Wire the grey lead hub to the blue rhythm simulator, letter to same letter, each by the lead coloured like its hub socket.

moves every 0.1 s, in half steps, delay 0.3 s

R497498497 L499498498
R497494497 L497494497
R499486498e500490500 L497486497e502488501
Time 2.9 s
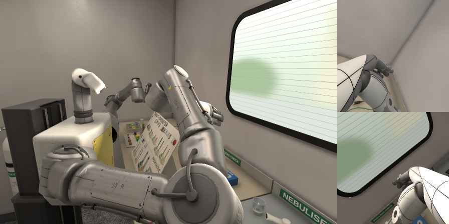C515 R537546416529542586592511463103t509490633i525612635m507613635r489613631e515555306 L493557550585538536537505407104t509510633i525388635m506387635r489387631e402566564

R499476498e500480500 L499476498e500474500
R497466497e500470500 L499464498e502466501
R497456497e501462502 L497454497e504462501
R499450498e501456502 L496448499e504456501
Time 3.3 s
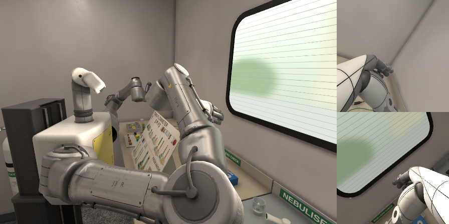C515 R537544417529542586592511463103t509490633i525612635m507613635r489613631e515552306 L493554550585538536537505407104t509510633i525388635m506387635r489387631e403564564

R498452499e500456500 L498450499e502452501
R497460497e500462500 L499458498e500458500
R497462497e500464500 L497462497e502462501
R499458498e500462500 L497458497e502458501
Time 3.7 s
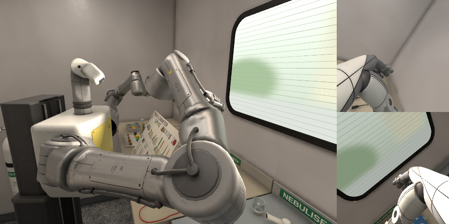C515 R537534417529542586592511463103t509490633i525612635m507613635r489613631e515543306 L493544550585538536537505407104t509510633i525388635m506387635r489387631e403555564

R499458498e500462500 L499458498e500458500
R497464497e500468500 L499464498e500462500
R497466497e502468501 L497464497e502466501
R497460497e502464501 L497460497e502460501
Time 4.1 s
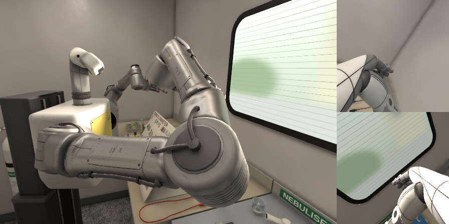C515 R537526416529542586592511463103t509490633i525612635m507613635r489613631e515534306 L493536550585538536537505407104t509510633i525388635m506387635r489387631e403547564

R497456497e500458500 L497456497e500454500
R497456497e500458500 L497456497e500456500
R499456498e500460500 L497454497e502458501
R499460498e502464501 L499460498e502460501
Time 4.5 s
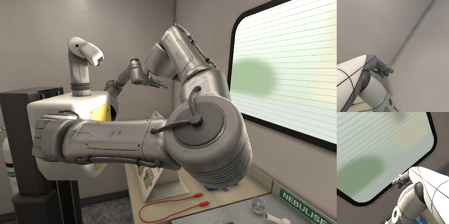C515 R537517416529542586592511463103t509490633i525612635m507613635r489613631e515526306 L493528550585538536537505407104t509510633i525388635m506387635r489387631e403538564

R497458497e502460501 L499456498e502456501
R496454499e500456500 L499452498e500452500
R497460497e500462500 L497458497e500458500
R497462497e500466500 L497462497e501460502
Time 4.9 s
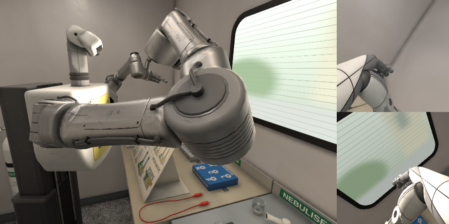C515 R537508416529542586592511463103t509490633i525612635m507613635r489613631e515517306 L493519550585538536537505407104t509510633i525388635m506387635r489387631e403530564

R499462498e500464500 L497462497e500460500
R499468498e501468498 L498468499e498464499
R497478497e501478498 L498478499e498472499
L497488497
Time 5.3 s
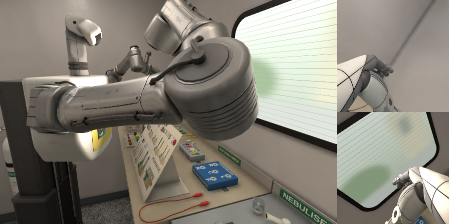C515 R537500417529542586592511463103t509490633i525612635m507613635r489613631e515509306 L493511550585538536537505407104t509510633i525388635m506387635r489387631e403521564

hold
hold
hold
hold
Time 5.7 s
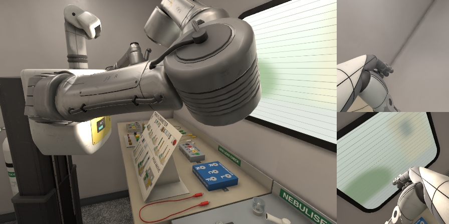C515 R537498416529542586592511463103t509490633i525612635m507613635r489613631e515506306 L493508550585538536537505407104t509510633i525388635m506387635r489387631e402518564

B500500499
B496502492
B490506478
B483511462
B478515449
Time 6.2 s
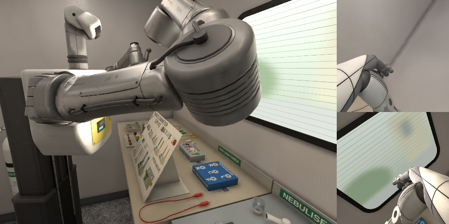C515 R537498416530542586592511463103t509490633i525612635m507613635r489613631e513506305 L493508550585538536537505407104t509510633i525388635m506387635r489387631e403518565

B474518438
B471519432
B470520429
B471520431
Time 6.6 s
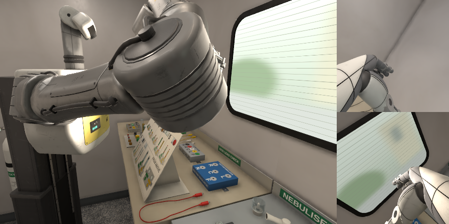C515 R529498405540542581587511452103t509490633i525612635m507613635r489613631e488505297 L502508543589538525525505403104t509510633i525388635m506387635r489387631e416518570

B473519436
B476515445
B482511457
B489507473
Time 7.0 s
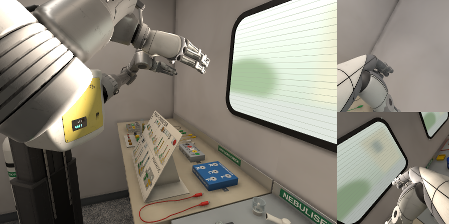C515 R512497389556542572575511435103t509490633i525612635m507613635r489613631e451506292 L514508530592538506505505400104t509510633i525388635m506387635r489387631e436518573

B495504488
hold
hold
hold
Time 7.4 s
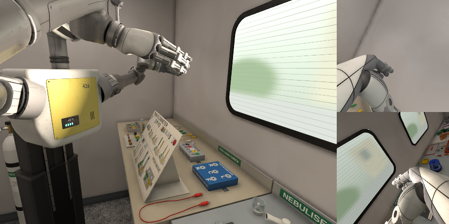C515 R502497382563542565567511427103t509490633i525612635m507613635r489613631e435506292 L520508522593538496493505400104t509510633i525388635m507387635r489387631e445517573

hold
hold
R496498499 Li499500500m500507500r500502500
R499500498 Li496500500m499528494r499521500
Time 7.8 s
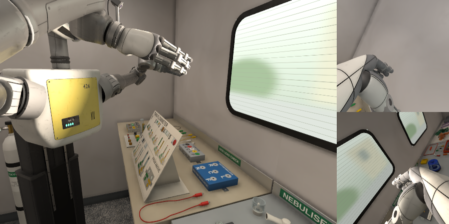C515 R503498382563542565567511427103t509490633i525612635m507613635r489613631e435506292 L521508522592538496493505400104t509510633i525388635m506387635r489387631e445518574

Li493500500m499553474r499555485
Li493500500m500553452r500562458
Lm501531459r501541445
Lr502513460
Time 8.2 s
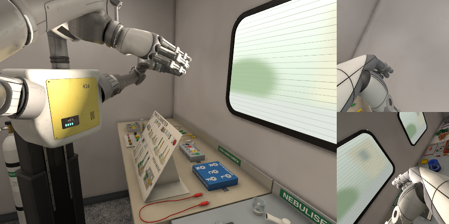C515 R503498382563542565567511427103t509490633i525612635m507613635r489613631e435506292 L521508522593538496493505400095t509510633i522387635m506409632r488403632e445518574

Lm501502492
Lm500501494r501500494
Lr500500498
Lt501495501i500508502
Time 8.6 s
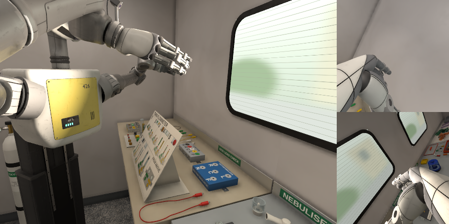C515 R503498382563542565567511427103t509490633i525612635m507613635r489613631e435506292 L520508522593538496493505400074t509510633i516388634m507452586r489457575e445518574

Lt501492501i500511502
Lt502490501i500513501
Lt502490500i500511499
Lt502491499i500509496
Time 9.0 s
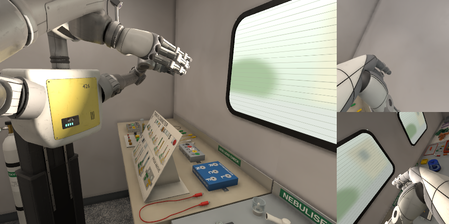C515 R503498382563542565567511427103t509490633i525612635m507613635r489613631e435506292 L521508522593538496493505400068t509507634i516393635m507453580r489457572e445518574

Lt502491496i500509493
Lt502491493i500509490
Lt502491491i500509492
Lt502491492i500509496
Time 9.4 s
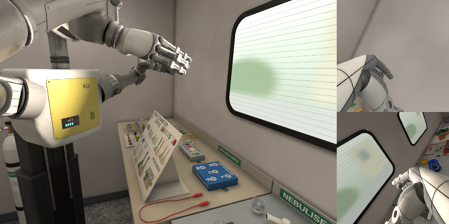C515 R503498382563542565567511427103t509490633i525612635m507613635r489613631e435506292 L521508522593538496493505400047t511494634i517409633m507453580r489457572e445518574

Lt502490495i501509499
Lt502492498i501506500
Lt501494500i501506500
Lt501496500
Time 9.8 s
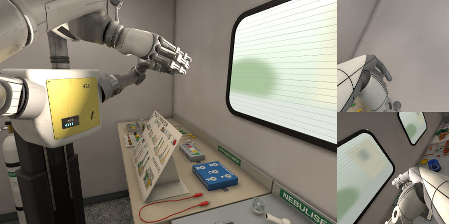C515 R503498382563542565567511427103t509490633i525612635m507613635r489613631e435506292 L521508522593538496493505400028t514481623i517421624m507453580r489457572e445518574

Lt501496500i500503500
Lt501496500
Lt500498499i500503499
Lt500494498i501508497m500500498r500500498
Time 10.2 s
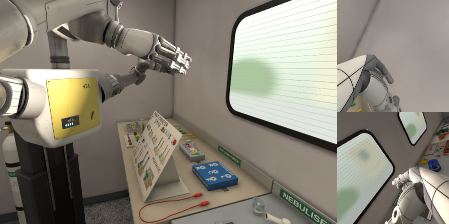C515 R503498382563542565567511427103t509490633i525612635m507613635r489613631e435506292 L521508522593538496493505400017t516474622i518428624m507453580r489457572e445518574

Lt500498500i500501500m500499500r500500499
Li500498501
Lr500500501
Lm500500501
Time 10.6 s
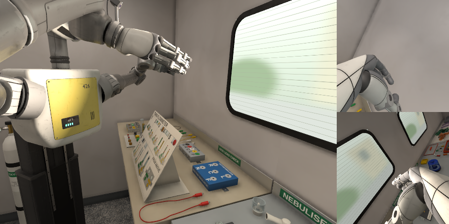C515 R503498382563542565567511427103t509490633i525612635m507613635r489613631e435506292 L521508522593538496493505400009t517468621i518433622m507453579r489457571e445518574

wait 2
L495496496
hold
L494496498
hold
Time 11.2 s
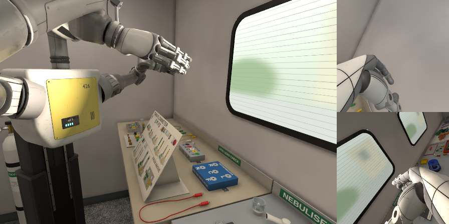C515 R503498382563542565567511427103t509490633i525612635m507613635r489613631e435506292 L520508522593538496493505400012t516469622i518429624m507453580r489457571e445517574

hold
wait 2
L499502498
L504506495498500501500
L508512494497502503500
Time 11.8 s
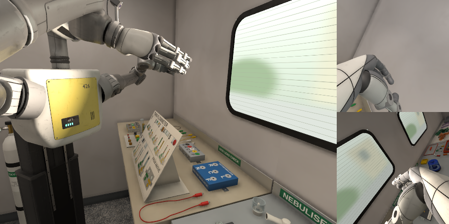C515 R503498382563542565567511427103t509490633i525612635m507613635r489613631e435506292 L520508522593538496493505400012t516469622i518429624m507453580r489457571e445517574

L512518493496502505500
L514524494494502506500e511506497
L517530491494502506500e520514496
L522536488492502506500e523514494
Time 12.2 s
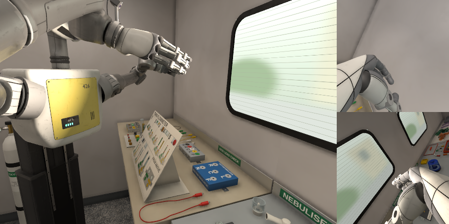C515 R503498382563542565567511427103t509490633i525612635m507613635r489613631e435506292 L522511521592540494493503400012t516469622i518429624m507453580r489457571e446517573

L525542487491502508500e523510492
L526548485491502510500e523508492
L526552483490502512500e525508493
L529556482490502512500e531510488
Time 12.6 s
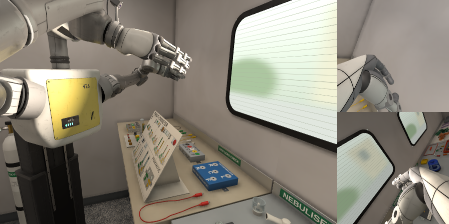C515 R503498382563542565567511427103t509490633i525612635m507613635r489613631e435506292 L528519519589544491491497400012t516469622i518429624m507453580r489457571e450520572

L529562480490502514500e530510490
L529568480491502514500e533512487
L527572479491500514500e533512489
L526576477491500514500e536510486
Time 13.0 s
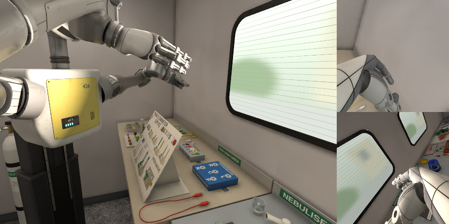C515 R503498382563542565567511427103t509490633i525612635m507613635r489613631e435506292 L535532515585551486491489401012t516469622i518429624m507453580r489457571e456522571

L523578478491500516500e536508484
L519582479493500517500e536510484
L516584482493498515500e534510485
L513586485495498515500e534504483
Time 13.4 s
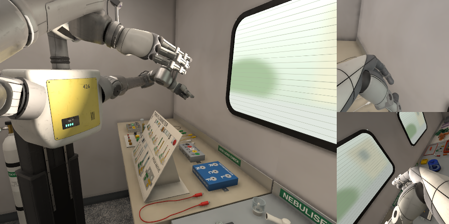C515 R503498382563542565567511427103t509490633i525612635m507613635r489613631e435506292 L541550510579559484493482402012t516469622i518429624m507453580r489457571e463524568

L510586488497496516500e534502483
L504586493497496516500e535502481
L501584498498496514500e530500484
L497582503500494515500e530500484
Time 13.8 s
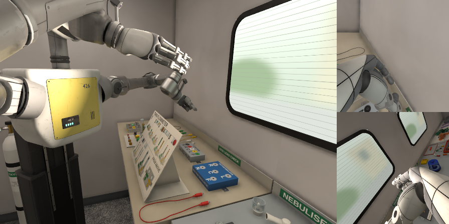C515 R503498382563542565567511427103t509490633i525612635m507613635r489613631e435506292 L545569507573567484498478402012t516469622i518429624m507453580r489457571e470526564

L493578510502492513500e531496482
L489576515504492514500e528498483
Re500504500 L487572521504492514500e524496484
L485566527505492512500e524492484
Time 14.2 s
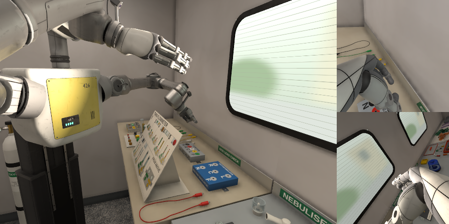C515 R503498382563542565567511427103t509490633i525612635m507613635r489613631e435505292 L545587507567573487505478402012t516469622i518429624m507453580r489457571e476525561

L482562532507492511500e521496486
L481554536508492509500e519494487
L479550540508490509500e519492487
L478544544508490507500e516492488
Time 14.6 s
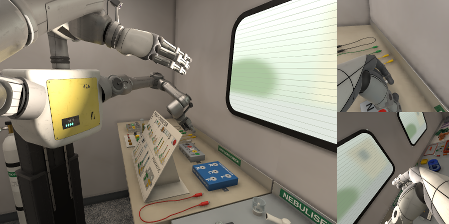C515 R503498382563542565567511427103t509490633i525612635m507613635r489613631e435506292 L542603513561579494512483402012t516469622i518429624m507453580r489457571e481523558

L478540544509492505500e513490491
L478534545507492504500e511492491
L478526544507492504500e511490491
L477522541507492504500e511492491
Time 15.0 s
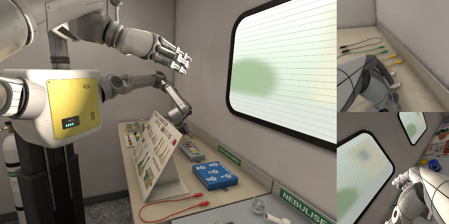C515 R503498382563542565567511427103t509490633i525612635m507613635r489613631e435506292 L538613523558582503519490402012t516469622i518429624m507453580r489457571e484521556

L479518540507492504500e508492494
L483514536507492504500e509500492
L484510533506494502500e506500494
L485508527506496502500e506496495
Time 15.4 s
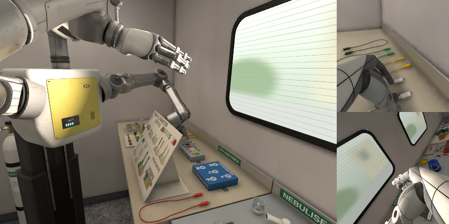C515 R503498382563542565567511427103t509490633i525612635m507613635r489613631e435505292 L534619533555583510525495403012t516469622i518429624m507453580r489457571e485518555

L487504521504496501500e506498495
L489502515504496501500e505496497
L493500510
L496500505
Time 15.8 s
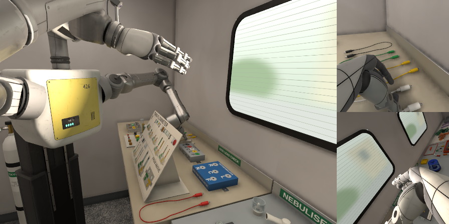C515 R503498382563542565567511427103t509490633i525612635m507613635r489613631e435505292 L532621539554583515528499404012t516469622i518429624m507453580r489457571e486517554

hold
hold
hold
L509502505
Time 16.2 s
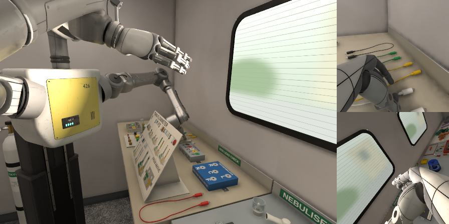C515 R503498382563542565567511427103t509490633i525612635m507613635r489613631e435505292 L531622541553583516529500404012t516469622i518429624m507453580r489457571e486517554

L522508509
L528514511
L528516511500502500500
L524516510
L519518508
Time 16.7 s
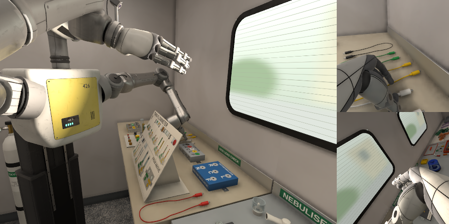C515 R503498382563542565567511427103t509490633i525612635m507613635r489613631e435505292 L535623542553583516529500404012t516469622i518429624m507453580r489457571e487519553

L509518505
L500516500
L498512499
L498508499
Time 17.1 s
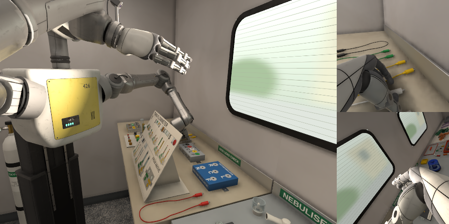C515 R503498382563542565567511427103t509490633i525612635m507613635r489613631e435505292 L540628544553583516529500404012t516469622i518429624m507453580r489457571e489522552

hold
Lt501497500i500503500
Lt501496500i500505500
hold
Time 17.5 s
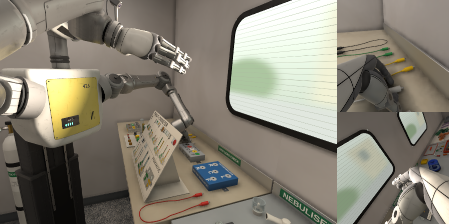C515 R502498382563542565567511427103t509490633i525612635m507613635r489613631e435505292 L540630544554583516529500404011t517469622i518429623m507453580r489457571e489523552

L496506499t500497501i500504501
Lt500497501i500504501
Li500504501
Lt501497501
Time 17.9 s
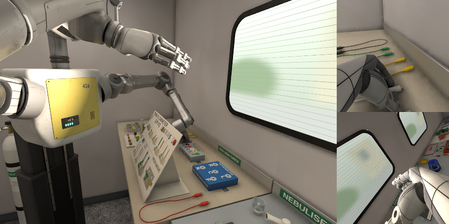C515 R503498382563542565567511427103t509490633i525612635m507613635r489613631e435505292 L540630544553583516529500404006t517466621i519434623m507453580r489457571e489523552

L498506499t500500501i500501500
Lt500497499i500503498m500500499r500500499
Lt500495498i501506497m500500496r500500497
Lt500494498i501507497
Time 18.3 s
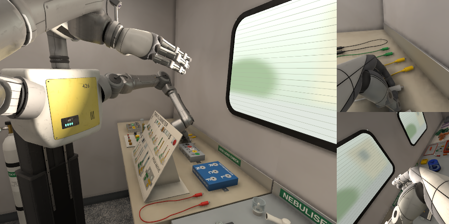C515 R503498382563542565567511427103t509490633i525612635m507613635r489613631e435505292 L540630544554583516529500404002t517463622i519437624m507453580r489457571e489523552

L498502501t500494499i501506498m500500497r500500497
Lt500494499m500500497r500500497
Lt500494499m500500497r500500497
L498500499
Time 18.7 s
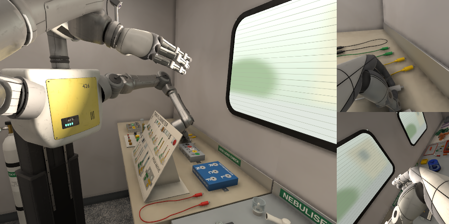C515 R503498382563542565567511427103t509490633i525612635m507613635r489613631e435505292 L540630544553583516529500404001t518463621i519439622m507453577r489457569e489523552

L498494499t500494499m500500497r500499497
L498486499
L498476499t500495499i501505498m500500497r500499497
L496470499t500497499i500503499m500500497r500499498
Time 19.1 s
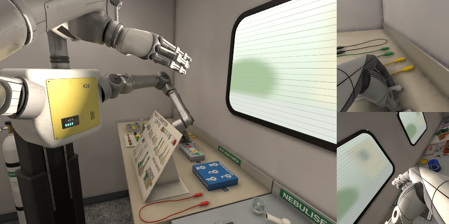C515 R503498382563542565567511427103t509490633i525612635m507613635r489613631e435505292 L540630544553583516529500404001t518463621i519439623m507453573r489456565e489523552

L496466499t500498499i500502499m500499499
L497472497m500499501r500499501
L498484499m500500502r500500502
Lt500497500
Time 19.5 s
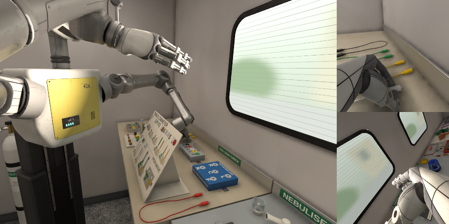C515 R503498382563542565567511427103t509490633i525612635m507613635r489613631e435505292 L540625544553583516529500404001t518463622i519438623m507453569r489455562e487519553

hold
hold
L496478493499502502500
L496458484498506506500t500496498i501505498
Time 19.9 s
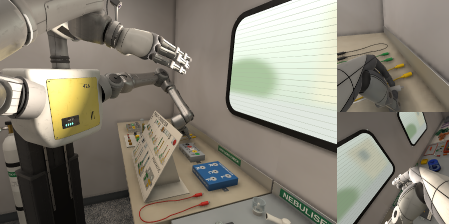C515 R503498382563542565567511427103t509490633i525612635m507613635r489613631e435505292 L540623544553583516529500404002t517463622i519438623m507452571r489455563e487518554

L499446477496510513500t500495498m500500499r500500499
L501442471496514520500t500495498
L500442465494518525500t500495499i501505498m500499498r500499498
L502448461495520530500t500494498i501506497m500499498
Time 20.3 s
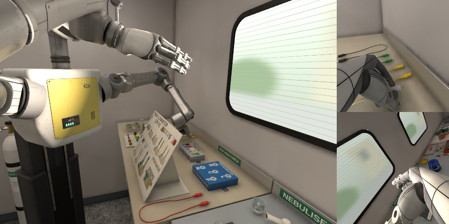C515 R503498382563542565567511427103t509490633i525612635m507613635r489613631e435505292 L540617542551585514526500403001t518463622i519438623m507453571r489455563e484513555

L502456459495520530500t500492498i501508497
L502464459497520530500t500491497i501509496m500500499r500500499
L502468459497520530500t500493498i501507497
L502472461499520529500t500496499i501504498
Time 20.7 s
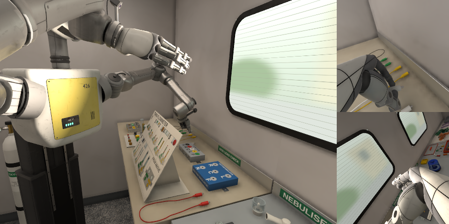C515 R503498382563542565567511427103t509490633i525612635m507613635r489613631e435505292 L540607534534594505513501401001t518462622i519439623m507452569r489454561e481507556

L501478463501520530500t500496499
L503482461501520530500t500495498
L503484461501520530500t500495498
L501486463503520530500
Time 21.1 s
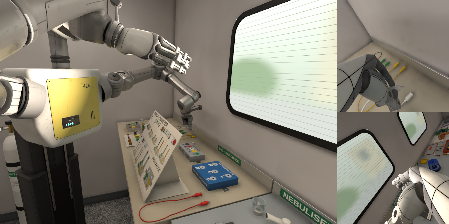C515 R503498382563542565567511427103t509490633i525612635m507613635r489613631e435505292 L539601526513599501498501400001t518462622i519439624m507452568r489454561e484507554

L500490465506520529500e542510467
L503492463506520529500
L503492463508520530500
L500496466510520528500
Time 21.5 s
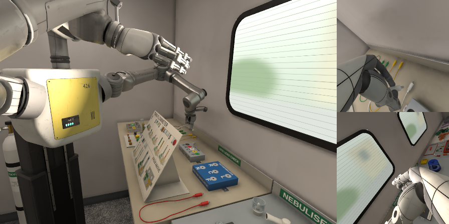C515 R503498382563542565567511427103t509490633i525612635m507613635r489613631e435505292 L539598518490599502483501401001t518462622i519438624m507452568r489454561e491509549

L500498466510520528500
L500500466510520528500
L501504469510520528500
L501506469513520527500e543514448
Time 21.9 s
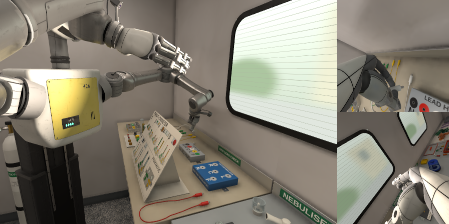C515 R503498382563542565567511427103t509490633i525612635m507613635r489613631e435505292 L539597511470595512468502405001t518462622i519438624m507452568r489454561e499512541

L499508468515520526500e546508439
L499508470515520526500e542502438
L498512472515520526500e541502433
L499514475518520524500e541506429
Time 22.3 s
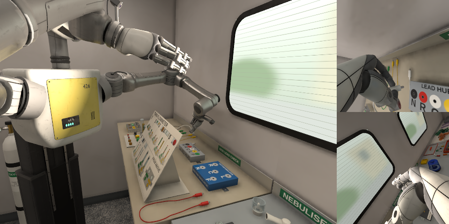C515 R503498382563542565567511427103t509490633i525612635m507613635r489613631e435505292 L539598505454585525454501411001t518462622i519438624m507452568r489454561e508515531

L499520475518520524500e540512424
L499526477518520522500e536514423
L498528480517518520500e531514426
L496530484514514515500e524514434
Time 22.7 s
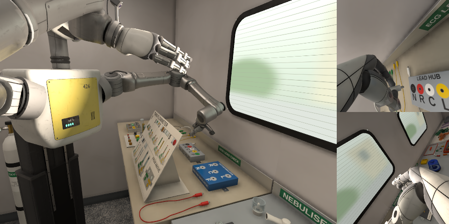C515 R503498382563542565567511427103t509490633i525612635m507613635r489613631e435505292 L539601500444571543441502419001t518462622i519438624m507452568r489454561e516516516

L497534489508508509500e519516443
L495536494e513512456
L497528497t500495499i501505498e510510467
L498516499t500494498i501507497e507508477
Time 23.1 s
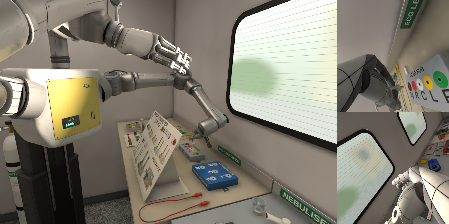C515 R503498382563542565567511427103t509490633i525612635m507613635r489613631e435505292 L539607497441557557432502427001t518462622i519438624m507452568r489454561e521518503

L498506499t500493497i501508496
Lt500496499i501504498
Lt500496499i501504498
Lt500496499
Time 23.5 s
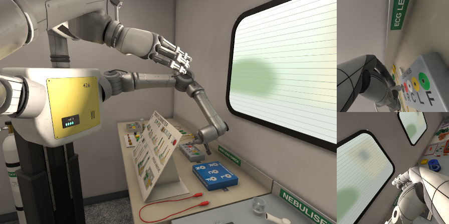C515 R503498382563542565567511427103t509490633i525612635m507613635r489613631e435505292 L539612496440556558431502427001t518462622i519439624m507452568r489454561e522519499

Lt500495498
hold
hold
hold
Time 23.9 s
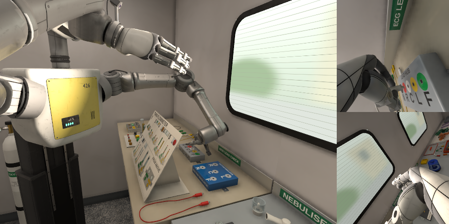C515 R503498382563542565567511427103t509490633i525612635m507613635r489613631e435505292 L539612496441556557431502427001t518462622i519439624m507452568r489454561e522519499

hold
hold
hold
hold
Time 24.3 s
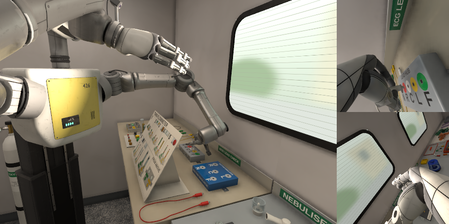C515 R503498382563542565567511427103t509490633i525612635m507613635r489613631e435505292 L539612496441556557431502427001t518462622i519438624m507452568r489454561e522519499

hold
hold
hold
hold
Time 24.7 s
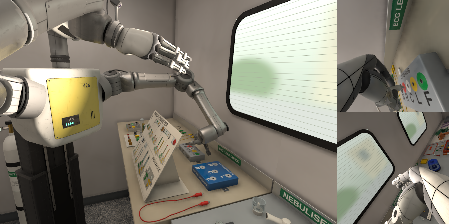C515 R503498382563542565567511427103t509490633i525612635m507613635r489613631e435505292 L539612496441556557431502427001t518462622i519438624m507452568r489454561e522519499

hold
hold
hold
L496504501504500499500
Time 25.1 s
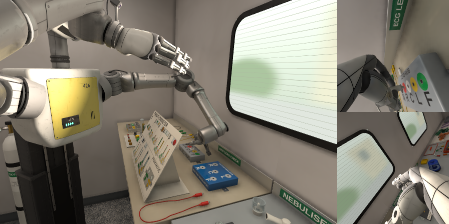C515 R503498382563542565567511427103t509490633i525612635m507613635r489613631e435505292 L539612496441556557431502427001t518462622i519438624m507452568r489454561e522519499

L494510498507500498500
L496510499
L498508499502500501500
L498508501
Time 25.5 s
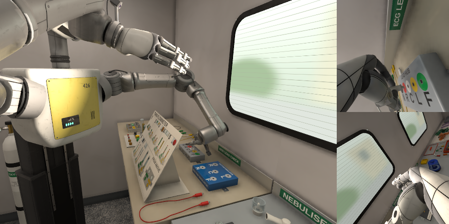C515 R503498382563542565567511427103t509490633i525612635m507613635r489613631e435505292 L539613496441555558431503427001t518462622i519438624m507452568r489454561e523520497

L496508501
hold
Lt500495499i500505498
L498500499t500494498i501507497
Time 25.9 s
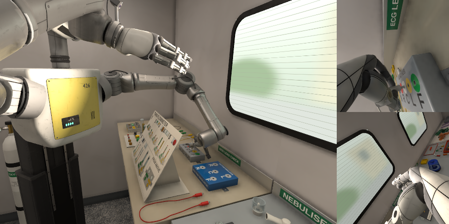C515 R503498382563542565567511427103t509490633i525612635m507613635r489613631e435505292 L539615496441554559431504427001t518462622i519438624m507452568r489454561e523522496

Lt500493498i501508497
Lt501492497i502509496
Lt501491497i502509495
Lt501489497i502510495
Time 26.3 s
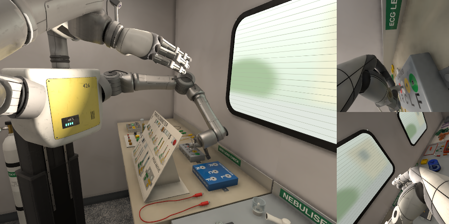C515 R503498382563542565567511427103t509490633i525612635m507613635r489613631e435505292 L539616496441555559431504427001t518462622i519439623m507452568r489454561e523522496

Lt501490497
Lt501490496
Lt501482493i503518490m500500501
L498502501t503472486i506526482r500500501
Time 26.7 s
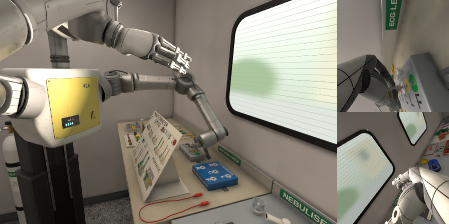C515 R503498382563542565567511427103t509490633i525612635m507613635r489613631e435505292 L539616496441555559431504427000t518462622i519439623m507452568r489454561e523522496

L498504501t504470485i506528480
L498508501t504469484m500500499r499500500
L498512501t504469483
L498514501t504469483
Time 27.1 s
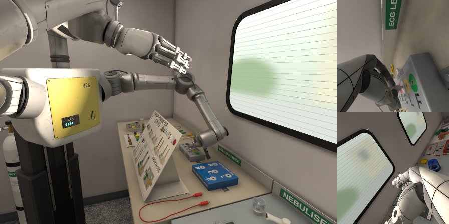C515 R503498382563542565567511427103t509490633i525612635m507613635r489613631e435505292 L539616496441555559431504427000t518461622i520440623m507452569r489454561e523523496

L498516501t504469483r500499499
L498516501t504469484
L498514501t504469484
L498514501t504469484
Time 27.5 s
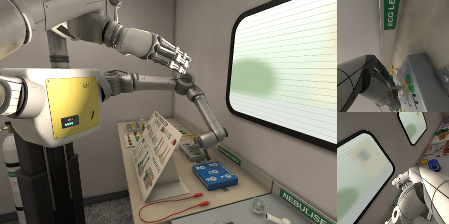C515 R502498382563542565567511427103t509490633i525612635m507613635r489613631e435505292 L539618496441555559431505427000t518461622i519440623m507452568r488454561e523524495

Lt504469484i507528480
Lt504469484
Lt504469484
L498510501t501484493i503516491
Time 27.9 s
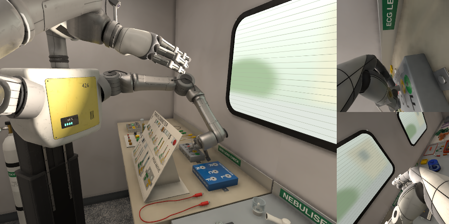C515 R502498382563542565567511427103t509490633i525612635m507613635r489613631e435505292 L539618496441555559432505427000t518461622i519440623m507452568r489453560e523525495

L498506501t500500499i500501500
L498502501t500501500i499500500
L496498501i499499500
Lt500501500
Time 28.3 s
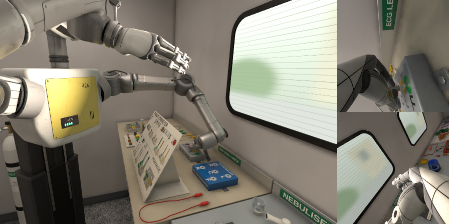C515 R502498382563542565567511427103t509490633i525612635m507613635r489613631e435505292 L539618496441555559431505427000t518461621i520440623m507452568r489453560e523525495

L496494501i500499500
L501486496t499505500i499495500m500500501r500500501
L507472490t499508501i499490500m500501506r500502505
L514458490499498498500t499506501r500501505
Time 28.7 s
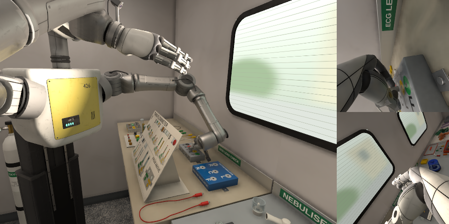C515 R503498382563542565567511427103t509490633i525612635m507613635r489613631e435505292 L539618496441555559431504427002t517463621i519438623m507452568r489453560e523524496

L514448496494492492500t500502500i500496500m500500507r500501506
L508450507490486486500t500499500m500500506r500501505
L502458515484482483500m500500505r501502505
L497468522483478480500
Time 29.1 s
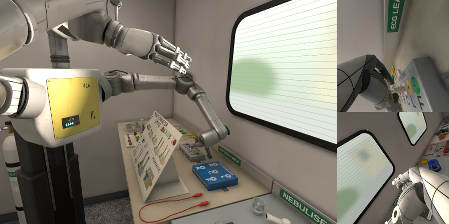C515 R503498382563542565567511427103t509490633i525612635m507613635r489613631e435505292 L541612494441556558432504427013t516470622i518429623m507453574r489454565e523519497

L494476525482476478500
L491480529484476476500m500500501r500500501
L489484528487476475500
L489486528487476475500
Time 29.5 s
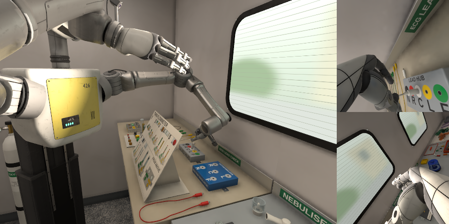C515 R503498382563542565567511427103t509490633i525612635m507613635r489613631e435505292 L542605497442570542444504417012t516469622i518429623m507453579r490456571e518511509

L489490530487476473500
L487492529489478474500
L487494529489478474500
L487496529491476474500
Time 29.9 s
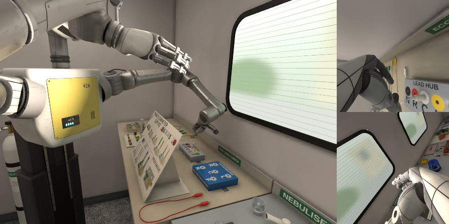C515 R503498382563542565567511427103t509490633i525612635m507613635r489613631e435505292 L541602503451584524460503408012t516469622i518429623m507453580r489456571e512507522

L485498529494476473500
L485500527494476471500
L485502527494476471500
L485504527496476474500
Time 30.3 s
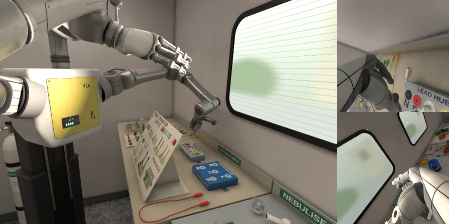C515 R503498382563542565567511427103t509490633i525612635m507613635r489613631e435505292 L539602509466593510477503403012t516469622i518429623m507453580r489456571e505504533

L485506527498478472500
L486508525499478470500
L487510523501476471500
L487514523502476473500
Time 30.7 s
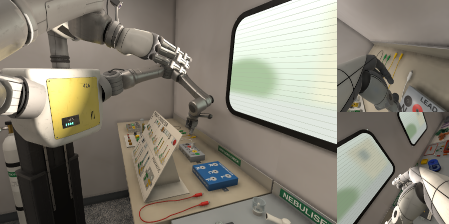C515 R503498382563542565567511427103t509490633i525612635m507613635r489613631e435505292 L538604514485599502495502400012t516469622i518429623m507453580r489456571e498503541

L489516522502476473500
L490518520504476472500
L488522517506476473500
L491524516506478473500
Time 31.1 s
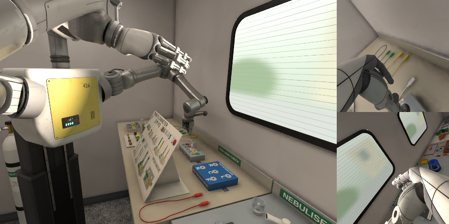C515 R503498382563542565567511427103t509490633i525612635m507613635r489613631e435505292 L536607520506600502513501401012t516469622i518429623m507453580r489456571e494504545

L493526515508480475500e517514486
L496526511506482479500e523516478
L500528508505484483500
L502526507504490489500
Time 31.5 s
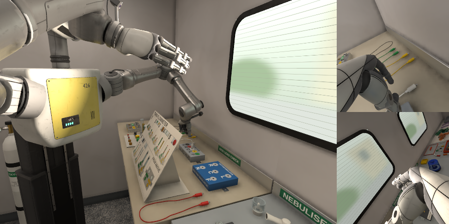C515 R503498382563542565567511427103t509490633i525612635m507613635r489613631e435505292 L536612524525596508530500405012t516469622i518429623m507453580r489456571e495506544

L503524505
L501516502
L500506500
hold
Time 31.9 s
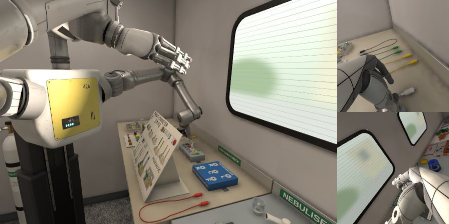C515 R503498382563542565567511427103t509490633i525612635m507613635r489613631e435505292 L537618526534593514539500408012t516469622i518429623m507453580r489456571e499510541

hold
L509506505
L519514512
L524518516
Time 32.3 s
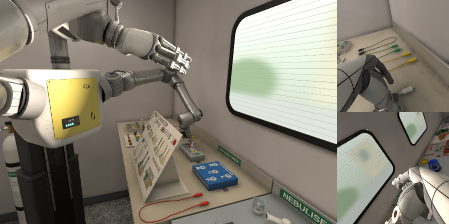C515 R503498382563542565567511427103t509490633i525612635m507613635r489613631e435506292 L537620527534593514539500408012t516469622i518429623m507453580r489456571e499511541

L525518514
L522522511
L516522509
L507520504
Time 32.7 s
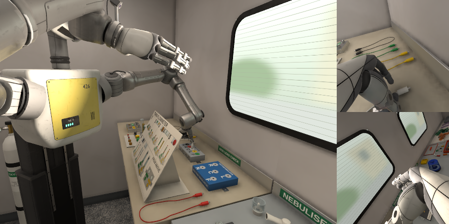C515 R503498382563542565567511427103t509490633i525612635m507613635r489613631e435506292 L541623529534593514539500408012t517469622i518429623m507453580r489456571e501513539

L502516501
L498512499
L496508499
hold
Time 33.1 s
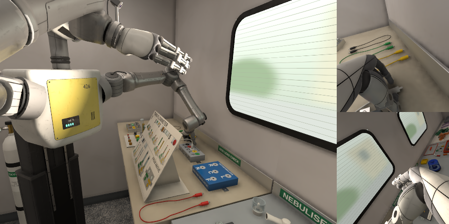C515 R503498382563542565567511427103t509490633i525612635m507613635r489613631e435505292 L545629531534593514539500408012t516469622i518429623m507453580r489456571e503516537

Li499500501
Lt500500501
Lt501496501i500504501
Li501507501
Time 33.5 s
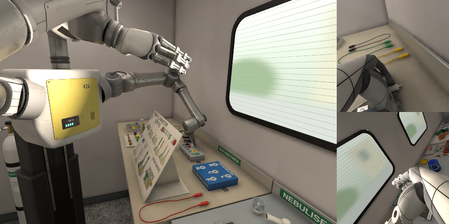C515 R503498382563542565567511427103t509490633i525612635m507613635r489613631e435505292 L545630531534593514539500408011t517469622i518430623m507453580r489456571e503517537

Lt501496500i501504500
Lt501495500i500504500
Li500503500
Lt500499500i500502500
Lt500497499i501504499m500500497r500500497
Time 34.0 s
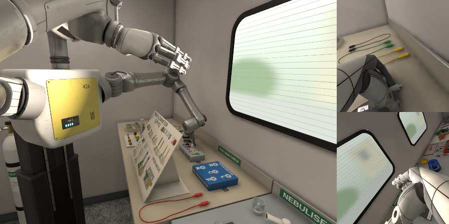C515 R503498382563542565567511427103t509490633i525612635m507613635r489613631e435506292 L545630531534593514539500408003t517463622i519435623m507453580r489456571e503517537

Lt500494498i501507497
Lt500494498m500500496r500500497
L498498499t500494498m500500497r500500497
Lt500494498m500500497r500500497
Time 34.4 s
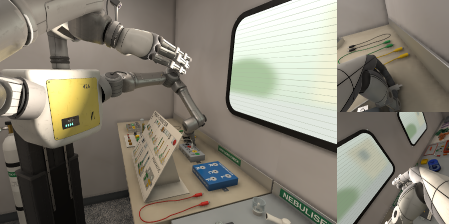C515 R503498382563542565567511427103t509490633i525612635m507613635r489613631e435506292 L545630531534593514539500408001t518462621i519437623m507453578r489456569e503517537

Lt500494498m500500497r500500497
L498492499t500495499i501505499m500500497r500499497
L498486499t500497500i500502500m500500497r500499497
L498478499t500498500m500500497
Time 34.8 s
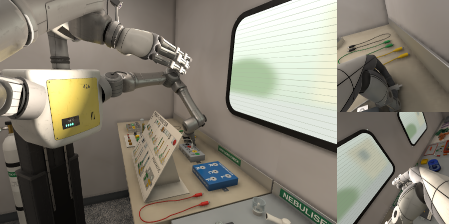C515 R503498382563542565567511427103t509490633i525612635m507613635r489613631e435506292 L545630531534593514539500408000t518462621i519438622m507453574r489456565e503517537

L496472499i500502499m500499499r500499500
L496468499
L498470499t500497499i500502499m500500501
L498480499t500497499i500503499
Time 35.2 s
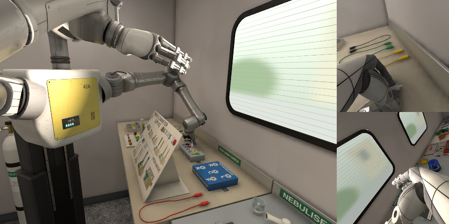C515 R503498382563542565567511427103t509490633i525612635m507613635r489613631e435505292 L545626531534593514539500408000t518461622i519439623m507452570r489455563e502515538

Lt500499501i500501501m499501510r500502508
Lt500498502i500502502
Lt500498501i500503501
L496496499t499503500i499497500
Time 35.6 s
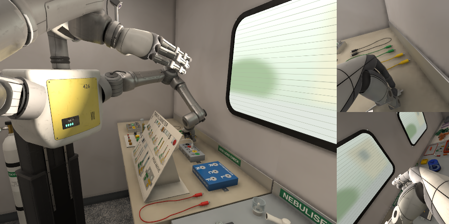C515 R503498382563542565567511427103t509490633i525612635m507613635r489613631e435506292 L545622531534593514539500408000t518458621i519441622m507453574r490455565e500513540

L494492498t499508500i499492500
L492488498502498499500t499510500i499489500
L489488495t499509500i499491500
L484488491t499505500
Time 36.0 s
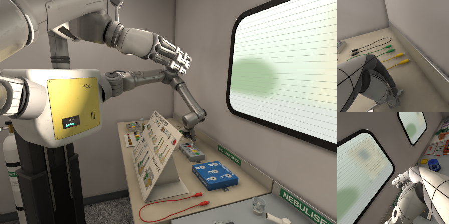C515 R503498382563542565567511427103t509490633i525612635m507613635r489613631e435506292 L545622531534593514539500408000t518461622i519438624m506453581r489456571e500512540

L481490488
L479494487
L483496488
L484498491
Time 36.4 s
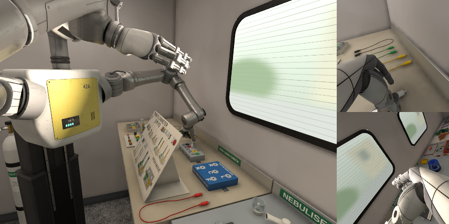C515 R503498382563542565567511427103t509490633i525612635m507613635r489613631e435506292 L542620529535593515540500408012t516469622i518429624m506453581r489456571e500511540

L490498493
L491498495
hold
hold
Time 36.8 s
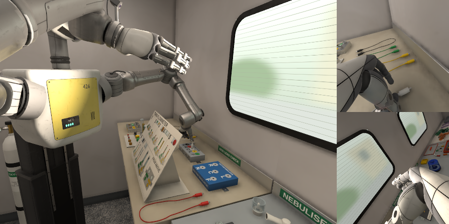C515 R503498382563542565567511427103t509490633i525612635m507613635r489613631e435506292 L539620527535593515540500408012t516469622i518429624m506453581r489456571e500511540

hold
L507506504500498500500
L515516511500496500500
L519522512500492500500
L517522512500490500500
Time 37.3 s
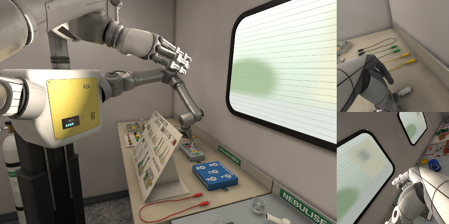C515 R503498382563542565567511427103t509490633i525612635m507613635r489613631e435506292 L539620527535593515540500408012t516469622i518429624m506453581r489456571e500512540

L516524509500490500500e519514481
L512524508501492498500
L505520504
L499516502
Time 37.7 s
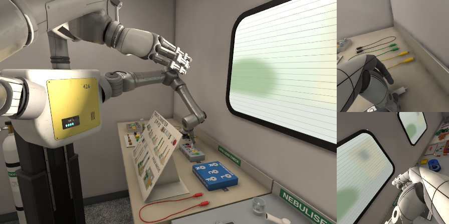C515 R503498382563542565567511427103t509490633i525612635m507613635r489613631e435505292 L543625530533593517545501411012t516469622i518429624m506453581r489456571e503515537

L496512499500500500500
L496508499
hold
hold
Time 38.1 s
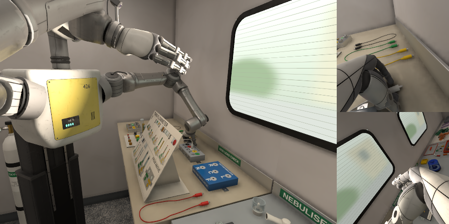C515 R503498382563542565567511427103t509490633i525612635m507613635r489613631e435505292 L545630531533592519548501412012t517469622i518429623m506453581r489456571e505518535

Lt500501501i499500501
hold
hold
L498502499t500502502
L498498499t500500501i500501501
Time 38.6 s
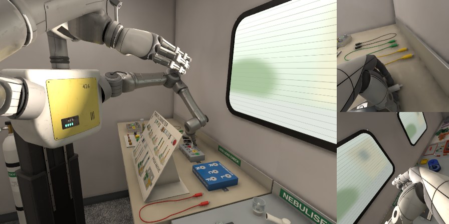C515 R503498382563542565567511427103t509490633i525612635m507613635r489613631e435506292 L545630531533592519548501412011t517469621i518430623m506453581r489456571e505518535

Lt500496501i500504501
hold
Lt501495500i501505500
Lt501495500i501505500
Li501505500
Lt500497499i500503499m500500499
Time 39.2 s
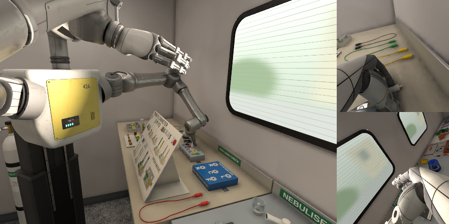C515 R503498382563542565567511427103t509490633i525612635m507613635r489613631e435506292 L545630531533593519548501412006t517465622i518433624m506453580r489456571e505518536

Lt500495498i500505497m500500497r500500497
Lt501493497i501507496m500500496
L496496499t500496499i500504499r500500497
Lt500498500i500501500m500500497r500500497
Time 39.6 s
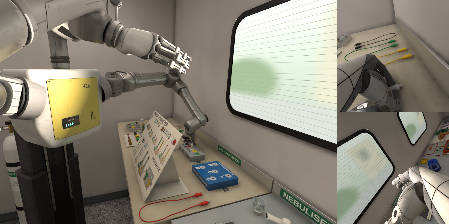C515 R503498382563542565567511427103t509490633i525612635m507613635r489613631e435505292 L545630531533593519548501412001t518462622i519436623m506453580r489456571e505518535

Lt500498500m500500497r500500497
L499496498m500500497r500499497
L499492498t500497499i500503499m500499497
L498486499
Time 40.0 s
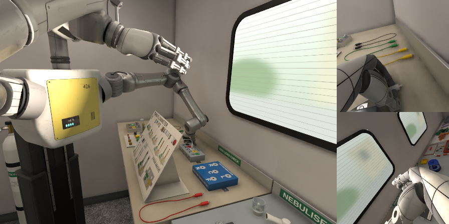C515 R503498382563542565567511427103t509490633i525612635m507613635r489613631e435505292 L545630531533593519548501412001t518462622i519437623m507453575r489456566e505518536

L498478499
L496472499
L496468499
L498468499
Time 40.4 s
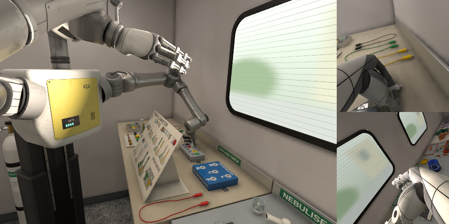C515 R503498382563542565567511427103t509490633i525612635m507613635r489613631e435505292 L545628531533593519548501412001t518462622i519436624m507452572r489455564e504516536

L498480499
hold
hold
hold
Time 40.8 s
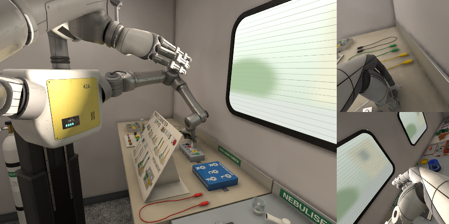C515 R503498382563542565567511427103t509490633i525612635m507613635r489613631e435505292 L545622531533593518548500412001t518462622i519436624m507452572r489455564e502513538

hold
L499480489499502502500t500495499i501505498
L501462475496506505500t500495499m500500499r500499498
L503452461495514511500t500495499m500500498
L506452452493520515500t500495498i501505498
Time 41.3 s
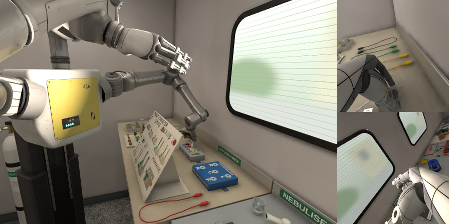C515 R503498382563542565567511427103t509490633i525612635m507613635r489613631e435506292 L545621530533593518547501412001t518461622i519437623m507452572r489455564e502513538

L511452443492524519500t500495498r500499499
L511456436491528522500t500495498m500500499
L511462436493528523500t500495499
L511468436495528524500t500495499
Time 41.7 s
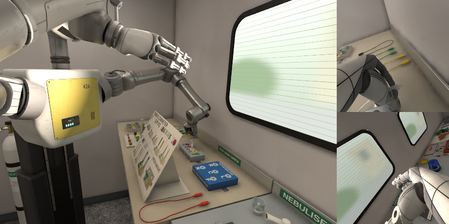C515 R503498382563542565567511427103t509490633i525612635m507613635r489613631e435506292 L546611520524596510535500406000t518461622i519437624m507452570r489454562e501508538

L511472436495528524500t500495499e526490464
L511474436497528524500t500495498
L513476437497528524500t500495498
L512480439499528525500t500495498
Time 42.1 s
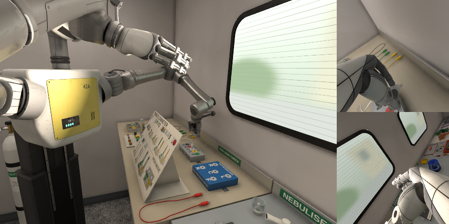C515 R503498382563542565567511427103t509490633i525612635m507613635r489613631e435505292 L548605506508600502514501401000t518461622i519437624m507452569r489454562e504505533

L510484440501528523500t500495498
L510486440501530523500t500495498
L510486440501530523500t499495498
L510488440504528522500t499495499
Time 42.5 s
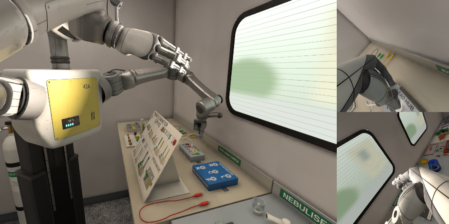C515 R503498382563542565567511427103t509490633i525612635m507613635r489613631e435505292 L551601493490599502493501400000t518461622i519437624m507452569r489454562e510505524

L509490442506528523500t499495499
L509492444508528523500t499495498
L509494444508528521500t499495498
L506496445508528521500t499495498
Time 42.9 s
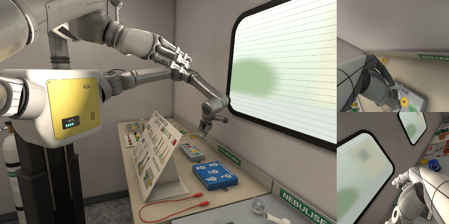C515 R503498382563542565567511427103t509490633i525612635m507613635r489613631e435505292 L553598481473596508472500404000t518461623i519437624m507452569r489454562e516506513

L506496447510528522500t499495498
L508496448513528521500t499495498
L508498448513530519500t499495498
L505500449513530519500t499495498
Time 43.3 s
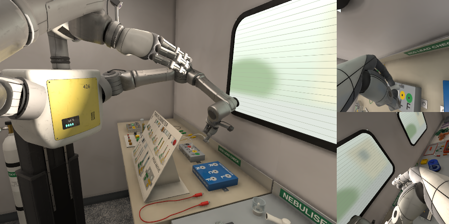C515 R503498382563542565567511427103t509490633i525612635m507613635r489613631e435505292 L554597470460589522452500412000t518461622i519437624m507452569r489454562e521508499

L504502451515528519500t499495498
L504504453516528517500t499495499e507504410
L503504455516528515500t499495499e503502407
L503502455517528514500t499495498i501506498e500508412
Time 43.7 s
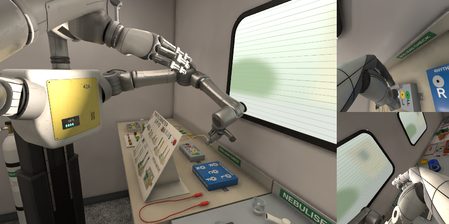C515 R503498382563542565567511427103t509490633i525612635m507613635r489613631e435505292 L556597459454579540434500424000t518461622i519437624m507452569r489454562e524511484

L501506456519528514500t499495498i501505498m500499499r499500499e497520422
L502508459519530514500t499495498
L501512463519530514500t499495498
L500512465521528513500t499494498i500506498
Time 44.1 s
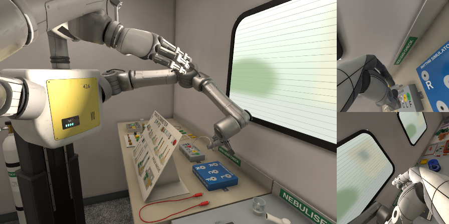C515 R503498382563542565567511427103t509490633i525612635m507613635r489613631e435505292 L557598450456567559420500440000t518461622i519437624m507452569r489454561e524511466

L500514466522528511500t499495498i500505498
L498516466522530509500t499495498
L497520468521530506500t499495498
L498522472521528506500t499494498i501506497
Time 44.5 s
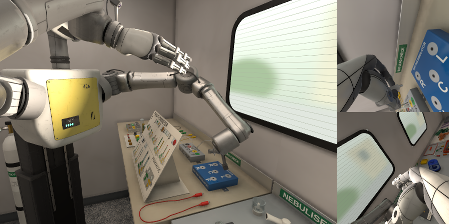C515 R503498382563542565567511427103t509490633i525612635m507613635r489613631e435505292 L558601443464552577409500458001t518461622i519437624m507451568r488454561e522517452

L498524479519526506500t499495498i501505497
L498526485518522503500t499495498
L497532489510512501500t499495498i501505498
L498536493t499495498
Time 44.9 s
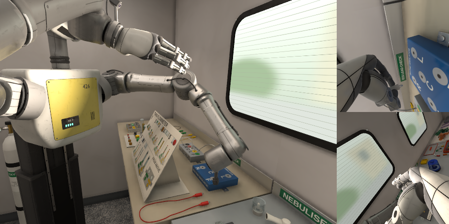C515 R503498382563542565567511427103t509490633i525612635m507613635r489613631e435505292 L559605437479537590403500477001t518461622i519437623m507451568r488454561e518522441

L499530498t499495498
L498520499t499495499
Lt499495499
Lt499495499
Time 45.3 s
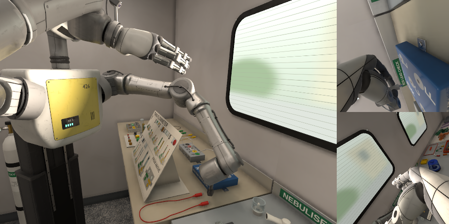C515 R503498382563542565567511427103t509490633i525612635m507613635r489613631e435505292 L559612435483533593402500482001t518461622i519437624m507451568r488454561e516530437

Lt499495498
Lt499495498
Lt499495498
Lt499495498
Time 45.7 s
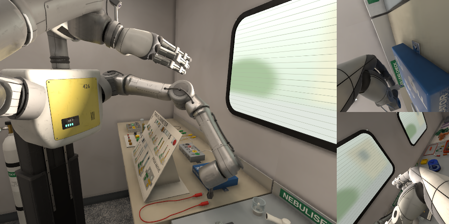C515 R503498382563542565567511427103t509490633i525612635m507613635r489613631e435505292 L559613435484533593402500483001t518461622i519437624m507451568r488454561e516531436

L501498504t499495498
L500500506t499495498
Lt499495498
Lt499495498
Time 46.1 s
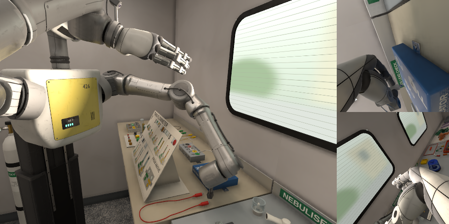C515 R503498382563542565567511427103t509490633i525612635m507613635r489613631e435505292 L559613435484533593402500483001t518461622i519437624m507451568r488454561e516531437

Lt498495499
Lt498495499
L498500501t498495498
L496504501497500497500t498495498
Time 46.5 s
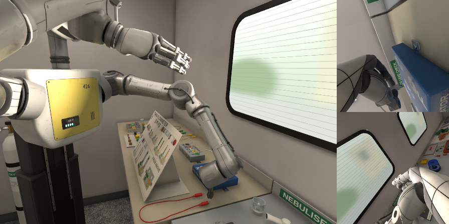C515 R503498382563542565567511427103t509490633i525612635m507613635r489613631e435505292 L559613436484533593402500483001t518461622i519437624m507451568r488454561e516531437

L494508500497500495500t498495498
L495508503t498495498
L497508503t498495498
L498508501t498495498
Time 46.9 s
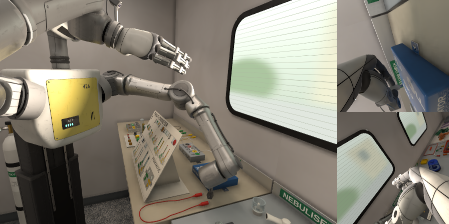C515 R503498382563542565567511427103t509490633i525612635m507613635r489613631e435505292 L559614435484534593402502483001t518461622i519437624m507451568r488454561e516531437

L498506501t498495498
Lt498495498
Lt498493498i501506497
Lt498492498i501507497
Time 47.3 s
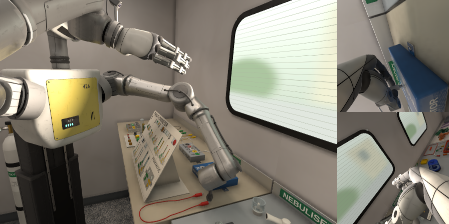C515 R503498382563542565567511427103t509490633i525612635m507613635r489613631e435505292 L558616435484534593402502483001t518461622i519437624m507451568r488454561e516533436

Lt499491497i502508496
Lt499484494i503515492m500501501r501500501
L499502502t501474487i505524484
L499506502t502469484i506529480
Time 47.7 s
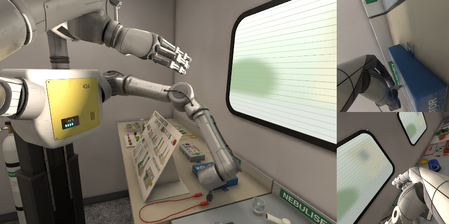C515 R503498382563542565567511427103t509490633i525612635m507613635r489613631e435505292 L558616435484534593402502483000t518461622i519437623m507451568r488454561e516533436

L497510503t502470483m500499500r500500499
L497512503t502469483m500499499
L497514503t502469483
L497518503t502469483i506527481
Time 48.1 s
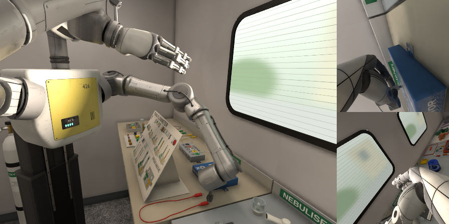C515 R502498382563542565567511427103t509490633i525612635m507613635r489613631e435505292 L558617435484534593402502482000t518460622i519439622m507452569r489454561e515534436

L497520503t502469483
L499516504t502469483
Lt504469484
Lt504469484
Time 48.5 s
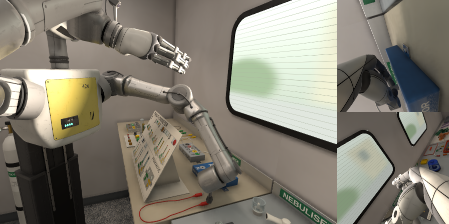C515 R502498382563542565567511427103t509490633i525612635m507613635r489613631e435505292 L558618436484534593402503482000t518460621i519439622m507451568r489454561e515536436

Lt504469484
Lt504469483
Rt500503501i500497501m500497500r500497500 L498510501t502483493i503515492
Rt501507501i500493501m500493500r500493500 L498504501t500500499i500501500
Rt501509500i500491500m500490500r500490500 L498500501t500501500i500499500
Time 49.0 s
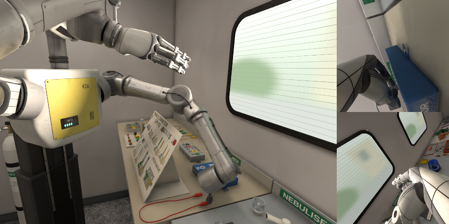C515 R502498382563542565567511427103t509490633i525612635m507613635r489613631e435506292 L558619436484534593402503482000t518460622i519439622m507451568r489454561e515536436

Rt502510500i500490499m500490500r500490500 L499498504
Rt502509500i500491499m500490500r500490500 L497494503t500501500
Rt502510500i500491500m500490500r500490500 L497492503i500499500
R491498495498500501500t502510500i500490500m500489500r500490500 L499486496t499504500i499495500m500500501r500500501
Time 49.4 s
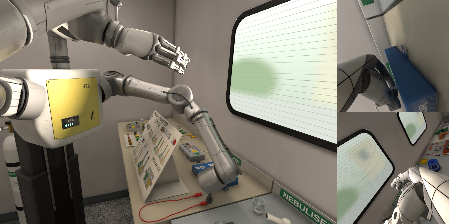C515 R503498381563542565567511427085t510500634i525601635m506602635r489602631e435505292 L559619435484534593402502483001t518462622i519438623m507451568r489454561e515536436

R484498478493500504500t502510500i500490500m500489500r500489500 L501474484t499508500i499491500m500501505r500502505
R476500457487498509500t502510500i500490500m500489500r500489500 L502456473496500499500t499506500i499493501m500502508r500501506
R466502439481498513500t502510500i500490500m500489500r500489500 L502434465490500499500m500502508r500501506
R460504427476498516500t502509500i500489500m500489500r500490500 L505414464484500497500m500500506r500501505
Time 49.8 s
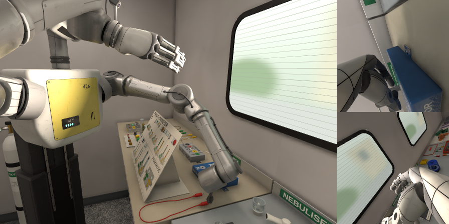C515 R501498380563544564567511427059t512513634i525588635m506588635r489589631e432505290 L559616434484534593402502483008t517466622i518432623m507452570r489454562e515534435

R455504421474498515500t501509500i500489500m500490500r500490500 L503400470476500495500m500500504r500501504
R454508417474498515500t501509500i500495500m500495500r500495500 L501390475471500493500
R453510414476498516500t500503500i500496500m500496500r500496500 L500386481471498493500
R453510414479498513500t500503500m500498500 L497388482476494490500
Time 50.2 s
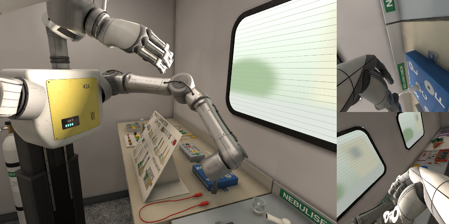C515 R493499364557560557567506426033t514525634i525575635m506574635r489575631e417503283 L560600426486545588402502483012t516469622i518429624m507453579r489456570e516518437

R453512414482500511500t500507498i500494499m500497499 L495390482479492487500
R458512420487500509500t500501500i500499500m500499500 L491392481478488483500r500500501
R463510430489500507500t500502500i500499500m500499500 L487398479479484479500e478430504
R470508447t500498501i500502500m500501500 L486410479480480477500e475440492
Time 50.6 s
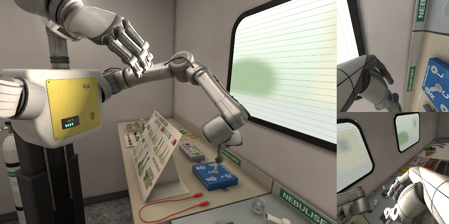C515 R483503344550573547568501427022t515531634i525570635m506570635r489571631e395504277 L560577420488562577402506480012t516469622i518429624m507454580r489456571e516497445

R478506464495500503500m500501500 L486424479480478477500e476452489
R487504479i500501500 L484440478482478476500e474460482
L484452478482480476500e477468480
L484460478480480475500e484478485
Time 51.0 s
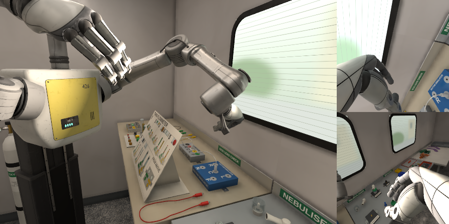C515 R476505331547577543568500427022t515531634i525570635m506570635r489571631e378505276 L557558415490576564408517465012t516469622i518429624m507454580r489456572e511483446

R499498504 L483470480480478475500
L481478481482478476500e487490481
L479484481482478476500e479484473
L479490479482478476500e483490474
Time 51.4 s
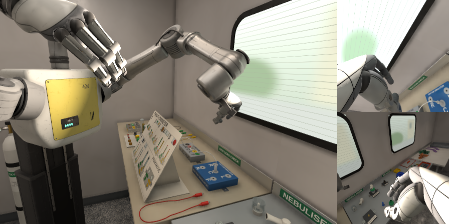C515 R476505330547578543568499427023t515531634i525570635m506570635r489571631e377505276 L554549409496585552419527448012t516469622i518429624m507454580r489456572e507476444

L481498481482476476500
L480506483482476476500
L482514484482478476500
L480520483482478476500
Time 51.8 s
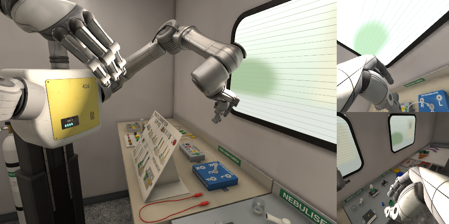C515 R475505330547578543568499427023t515531634i525570635m506570635r489571631e376505276 L550548403505592540435533432012t516469622i518429624m507454580r489456572e504473440

L478524483482476476500
L476530484483476474500
L477538487485476474500
L477546487484476476500
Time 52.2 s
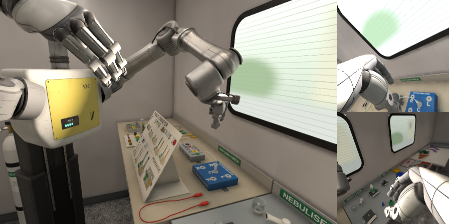C515 R476505330547578543568499427023t515531634i525570635m506570635r489571631e377505276 L546552399516594529454533418012t516469622i518429624m507454580r489456572e504476437

L477550487484476476500
L477558487484476476500
L474564488484476476500
L474572488484474476500
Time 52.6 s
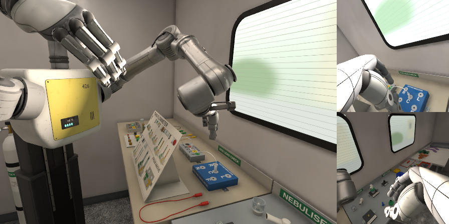C515 R476505330547578543568499427023t515531634i525570635m506570635r489571631e377505276 L542561395529593522476530408012t516469622i518429624m507454580r489456572e504482432

L474580490484474476500
L472590489484474476500e498566460
L472596489487474475500e494574458
L474602490487476475500e498592464
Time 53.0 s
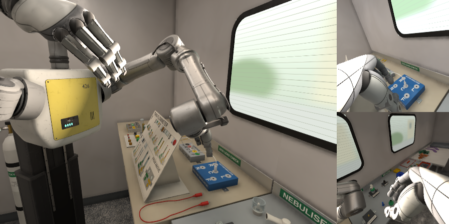C515 R476505330547578543568499427023t515531634i525570635m506570635r489571631e377505276 L537577391542589519499521402012t516469622i518429624m507454580r489456572e505493426

L473606492488478478500e498598472
L476602495489480482500
L478596495490482484500
L482584497491486487500
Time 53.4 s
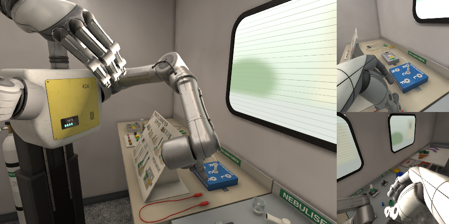C515 R475505330547578543568499427023t515531634i525570635m506570635r489571631e377505276 L532599389554582520520510402012t516469622i518429624m507454580r489456572e505510418

L486570498493490489500
L489552501496494493500
L493538502497496497500
L496522501
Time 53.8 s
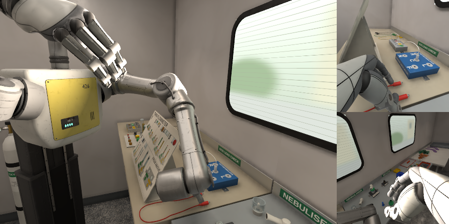C515 R476505330547578543568499427023t515531634i525570635m506570635r489571631e377505276 L529617387560577522531502405012t516469622i518429624m507454580r489456572e502527414

L499506502498500499500
L499498504
hold
hold
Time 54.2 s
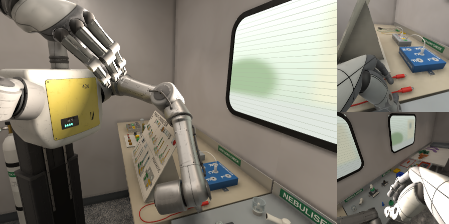C515 R476505330547578543568499427023t515531634i525570635m506570635r489571631e377505276 L528623387561576522533501406012t516469622i518429624m507454580r489456572e500532413

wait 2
R498496506
hold
R498498506
hold
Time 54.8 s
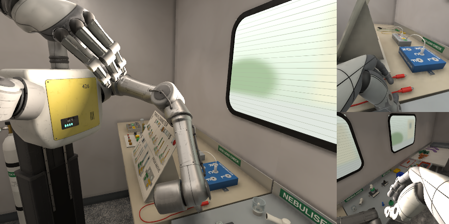C515 R476505330547578543568499427023t515531634i525570635m506570635r489571631e377505276 L528623387561576522533500406012t516469622i518429624m507454580r489456572e501531413

hold
L512502508
L524506516
L530510520
L528512519
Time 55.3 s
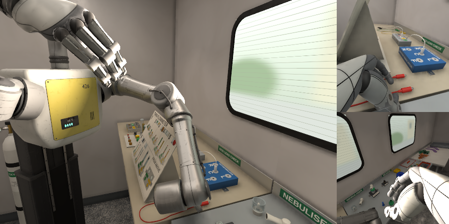C515 R475505330547578543568499427023t515531634i525570635m506570635r489571631e377505276 L528623387561576522533500406012t516469622i518429624m507454580r489456572e501532413

L526514516500502500500
L521516513
L512518510
L503516505
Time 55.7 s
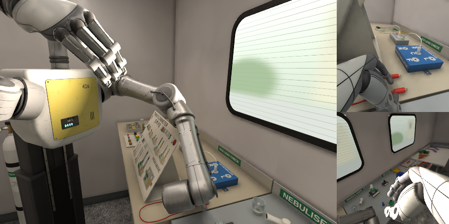C515 R476505331547578543568499427023t515531634i525570635m506570635r489571631e377505276 L535626391561577522533501406012t516469622i518429624m507454580r489456572e503534416

L499512502
L497508503
L497508503t500500501i500501500
hold
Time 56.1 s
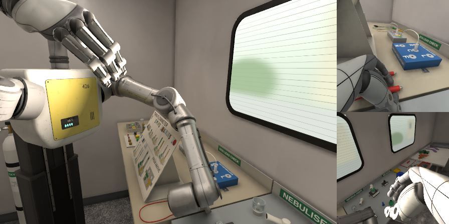C515 R475505330547578543568499427023t515531634i525570635m506570635r489571631e377504276 L538630392561576521533501405012t516469622i518429624m507454580r489456572e502537416

Lt500497500i500503499m500499499r500500499
Lt500494499i501506498m500500497r500500497
Lt500493499i501507498m500500496
Lt500494499i501506498m500500497r500500497
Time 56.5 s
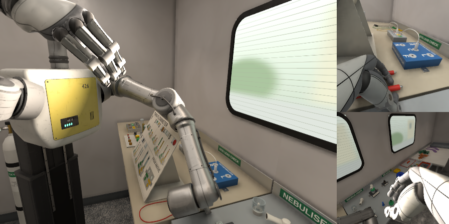C515 R475505331547578543568499427023t515531634i525570635m506570635r489571631e377505276 L538630392561576521533500405011t517469621i518429623m507453580r489456572e502537416

Lt500495500i500504499m500500497r500500497
Lt500496500i500503499m500500497r500500497
Lt500496500i500503500m500500497r500500497
Lt500496500m500500497r500499497
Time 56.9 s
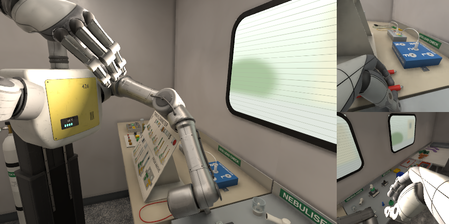C515 R475505330547578543568499427023t515531634i525570635m506570635r489571631e377505276 L538630391561576521532500405002t518463620i519436621m507453575r489456568e502537416

Lt500496500m500500497r500499497
L498502506t500496500i501504499m500500497r500499497
Lt500496500m500499498r500499497
L499502504t500495500m500499498
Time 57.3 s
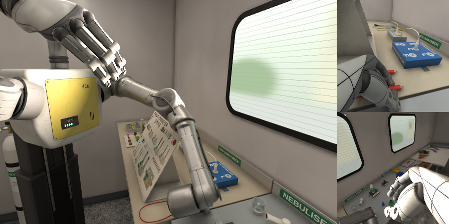C515 R475505330547578543568499427023t515531634i525570635m506570635r489571631e377505276 L537630391561576521532500405001t518462620i519437622m507453571r489455564e502537416

L499500504t500495499i500504498m500498499r500499499
L499496504t500495499i500505498
L499488504t500494499
L499476504t500496499i501504499
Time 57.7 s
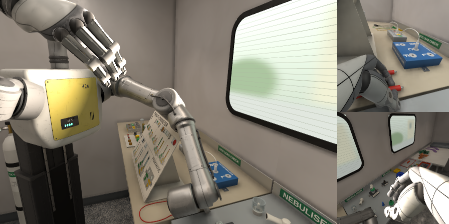C515 R475505330547578543568499427023t515531634i525570635m506570635r489571631e377505276 L537630391561576521532500405001t518462621i519438622m507452568r489454560e502537416

L497468503t500498500i500502500
L497466503t500499500i500501500m500501502r500501502
L499474504m500501503
L501486502t500498500i501503499m500501503r500501503
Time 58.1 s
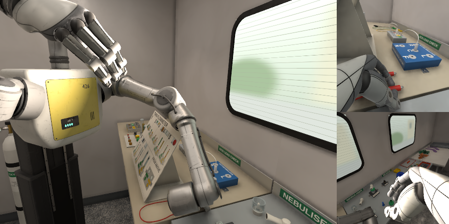C515 R476505330547578543568499427023t515531634i525570635m506570635r489571631e377505276 L538627392561576521532500405001t518461621i519437623m507451568r489454560e503533416

L499496502
R499498504 Lt500497499m500500501
Li500503499m500500501
L504490507t500495498i500504498
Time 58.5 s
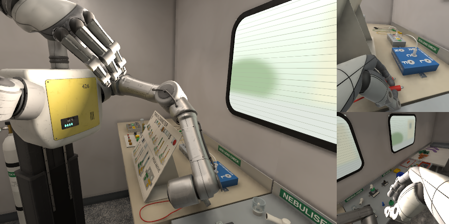C515 R475505330547578543568499427023t515531634i525570635m506570635r489571631e377505276 L537623392561576521532500405001t518462622i519437623m507452571r489455563e504531417

L517476514499502502500i500505498m500500499r500500499
L533460523498504506500t500495499i501505498m500500498r500499498
L546446533496508511500t500495499
L555438546494514519500t500495499m500499498
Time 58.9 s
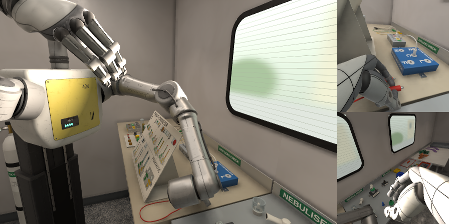C515 R475505330547578543568499427023t515531634i525570635m506570635r489571631e377504276 L538621392561577521532501405000t518462622i519437623m507452572r489455564e505529418

L560432556492518525500t500495498i501505498r500500499
L558436564493520529500t500494497i501506497
L552446564495520530500t500493497i501507496m500500499
L546456560497520530500t500492497i501509496r500499499
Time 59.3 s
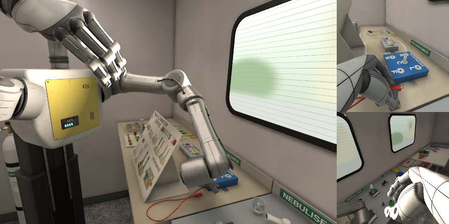C515 R476505330547578543568500427023t515531634i525570635m506570635r489571631e377504276 L548610399554583514524501403000t518461622i519438623m507452569r489454562e513514431

L541462557499520531500t500493498i501507497
L537468555499520531500t500494499i501506498
L531474556499520531500t500496499i501504499
L528478552501522532500t500496498i501504498
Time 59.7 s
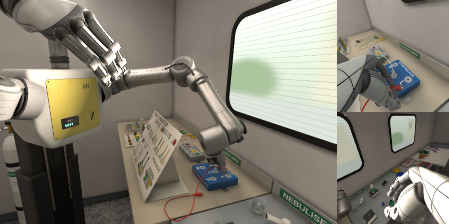C515 R475505331547578543568499427023t515531634i525570635m506570635r489571631e377505276 L559600411535594504509501400000t518461622i519438623m507451568r489453561e519504449

L527482550503522532500t500496498
L521486548503522530500t500496499r500501501
L517490547505520531500
L516494545507520531500
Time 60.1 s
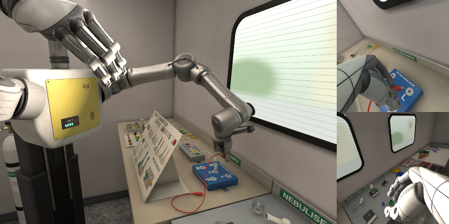C515 R475505331547578543568499427023t515531634i525570635m506570635r489571631e376504276 L565595422512599501493502400000t518461622i519438623m507452568r489453560e521502461

L514496542508522530500t500495498
L511498539508522530500t500495498m500500501
L507502538510520530500t500495498
L504506535512520529500t500494498i500506498
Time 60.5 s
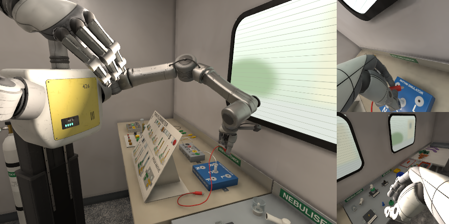C515 R475505331547578543568499427023t515531634i525570635m506570635r489571631e376504276 L568593432489599505477502403001t518462622i519438623m507452568r489454561e522503466

L501508532512522529500t500495498i500504498
L499508531513522527500t500494498i501506498m500500499r500500499
L495512530515522527500t500495498i501504498
L494518527517520528500t500494498i501506497
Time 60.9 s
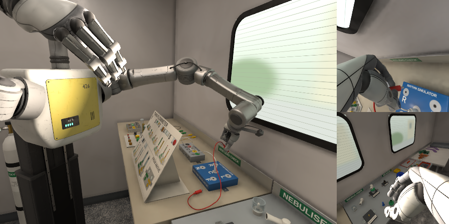C515 R476505331547578543568499427023t515531634i525570635m506570635r489571631e376504276 L569594440468594516462503408000t518462622i519438623m507452569r489454561e523508465

L492520525517520526500t500493498i501507497
L489524522518522524500t500494498i501505497r500499500
L486530519518522524500t500495498i501504498
L483534516518520522500t500494498i501505498
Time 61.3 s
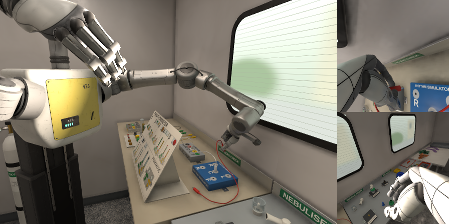C515 R475505331547578542568499427023t515531634i525570635m506570635r489571631e376504276 L568597446453583532447503415000t518461622i519438623m507452568r489454560e523513461

L481538513517516520500t500495499i501504499
L484540510511512512500t500495499
L487542509t500495499m500500501r500501501
L491534508
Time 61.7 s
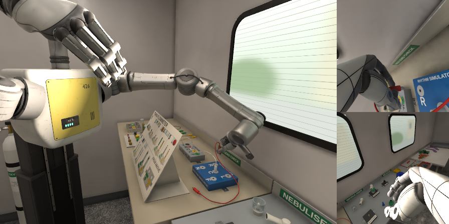C515 R475505331547578543568499427023t515531634i525570635m506570635r489571631e376504276 L565603450446568550435503424000t518461622i519438623m507452568r489453560e523521456

L494524505500500500500
L495512503
hold
L497500503
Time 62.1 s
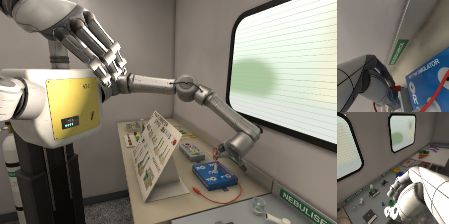C515 R476505331547578543568499427023t515531634i525570635m506570635r489571631e376504276 L563611452446564554432503427000t518461622i520438624m507452569r489454561e522527454

hold
hold
L498504501502500499500
L496510501503500497500
L496512501
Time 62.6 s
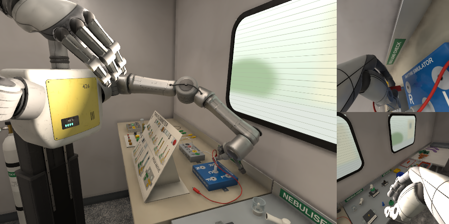C515 R475505331547578543568499427023t515531634i525570635m506570635r489571631e376504276 L563612451446564554432503427000t518461622i520438624m507452569r489454561e522528454

L498510501
L499508504500500500500
L499506504
L497504503
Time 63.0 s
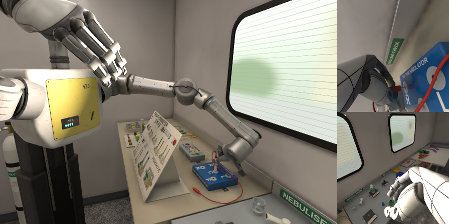C515 R476505330547578543568499427023t515531634i525570635m506570635r489571631e376504276 L562615451446564555432505427000t518461622i520438624m507452569r489454561e522530453

Lt500495498i500506497
Lt501494498i501507497m500500499r500499499
Lt500493497i501508496
Lt501489496i502511494
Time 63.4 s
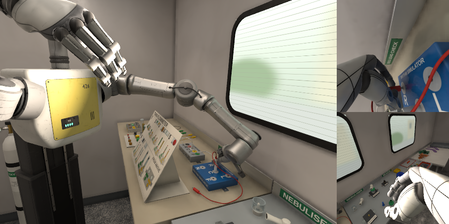C515 R475505330547578543568499427023t515531634i525570635m506570635r489571631e376504276 L562616451446564555432505427000t518461622i519438623m507452569r489454561e522531452

L499502504t502480491i504519488m500500501r500501501
L499504504t504470484i507528480
L499508504t504469484
L499510504t504469483m500500499r500499499
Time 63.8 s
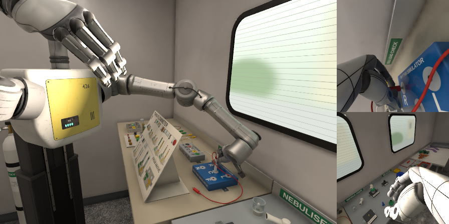C515 R475505330547578543568499427023t515531634i525570635m506570635r489571631e376505276 L562616451446564555432505427000t518461622i519439622m507452568r489453561e522531452

L499514504t504469483
L499516504t504469483
L499518504t504469484
L499516504t504469483
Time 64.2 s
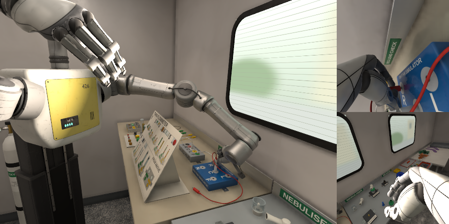C515 R475505330547578543568499427023t515531634i525570635m506570635r489571631e377505276 L562617451446564555432506427000t518461622i519439622m507452568r489453560e521532452

Lt504469484i506527481
L501516502t504469484
Lt504469484
Lt504469484
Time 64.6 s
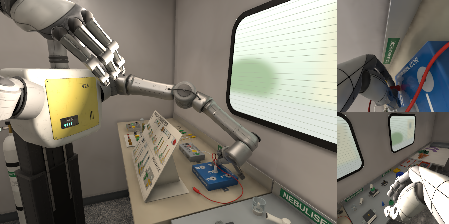C515 R475505330547577543568499427023t515531634i525570635m506570635r489571631e377505276 L562618451446564555432506427000t518461622i519439622m507452568r489453560e521534452

L499514502t503476489i505522487
L499510502t501491497i502508496
L499504504t500501500i500500501
L499502504i500499500
L497496503t500501500
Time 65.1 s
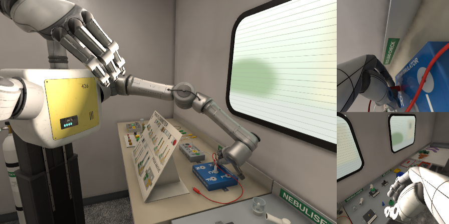C515 R475505331547578543568499427023t515531634i525570635m506570635r489571631e377505276 L562618451446564555432506427000t518461622i519439622m507452568r489453560e521534451

Lt500501500i500498500
L498490501t499503500i499497500
L505478497t499507500i499492500m500501504r500501503
L512462489t499505500m500502507r500503506
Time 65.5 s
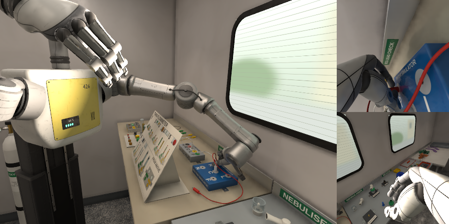C515 R476505330547578543568499427023t515531634i525570635m506570635r489571631e376505276 L563618451446564555432505427002t517463622i519438623m507452568r489453560e521533452

L515442484499500498500i499495501m500502508r500503507
L518424482495500494500t500501500m500500507r500502507
L517406484490500491500m500499505
L513396485487500488500r500500503
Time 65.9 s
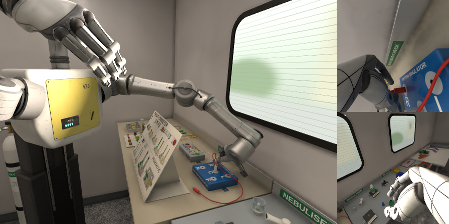C515 R476505330547578543568499427023t515531634i525570635m506570635r489571631e376504276 L565611449447564555432506427011t517469622i518430623m507454575r489456566e521529451

L509392486484498483500
L507396485485494481500m500500501
L504414480486486479500
L497438476486478479500
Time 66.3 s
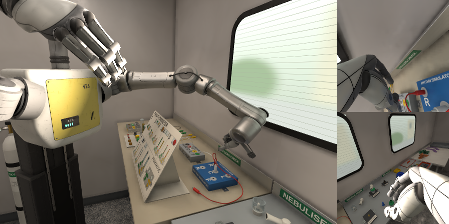C515 R475505331547578543568499427023t515531634i525570635m506570635r489571631e376504276 L569590444453574549432506427012t516469622i518429624m507453579r489457571e522510456

L492468477487474479500
L491490476488470478500
L489506476489468480500
L486512477491468481500e501514484
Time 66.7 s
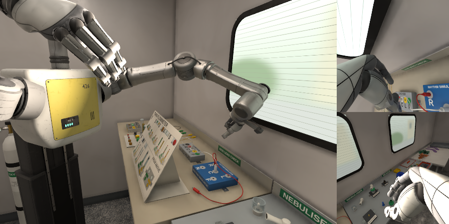C515 R475505330547578543568499427023t515531634i525570635m506570635r489571631e376505276 L569577439461585534444508417012t516469622i518429624m507453580r489457571e521500460

L486516477493468481500
L486514477493468483500
L487516479495468484500
L487516481495468484500
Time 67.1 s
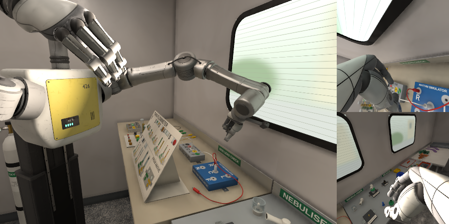C515 R476505331547578543568499427023t515531634i525570635m506570635r489571631e376504276 L567579432468593520467509406012t516469622i518429624m507453580r489457571e521501458

L485516481495468484500
L485518481495466484500
L485518481496466484500
L484518483498466485500
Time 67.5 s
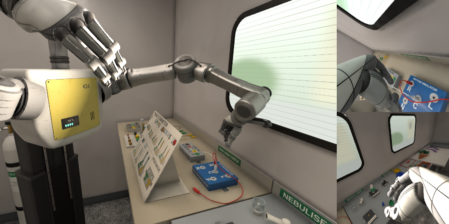C515 R476505330547578543568499427023t515531634i525570635m506570635r489571631e376504276 L565583427477597509491507401012t516469622i518429624m507453580r489457571e521504457

L484518483498466485500
L484518483498466487500
L484518485500464487500
L482520484502464488500
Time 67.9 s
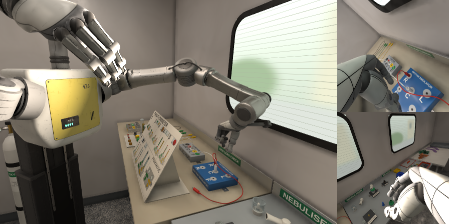C515 R475505330547578543568499427023t515531634i525570635m506570635r489571631e376504276 L562588422487599503518505402012t516469622i518429624m507453580r489457571e522508456

L482520484502464488500
L481520486502466488500
L481520486501466490500
L479520485503464490500
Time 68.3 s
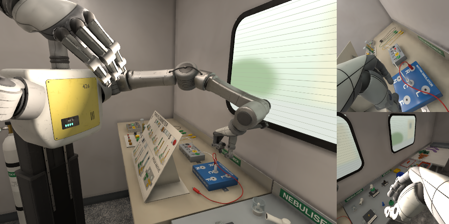C515 R475505330547578543568499427023t515531634i525570635m506570635r489571631e376504276 L559592417496600502543503410012t516469622i518429624m507453580r489457571e522513454

L479520485505464491500
L479522487505464491500
L479522487504464493500
L477522487506464494500
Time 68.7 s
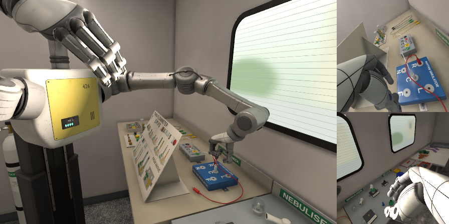C515 R475505331547578543568499427023t515531634i525570635m506570635r489571631e376504276 L556596414503600504566501425012t516469622i518429624m507453580r489457571e522517453

L477522487506464494500
L476522489506464494500
L476522489508464494500
L474524488509464497500
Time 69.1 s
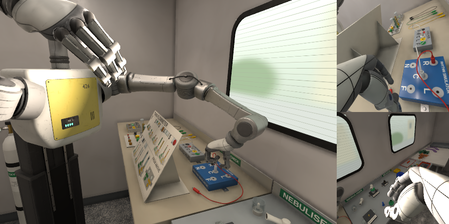C515 R475505330547578543568499427023t515531634i525570635m506570635r489571631e376504276 L551602411507599511584500445012t516469622i518429624m507453580r489457571e522523451

L475524486509464497500
L475524486509464497500e493524483
L474524488511466497500e493530481
L475522486511466497500e492534485
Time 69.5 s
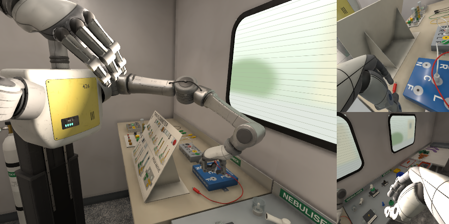C515 R475505330547578543568499427023t515531634i525570635m506570635r489571631e376504276 L546607407506598520595500470012t516469622i518429624m507453580r489457571e521528450

L473526485511464499500e492538485
L472526487511464499500
L474526488512468502500
L476524489512472502500
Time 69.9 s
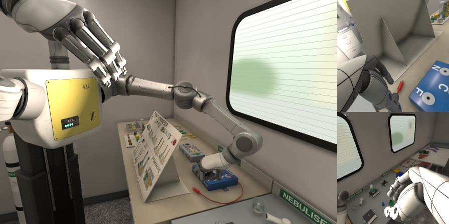C515 R475505330547578543568499427023t515531634i525570635m506570635r489571631e377505276 L541612404501596529600500496012t516469622i518429624m507453580r489457571e520533447

L478522491510476501500
L481520492508480500500
L487516496506484502500
L492510500502490501500
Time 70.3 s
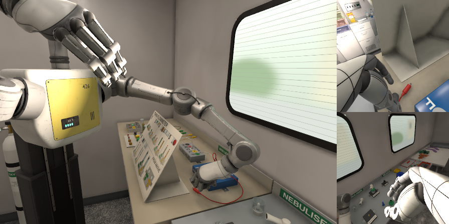C515 R476505330547578543568499427023t515531634i525570635m506570635r489571631e377505276 L536618401493592538598500517012t516469622i518429624m507453580r489457571e518540445

L494504500500496500500
hold
hold
hold
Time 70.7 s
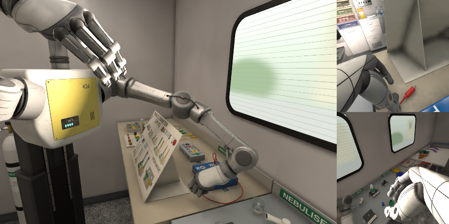C515 R476505330547578543568499427023t515531634i525570635m506570635r489571631e377505276 L534621400490591540597500525012t516469622i518429624m507453580r489457571e517543445

hold
hold
L496498505
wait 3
L504508516
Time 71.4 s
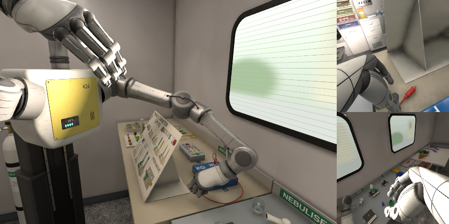C515 R475505330547578543568499427023t515531634i525570635m506570635r489571631e377505276 L534621400490591540597500525012t516469622i518429624m507453580r489457571e518543445

L507520525500498500500
L507530525
L507532519
L501528511
L496520505
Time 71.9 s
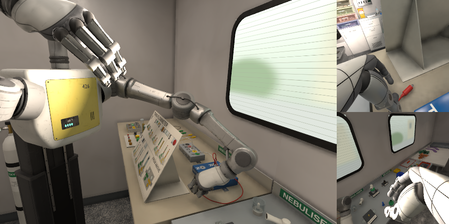C515 R475505330547578543568499427023t515531634i525570635m506570635r489571631e377505276 L535624403489591540597500526012t516469622i518429624m507453580r489457571e517546446

L491512508
L488506511
L486502512
L483502516
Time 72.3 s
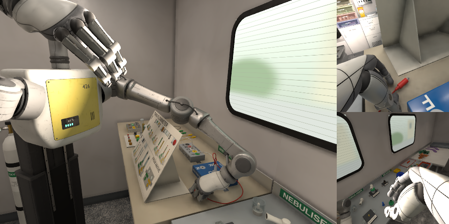C515 R475505330547578543568499427023t515531634i525570635m506570635r489571631e376505276 L536630405489591540597500526012t516469622i518429624m507453580r489457571e516550445

L482500518
L484500518t500501501
L490500514i500499501
hold
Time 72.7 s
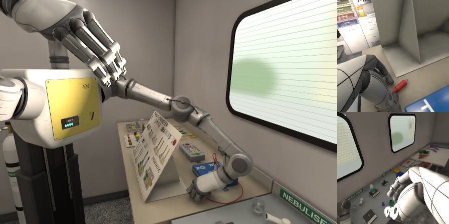C515 R475505331547578543568499427023t515531634i525570635m506570635r489571631e377505276 L533630407490591540597500526011t517469622i518430623m507453580r489457571e518547450

Li500499501
hold
L497500503500498500500t500501501i499498501
L498500506500490500500
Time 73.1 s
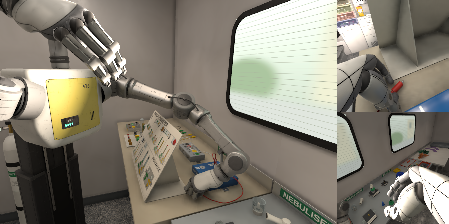C515 R475505330547578543568499427023t515531634i525570635m506570635r489571631e377505276 L532630408490591540597500526011t516469622i518430623m507453580r489457571e519546452

L497498510500480500500
L496498511500476500500
L497500510500476500500
L498504506
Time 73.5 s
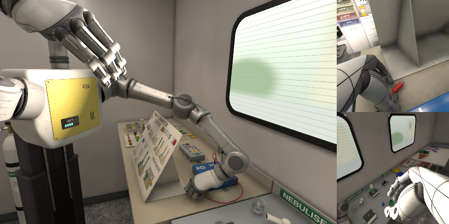C515 R475505330547578543568499427023t515531634i525570635m506570635r489571631e377505276 L532630409487591539594500533012t516469623i518429624m507453580r489457571e520546455

L499508504498494499500
L499508504
L499508504500500500500t501496500i501504500
Lt501495500i501505500
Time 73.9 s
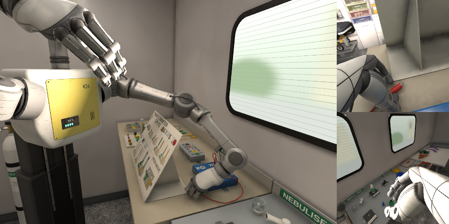C515 R475505331547578543568499427023t515531634i525570635m506570635r489571631e377505276 L531630410482591537590500543013t516470622i518429624m507453580r489457571e521546459

hold
Lt501496501i500504501
L496504505i500504501
Lt501497501i500504501
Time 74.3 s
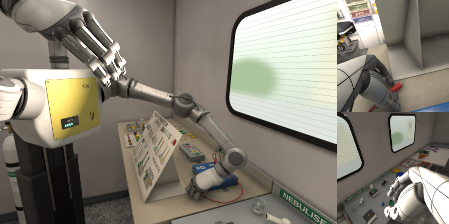C515 R475505330547578543568499427023t515531634i525570635m506570635r489571631e377505276 L531630409482591537590500544007t517466622i519433623m507453580r489457571e521546459

Lt500499500i499500500
Lt500497499i500502499m500500499r500500499
Lt500494498i501505497m500500496r500500497
Lt500494498i501506497
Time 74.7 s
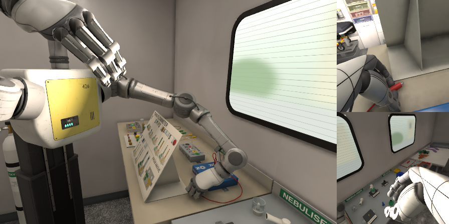C515 R475505330547578543568499427023t515531634i525570635m506570635r489571631e377505276 L531630409482591537590500544003t517464622i519436623m507453580r489457571e521546459

Lt500494499i501506498m500500497r500500497
Lt500494499m500500497r500500497
L497500503t500494499m500500497r500500497
hold
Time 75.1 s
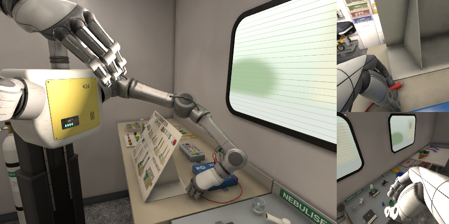C515 R475505331547578543568499427023t515531634i525570635m506570635r489571631e377505276 L531630410482591537590500544001t518462621i519437622m507453576r489457568e521546459

L499498504t500494499m500500497r500499497
L499494504
L499486504t500494499m500500497r500499497
L499476502t500496499i500504499m500500497
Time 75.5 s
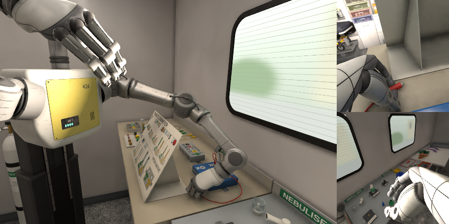C515 R475505330547578543568499427023t515531634i525570635m506570635r489571631e377505276 L531630410482591537590500544001t518462621i519438623m507453573r489456564e521546459

L498470501t500498499i500502499m500499498r500499499
L498466501t500498499m500499501r500499501
L499472504t500498499
L499486504m500500502r500500502
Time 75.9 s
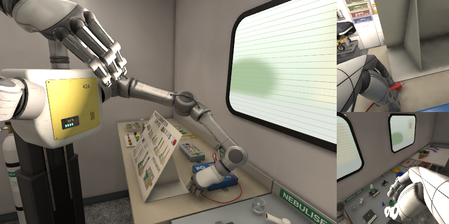C515 R475505331547578543568499427023t515531634i525570635m506570635r489571631e376505276 L531626410483591537590500543001t518462622i519437623m507453569r489455561e522543461

hold
hold
hold
hold
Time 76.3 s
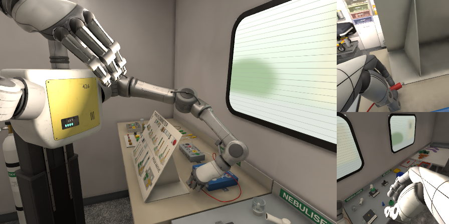C515 R475505330547578543568499427023t515531634i525570635m506570635r489571631e376505276 L531623410482591537590500544002t518463622i519437623m507452571r489455564e522540462

L498480512498500499500t500496499i501503499m500500501
L500462527495498496500t500495499i501504499m499500500r500500499
L502448549488496492500t500495499i501505498m500500499
L501442565482496490500t500495499m500500498r500499498
L500438584477494487500t500494498i501506497m500499498
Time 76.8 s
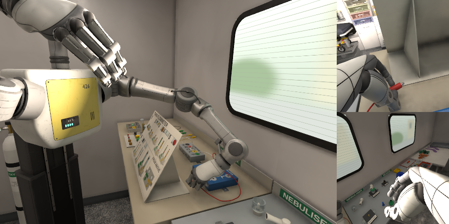C515 R476505330547578543568500427023t515531634i525570635m506570635r489571631e377505276 L531619412483592536590499544002t518462622i519437623m507452571r489455564e524537466

Re506502500 L500440596472492483500t500493498i501507497m500499498r500499498e485434646
L502448601470492480500t500492497i501508496
L502456603469492480500t500491497i501509496
L501466601469492480500t500490496i502510495
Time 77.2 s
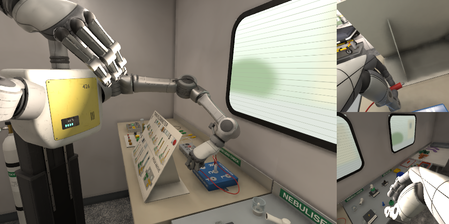C515 R476505331547578543568500427023t515531634i525570635m506570635r489571631e376505276 L532607427493598520588497548001t518462622i519437623m507451569r489454561e523522494

L499472598470494480500t500490496m500500499
L500478594471494479500t500493498i501507497
L500482590471494479500t499496499i500504499
L498486587472494477500t499496499
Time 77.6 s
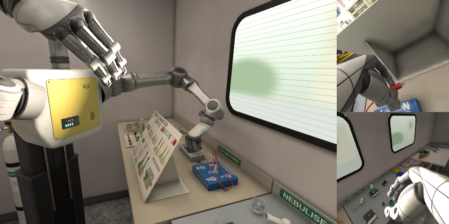C515 R476505331547578543568499427023t515531634i525570635m506570635r489571631e376505276 L533599448508600497585495553001t518461621i519438623m507451568r489453561e511514525

L500490584472494477500t500496499m500500501
L498494581472494477500t500496499
L497498577472494475500
L499500573472494475500
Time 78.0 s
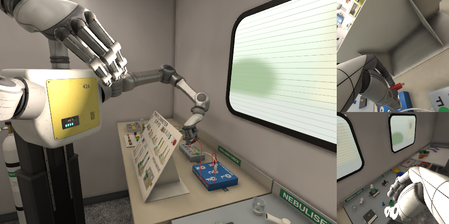C515 R476505331547578543568499427023t515531634i525570635m506570635r489571631e377505276 L535596465525594476581493558001t518462622i519437624m507451568r489453561e493511547

L497502570472494475500t500495499
L498506566473496473500t500495498i501505497
L499510565475496472500t500495498
L498514560475496472500t499494498i501507497
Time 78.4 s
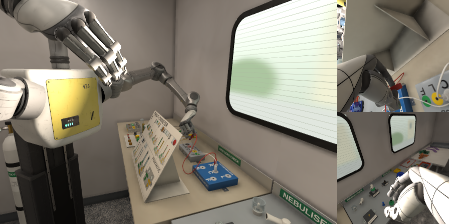C515 R476505331547578543568499427023t515531634i525570635m506570635r489571631e377505276 L535596481542581459577492564002t518462622i519437624m507451568r489453561e477507558

L498518556476494470500t500493498
L497522549476494470500t500491497i502508496
L497528545476496470500t500490496i502509495m500500499
L497532537479496473500t500489496i502511495
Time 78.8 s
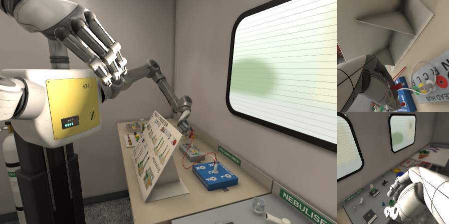C515 R476505331547578543568499427023t515531634i525570635m506570635r489571631e377505276 L536598493559562448572489568001t518462622i519438623m507451568r489453561e469503562

L499536529484496476500t500490496
L499538518492498485500t500490496
L499538510t501489496
L497528503t501489497
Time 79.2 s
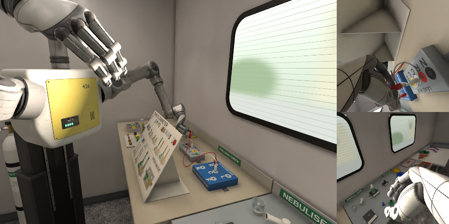C515 R476505331547578542568499427023t515531634i525570635m506570635r489571631e377505276 L537604502570541441568487572000t518461622i519438623m507451567r489453561e470508562

L498518501500500500500t500493498i501507497
Lt500496499i500504498e509508497
Lt500495499m500500501
Lt500495499i501505498
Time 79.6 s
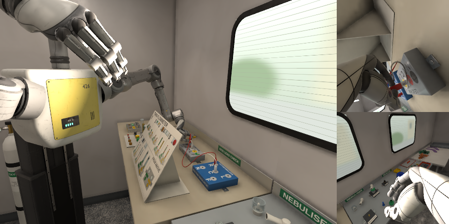C515 R476505331546578542568499427023t515531634i525570635m506570635r489571631e377505276 L537611503571538441568486572000t518461622i519438623m507451567r489453561e472513562

L498498499
hold
hold
L499498498
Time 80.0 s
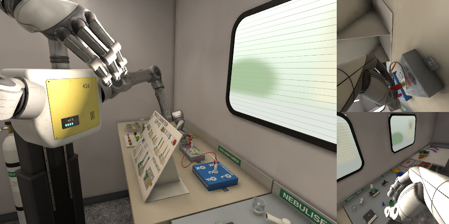C515 R476505331547578542568499427023t515531634i525570635m506570635r489571631e377505276 L537611503571538441568486572001t518462622i519437624m507451568r489453561e473513562

L499498496
hold
hold
hold
L498504501494500505500
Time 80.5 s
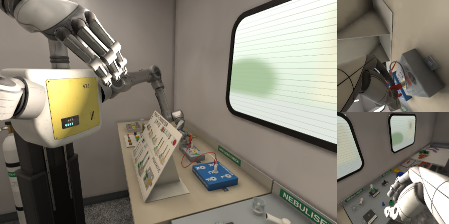C515 R476505331547578542568499427023t515531634i525570635m506570635r489571631e377505276 L537611503571538441568486572001t518462622i519437624m507451568r489453561e473513562

L498510501489500509500
L498510501489500507500
L498510499
L496508499
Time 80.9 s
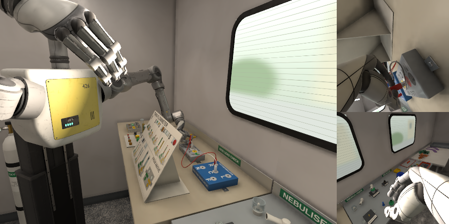C515 R476505331547578542568499427023t515531634i525570635m506570635r489571631e377505276 L537612503570538439568491573001t518462622i519437624m507451568r489453561e474515561

L496508499
hold
Lt501494498i501506498
Lt501493498
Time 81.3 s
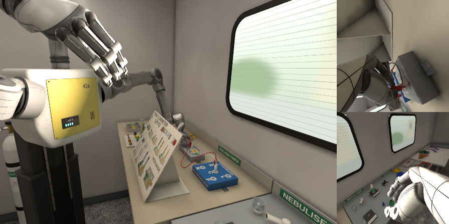C515 R476505331547578542568499427023t515531634i525570635m506570635r489571631e377505276 L537615503569538438568494573000t518461622i519438623m507451568r489453561e475518561

Li501507497
Lt501491497i502508496
L498496499t501490497i502509496r500501501
L498490499t501490496i502510495
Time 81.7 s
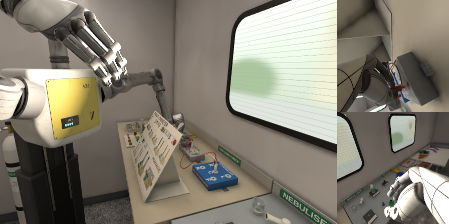C515 R476505331547578542568499427023t515531634i525570635m506570635r489571631e377505276 L537615503569538438568494573000t518461623i519439624m507451568r489453561e475518561

L498486499t501489496i501511495
L496482499t501493497i501508497r500499499
L496484499t501494498i501506498
hold
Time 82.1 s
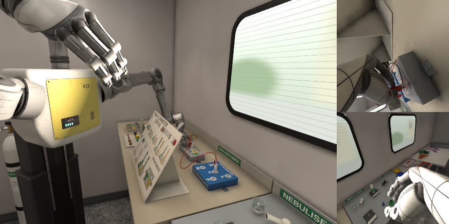C515 R476505331546578542568499427023t515531634i525570635m506570635r489571631e377505276 L537613503569538439568494573000t518460623i519438624m507451568r489454561e475517561

Li501507497
Lr500501501
hold
L498496499499498502500
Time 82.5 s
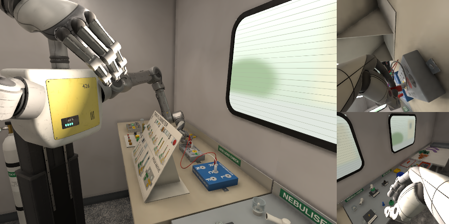C515 R476505331547578542568499427023t515531634i525570635m506570635r489571631e377505276 L537612503569538439568494573000t518461623i519439624m507451568r489453560e474515561

L498494501500494508500
L498492501498490514500
L496492501497488518500
L496494501496488520500
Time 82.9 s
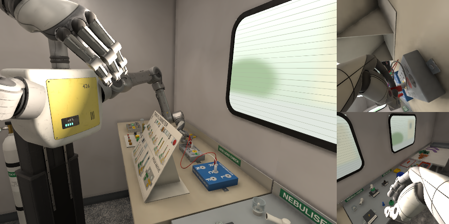C515 R476505331547578542568499427023t515531634i525570635m506570635r489571631e377505276 L537611503569540440567496574000t518461623i519439624m507451568r489454561e474515562

L498498501497490516500
L498500501496494511500
L498500501498496508500
L498500501
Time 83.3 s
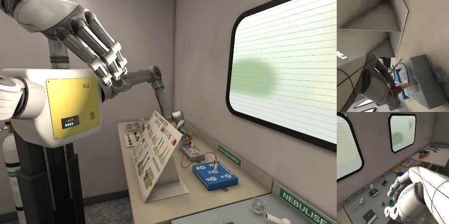C515 R476505331547578542568499427023t515531634i525570635m506570635r489571631e377505276 L536611503568547445560506580000t518461623i519439624m507451568r489454561e473513562

L498498501499498502500
hold
hold
L497506497499500498500
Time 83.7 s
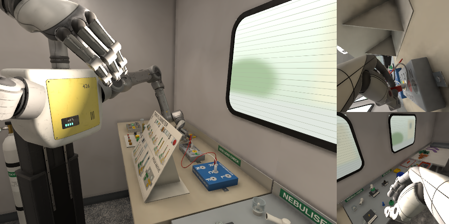C515 R476505331547578542568499427023t515531634i525570635m506570635r489571631e377505276 L536612504568550445558509581000t518461623i519439624m507451568r489454561e473513562

L495512496499500496500
L496512499
L498510499
L498508499
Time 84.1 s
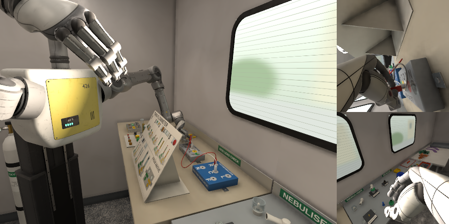C515 R476505331547578542568499427023t515531634i525570635m506570635r489571631e377505276 L536613504568548445558509581000t518461623i519439624m507451568r489454561e474515562

L496506499
L496504499
Lt501492497i501508496
Lt501491497i501509496r500499499
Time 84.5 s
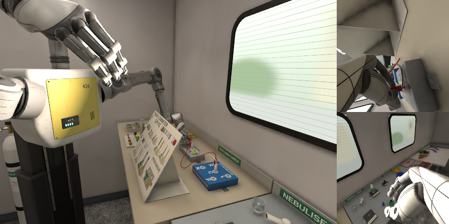C515 R476505331547578542568499427023t515531634i525570635m506570635r489571631e377505276 L536615504569548445558509581000t518461623i519439624m507451568r489454561e474516562

Lt501489496i502510495
Lt501488495i502511494
Lt501487495i502512494m500500499
Lt501486494i502513493
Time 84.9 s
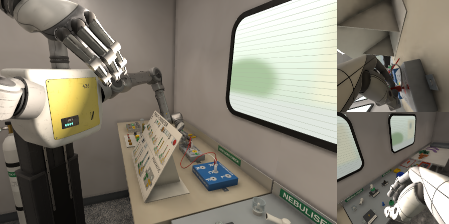C515 R476505331547578542568499427023t515531634i525570635m506570635r489571631e377505276 L536615504569548445558509581000t518461623i519439624m507451568r489453561e474516562

Lt502485494i503514493
L498500499t503475488i505523486m500500501r500501501
L498502499t504467481i507530477
L498506499t505466481i507531477
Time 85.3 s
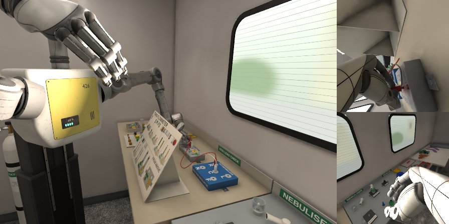C515 R476505331547578542568499427023t515531634i525570635m506570635r489571631e377505276 L536615504569548445558509581000t518461623i519439624m507451567r489453560e474516562

L496510499t505466481r500499499
L496514499t504466481m500500499
L496516499t505466480e512510493
L496518499t505466480
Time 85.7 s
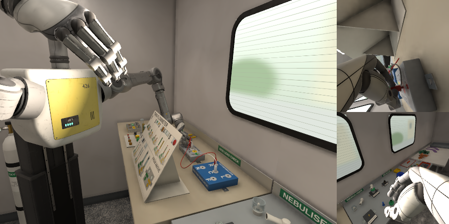C515 R476505331547578542568499427023t515531634i525570635m506570635r489571631e377505276 L536616504569548445558509581000t518460623i519439624m507451568r489454561e475517561

L497520497t505466480
L496520499t505466480
Lt505466480
Lt505466481
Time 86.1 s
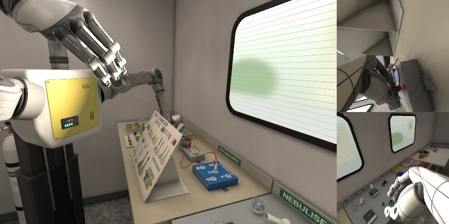C515 R475505331547578543568499427023t515531634i525570635m506570635r489571631e377505276 L536617504569548445558508581000t518460623i519439624m507451567r489453560e476518561

Lt505466481
Lt504467482
L496508499t504472485i506525482m500500502r500501502
L498504499t501490494i502509493m500500504r500503506
L498502499t499506499i499493499m500502509r500502507
L498500499t499509499i499490500m500501507r500501506
L496498501t498510500i498489501r500501506
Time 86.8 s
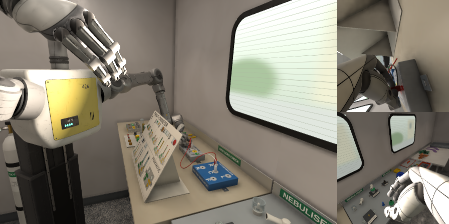C515 R475505331547578542568499427023t515531634i525570635m506570635r489571631e377505276 L536618503569548445558508581000t518460623i519440624m507451569r489454562e476518561

L495494503t499506501i499492501m500500502r500501504
L489482507t500501500i499495500m500500502
L482468511t500499500m500500504
L474446515501502502500i500499500
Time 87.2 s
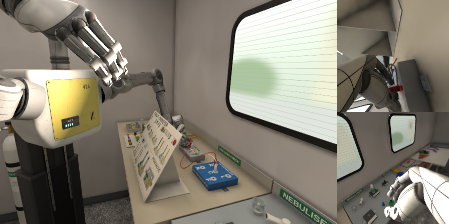C515 R476505331547578542568499427023t515531634i525570635m506570635r489571631e377505276 L536618504568548445558509581013t516470622i518429623m507453576r489456570e476518561

L471426518504502507500i500503500
L473408519509502513500
L476394516513502519500i500503500
L477388514516506522500
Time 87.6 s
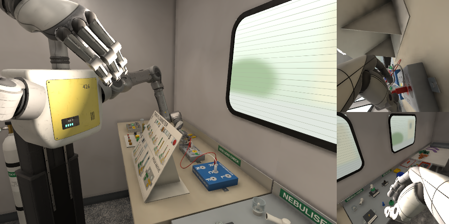C515 R476505331547578542568499427023t515531634i525570635m506570635r489571631e377505276 L532610507567550446558509581014t516469622i517425623m507453580r489457571e469508563

L479388513517512520500i500501500
L484402512518520516500
L484420510519528514500
L486448510517532512500
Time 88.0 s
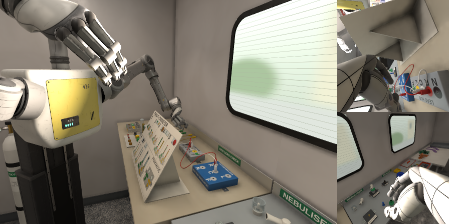C515 R476505331547578542568499427023t515531634i525570635m506570635r489571631e377505276 L527588510559564450559508580012t516469622i518429624m507453580r489457571e456490562

L488472513516534509500
L488488513517534507500
L488496513517536505500
L490502514518536503500
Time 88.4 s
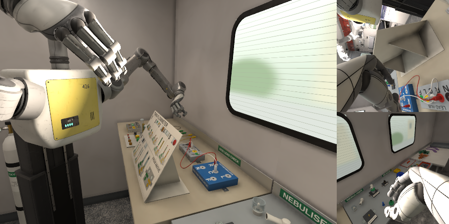C515 R476505331547578542568499427023t515531634i525570635m506570635r489571631e377505276 L523574513543576450573503568012t516469622i518429624m507453580r489457571e454486561

L489506515518534503500
L490508518520532504500
L490510518520534502500
L492512519520534502500
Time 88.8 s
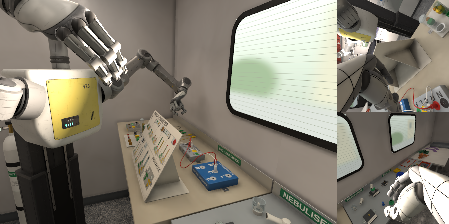C515 R476505331547578542568499427023t515531634i525570635m506570635r489571631e377505276 L521574516528583452588498547012t516469622i518429624m507453580r489457571e458489561

L494514521523532501500
L495516524523532501500
L497518524523532501500
L499520525523532499500
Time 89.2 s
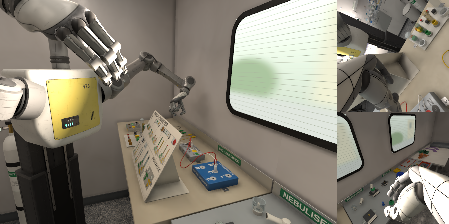C515 R476505331547578542568499427023t515531634i525570635m506570635r489571631e377505276 L519576521516590459597494524012t516469622i518429624m507453580r489457571e463493561

L499520525524532497500
L501522525524530497500
L503524526524530497500
L504526526525530495500
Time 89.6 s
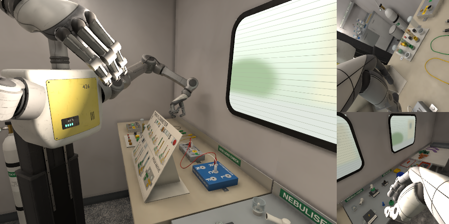C515 R476505331547578542568499427023t515531634i525570635m506570635r489571631e377505276 L518581527509596472600491500012t516469622i518429624m507453580r489457571e467497561

L506526527523530492500
L508526528523530492500
L510528528526528491500
L513530527526528491500
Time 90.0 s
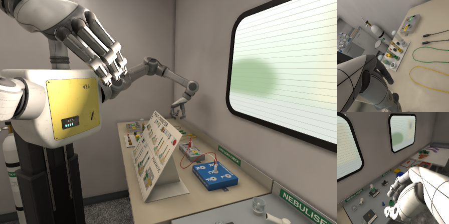C515 R476505331547578542568499427023t515531634i525570635m506570635r489571631e377505276 L520587533507599487596490476012t516469622i518429624m507453580r489457571e470501560

L515532527524528489500
L515534526524528489500
L515534526525528487500
L518534524523528486500
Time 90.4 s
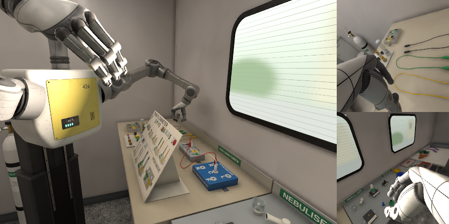C515 R476505331547578542568499427023t515531634i525570635m506570635r489571631e377505276 L523593540512599503588490454012t516469622i518429624m507453580r489457571e473504560

L520536525523528486500
L522538523524526484500e518520495
L523540522522526482500e521520492
L523542520522528482500
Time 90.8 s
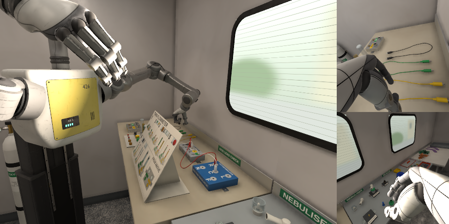C515 R476505331547578542568499427023t515531634i525570635m506570635r489571631e377505276 L528601547524596515576492435012t516469622i518429624m507453580r489457571e476508559

L523544520520528481500
L524544518520526483500
L522542517518522482500
L518538510515520484500
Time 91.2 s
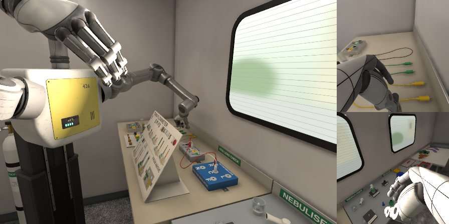C515 R476505331546578542568499427023t515531634i525570635m506570635r489571631e377505276 L535610552540589524560495420012t516469622i518429624m507453580r489457571e479512558

L515534507512516487500
L509530505509512490500
L505524504506508494500
L501512502504504495500
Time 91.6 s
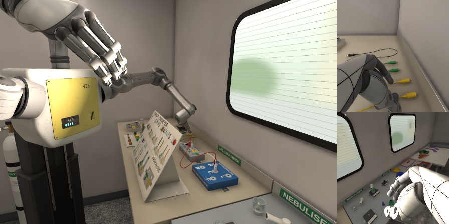C515 R476505331547578542568499427023t515531634i525570635m506570635r489571631e377505276 L540618555554580527546499411012t516469622i518429624m507453580r489457571e482519557

hold
hold
hold
L510502507
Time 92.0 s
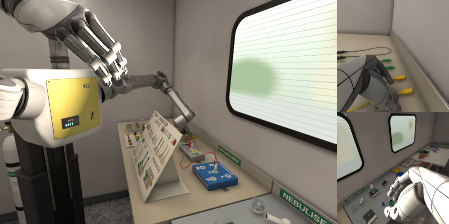C515 R476505331547578542568499427023t515531634i525570635m506570635r489571631e377505276 L542622556559576527541501409012t516469622i518429624m507453580r489457571e483522556

L523506513
L528508517
L528510517
L525514514
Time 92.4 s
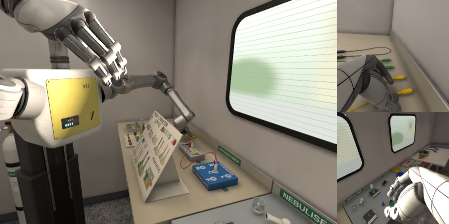C515 R476505331547578542568499427023t515531634i525570635m506570635r489571631e377505276 L544623557559576527542501409012t516469622i518429624m507453580r489457571e484523556

L519516512
L510516507
L501516502
L498512499
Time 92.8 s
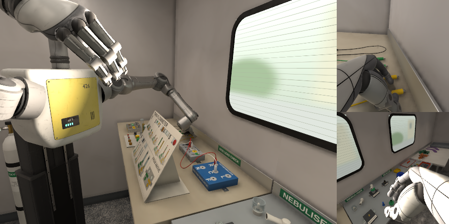C515 R476505331547578542568499427023t515531634i525570635m506570635r489571631e377505276 L550626560559576527542501409012t516469622i518429624m507453580r489457571e486527555

L496508499
hold
hold
Lt500499500i500502500
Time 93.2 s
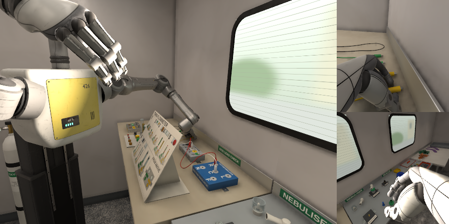C515 R476505331547578542568499427023t515531634i525570635m506570635r489571631e377505276 L551629561559576527542501409012t516469622i518429624m507453580r489457571e486529554

Lt501496500i501505500
hold
Li501505500
Lt500496501i500505500
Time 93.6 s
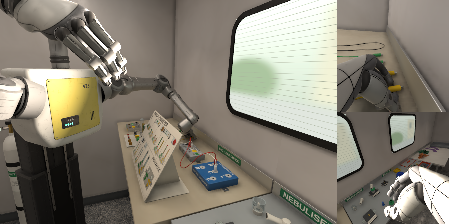C515 R476505331547578542568499427023t515531634i525570635m506570635r489571631e377505276 L551630561559576527541500409010t517468622i518431624m507453580r489457571e486529554

hold
Lt501496500
Lt500499499i500502499
Lt500497499i501505498m500500498r500500498
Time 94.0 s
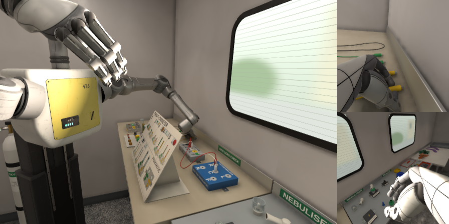C515 R476505331547578542568499427023t515531634i525570635m506570635r489571631e377505276 L551630561559576527541500409003t517464622i519437624m507453580r489457571e486529554

Lt500495498i501507497m500500496r500500497
Lt500496499i501505498r500500497
Lt500496499i501503498m500500497r500500497
L498496499t500498499i500501499m500500497r500500497
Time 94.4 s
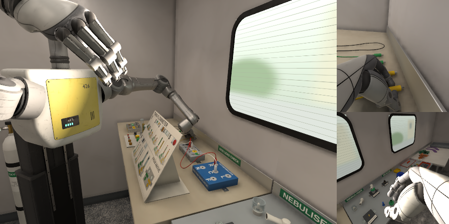C515 R476505331547578542568499427023t515531634i525570635m506570635r489571631e377505276 L551630561559576527541500409001t517463622i519438623m507453578r489457570e486529554

Lm500500497r500500497
Li500502499m500500497r500499498
L500492500
L498486499
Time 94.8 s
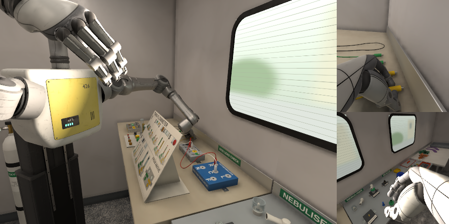C515 R476505331547578542568499427023t515531634i525570635m506570635r489571631e377505276 L551630561559576527541501409002t518463621i519438623m507453574r489457566e486529554

L498480499
L498472499
L498468499
L498468499
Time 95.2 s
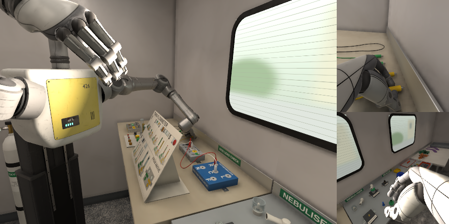C515 R476505331547578542568499427023t515531634i525570635m506570635r489571631e377505276 L551627561559576527541501409002t518463621i519438623m507453572r489456565e486527555

L496478499
hold
L498498501
hold
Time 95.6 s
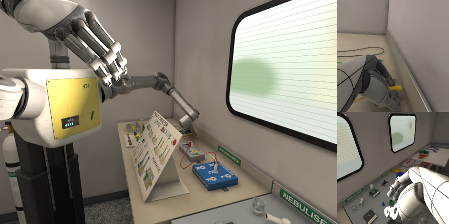C515 R476505331547578542568499427023t515531634i525570635m506570635r489571631e377505276 L551622561559576527541500409002t518463621i519438623m507453572r489456565e484523556

hold
hold
L496478493t500496500i501504499m500500499r500499499
L495458482t500496499m500499498r500499498
L495438469t500496499i501504498
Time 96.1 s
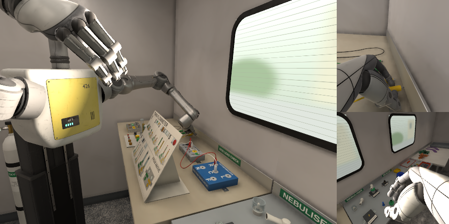C515 R476505331547578542568499427023t515531634i525570635m506570635r489571631e377505276 L551622561559576527541501409002t518463621i519438623m507453572r489456565e484523556

L493428456t500495499i500505498m500499498r500499498
L492424439t501494498i501507497m500500498
L490424424t500492498r500499498
L487430412t501491497i502508496
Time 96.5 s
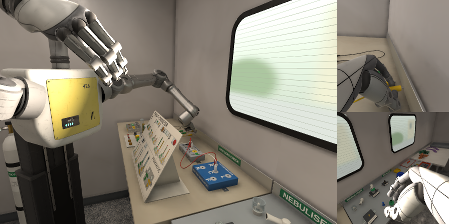C515 R476505331547578542568499427023t515531634i525570635m506570635r489571631e377505276 L550612556559576527541500409001t518463622i519438623m507452570r489455563e482517557

L486442408499502502500t501490497i502509496m500500499
L489454413497510510500t501490497i502511495
L490464422493516517500t501490497
L493476435491522522500t501489496
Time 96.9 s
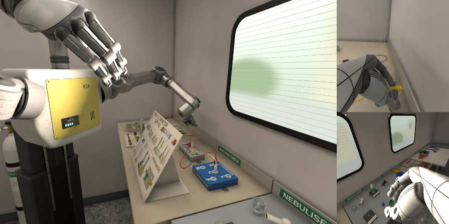C515 R476505331547578542568499427023t515531634i525570635m506570635r489571631e377505276 L548597540559576527541501409000t518462622i520439623m507452569r489453561e484514555

L494484444492526527500t501489496
L496488453494526527500
L496490457494526527500t501492498i500507497
L497494461496526528500t501495498i500504498
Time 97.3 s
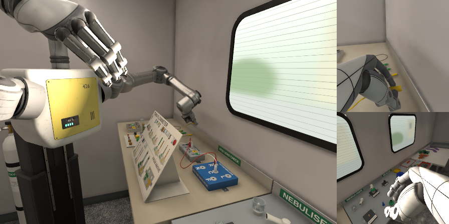C515 R476505331547578542568499427023t515531634i525570635m506570635r489571631e377504276 L546591524551585516529501404000t518462622i520439623m507452568r489453561e486513553

L498496466498526529500
L497498468498526529500t501495498
L499500468499526529500
L499500468500526527500
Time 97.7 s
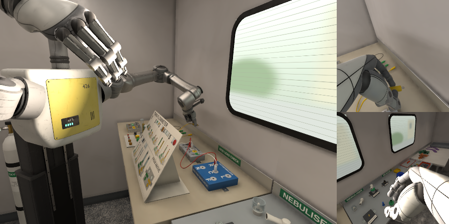C515 R476505331547578542568499427023t515531634i525570635m506570635r489571631e377505276 L545590514534594505510502400001t518462622i519438624m507452568r489453561e488513552

L499502470502524528500e525506478
L498504472504524528500
L500504473506526527500
L499506475506526527500
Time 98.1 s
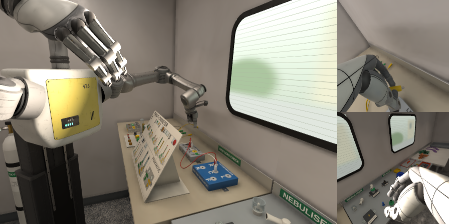C515 R476505331547578542568499427023t515531634i525570635m506570635r489571631e377505276 L544591507513599501490502401001t518462622i520438624m507452568r489453561e492514548

L499508475508526528500
L499508475509526526500
L499508475511524524500
L499510477513524525500
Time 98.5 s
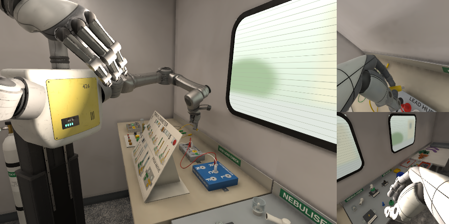C515 R476505331547578542568499427023t515531634i525570635m506570635r489571631e377505276 L543592502492600505471503404001t518462622i520438624m507452568r489453561e498517543

L499512477513526525500e537500455
L498514479514526523500e536486452
L498514479516524522500i500506497m500500501e537488448
L498516480518524522500i500505498e539490441
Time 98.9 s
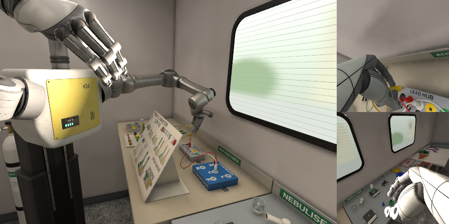C515 R476505331547578542568499427023t515531634i525570635m506570635r489571631e377505276 L543594497475595517453503412001t518462622i520438624m507452568r489453561e504519536

L498518480518526522500e538484436
L498520480519526520500e537488434
Re511508497 L498520480519524520500i501506497e532488430
L497524482521524519500i501505498m500500499e533490426
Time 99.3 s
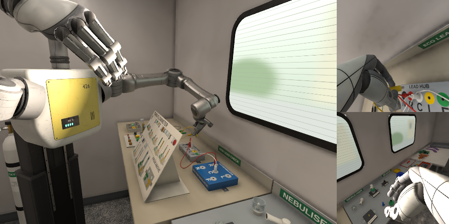C515 R476505331547578542568499427023t515531634i525570635m506570635r489571631e376504276 L543598493464587534437504423001t518462622i519438624m507452569r489453561e512515524

L496528484522526517500e530492423
L496526486519522514500t501494498i501506497e527496427
L497524491515518511500e521504439
L497528495510512507500t501493498i501507497e516516455
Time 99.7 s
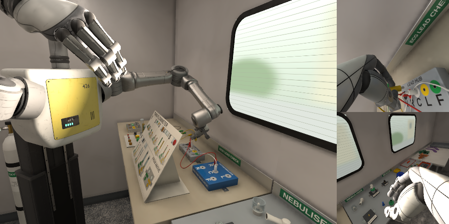C515 R476505331546578542568499427023t515531634i525570635m506570635r489571631e377506276 L542603490460574554423504437001t518462622i519438624m507452568r489453561e519513509

L497532497507506504500t501495499i501505498e511524466
L498528499502502501500
L498520499m500500501
L498506501
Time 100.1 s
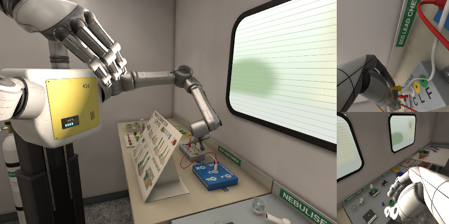C515 R476505331547578542568499427023t515531634i525570635m506570635r489571631e377505276 L542608488462565566416504447001t518462622i519439624m507452568r489453561e522515499

hold
hold
hold
hold
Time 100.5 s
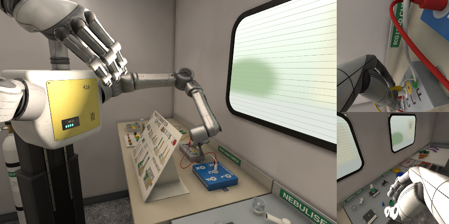C515 R476505331547578543568499427023t515531634i525570635m506570635r489571631e378506276 L542612488462564566415504447001t518462622i519439624m507452569r489453561e522517498

hold
L499500502
hold
hold
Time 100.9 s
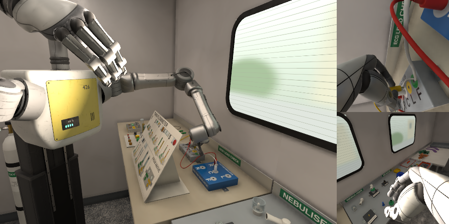C515 R476505331547578543568499427023t515531634i525570635m506570635r489571631e378506276 L542612488462564566415504447001t518462622i519439624m507452569r489453561e522517498

hold
L498506501501500502500
L498512501
L498512499
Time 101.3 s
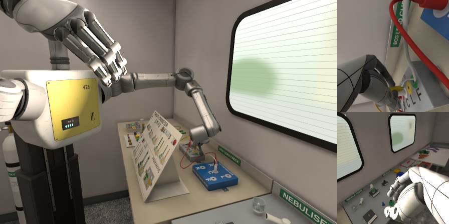C515 R476505331547578543568499427023t515531634i525570635m506570635r489571631e378506276 L542612488462564566415504447001t518462622i519439624m507452569r489453561e522517498

L498508499
L498508501
L497508503
hold
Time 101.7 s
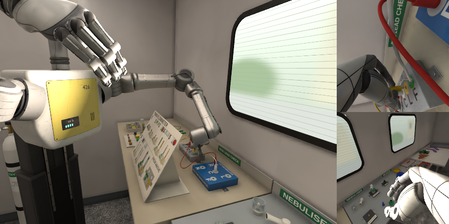C515 R476505331547578542568499427023t515531634i525570635m506570635r489571631e378506276 L542615488461563567415504447001t518462622i519439624m507452569r489453561e523519497

Lt502493498i501506498
L499502502t502492497i501507497m500500499
Lt502491497i502508496
Lt502490496i502510495
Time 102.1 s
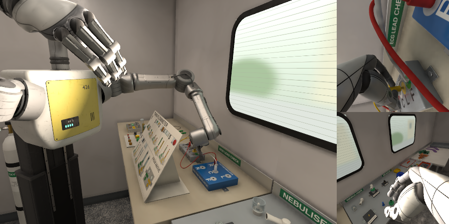C515 R475505331547578543568499427023t515531634i525570635m506570635r489571631e378506276 L542616488461564567415504447001t518462622i519439624m507452569r489453561e523520497

Lt502489496
Li501511495
Lt503481492i503518490m500500501r500500501
L498502501t504471485i506527482
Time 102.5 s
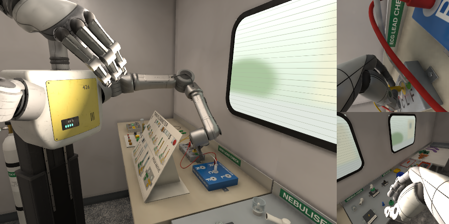C515 R476505331547578543568499427023t515531634i525570635m506570635r489571631e378506276 L542616488461564567415504447000t518461622i520439623m507452568r489453561e523520497

L498506501t505469483i507528480
L499510502t505468483i506528480r500500499
L499514504t505468483m500500499
L499516504t505468483
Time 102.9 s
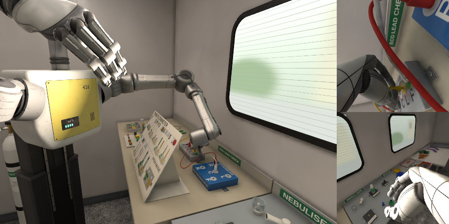C515 R475505331547578543568499427023t515531634i525570635m506570635r489571631e378506276 L542616488461564567415504447000t518461622i520440623m507452569r489453561e523520497

L499518504t505468483
L501520504t505468483
L501516502t505468483
Lt504468483i507528479
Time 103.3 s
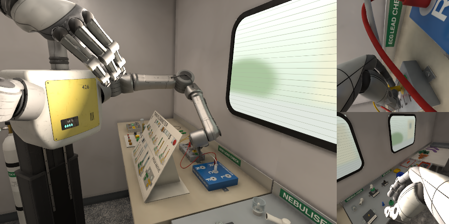C515 R475505330547578543568499427023t515531634i525570635m506570635r489571631e378506276 L542617488461564567415504447000t518461622i519440623m507452568r489453560e523522496

Lt504468483
Lt504468483
Lt504468483
L499512504t501483493i503516491
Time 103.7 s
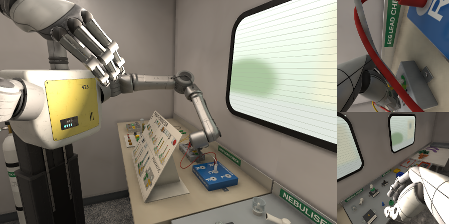C515 R475505330547577543568499427023t515531634i525570635m506570635r489571631e378506276 L542618488461563567415504447000t518461622i519440623m507452568r489453560e523522496

L499508504t500499500i500501500
L499504502t500501500i499500500
L497500503i499499500
L497494503t500501500i500499500
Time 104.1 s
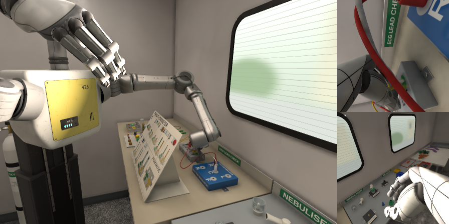C515 R475505330547578543568499427023t515531634i525570635m506570635r489571631e378506275 L542618488461564567415504447000t518462622i520440623m507452568r489453560e523522496

Li500498500
L499486498t499504500i499494500m500500501r500500501
L503472490t499507500i499490500m500501506r500502505
L509452484i499492500r500503507
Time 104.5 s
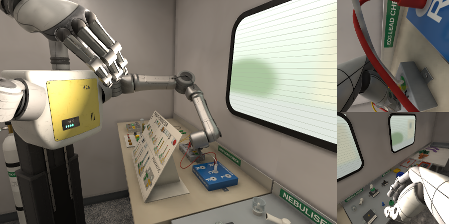C515 R476505331547578542568499427023t515531634i525570635m506570635r489571631e378506276 L542618488461564567415504447003t517464622i519438623m507452568r489453560e523521496

L510434482t500502500i500497501m499500507r500502507
L510416480496500499500m499500506r500501505e495434494
L507402483493500496500m500500505r500500504e489418501
L507394485491500495500t500499500m500500503
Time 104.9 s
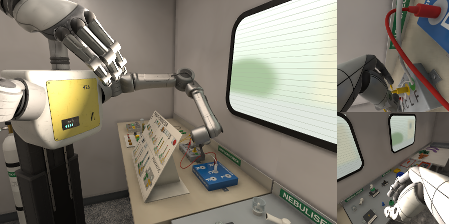C515 R476505331547578543568499427023t515531634i525570635m506570635r489571631e378506276 L544609485461564567415504447013t516470622i518429623m507453574r489456567e522515497

L505392489489500495500m500500502
L505392491490500493500e472424523
L504394493490500493500e468420515
L502392492491500495500e467430519
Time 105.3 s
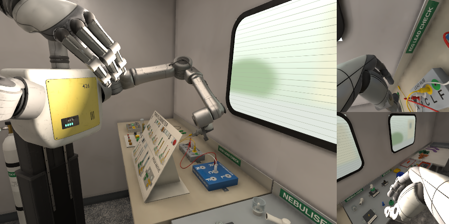C515 R475505331547578543568499427023t515531634i525570635m506570635r489571631e377505276 L546587481464570562415503447012t516469622i518430624m507453580r489456571e519498501

L500390494493500496500
L501392496493500496500e466440517
L501394496493500496500e464438508
L501404496e471452506
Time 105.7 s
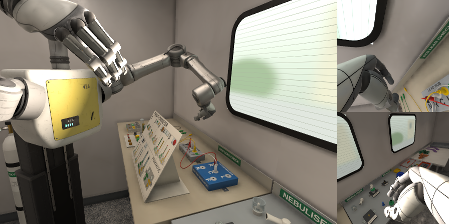C515 R476505331547578543568500427023t515531634i525570635m506570635r489571631e377505276 L547564479468576557415504447012t516469622i518430624m507453580r489456571e511483506

L499426498498500499500e480470504
L500454500
L499482502
L499496502
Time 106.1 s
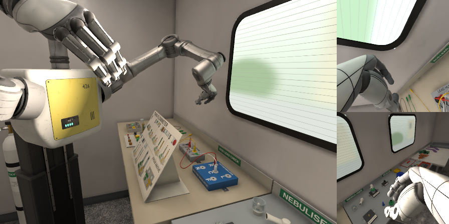C515 R475505331547578543568499427023t515531634i525570635m506570635r489571631e377505275 L547544478470579554415503448012t516469622i518430624m507453580r489456571e504472509

hold
hold
hold
L498504501499498498500
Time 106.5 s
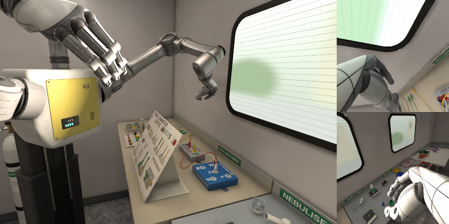C515 R476505331547578543568499427023t515531634i525570635m506570635r489571631e377505275 L547542478470579554415503447012t516469622i518430624m507453580r489456571e503471509

L502512501497498495500
L506520500495496494500e513520498
L509528499495494494500e518530501
L511536499494492492500e520536502
L513544500491490489500e522540505
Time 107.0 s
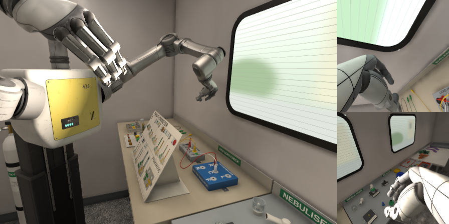C515 R475505331547578543568499427023t515531634i525570635m506570635r489571631e377505276 L548545477471580552416504446012t516469622i518430624m507453580r489456571e504473510

L513550500490488486500e523548507
L514556502488484486500e522556509
L515564505486482483500e521562513
L517570507487480481500e520568517
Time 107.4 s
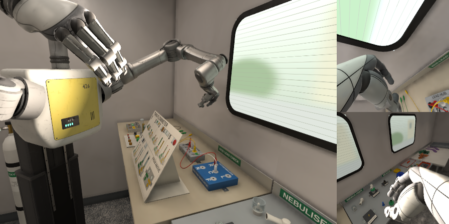C515 R476505331547578543568499427023t515531634i525570635m506570635r489571631e377505275 L551554477473585545421507440012t516469622i518430624m507453580r489456571e508481511

L513574512485476481500e518572518
L511578518486472479500e514578523
L511578524484470476500e508580528
L511580533484466476500e503582530
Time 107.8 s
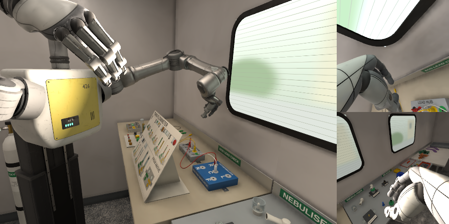C515 R476505331547578543568499427023t515531634i525570635m506570635r489571631e377505276 L555569477478592533432510427012t516469622i518430624m507453580r489456571e512495515

L506582542485462474500e495582536
L504580549487460473500e488580540
L501578557489458474500e484580539
L498576566492456472500e476576543
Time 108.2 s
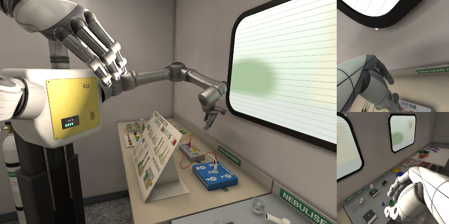C515 R476505331547578543568499427023t515531634i525570635m506570635r489571631e377505276 L558587483488598518455511411012t516469622i518430624m507453580r489456571e513512523

Re506502500 L494572575492454470500e469574545
L489566583495454469500e462568549
L483560589499454470500e458562548
L479554596501454471500e457554543
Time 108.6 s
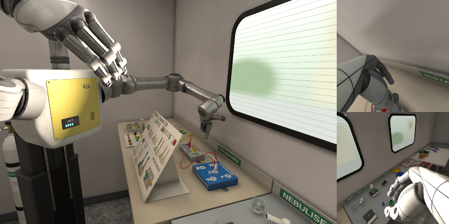C515 R476505331546578543568499427023t515531634i525570635m506570635r489571631e377505276 L559604496504599509489510401012t516469622i518430624m507453580r489456571e507528532

L476546599502454471500e453548544
L471540602507456471500e452542542
L467534601509458471500e453536538
L466526598508460473500e453530536
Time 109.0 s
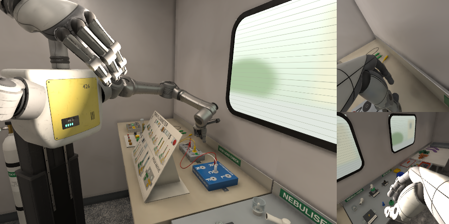C515 R476505331547578543568499427023t515531634i525570635m506570635r489571631e377505276 L556616517522597513525508403012t516469622i518430624m507453580r489456571e497539543

L465518594510462476500e454524534
L464512589511466476500e458520529
L466506584513470479500e461514526
L467504574512474481500e466512521
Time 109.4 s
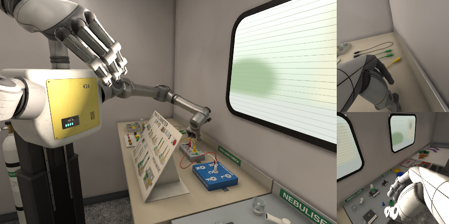C515 R476505331547578543568499427023t515531634i525570635m506570635r489571631e377505275 L550622539534590527554505416012t516469622i518430624m507453580r489456571e487546552

L470500564510478482500e471506518
L473498553509482486500e474506515
L477496541507486490500e480508511
L482498530507490492500
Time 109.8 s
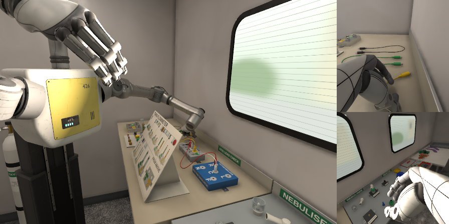C515 R476505331547578542568499427023t515531634i525570635m506570635r489571631e377505275 L544623556540581542570502428012t516469622i518430624m507453580r489456571e479547557

L488498519504494495500
L493496508503496497500
hold
L498498499500500500500
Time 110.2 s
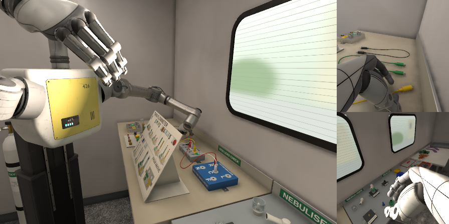C515 R476505331547578542568499427023t515531634i525570635m506570635r489571631e377505275 L541623563542577548575500434012t516469622i518430624m507453580r489456571e475547559

hold
hold
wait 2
L497496497
hold
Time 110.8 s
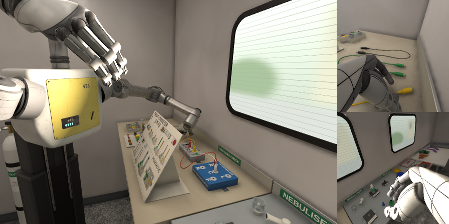C515 R476505331547578542568499427023t515531634i525570635m506570635r489571631e377505275 L541623564542577549576500435012t516469622i518430624m507453580r489456571e475547560

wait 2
L507502512
L514506523e512490495
L517508528
L518508529
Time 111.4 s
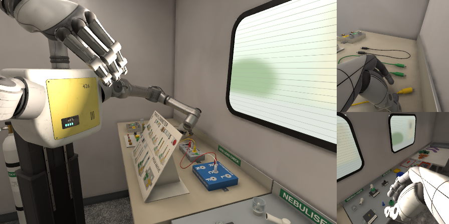C515 R476505331547578542568499427023t515531634i525570635m506570635r489571631e377505275 L541622564542577549576500435012t516469622i518430624m507453580r489456571e475547559

L515514526
L513516521
L505518512
L499516504
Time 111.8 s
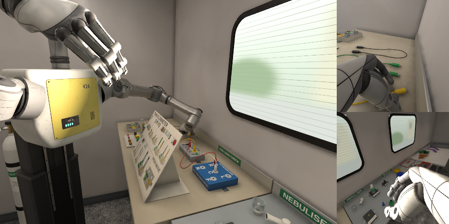C515 R476505331546578542568499427023t515531634i525570635m506570635r489571631e377505275 L545625570542577549576500435012t516469622i518430624m507453580r489456571e477547558

L498512499
L498506499
L498502499
Li499500500
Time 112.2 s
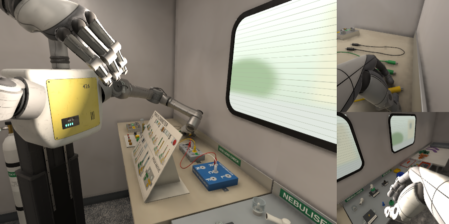C515 R476505331547578542568499427023t515531634i525570635m506570635r489571631e377505275 L546629572542577549576500435012t516469622i518430624m507453580r489456571e478550557

hold
Lt500499501i500502500
Lt501496500i501505500
hold
L496502499t501496500i501505500
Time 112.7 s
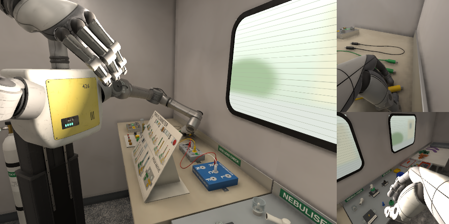C515 R476505331547578542568499427023t515531634i525570635m506570635r489571631e377505275 L547630572542576549576500435011t517469622i518430624m507453580r489456571e478550557

Lt501496501i500505500
hold
Lt501496501
Lt500498499i500503498m500500499
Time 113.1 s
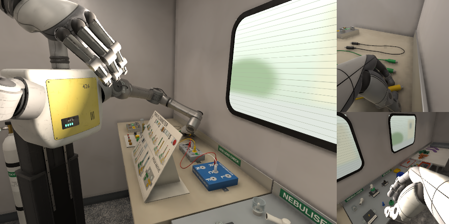C515 R476505331547578542568499427023t515531634i525570635m506570635r489571631e377505275 L547630572542577549576500435003t517464622i519436624m507453580r489456571e478550557

Lt500496498i501506497m500500497r500500497
Lt500494497i501508496m500500496
Lt500494498i501507497r500500497
Lt500493498m500500497r500500497
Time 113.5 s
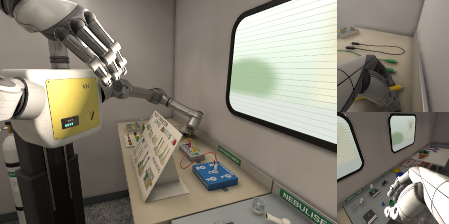C515 R476505331547578542568499427023t515531634i525570635m506570635r489571631e377505275 L547630572542577549576500435001t517463622i519438623m507453579r489456570e478550557

L498498499t500493498m500500497r500500497
Lt500493498m500500497r500500497
Lt500494499i501505498m500500497r500499497
L496494501t500497500i501503499m500500497r500499497
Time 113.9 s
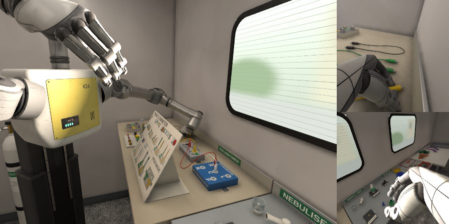C515 R476505331547578542568499427023t515531634i525570635m506570635r489571631e377505275 L547630572542577549576500435001t518463621i519439623m507453574r489456566e478550557

L496488501t500498500m500499498
L498478499t500498499i500503499r500499500
L498472499t500497499m500500501
L498466499t500497499
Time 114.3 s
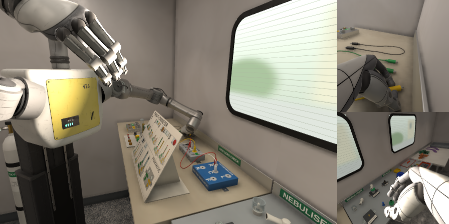C515 R476505331547578542568499427023t515531634i525570635m506570635r489571631e377505275 L546629572542577549576500435001t517463622i519438624m507453571r489455563e477549557

L498468499
L498478499
hold
hold
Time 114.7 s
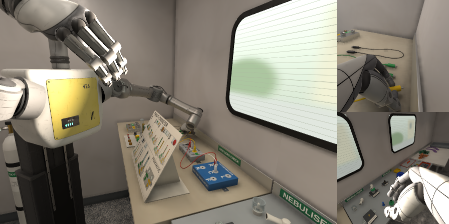C515 R476505331547578542568499427023t515531634i525570635m506570635r489571631e377505275 L546623572542577549576500435002t517463622i519438624m507453571r489454563e477545559

hold
L500484485499502502500t500495499i501505498
L503468470497506503500t500495499m500499499
L506458454494514505500t500494498i501506497m500499498r500500499
L507454442491522508500t500495498i501505498
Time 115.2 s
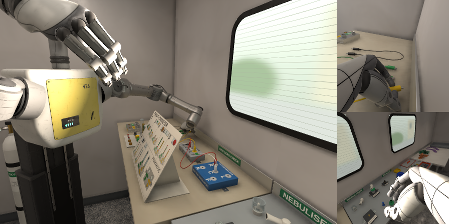C515 R476505331547578542568499427023t515531634i525570635m506570635r489571631e377505275 L546622572542577549576500435002t517463622i519438624m507453571r489454563e477544559

L511454430488530513500t500494498r500499498
L513456424487532515500t500493498i501507497m500500499
L513462422487532515500t500492497i501508496
L513468422489532515500t500491497i501509496m500500499
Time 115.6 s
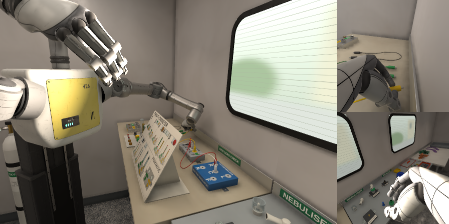C515 R476505331547578542568499427023t515531634i525570635m506570635r489571631e377505275 L548614561543581539567500426001t518463622i519438624m507452570r489454562e478537559

L513472422490534518500t500490496i502510495
L513474422490534518500t500494498i501506497m500499499r500500499
L513476422493532517500t500495499i501504498
L515478425493532517500t500495499
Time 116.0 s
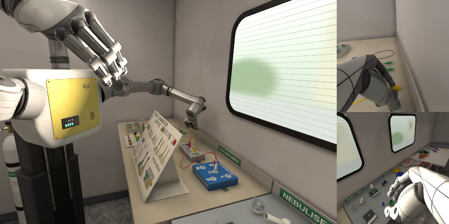C515 R476505331547578542568499427023t515531634i525570635m506570635r489571631e378505275 L551607543540589522547500412001t518462622i519439624m507452569r489453561e481534558

L515482425494532519500t500495499m500501500
L515484425494534519500t500495498m500501501r500500501e533502475
L514484427497534518500t500495498e537500469
L513484429499532518500t500495498i501506498e537500469
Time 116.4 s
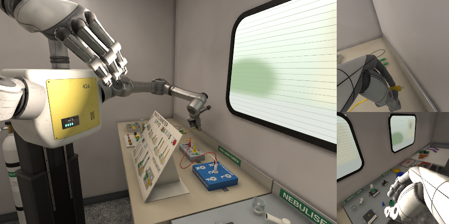C515 R476505331547578542568499427023t515531634i525570635m506570635r489571631e378505275 L554602526532595508524500403002t518462622i519438624m507451568r489453560e486535554

L513486431499532518500t500495499i501505498e541496462
L515488431499532518500t500495499e541488462
L513490431500534519500t500495498e543492457
L513490431502534520500t500495498e540496458
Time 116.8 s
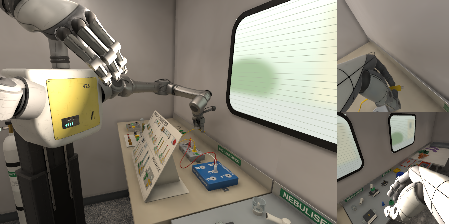C515 R476505331547578542568499427023t515531634i525570635m506570635r489571631e377505275 L557600510518598501500501400001t518462622i519439624m507452569r489453561e494534547

L512490433503532518500e542492452
L514492435505532518500e539494453
L514492435505532516500e542486446
L512494435507532517500e539486447
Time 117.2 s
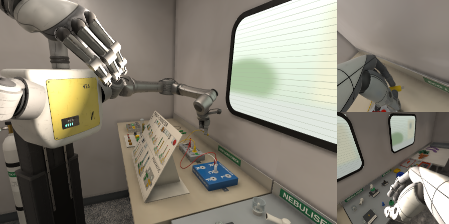C515 R476505331547578542568499427023t515531634i525570635m506570635r489571631e377505275 L560598495504600499475500403001t518462622i519439624m507452569r489453561e503532538

L511494436507534517500e539482441
L511496436510534516500e537486442
L511496438510532516500t500495498
L508498440510532516500t500495498e531492440
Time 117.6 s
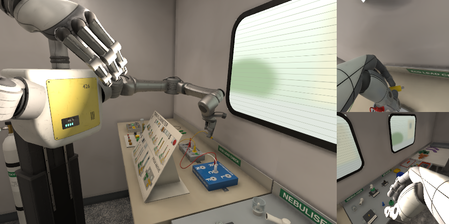C515 R476505331547578542568499427023t515531634i525570635m506570635r489571631e377505276 L562597481491599505453500412001t518462622i519439624m507452569r489453561e511529527

L509498442510532514500t500495499e529484440
L509498444513532512500t500495499
L507500444514534510500t500495499
L507502444514534510500t500495498
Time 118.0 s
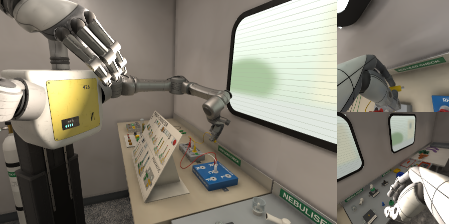C515 R476505331547578542568499427023t515531634i525570635m506570635r489571631e377505276 L565596468481597516433500426001t518462622i519439624m507452569r489453561e517526514

L508502446515532511500t500495498
L508504448516532509500t500495498
L507504450517532507500
L504506451517534507500t500495498
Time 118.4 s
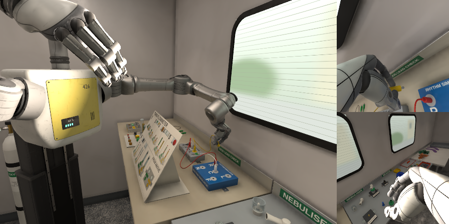C515 R476505331547578542568499427023t515531634i525570635m506570635r489571631e377505276 L567597457479592532416499445001t518462622i519439624m507452569r489453561e522526502

L504506453517534505500t500495499
L501508454517532505500t500495498
L501508456518532503500t500495499
L502510459518534503500t500495498
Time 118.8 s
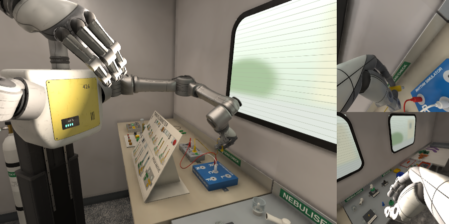C515 R476505331547578542568499427023t515531634i525570635m506570635r489571631e377505276 L568598446483586548406500467001t518462622i519439624m507452569r489453561e524526490

L502512461518534501500t500495498
L502514465519532500500t500495498
L500516466517532499500t500495499
L499518468517532499500t500495499
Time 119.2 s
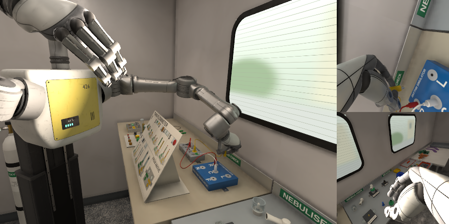C515 R476505331547578542568499427023t515531634i525570635m506570635r489571631e377505276 L570600437494577563400499491001t518462622i519439624m507452569r489453561e525526480

L499520475515530498500t500495499
L498522479513524498500t500495498
L499530483507514498500
L499536489e497512468
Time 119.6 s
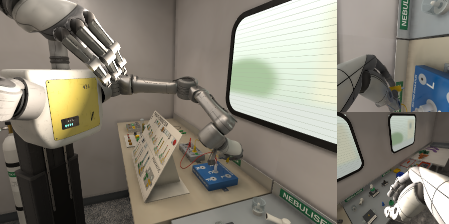C515 R475505331547578543568499427023t515531634i525570635m506570635r489571631e377505276 L571604430510568573401500515001t518462622i519439624m507452569r489453561e525528473

L501528496
L501516498t500495498
L498510501t500495499
L497502503t500495499
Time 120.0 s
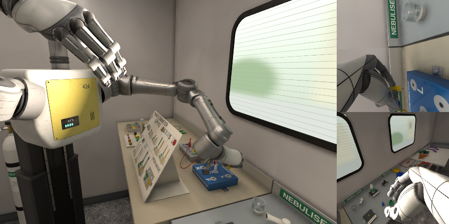C515 R476505331547578543568499427023t515531634i525570635m506570635r489571631e377505276 L571610427518564575403500523001t518462622i519439624m507452569r489453561e524530468

Lt500495499
Lt500495498
L499498502
hold
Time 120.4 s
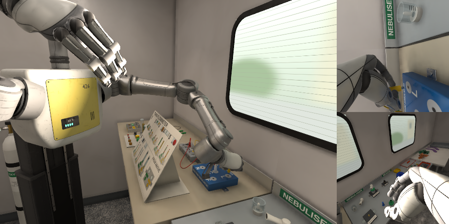C515 R475505331547578543568499427023t515531634i525570635m506570635r489571631e377505276 L571612426517564574403500523001t518462622i519439624m507452569r489453561e524530467

hold
L501500504
hold
L499498504
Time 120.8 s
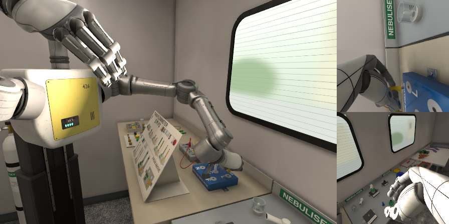C515 R476505330547578543568499427023t515531634i525570635m506570635r489571631e377505276 L571612426517565574403500523001t518462622i519439624m507452569r489453561e524530467

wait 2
L497506503502500492500
L494514505505500485500e497508476
L495514503504500489500t500495498e497504470
L498508501502500494500t500495499e497500476
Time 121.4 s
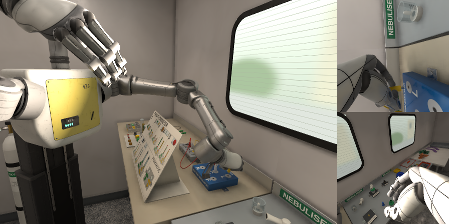C515 R475505331547578543568499427023t515531634i525570635m506570635r489571631e377505276 L572612427518564574403500523001t518462622i519439624m507452569r489453561e524531467

L499508502t500495499
L499508504t500495499
L499506504
Lt500495498i500505498
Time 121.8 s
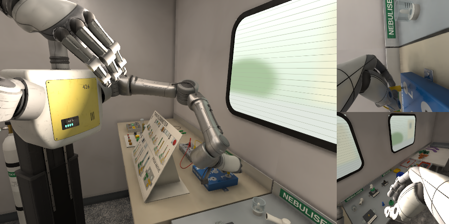C515 R476505330547578543568500427023t515531634i525570635m506570635r489571631e377505276 L571615427522561576403507523001t518462622i519439624m507452569r489453561e524531463

Lt500495498
hold
Lt500495498
Lt500493498i501507497
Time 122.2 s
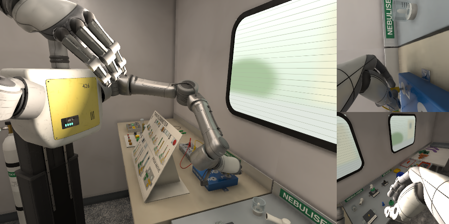C515 R475505331547578543568499427023t515531634i525570635m506570635r489571631e377505276 L571616427522561576403507523000t518462622i519439624m507452569r489453561e524532463

L499500504t501488496i502512494m500500501r500501501
L499502504t501485494i503515492
L499506504t501484494m500500499r500500499
L497510503t502481492i504518489
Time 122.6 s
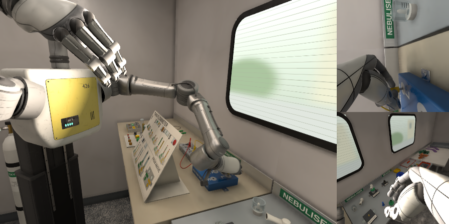C515 R475505330547578543568499427023t515531634i525570635m506570635r489571631e377505276 L571616427522561576403507523000t518462622i519439624m507452569r489454561e524532463

L498512501t502478490i504521487
L499514502t502475488i505524484
L499516502t503472485i506526482
L498518501t504470484i506528480
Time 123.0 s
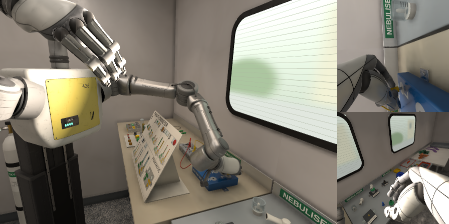C515 R475505331547578543568499427023t515531634i525570635m506570635r489571631e377505276 L571617427522561576403507523000t518461622i519440624m507452568r489454561e524533462

Lt504468482i507529478
Lt504468482
Lt504468482
Lt504468482
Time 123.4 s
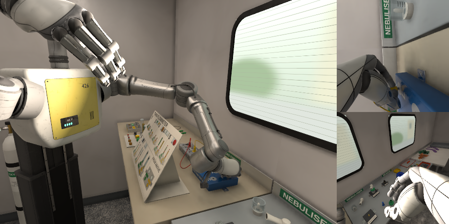C515 R475505331547578543568499427023t515531634i525570635m506570635r489571631e377505275 L571619427522561576403507523000t518461622i519440624m507452568r489454560e523534462

Lt504468482
L499502504t504468482i507529479
L499498504t503477489i505522486
Lt500493498i501507497
Lt500501500i500499500
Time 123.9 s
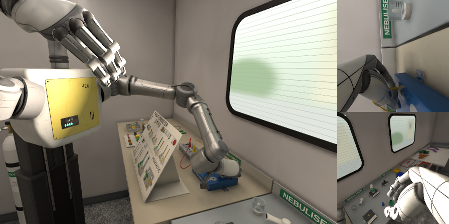C515 R475505330547578543568499427023t515531634i525570635m506570635r489571631e377505275 L571619427522561576403507523000t518461622i519440624m507452568r489454560e523534462

hold
Lt500501500i500499500
Lt500501500i500499500
Lt499504500i499497500
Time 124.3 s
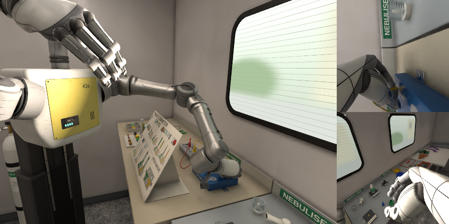C515 R475505330547578543568499427023t515531634i525570635m506570635r489571631e377505276 L571619427522561576403507523001t517463622i519439624m507452568r489454560e523533462

Lt499507500i499491500m500501504r500501503
Li499491500m500501507r500501506
Lt500502500i500496500m500502508r500501506
Lt500499500m500500507r500501506
Lr500501505
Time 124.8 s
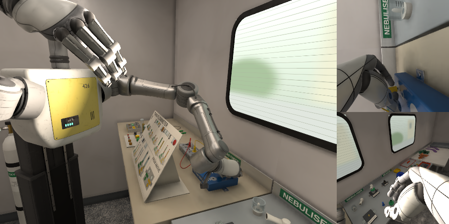C515 R476505331547578543568499427023t515531634i525570635m506570635r489571631e377505276 L571619427522561576403506523011t516469622i518431623m507453572r489455564e523533462

Lm500499503
Lr500501502
hold
hold
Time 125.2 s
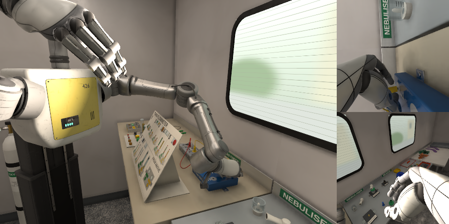C515 R475505330547578543568499427023t515531634i525570635m506570635r489571631e377505276 L571619427522561576403507523010t517468623i518430624m507453579r489456571e523533462

L499492504
L500488506
L500486508
L500488508
L500492506
hold
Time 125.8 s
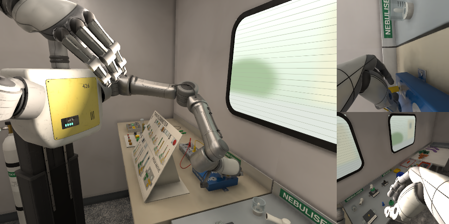C515 R475505330547578543568499427023t515531634i525570635m506570635r489571631e377505276 L571618427522561576403507523010t517468623i518430624m507453580r489457571e524532463

Lt500499500
Lt501496500i500503500
Lt501494500i500505500
Lt501494500
Lt501494500i500505500
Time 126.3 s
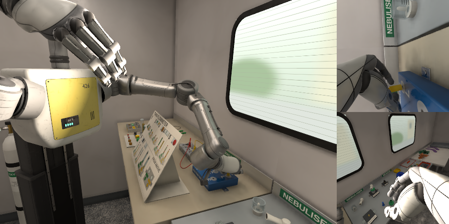C515 R476505330547578543568499427023t515531634i525570635m506570635r489571631e377505276 L571616428522561576403507523010t517467623i518430624m507453580r489457571e524531464

Lt500500499i501505500
Lt500498499i500501499
Lt501495498i501503498m499500499r500500499
Lt501491497i501505497m500500497r500500497
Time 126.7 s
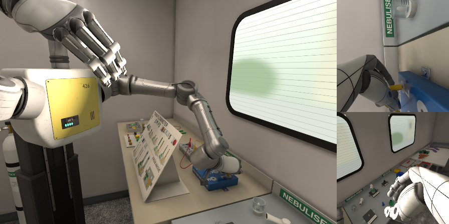C515 R475505330547578543568499427023t515531634i525570635m506570635r489571631e377505276 L571616428522561576403507523001t518462623i518436624m507453580r489457571e524531464

Lt501490497i501507497m500500496r500500497
Lt501491497r500500497
Lt501492498m500500497r500500497
L498500499t500492498m500500497r500500497
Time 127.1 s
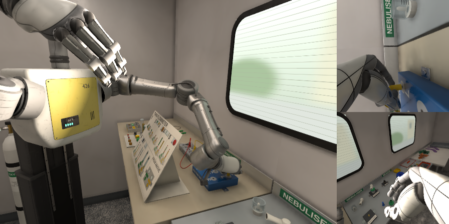C515 R475505331547578543568499427023t515531634i525570635m506570635r489571631e377505276 L571616428522561576403507523000t518461622i519436623m507453578r489457569e524531464

Lm500500497r500500497
Lm500500497r500499497
hold
Lm500500497r500499497
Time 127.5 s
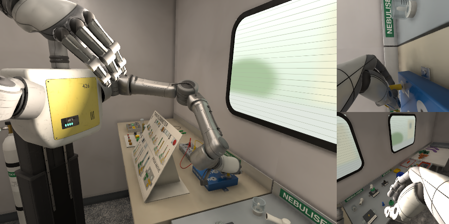C515 R475505331547578543568499427023t515531634i525570635m506570635r489571631e377505276 L571616428522561576403507523000t518460622i519436623m507453574r490457566e524531463

hold
Lt502484493i503515492m500499499r499498499
Lt503473486i505525484
L499504502t504469483i507528480m500499499r500499500
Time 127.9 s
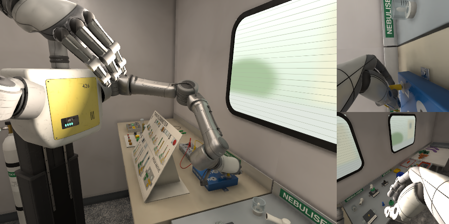C515 R475505331547578543568499427023t515531634i525570635m506570635r489571631e377505276 L571616428522561576403507523000t518460622i519436623m507453570r489456562e524531463

L499506502t504469483i506528480
L499508502t504469484i506528481r500500499
L499510502t503470485m500500499
L499512502t503470485
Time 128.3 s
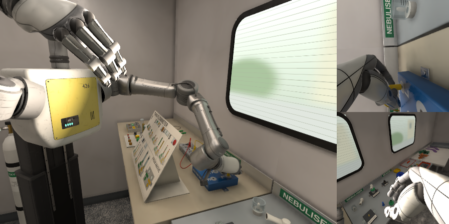C515 R475505331547578543568499427023t515531634i525570635m506570635r489571631e377505276 L571617428522561576403507523000t518459621i519437622m507452569r489454561e524532463

L499514502t503470484
L499514502t503469484
Lt503469485
Lt504469484
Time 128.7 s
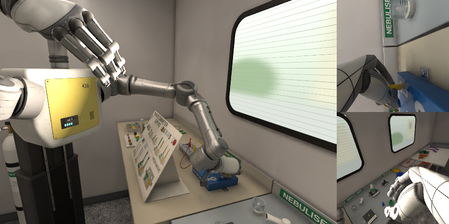C515 R475505331547578543568499427023t515531634i525570635m506570635r489571631e377505275 L571617428522561576403507523000t518459621i519437622m507452568r489454561e524532463

Lt504469484
Lt504470485i506526483
L499508502t502485494i503514493
L499504502t500500501i500501500
L499502504t500501500i499500500
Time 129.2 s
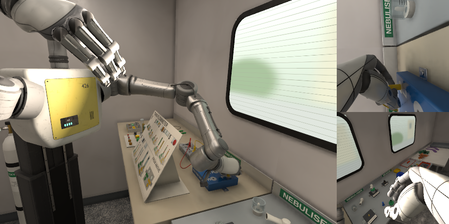C515 R475505331547578543568499427023t515531634i525570635m506570635r489571631e377505275 L571618428522561576403507523000t518459621i519437622m507452568r489454560e524533463

L499500504i499500500
L497496503t500500499i500500499
Lt500500499i500499499
L495484496t499504500i499495500m500500501r500500501
L495468488t499507500i499494500m500501506r500502505
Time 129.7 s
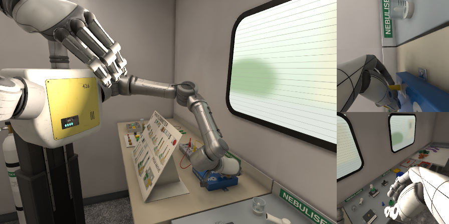C515 R476505330546578543568500427023t515531634i525570635m506570635r489571631e377505275 L571618428522561576403506523003t518462622i519436623m507452568r489454560e524532463

L494450479498500501500t499506501i499495501r501503507
L491430474495500503500i500498501m500500507r500502507
L489412474489500503500m500500506r500500505
L490398478484500504500m500500505r500500503e502442528
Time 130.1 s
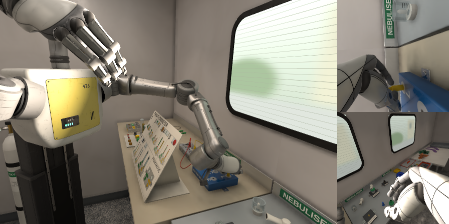C515 R475505330547578543568499427023t515531634i525570635m506570635r489571631e377505276 L570613426522561576403506523010t517467621i518430623m507452572r489455564e524528462

L493392488480500504500r500500502
L494390500476496503500
L495398522475490501500m500500501
L495412544473484498500
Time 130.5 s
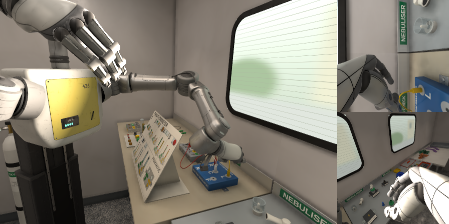C515 R475505330547578543568500427023t515531634i525570635m506570635r489571631e377505276 L569594420521569569403506523012t516469622i518429624m507453579r489457570e524515468

L495436565473478494500
L496464580475472492500
L496486589478470491500
L493498590478470489500
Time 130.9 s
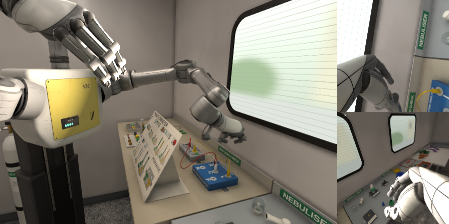C515 R475505330547578543568500427023t515531634i525570635m506570635r489571631e377505276 L567575425517581556402511514012t516469622i518429624m507453580r489457571e523504484

L491502591480470490500
L488504593480470490500
L488508595480470490500
L486510594481470488500
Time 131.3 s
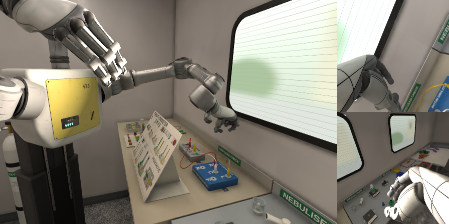C515 R476505331547578543568500427023t515531634i525570635m506570635r489571631e377505276 L566572442512589544402519490012t516469622i518429624m507453580r489457571e519503502

L484512593481470488500
L484514593481470488500
L481518597483470488500
L479518596483470486500
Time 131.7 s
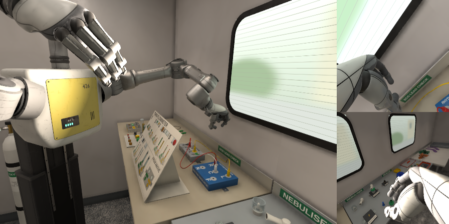C515 R476505331547578543568499427023t515531634i525570635m506570635r489571631e377505276 L564574462512594533409523466012t516469622i518429624m507453580r489457571e513504519

L479520596483470486500
L476522597483470486500
L474524599485470487500
L472524598486470485500
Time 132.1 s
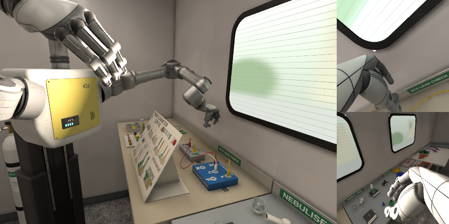C515 R476505331547578543568499427023t515531634i525570635m506570635r489571631e377505276 L560579482515596522421525443012t516469622i518429624m507453580r489457571e503505535

L470526598486470485500
L468526597486468485500
L466528598486468483500
L464530598486468483500
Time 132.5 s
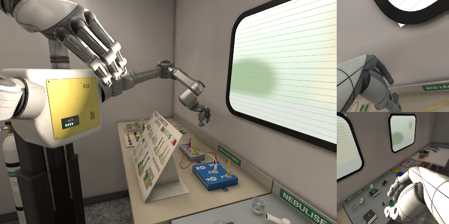C515 R476505331547578543568499427023t515531634i525570635m506570635r489571631e377505275 L556584503521597514439525425012t516469622i518429624m507453580r489457571e491504547

L464532598486470483500
L462532597488470484500
L460534597488468484500
L461534595491468483500
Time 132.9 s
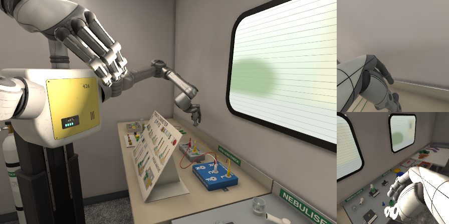C515 R476505331547578543568499427023t515531634i525570635m506570635r489571631e377505275 L549591524530595510461522410012t516469622i518429624m507453580r489457571e480503556

L459536594491470483500
L457536592491470483500
L455536591491470483500
L455538591493470483500
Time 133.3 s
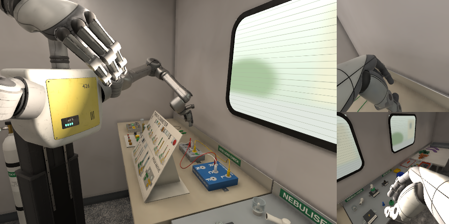C515 R476505331547578543568499427023t515531634i525570635m506570635r489571631e377505275 L542599544540591510486517403012t516469622i518429624m507453580r489457571e471501560

L454542588493468481500
L455544587493468481500
L456542583495472484500
L456542576496474484500
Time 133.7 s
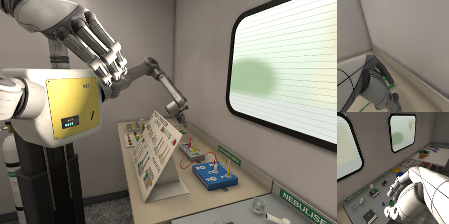C515 R476505331547578543568499427023t515531634i525570635m506570635r489571631e377505275 L533607565549586514509510401012t516469622i518429624m507453580r489457571e468500561

L462538564496478486500
L468534549497480489500
L477526535499486491500
L484520524500490494500
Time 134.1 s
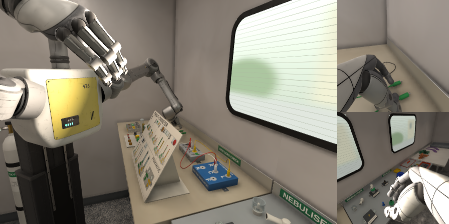C515 R476505331547578542568499427023t515531634i525570635m506570635r489571631e377505275 L525617582556580521530503405012t516469622i518429624m507453580r489457571e469504562

L490512514
hold
L496498499
hold
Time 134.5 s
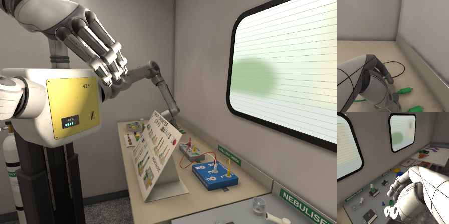C515 R476505331547578542568499427023t515531634i525570635m506570635r489571631e377505275 L521622590559577525539500408012t516469622i518429624m507453580r489457571e471507562

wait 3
L499498498
L497496497
hold
hold
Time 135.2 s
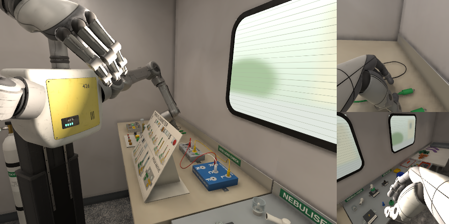C515 R476505331547578542568499427023t515531634i525570635m506570635r489571631e377505275 L521623590559577525539500408012t516469622i518429624m507453580r489457571e471507562

L500500500
L510502507
L523506513
L528508517
L528510517e522512490
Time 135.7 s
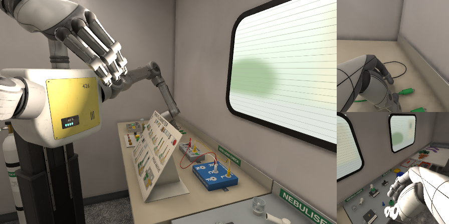C515 R476505331547578542568499427023t515531634i525570635m506570635r489571631e377505275 L521623590559577525539500408012t516469622i518429624m507453580r489457571e472508561

L525512514e522514490
L522516511
L508518507
L501516502
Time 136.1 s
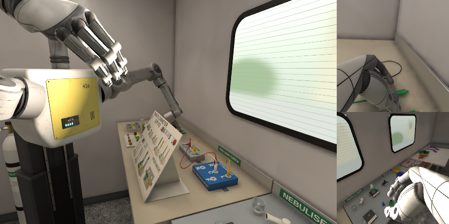C515 R476505331547578542568499427023t515531634i525570635m506570635r489571631e378506275 L527625594559577525539500408012t516469622i518429624m507453580r489457571e476511560

L496512499
L496508499
hold
hold
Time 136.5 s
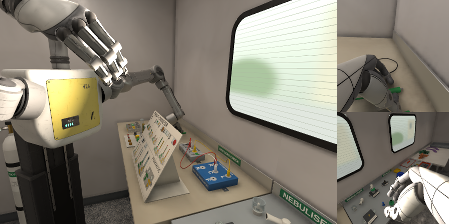C515 R476505331547578542568499427023t515531634i525570635m506570635r489571631e378506275 L530629595559577525539500408012t516469622i518429624m507453580r489457571e478514559

Lt500499501i500502500
Lt501496501i500505500
hold
Lt500496500i500505500
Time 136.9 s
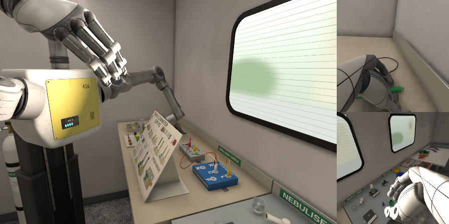C515 R476505331547578542568499427023t515531634i525570635m506570635r489571631e378506275 L530630595559577525540500408012t517469622i518429624m507453580r489457571e478514559

Lt501496500i501505500
Lt501496500
Lt500499500i500501500
Lt500498500i500502499m499500499
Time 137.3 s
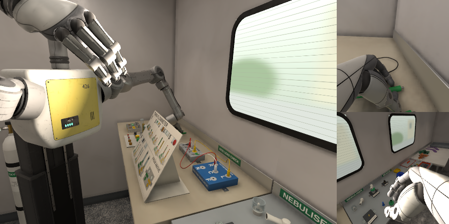C515 R476505331547578542568499427023t515531634i525570635m506570635r489571631e378506275 L530630595559577525539500408005t517465622i518435624m507453580r489457571e478514559

Lt500495498i500505497m500500497r500500497
Lt500493498i501507497m500500496
Lt500494498r500500497
Lt500494499m500500497r500500497
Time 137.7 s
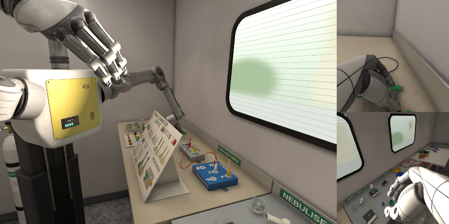C515 R476505331547578542568499427023t515531634i525570635m506570635r489571631e378506275 L530630595559577525539500408002t517463622i519437623m507453579r489457571e478514559

L498498501t500494499m500500497r500500497
Lt500493499m500500497r500499497
Lt500494499i501505498m500500497r500499497
L498494499t500495498i501504498m500500497r500499497
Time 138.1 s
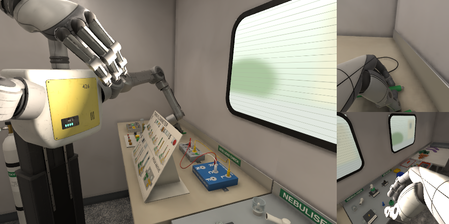C515 R476505331547578542568499427023t515531634i525570635m506570635r489571631e378506275 L530630595559577525539500408001t518463621i519439623m507452575r489456566e478514559

L498490499t500495498i501505498m500500497r500499497
L498480499t500495498m500500497
L498472499t500498500i500502499m500499498r500499499
L498466499m500500501r500500501
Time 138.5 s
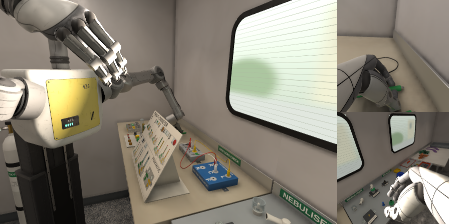C515 R476505331547578542568499427023t515531634i525570635m506570635r489571631e378506275 L530629595559577525539500408001t518462622i519438623m507452571r489455562e478514559

L499468498m500500502r500500502
L498478499t500497499i500504499m500500503
hold
hold
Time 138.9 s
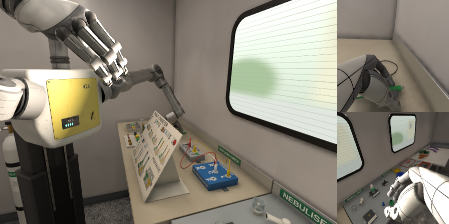C515 R476505331547578542568499427023t515531634i525570635m506570635r489571631e378506275 L530624595559577525539500408002t518462622i519438623m507452570r489455562e474509560

L498498499
L497494497t500496499i501504498r500500501
L498480487499502502500t500495499i501505498m500500499r500501500
L502464471499504504500t500495498m500500498r500500499
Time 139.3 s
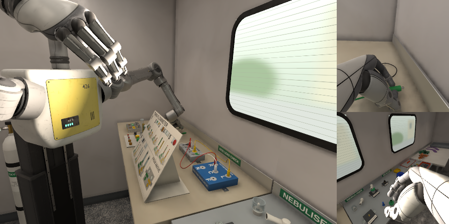C515 R476505331547578542568499427023t515531634i525570635m506570635r489571631e378506275 L530622595559577525539500408001t518462622i519438624m507452572r489454563e474509560

L506452452495510511500t500495498
L509446438493516517500t500494498i501506497m500500498r500499498
L509446421493522523500t500493498i501508497
L512448412492526525500t500492498i501509496
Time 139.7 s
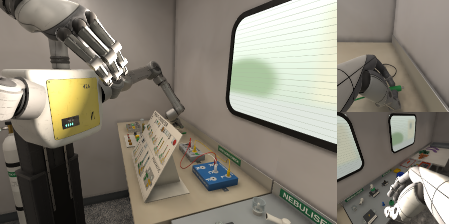C515 R476505331546578542568499427023t515531634i525570635m506570635r489571631e378506275 L530618591557578523537500407001t518462622i519438624m507452570r489455563e470504561

L516454407494528527500t501491497i502509496m500499499
L516462407493528529500t501489496i502510495r500499499
L515468409495526530500t500488496i502511494
L515472410498526529500t501489496
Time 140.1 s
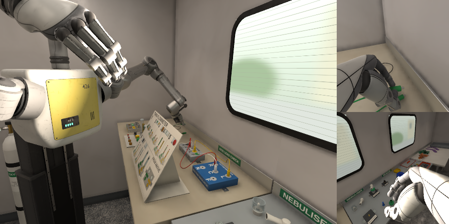C515 R476505331547578542568499427023t515531634i525570635m506570635r489571631e378506275 L532607573546588511522501402000t518462622i519439624m507452569r489454561e464498562

L515478410498526529500t500489496
L514480412499526529500t500489496
L513482416501526530500t500489496
L514486419502526528500t500489496
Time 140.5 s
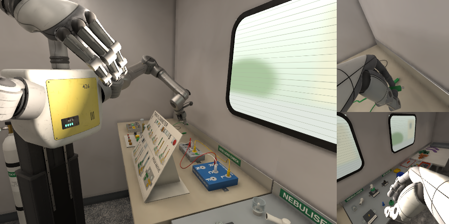C515 R476505331547578542568499427023t515531634i525570635m506570635r489571631e378506275 L535601553527596502502501400000t518461622i519439624m507451568r489453560e467498561

L514488421504526528500t500489496
L514490421506526529500t500491496i502510495e562520469
L513492422506526527500t500494498i501506497m500500499
L513492424509526526500t500496499i501505498
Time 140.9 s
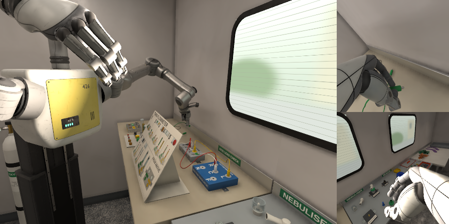C515 R476505331547578542568499427023t515531634i525570635m506570635r489571631e378506275 L537598536505600500483501401000t518461622i519439624m507451568r489453560e477502557

L510496428511526526500t500495499
L512498428511526526500t500495498m500500501
L511500430513526527500t500495498r500501501
L510502432513526525500
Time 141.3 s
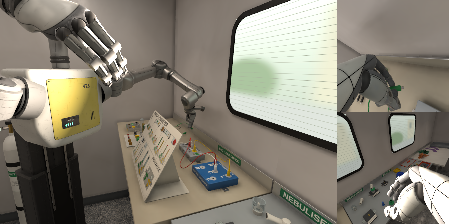C515 R476505331547578542568499427023t515531634i525570635m506570635r489571631e377505275 L540596519486599507464502407001t518462622i519438624m507451567r489453560e490507549

L507504435516526524500
L507506437516524524500
L506508439516524522500t500495498e556516425
L507510442518526522500t500495498e555502414
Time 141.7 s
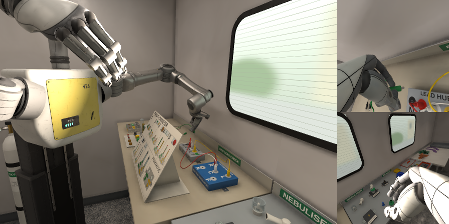C515 R476505331547578542568499427023t515531634i525570635m506570635r489571631e377505275 L542597505469593521446502416001t518462622i519438624m507451568r489454561e503512537

L506512445521526521500t500495498e551492409
L506516447521526519500t500495498e549494402
L503520451522526517500t500495499e544496398
L501524456520524517500t500495499e536492396
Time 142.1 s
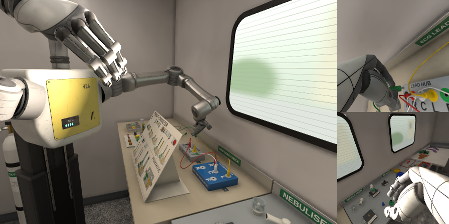C515 R476505331547578542568499427023t515531634i525570635m506570635r489571631e377506276 L543599493460582540431502428001t518462622i519438624m507451568r489454561e514513520

L500526465519522514500t500495499e528498402
L502526471515518511500t500494498i501506497e521510419
L501532482510512507500t500495498e514524446
L499538489t500495498e509528463
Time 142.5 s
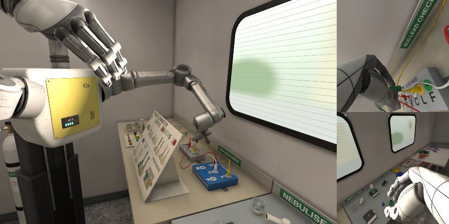C515 R476505331547578542568499427023t515531634i525570635m506570635r489571631e377505276 L544603484459569560419502442001t518462622i519438624m507451568r489454561e522512499

L499532496t500495498e505528483
L498520499t500495499e503520490
L498508501t500495499
L498502501t500495499
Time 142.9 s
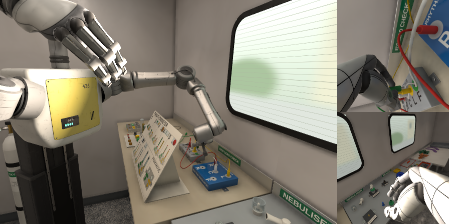C515 R475505331547578542568499427023t515531634i525570635m506570635r489571631e377505276 L544610480460563567415502448001t518462622i519438624m507451568r489454561e524517490

Lt500495498
Lt500495498
Lt500495498
Lt500495499
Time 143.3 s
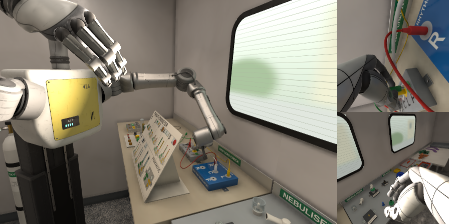C515 R476505331547578542568499427023t515531634i525570635m506570635r489571631e377505276 L544612480461563567415502448001t518462622i519439624m507451568r489454561e524517490

L499498504t500495499
L498500506t500495499
Lt500494498
Lt500494498i501505498
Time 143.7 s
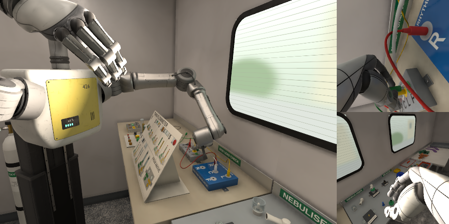C515 R476505331547578543568499427023t515531634i525570635m506570635r489571631e377505276 L544612480461563567415502448001t518462622i519439624m507451568r489454561e524517490

Lt500495498
Lt500495498
L496500501t500495498
L490504499t500495498
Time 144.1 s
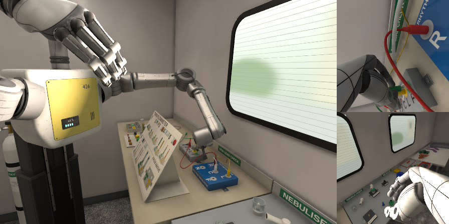C515 R476505331547578543568499427023t515531634i525570635m506570635r489571631e377505276 L544612480461563567415502448001t518462622i519438624m507451568r489454561e524517490

L488508498t500495498
L492510500t500495498
L496508501t500495499
L499504502t500495499
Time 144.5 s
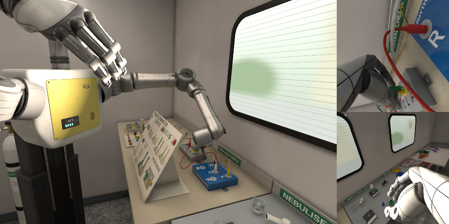C515 R476505331547578543568499427023t515531634i525570635m506570635r489571631e377505276 L543613480461563567415502448001t518462622i519438624m507451568r489454561e524518490

L506502502t500495499
L510500503t500495498
L514498502t500495498
L518498501t500495498
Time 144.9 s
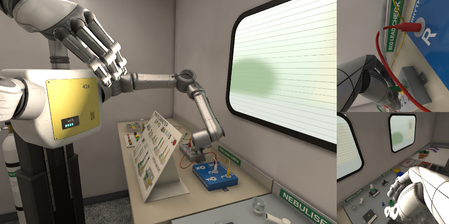C515 R476505331547578543568499427023t515531634i525570635m506570635r489571631e377505276 L543615480461563567415502448001t518462622i519438624m507451568r489454561e524519490

L518498501t500495499
L518500503t499495499i501506497
L518498503t499495498
L518498501t500495498
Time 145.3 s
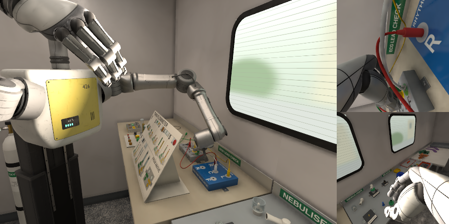C515 R476505331547578543568499427023t515531634i525570635m506570635r489571631e377505276 L547615480460563567415502448001t518462622i519438624m507451568r489454561e524519489

L514498502t500495498
Lt500495499
L495494503t500495499
L485486502t500495499
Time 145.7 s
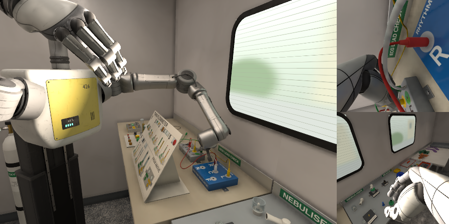C515 R476505331547578543568499427023t515531634i525570635m506570635r489571631e377505276 L551615480460563567415502448001t518462622i519439624m507451568r489454561e524520488

L479484500t500495498
L475488501t500495498
L475494501t500495498
L477498499t500495499
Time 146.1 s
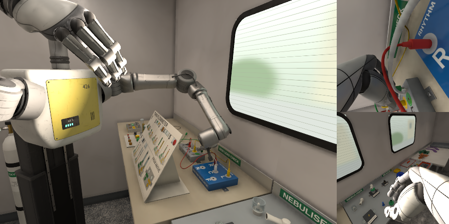C515 R476505331547578543568499427023t515531634i525570635m506570635r489571631e377505276 L550613480461563567415502448001t518462622i519439624m507451568r489454561e524518489

L483500501t500495499
L491500501t500495499
Lt500495498
Lt500494498
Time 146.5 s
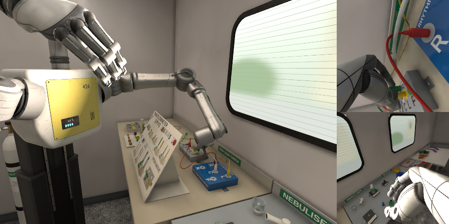C515 R476505331547578543568499427023t515531634i525570635m506570635r489571631e377505276 L545612480461563567415502448001t518462622i519439624m507451568r489454561e524517490

Lt500495498
L498502501501500498500t500495498
L498508501503500497500t500495498
L498512501503500497500t500495499
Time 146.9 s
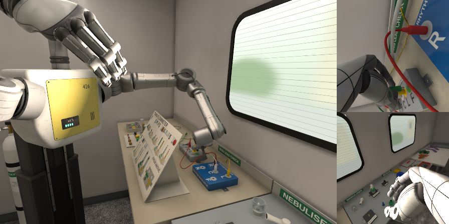C515 R476505331547578543568499427023t515531634i525570635m506570635r489571631e377505276 L544612480461563567415502448001t518462622i519439624m507451568r489454561e524517490

L500510500t500495499i501505498
L500508500t500495499
L498508501t500494498
L498506501t500494498
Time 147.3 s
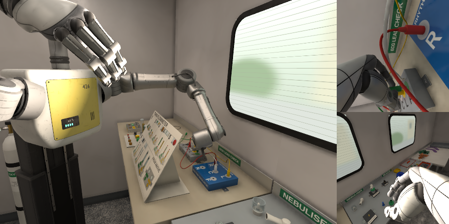C515 R476505331547578543568499427023t515531634i525570635m506570635r489571631e377505276 L544614480462563568415504448001t518462622i519439624m507451568r489454561e524519489

Lt499494498i500505498
L499500502t499495498
Lt500495498
Lt499495498
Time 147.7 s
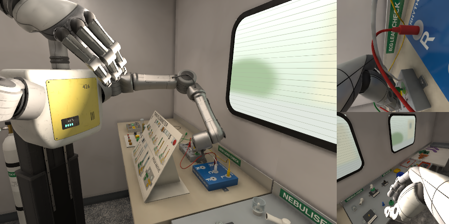C515 R476505331547578543568499427023t515531634i525570635m506570635r489571631e377505276 L544616480462563568415504448000t518462622i519439624m507451568r489454561e524520488

Lt499494498i501506497m500501501
L498500501t500489496i502510495r500500501
L498502501t501485494i503515492
L498506501t501484494r500500499
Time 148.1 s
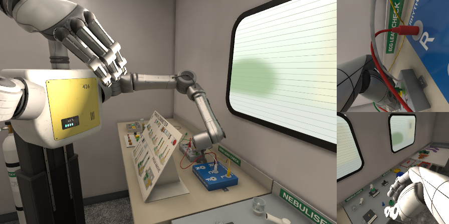C515 R476505331547578543568499427023t515531634i525570635m506570635r489571631e377505276 L544616480462563568415504448000t518462622i519439624m507451568r489454561e524520488

L499510502t501483493i503516491m500499499
L499512502t501480491i504519488
L499512504t502477489i504522486
L497512503t503474487i503525483r500499500
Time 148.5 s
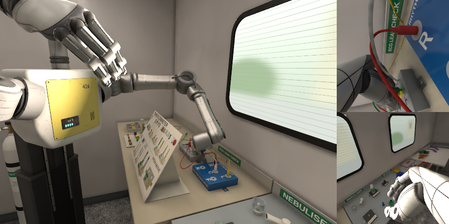C515 R475505331547578543568499427023t515531634i525570635m506570635r489571631e377505276 L544617480462563568415504448000t518461622i519439624m507452569r489454561e524521488

L497514503t504470485i506528480
L497514503t504467482i507530477
Lt504467482
Lt504467481
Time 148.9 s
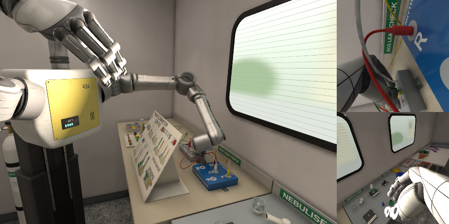C515 R475505330547578543568499427023t515531634i525570635m506570635r489571631e377505275 L545618479462563568415505448000t518461622i519439624m507451568r489453560e524523487

Lt504467481
Lt504467481i507531477
Lt504467481
Lt504467481
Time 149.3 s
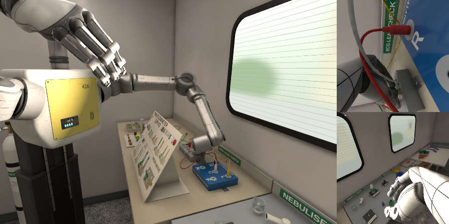C515 R475505330547578543568499427023t515531634i525570635m506570635r489571631e377505275 L544619480462563568415505448000t518461623i519439624m507451568r489453560e524523487

Lt504467481
L499506504t504467481
L499502504t504467481
L499500502t504469483i507529479
L499500502t502480490i504518488m500502503r500502504
Lt500498497i501501497m500504506r500501505
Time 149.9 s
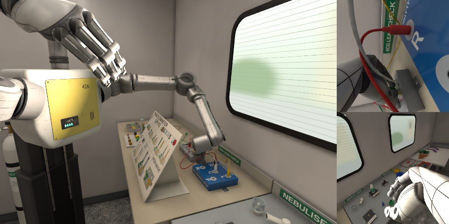C515 R475505330547578543568499427023t515531634i525570635m506570635r489571631e377505275 L544619480462563568415505448000t518461623i519439624m507451568r489453560e524523487

Lt499506499i499492499m499501511r500503508
Lt499507500i499491500m499500510r500501507
Lt499507501i499492501m499499507r500501508
Lt499503501i499498501m500499505r500501506
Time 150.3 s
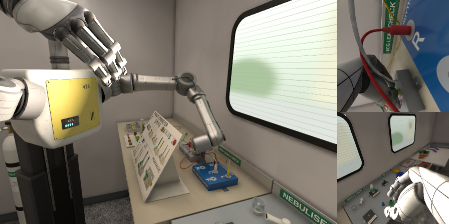C515 R476505331547578543568499427023t515531634i525570635m506570635r489571631e377505276 L544619480462563568415504448000t518462621i519437622m507454574r489455566e524523487

Lr500501505
Li500501500r500501502
Lt500499500
Lm500499500r500500499
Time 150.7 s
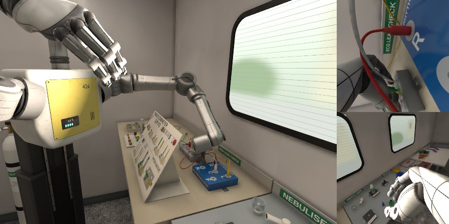C515 R476505331547578543568499427023t515531634i525570635m506570635r489571631e377505276 L545619479462563568415504448011t517468623i518430624m507453582r489457574e524523487

Lr500500498
Lm500500499r500500498
L497498503r500500498
L496494505m500500499r500500498
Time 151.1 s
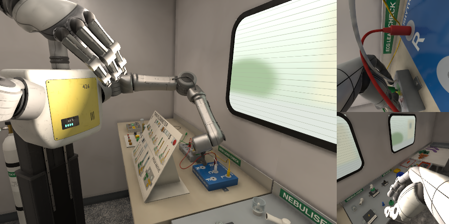C515 R476505331547578543568499427023t515531634i525570635m506570635r489571631e377505276 L545619480462563568415504448010t517468623i518430624m507452582r489457574e524523487

L496490507
L494488506m500500499
L494486505
L496486505
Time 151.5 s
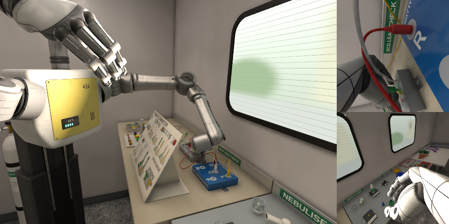C515 R476505331547578543568499427023t515531634i525570635m506570635r489571631e377505276 L544618480462563568415504448010t517468623i518430624m507452581r489457571e524522488

L496488505
hold
hold
Lt500498500i500501500
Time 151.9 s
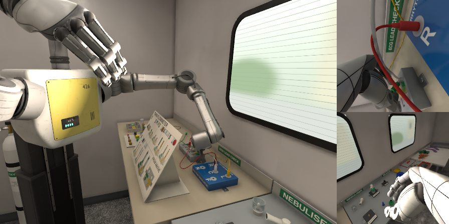C515 R476505331547578543568499427023t515531634i525570635m506570635r489571631e377505276 L543615481462563568415504448010t517468623i518431624m507452580r489457571e524520490

Lt501495500i500504500
Lt501494500i500505500
Lt501494500i500501500
Lt500498498i500503498
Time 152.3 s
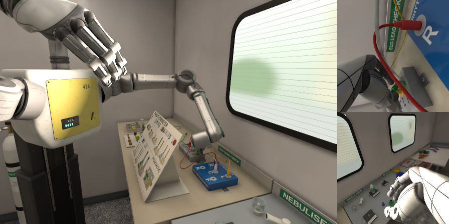C515 R476505331547578543568499427023t515531634i525570635m506570635r489571631e377505276 L543615481462563568415504448007t517466623i518432624m507453580r489457571e524520490

Lt500496498i501507497m500500497r500499498
Lt500495497i502509496r500500497
L500500500t500494498m500500496r500500497
L501500498t500493498m500500497r500500497
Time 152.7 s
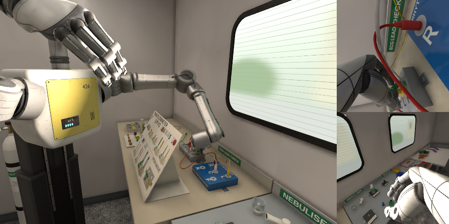C515 R476505331547578543568499427023t515531634i525570635m506570635r489571631e377505276 L543615481462563568415505448004t518462622i518433623m507453579r489456571e524520490

L499500498t500494499i501505499m500500497r500500497
L498500499t500494499m500500497r500500497
Lt500494498i500505498m500500497r500499497
Lt500493498i500506498m500500497r500499497
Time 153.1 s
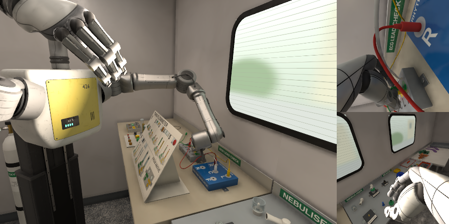C515 R476505331547578543568499427023t515531634i525570635m506570635r489571631e377505276 L544615480462563568415504448000t518460622i519437622m507453575r489456566e524520489

Lt500493498i501507498m500500497r500499497
Lt501490496i502510496m500499497r500499498
Lt501489495i502511495m500499500r500499500
L499502504t501487495i502512495m500500502r500500502
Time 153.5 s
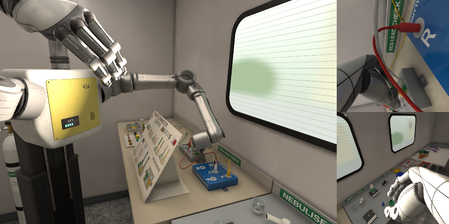C515 R476505331547578543568499427023t515531634i525570635m506570635r489571631e377505276 L544615480462563568415504448000t518460622i519437623m507452571r489455563e524520489

L499504504t501486494i502513494m500501503
L497508503t501486494r500501502
L497510503t501485493i503514493
L496512505t501484493
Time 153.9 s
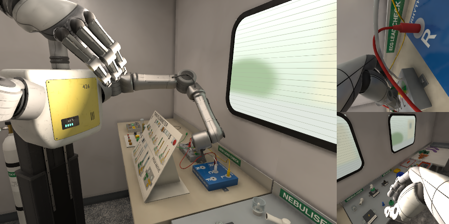C515 R475505331547578543568499427023t515531634i525570635m506570635r489571631e377505276 L544616480462563568415505448000t518460622i519437623m507452572r489455563e524520489

L498512508t502483493i503516492
L496512507t502482493
L495512509t502481492i502517491
L495512509t502481492
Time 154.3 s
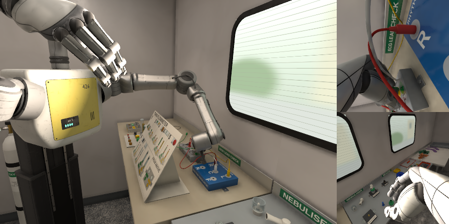C515 R475505330547578543568500427023t515531634i525570635m506570635r489571631e377505276 L544617479462563568415505448000t518460622i520437623m507453572r489456565e524521488

Lt502480491i503518490r500499499
L495508511t502479491i503519490m500500499
Lt503478490
Lt502478490i503520489
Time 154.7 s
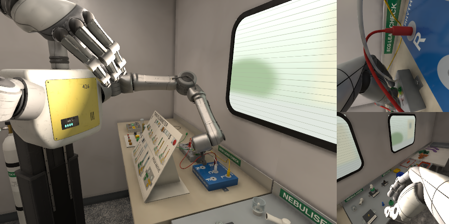C515 R475505330547578543568500427023t515531634i525570635m506570635r489571631e377505276 L544618479462563568415505448000t518461622i519437623m507453572r489455564e524522487

Lt501483492i501515492
Lt502482492i502516491m500499499r500500499
Lt499504503i498496504m500500509r500502508
Lt500500502i499499503
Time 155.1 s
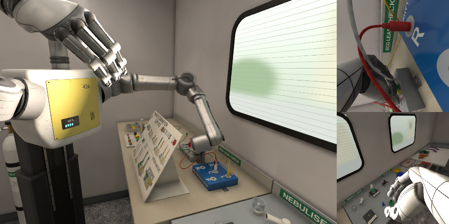C515 R476505331547578543568499427023t515531634i525570635m506570635r489571631e377505276 L544619481462563568415504448000t519454620i521444620m507453571r489455564e524523488

Lt500498501i500501502
Lt501495500i501504500
Lt501495499i501505499
Lt501495499i501506498
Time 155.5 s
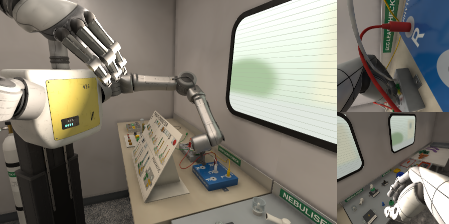C515 R476505331547578543568499427023t515531634i525570635m506570635r489571631e377505276 L544619480462563568415504448000t519455623i519442624m507453580r489457571e524523488

hold
Lt502488495i502510494m500500499r500500499
Lt503476487i504521486m500500496r500500497
Lt505466478i506530475r500500497
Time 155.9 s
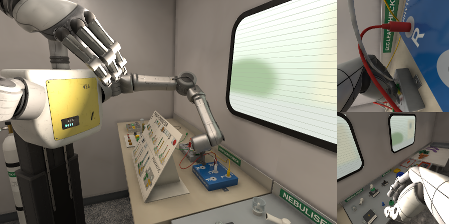C515 R476505331547578543568499427023t515531634i525570635m506570635r489571631e377505276 L544619480462563568415504448000t519455624i520443625m507453580r489457571e524523488

Lt505467478i506531475m500500497r500500497
Lt505468479m500500497r500500497
Lt505468479m500500497r500500497
Lt505468479m500500497r500500497
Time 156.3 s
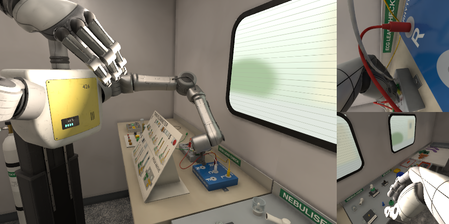C515 R476505331547578543568499427023t515531634i525570635m506570635r489571631e377505276 L544619480462563568415504448000t519452622i520443624m507453576r489457568e524523488

Lt505468479m500500497r500499497
Lt505468479m500500497r500499497
Lt505468479m500500497r500499497
Lt505468479m500500497r500499498
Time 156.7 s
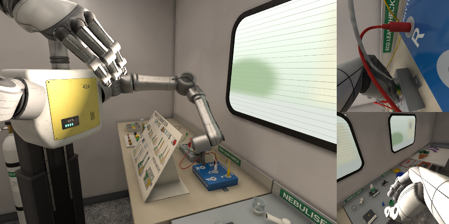C515 R476505331547578543568499427023t515531634i525570635m506570635r489571631e377505276 L544619480462563568415504448000t519452622i520443624m507453572r489456564e524523488

Lt505468479m500499497r500499498
Lt505468479r500498499
Lt505468479
Lt505468479
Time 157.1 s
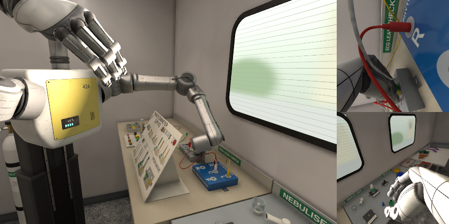C515 R476505331547578543568499427023t515531634i525570635m506570635r489571631e377505276 L544619480462563568415504448000t519452622i520443624m507452568r489454561e524523488

Lt505468479
Lt505468479
Lt505468479
Lt505468479
Lt505468479
Lt505468479
Lt505468479
Lt505468479
Lt505468479
Lt505468479
Lt505468479
Lt505468479
Lt505468479
Lt505468479
Lt505468479
Lt505468479
Lt505468479
Lt505468479
Lt505468479
Lt505468479
Lt505468479
Lt505468479
Lt505468479
Lt505468479
Lt505468479
Lt505468479
Lt505468479
Lt505468479
Lt505468479
Lt505468479
Lt505468479
Lt505468479
Lt505468479
Lt505468479
Lt505468479
Lt505468479
Lt505468479
Lt505468479
Lt505468479
Lt505468479
Lt505468479
Lt505468479
Lt505468479
Lt505468479
Lt505468479
Lt505468479
Lt505468479
Lt505468479
Lt505468479
Lt505468479
Lt505468479
Lt505468479
Lt505468479
Lt505468479
Lt505468479
Lt505468479
Lt505468479
Lt505468479
Lt505468479
Lt505468479
Lt505468479
Lt505468479
Lt505468479
Lt505468479
Lt505468479
Lt505468479
Lt505468479
Lt505468479
Lt505468479
Lt505468479
Lt505468479
Lt505468479
Lt505468479
Lt505468479
Lt505468479
Lt505468479
Lt505468479
Lt505468479
Lt505468479
Lt505468479
Lt505468479
Lt504469481i507530475
L501496498t503476485i505524481m500500502r500501501
L502492492t500496495i502507493m500501506r500503506
L505482489t498513499i499490499m499502509r500502507
L507472485t498516501i498486501m499502509r500501506
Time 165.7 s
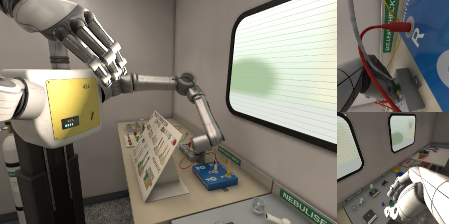C515 R476505331547578543568499427023t515531634i525570635m506570635r489571631e377505276 L544619480462563568415504448000t519452622i520443624m507452568r489453561e524523488

L510456482m500500506r500501506
L511440478499500498500r500501504
L511428478493500496500m500499502
L510418480486500491500i499500500e491436514
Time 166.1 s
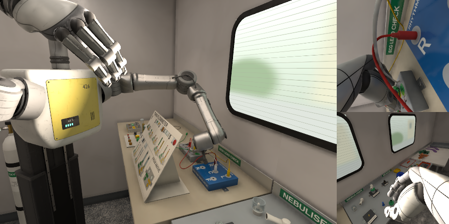C515 R476505331547578543568499427023t515531634i525570635m506570635r489571631e377505276 L546613477462563568415504448008t517467622i519431624m507454579r489456569e524519487

L509412484483500488500e486416512
L509410486483500488500e482424524
L505418489484500491500e481440528
L504432493487500494500e484458524
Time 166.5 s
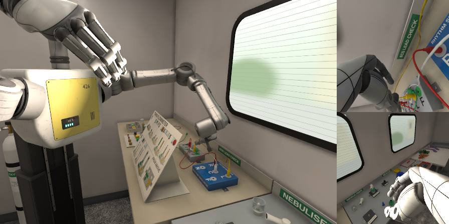C515 R476505331547578543568499427023t515531634i525570635m506570635r489571631e377505276 L548597472466571562415505448012t516469622i518429624m507453580r489457571e522505490

L503450497493500496500
L501464498
L498480499
L498492501500500500500
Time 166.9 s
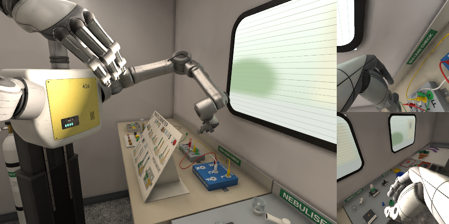C515 R475505331547578543568499427023t515531634i525570635m506570635r489571631e377505276 L550582469471578555415505448012t516469622i518429624m507453580r489457571e519494496

hold
hold
hold
Le505518506
Le505530516
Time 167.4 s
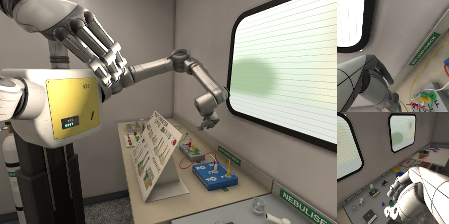C515 R476505331547578543568499427023t515531634i525570635m506570635r489571631e377505276 L550580469471578555415505448012t516469622i518429624m507453580r489457571e518493496

L499498504498498499500e504528516
L498496508494494498500e499514518
L496492511489490495500
L495490515483486493500
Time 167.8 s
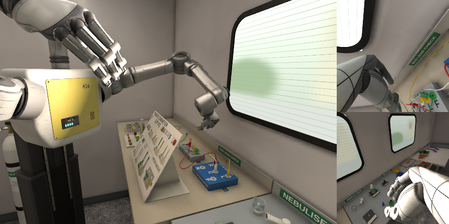C515 R476505331547578543568499427023t515531634i525570635m506570635r489571631e377505276 L550580469470579554415504447012t516469622i518429624m507453580r489457571e518497499

L494492521481480492500
L493496523478476489500
L493498523476474489500
L493498523478472491500
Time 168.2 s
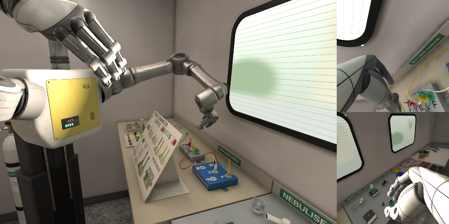C515 R475505331547578543568499427023t515531634i525570635m506570635r489571631e377505276 L549579471469585542421502438012t516469622i518429624m507453580r489457571e516496507

L493500523478470491500
L492500525478468489500
L493500523480468490500
L493502523480468490500
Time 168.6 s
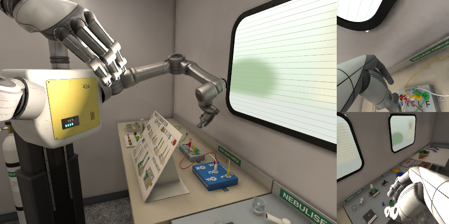C515 R476505331547578543568499427023t515531634i525570635m506570635r489571631e377505276 L548579475469593521436496423012t516469622i518429624m507453580r489457571e512497517

L493502523481468492500
L491502522481468492500
L492502520481468492500
L492502520483466493500
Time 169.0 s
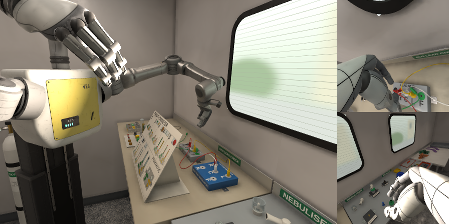C515 R476505331547578543568499427023t515531634i525570635m506570635r489571631e377505276 L547580479474597500455488411012t516469622i518429624m507453580r489457571e507498526

L494502521486466491500
L494504521486466491500
L494502521485466493500
L493502523485466493500
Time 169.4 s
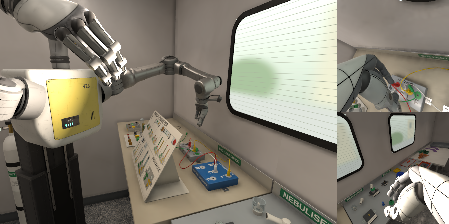C515 R476505331547578543568499427023t515531634i525570635m506570635r489571631e377505276 L546581483482597482477478405012t516469622i518429624m507453580r489457571e502499534

L493504523487464494500
L492504520487464494500
L494504521487464494500
L494504521489466495500
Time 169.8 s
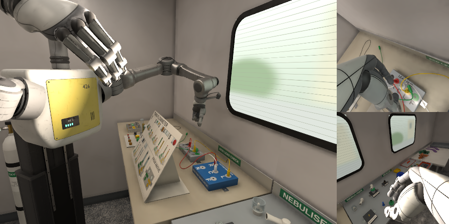C515 R476505331547578543568499427023t515531634i525570635m506570635r489571631e377505275 L546582487494595469501469405012t516469622i518429624m507453580r489457571e497500540

L494502519489466495500
L492504520489464495500e481494515
L492504520489464495500
L494504521490464497500
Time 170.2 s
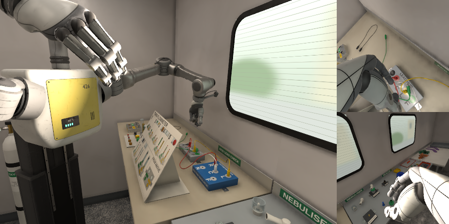C515 R476505331547578543568499427023t515531634i525570635m506570635r489571631e377505275 L546583491507592461524460411012t516469622i518429624m507453580r489457571e491500546

L494504521490464497500
L494504521490462497500
L494504521490462497500
L494506521492464498500
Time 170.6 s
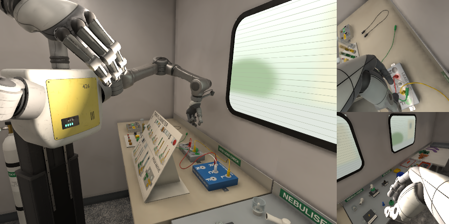C515 R476505331547578543568499427023t515531634i525570635m506570635r489571631e377505275 L545584495521588458545453424012t516469622i518429624m507453580r489457571e487499549

L494506521493464496500
L494504521493462496500
L494504521492462498500
L495504522492464498500
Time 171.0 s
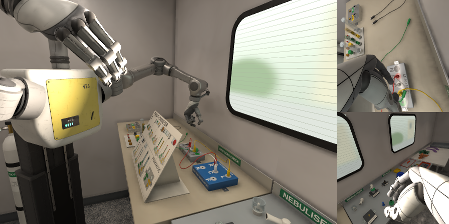C515 R476505331547578542568499427023t515531634i525570635m506570635r489571631e377505275 L545585500535585461563448442012t516469622i518429624m507453580r489457571e482499553

L495506522492464498500
L494506521492462498500
L494506521492464498500
L493506523494464498500
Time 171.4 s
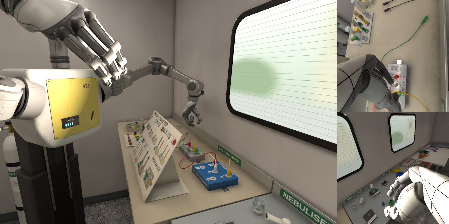C515 R476505331547578542568499427023t515531634i525570635m506570635r489571631e377505275 L545587505546582467575444465012t516469622i518429624m507453580r489457571e477499556

L495506524494462500500
L495506522492462500500
L495506522492464498500
L495506524494464498500
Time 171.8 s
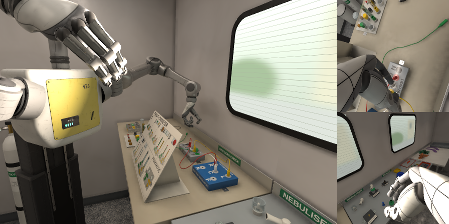C515 R476505331547578542568499427023t515531634i525570635m506570635r489571631e377505275 L545589510555581478581442490012t516469622i518429624m507453580r489457571e474499558

L494506521494462498500
L494506521494462498500
L495506524494462498500
L495506524492464498500
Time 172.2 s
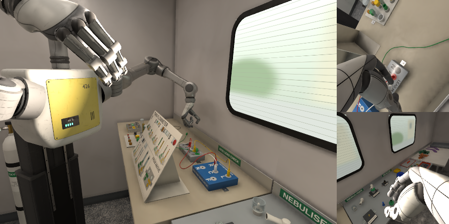C515 R476505331547578542568499427023t515531634i525570635m506570635r489571631e377505275 L544590515560579490580442516012t516469622i518429624m507453580r489457571e470498560

L495508524492464498500
L495508524494464500500
L495506524494462500500
L495506524494462498500
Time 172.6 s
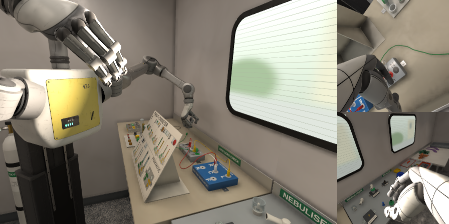C515 R476505331547578542568499427023t515531634i525570635m506570635r489571631e377505275 L544592521562578503571442540012t516469622i518429624m507453580r489457571e466498561

L497508524492462498500
L497508524492464498500
L494508525494464498500
L494508525494464498500
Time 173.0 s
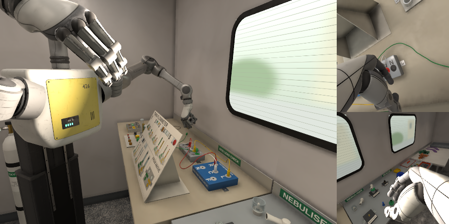C515 R476505331547578542568499427023t515531634i525570635m506570635r489571631e378505275 L543594527559579517556444561012t516469622i518429624m507453580r489457571e464497562

L497508524493462496500
L497508524493462496500
L496508526492464498500
L496508526492464498500
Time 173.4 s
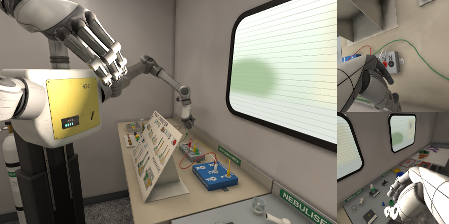C515 R476505331547578542568499427023t515531634i525570635m506570635r489571631e378505275 L543597533554579529536447577012t516469622i518429624m507453580r489457571e462497563

L494508525493462496500
L494510525493462496500
L496510528493464496500
L496508528491464495500e493506504
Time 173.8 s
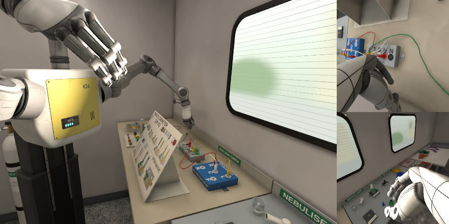C515 R476505331547578542568499427023t515531634i525570635m506570635r489571631e378505275 L542599539546580538512451587012t516469622i518429624m507453580r489457571e460496563

L496508526492464493500
L496510526492464493500
L495512530494464494500
L495510530492464493500
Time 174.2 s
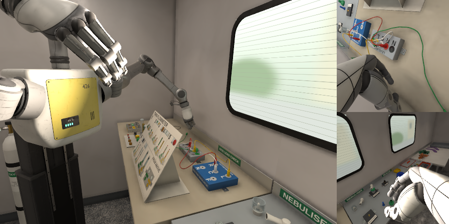C515 R476505331547578542568499427023t515531634i525570635m506570635r489571631e378505275 L542601545537581545486457589012t516469622i518429624m507453580r489457571e458496564

L496508528492464493500
L497510530492464493500
L497510530492464491500
L495512530492464491500
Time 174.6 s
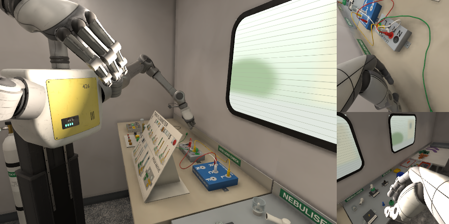C515 R476505331547578542568499427023t515531634i525570635m506570635r489571631e378505275 L541604551528583549460464584012t516469622i518429624m507453580r489457571e457496564

L494512532492464491500
L496512532491464489500
L496512532491466489500
L494512532493468489500
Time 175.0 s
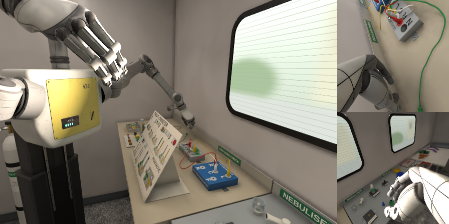C515 R476505331547578542568499427023t515531634i525570635m506570635r489571631e378505275 L540607558519585550437472572012t516469622i518429624m507453580r489457571e458496564

L494512532493468488500e517496493
L494514532493466488500e519496491
L494516532491466487500e516506496
L494516534491468487500e508510500
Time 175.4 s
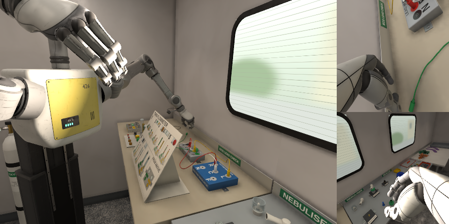C515 R476505331547578542568499427023t515531634i525570635m506570635r489571631e378505275 L540610565514587548419482555012t516469622i518429624m507453580r489457571e459495563

L494514532494472486500
L494510521497482491500
hold
hold
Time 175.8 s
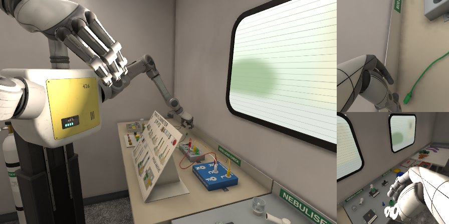C515 R476505331547578542568499427023t515531634i525570635m506570635r489571631e378505275 L539614572510588545407493535012t516469622i518429624m507453580r489457571e461497563

hold
hold
hold
L496496499
L497496497
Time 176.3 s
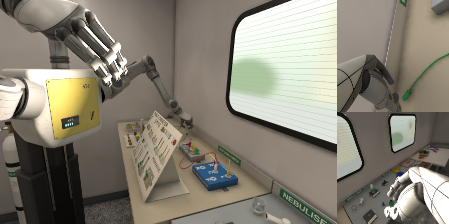C515 R476505331547578542568499427023t515531634i525570635m506570635r489571631e378505275 L539615572510589545406494533012t516469622i518429624m507453580r489457571e462497563

hold
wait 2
L496504507499492496500
L495510515496486493500
L495510515496486493500
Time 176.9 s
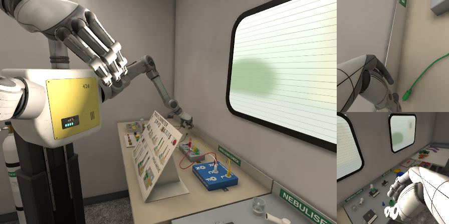C515 R476505331547578542568499427023t515531634i525570635m506570635r489571631e378505275 L539615572510588545406494533012t516469622i518429624m507453580r489457571e462497563

L496506511497490495500
L496502505
L498500501501498498500
hold
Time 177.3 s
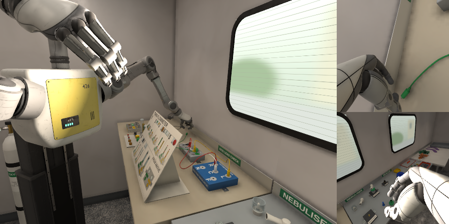C515 R476505331547578542568499427023t515531634i525570635m506570635r489571631e378505275 L538617575510589544403499525012t516469622i518429624m507453580r489457571e463498563

hold
L500508506
L503520511
L505526512
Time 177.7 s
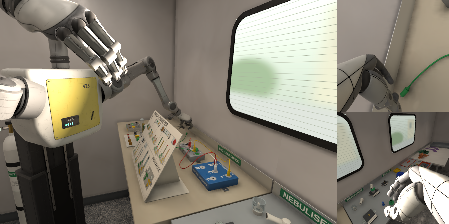C515 R476505331547578542568499427023t515531634i525570635m506570635r489571631e378505275 L538617575510589544403500523012t516469622i518429624m507453580r489457571e463499563

L505526512
L503528511
L500528508
L499522504
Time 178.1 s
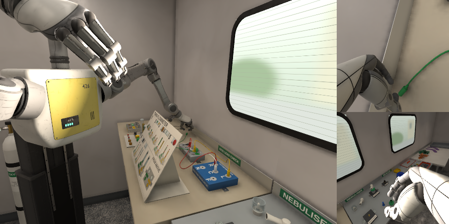C515 R476505331547578542568499427023t515531634i525570635m506570635r489571631e378505275 L540622577510589544403500523012t516469622i518429624m507453580r489457571e466503563

L498516501
L498512499
L498508499
L498502499
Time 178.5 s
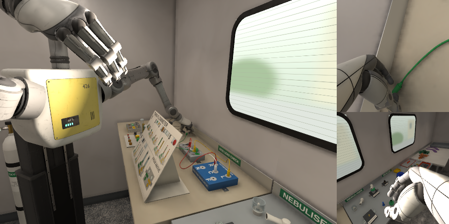C515 R476505331547578542568499427023t515531634i525570635m506570635r489571631e378505275 L540628579510589544403500523012t516469622i518429624m507453580r489457571e468508563

hold
Lt500498500i500501500
Lt501495500i501504500
Lt501495500
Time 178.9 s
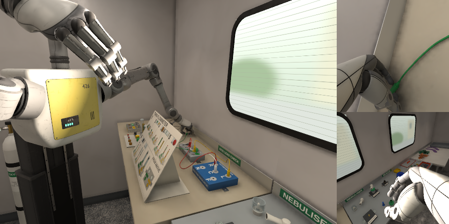C515 R476505331547578542568499427023t515531634i525570635m506570635r489571631e378505275 L540629579511589544403500523011t516469622i518430623m507453580r489457571e469509563

Lt501495500i501504500
Lt501495500i500504501
Li500504501
Li500504500
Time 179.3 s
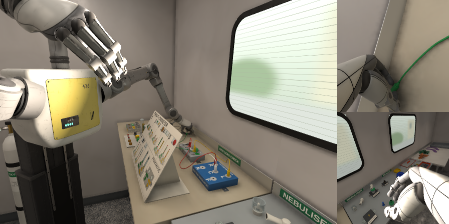C515 R476505331547578542568499427023t515531634i525570635m506570635r489571631e378505275 L540629579511589544403500523005t517464622i519433623m507453580r489457571e469509563

Lt500498499i500502499
Lt501495498i501504498m500500498r500500498
Lt500493497i501507497m500500496r500500497
Lt500493498r500500497
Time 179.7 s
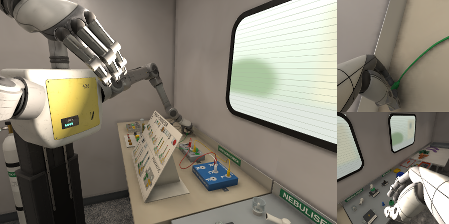C515 R476505331547578542568499427023t515531634i525570635m506570635r489571631e378505275 L540629579511589544403500523001t518461622i518435624m507453580r489457571e469509563

Lt500494498m500500497r500500497
L496498499t500494498m500500497r500500497
Lt500494498m500500497r500500497
Lt500493498m500500497r500499497
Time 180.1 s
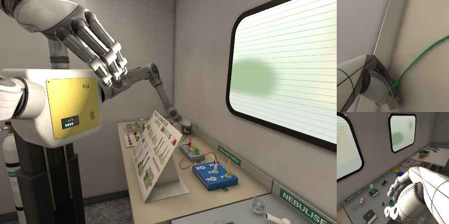C515 R476505331547578542568499427023t515531634i525570635m506570635r489571631e378505275 L540629579511589544403500523000t518459622i519436623m507453576r489457568e469509563

L496494501t500494498m500500497r500499497
L498488501t500493498m500500497r500499497
L498480499t500495498i501505498m500500497r500499497
L498472499t500497499i500503499m500499497
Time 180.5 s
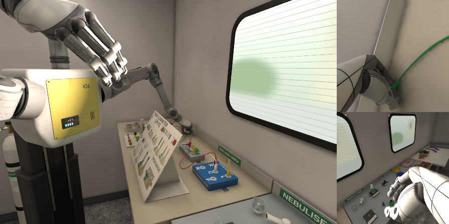C515 R476505331547578542568499427023t515531634i525570635m506570635r489571631e378505275 L540629579510589544403500523000t518459622i519436623m507453572r489456564e468508563

L498466499t500498499i500502500m500499499r500499500
L498466499m500500502r500500502
L498478499
Lt500497499i501504499m500500502r500500502
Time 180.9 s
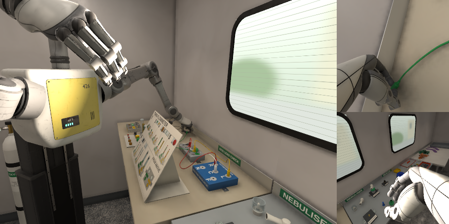C515 R476505331547578542568499427023t515531634i525570635m506570635r489571631e378505275 L540624579510589544403500523000t518460622i519435623m507452569r489455561e466505563

L498498499
hold
hold
L497476497t500495499i500504498
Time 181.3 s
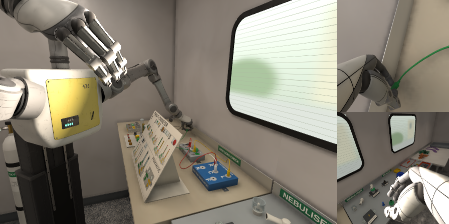C515 R476505331547578542568499427023t515531634i525570635m506570635r489571631e378505275 L540622579510589544403500523000t518460622i519435624m507452571r489455563e465503563

L497454495i500505498r500500499
L498432487500504500500t501494498i501505498m500500499
L499420475500512500500i501506498m500500498r500500498
L501412456502518499500t501493498
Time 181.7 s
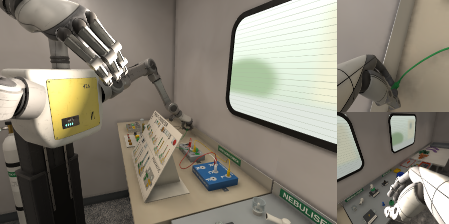C515 R476505331546578542568499427023t515531634i525570635m506570635r489571631e378505275 L540617578510589544403500523000t518460623i519436624m507452571r489454563e463500563

L501410442502524499500t501492497i501507497m500499498r500499498
L502412432502530501500t501491496i502508496
L502416425502532499500t501490496i502510496
L502424419502534499500t501489495i502510495m500500499
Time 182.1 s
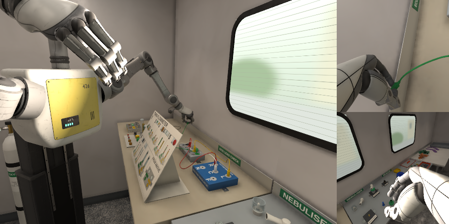C515 R476505331547578542568499427023t515531634i525570635m506570635r489571631e378505275 L541600570516588544406500535000t518459623i519436624m507452569r489454561e455488562

L503428415501536498500t501488495i501511495
L505430414501536498500t501488495
L504432411501536498500t501488495i502511495
L505432409502538499500t501488495
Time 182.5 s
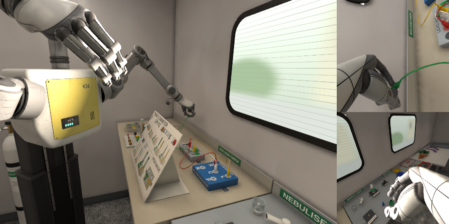C515 R476505331546578542568499427023t515531634i525570635m506570635r489571631e378505275 L542583553528587541418500557000t518459622i519436623m507451568r489454560e444482562

L504432411502538499500t501488495
L504432411501538498500t501488495
L504430411499538498500
L503428415501538496500e505526510
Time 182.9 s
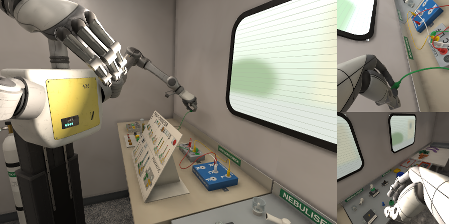C515 R476505331546578542568499427023t515531634i525570635m506570635r489571631e378505275 L544569534539586533436499577000t518459622i519436624m507451568r489454560e438484564

L502426417501538496500
L503422421499538496500
L503420423499538498500
L503416428501536498500
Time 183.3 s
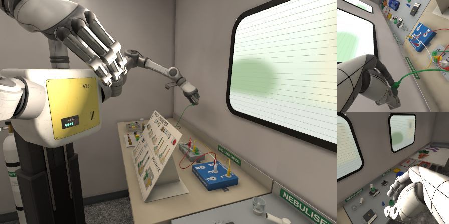C515 R476505331547578542568499427023t515531634i525570635m506570635r489571631e378506275 L545554516549584522460499591000t518459622i519436624m507451568r489454560e438489565

L502412434501532498500
L502408440499530496500
L501404444499528496500
L501402450499524498500
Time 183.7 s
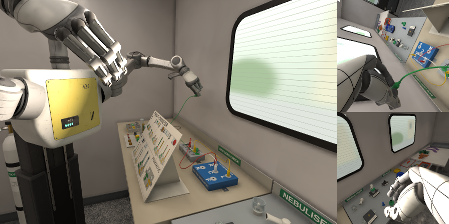C515 R476505331547578542568499427023t515531634i525570635m506570635r489571631e378506275 L546536500555583509485499599000t518459622i519436624m507451568r489454560e445491565

L500400458499520498500
L498404464498512499500
L498412472500506500500
L498422479
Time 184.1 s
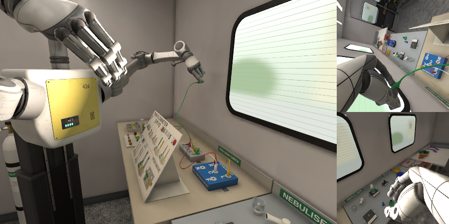C515 R476505331547578542568499427023t515531634i525570635m506570635r489571631e378506275 L547515489557582498503500600000t518459622i519436624m507451568r489454560e454491563

L498430485
L497438489
L497442491t501489496i501509496
L496444493t501493497i500506498
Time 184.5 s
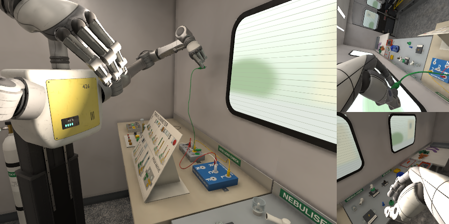C515 R476505331547578542568499427023t515531634i525570635m506570635r489571631e378506275 L547498484557582497506500600000t518459622i519436624m507451568r489454560e464491560

L498444493t501494498i500504499
L498444493e534488479
L497444495i501505498m500500501
L495442496
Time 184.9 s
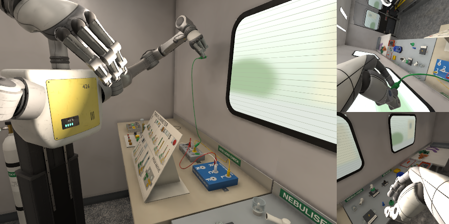C515 R476505331547578542568499427023t515531634i525570635m506570635r489571631e378506275 L547486482557582496506500600000t518459622i519436624m507451568r489454560e472491556

L497444497
L497448497
L496454499
L496462499
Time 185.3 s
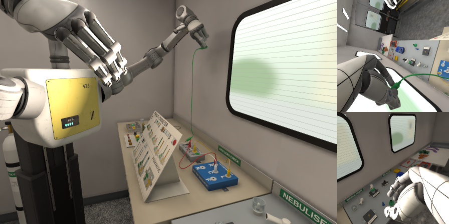C515 R476505331547578542568499427023t515531634i525570635m506570635r489571631e377505275 L547475481557582496506500600000t518459623i519436624m507451569r489454560e478488551

L498472499t501493497i501506497
L498484499t501492497i501508497m500500499
Lt501490496i501509496
L496498501t501494498i501505498
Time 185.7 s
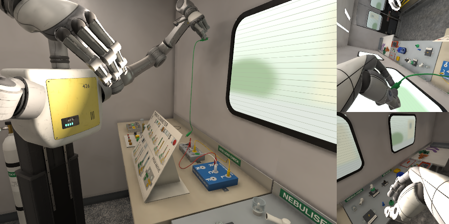C515 R476505331547578542568499427023t515531634i525570635m506570635r489571631e377505275 L547467481557582496506500600000t518459623i519436624m507451569r489454560e482485547

hold
Lm500500501
hold
hold
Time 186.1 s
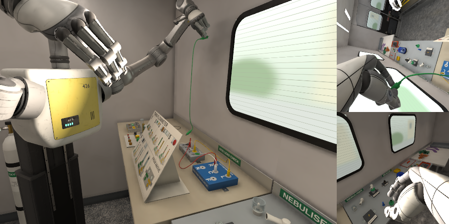C515 R476505331547578542568499427023t515531634i525570635m506570635r489571631e377505275 L547466481557582497506500600000t518459623i519436624m507451568r489454560e483485547

hold
hold
hold
hold
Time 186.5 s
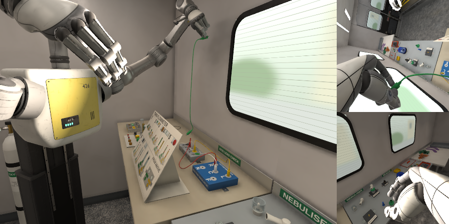C515 R476505331547578542568499427023t515531634i525570635m506570635r489571631e377505275 L547466481557582497506500600000t518459623i519436624m507451569r489454560e483485547

L496498505494504500500
L495498511489506501500
L492500519487506500500
L491498522487506500500
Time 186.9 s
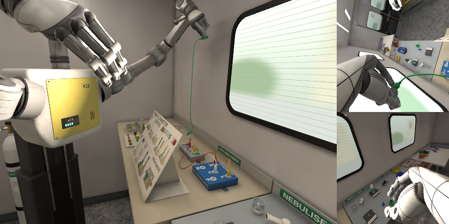C515 R476505331547578543568499427023t515531634i525570635m506570635r489571631e377505275 L547466481557582495507502600000t518459623i519436624m507451569r489454560e482486547

L487498529489506501500
L484498539489506501500
L480500550489506503500
L477500560489504503500
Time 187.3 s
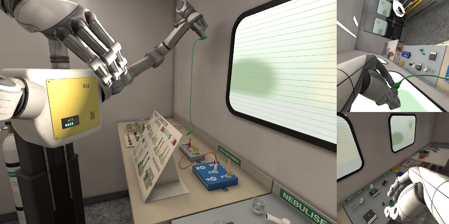C515 R476505331547578542568499427023t515531634i525570635m506570635r489571631e377505275 L545466485556581485511510599000t518459623i519436624m507451569r489454560e478488552

L475500570489504501500
L472500577489506501500
L469500587491506501500
L465502594493504502500t501493497
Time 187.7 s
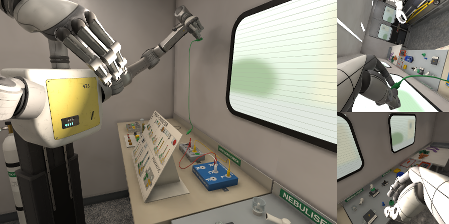C515 R476505331547578543568499427023t515531634i525570635m506570635r489571631e377505275 L541466498554580476515519597000t518459623i519436624m507451569r489454560e468490558

L464504598493504502500t501492497i501507497e459508517
L463506600493504502500t501491496i501508496m500500499e469510513
L466510598495504503500t502490496i502509496
L466516598495502503500t502489495i502510495
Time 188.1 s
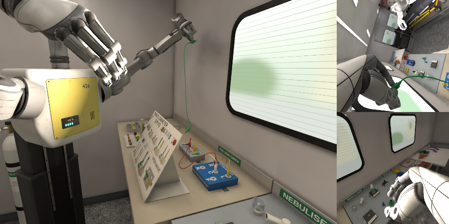C515 R476505331547578543568499427023t515531634i525570635m506570635r489571631e377505275 L535467517553579468518526595000t518459622i519436624m507451569r489454560e456491563

L464524596495502503500t502487495i502511495
L462530595497502503500t502488495
L466536590497502503500
L469540580t502488495
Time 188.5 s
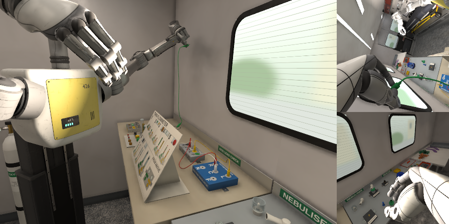C515 R476505331547578543568499427023t515531634i525570635m506570635r489571631e378505275 L528471539551577463520531593000t518459622i519436624m507451568r489454560e449492565

L473546569499502502500
L476550558499502502500
L479556548
L483560541e485516508
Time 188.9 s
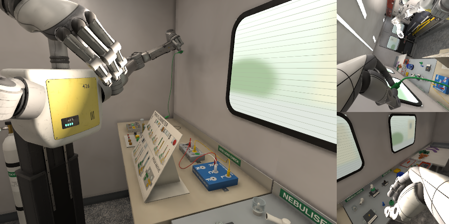C515 R476505331547578542568499427023t515531634i525570635m506570635r489571631e378505275 L522479557550577460522534591000t518459622i519436624m507451568r489454560e444493567

L489558530
L495556522
L497556516
L497554516
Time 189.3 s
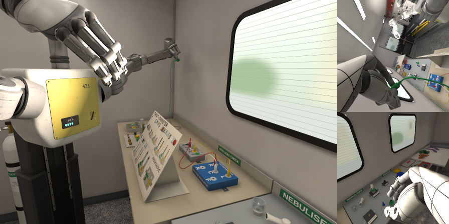C515 R476505331547578542568499427023t515531634i525570635m506570635r489571631e377505275 L519492566550576459522535591000t518459622i519436624m507451568r489454560e440497568

L504548520t502489496i502509496
L514544523t502488495i502510495
L523544526i502511495
L530546526t502488495
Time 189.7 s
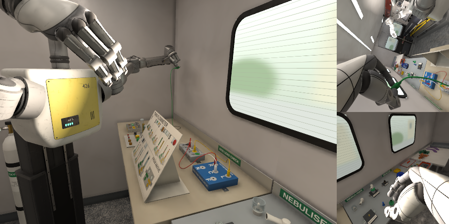C515 R476505331547578542568499427023t515531634i525570635m506570635r489571631e378505275 L519504570550577459522535591000t518459622i519436624m507451568r489454560e438499569

L532552526t502489495i501510495
L534558527t502488495i501511495
L530564524t502488495
L528570517
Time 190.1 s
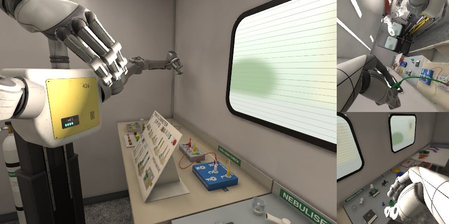C515 R476505331547578542568499427023t515531634i525570635m506570635r489571631e378505275 L526515576549577459522535591000t518459622i519436624m507451568r489454560e447499568

L526578504
L523584492504498501500e519494491
L516590482506496502500e502486494
L508592473510494501500e485484500
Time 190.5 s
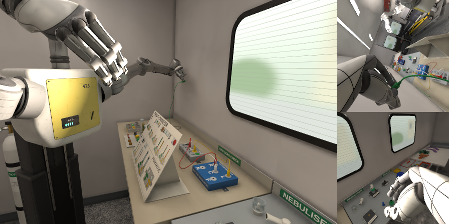C515 R476505331547578542568499427023t515531634i525570635m506570635r489571631e377505275 L533531579549577459522535591000t518459622i519436624m507451568r489454560e456500566

L495588461510492501500e463482505
L484584449512490502500
L482566450510492501500
L480550456508494500500
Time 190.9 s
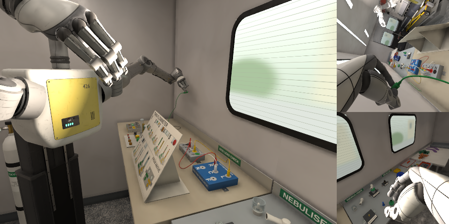C515 R476505331546578542568499427023t515531634i525570635m506570635r489571631e377505275 L536551574549579465518530594000t518459622i519436624m507451568r489454560e453497566

L483542461508494502500
L485540462508494502500
L483540461508494502500
L480540463508494502500
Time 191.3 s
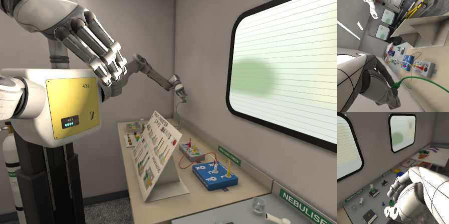C515 R476505331546578542568499427023t515531634i525570635m506570635r489571631e377505275 L532564565550582473512524596000t518459622i519436624m507451568r489454560e444495567

L478540462506494502500
L479544460508494502500
L479558452510492503500
L480570444513490504500e489506503
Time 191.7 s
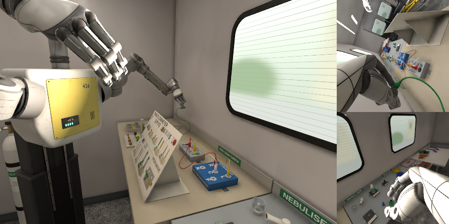C515 R476505331546578542568499427023t515531634i525570635m506570635r489571631e378505275 L529574558550584480507519598000t518459622i519436624m507451568r489454560e439493567

L490574445513488506500e508504500
L503574451513488506500e537498495
L514574462511490505500e557498492
L518570474511490505500e561506492
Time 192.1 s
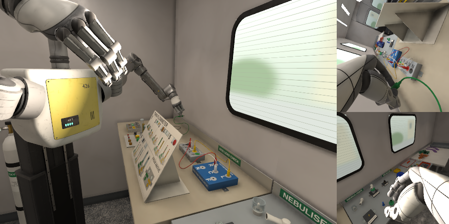C515 R476505331547578542568499427023t515531634i525570635m506570635r489571631e378505275 L526589547548587491499511599000t518459622i519436624m507451568r489454560e438494567

L525568487509490505500e566514491
L531566495508492502500e570522490
L536560498506496502500
L539556502504498501500
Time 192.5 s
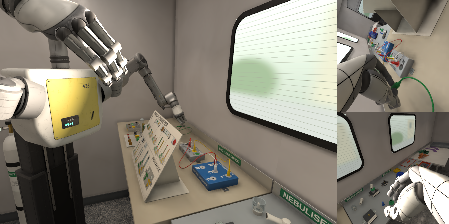C515 R476505331546578542568499427023t515531634i525570635m506570635r489571631e378506275 L530605542545589501492503600000t518459622i519436624m507451568r489454560e451495566

L538550505
L531544507502498499500
L525536508
L517530507e527528494
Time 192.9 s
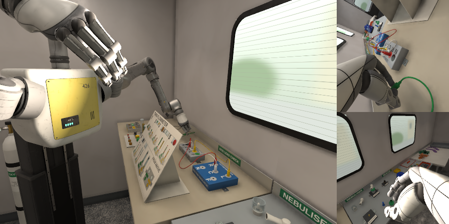C515 R476505331547578542568499427023t515531634i525570635m506570635r489571631e377505275 L538618542543590504490501599000t518459622i519436624m507451568r489454560e466502563

L507524504t502489496i502509496
L499518502t501491496i501508496
L499512498t501494497i501505498
L498508499
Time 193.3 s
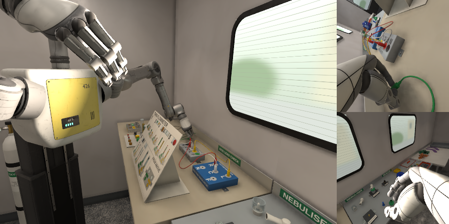C515 R476505331547578542568499427023t515531634i525570635m506570635r489571631e377505275 L542626544543590505489500599000t518459623i519436624m507451568r489454560e472507561

L498502499
Lt501494498m500500501
hold
hold
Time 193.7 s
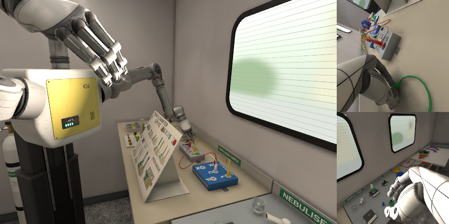C515 R476505331547578542568499427023t515531634i525570635m506570635r489571631e378505275 L543628544544590505489500599000t518459622i519436624m507451568r489454560e474509561

L498500499
L498504499t501495498i500504498
Lt500498500i500501500
Lt500501500i500499500
hold
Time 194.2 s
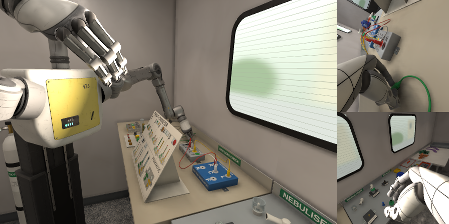C515 R476505331547578542568499427023t515531634i525570635m506570635r489571631e378505275 L543629544544590505489500599000t518459622i519436624m507451569r489454560e474509561

Lt500501500i500499500
Lt500501500
Lt500503500i500497500
Lt499508500i500494500m500501503r500501503
Li499495500m500502507r500502506
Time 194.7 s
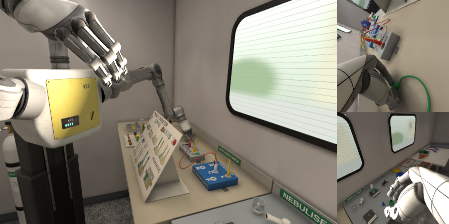C515 R476505331547578542568499427023t515531634i525570635m506570635r489571631e378505275 L543629544544590505489500599002t518461623i518434624m507451569r489454560e474509560

Lm500502508r500503507
Li500500499m500500506r500501506
Lm500500504r500501504
Lr500500503
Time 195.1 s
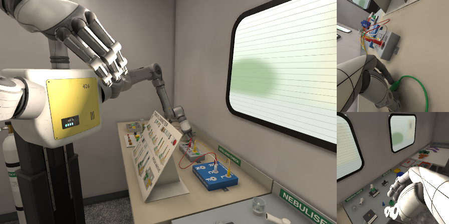C515 R476505331547578542568499427023t515531634i525570635m506570635r489571631e378505275 L543629544544590505489500599011t517468623i518429624m507453574r489455565e474509560

L498492499m500500502
L496484499
L492468500
L489454503
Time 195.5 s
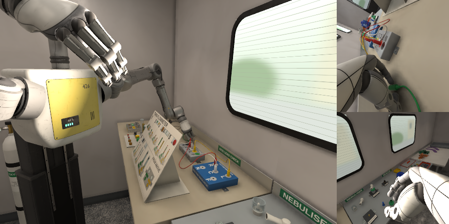C515 R476505331547578542568499427023t515531634i525570635m506570635r489571631e378505275 L543629544544590505489500599011t516469623i518429623m507453579r489457571e474509561

L487454502
L487460502
L489470501
L494480500
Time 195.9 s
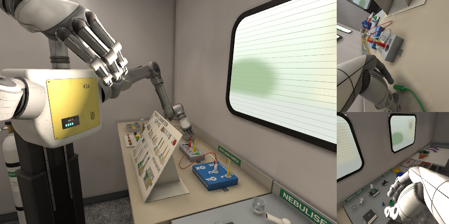C515 R476505331546578542568499427023t515531634i525570635m506570635r489571631e378505275 L541622544544590505489500599012t516469623i518429623m507453580r489456571e468504562

L496488499
hold
hold
hold
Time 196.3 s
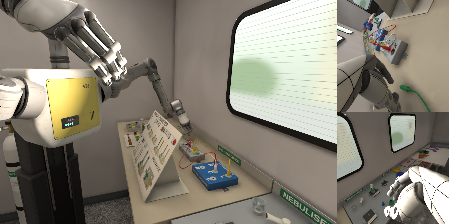C515 R476505331547578542568499427023t515531634i525570635m506570635r489571631e378505275 L540616544544590505489500599012t516469623i518429623m507453580r489456571e465501563

hold
hold
hold
hold
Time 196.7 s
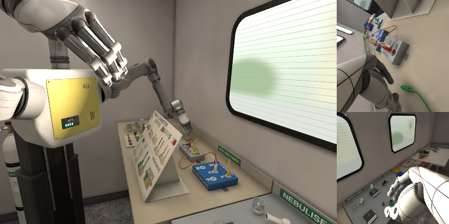C515 R476505331547578542568499427023t515531634i525570635m506570635r489571631e378505275 L540616544544590505489500599012t516469623i518429623m507453580r489456571e465501563

hold
hold
R496500499
R496506499e504506501 L498496499e496504501
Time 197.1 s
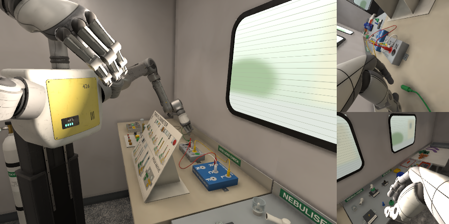C515 R476505331547578542568499427023t515531634i525570635m506570635r489571631e378505275 L540616544544590505489500599012t516469623i518429623m507453580r489456571e465501563

R496514499e504514501 Le491508501
R496520499e504522499 Le487512502
R496524499e504526499 Le484516504
R496530499e504532499 Le480520502
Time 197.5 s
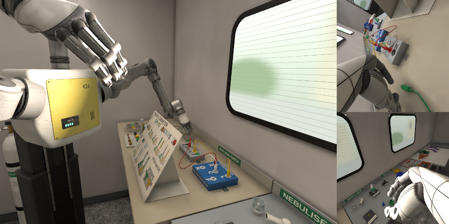C515 R476506331546578542568499427023t515531634i525570635m506570635r489571631e377507275 L540616544544590505489500599012t516469623i518429623m507453580r489456571e464502563

R496534499e504536501 Le479522502
R496538499e504540501 Le479524502
R496540499e504540499 Le479524502
R496540499e500538500 Le481522500
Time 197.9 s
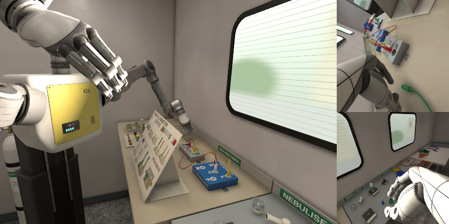C515 R476512331546578542568499427023t515531634i525570635m506570635r489571631e377513275 L540616544544590505489500599012t516469623i518429623m507453580r489456571e460506564

R496540499e502540501 Le481524500
R496540499e504540501 Le481526500
R498536499e504538499 Le481526500
R496532499e504536501 Le484526499
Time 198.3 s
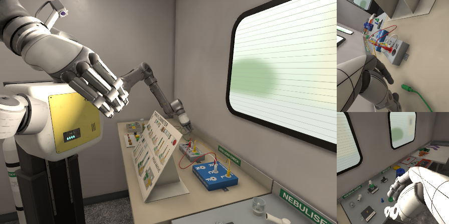C515 R476521331547578542568499427023t515531634i525570635m506570635r489571631e377522275 L540616544544590505489500599012t516469623i518429623m507453580r489456571e455511564

R496528499e504534499 Le486524498
R497524497e504528499 Le490518499
R498516499e504518499 L498498499e494514498
R496510499e502512501 L498500499e498510499
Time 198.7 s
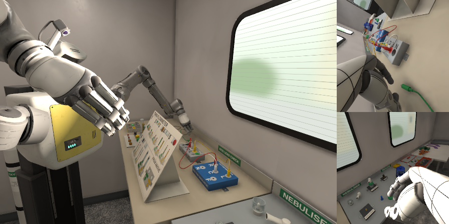C515 R476529331546578542568499427023t515531634i525570635m506570635r489571631e377530275 L540616544544590505489500599012t516469623i518429623m507453580r489456571e451516564

R496504499e502506501
hold
hold
hold
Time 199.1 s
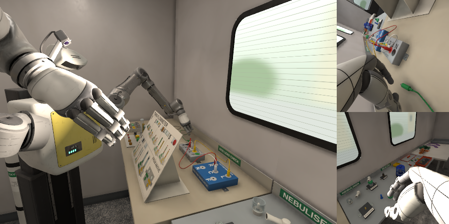C515 R476532331547578542568499427023t515531634i525570635m506570635r489571631e378533275 L540616544544590505489500599012t516469623i518429623m507453580r489456571e450518564

hold
hold
hold
hold
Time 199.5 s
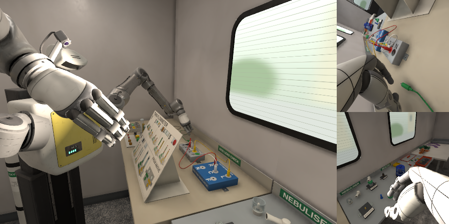C515 R476532331546578542568499427023t515531634i525570635m506570635r489571631e378533275 L540616544544590505489500599012t516469623i518429623m507453580r489456571e450518564

hold
hold
hold
hold
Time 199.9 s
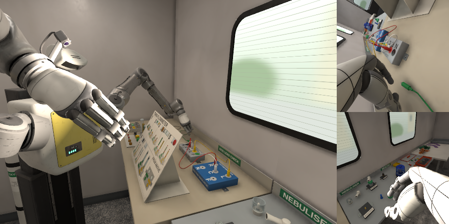C515 R476532331546578542568499427023t515531634i525570635m506570635r489571631e378533275 L540616544544590505489500599012t516469623i518429623m507453580r489456571e450518564

hold
hold
hold
hold
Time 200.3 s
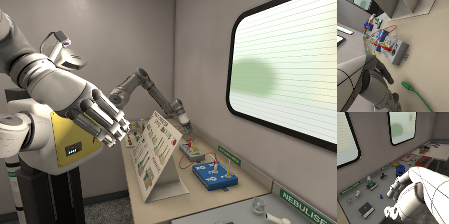C515 R476532331546578542568499427023t515531634i525570635m506570635r489571631e378533275 L540616544544590505489500599012t516469623i518429623m507453580r489456571e450518564

hold
hold
hold
hold
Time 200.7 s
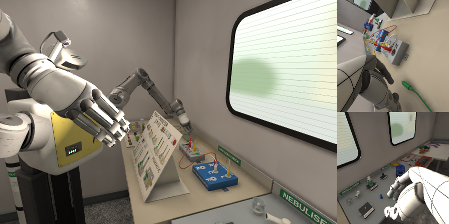C515 R476532331546578542568499427023t515531634i525570635m506570635r489571631e378533275 L540616544544590505489500599012t516469623i518429623m507453580r489456571e450518564

hold
hold
hold
hold
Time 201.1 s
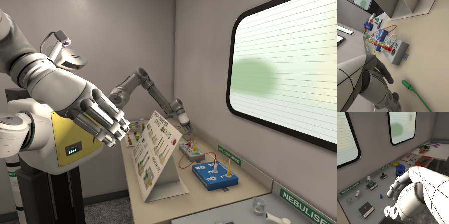C515 R476532331546578542568499427023t515531634i525570635m506570635r489571631e378533275 L540616544544590505489500599012t516469623i518429623m507453580r489456571e450518564

hold
hold
hold
hold
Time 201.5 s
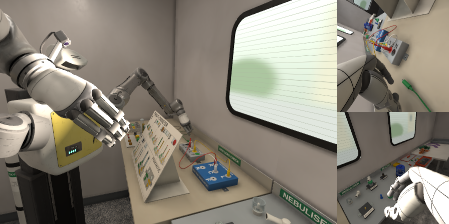C515 R476532331546578542568499427023t515531634i525570635m506570635r489571631e378533275 L540616544544590505489500599012t516469623i518429623m507453580r489456571e450518564

hold
hold
hold
hold
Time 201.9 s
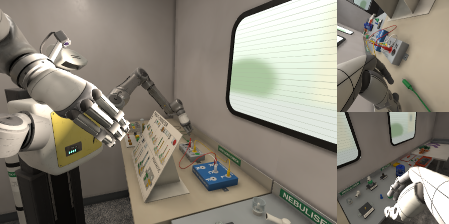C515 R476532331546578542568499427023t515531634i525570635m506570635r489571631e378533275 L540616544544590505489500599012t516469623i518429623m507453580r489456571e450518564

hold
hold
hold
hold
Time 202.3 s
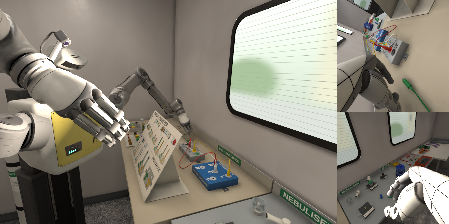C515 R476532331546578542568499427023t515531634i525570635m506570635r489571631e378533275 L540616544544590505489500599012t516469623i518429623m507453580r489456571e450518564

hold
hold
hold
hold
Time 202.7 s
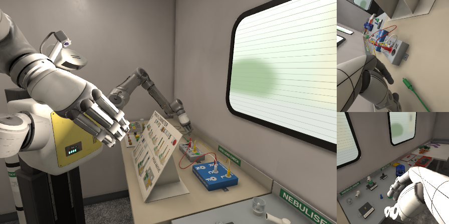C515 R476532331546578542568499427023t515531634i525570635m506570635r489571631e378533275 L540616544544590505489500599012t516469623i518429623m507453580r489456571e450518564

hold
L496498499502502499500
L494498498506508495500
L492498500511518491500
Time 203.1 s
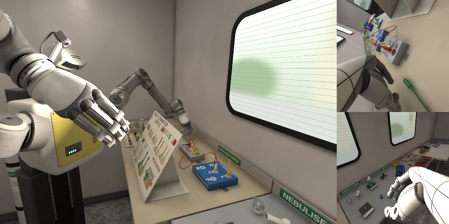C515 R476532331546578542568499427023t515531634i525570635m506570635r489571631e378533275 L540616544544590505489500599012t516469623i518429623m507453580r489456571e450518564

L490498499519526487500
L488498498528536483500e489502503
L486498498534546479500e486504504
L485498500539554474500e482504505
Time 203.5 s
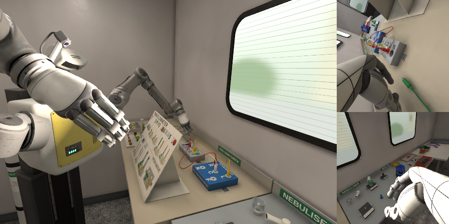C515 R476532331547578542568499427023t515531634i525570635m506570635r489571631e378533275 L539616544548587506498494600012t516469623i518429623m507453580r489456571e449517564

L485498502544562472500e482504505
L485500502549570469500e480502504
L484500504552578468500e477506506
L486498504556582467500e475510507
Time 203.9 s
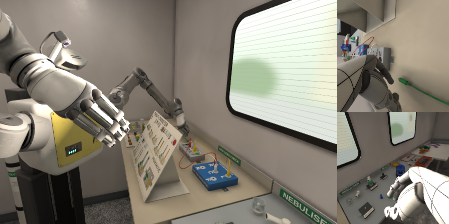C515 R476532331546578542568499427023t515531634i525570635m506570635r489571631e378533275 L537616544565575508529466589012t516469623i518429623m507453580r489456571e444518565

L487498502561586466500e472512508
L489500503563590465500e472514508
L489502503565592466500e475518507
L490504505566592468500e475520507
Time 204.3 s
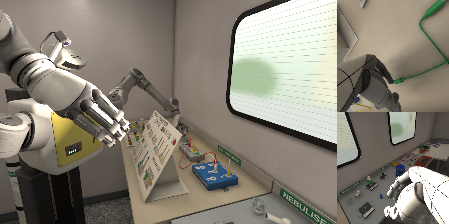C515 R476532331546578542568499427023t515531634i525570635m506570635r489571631e378533275 L536615544582556490555427541012t516469623i518429623m507453580r489456571e438520567

L493506504568590469500e477524508
L494506505570586471500e479528508
L496506505571584474500e479526508
L496508507568578477500e484526505
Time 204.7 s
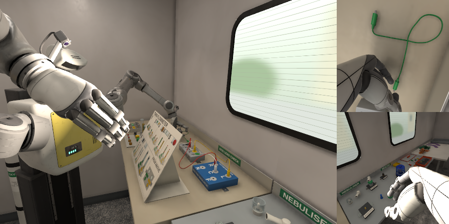C515 R476532331547578542568499427023t515531634i525570635m506570635r489571631e378533275 L533616544577548458535413466012t516469623i518429623m507453580r489456571e432524569

L498508506565572478500e484526505
L502506507563566479500e484528505
L504504507558558482500e486526504
L503506509553548485500e486526504
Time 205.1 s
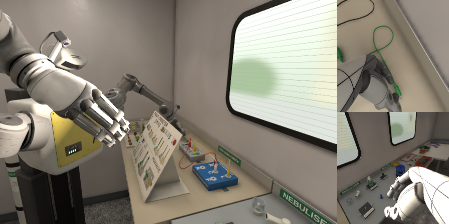C515 R476532331547578542568499427023t515531634i525570635m506570635r489571631e378533275 L532619544556560443483441421012t516469623i518429623m507453580r489456571e427530570

L506502508546540485500e491524503
L506500506539534489500e495520503
L503500505530526492500e493518502
L501500504521516494500
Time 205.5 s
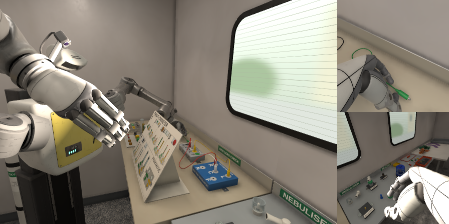C515 R476532331546578542568499427023t515531634i525570635m506570635r489571631e378533275 L533621546543576451444480420012t516469623i518429623m507453580r489456571e425535571

L499498502512508495500
hold
hold
hold
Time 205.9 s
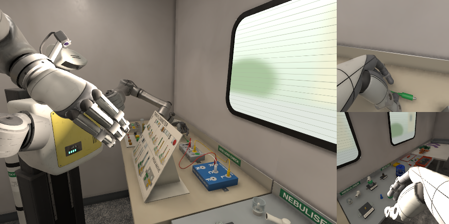C515 R476532331547578542568499427023t515531634i525570635m506570635r489571631e378533275 L534622548540583460430499428012t516469623i518429623m507453580r489456571e423538571

hold
L497498497496496501500
L496498493487492502500
L493498488478486504500
L493498483471480506500e509488499
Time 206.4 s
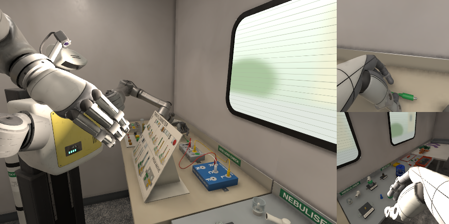C515 R476532331547578542568499427023t515531634i525570635m506570635r489571631e378533275 L534621548540583461430500429012t516469623i518429623m507453580r489456571e423538571

L492496479464474508500e509488499
L491496476455468509500e509488499
L491494474449462509500e509486499
L491492474443456514500e513486498
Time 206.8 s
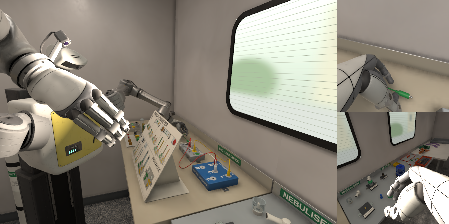C515 R476532331547578542568499427023t515531634i525570635m506570635r489571631e378533275 L533621544543576452440484422012t516469623i518429623m507453580r489456571e424537571

L494490473438450517500e511486499
L495490475434444517500e513486498
L496490478429436520500e513484498
L498488480425430525500e509486499
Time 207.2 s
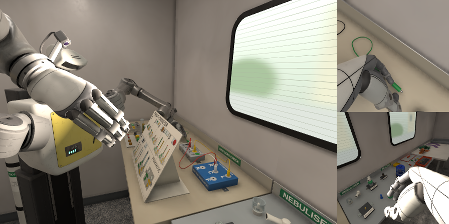C515 R476532331547578542568499427023t515531634i525570635m506570635r489571631e378533275 L532619538553559439468448421012t516469623i518429623m507453580r489456571e426534571

L498488485424426529500e509486499
L499490489424420531500e513486498
L502490494420414534500e513486498
L501492498419410538500e516486496
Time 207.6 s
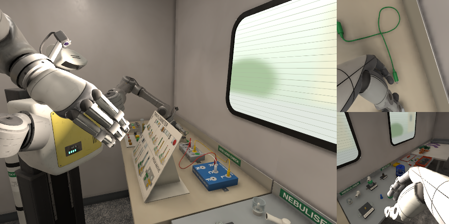C515 R476532331547578542568499427023t515531634i525570635m506570635r489571631e378533275 L533616534575538446513412455012t516469623i518429623m507453580r489456571e428531570

L499496502421408541500e516488496
L499498504422406543500
L500500506421406545500e516490496
L500502508423404547500
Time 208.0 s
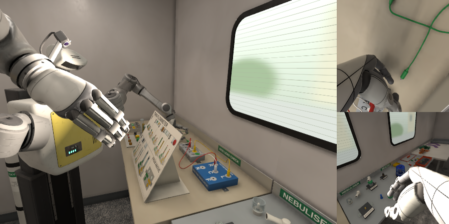C515 R476532331547578542568499427023t515531634i525570635m506570635r489571631e378533275 L534615535590539480544415529012t516469623i518429623m507453580r489456571e431527570

L500504508425404548500
L499504510427406549500e518494497
L498504512427408549500e516490496
L500502513429410547500e516490496
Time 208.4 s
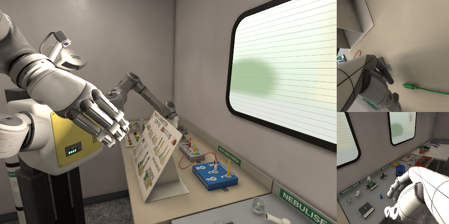C515 R476532331547578542568499427023t515531634i525570635m506570635r489571631e378533275 L534617537573568510520465591012t516469623i518429623m507453580r489456571e435525569

L502502513432412546500e513494498
L504502516435416543500e511494497
L504504520438422539500e511496497
L506504523443426537500e511496497
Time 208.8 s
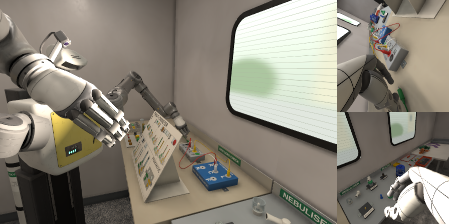C515 R476532331547578542568499427023t515531634i525570635m506570635r489571631e377533275 L533619540535594503457513590012t516469623i518429623m507453580r489456571e438523568

L506504523448430534500e511496497
L504504522451436531500
L503504524456444526500
L503502524462450522500
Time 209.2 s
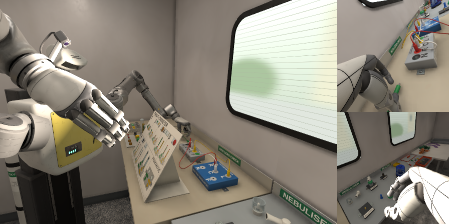C515 R476532331547578542568499427023t515531634i525570635m506570635r489571631e378533275 L533621543512595472412523541012t516469623i518429623m507453580r489456571e441522567

L502502521468456517500
L501502517473464515500e507498498
L500502515479472513500e511496497
L499502510487480509500
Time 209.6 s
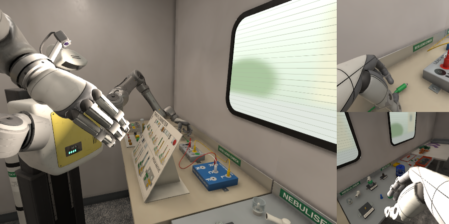C515 R476532331547578542568499427023t515531634i525570635m506570635r489571631e378533275 L534622547511584447401510496012t516469623i518429623m507453580r489456571e442522567

L498500506493488504500
hold
L498498501
hold
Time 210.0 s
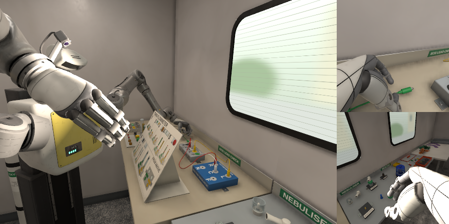C515 R476532331546578542568499427023t515531634i525570635m506570635r489571631e378533275 L535622550515577438403500476012t516469623i518429623m507453580r489456571e443521567

hold
L503502484
L509504471e518500497
L511506466e525498495
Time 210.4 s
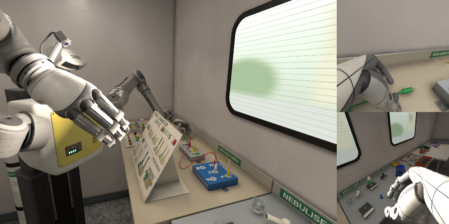C515 R476532331547578542568499427023t515531634i525570635m506570635r489571631e378533275 L535622550516577438403500476012t516469623i518429623m507453580r489456571e443521567

L508510467e525500495
L507514469e526502496
L506518473e528504496
L503518484
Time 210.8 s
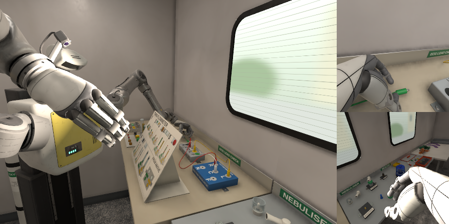C515 R476532331547578542568499427023t515531634i525570635m506570635r489571631e378533275 L537624544516577438403500476012t516469623i518429623m507453580r489456571e447521566

L501516496
L499512502
L498508501
L496504499
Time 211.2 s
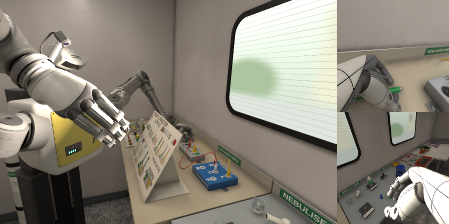C515 R476532331547578542568499427023t515531634i525570635m506570635r489571631e377533275 L538629540516577438403500476012t516469623i518429623m507453580r489456571e452522565

Lt500501500
hold
Lt500499500i500501500
Lt500497501i500504501
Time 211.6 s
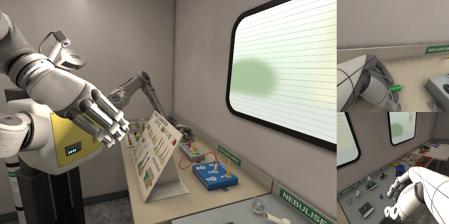C515 R475532331547578542568499427023t515531634i525570635m506570635r489571631e377533275 L538630540516577438403500476011t517468621i518429623m507453580r489456571e453523565

Li500508501
Lt500496500i500505500
Lt501496500i501505500
Lt501496500
Lt500501500i500501500
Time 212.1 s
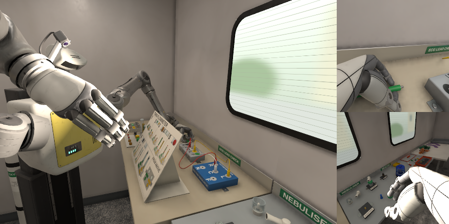C515 R475532331547578542568499427023t515531634i525570635m506570635r489571631e377533275 L538630540516577438403500476005t517465622i518435624m507453580r489456571e453523565

Lt500497499i500504498m500500499
Lt501494498i501507497m500500497r500500497
Lt500492498i501508496m500500496
Lt500493498i501507497m500500496r500500497
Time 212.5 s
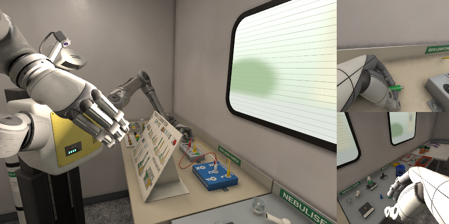C515 R476532331547578542568499427023t515531634i525570635m506570635r489571631e377533275 L538630540516577438403500476002t517464621i519437624m507453580r489456571e453523565

Lt500493498m500500497r500500497
L500498500t500493498m500500497r500500497
Lt500493498m500500497r500500497
L498496501t500494499i501505498m500500497r500499497
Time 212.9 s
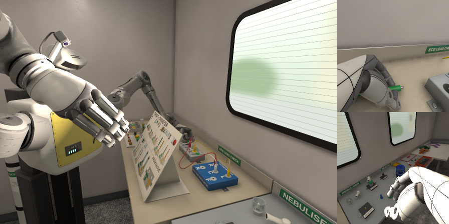C515 R476532331547578542568499427023t515531634i525570635m506570635r489571631e377533275 L538630540516577438403500476001t518463621i519438623m507453575r489456567e453523565

L498492501t500497500i501503499m500500497r500499497
L498488499t500498500m500499498r500499498
L498480499m500499500r500499500
L498472499t500497499
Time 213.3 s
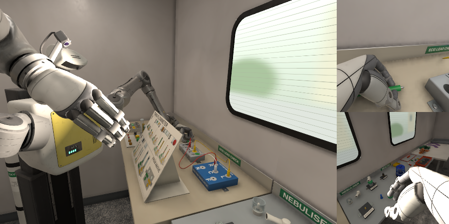C515 R476532331546578542568499427023t515531634i525570635m506570635r489571631e377533275 L538629540516577438403500476001t518463622i519438624m507453571r489455563e453523565

L496466499i500503499m500500502r500500501
L496468499
L498478499
hold
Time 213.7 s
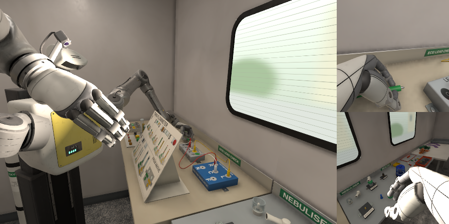C515 R476532331547578542568499427023t515531634i525570635m506570635r489571631e377533275 L538625540516577438403500476002t517463622i519438624m507452571r489455563e449521566

R498500499
hold
L498496499t500496499i500504498r500500501
L498482493502504501500t501495499i501505498m500500499r500499500
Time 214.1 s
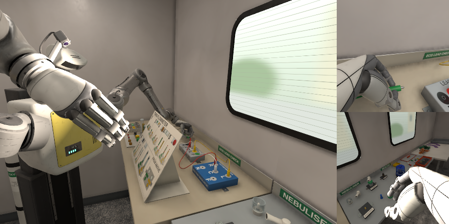C515 R476532331547578542568499427023t515531634i525570635m506570635r489571631e377533275 L538622540516577438403500476002t517463622i519438624m507452572r489455563e447520566

L500466485504508501500m500500498r500499499
L503458478508516500500t501495498r500499498
L504456472513524500500t501494498i501507497m500499498
L506458468516528501500t501492497i501508496m500499498r500500498
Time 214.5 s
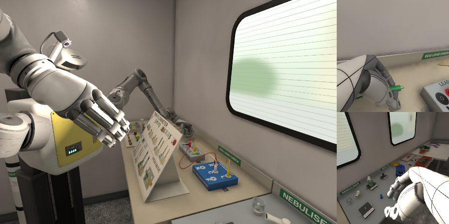C515 R476532331547578542568499427023t515531634i525570635m506570635r489571631e377533275 L539619539513578439402500478001t518462622i519438624m507452571r489454563e445518566

L504462466516532501500t501491497i501509495
L503466463516534501500t501490497i502510495
L503468463517534499500t501489497i502511495m500500499
L503472463518534497500t501489496
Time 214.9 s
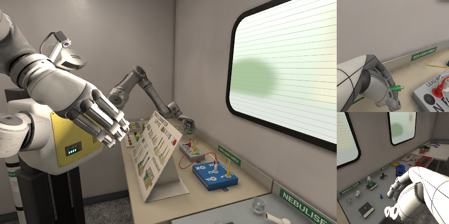C515 R476532331547578542568499427023t515531634i525570635m506570635r489571631e377533275 L540611533502585447400501498001t518462622i519439623m507451569r489454561e447513563

L503474463518534495500t501489496i502511494
L502476465516534495500t501489496
L502478465516534495500t501491497i502510495
L502480465517532493500t501490497
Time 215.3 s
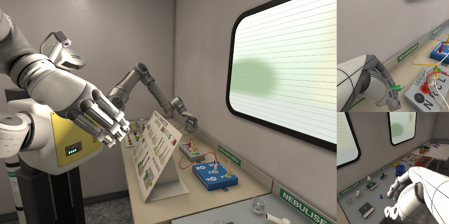C515 R476532331547578542568499427023t515531634i525570635m506570635r489571631e377533275 L540605525491591460403500523000t518462622i519439624m507451568r489454561e451508559

L502482467515532492500t500493498i501507497r500499499
L500482466516534490500t501496499i501505498
L500484466516534490500r499500500
L500486466514532490500m500500501r500501501
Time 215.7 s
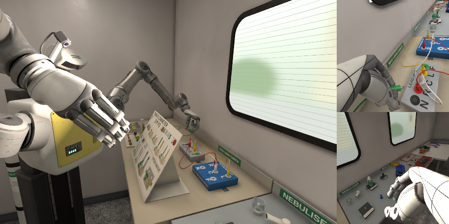C515 R476532331547578542568499427023t515531634i525570635m506570635r489571631e377533275 L541602518488596475411501546001t518462622i519439624m507451568r489454560e454507557

L499488468512532489500
L499488468512534487500
L499490468512534487500
L499490470511532485500
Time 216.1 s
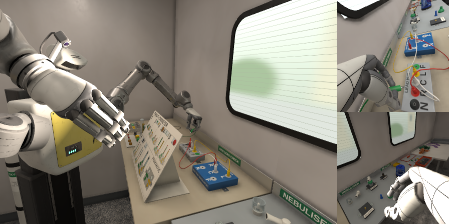C515 R476532331547578542568499427023t515531634i525570635m506570635r489571631e377533275 L541599512491599488425501567001t518462622i519438624m507451568r489454561e457506556

L498492472509532484500
L496492472509532484500
L496494472509532484500
L498494472507534483500
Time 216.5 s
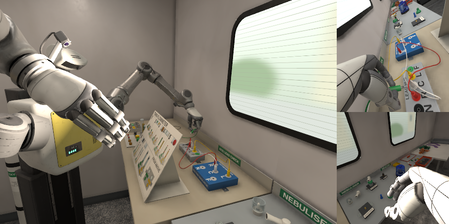C515 R476532331547578542568499427023t515531634i525570635m506570635r489571631e377533275 L542598506501600498444502583001t518462622i519438624m507451569r489454561e459508556

L497496474505534483500
L497496476505532483500
L495496475505532483500
L496496478503532482500
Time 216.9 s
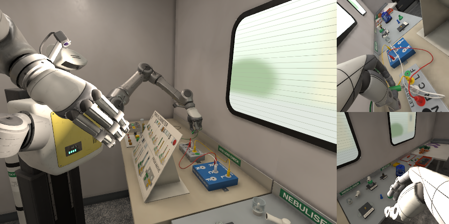C515 R476532331547578542568499427023t515531634i525570635m506570635r489571631e377533275 L543597500513599503466502594001t518462622i519438624m507451569r489454561e460511557

L496498478501532482500
L496500478500534481500t501493498i501506497
L498500480500534481500t501495498i501505497
L497500482500532481500t501494498i501506497
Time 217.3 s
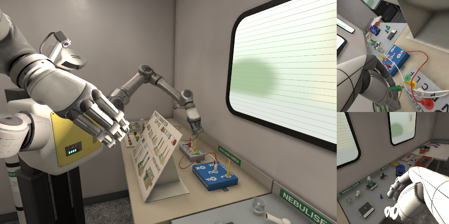C515 R476532331547578542568499427023t515531634i525570635m506570635r489571631e377533275 L543596495527596501490502599001t518462622i519438624m507451569r489454561e461514558

L495502482497532482500
L497504482495532482500t501495498i501505498
L498504485495532482500t501494498
L498504485495532482500t501495499
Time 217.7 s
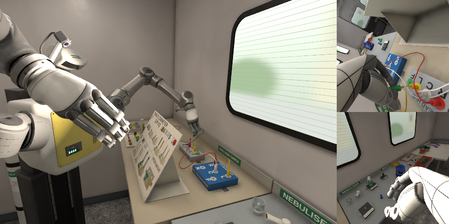C515 R476532331547578542568499427023t515531634i525570635m506570635r489571631e377533275 L543597491539592491515503599001t518462622i519438624m507451569r489454561e462517560

L498506485495532482500t501494498
L498506485493534483500t501495498
L498508487491534483500
L499510489490532484500i500506497
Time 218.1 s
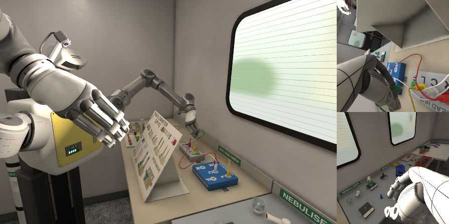C515 R476532331547578542568499427023t515531634i525570635m506570635r489571631e377533275 L544598487547585477539503592001t518462622i520438624m507451569r489454561e465521560

L499510489490532484500i500505498
L499512489488532484500t501495499
L499514489488532486500
L501516490487532488500
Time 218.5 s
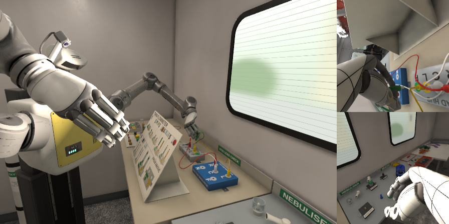C515 R476532331547578542568499427023t515531634i525570635m506570635r489571631e377533275 L544600483549577459561503579001t518462622i519438624m507451569r489454561e468526561

L501518490487532488500
L500520494486528490500
L500522494490524493500
L500528494493514496500
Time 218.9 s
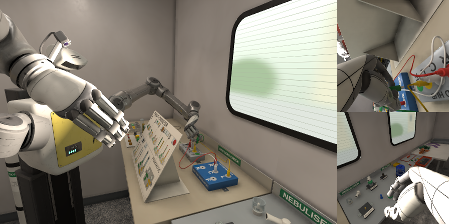C515 R476532331547578542568499427023t515531634i525570635m506570635r489571631e377533275 L544603480544567440578503562001t518462622i519438624m507451569r489454561e474536560

L500534494
L499530496e509516497
L498520499
hold
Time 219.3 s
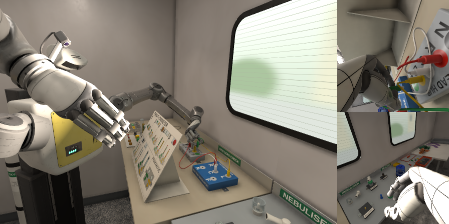C515 R476532331547578542568499427023t515531634i525570635m506570635r489571631e377533275 L544609479539562432585504552001t518462622i519438624m507451569r489454561e478544560

hold
L496498499
hold
hold
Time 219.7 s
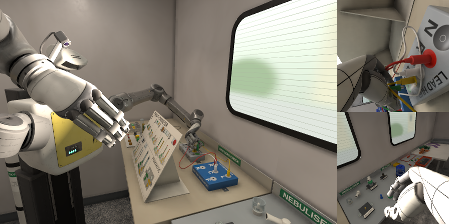C515 R476532331547578542568499427023t515531634i525570635m506570635r489571631e377533275 L545612479539562432585504553001t518462622i519438624m507451569r489454561e478545559

L498502501496500499500
L498508501492500500500
L498510501490500499500
L498510501490500499500
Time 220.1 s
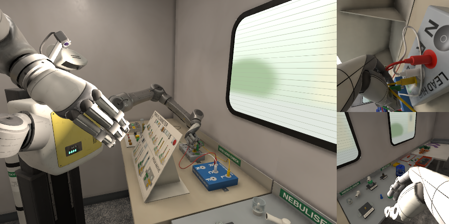C515 R476532331547578542568499427023t515531634i525570635m506570635r489571631e377533275 L544612478540561431585504553001t518462622i519438624m507451569r489454561e478545559

hold
L498500499
hold
hold
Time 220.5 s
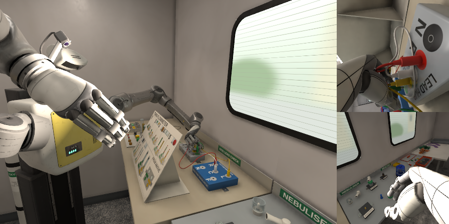C515 R476532331547578542568499427023t515531634i525570635m506570635r489571631e377533275 L544615479540556428585507552001t518462622i519438624m507451569r489454561e478548559

L498500499
L501500498
hold
L498500499
L496504499
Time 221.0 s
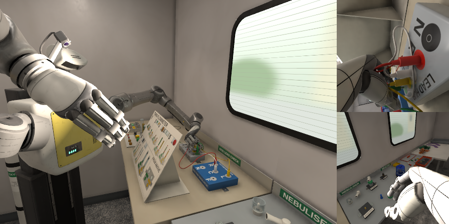C515 R476532331547578542568499427023t515531634i525570635m506570635r489571631e377533275 L545615478540557428585507552001t518462622i519438624m507451569r489454561e479548559

L496506499
hold
Lt500494498i501506497
Lt501493498i502508496
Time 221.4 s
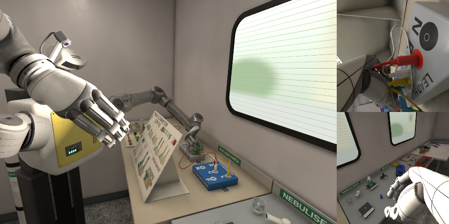C515 R476532331547578542568499427023t515531634i525570635m506570635r489571631e377533275 L545616478540556428585507552001t518462622i519438624m507451569r489454561e479549559

Lt501492498i502509496m500500499r500499500
Lt501488496i502512494m499500500
L498502499t502479491i504520488m500500501r500500501
L498504499t504469484i507529479
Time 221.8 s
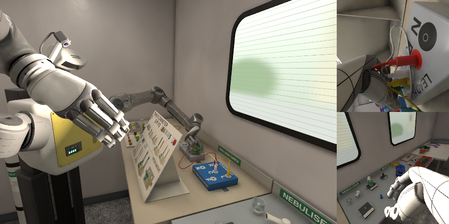C515 R476532331547578542568499427023t515531634i525570635m506570635r489571631e377533275 L545616478540557428585507552001t518462622i519438624m507451568r489454561e479549559

L498506499t504469484
L498510501t504469484m500500499r500500499
L498514501t504469484
L496516501t504469484
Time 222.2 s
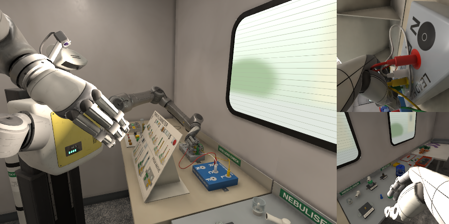C515 R476532331547578542568499427023t515531634i525570635m506570635r489571631e377533275 L545616478540556428585507552000t518461622i519440623m507451569r489454562e479549559

L496518501500500500500t504469483
L498516499t504468483
Lt504468484
Lt504469484
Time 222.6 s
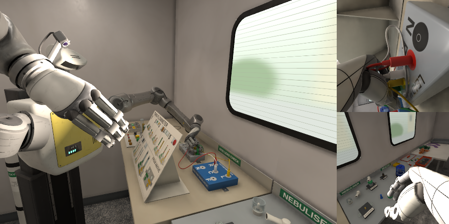C515 R475532331547578542568499427023t515531634i525570635m506570635r489571631e377533275 L545618478540556428585507552000t518461622i519440622m507451568r489454561e479550559

L498514499t504468484
Lt504468484
Lt504469484i506527481
L498508499t502477490i504520488m500500502r500501502
L498504499t500494497i501503497m500501505r500502506
L498500499t499506500i499491501m500500509r500502509
Lt499508501i498489501m500500507r500502507
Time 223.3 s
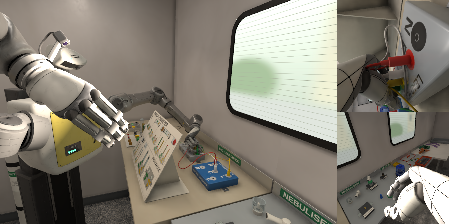C515 R475532331547578543568499427023t515531634i525570635m506570635r489571631e377533275 L545618478540556428585506552000t518461622i519440622m507451568r489454561e479550559

L496498499t499509502i498489502m499499506r500501505
L493494502t499504501i499496501m499500505r500500502
L491482508m500501508
L490464512t500499500i500502500m500501508
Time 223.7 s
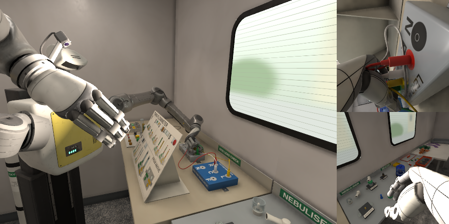C515 R476532331546578542568499427023t515531634i525570635m506570635r489571631e377533275 L545618478540557428585507552010t517468622i518431623m507452575r489457570e479550559

L485444514m500501505
L480428517m500500499
L478412516m500501498
L479402513m500500498
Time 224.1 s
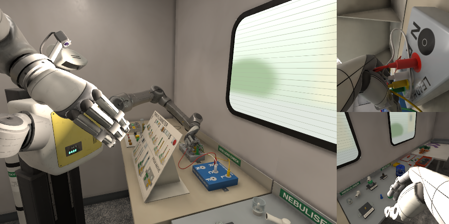C515 R476532331546578542568499427023t515531634i525570635m506570635r489571631e377533275 L543613480540556428585507552013t516470623i518428624m507453584r489457571e476544560

L481400509m500500498
L482400505
L484398504
L482398503498502499500
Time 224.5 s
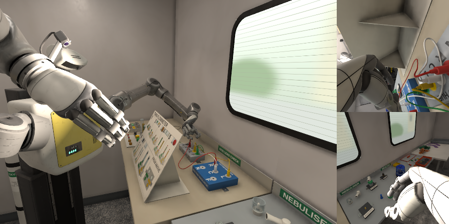C515 R476532331547578542568499427023t515531634i525570635m506570635r489571631e377533275 L539594484540557428585507553012t516469623i518429624m507453582r489457571e469529561

L482400503
L483400501
L484398499e472470496
L484398499
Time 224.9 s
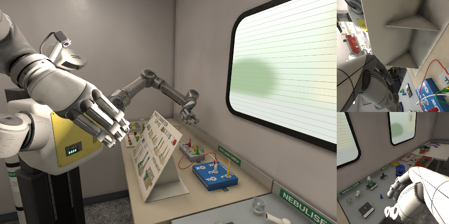C515 R476532331547578542568499427023t515531634i525570635m506570635r489571631e377533275 L536573485540556428585507552012t516469623i518429624m507453581r489457571e462516559

L484398497
L484402497
L488420498
L490444499
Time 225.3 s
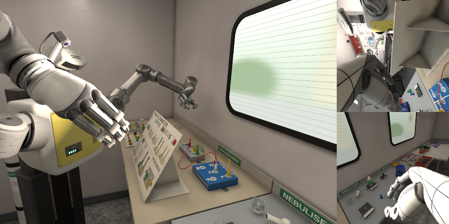C515 R476532331547578542568499427023t515531634i525570635m506570635r489571631e377533275 L533551485540556428585507552012t516469623i518429624m507453581r489457571e455509558

L494470498
hold
hold
hold
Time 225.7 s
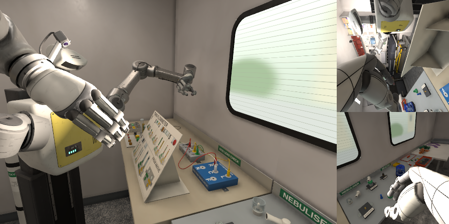C515 R476532331547578542568499427023t515531634i525570635m506570635r489571631e377533275 L531536484540556428585507552012t516469623i518429624m507453581r489457571e453506557

hold
hold
L495504503502500501500
L492520506508502500500e505510504
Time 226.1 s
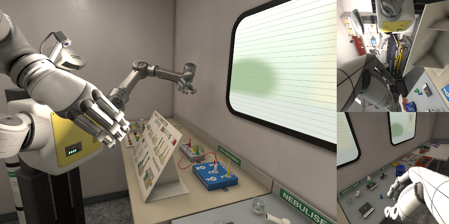C515 R476532331547578542568499427023t515531634i525570635m506570635r489571631e377533275 L531535484540556427585507552012t516469623i518429624m507453581r489457571e453506557

L484544512514506502500e506516508
L476568518520508504500e505518510
L469588526528512504500e505520510
L460606536536516507500e507524511
L451622544541520508500e509530513
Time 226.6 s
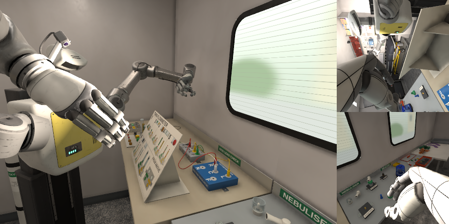C515 R476532331547578543568499427023t515531634i525570635m506570635r489571631e377533275 L529543486537561430587504550012t516469623i518429624m507453581r489457571e453508559

L444632552546522508500e513532512
L440636559550526507500e515534513
L435636570554532508500e520534510
L434632578558536509500e525536508
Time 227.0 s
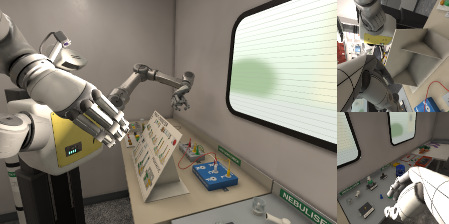C515 R476532331547578542568499427023t515531634i525570635m506570635r489571631e377533275 L520568495527579445592496539012t516469623i518429624m507453581r489457571e454513561

L440622586561538506500e526532504
L447608591561540504500e529528501
L457592593560542502500e529526501
L470572591557542499500e530524497
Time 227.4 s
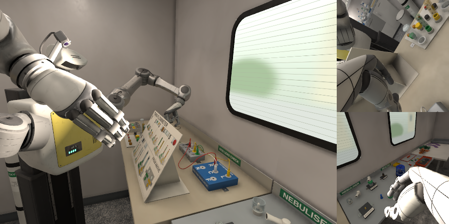C515 R476532331547578542568499427023t515531634i525570635m506570635r489571631e377533275 L506598512513596475599490514012t516469623i518429624m507453581r489457571e457520563

L483554589556540496500e528518496
L496540582552540495500e529516494
L507526573546538493500
L513516560540534491500
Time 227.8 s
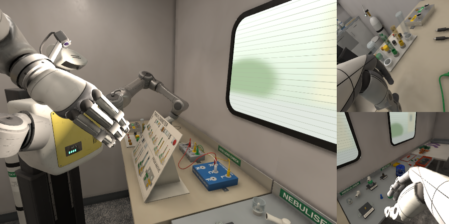C515 R476532331547578542568499427023t515531634i525570635m506570635r489571631e377533275 L499616533512599512597491479012t516469623i518429624m507453581r489457571e462524563

L514506548534530492500
L515500538528524492500
L513498527521518494500
L509496517514512496500
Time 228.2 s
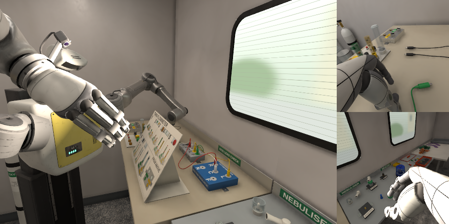C515 R476532331547578542568499427023t515531634i525570635m506570635r489571631e378533275 L501622549524590537588497452012t516469623i518429624m507453581r489457571e466526562

L503496509507506496500
L499498502
hold
L498498499
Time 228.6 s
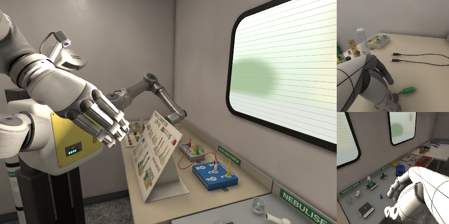C515 R476532331547578542568499427023t515531634i525570635m506570635r489571631e378533275 L504621554532583545581500442012t516469623i518429624m507453581r489457571e467526561

hold
L501500504
L507506517
L513510527
L514512529
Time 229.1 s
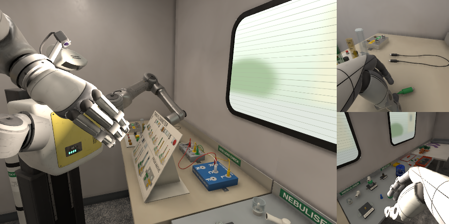C515 R476532331547578542568499427023t515531634i525570635m506570635r489571631e378533275 L505621554533583545581500441012t516469623i518429624m507453581r489457571e467526561

L513514527
L512520522
L508520515
L502518507
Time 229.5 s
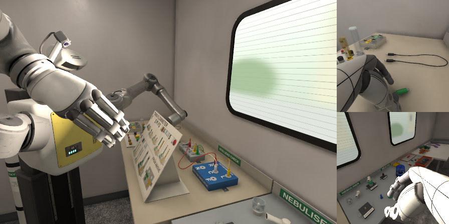C515 R476532331547578542568499427023t515531634i525570635m506570635r489571631e378533275 L508624560533583545581500441012t516469623i518429624m507453581r489457571e468527561

L498514501
L498510499
L498506499
hold
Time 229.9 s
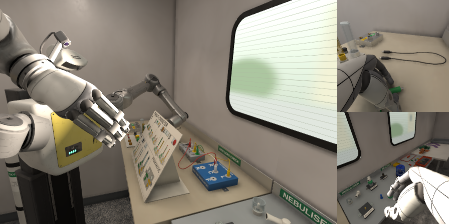C515 R476532331547578542568499427023t515531634i525570635m506570635r489571631e378533275 L509629563533583545581500441012t516469623i518429624m507453581r489457571e470528560

hold
Lt500499500i500501500
Lt501495500i501505500
hold
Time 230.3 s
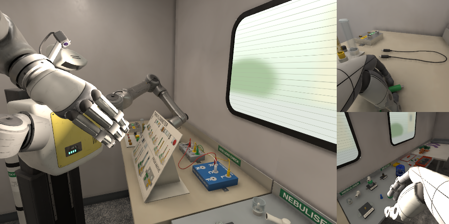C515 R476532331547578542568499427023t515531634i525570635m506570635r489571631e378533275 L509630563533583545581500441011t516469622i518430624m507453581r489457571e471528560

Lt501496500i501505500
Lt501496500i500505500
Lt500499500i499502500
Lt500498500i500502499m500500499
Lt500495499i501505498m500500497r500500497
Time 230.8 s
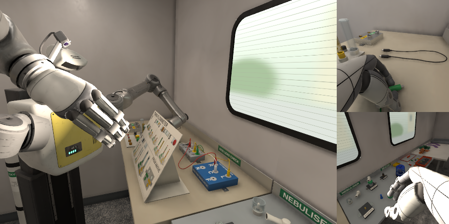C515 R476532331547578542568499427023t515531634i525570635m506570635r489571631e378533275 L509630563533583545581500441003t517463622i519436624m507453581r489457571e471528560

Lt500493498i501507497m500500496
Lt500494498i501506497r500500497
L498498501t500493498i501506497m500500497r500500497
Lt500495499i501504499m500500497r500500497
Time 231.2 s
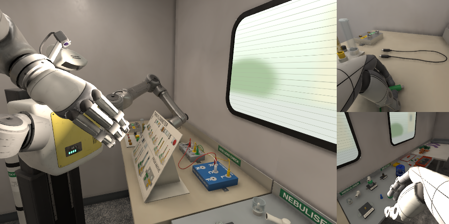C515 R476532331547578542568499427023t515531634i525570635m506570635r489571631e378533275 L509630563533583545581500441000t518462622i519438623m507453578r489456569e471528560

Lt500497500i500502500m500500497r500500497
L498494499m500500497r500499497
L498488499t500498499i500503499m500499498
L498480499
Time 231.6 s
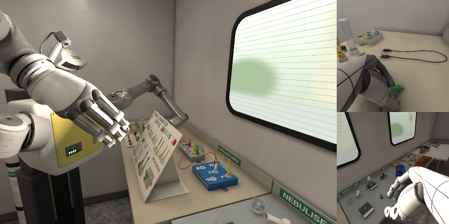C515 R476532331547578542568499427023t515531634i525570635m506570635r489571631e378533275 L509630563533583545581500441000t518462622i519437624m507453574r489456565e471528560

L498474499
L498470499t500496499i501504498r500499501
L498468499
L498478499
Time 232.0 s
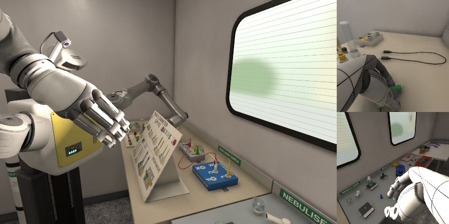C515 R476532331547578542568499427023t515531634i525570635m506570635r489571631e378533275 L509626563533583545581500441001t518462622i519437624m507452572r489455563e468527561

hold
L498498499
hold
L498496499t500495499
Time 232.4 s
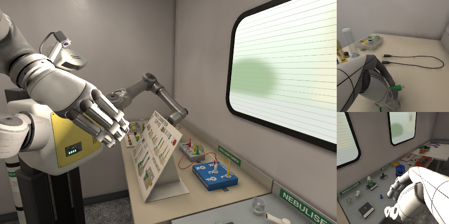C515 R476532331547578542568499427023t515531634i525570635m506570635r489571631e378533275 L509622563533583545581500441001t518462622i519437624m507452572r489455564e466526562

L507484492t500495498i501505498m500500499r500500499
L519470481500502500500t500495498r500500498
L533456468497508503500t500495498m500499498
L541446460492516506500t500495499
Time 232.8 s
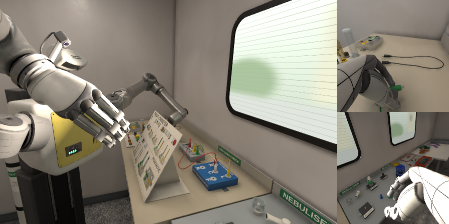C515 R476532331547578542568499427023t515531634i525570635m506570635r489571631e378533275 L510621562533583545581500441001t518462622i519437624m507452572r489455564e466526562

L546438451489522509500t500494499i501506498r500499499
L548436446488528511500t500493498i501507497m500500499
L548440446488532513500t500492497i501508496m500500498r500499499
L546448445487532515500t500491497i501509496r500500499
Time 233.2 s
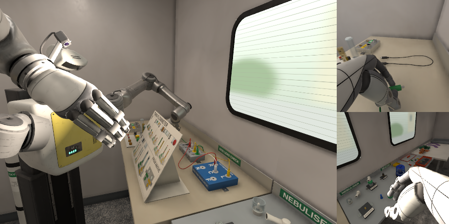C515 R476532331547578542568499427023t515531634i525570635m506570635r489571631e378533275 L519610553533587537575500433001t518461622i519438624m507451570r489454562e466525561

L543454448487532515500t500490496i501510495
L541458450489532515500t500491497i501509496
L536462450489532515500t500492497i501507496r500500499
L534466452490532518500t500495498i501504498
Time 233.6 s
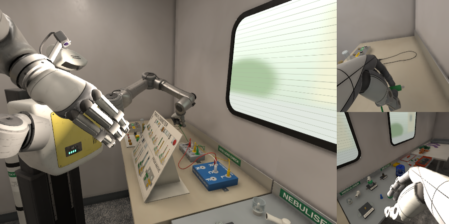C515 R476532331547578542568499427023t515531634i525570635m506570635r489571631e378533275 L529599541530593521557500418000t518461622i519438623m507451568r489454561e469524560

L531468453492532519500t500495498
L534470452493532517500t500495498i501505498r500500501
L532472451495532517500t500495498m500500501e534490477
L529474452494532519500t500495499
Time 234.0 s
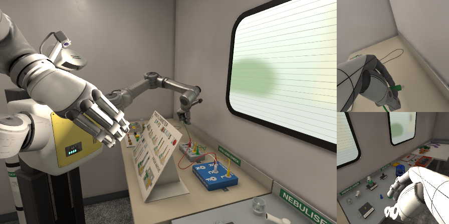C515 R476532331547578542568499427023t515531634i525570635m506570635r489571631e378533275 L536592530520598508536501407001t518461622i519438623m507451568r489454560e474523556

L529474452496532520500t500495499
L527478454498532520500t500495498
L527480454499532518500t500495498
L525482451499532518500t500495498
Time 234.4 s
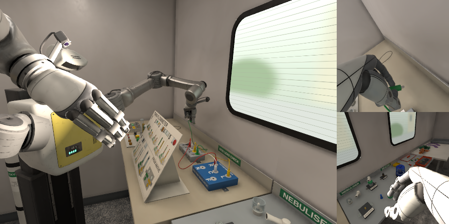C515 R476532331547578542568499427023t515531634i525570635m506570635r489571631e377533275 L543587519507600501513500401001t518462622i519438623m507451569r489454561e482522551

L525482451500532519500t500495498
L523482453502530520500t500495498
L523484453503530518500t500495498
L523486453505532518500t500495498
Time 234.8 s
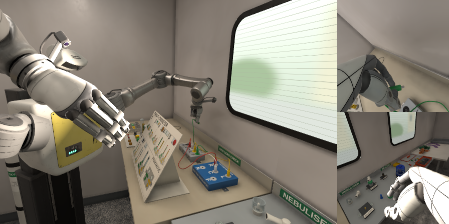C515 R476532331547578542568499427023t515531634i525570635m506570635r489571631e377533276 L548583509492600501489500401001t518461622i519438623m507451569r489454561e490521544

L521488452505532518500t500495498e539482449
L519488451507532519500t500495498e534470443
L519488451507532517500t500495498e531466438
L520488450509532517500t500495499e530466436
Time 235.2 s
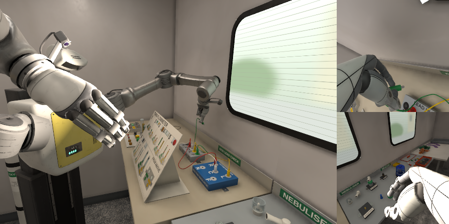C515 R476532331547578542568499427023t515531634i525570635m506570635r489571631e377533276 L553580499478597508466500406001t518461622i519438623m507451569r489454561e498519535

L517490451510532516500t500495499e527464433
L515492450510532516500t500495498e524468434
L515492450512532514500t500495498e523472432
L515492450512532514500t500495498e521476431
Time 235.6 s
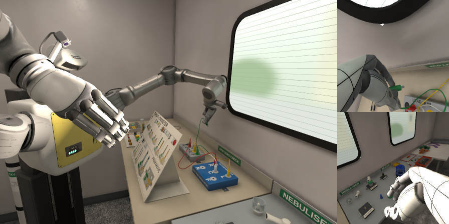C515 R476532331547578542568499427023t515531634i525570635m506570635r489571631e377533276 L557578489468592521444500417001t518462622i519438623m507451569r489454561e504511522

L513494450513530512500t500495498
L513496452515530513500t500495498
L511498451515532513500t500495498
L511498449515532511500t499495498
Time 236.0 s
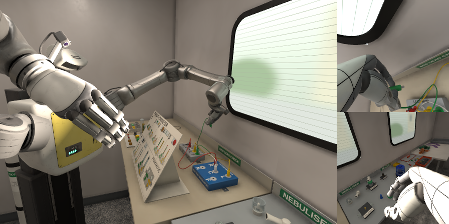C515 R476532331547578542568499427023t515531634i525570635m506570635r489571631e377533276 L560577478465586538427500432001t518462622i519438623m507451569r489454561e508506508

L509498449516532509500t499495498
L508500448516532509500t499495498
L506502447519532508500t499495498
L506502447519532506500t499495499
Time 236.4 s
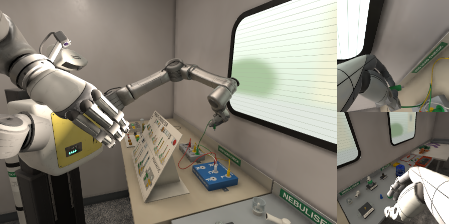C515 R476532331547578542568499427023t515531634i525570635m506570635r489571631e377533276 L563576468469577556413500451001t518462622i519438623m507451569r489454561e512505496

L504504447519532506500t499495499
L502506446517532505500t499495498
L501510444518532503500t499495498
L500512439518530501500t499495498
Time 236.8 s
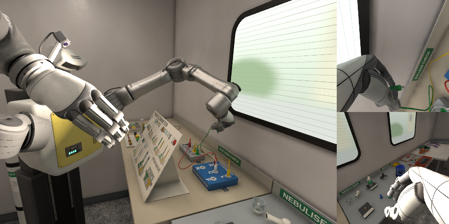C515 R476532331547578542568499427023t515531634i525570635m506570635r489571631e377533276 L565576457480566572404500473001t518462622i519438623m507451569r489454561e513505484

L495520427514524502500t499495498
L490530415508514500500t499495498
L483544413504506499500t499495498
L473556418t499495498
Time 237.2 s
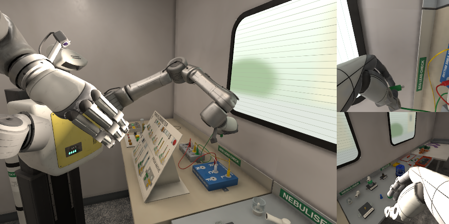C515 R475532331547578542568499427023t515531634i525570635m506570635r489571631e377533276 L566579443495556583400500494001t518462622i519438623m507451569r489454561e514506470

L464570434t499495498
L458578454t499494498i501506498
L460578473t499492498i501507497
L466572488t499491497i501508496m500500499r500500499
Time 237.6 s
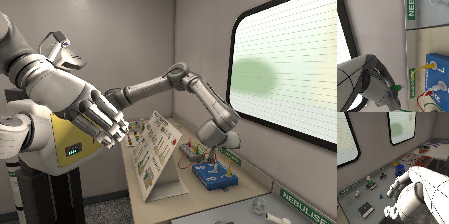C515 R475533330547578543568500427023t515531634i525570635m506570635r489571631e377533276 L561591425497554584400500497001t518462622i519438623m507451569r489454561e515515453

L478560497t500490497i502509496
L487546500t499492497i501508496
L493532502t499493497i501507497
L497518503t499495498i501504498
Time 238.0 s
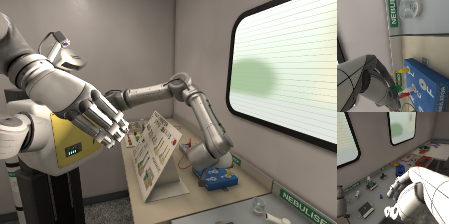C515 R475532331547578543568499427023t515531634i525570635m506570635r489571631e377533276 L554606421498554584400500497000t518461622i519438623m507451568r489454560e517525446

L499508504t499495498
Lt499495498m500500501r500500501
Lt499495498
Lt499495498
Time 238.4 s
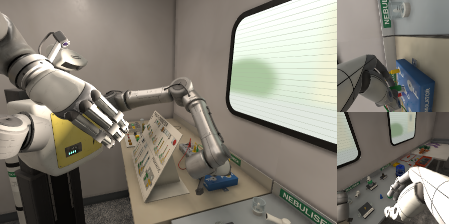C515 R475533330547578543568499427023t515531634i525570635m506570635r489571631e377533276 L553612421497554584400500497001t518461622i519438624m507451568r489454560e517529445

Lt499495498
Lt499495498i500505498
L499500504t499495499
L498500506t499495499
Lt499495498
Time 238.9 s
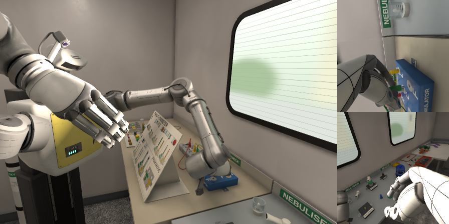C515 R475533330547578543568499427023t515531634i525570635m506570635r489571631e377533276 L553612421497554584400500497001t518461622i519438623m507451569r489454561e517529445

Lt499495498
Lt499495498
Lt499495498
L499502502499500498500t499495498
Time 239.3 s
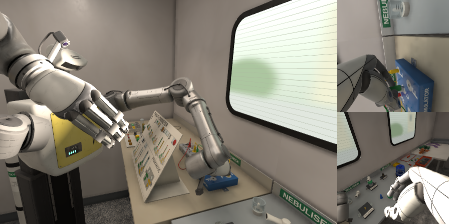C515 R475532331547578543568499427023t515531634i525570635m506570635r489571631e377533276 L553612421497554584400500497001t518462622i519438623m507451569r489454561e517529445

L498508501498502493500t499495498
L495512503496502493500t499495498
L495510503497500495500t499495498
L497508503t499495498
L499508502t499495498
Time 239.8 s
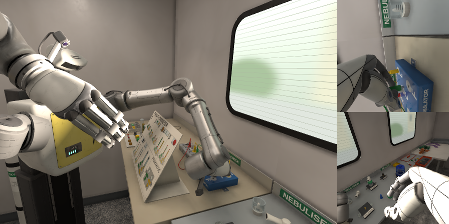C515 R475533331547578543568499427023t515531634i525570635m506570635r489571631e377533276 L553613421500555583400503498001t518462622i519438623m507451569r489454561e517529445

L499506502t499495499
Lt498495499
L499502504t498495499
Lt498494498i501506498
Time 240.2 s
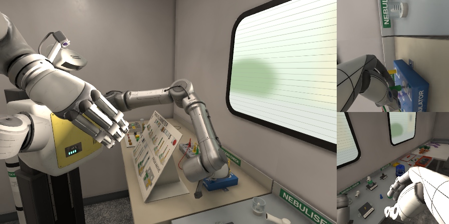C515 R475532330547578543568499427023t515531634i525570635m506570635r489571631e377533276 L553615421500556583400505497001t518461622i519438623m507451569r489454561e517531444

Lt499492497i502507497
Lt499487495i502513494
Lt501478490i504521487m500500501r500501501
L499504504t502469484i506528480
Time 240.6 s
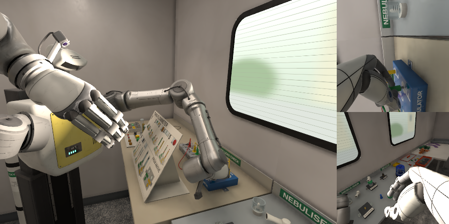C515 R475532331547578543568499427023t515531634i525570635m506570635r489571631e377533276 L553616421500556583400505497000t518461622i519438624m507451569r489454561e517531444

L499508504t502469483m500500499r500500499
L499512502t503468483
L499514502t503468483
L499516502t503468483r500499500
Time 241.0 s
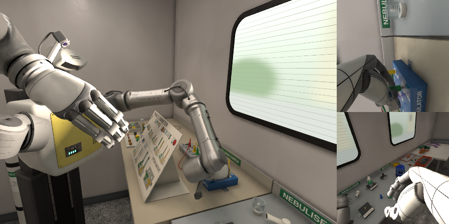C515 R475532331547578543568499427023t515531634i525570635m506570635r489571631e377533276 L553616421500556583400505497000t518461622i520440623m507452569r489454562e517531444

L501518504t503468483
L499514502t503468483
L499514502t504469483
Lt504469483i506528480
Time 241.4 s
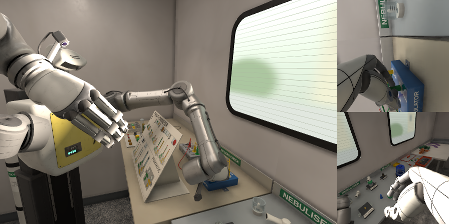C515 R475532331547578543568499427023t515531634i525570635m506570635r489571631e378533276 L553618421500555583400505497000t518461622i519440623m507452568r489453560e517533444

Lt504469483
L499514502t504469483
L499512502t502482492i504517490
L499506502t500498499i500502499
L499502502t500501500i500499500
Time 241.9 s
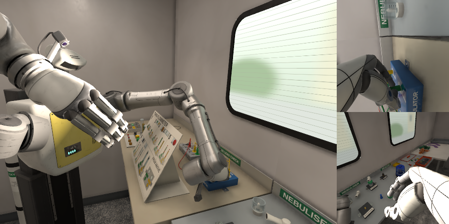C515 R475532331547578543568499427023t515531634i525570635m506570635r489571631e378533275 L553618421500556583400505497000t518461622i519440623m507452568r489453561e517533443

L499498504
Lt500501500i500499500
L499492504i500499500
L499486498t499504500i499495500
L500474487t499508500i499491501m500501505r500502505
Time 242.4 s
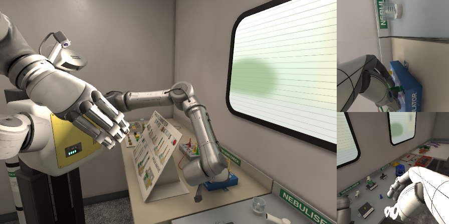C515 R476533330546578543568500427023t515531634i525570635m506570635r489571631e377533276 L553618421500556583400504497002t517463622i519438623m507452568r489453561e517532444

L500458479t499506500i499493501m500501506r500501506
L503436478t500503500m500500506r500501506
L504416487498496501500m500500506r500501505e483444495
L504402507492490500500m500500506r500502504e481424513
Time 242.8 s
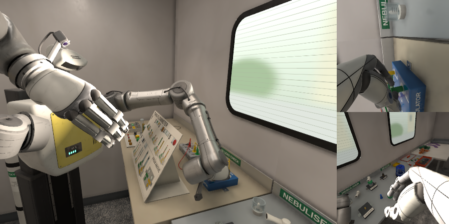C515 R475532331547578543568499427023t515531634i525570635m506570635r489571631e377533276 L553614419500556583400504497010t517468622i518431623m507452571r489455564e516530442

L503400532484484499500r500501503e490426545
L499410558477478499500e497434577
L497422579475474499500r500500501e500444596
L495432591476472497500e492444600
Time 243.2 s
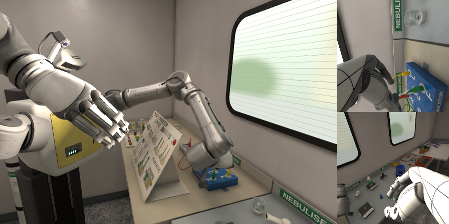C515 R475532330547578543568500427023t515531634i525570635m506570635r489571631e377533276 L554596418497559581400504493012t516470622i518429624m507453579r489456570e513514447

L491442598478472495500e484444600
L487452603478474495500e480454605
L484460606480476496500
L485468610483478495500
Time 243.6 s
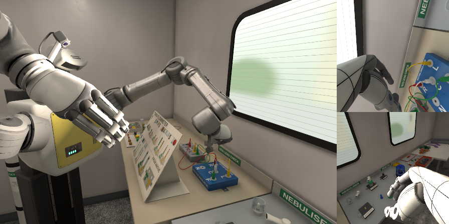C515 R476532331547578543568500427023t515531634i525570635m506570635r489571631e377533276 L553581434484573567404503474013t516470622i518429624m507453580r489456571e511501469

L484474612485480493500
L483478612487482494500
L481482611487484494500
L479486611489484495500
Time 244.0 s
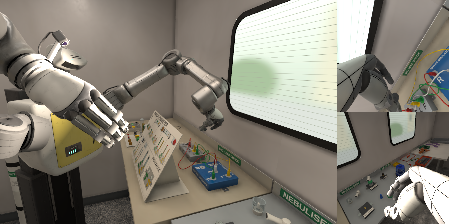C515 R475532331547577543568500427023t515531634i525570635m506570635r489571631e377533276 L550573455478582552409502458013t516470622i518429624m507453580r489456571e506495495

L477488610491486495500
L477492608491486495500
L475494609491488495500
L473496609493488496500
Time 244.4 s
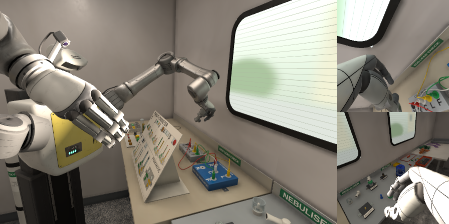C515 R475532331547578543568499427023t515531634i525570635m506570635r489571631e377533276 L546570478476588541415501447013t516470622i518429624m507453580r489456571e496497521

L473496609495490496500
L474498607495490496500
L472500604495492496500
L470500604495492496500
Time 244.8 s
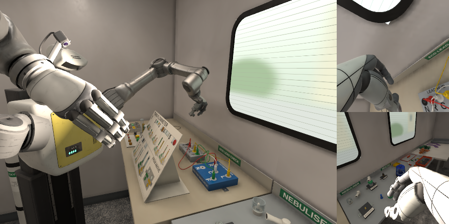C515 R476532331547578543568499427023t515531634i525570635m506570635r489571631e377533276 L541569501476592532420500440013t516470622i518429624m507453580r489456571e482506543

L468500605497494497500
L466502605499494498500
L469502595501496498500
L476500572e448538526
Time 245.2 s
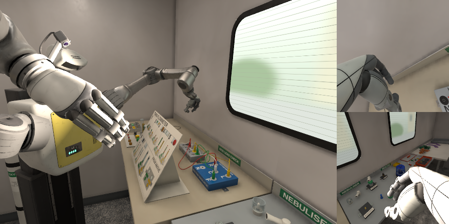C515 R476532331547578543568499427023t515531634i525570635m506570635r489571631e377533275 L535569524477594526424499435013t516470622i518429624m507453580r489456571e466522560

L482498545e467514513
L490498520
hold
hold
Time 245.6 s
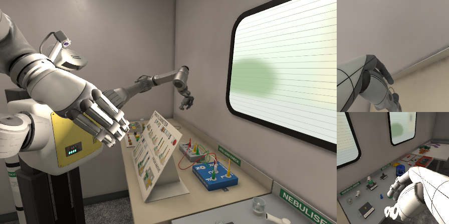C515 R476532331547578542568499427023t515531634i525570635m506570635r489571631e378533275 L530570542477594525425499434013t516470622i518429624m507453580r489456571e454533567

hold
hold
hold
L497498497
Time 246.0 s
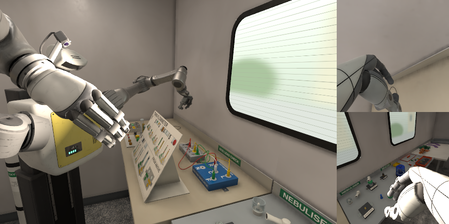C515 R476532331546578542568499427023t515531634i525570635m506570635r489571631e378533275 L529570543477594525425500434013t516470622i518429624m507453580r489456571e453533567

hold
hold
hold
hold
L496502499498498501500
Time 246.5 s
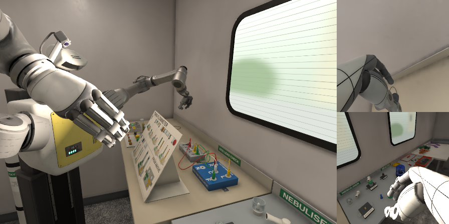C515 R476532331547578542568499427023t515531634i525570635m506570635r489571631e378533275 L529570543477594526425500434013t516470622i518429624m507453580r489456571e454533567

L490512497495492503500
L486524498490486505500
L479534500486480510500
L473542498483472514500e506484495
L468550496481464515500e506482495
L461554497480456517500e506482495
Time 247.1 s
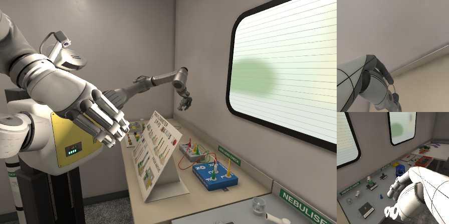C515 R476532331547578542568499427023t515531634i525570635m506570635r489571631e378533275 L527574542472594519430494429013t516470622i518429624m507453580r489456571e454532567

L454556499481446521500e508482494
L450556499482438524500e512488493
L450554499486430525500e512488493
L448552501489420528500e515486492
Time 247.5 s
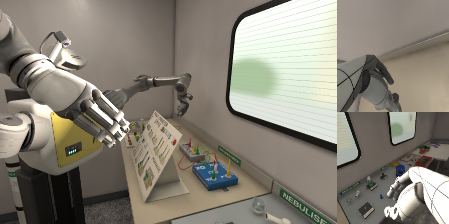C515 R476532331547578542568499427023t515531634i525570635m506570635r489571631e377533275 L519585541459591496455476414013t516470622i518429624m507453580r489456571e454529566

L447550503495412530500e517490493
L450544506502406534500e519488491
L454540513510402536500
L459538519519398541500
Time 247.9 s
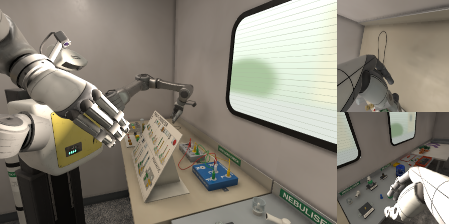C515 R476532331547578542568499427023t515531634i525570635m506570635r489571631e378533275 L508597539454580463513464408013t516470622i518429624m507453580r489456571e456527565

L465536527526394544500
L469534534532394547500
L472532544535396548500
L473530553541398552500
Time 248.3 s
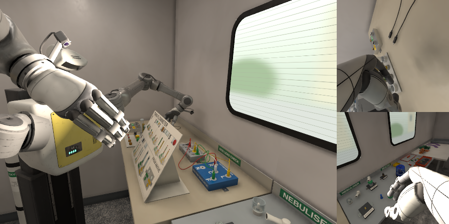C515 R476532331547578542568499427023t515531634i525570635m506570635r489571631e378533275 L500606542469575441580486441013t516470622i518429624m507453580r489456571e460526564

L476528559542402553500
L478526566542404553500
L478522571542408553500
L477516576542412553500
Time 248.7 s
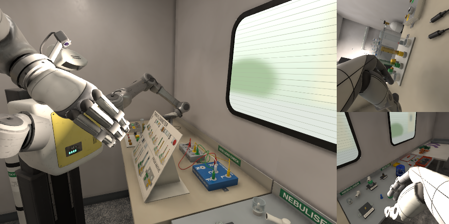C515 R476532331547578542568499427023t515531634i525570635m506570635r489571631e378533275 L495614552485583446595528516013t516470622i518429624m507453580r489456571e464528563

L476512578539418550500e502520507
L476508578537422545500e495520509
L474506584538420547500
L476500578533430542500
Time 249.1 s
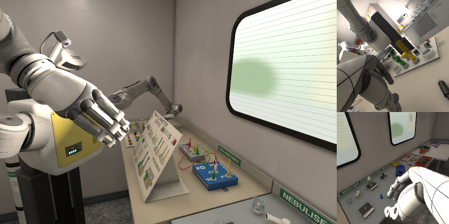C515 R476532331547578542568499427023t515531634i525570635m506570635r489571631e377533275 L491619569480591463547542578013t516470622i518429624m507453580r489456571e466532563

L482494566527440533500
L482492559523448528500
L484490554520454523500
L486490546518462518500
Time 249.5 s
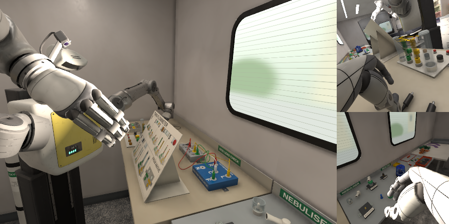C515 R476532331547578542568499427023t515531634i525570635m506570635r489571631e377533275 L486620586468591472488525596013t516470622i518429624m507453580r489456571e465536565

L489490536514468515500
L489492528511476512500
L492492520508482509500
L495494511505490504500
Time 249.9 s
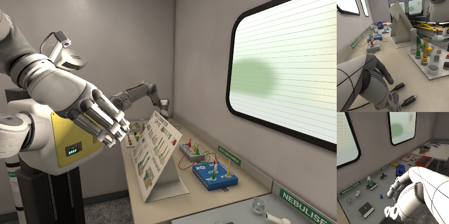C515 R476532331547578542568499427023t515531634i525570635m506570635r489571631e377533275 L483618597462588473454507589013t516470622i518429624m507453580r489456571e464539566

hold
L498498499
L498498499500500500500
hold
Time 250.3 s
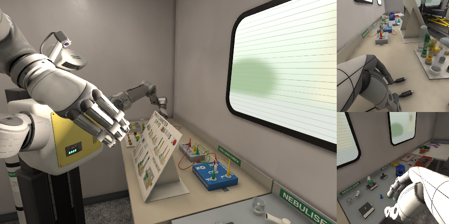C515 R476532331547578542568499427023t515531634i525570635m506570635r489571631e378533275 L482617601460587473444500583013t516470622i518429624m507453580r489456571e464539566

hold
L490508491
L480520483
L475526478
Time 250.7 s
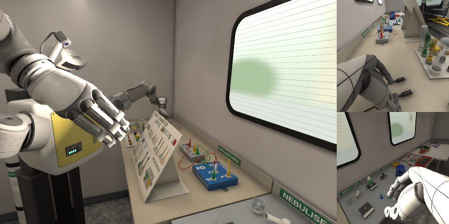C515 R476532331547578542568499427023t515531634i525570635m506570635r489571631e378533275 L482617601460587473444500583013t516470622i518429624m507453580r489456571e464539566

L475526480
L478528483e489494503
L482530484
L486528490
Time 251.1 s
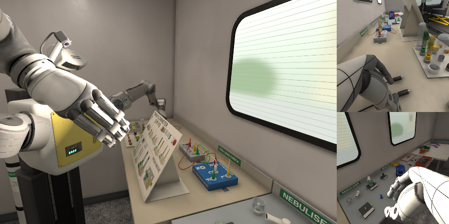C515 R476532331547578542568499427023t515531634i525570635m506570635r489571631e378533275 L478622598460587473444500583013t516470622i518429624m507453580r489456571e463536566

L495522494
L496514499
L498508499
L498504499
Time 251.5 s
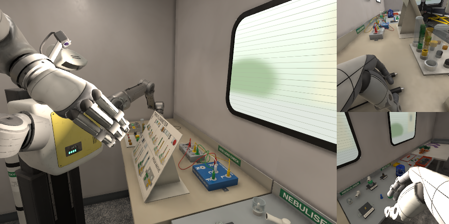C515 R476532331547578542568499427023t515531634i525570635m506570635r489571631e378533275 L476628595460587473444500583013t516470622i518429624m507453580r489456571e462538567

hold
hold
hold
Lt500496500i500504500
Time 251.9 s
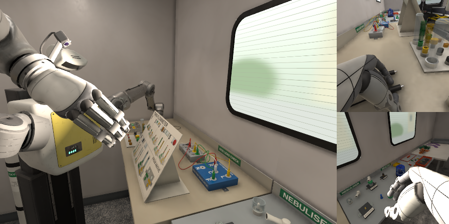C515 R476532331547578542568499427023t515531634i525570635m506570635r489571631e378533275 L476630595460587473444500583012t516470622i518430623m507453580r489456571e462539567

Lt501493500
Lt500496500i500504500
Lt500496501i500504501
Lt500496501i500504501
Li500504501
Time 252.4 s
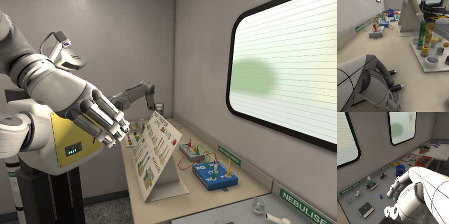C515 R476532331547578542568499427023t515531634i525570635m506570635r489571631e378533275 L476630596460587473444500583006t517465622i518433623m507453580r489456571e462539567

Lt500498499i500502499
Lt500496498i501505497m500500498r500500497
Lt500493497i501507496m500500496
Lt500494498r500500497
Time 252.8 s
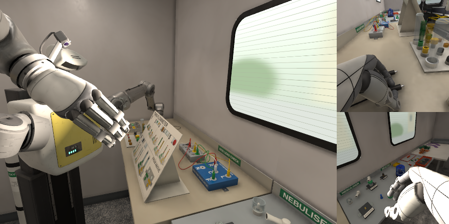C515 R476532331547578542568499427023t515531634i525570635m506570635r489571631e378533275 L476630596460588473444500583002t518462623i519436624m507453580r489456571e462539567

L496498499t500494498i501506498m500500497r500500497
Lt500494498m500500497r500500497
Lt500496499i501504499m500500497r500500497
L498496499t500498500i500501500m500500497r500499497
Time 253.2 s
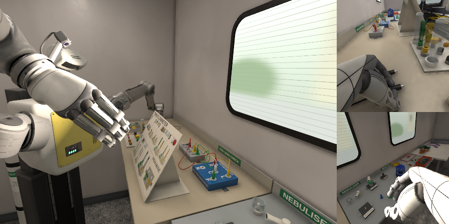C515 R476532331547578542568499427023t515531634i525570635m506570635r489571631e378533275 L476630596460587473444500583000t518461621i519437623m507453576r489456568e462539567

L498494499m500500497
L498490499i500502499m500500499r500499499
L499480498t500497499i500503499
L497472497
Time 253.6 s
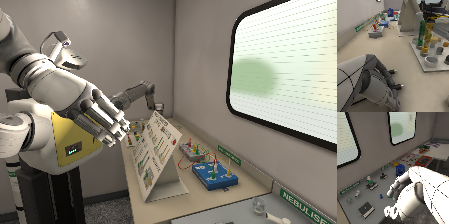C515 R476532331547578542568499427023t515531634i525570635m506570635r489571631e378533275 L476630596460587473444500583001t518462622i519437624m507452572r489456564e462538567

L496468499
L498468499
L498476499
hold
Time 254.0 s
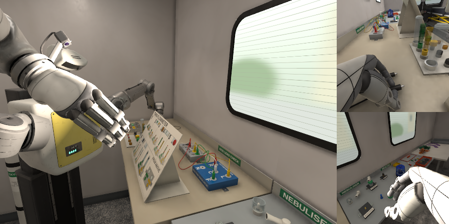C515 R476532331547578542568499427023t515531634i525570635m506570635r489571631e378533275 L475626595460587473444500583001t518462622i519437624m507452571r489455563e461534566

hold
hold
L511484497t500496499i501505498m500500501r500500501
L527466494501502496500t500495499m499500500r500499500
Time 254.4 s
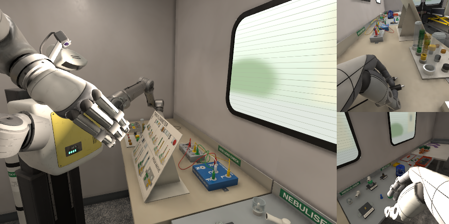C515 R476532331547578542568499427023t515531634i525570635m506570635r489571631e378533275 L475622595460587473444500583001t518462622i519437624m507452571r489455563e461533566

L542452486505506491500m500500499r500499499
L553444477508512488500i501505498m500499498r500499498
L564438461510516482500
L569438452511518478500t500494498i501507497m500499498r500500499
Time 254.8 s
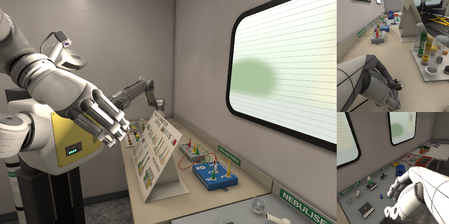C515 R476532331547578542568499427023t515531634i525570635m506570635r489571631e378533275 L480618595461588474445500584000t518462622i519437624m507453572r489454563e460528565

L569442444512520474500t501492497r500500499
L567448439511522472500t501491497i502509496
L562456435509522471500t501490496m500500499
L555464435509522471500t501489496i502511495r500500499
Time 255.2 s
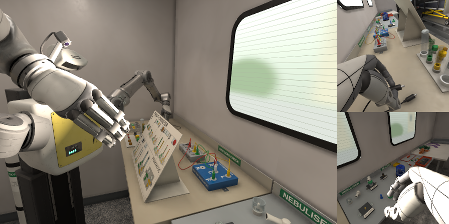C515 R476532331547578542568499427023t515531634i525570635m506570635r489571631e378533275 L494606587471595486456500590001t518461622i519438624m507451569r489454562e455514561

L552470434507522469500t501489496
L547474435506522468500t501489496
L543478436503522470500t501489496
L538482436503524470500e477494501
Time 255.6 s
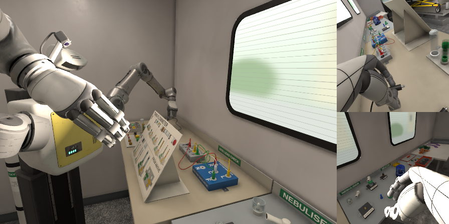C515 R476532331546578542568499427023t515531634i525570635m506570635r489571631e378533275 L508598574489599497472500596000t518461622i520438624m507451568r489454561e449506558

L536486438503524470500
L533490439501522469500
L528492442499522468500
L526494443497522470500
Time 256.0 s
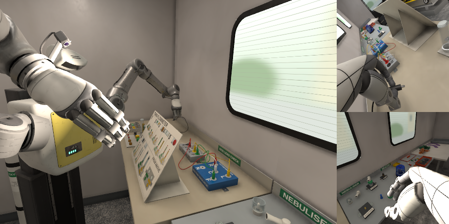C515 R476532331546578542568499427023t515531634i525570635m506570635r489571631e378533275 L519594560512599501489501599000t518461622i520438624m507451568r489454560e444503558

L524496442497522470500
L521500444497522470500
L518502447495524469500
L516504448493524469500t501491497i501509495
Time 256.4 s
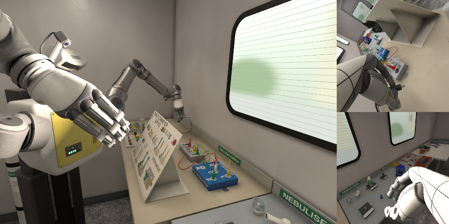C515 R476532331547578542568499427023t515531634i525570635m506570635r489571631e378533275 L526592547533594497506502600000t518461622i520438624m507451568r489454560e441504559

L513508450492522470500t501492497i501508496
L511510451492522470500t501495499i501505498
L510512453490522472500i501505498
L508516454488522471500
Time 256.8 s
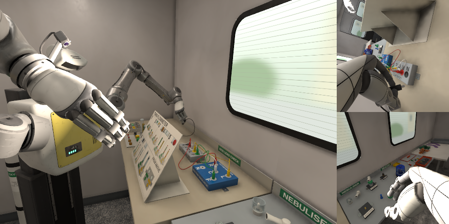C515 R476532331546578542568499427023t515531634i525570635m506570635r489571631e378533275 L532593535552584486523502597000t518461622i519438623m507451568r489454560e441508561

L505518456488522471500m500500501r500500501
L503522457487522473500
L498526460485524473500
L497532463485522474500
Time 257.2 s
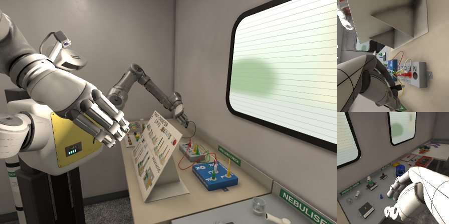C515 R476532331546578542568499427023t515531634i525570635m506570635r489571631e378533275 L535596525565570470540503592000t518461622i519438624m507451568r489454560e443513564

L495536469486518477500
L494538473489516482500
L492538479
L492536485
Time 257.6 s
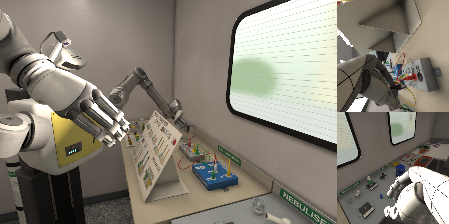C515 R476532331547578542568499427023t515531634i525570635m506570635r489571631e378533275 L535602515570553452554503584000t518461622i519438624m507451569r489454561e450519565

L494528492
L496518499500500500500
L496508499
hold
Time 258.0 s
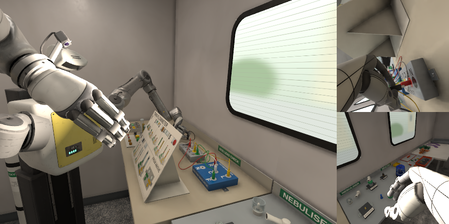C515 R476532331546578542568499427023t515531634i525570635m506570635r489571631e378533275 L534610511570547446559503581000t518461622i519438624m507451569r489454561e456523564

hold
hold
hold
hold
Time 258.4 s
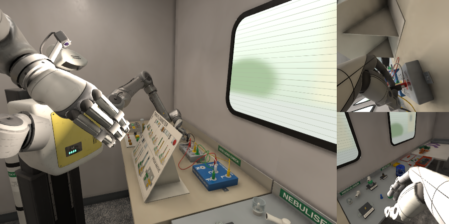C515 R476532331547578542568499427023t515531634i525570635m506570635r489571631e378533275 L534612511570547446559503580000t518461622i519438624m507451569r489454561e457523564

hold
L500504500498500499500
L499510502
L499512502
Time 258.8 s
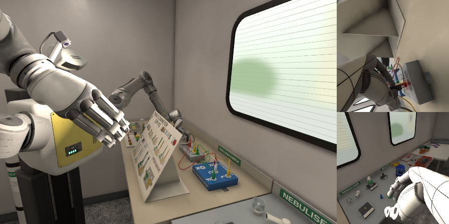C515 R476532331547578542568499427023t515531634i525570635m506570635r489571631e378533275 L534612511570547446559503580000t518461622i519438624m507451569r489454561e457523564

L498510501
L496508499
L496506499
L498504499
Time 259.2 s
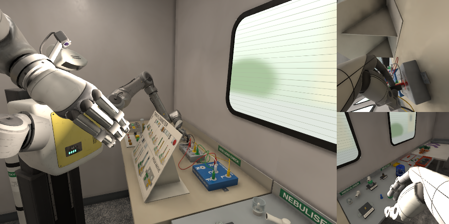C515 R476532331547578542568499427023t515531634i525570635m506570635r489571631e378533275 L534614511570546446559504580000t518461622i519438624m507451569r489454561e459524564

hold
Lt502494498i501506497
Lt502492497i501507496m500500499r500500499
Lt502489496i501511495
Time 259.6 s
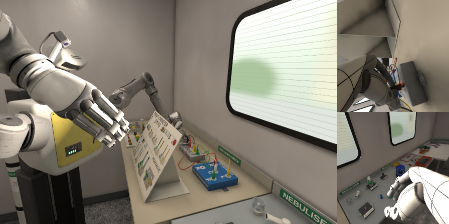C515 R476532331547578542568499427023t515531634i525570635m506570635r489571631e378533275 L534615511570546446559504580000t518461622i519438624m507451569r489454561e459525564

L498500499t503480491i503518489m500501501r500500501
L498502499t504470485i506527482
L498506499t505469483i506528480m500500501r499500500
L498510499t505469483i505529480m500499499r500500499
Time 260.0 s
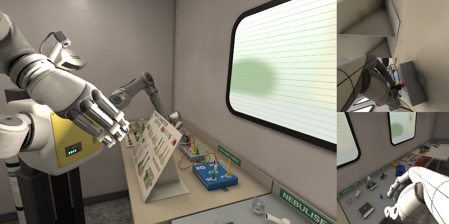C515 R476532331547578542568499427023t515531634i525570635m506570635r489571631e378533275 L534615511570546446559504580000t518461622i519438623m507451568r489454560e459525564

L498514499t505469482i506528480
L498516499t505468483
L498516499500500500500t505468483
L498514499t505468483i506528481
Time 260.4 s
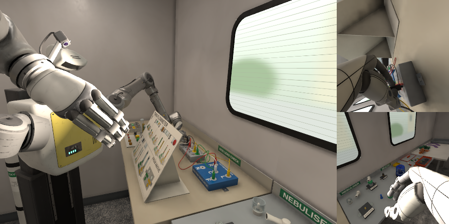C515 R475532331547578542568499427023t515531634i525570635m506570635r489571631e378533275 L534616511571546446559504580000t518460622i519439623m507451569r489454561e460525564

L498514499t505468483
Lt504469483i507528480
Lt504468483m500500499
Lt504468483
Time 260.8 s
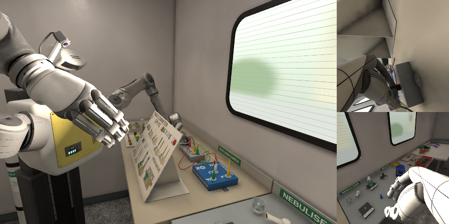C515 R475532331547578543568499427023t515531634i525570635m506570635r489571631e378533275 L534617511571545446559503580000t518460622i519439623m507451568r489454561e461526564

L498512501t503475488i505522486
L498508501t501491497i502508496m500500501
L498502499t500501500i500500501
L498500499i500499500
L500496500t500501500
Li500499499
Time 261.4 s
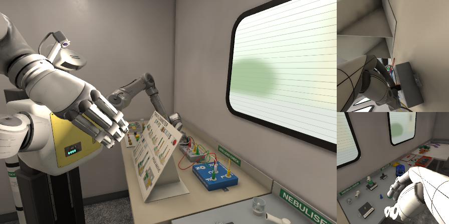C515 R475533331547578543568499427023t515531634i525570635m506570635r489571631e378533275 L534618511571546446559503580000t518461622i519439623m507451568r489454561e461526564

L496494501t500503500i500498500
L487482509t499507500i499493500m500501503r500501503
L478470518i499492500m500501506r500501506
L468458530503500503500i499495500m500500506r500501506
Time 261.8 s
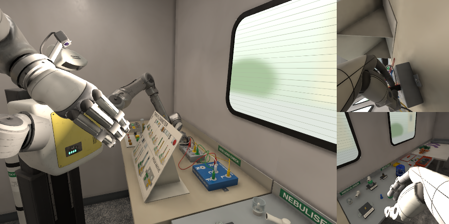C515 R476532331547578542568499427023t515531634i525570635m506570635r489571631e378533275 L534617511570546446559504580003t518463622i519437623m507451568r489454561e460526564

L460452540506500508500m500500506r500501506
L460456548513502519500i500500501m500501505r500501505e447470503
L464464550519502527500m500501504r500501503
L468472549520502529500
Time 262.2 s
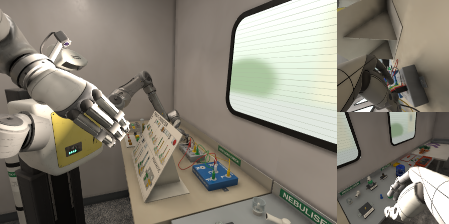C515 R476532331547578542568499427023t515531634i525570635m506570635r489571631e378533276 L529611516570548447559503581012t516469622i518429623m507452575r489455567e451520564

L470478549522502530500r500500501
L470482549522502530500m500500501
L471486548522502530500
L471490546522500530500
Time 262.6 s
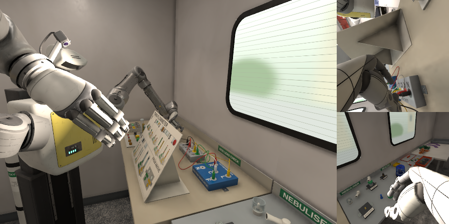C515 R476532331547578542568499427023t515531634i525570635m506570635r489571631e378533275 L521605527559567454559503581012t516469622i518429624m507453579r489456571e443514564

L473492546522500530500
L473494546522502530500
L476498545522502530500
L476500543522500530500
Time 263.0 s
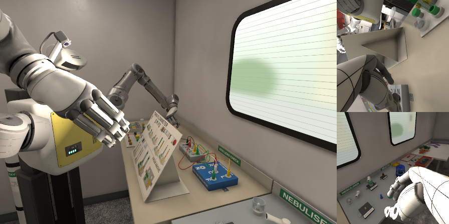C515 R476532331547578542568499427023t515531634i525570635m506570635r489571631e378533275 L515603538542584467559502581012t516469622i518429624m507453580r489456571e443510562

L476502543522500530500
L474506542522502530500
L475508540522502530500
L478510539522500530500
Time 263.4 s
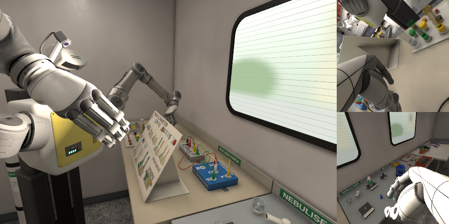C515 R476532331547578542568499427023t515531634i525570635m506570635r489571631e378533275 L509603549522596482559502581012t516469622i518429624m507453580r489456571e447509561

L478512539525500528500
L478516537525500528500
L479520535522500530500
L479524533522500530500
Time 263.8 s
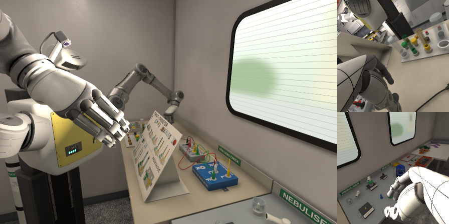C515 R476532331547578542568499427023t515531634i525570635m506570635r489571631e378533275 L503605559500600498559502581012t516469622i518429624m507453580r489456571e452512561

L480526531522502530500
L481528528521502527500
L482530524520500525500
L484532518517500520500
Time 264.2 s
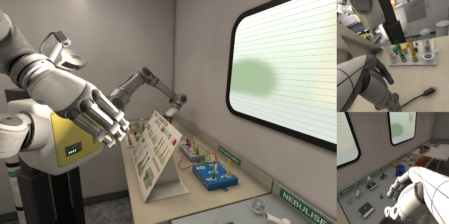C515 R476532331547578542568499427023t515531634i525570635m506570635r489571631e378533275 L498610567479597515559501581012t516469622i518429624m507453580r489456571e459519562

L485530514512500516500
L484526510508500509500
L488522507
L491512503
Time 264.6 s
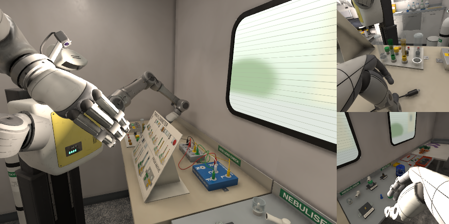C515 R476532331547578542568499427023t515531634i525570635m506570635r489571631e377533275 L494617573463589526559500581012t516469622i518429624m507453580r489456571e465527562

L496502501
hold
hold
L486504504
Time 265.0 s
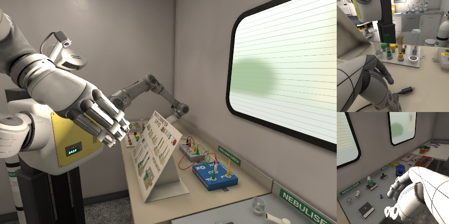C515 R476532331547578542568499427023t515531634i525570635m506570635r489571631e377533275 L492621574461587529559500581012t516469622i518429624m507453580r489456571e466528562

L476510511
L471514514
L473516513500502500500
L476520511
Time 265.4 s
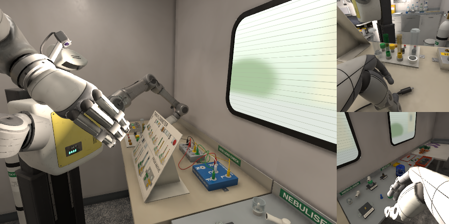C515 R476532331546578542568499427023t515531634i525570635m506570635r489571631e378533275 L490622576461587529559500581012t516469622i518429624m507453580r489456571e465528562

L479522508
L488520505
L494516500
L496512499
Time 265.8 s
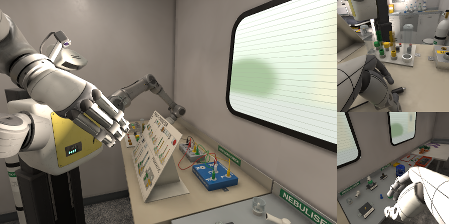C515 R476532331547578542568499427023t515531634i525570635m506570635r489571631e378533275 L485627578461587529560500580012t516469622i518429624m507453580r489456571e465528563

L498508499
L498504499
hold
Lt500499500i500501500
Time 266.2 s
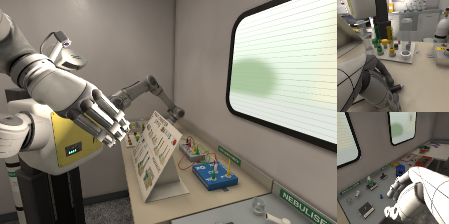C515 R476532331547578542568499427023t515531634i525570635m506570635r489571631e378533275 L485630579461587529560500580012t516469622i518429624m507453580r489456571e466530563

Lt501496500i500505500
Lt501492501
Lt500496501i500504501
Lt500497501i500504501
Lt500500501i500500501
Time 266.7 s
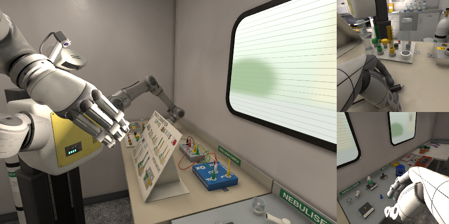C515 R476532331547578542568499427023t515531634i525570635m506570635r489571631e378533275 L485630578461587529560500580006t517466622i518434623m507453580r489456571e466530563

Lt500496499i500503499m500500499r500500499
Lt501493498i501505497m500500497r500500497
L498502499t500492498i501507497m500500496
L498500499t500493498r500500497
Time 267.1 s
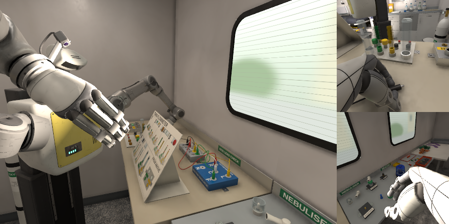C515 R476532331547578542568499427023t515531634i525570635m506570635r489571631e378533275 L485630578461587529560500580002t517463622i519436624m507453580r489456571e466530563

L498498499t500494499m500500497r500500497
Lt500494498m500500497r500500497
L498498499t500493498i501507497m500500497r500500497
L498494499t500496499i501504499m500500497r500499497
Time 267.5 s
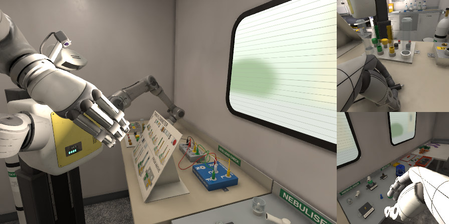C515 R476532331547578542568499427023t515531634i525570635m506570635r489571631e378533275 L485630579461587529560500580000t518461622i519437623m507453576r489456567e466530563

L498488499t500498499i501502499m500500497r500499497
L498480499t500498499m500499498
L497472497t500498499i500503499m500499500r500499500
L497468497r500500501
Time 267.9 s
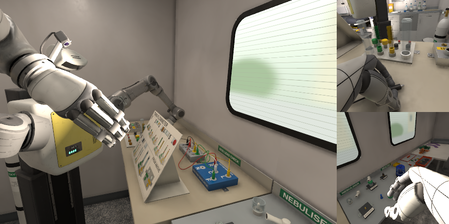C515 R476532331546578542568499427023t515531634i525570635m506570635r489571631e378533275 L485629579461587529560500580000t518461622i519437623m507453571r489455563e465529563

L498468499
L498478499
hold
hold
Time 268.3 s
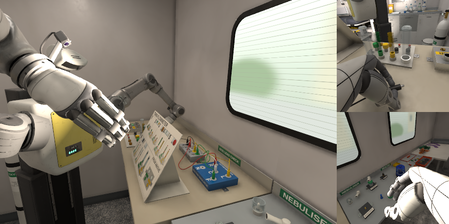C515 R476532331547578542568499427023t515531634i525570635m506570635r489571631e377533275 L485623578461587529560500580001t518462622i519437623m507452571r489455563e464526563

hold
L501482490498500499500t500496499i501504498
L507464477497500497500t500495499m500500499r500499499
L514450460493500489500t500495499
L520442448488502484500t500495498i501505498m500500498r500499498
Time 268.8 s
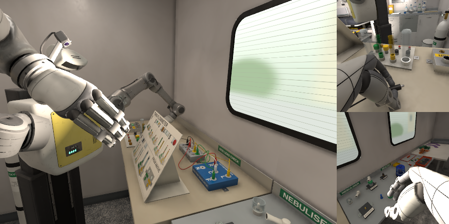C515 R476532331546578542568499427023t515531634i525570635m506570635r489571631e378533275 L485622578461587529560500580001t518462622i519437623m507452571r489455563e463524562

L524438434484502478500t500494498i501506497e462458495
L527442425478502475500t500493498i501507497m500500498
L531448420477502472500t500492497i501508496r500500499
L533452418476502470500t500491497i501509496m500499499
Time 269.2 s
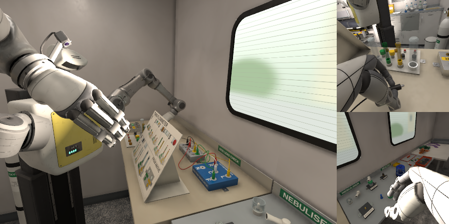C515 R476532331547578542568499427023t515531634i525570635m506570635r489571631e378533275 L489611569469592524561500579000t518461622i519437623m507452570r489454562e457515561

L532458418476502470500t501489496i502510495
L531464420475502472500t501490496
L530470421473502471500t501489496i502511495
L530474421473502471500t501490496
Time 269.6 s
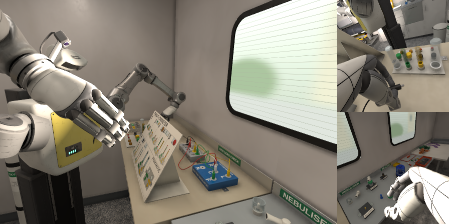C515 R476532331546578542568499427023t515531634i525570635m506570635r489571631e378533275 L497601551490599509562500578000t518461622i519437623m507451568r489454561e449508560

L531478420473502471500t501490496
L531480420474502469500t501489496
L532482422474502469500t501489496
L532484422473502471500t501489496
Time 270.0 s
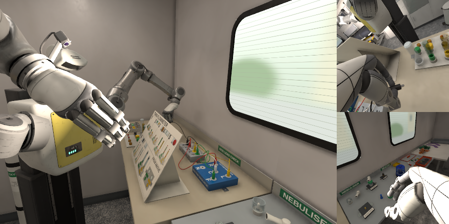C515 R476532331547578542568499427023t515531634i525570635m506570635r489571631e378533275 L505595533510599491564501577000t518460622i519438623m507451568r489454561e444506560

L532488422473502471500t501489496
L530492421473502471500t500489496
L533494420474502469500t500489496e507526512
L533496418474502469500t500489496e515530513
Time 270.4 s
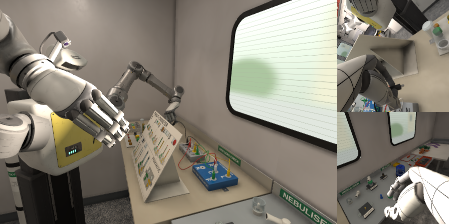C515 R476532331547578542568499427023t515531634i525570635m506570635r489571631e378533275 L513591516530592473565501576000t518460622i519438623m507451568r489454561e442508561

L534498416473502471500t500489496e524530511
L534502416473502471500t500489496e531532507
L537504413473502471500t500489496
L538508409475502472500t500489496
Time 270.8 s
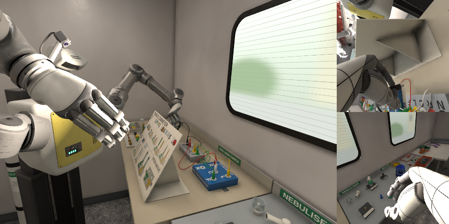C515 R476532331547578542568499427023t515531634i525570635m506570635r489571631e378533275 L521590498547577456567501574000t518460622i519438623m507451568r489454561e445513563

L539512407477502474500t500489496
L539516405480500477500t500489496
L542520404488500486500t500489496
L539524405t500489496
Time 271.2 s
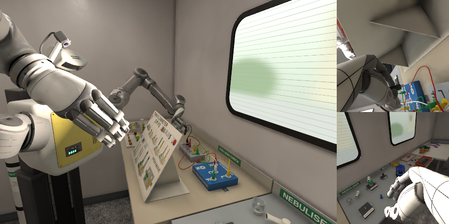C515 R476532331547578542568499427023t515531634i525570635m506570635r489571631e378533275 L530590478559557443568502573000t518460622i519438623m507451568r489454561e456521564

L539532407
L537542413
L530550430
L520554450e559536470
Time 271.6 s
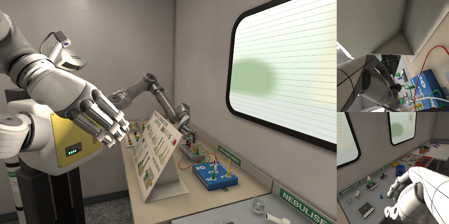C515 R476532331547578542568499427023t515531634i525570635m506570635r489571631e378533276 L539595458563548438569502572000t518460622i519438623m507451568r489454561e473529559

L511550470e542530477
L505544485e527528485
L500532494t501491497i502509496e514522494
L499520498t500494498i501505498r500499499e510514495
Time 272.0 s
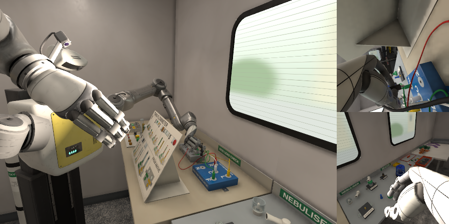C515 R476532331546578542568499427023t515531634i525570635m506570635r489571631e377533276 L545605444563548438569502572000t518460622i519438623m507451568r489454561e486537552

L498508499t500496499r500499500e508506494
Lt500495499i500505498
Lr500501501
Li501505498
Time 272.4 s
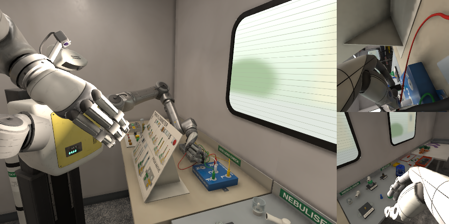C515 R476532331547578542568499427023t515531634i525570635m506570635r489571631e377533276 L545612443563548439569502572000t518460622i519437623m507451568r489453560e488540551

hold
L498502499501500498500
L500506500502500499500
L500510500504500499500
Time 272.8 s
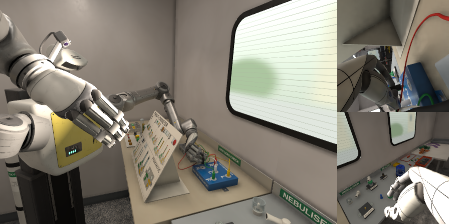C515 R476532331547578542568499427023t515531634i525570635m506570635r489571631e377533276 L545612443563548439569502572001t518461622i519437624m507451568r489454561e488540551

L500508500504500499500
L498504499
L498500499502500501500
hold
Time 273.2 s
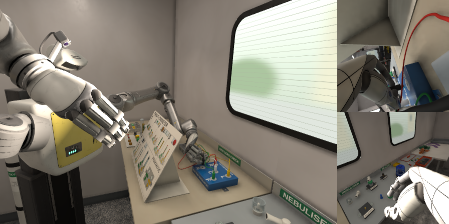C515 R476532331547578542568499427023t515531634i525570635m506570635r489571631e377533275 L546614443563548440569500572001t518461622i519437624m507451568r489454561e489541551

hold
L498500501499500502500
L498502501499500504500
hold
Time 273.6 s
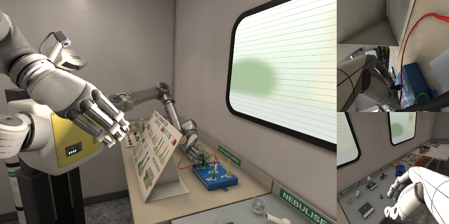C515 R476532331547578542568499427023t515531634i525570635m506570635r489571631e377533275 L546614443563549440569499572001t518461622i519437624m507451568r489454561e489541551

L498500501
L496504501
L496506501
L498504499
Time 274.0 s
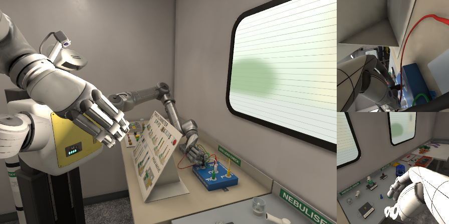C515 R476532331547578542568499427023t515531634i525570635m506570635r489571631e377533275 L546615443562550440569501572001t518461622i519437624m507451568r489454561e490541551

Lt501494498i501506498m500501501
Lt501492497i501507497
Lt501491497i502508496r500499499
Lt501488495i502512494r499500500
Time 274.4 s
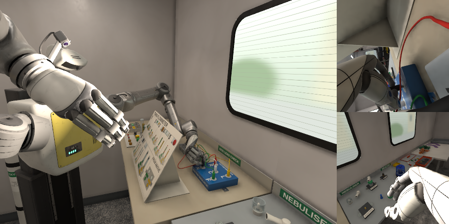C515 R475532331547578542568499427023t515531634i525570635m506570635r489571631e377533275 L545615443562550440569501572001t518461622i519437624m507451568r489454561e490541550

L498502501t502479490i504520488m500500501r500500501
L499504502t504469483i506529480
L499508502t504469483m500499500
L499512502t504469483m500499499r500500499
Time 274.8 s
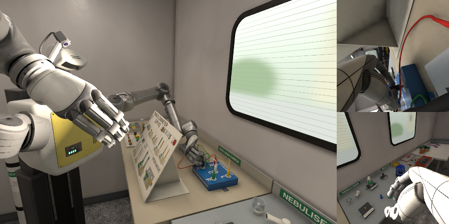C515 R476532331547578542568499427023t515531634i525570635m506570635r489571631e377533276 L545616443562550440569501572000t518460622i519438623m507452569r489454561e490541550

L499514502t504469483
L499516502t504469483m500500499
L499518502t504469483
L498516501t504469483
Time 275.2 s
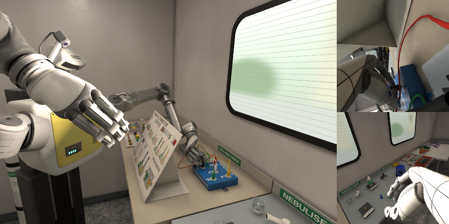C515 R475532331547578542568499427023t515531634i525570635m506570635r489571631e377533276 L546616443563550440569501572000t518460622i519439623m507451569r489454561e490542550

Lt504469483
Lt504468483
L499516502t504468483
Lt504468483
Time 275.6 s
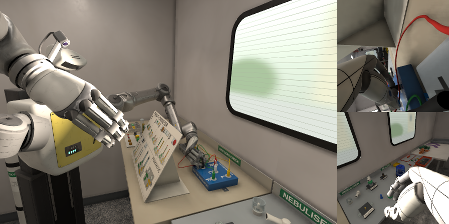C515 R475532331547578543568499427023t515531634i525570635m506570635r489571631e378533275 L546618443563549440569501572000t518460622i519439623m507451568r489454561e490543550

L499514502t504469484i506527481
L498510501t502477489i504520487m500501502r500501502
L498504501t500495497i501504497m499501506r500502506
L498502499t499507500i499491501m499501511r500502509
L498500501t498509501i498489502m500501510r500502507
Lt498509501i498489502r500501505
L495494503t499505501i499496501m500500502r500500502
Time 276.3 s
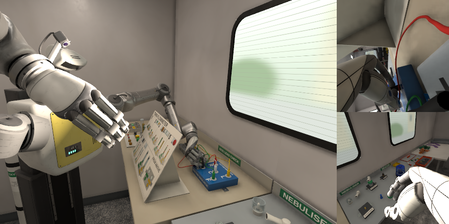C515 R476533331547578543568499427023t515531634i525570635m506570635r489571631e378533275 L545618443562550440569501572000t518461621i519439622m507453572r489456565e490543550

L494488506t500501500i500501500
L495482511
L495474517t500499500
L491466522
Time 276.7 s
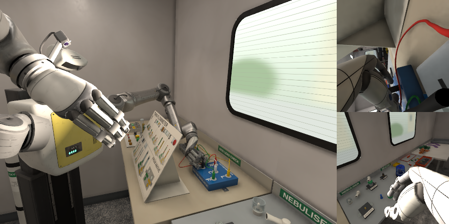C515 R476532331547578542568499427023t515531634i525570635m506570635r489571631e377533275 L545617443562550440569501572014t516470622i518428624m507453580r489457571e490542551

L490456533
L490446539501500502500
L488434546508500509500
L489424555514500515500
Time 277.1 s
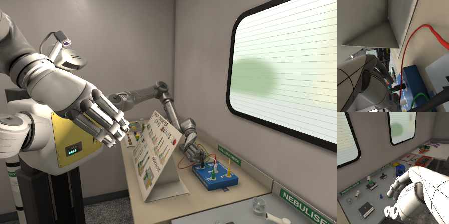C515 R476532331547578542568499427023t515531634i525570635m506570635r489571631e377533275 L544611448563550440569501573012t516469622i518429624m507453580r489457571e484537554

L489424562517500520500
L490428566517502520500
L491430570516502517500
L492432573514500517500
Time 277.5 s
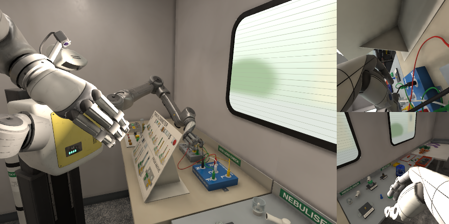C515 R476532331547578543568499427023t515531634i525570635m506570635r489571631e377533275 L542597458559559444568501573012t516469622i518429624m507453580r489457571e474528558

L492432573512500514500
L492436573511500512500
L492444567508500509500
L493452558506502506500
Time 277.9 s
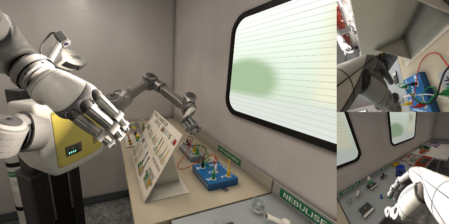C515 R476532331547578543568499427023t515531634i525570635m506570635r489571631e377533275 L540583474551571451568501573012t516469622i518429624m507453580r489457571e464524562

L494462546
L496472534
L497486518
L498494506
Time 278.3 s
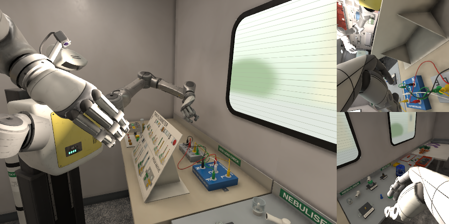C515 R476532331547578542568499427023t515531634i525570635m506570635r489571631e378533275 L538573488547576455569501573012t516469622i518429624m507453580r489457571e458522563

hold
hold
hold
hold
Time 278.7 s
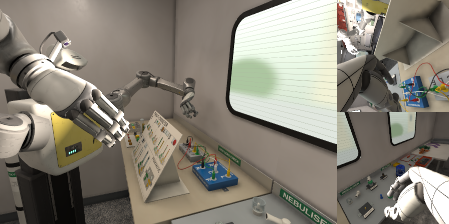C515 R476532331547578542568499427023t515531634i525570635m506570635r489571631e378533275 L538570491546576455569501572012t516469622i518429624m507453580r489457571e457522564

hold
hold
hold
hold
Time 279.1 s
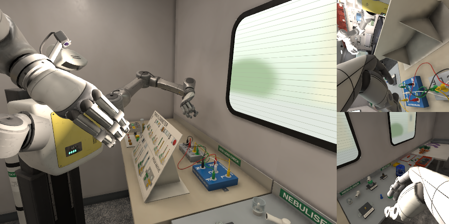C515 R476532331547578542568499427023t515531634i525570635m506570635r489571631e378533275 L538570491546576455569501572012t516469622i518429624m507453580r489457571e457522564

hold
hold
hold
hold
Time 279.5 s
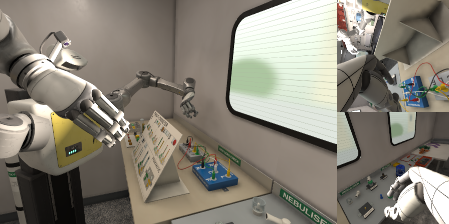C515 R476532331547578542568499427023t515531634i525570635m506570635r489571631e378533275 L538570491546576455569501572012t516469622i518429624m507453580r489457571e457522564

done
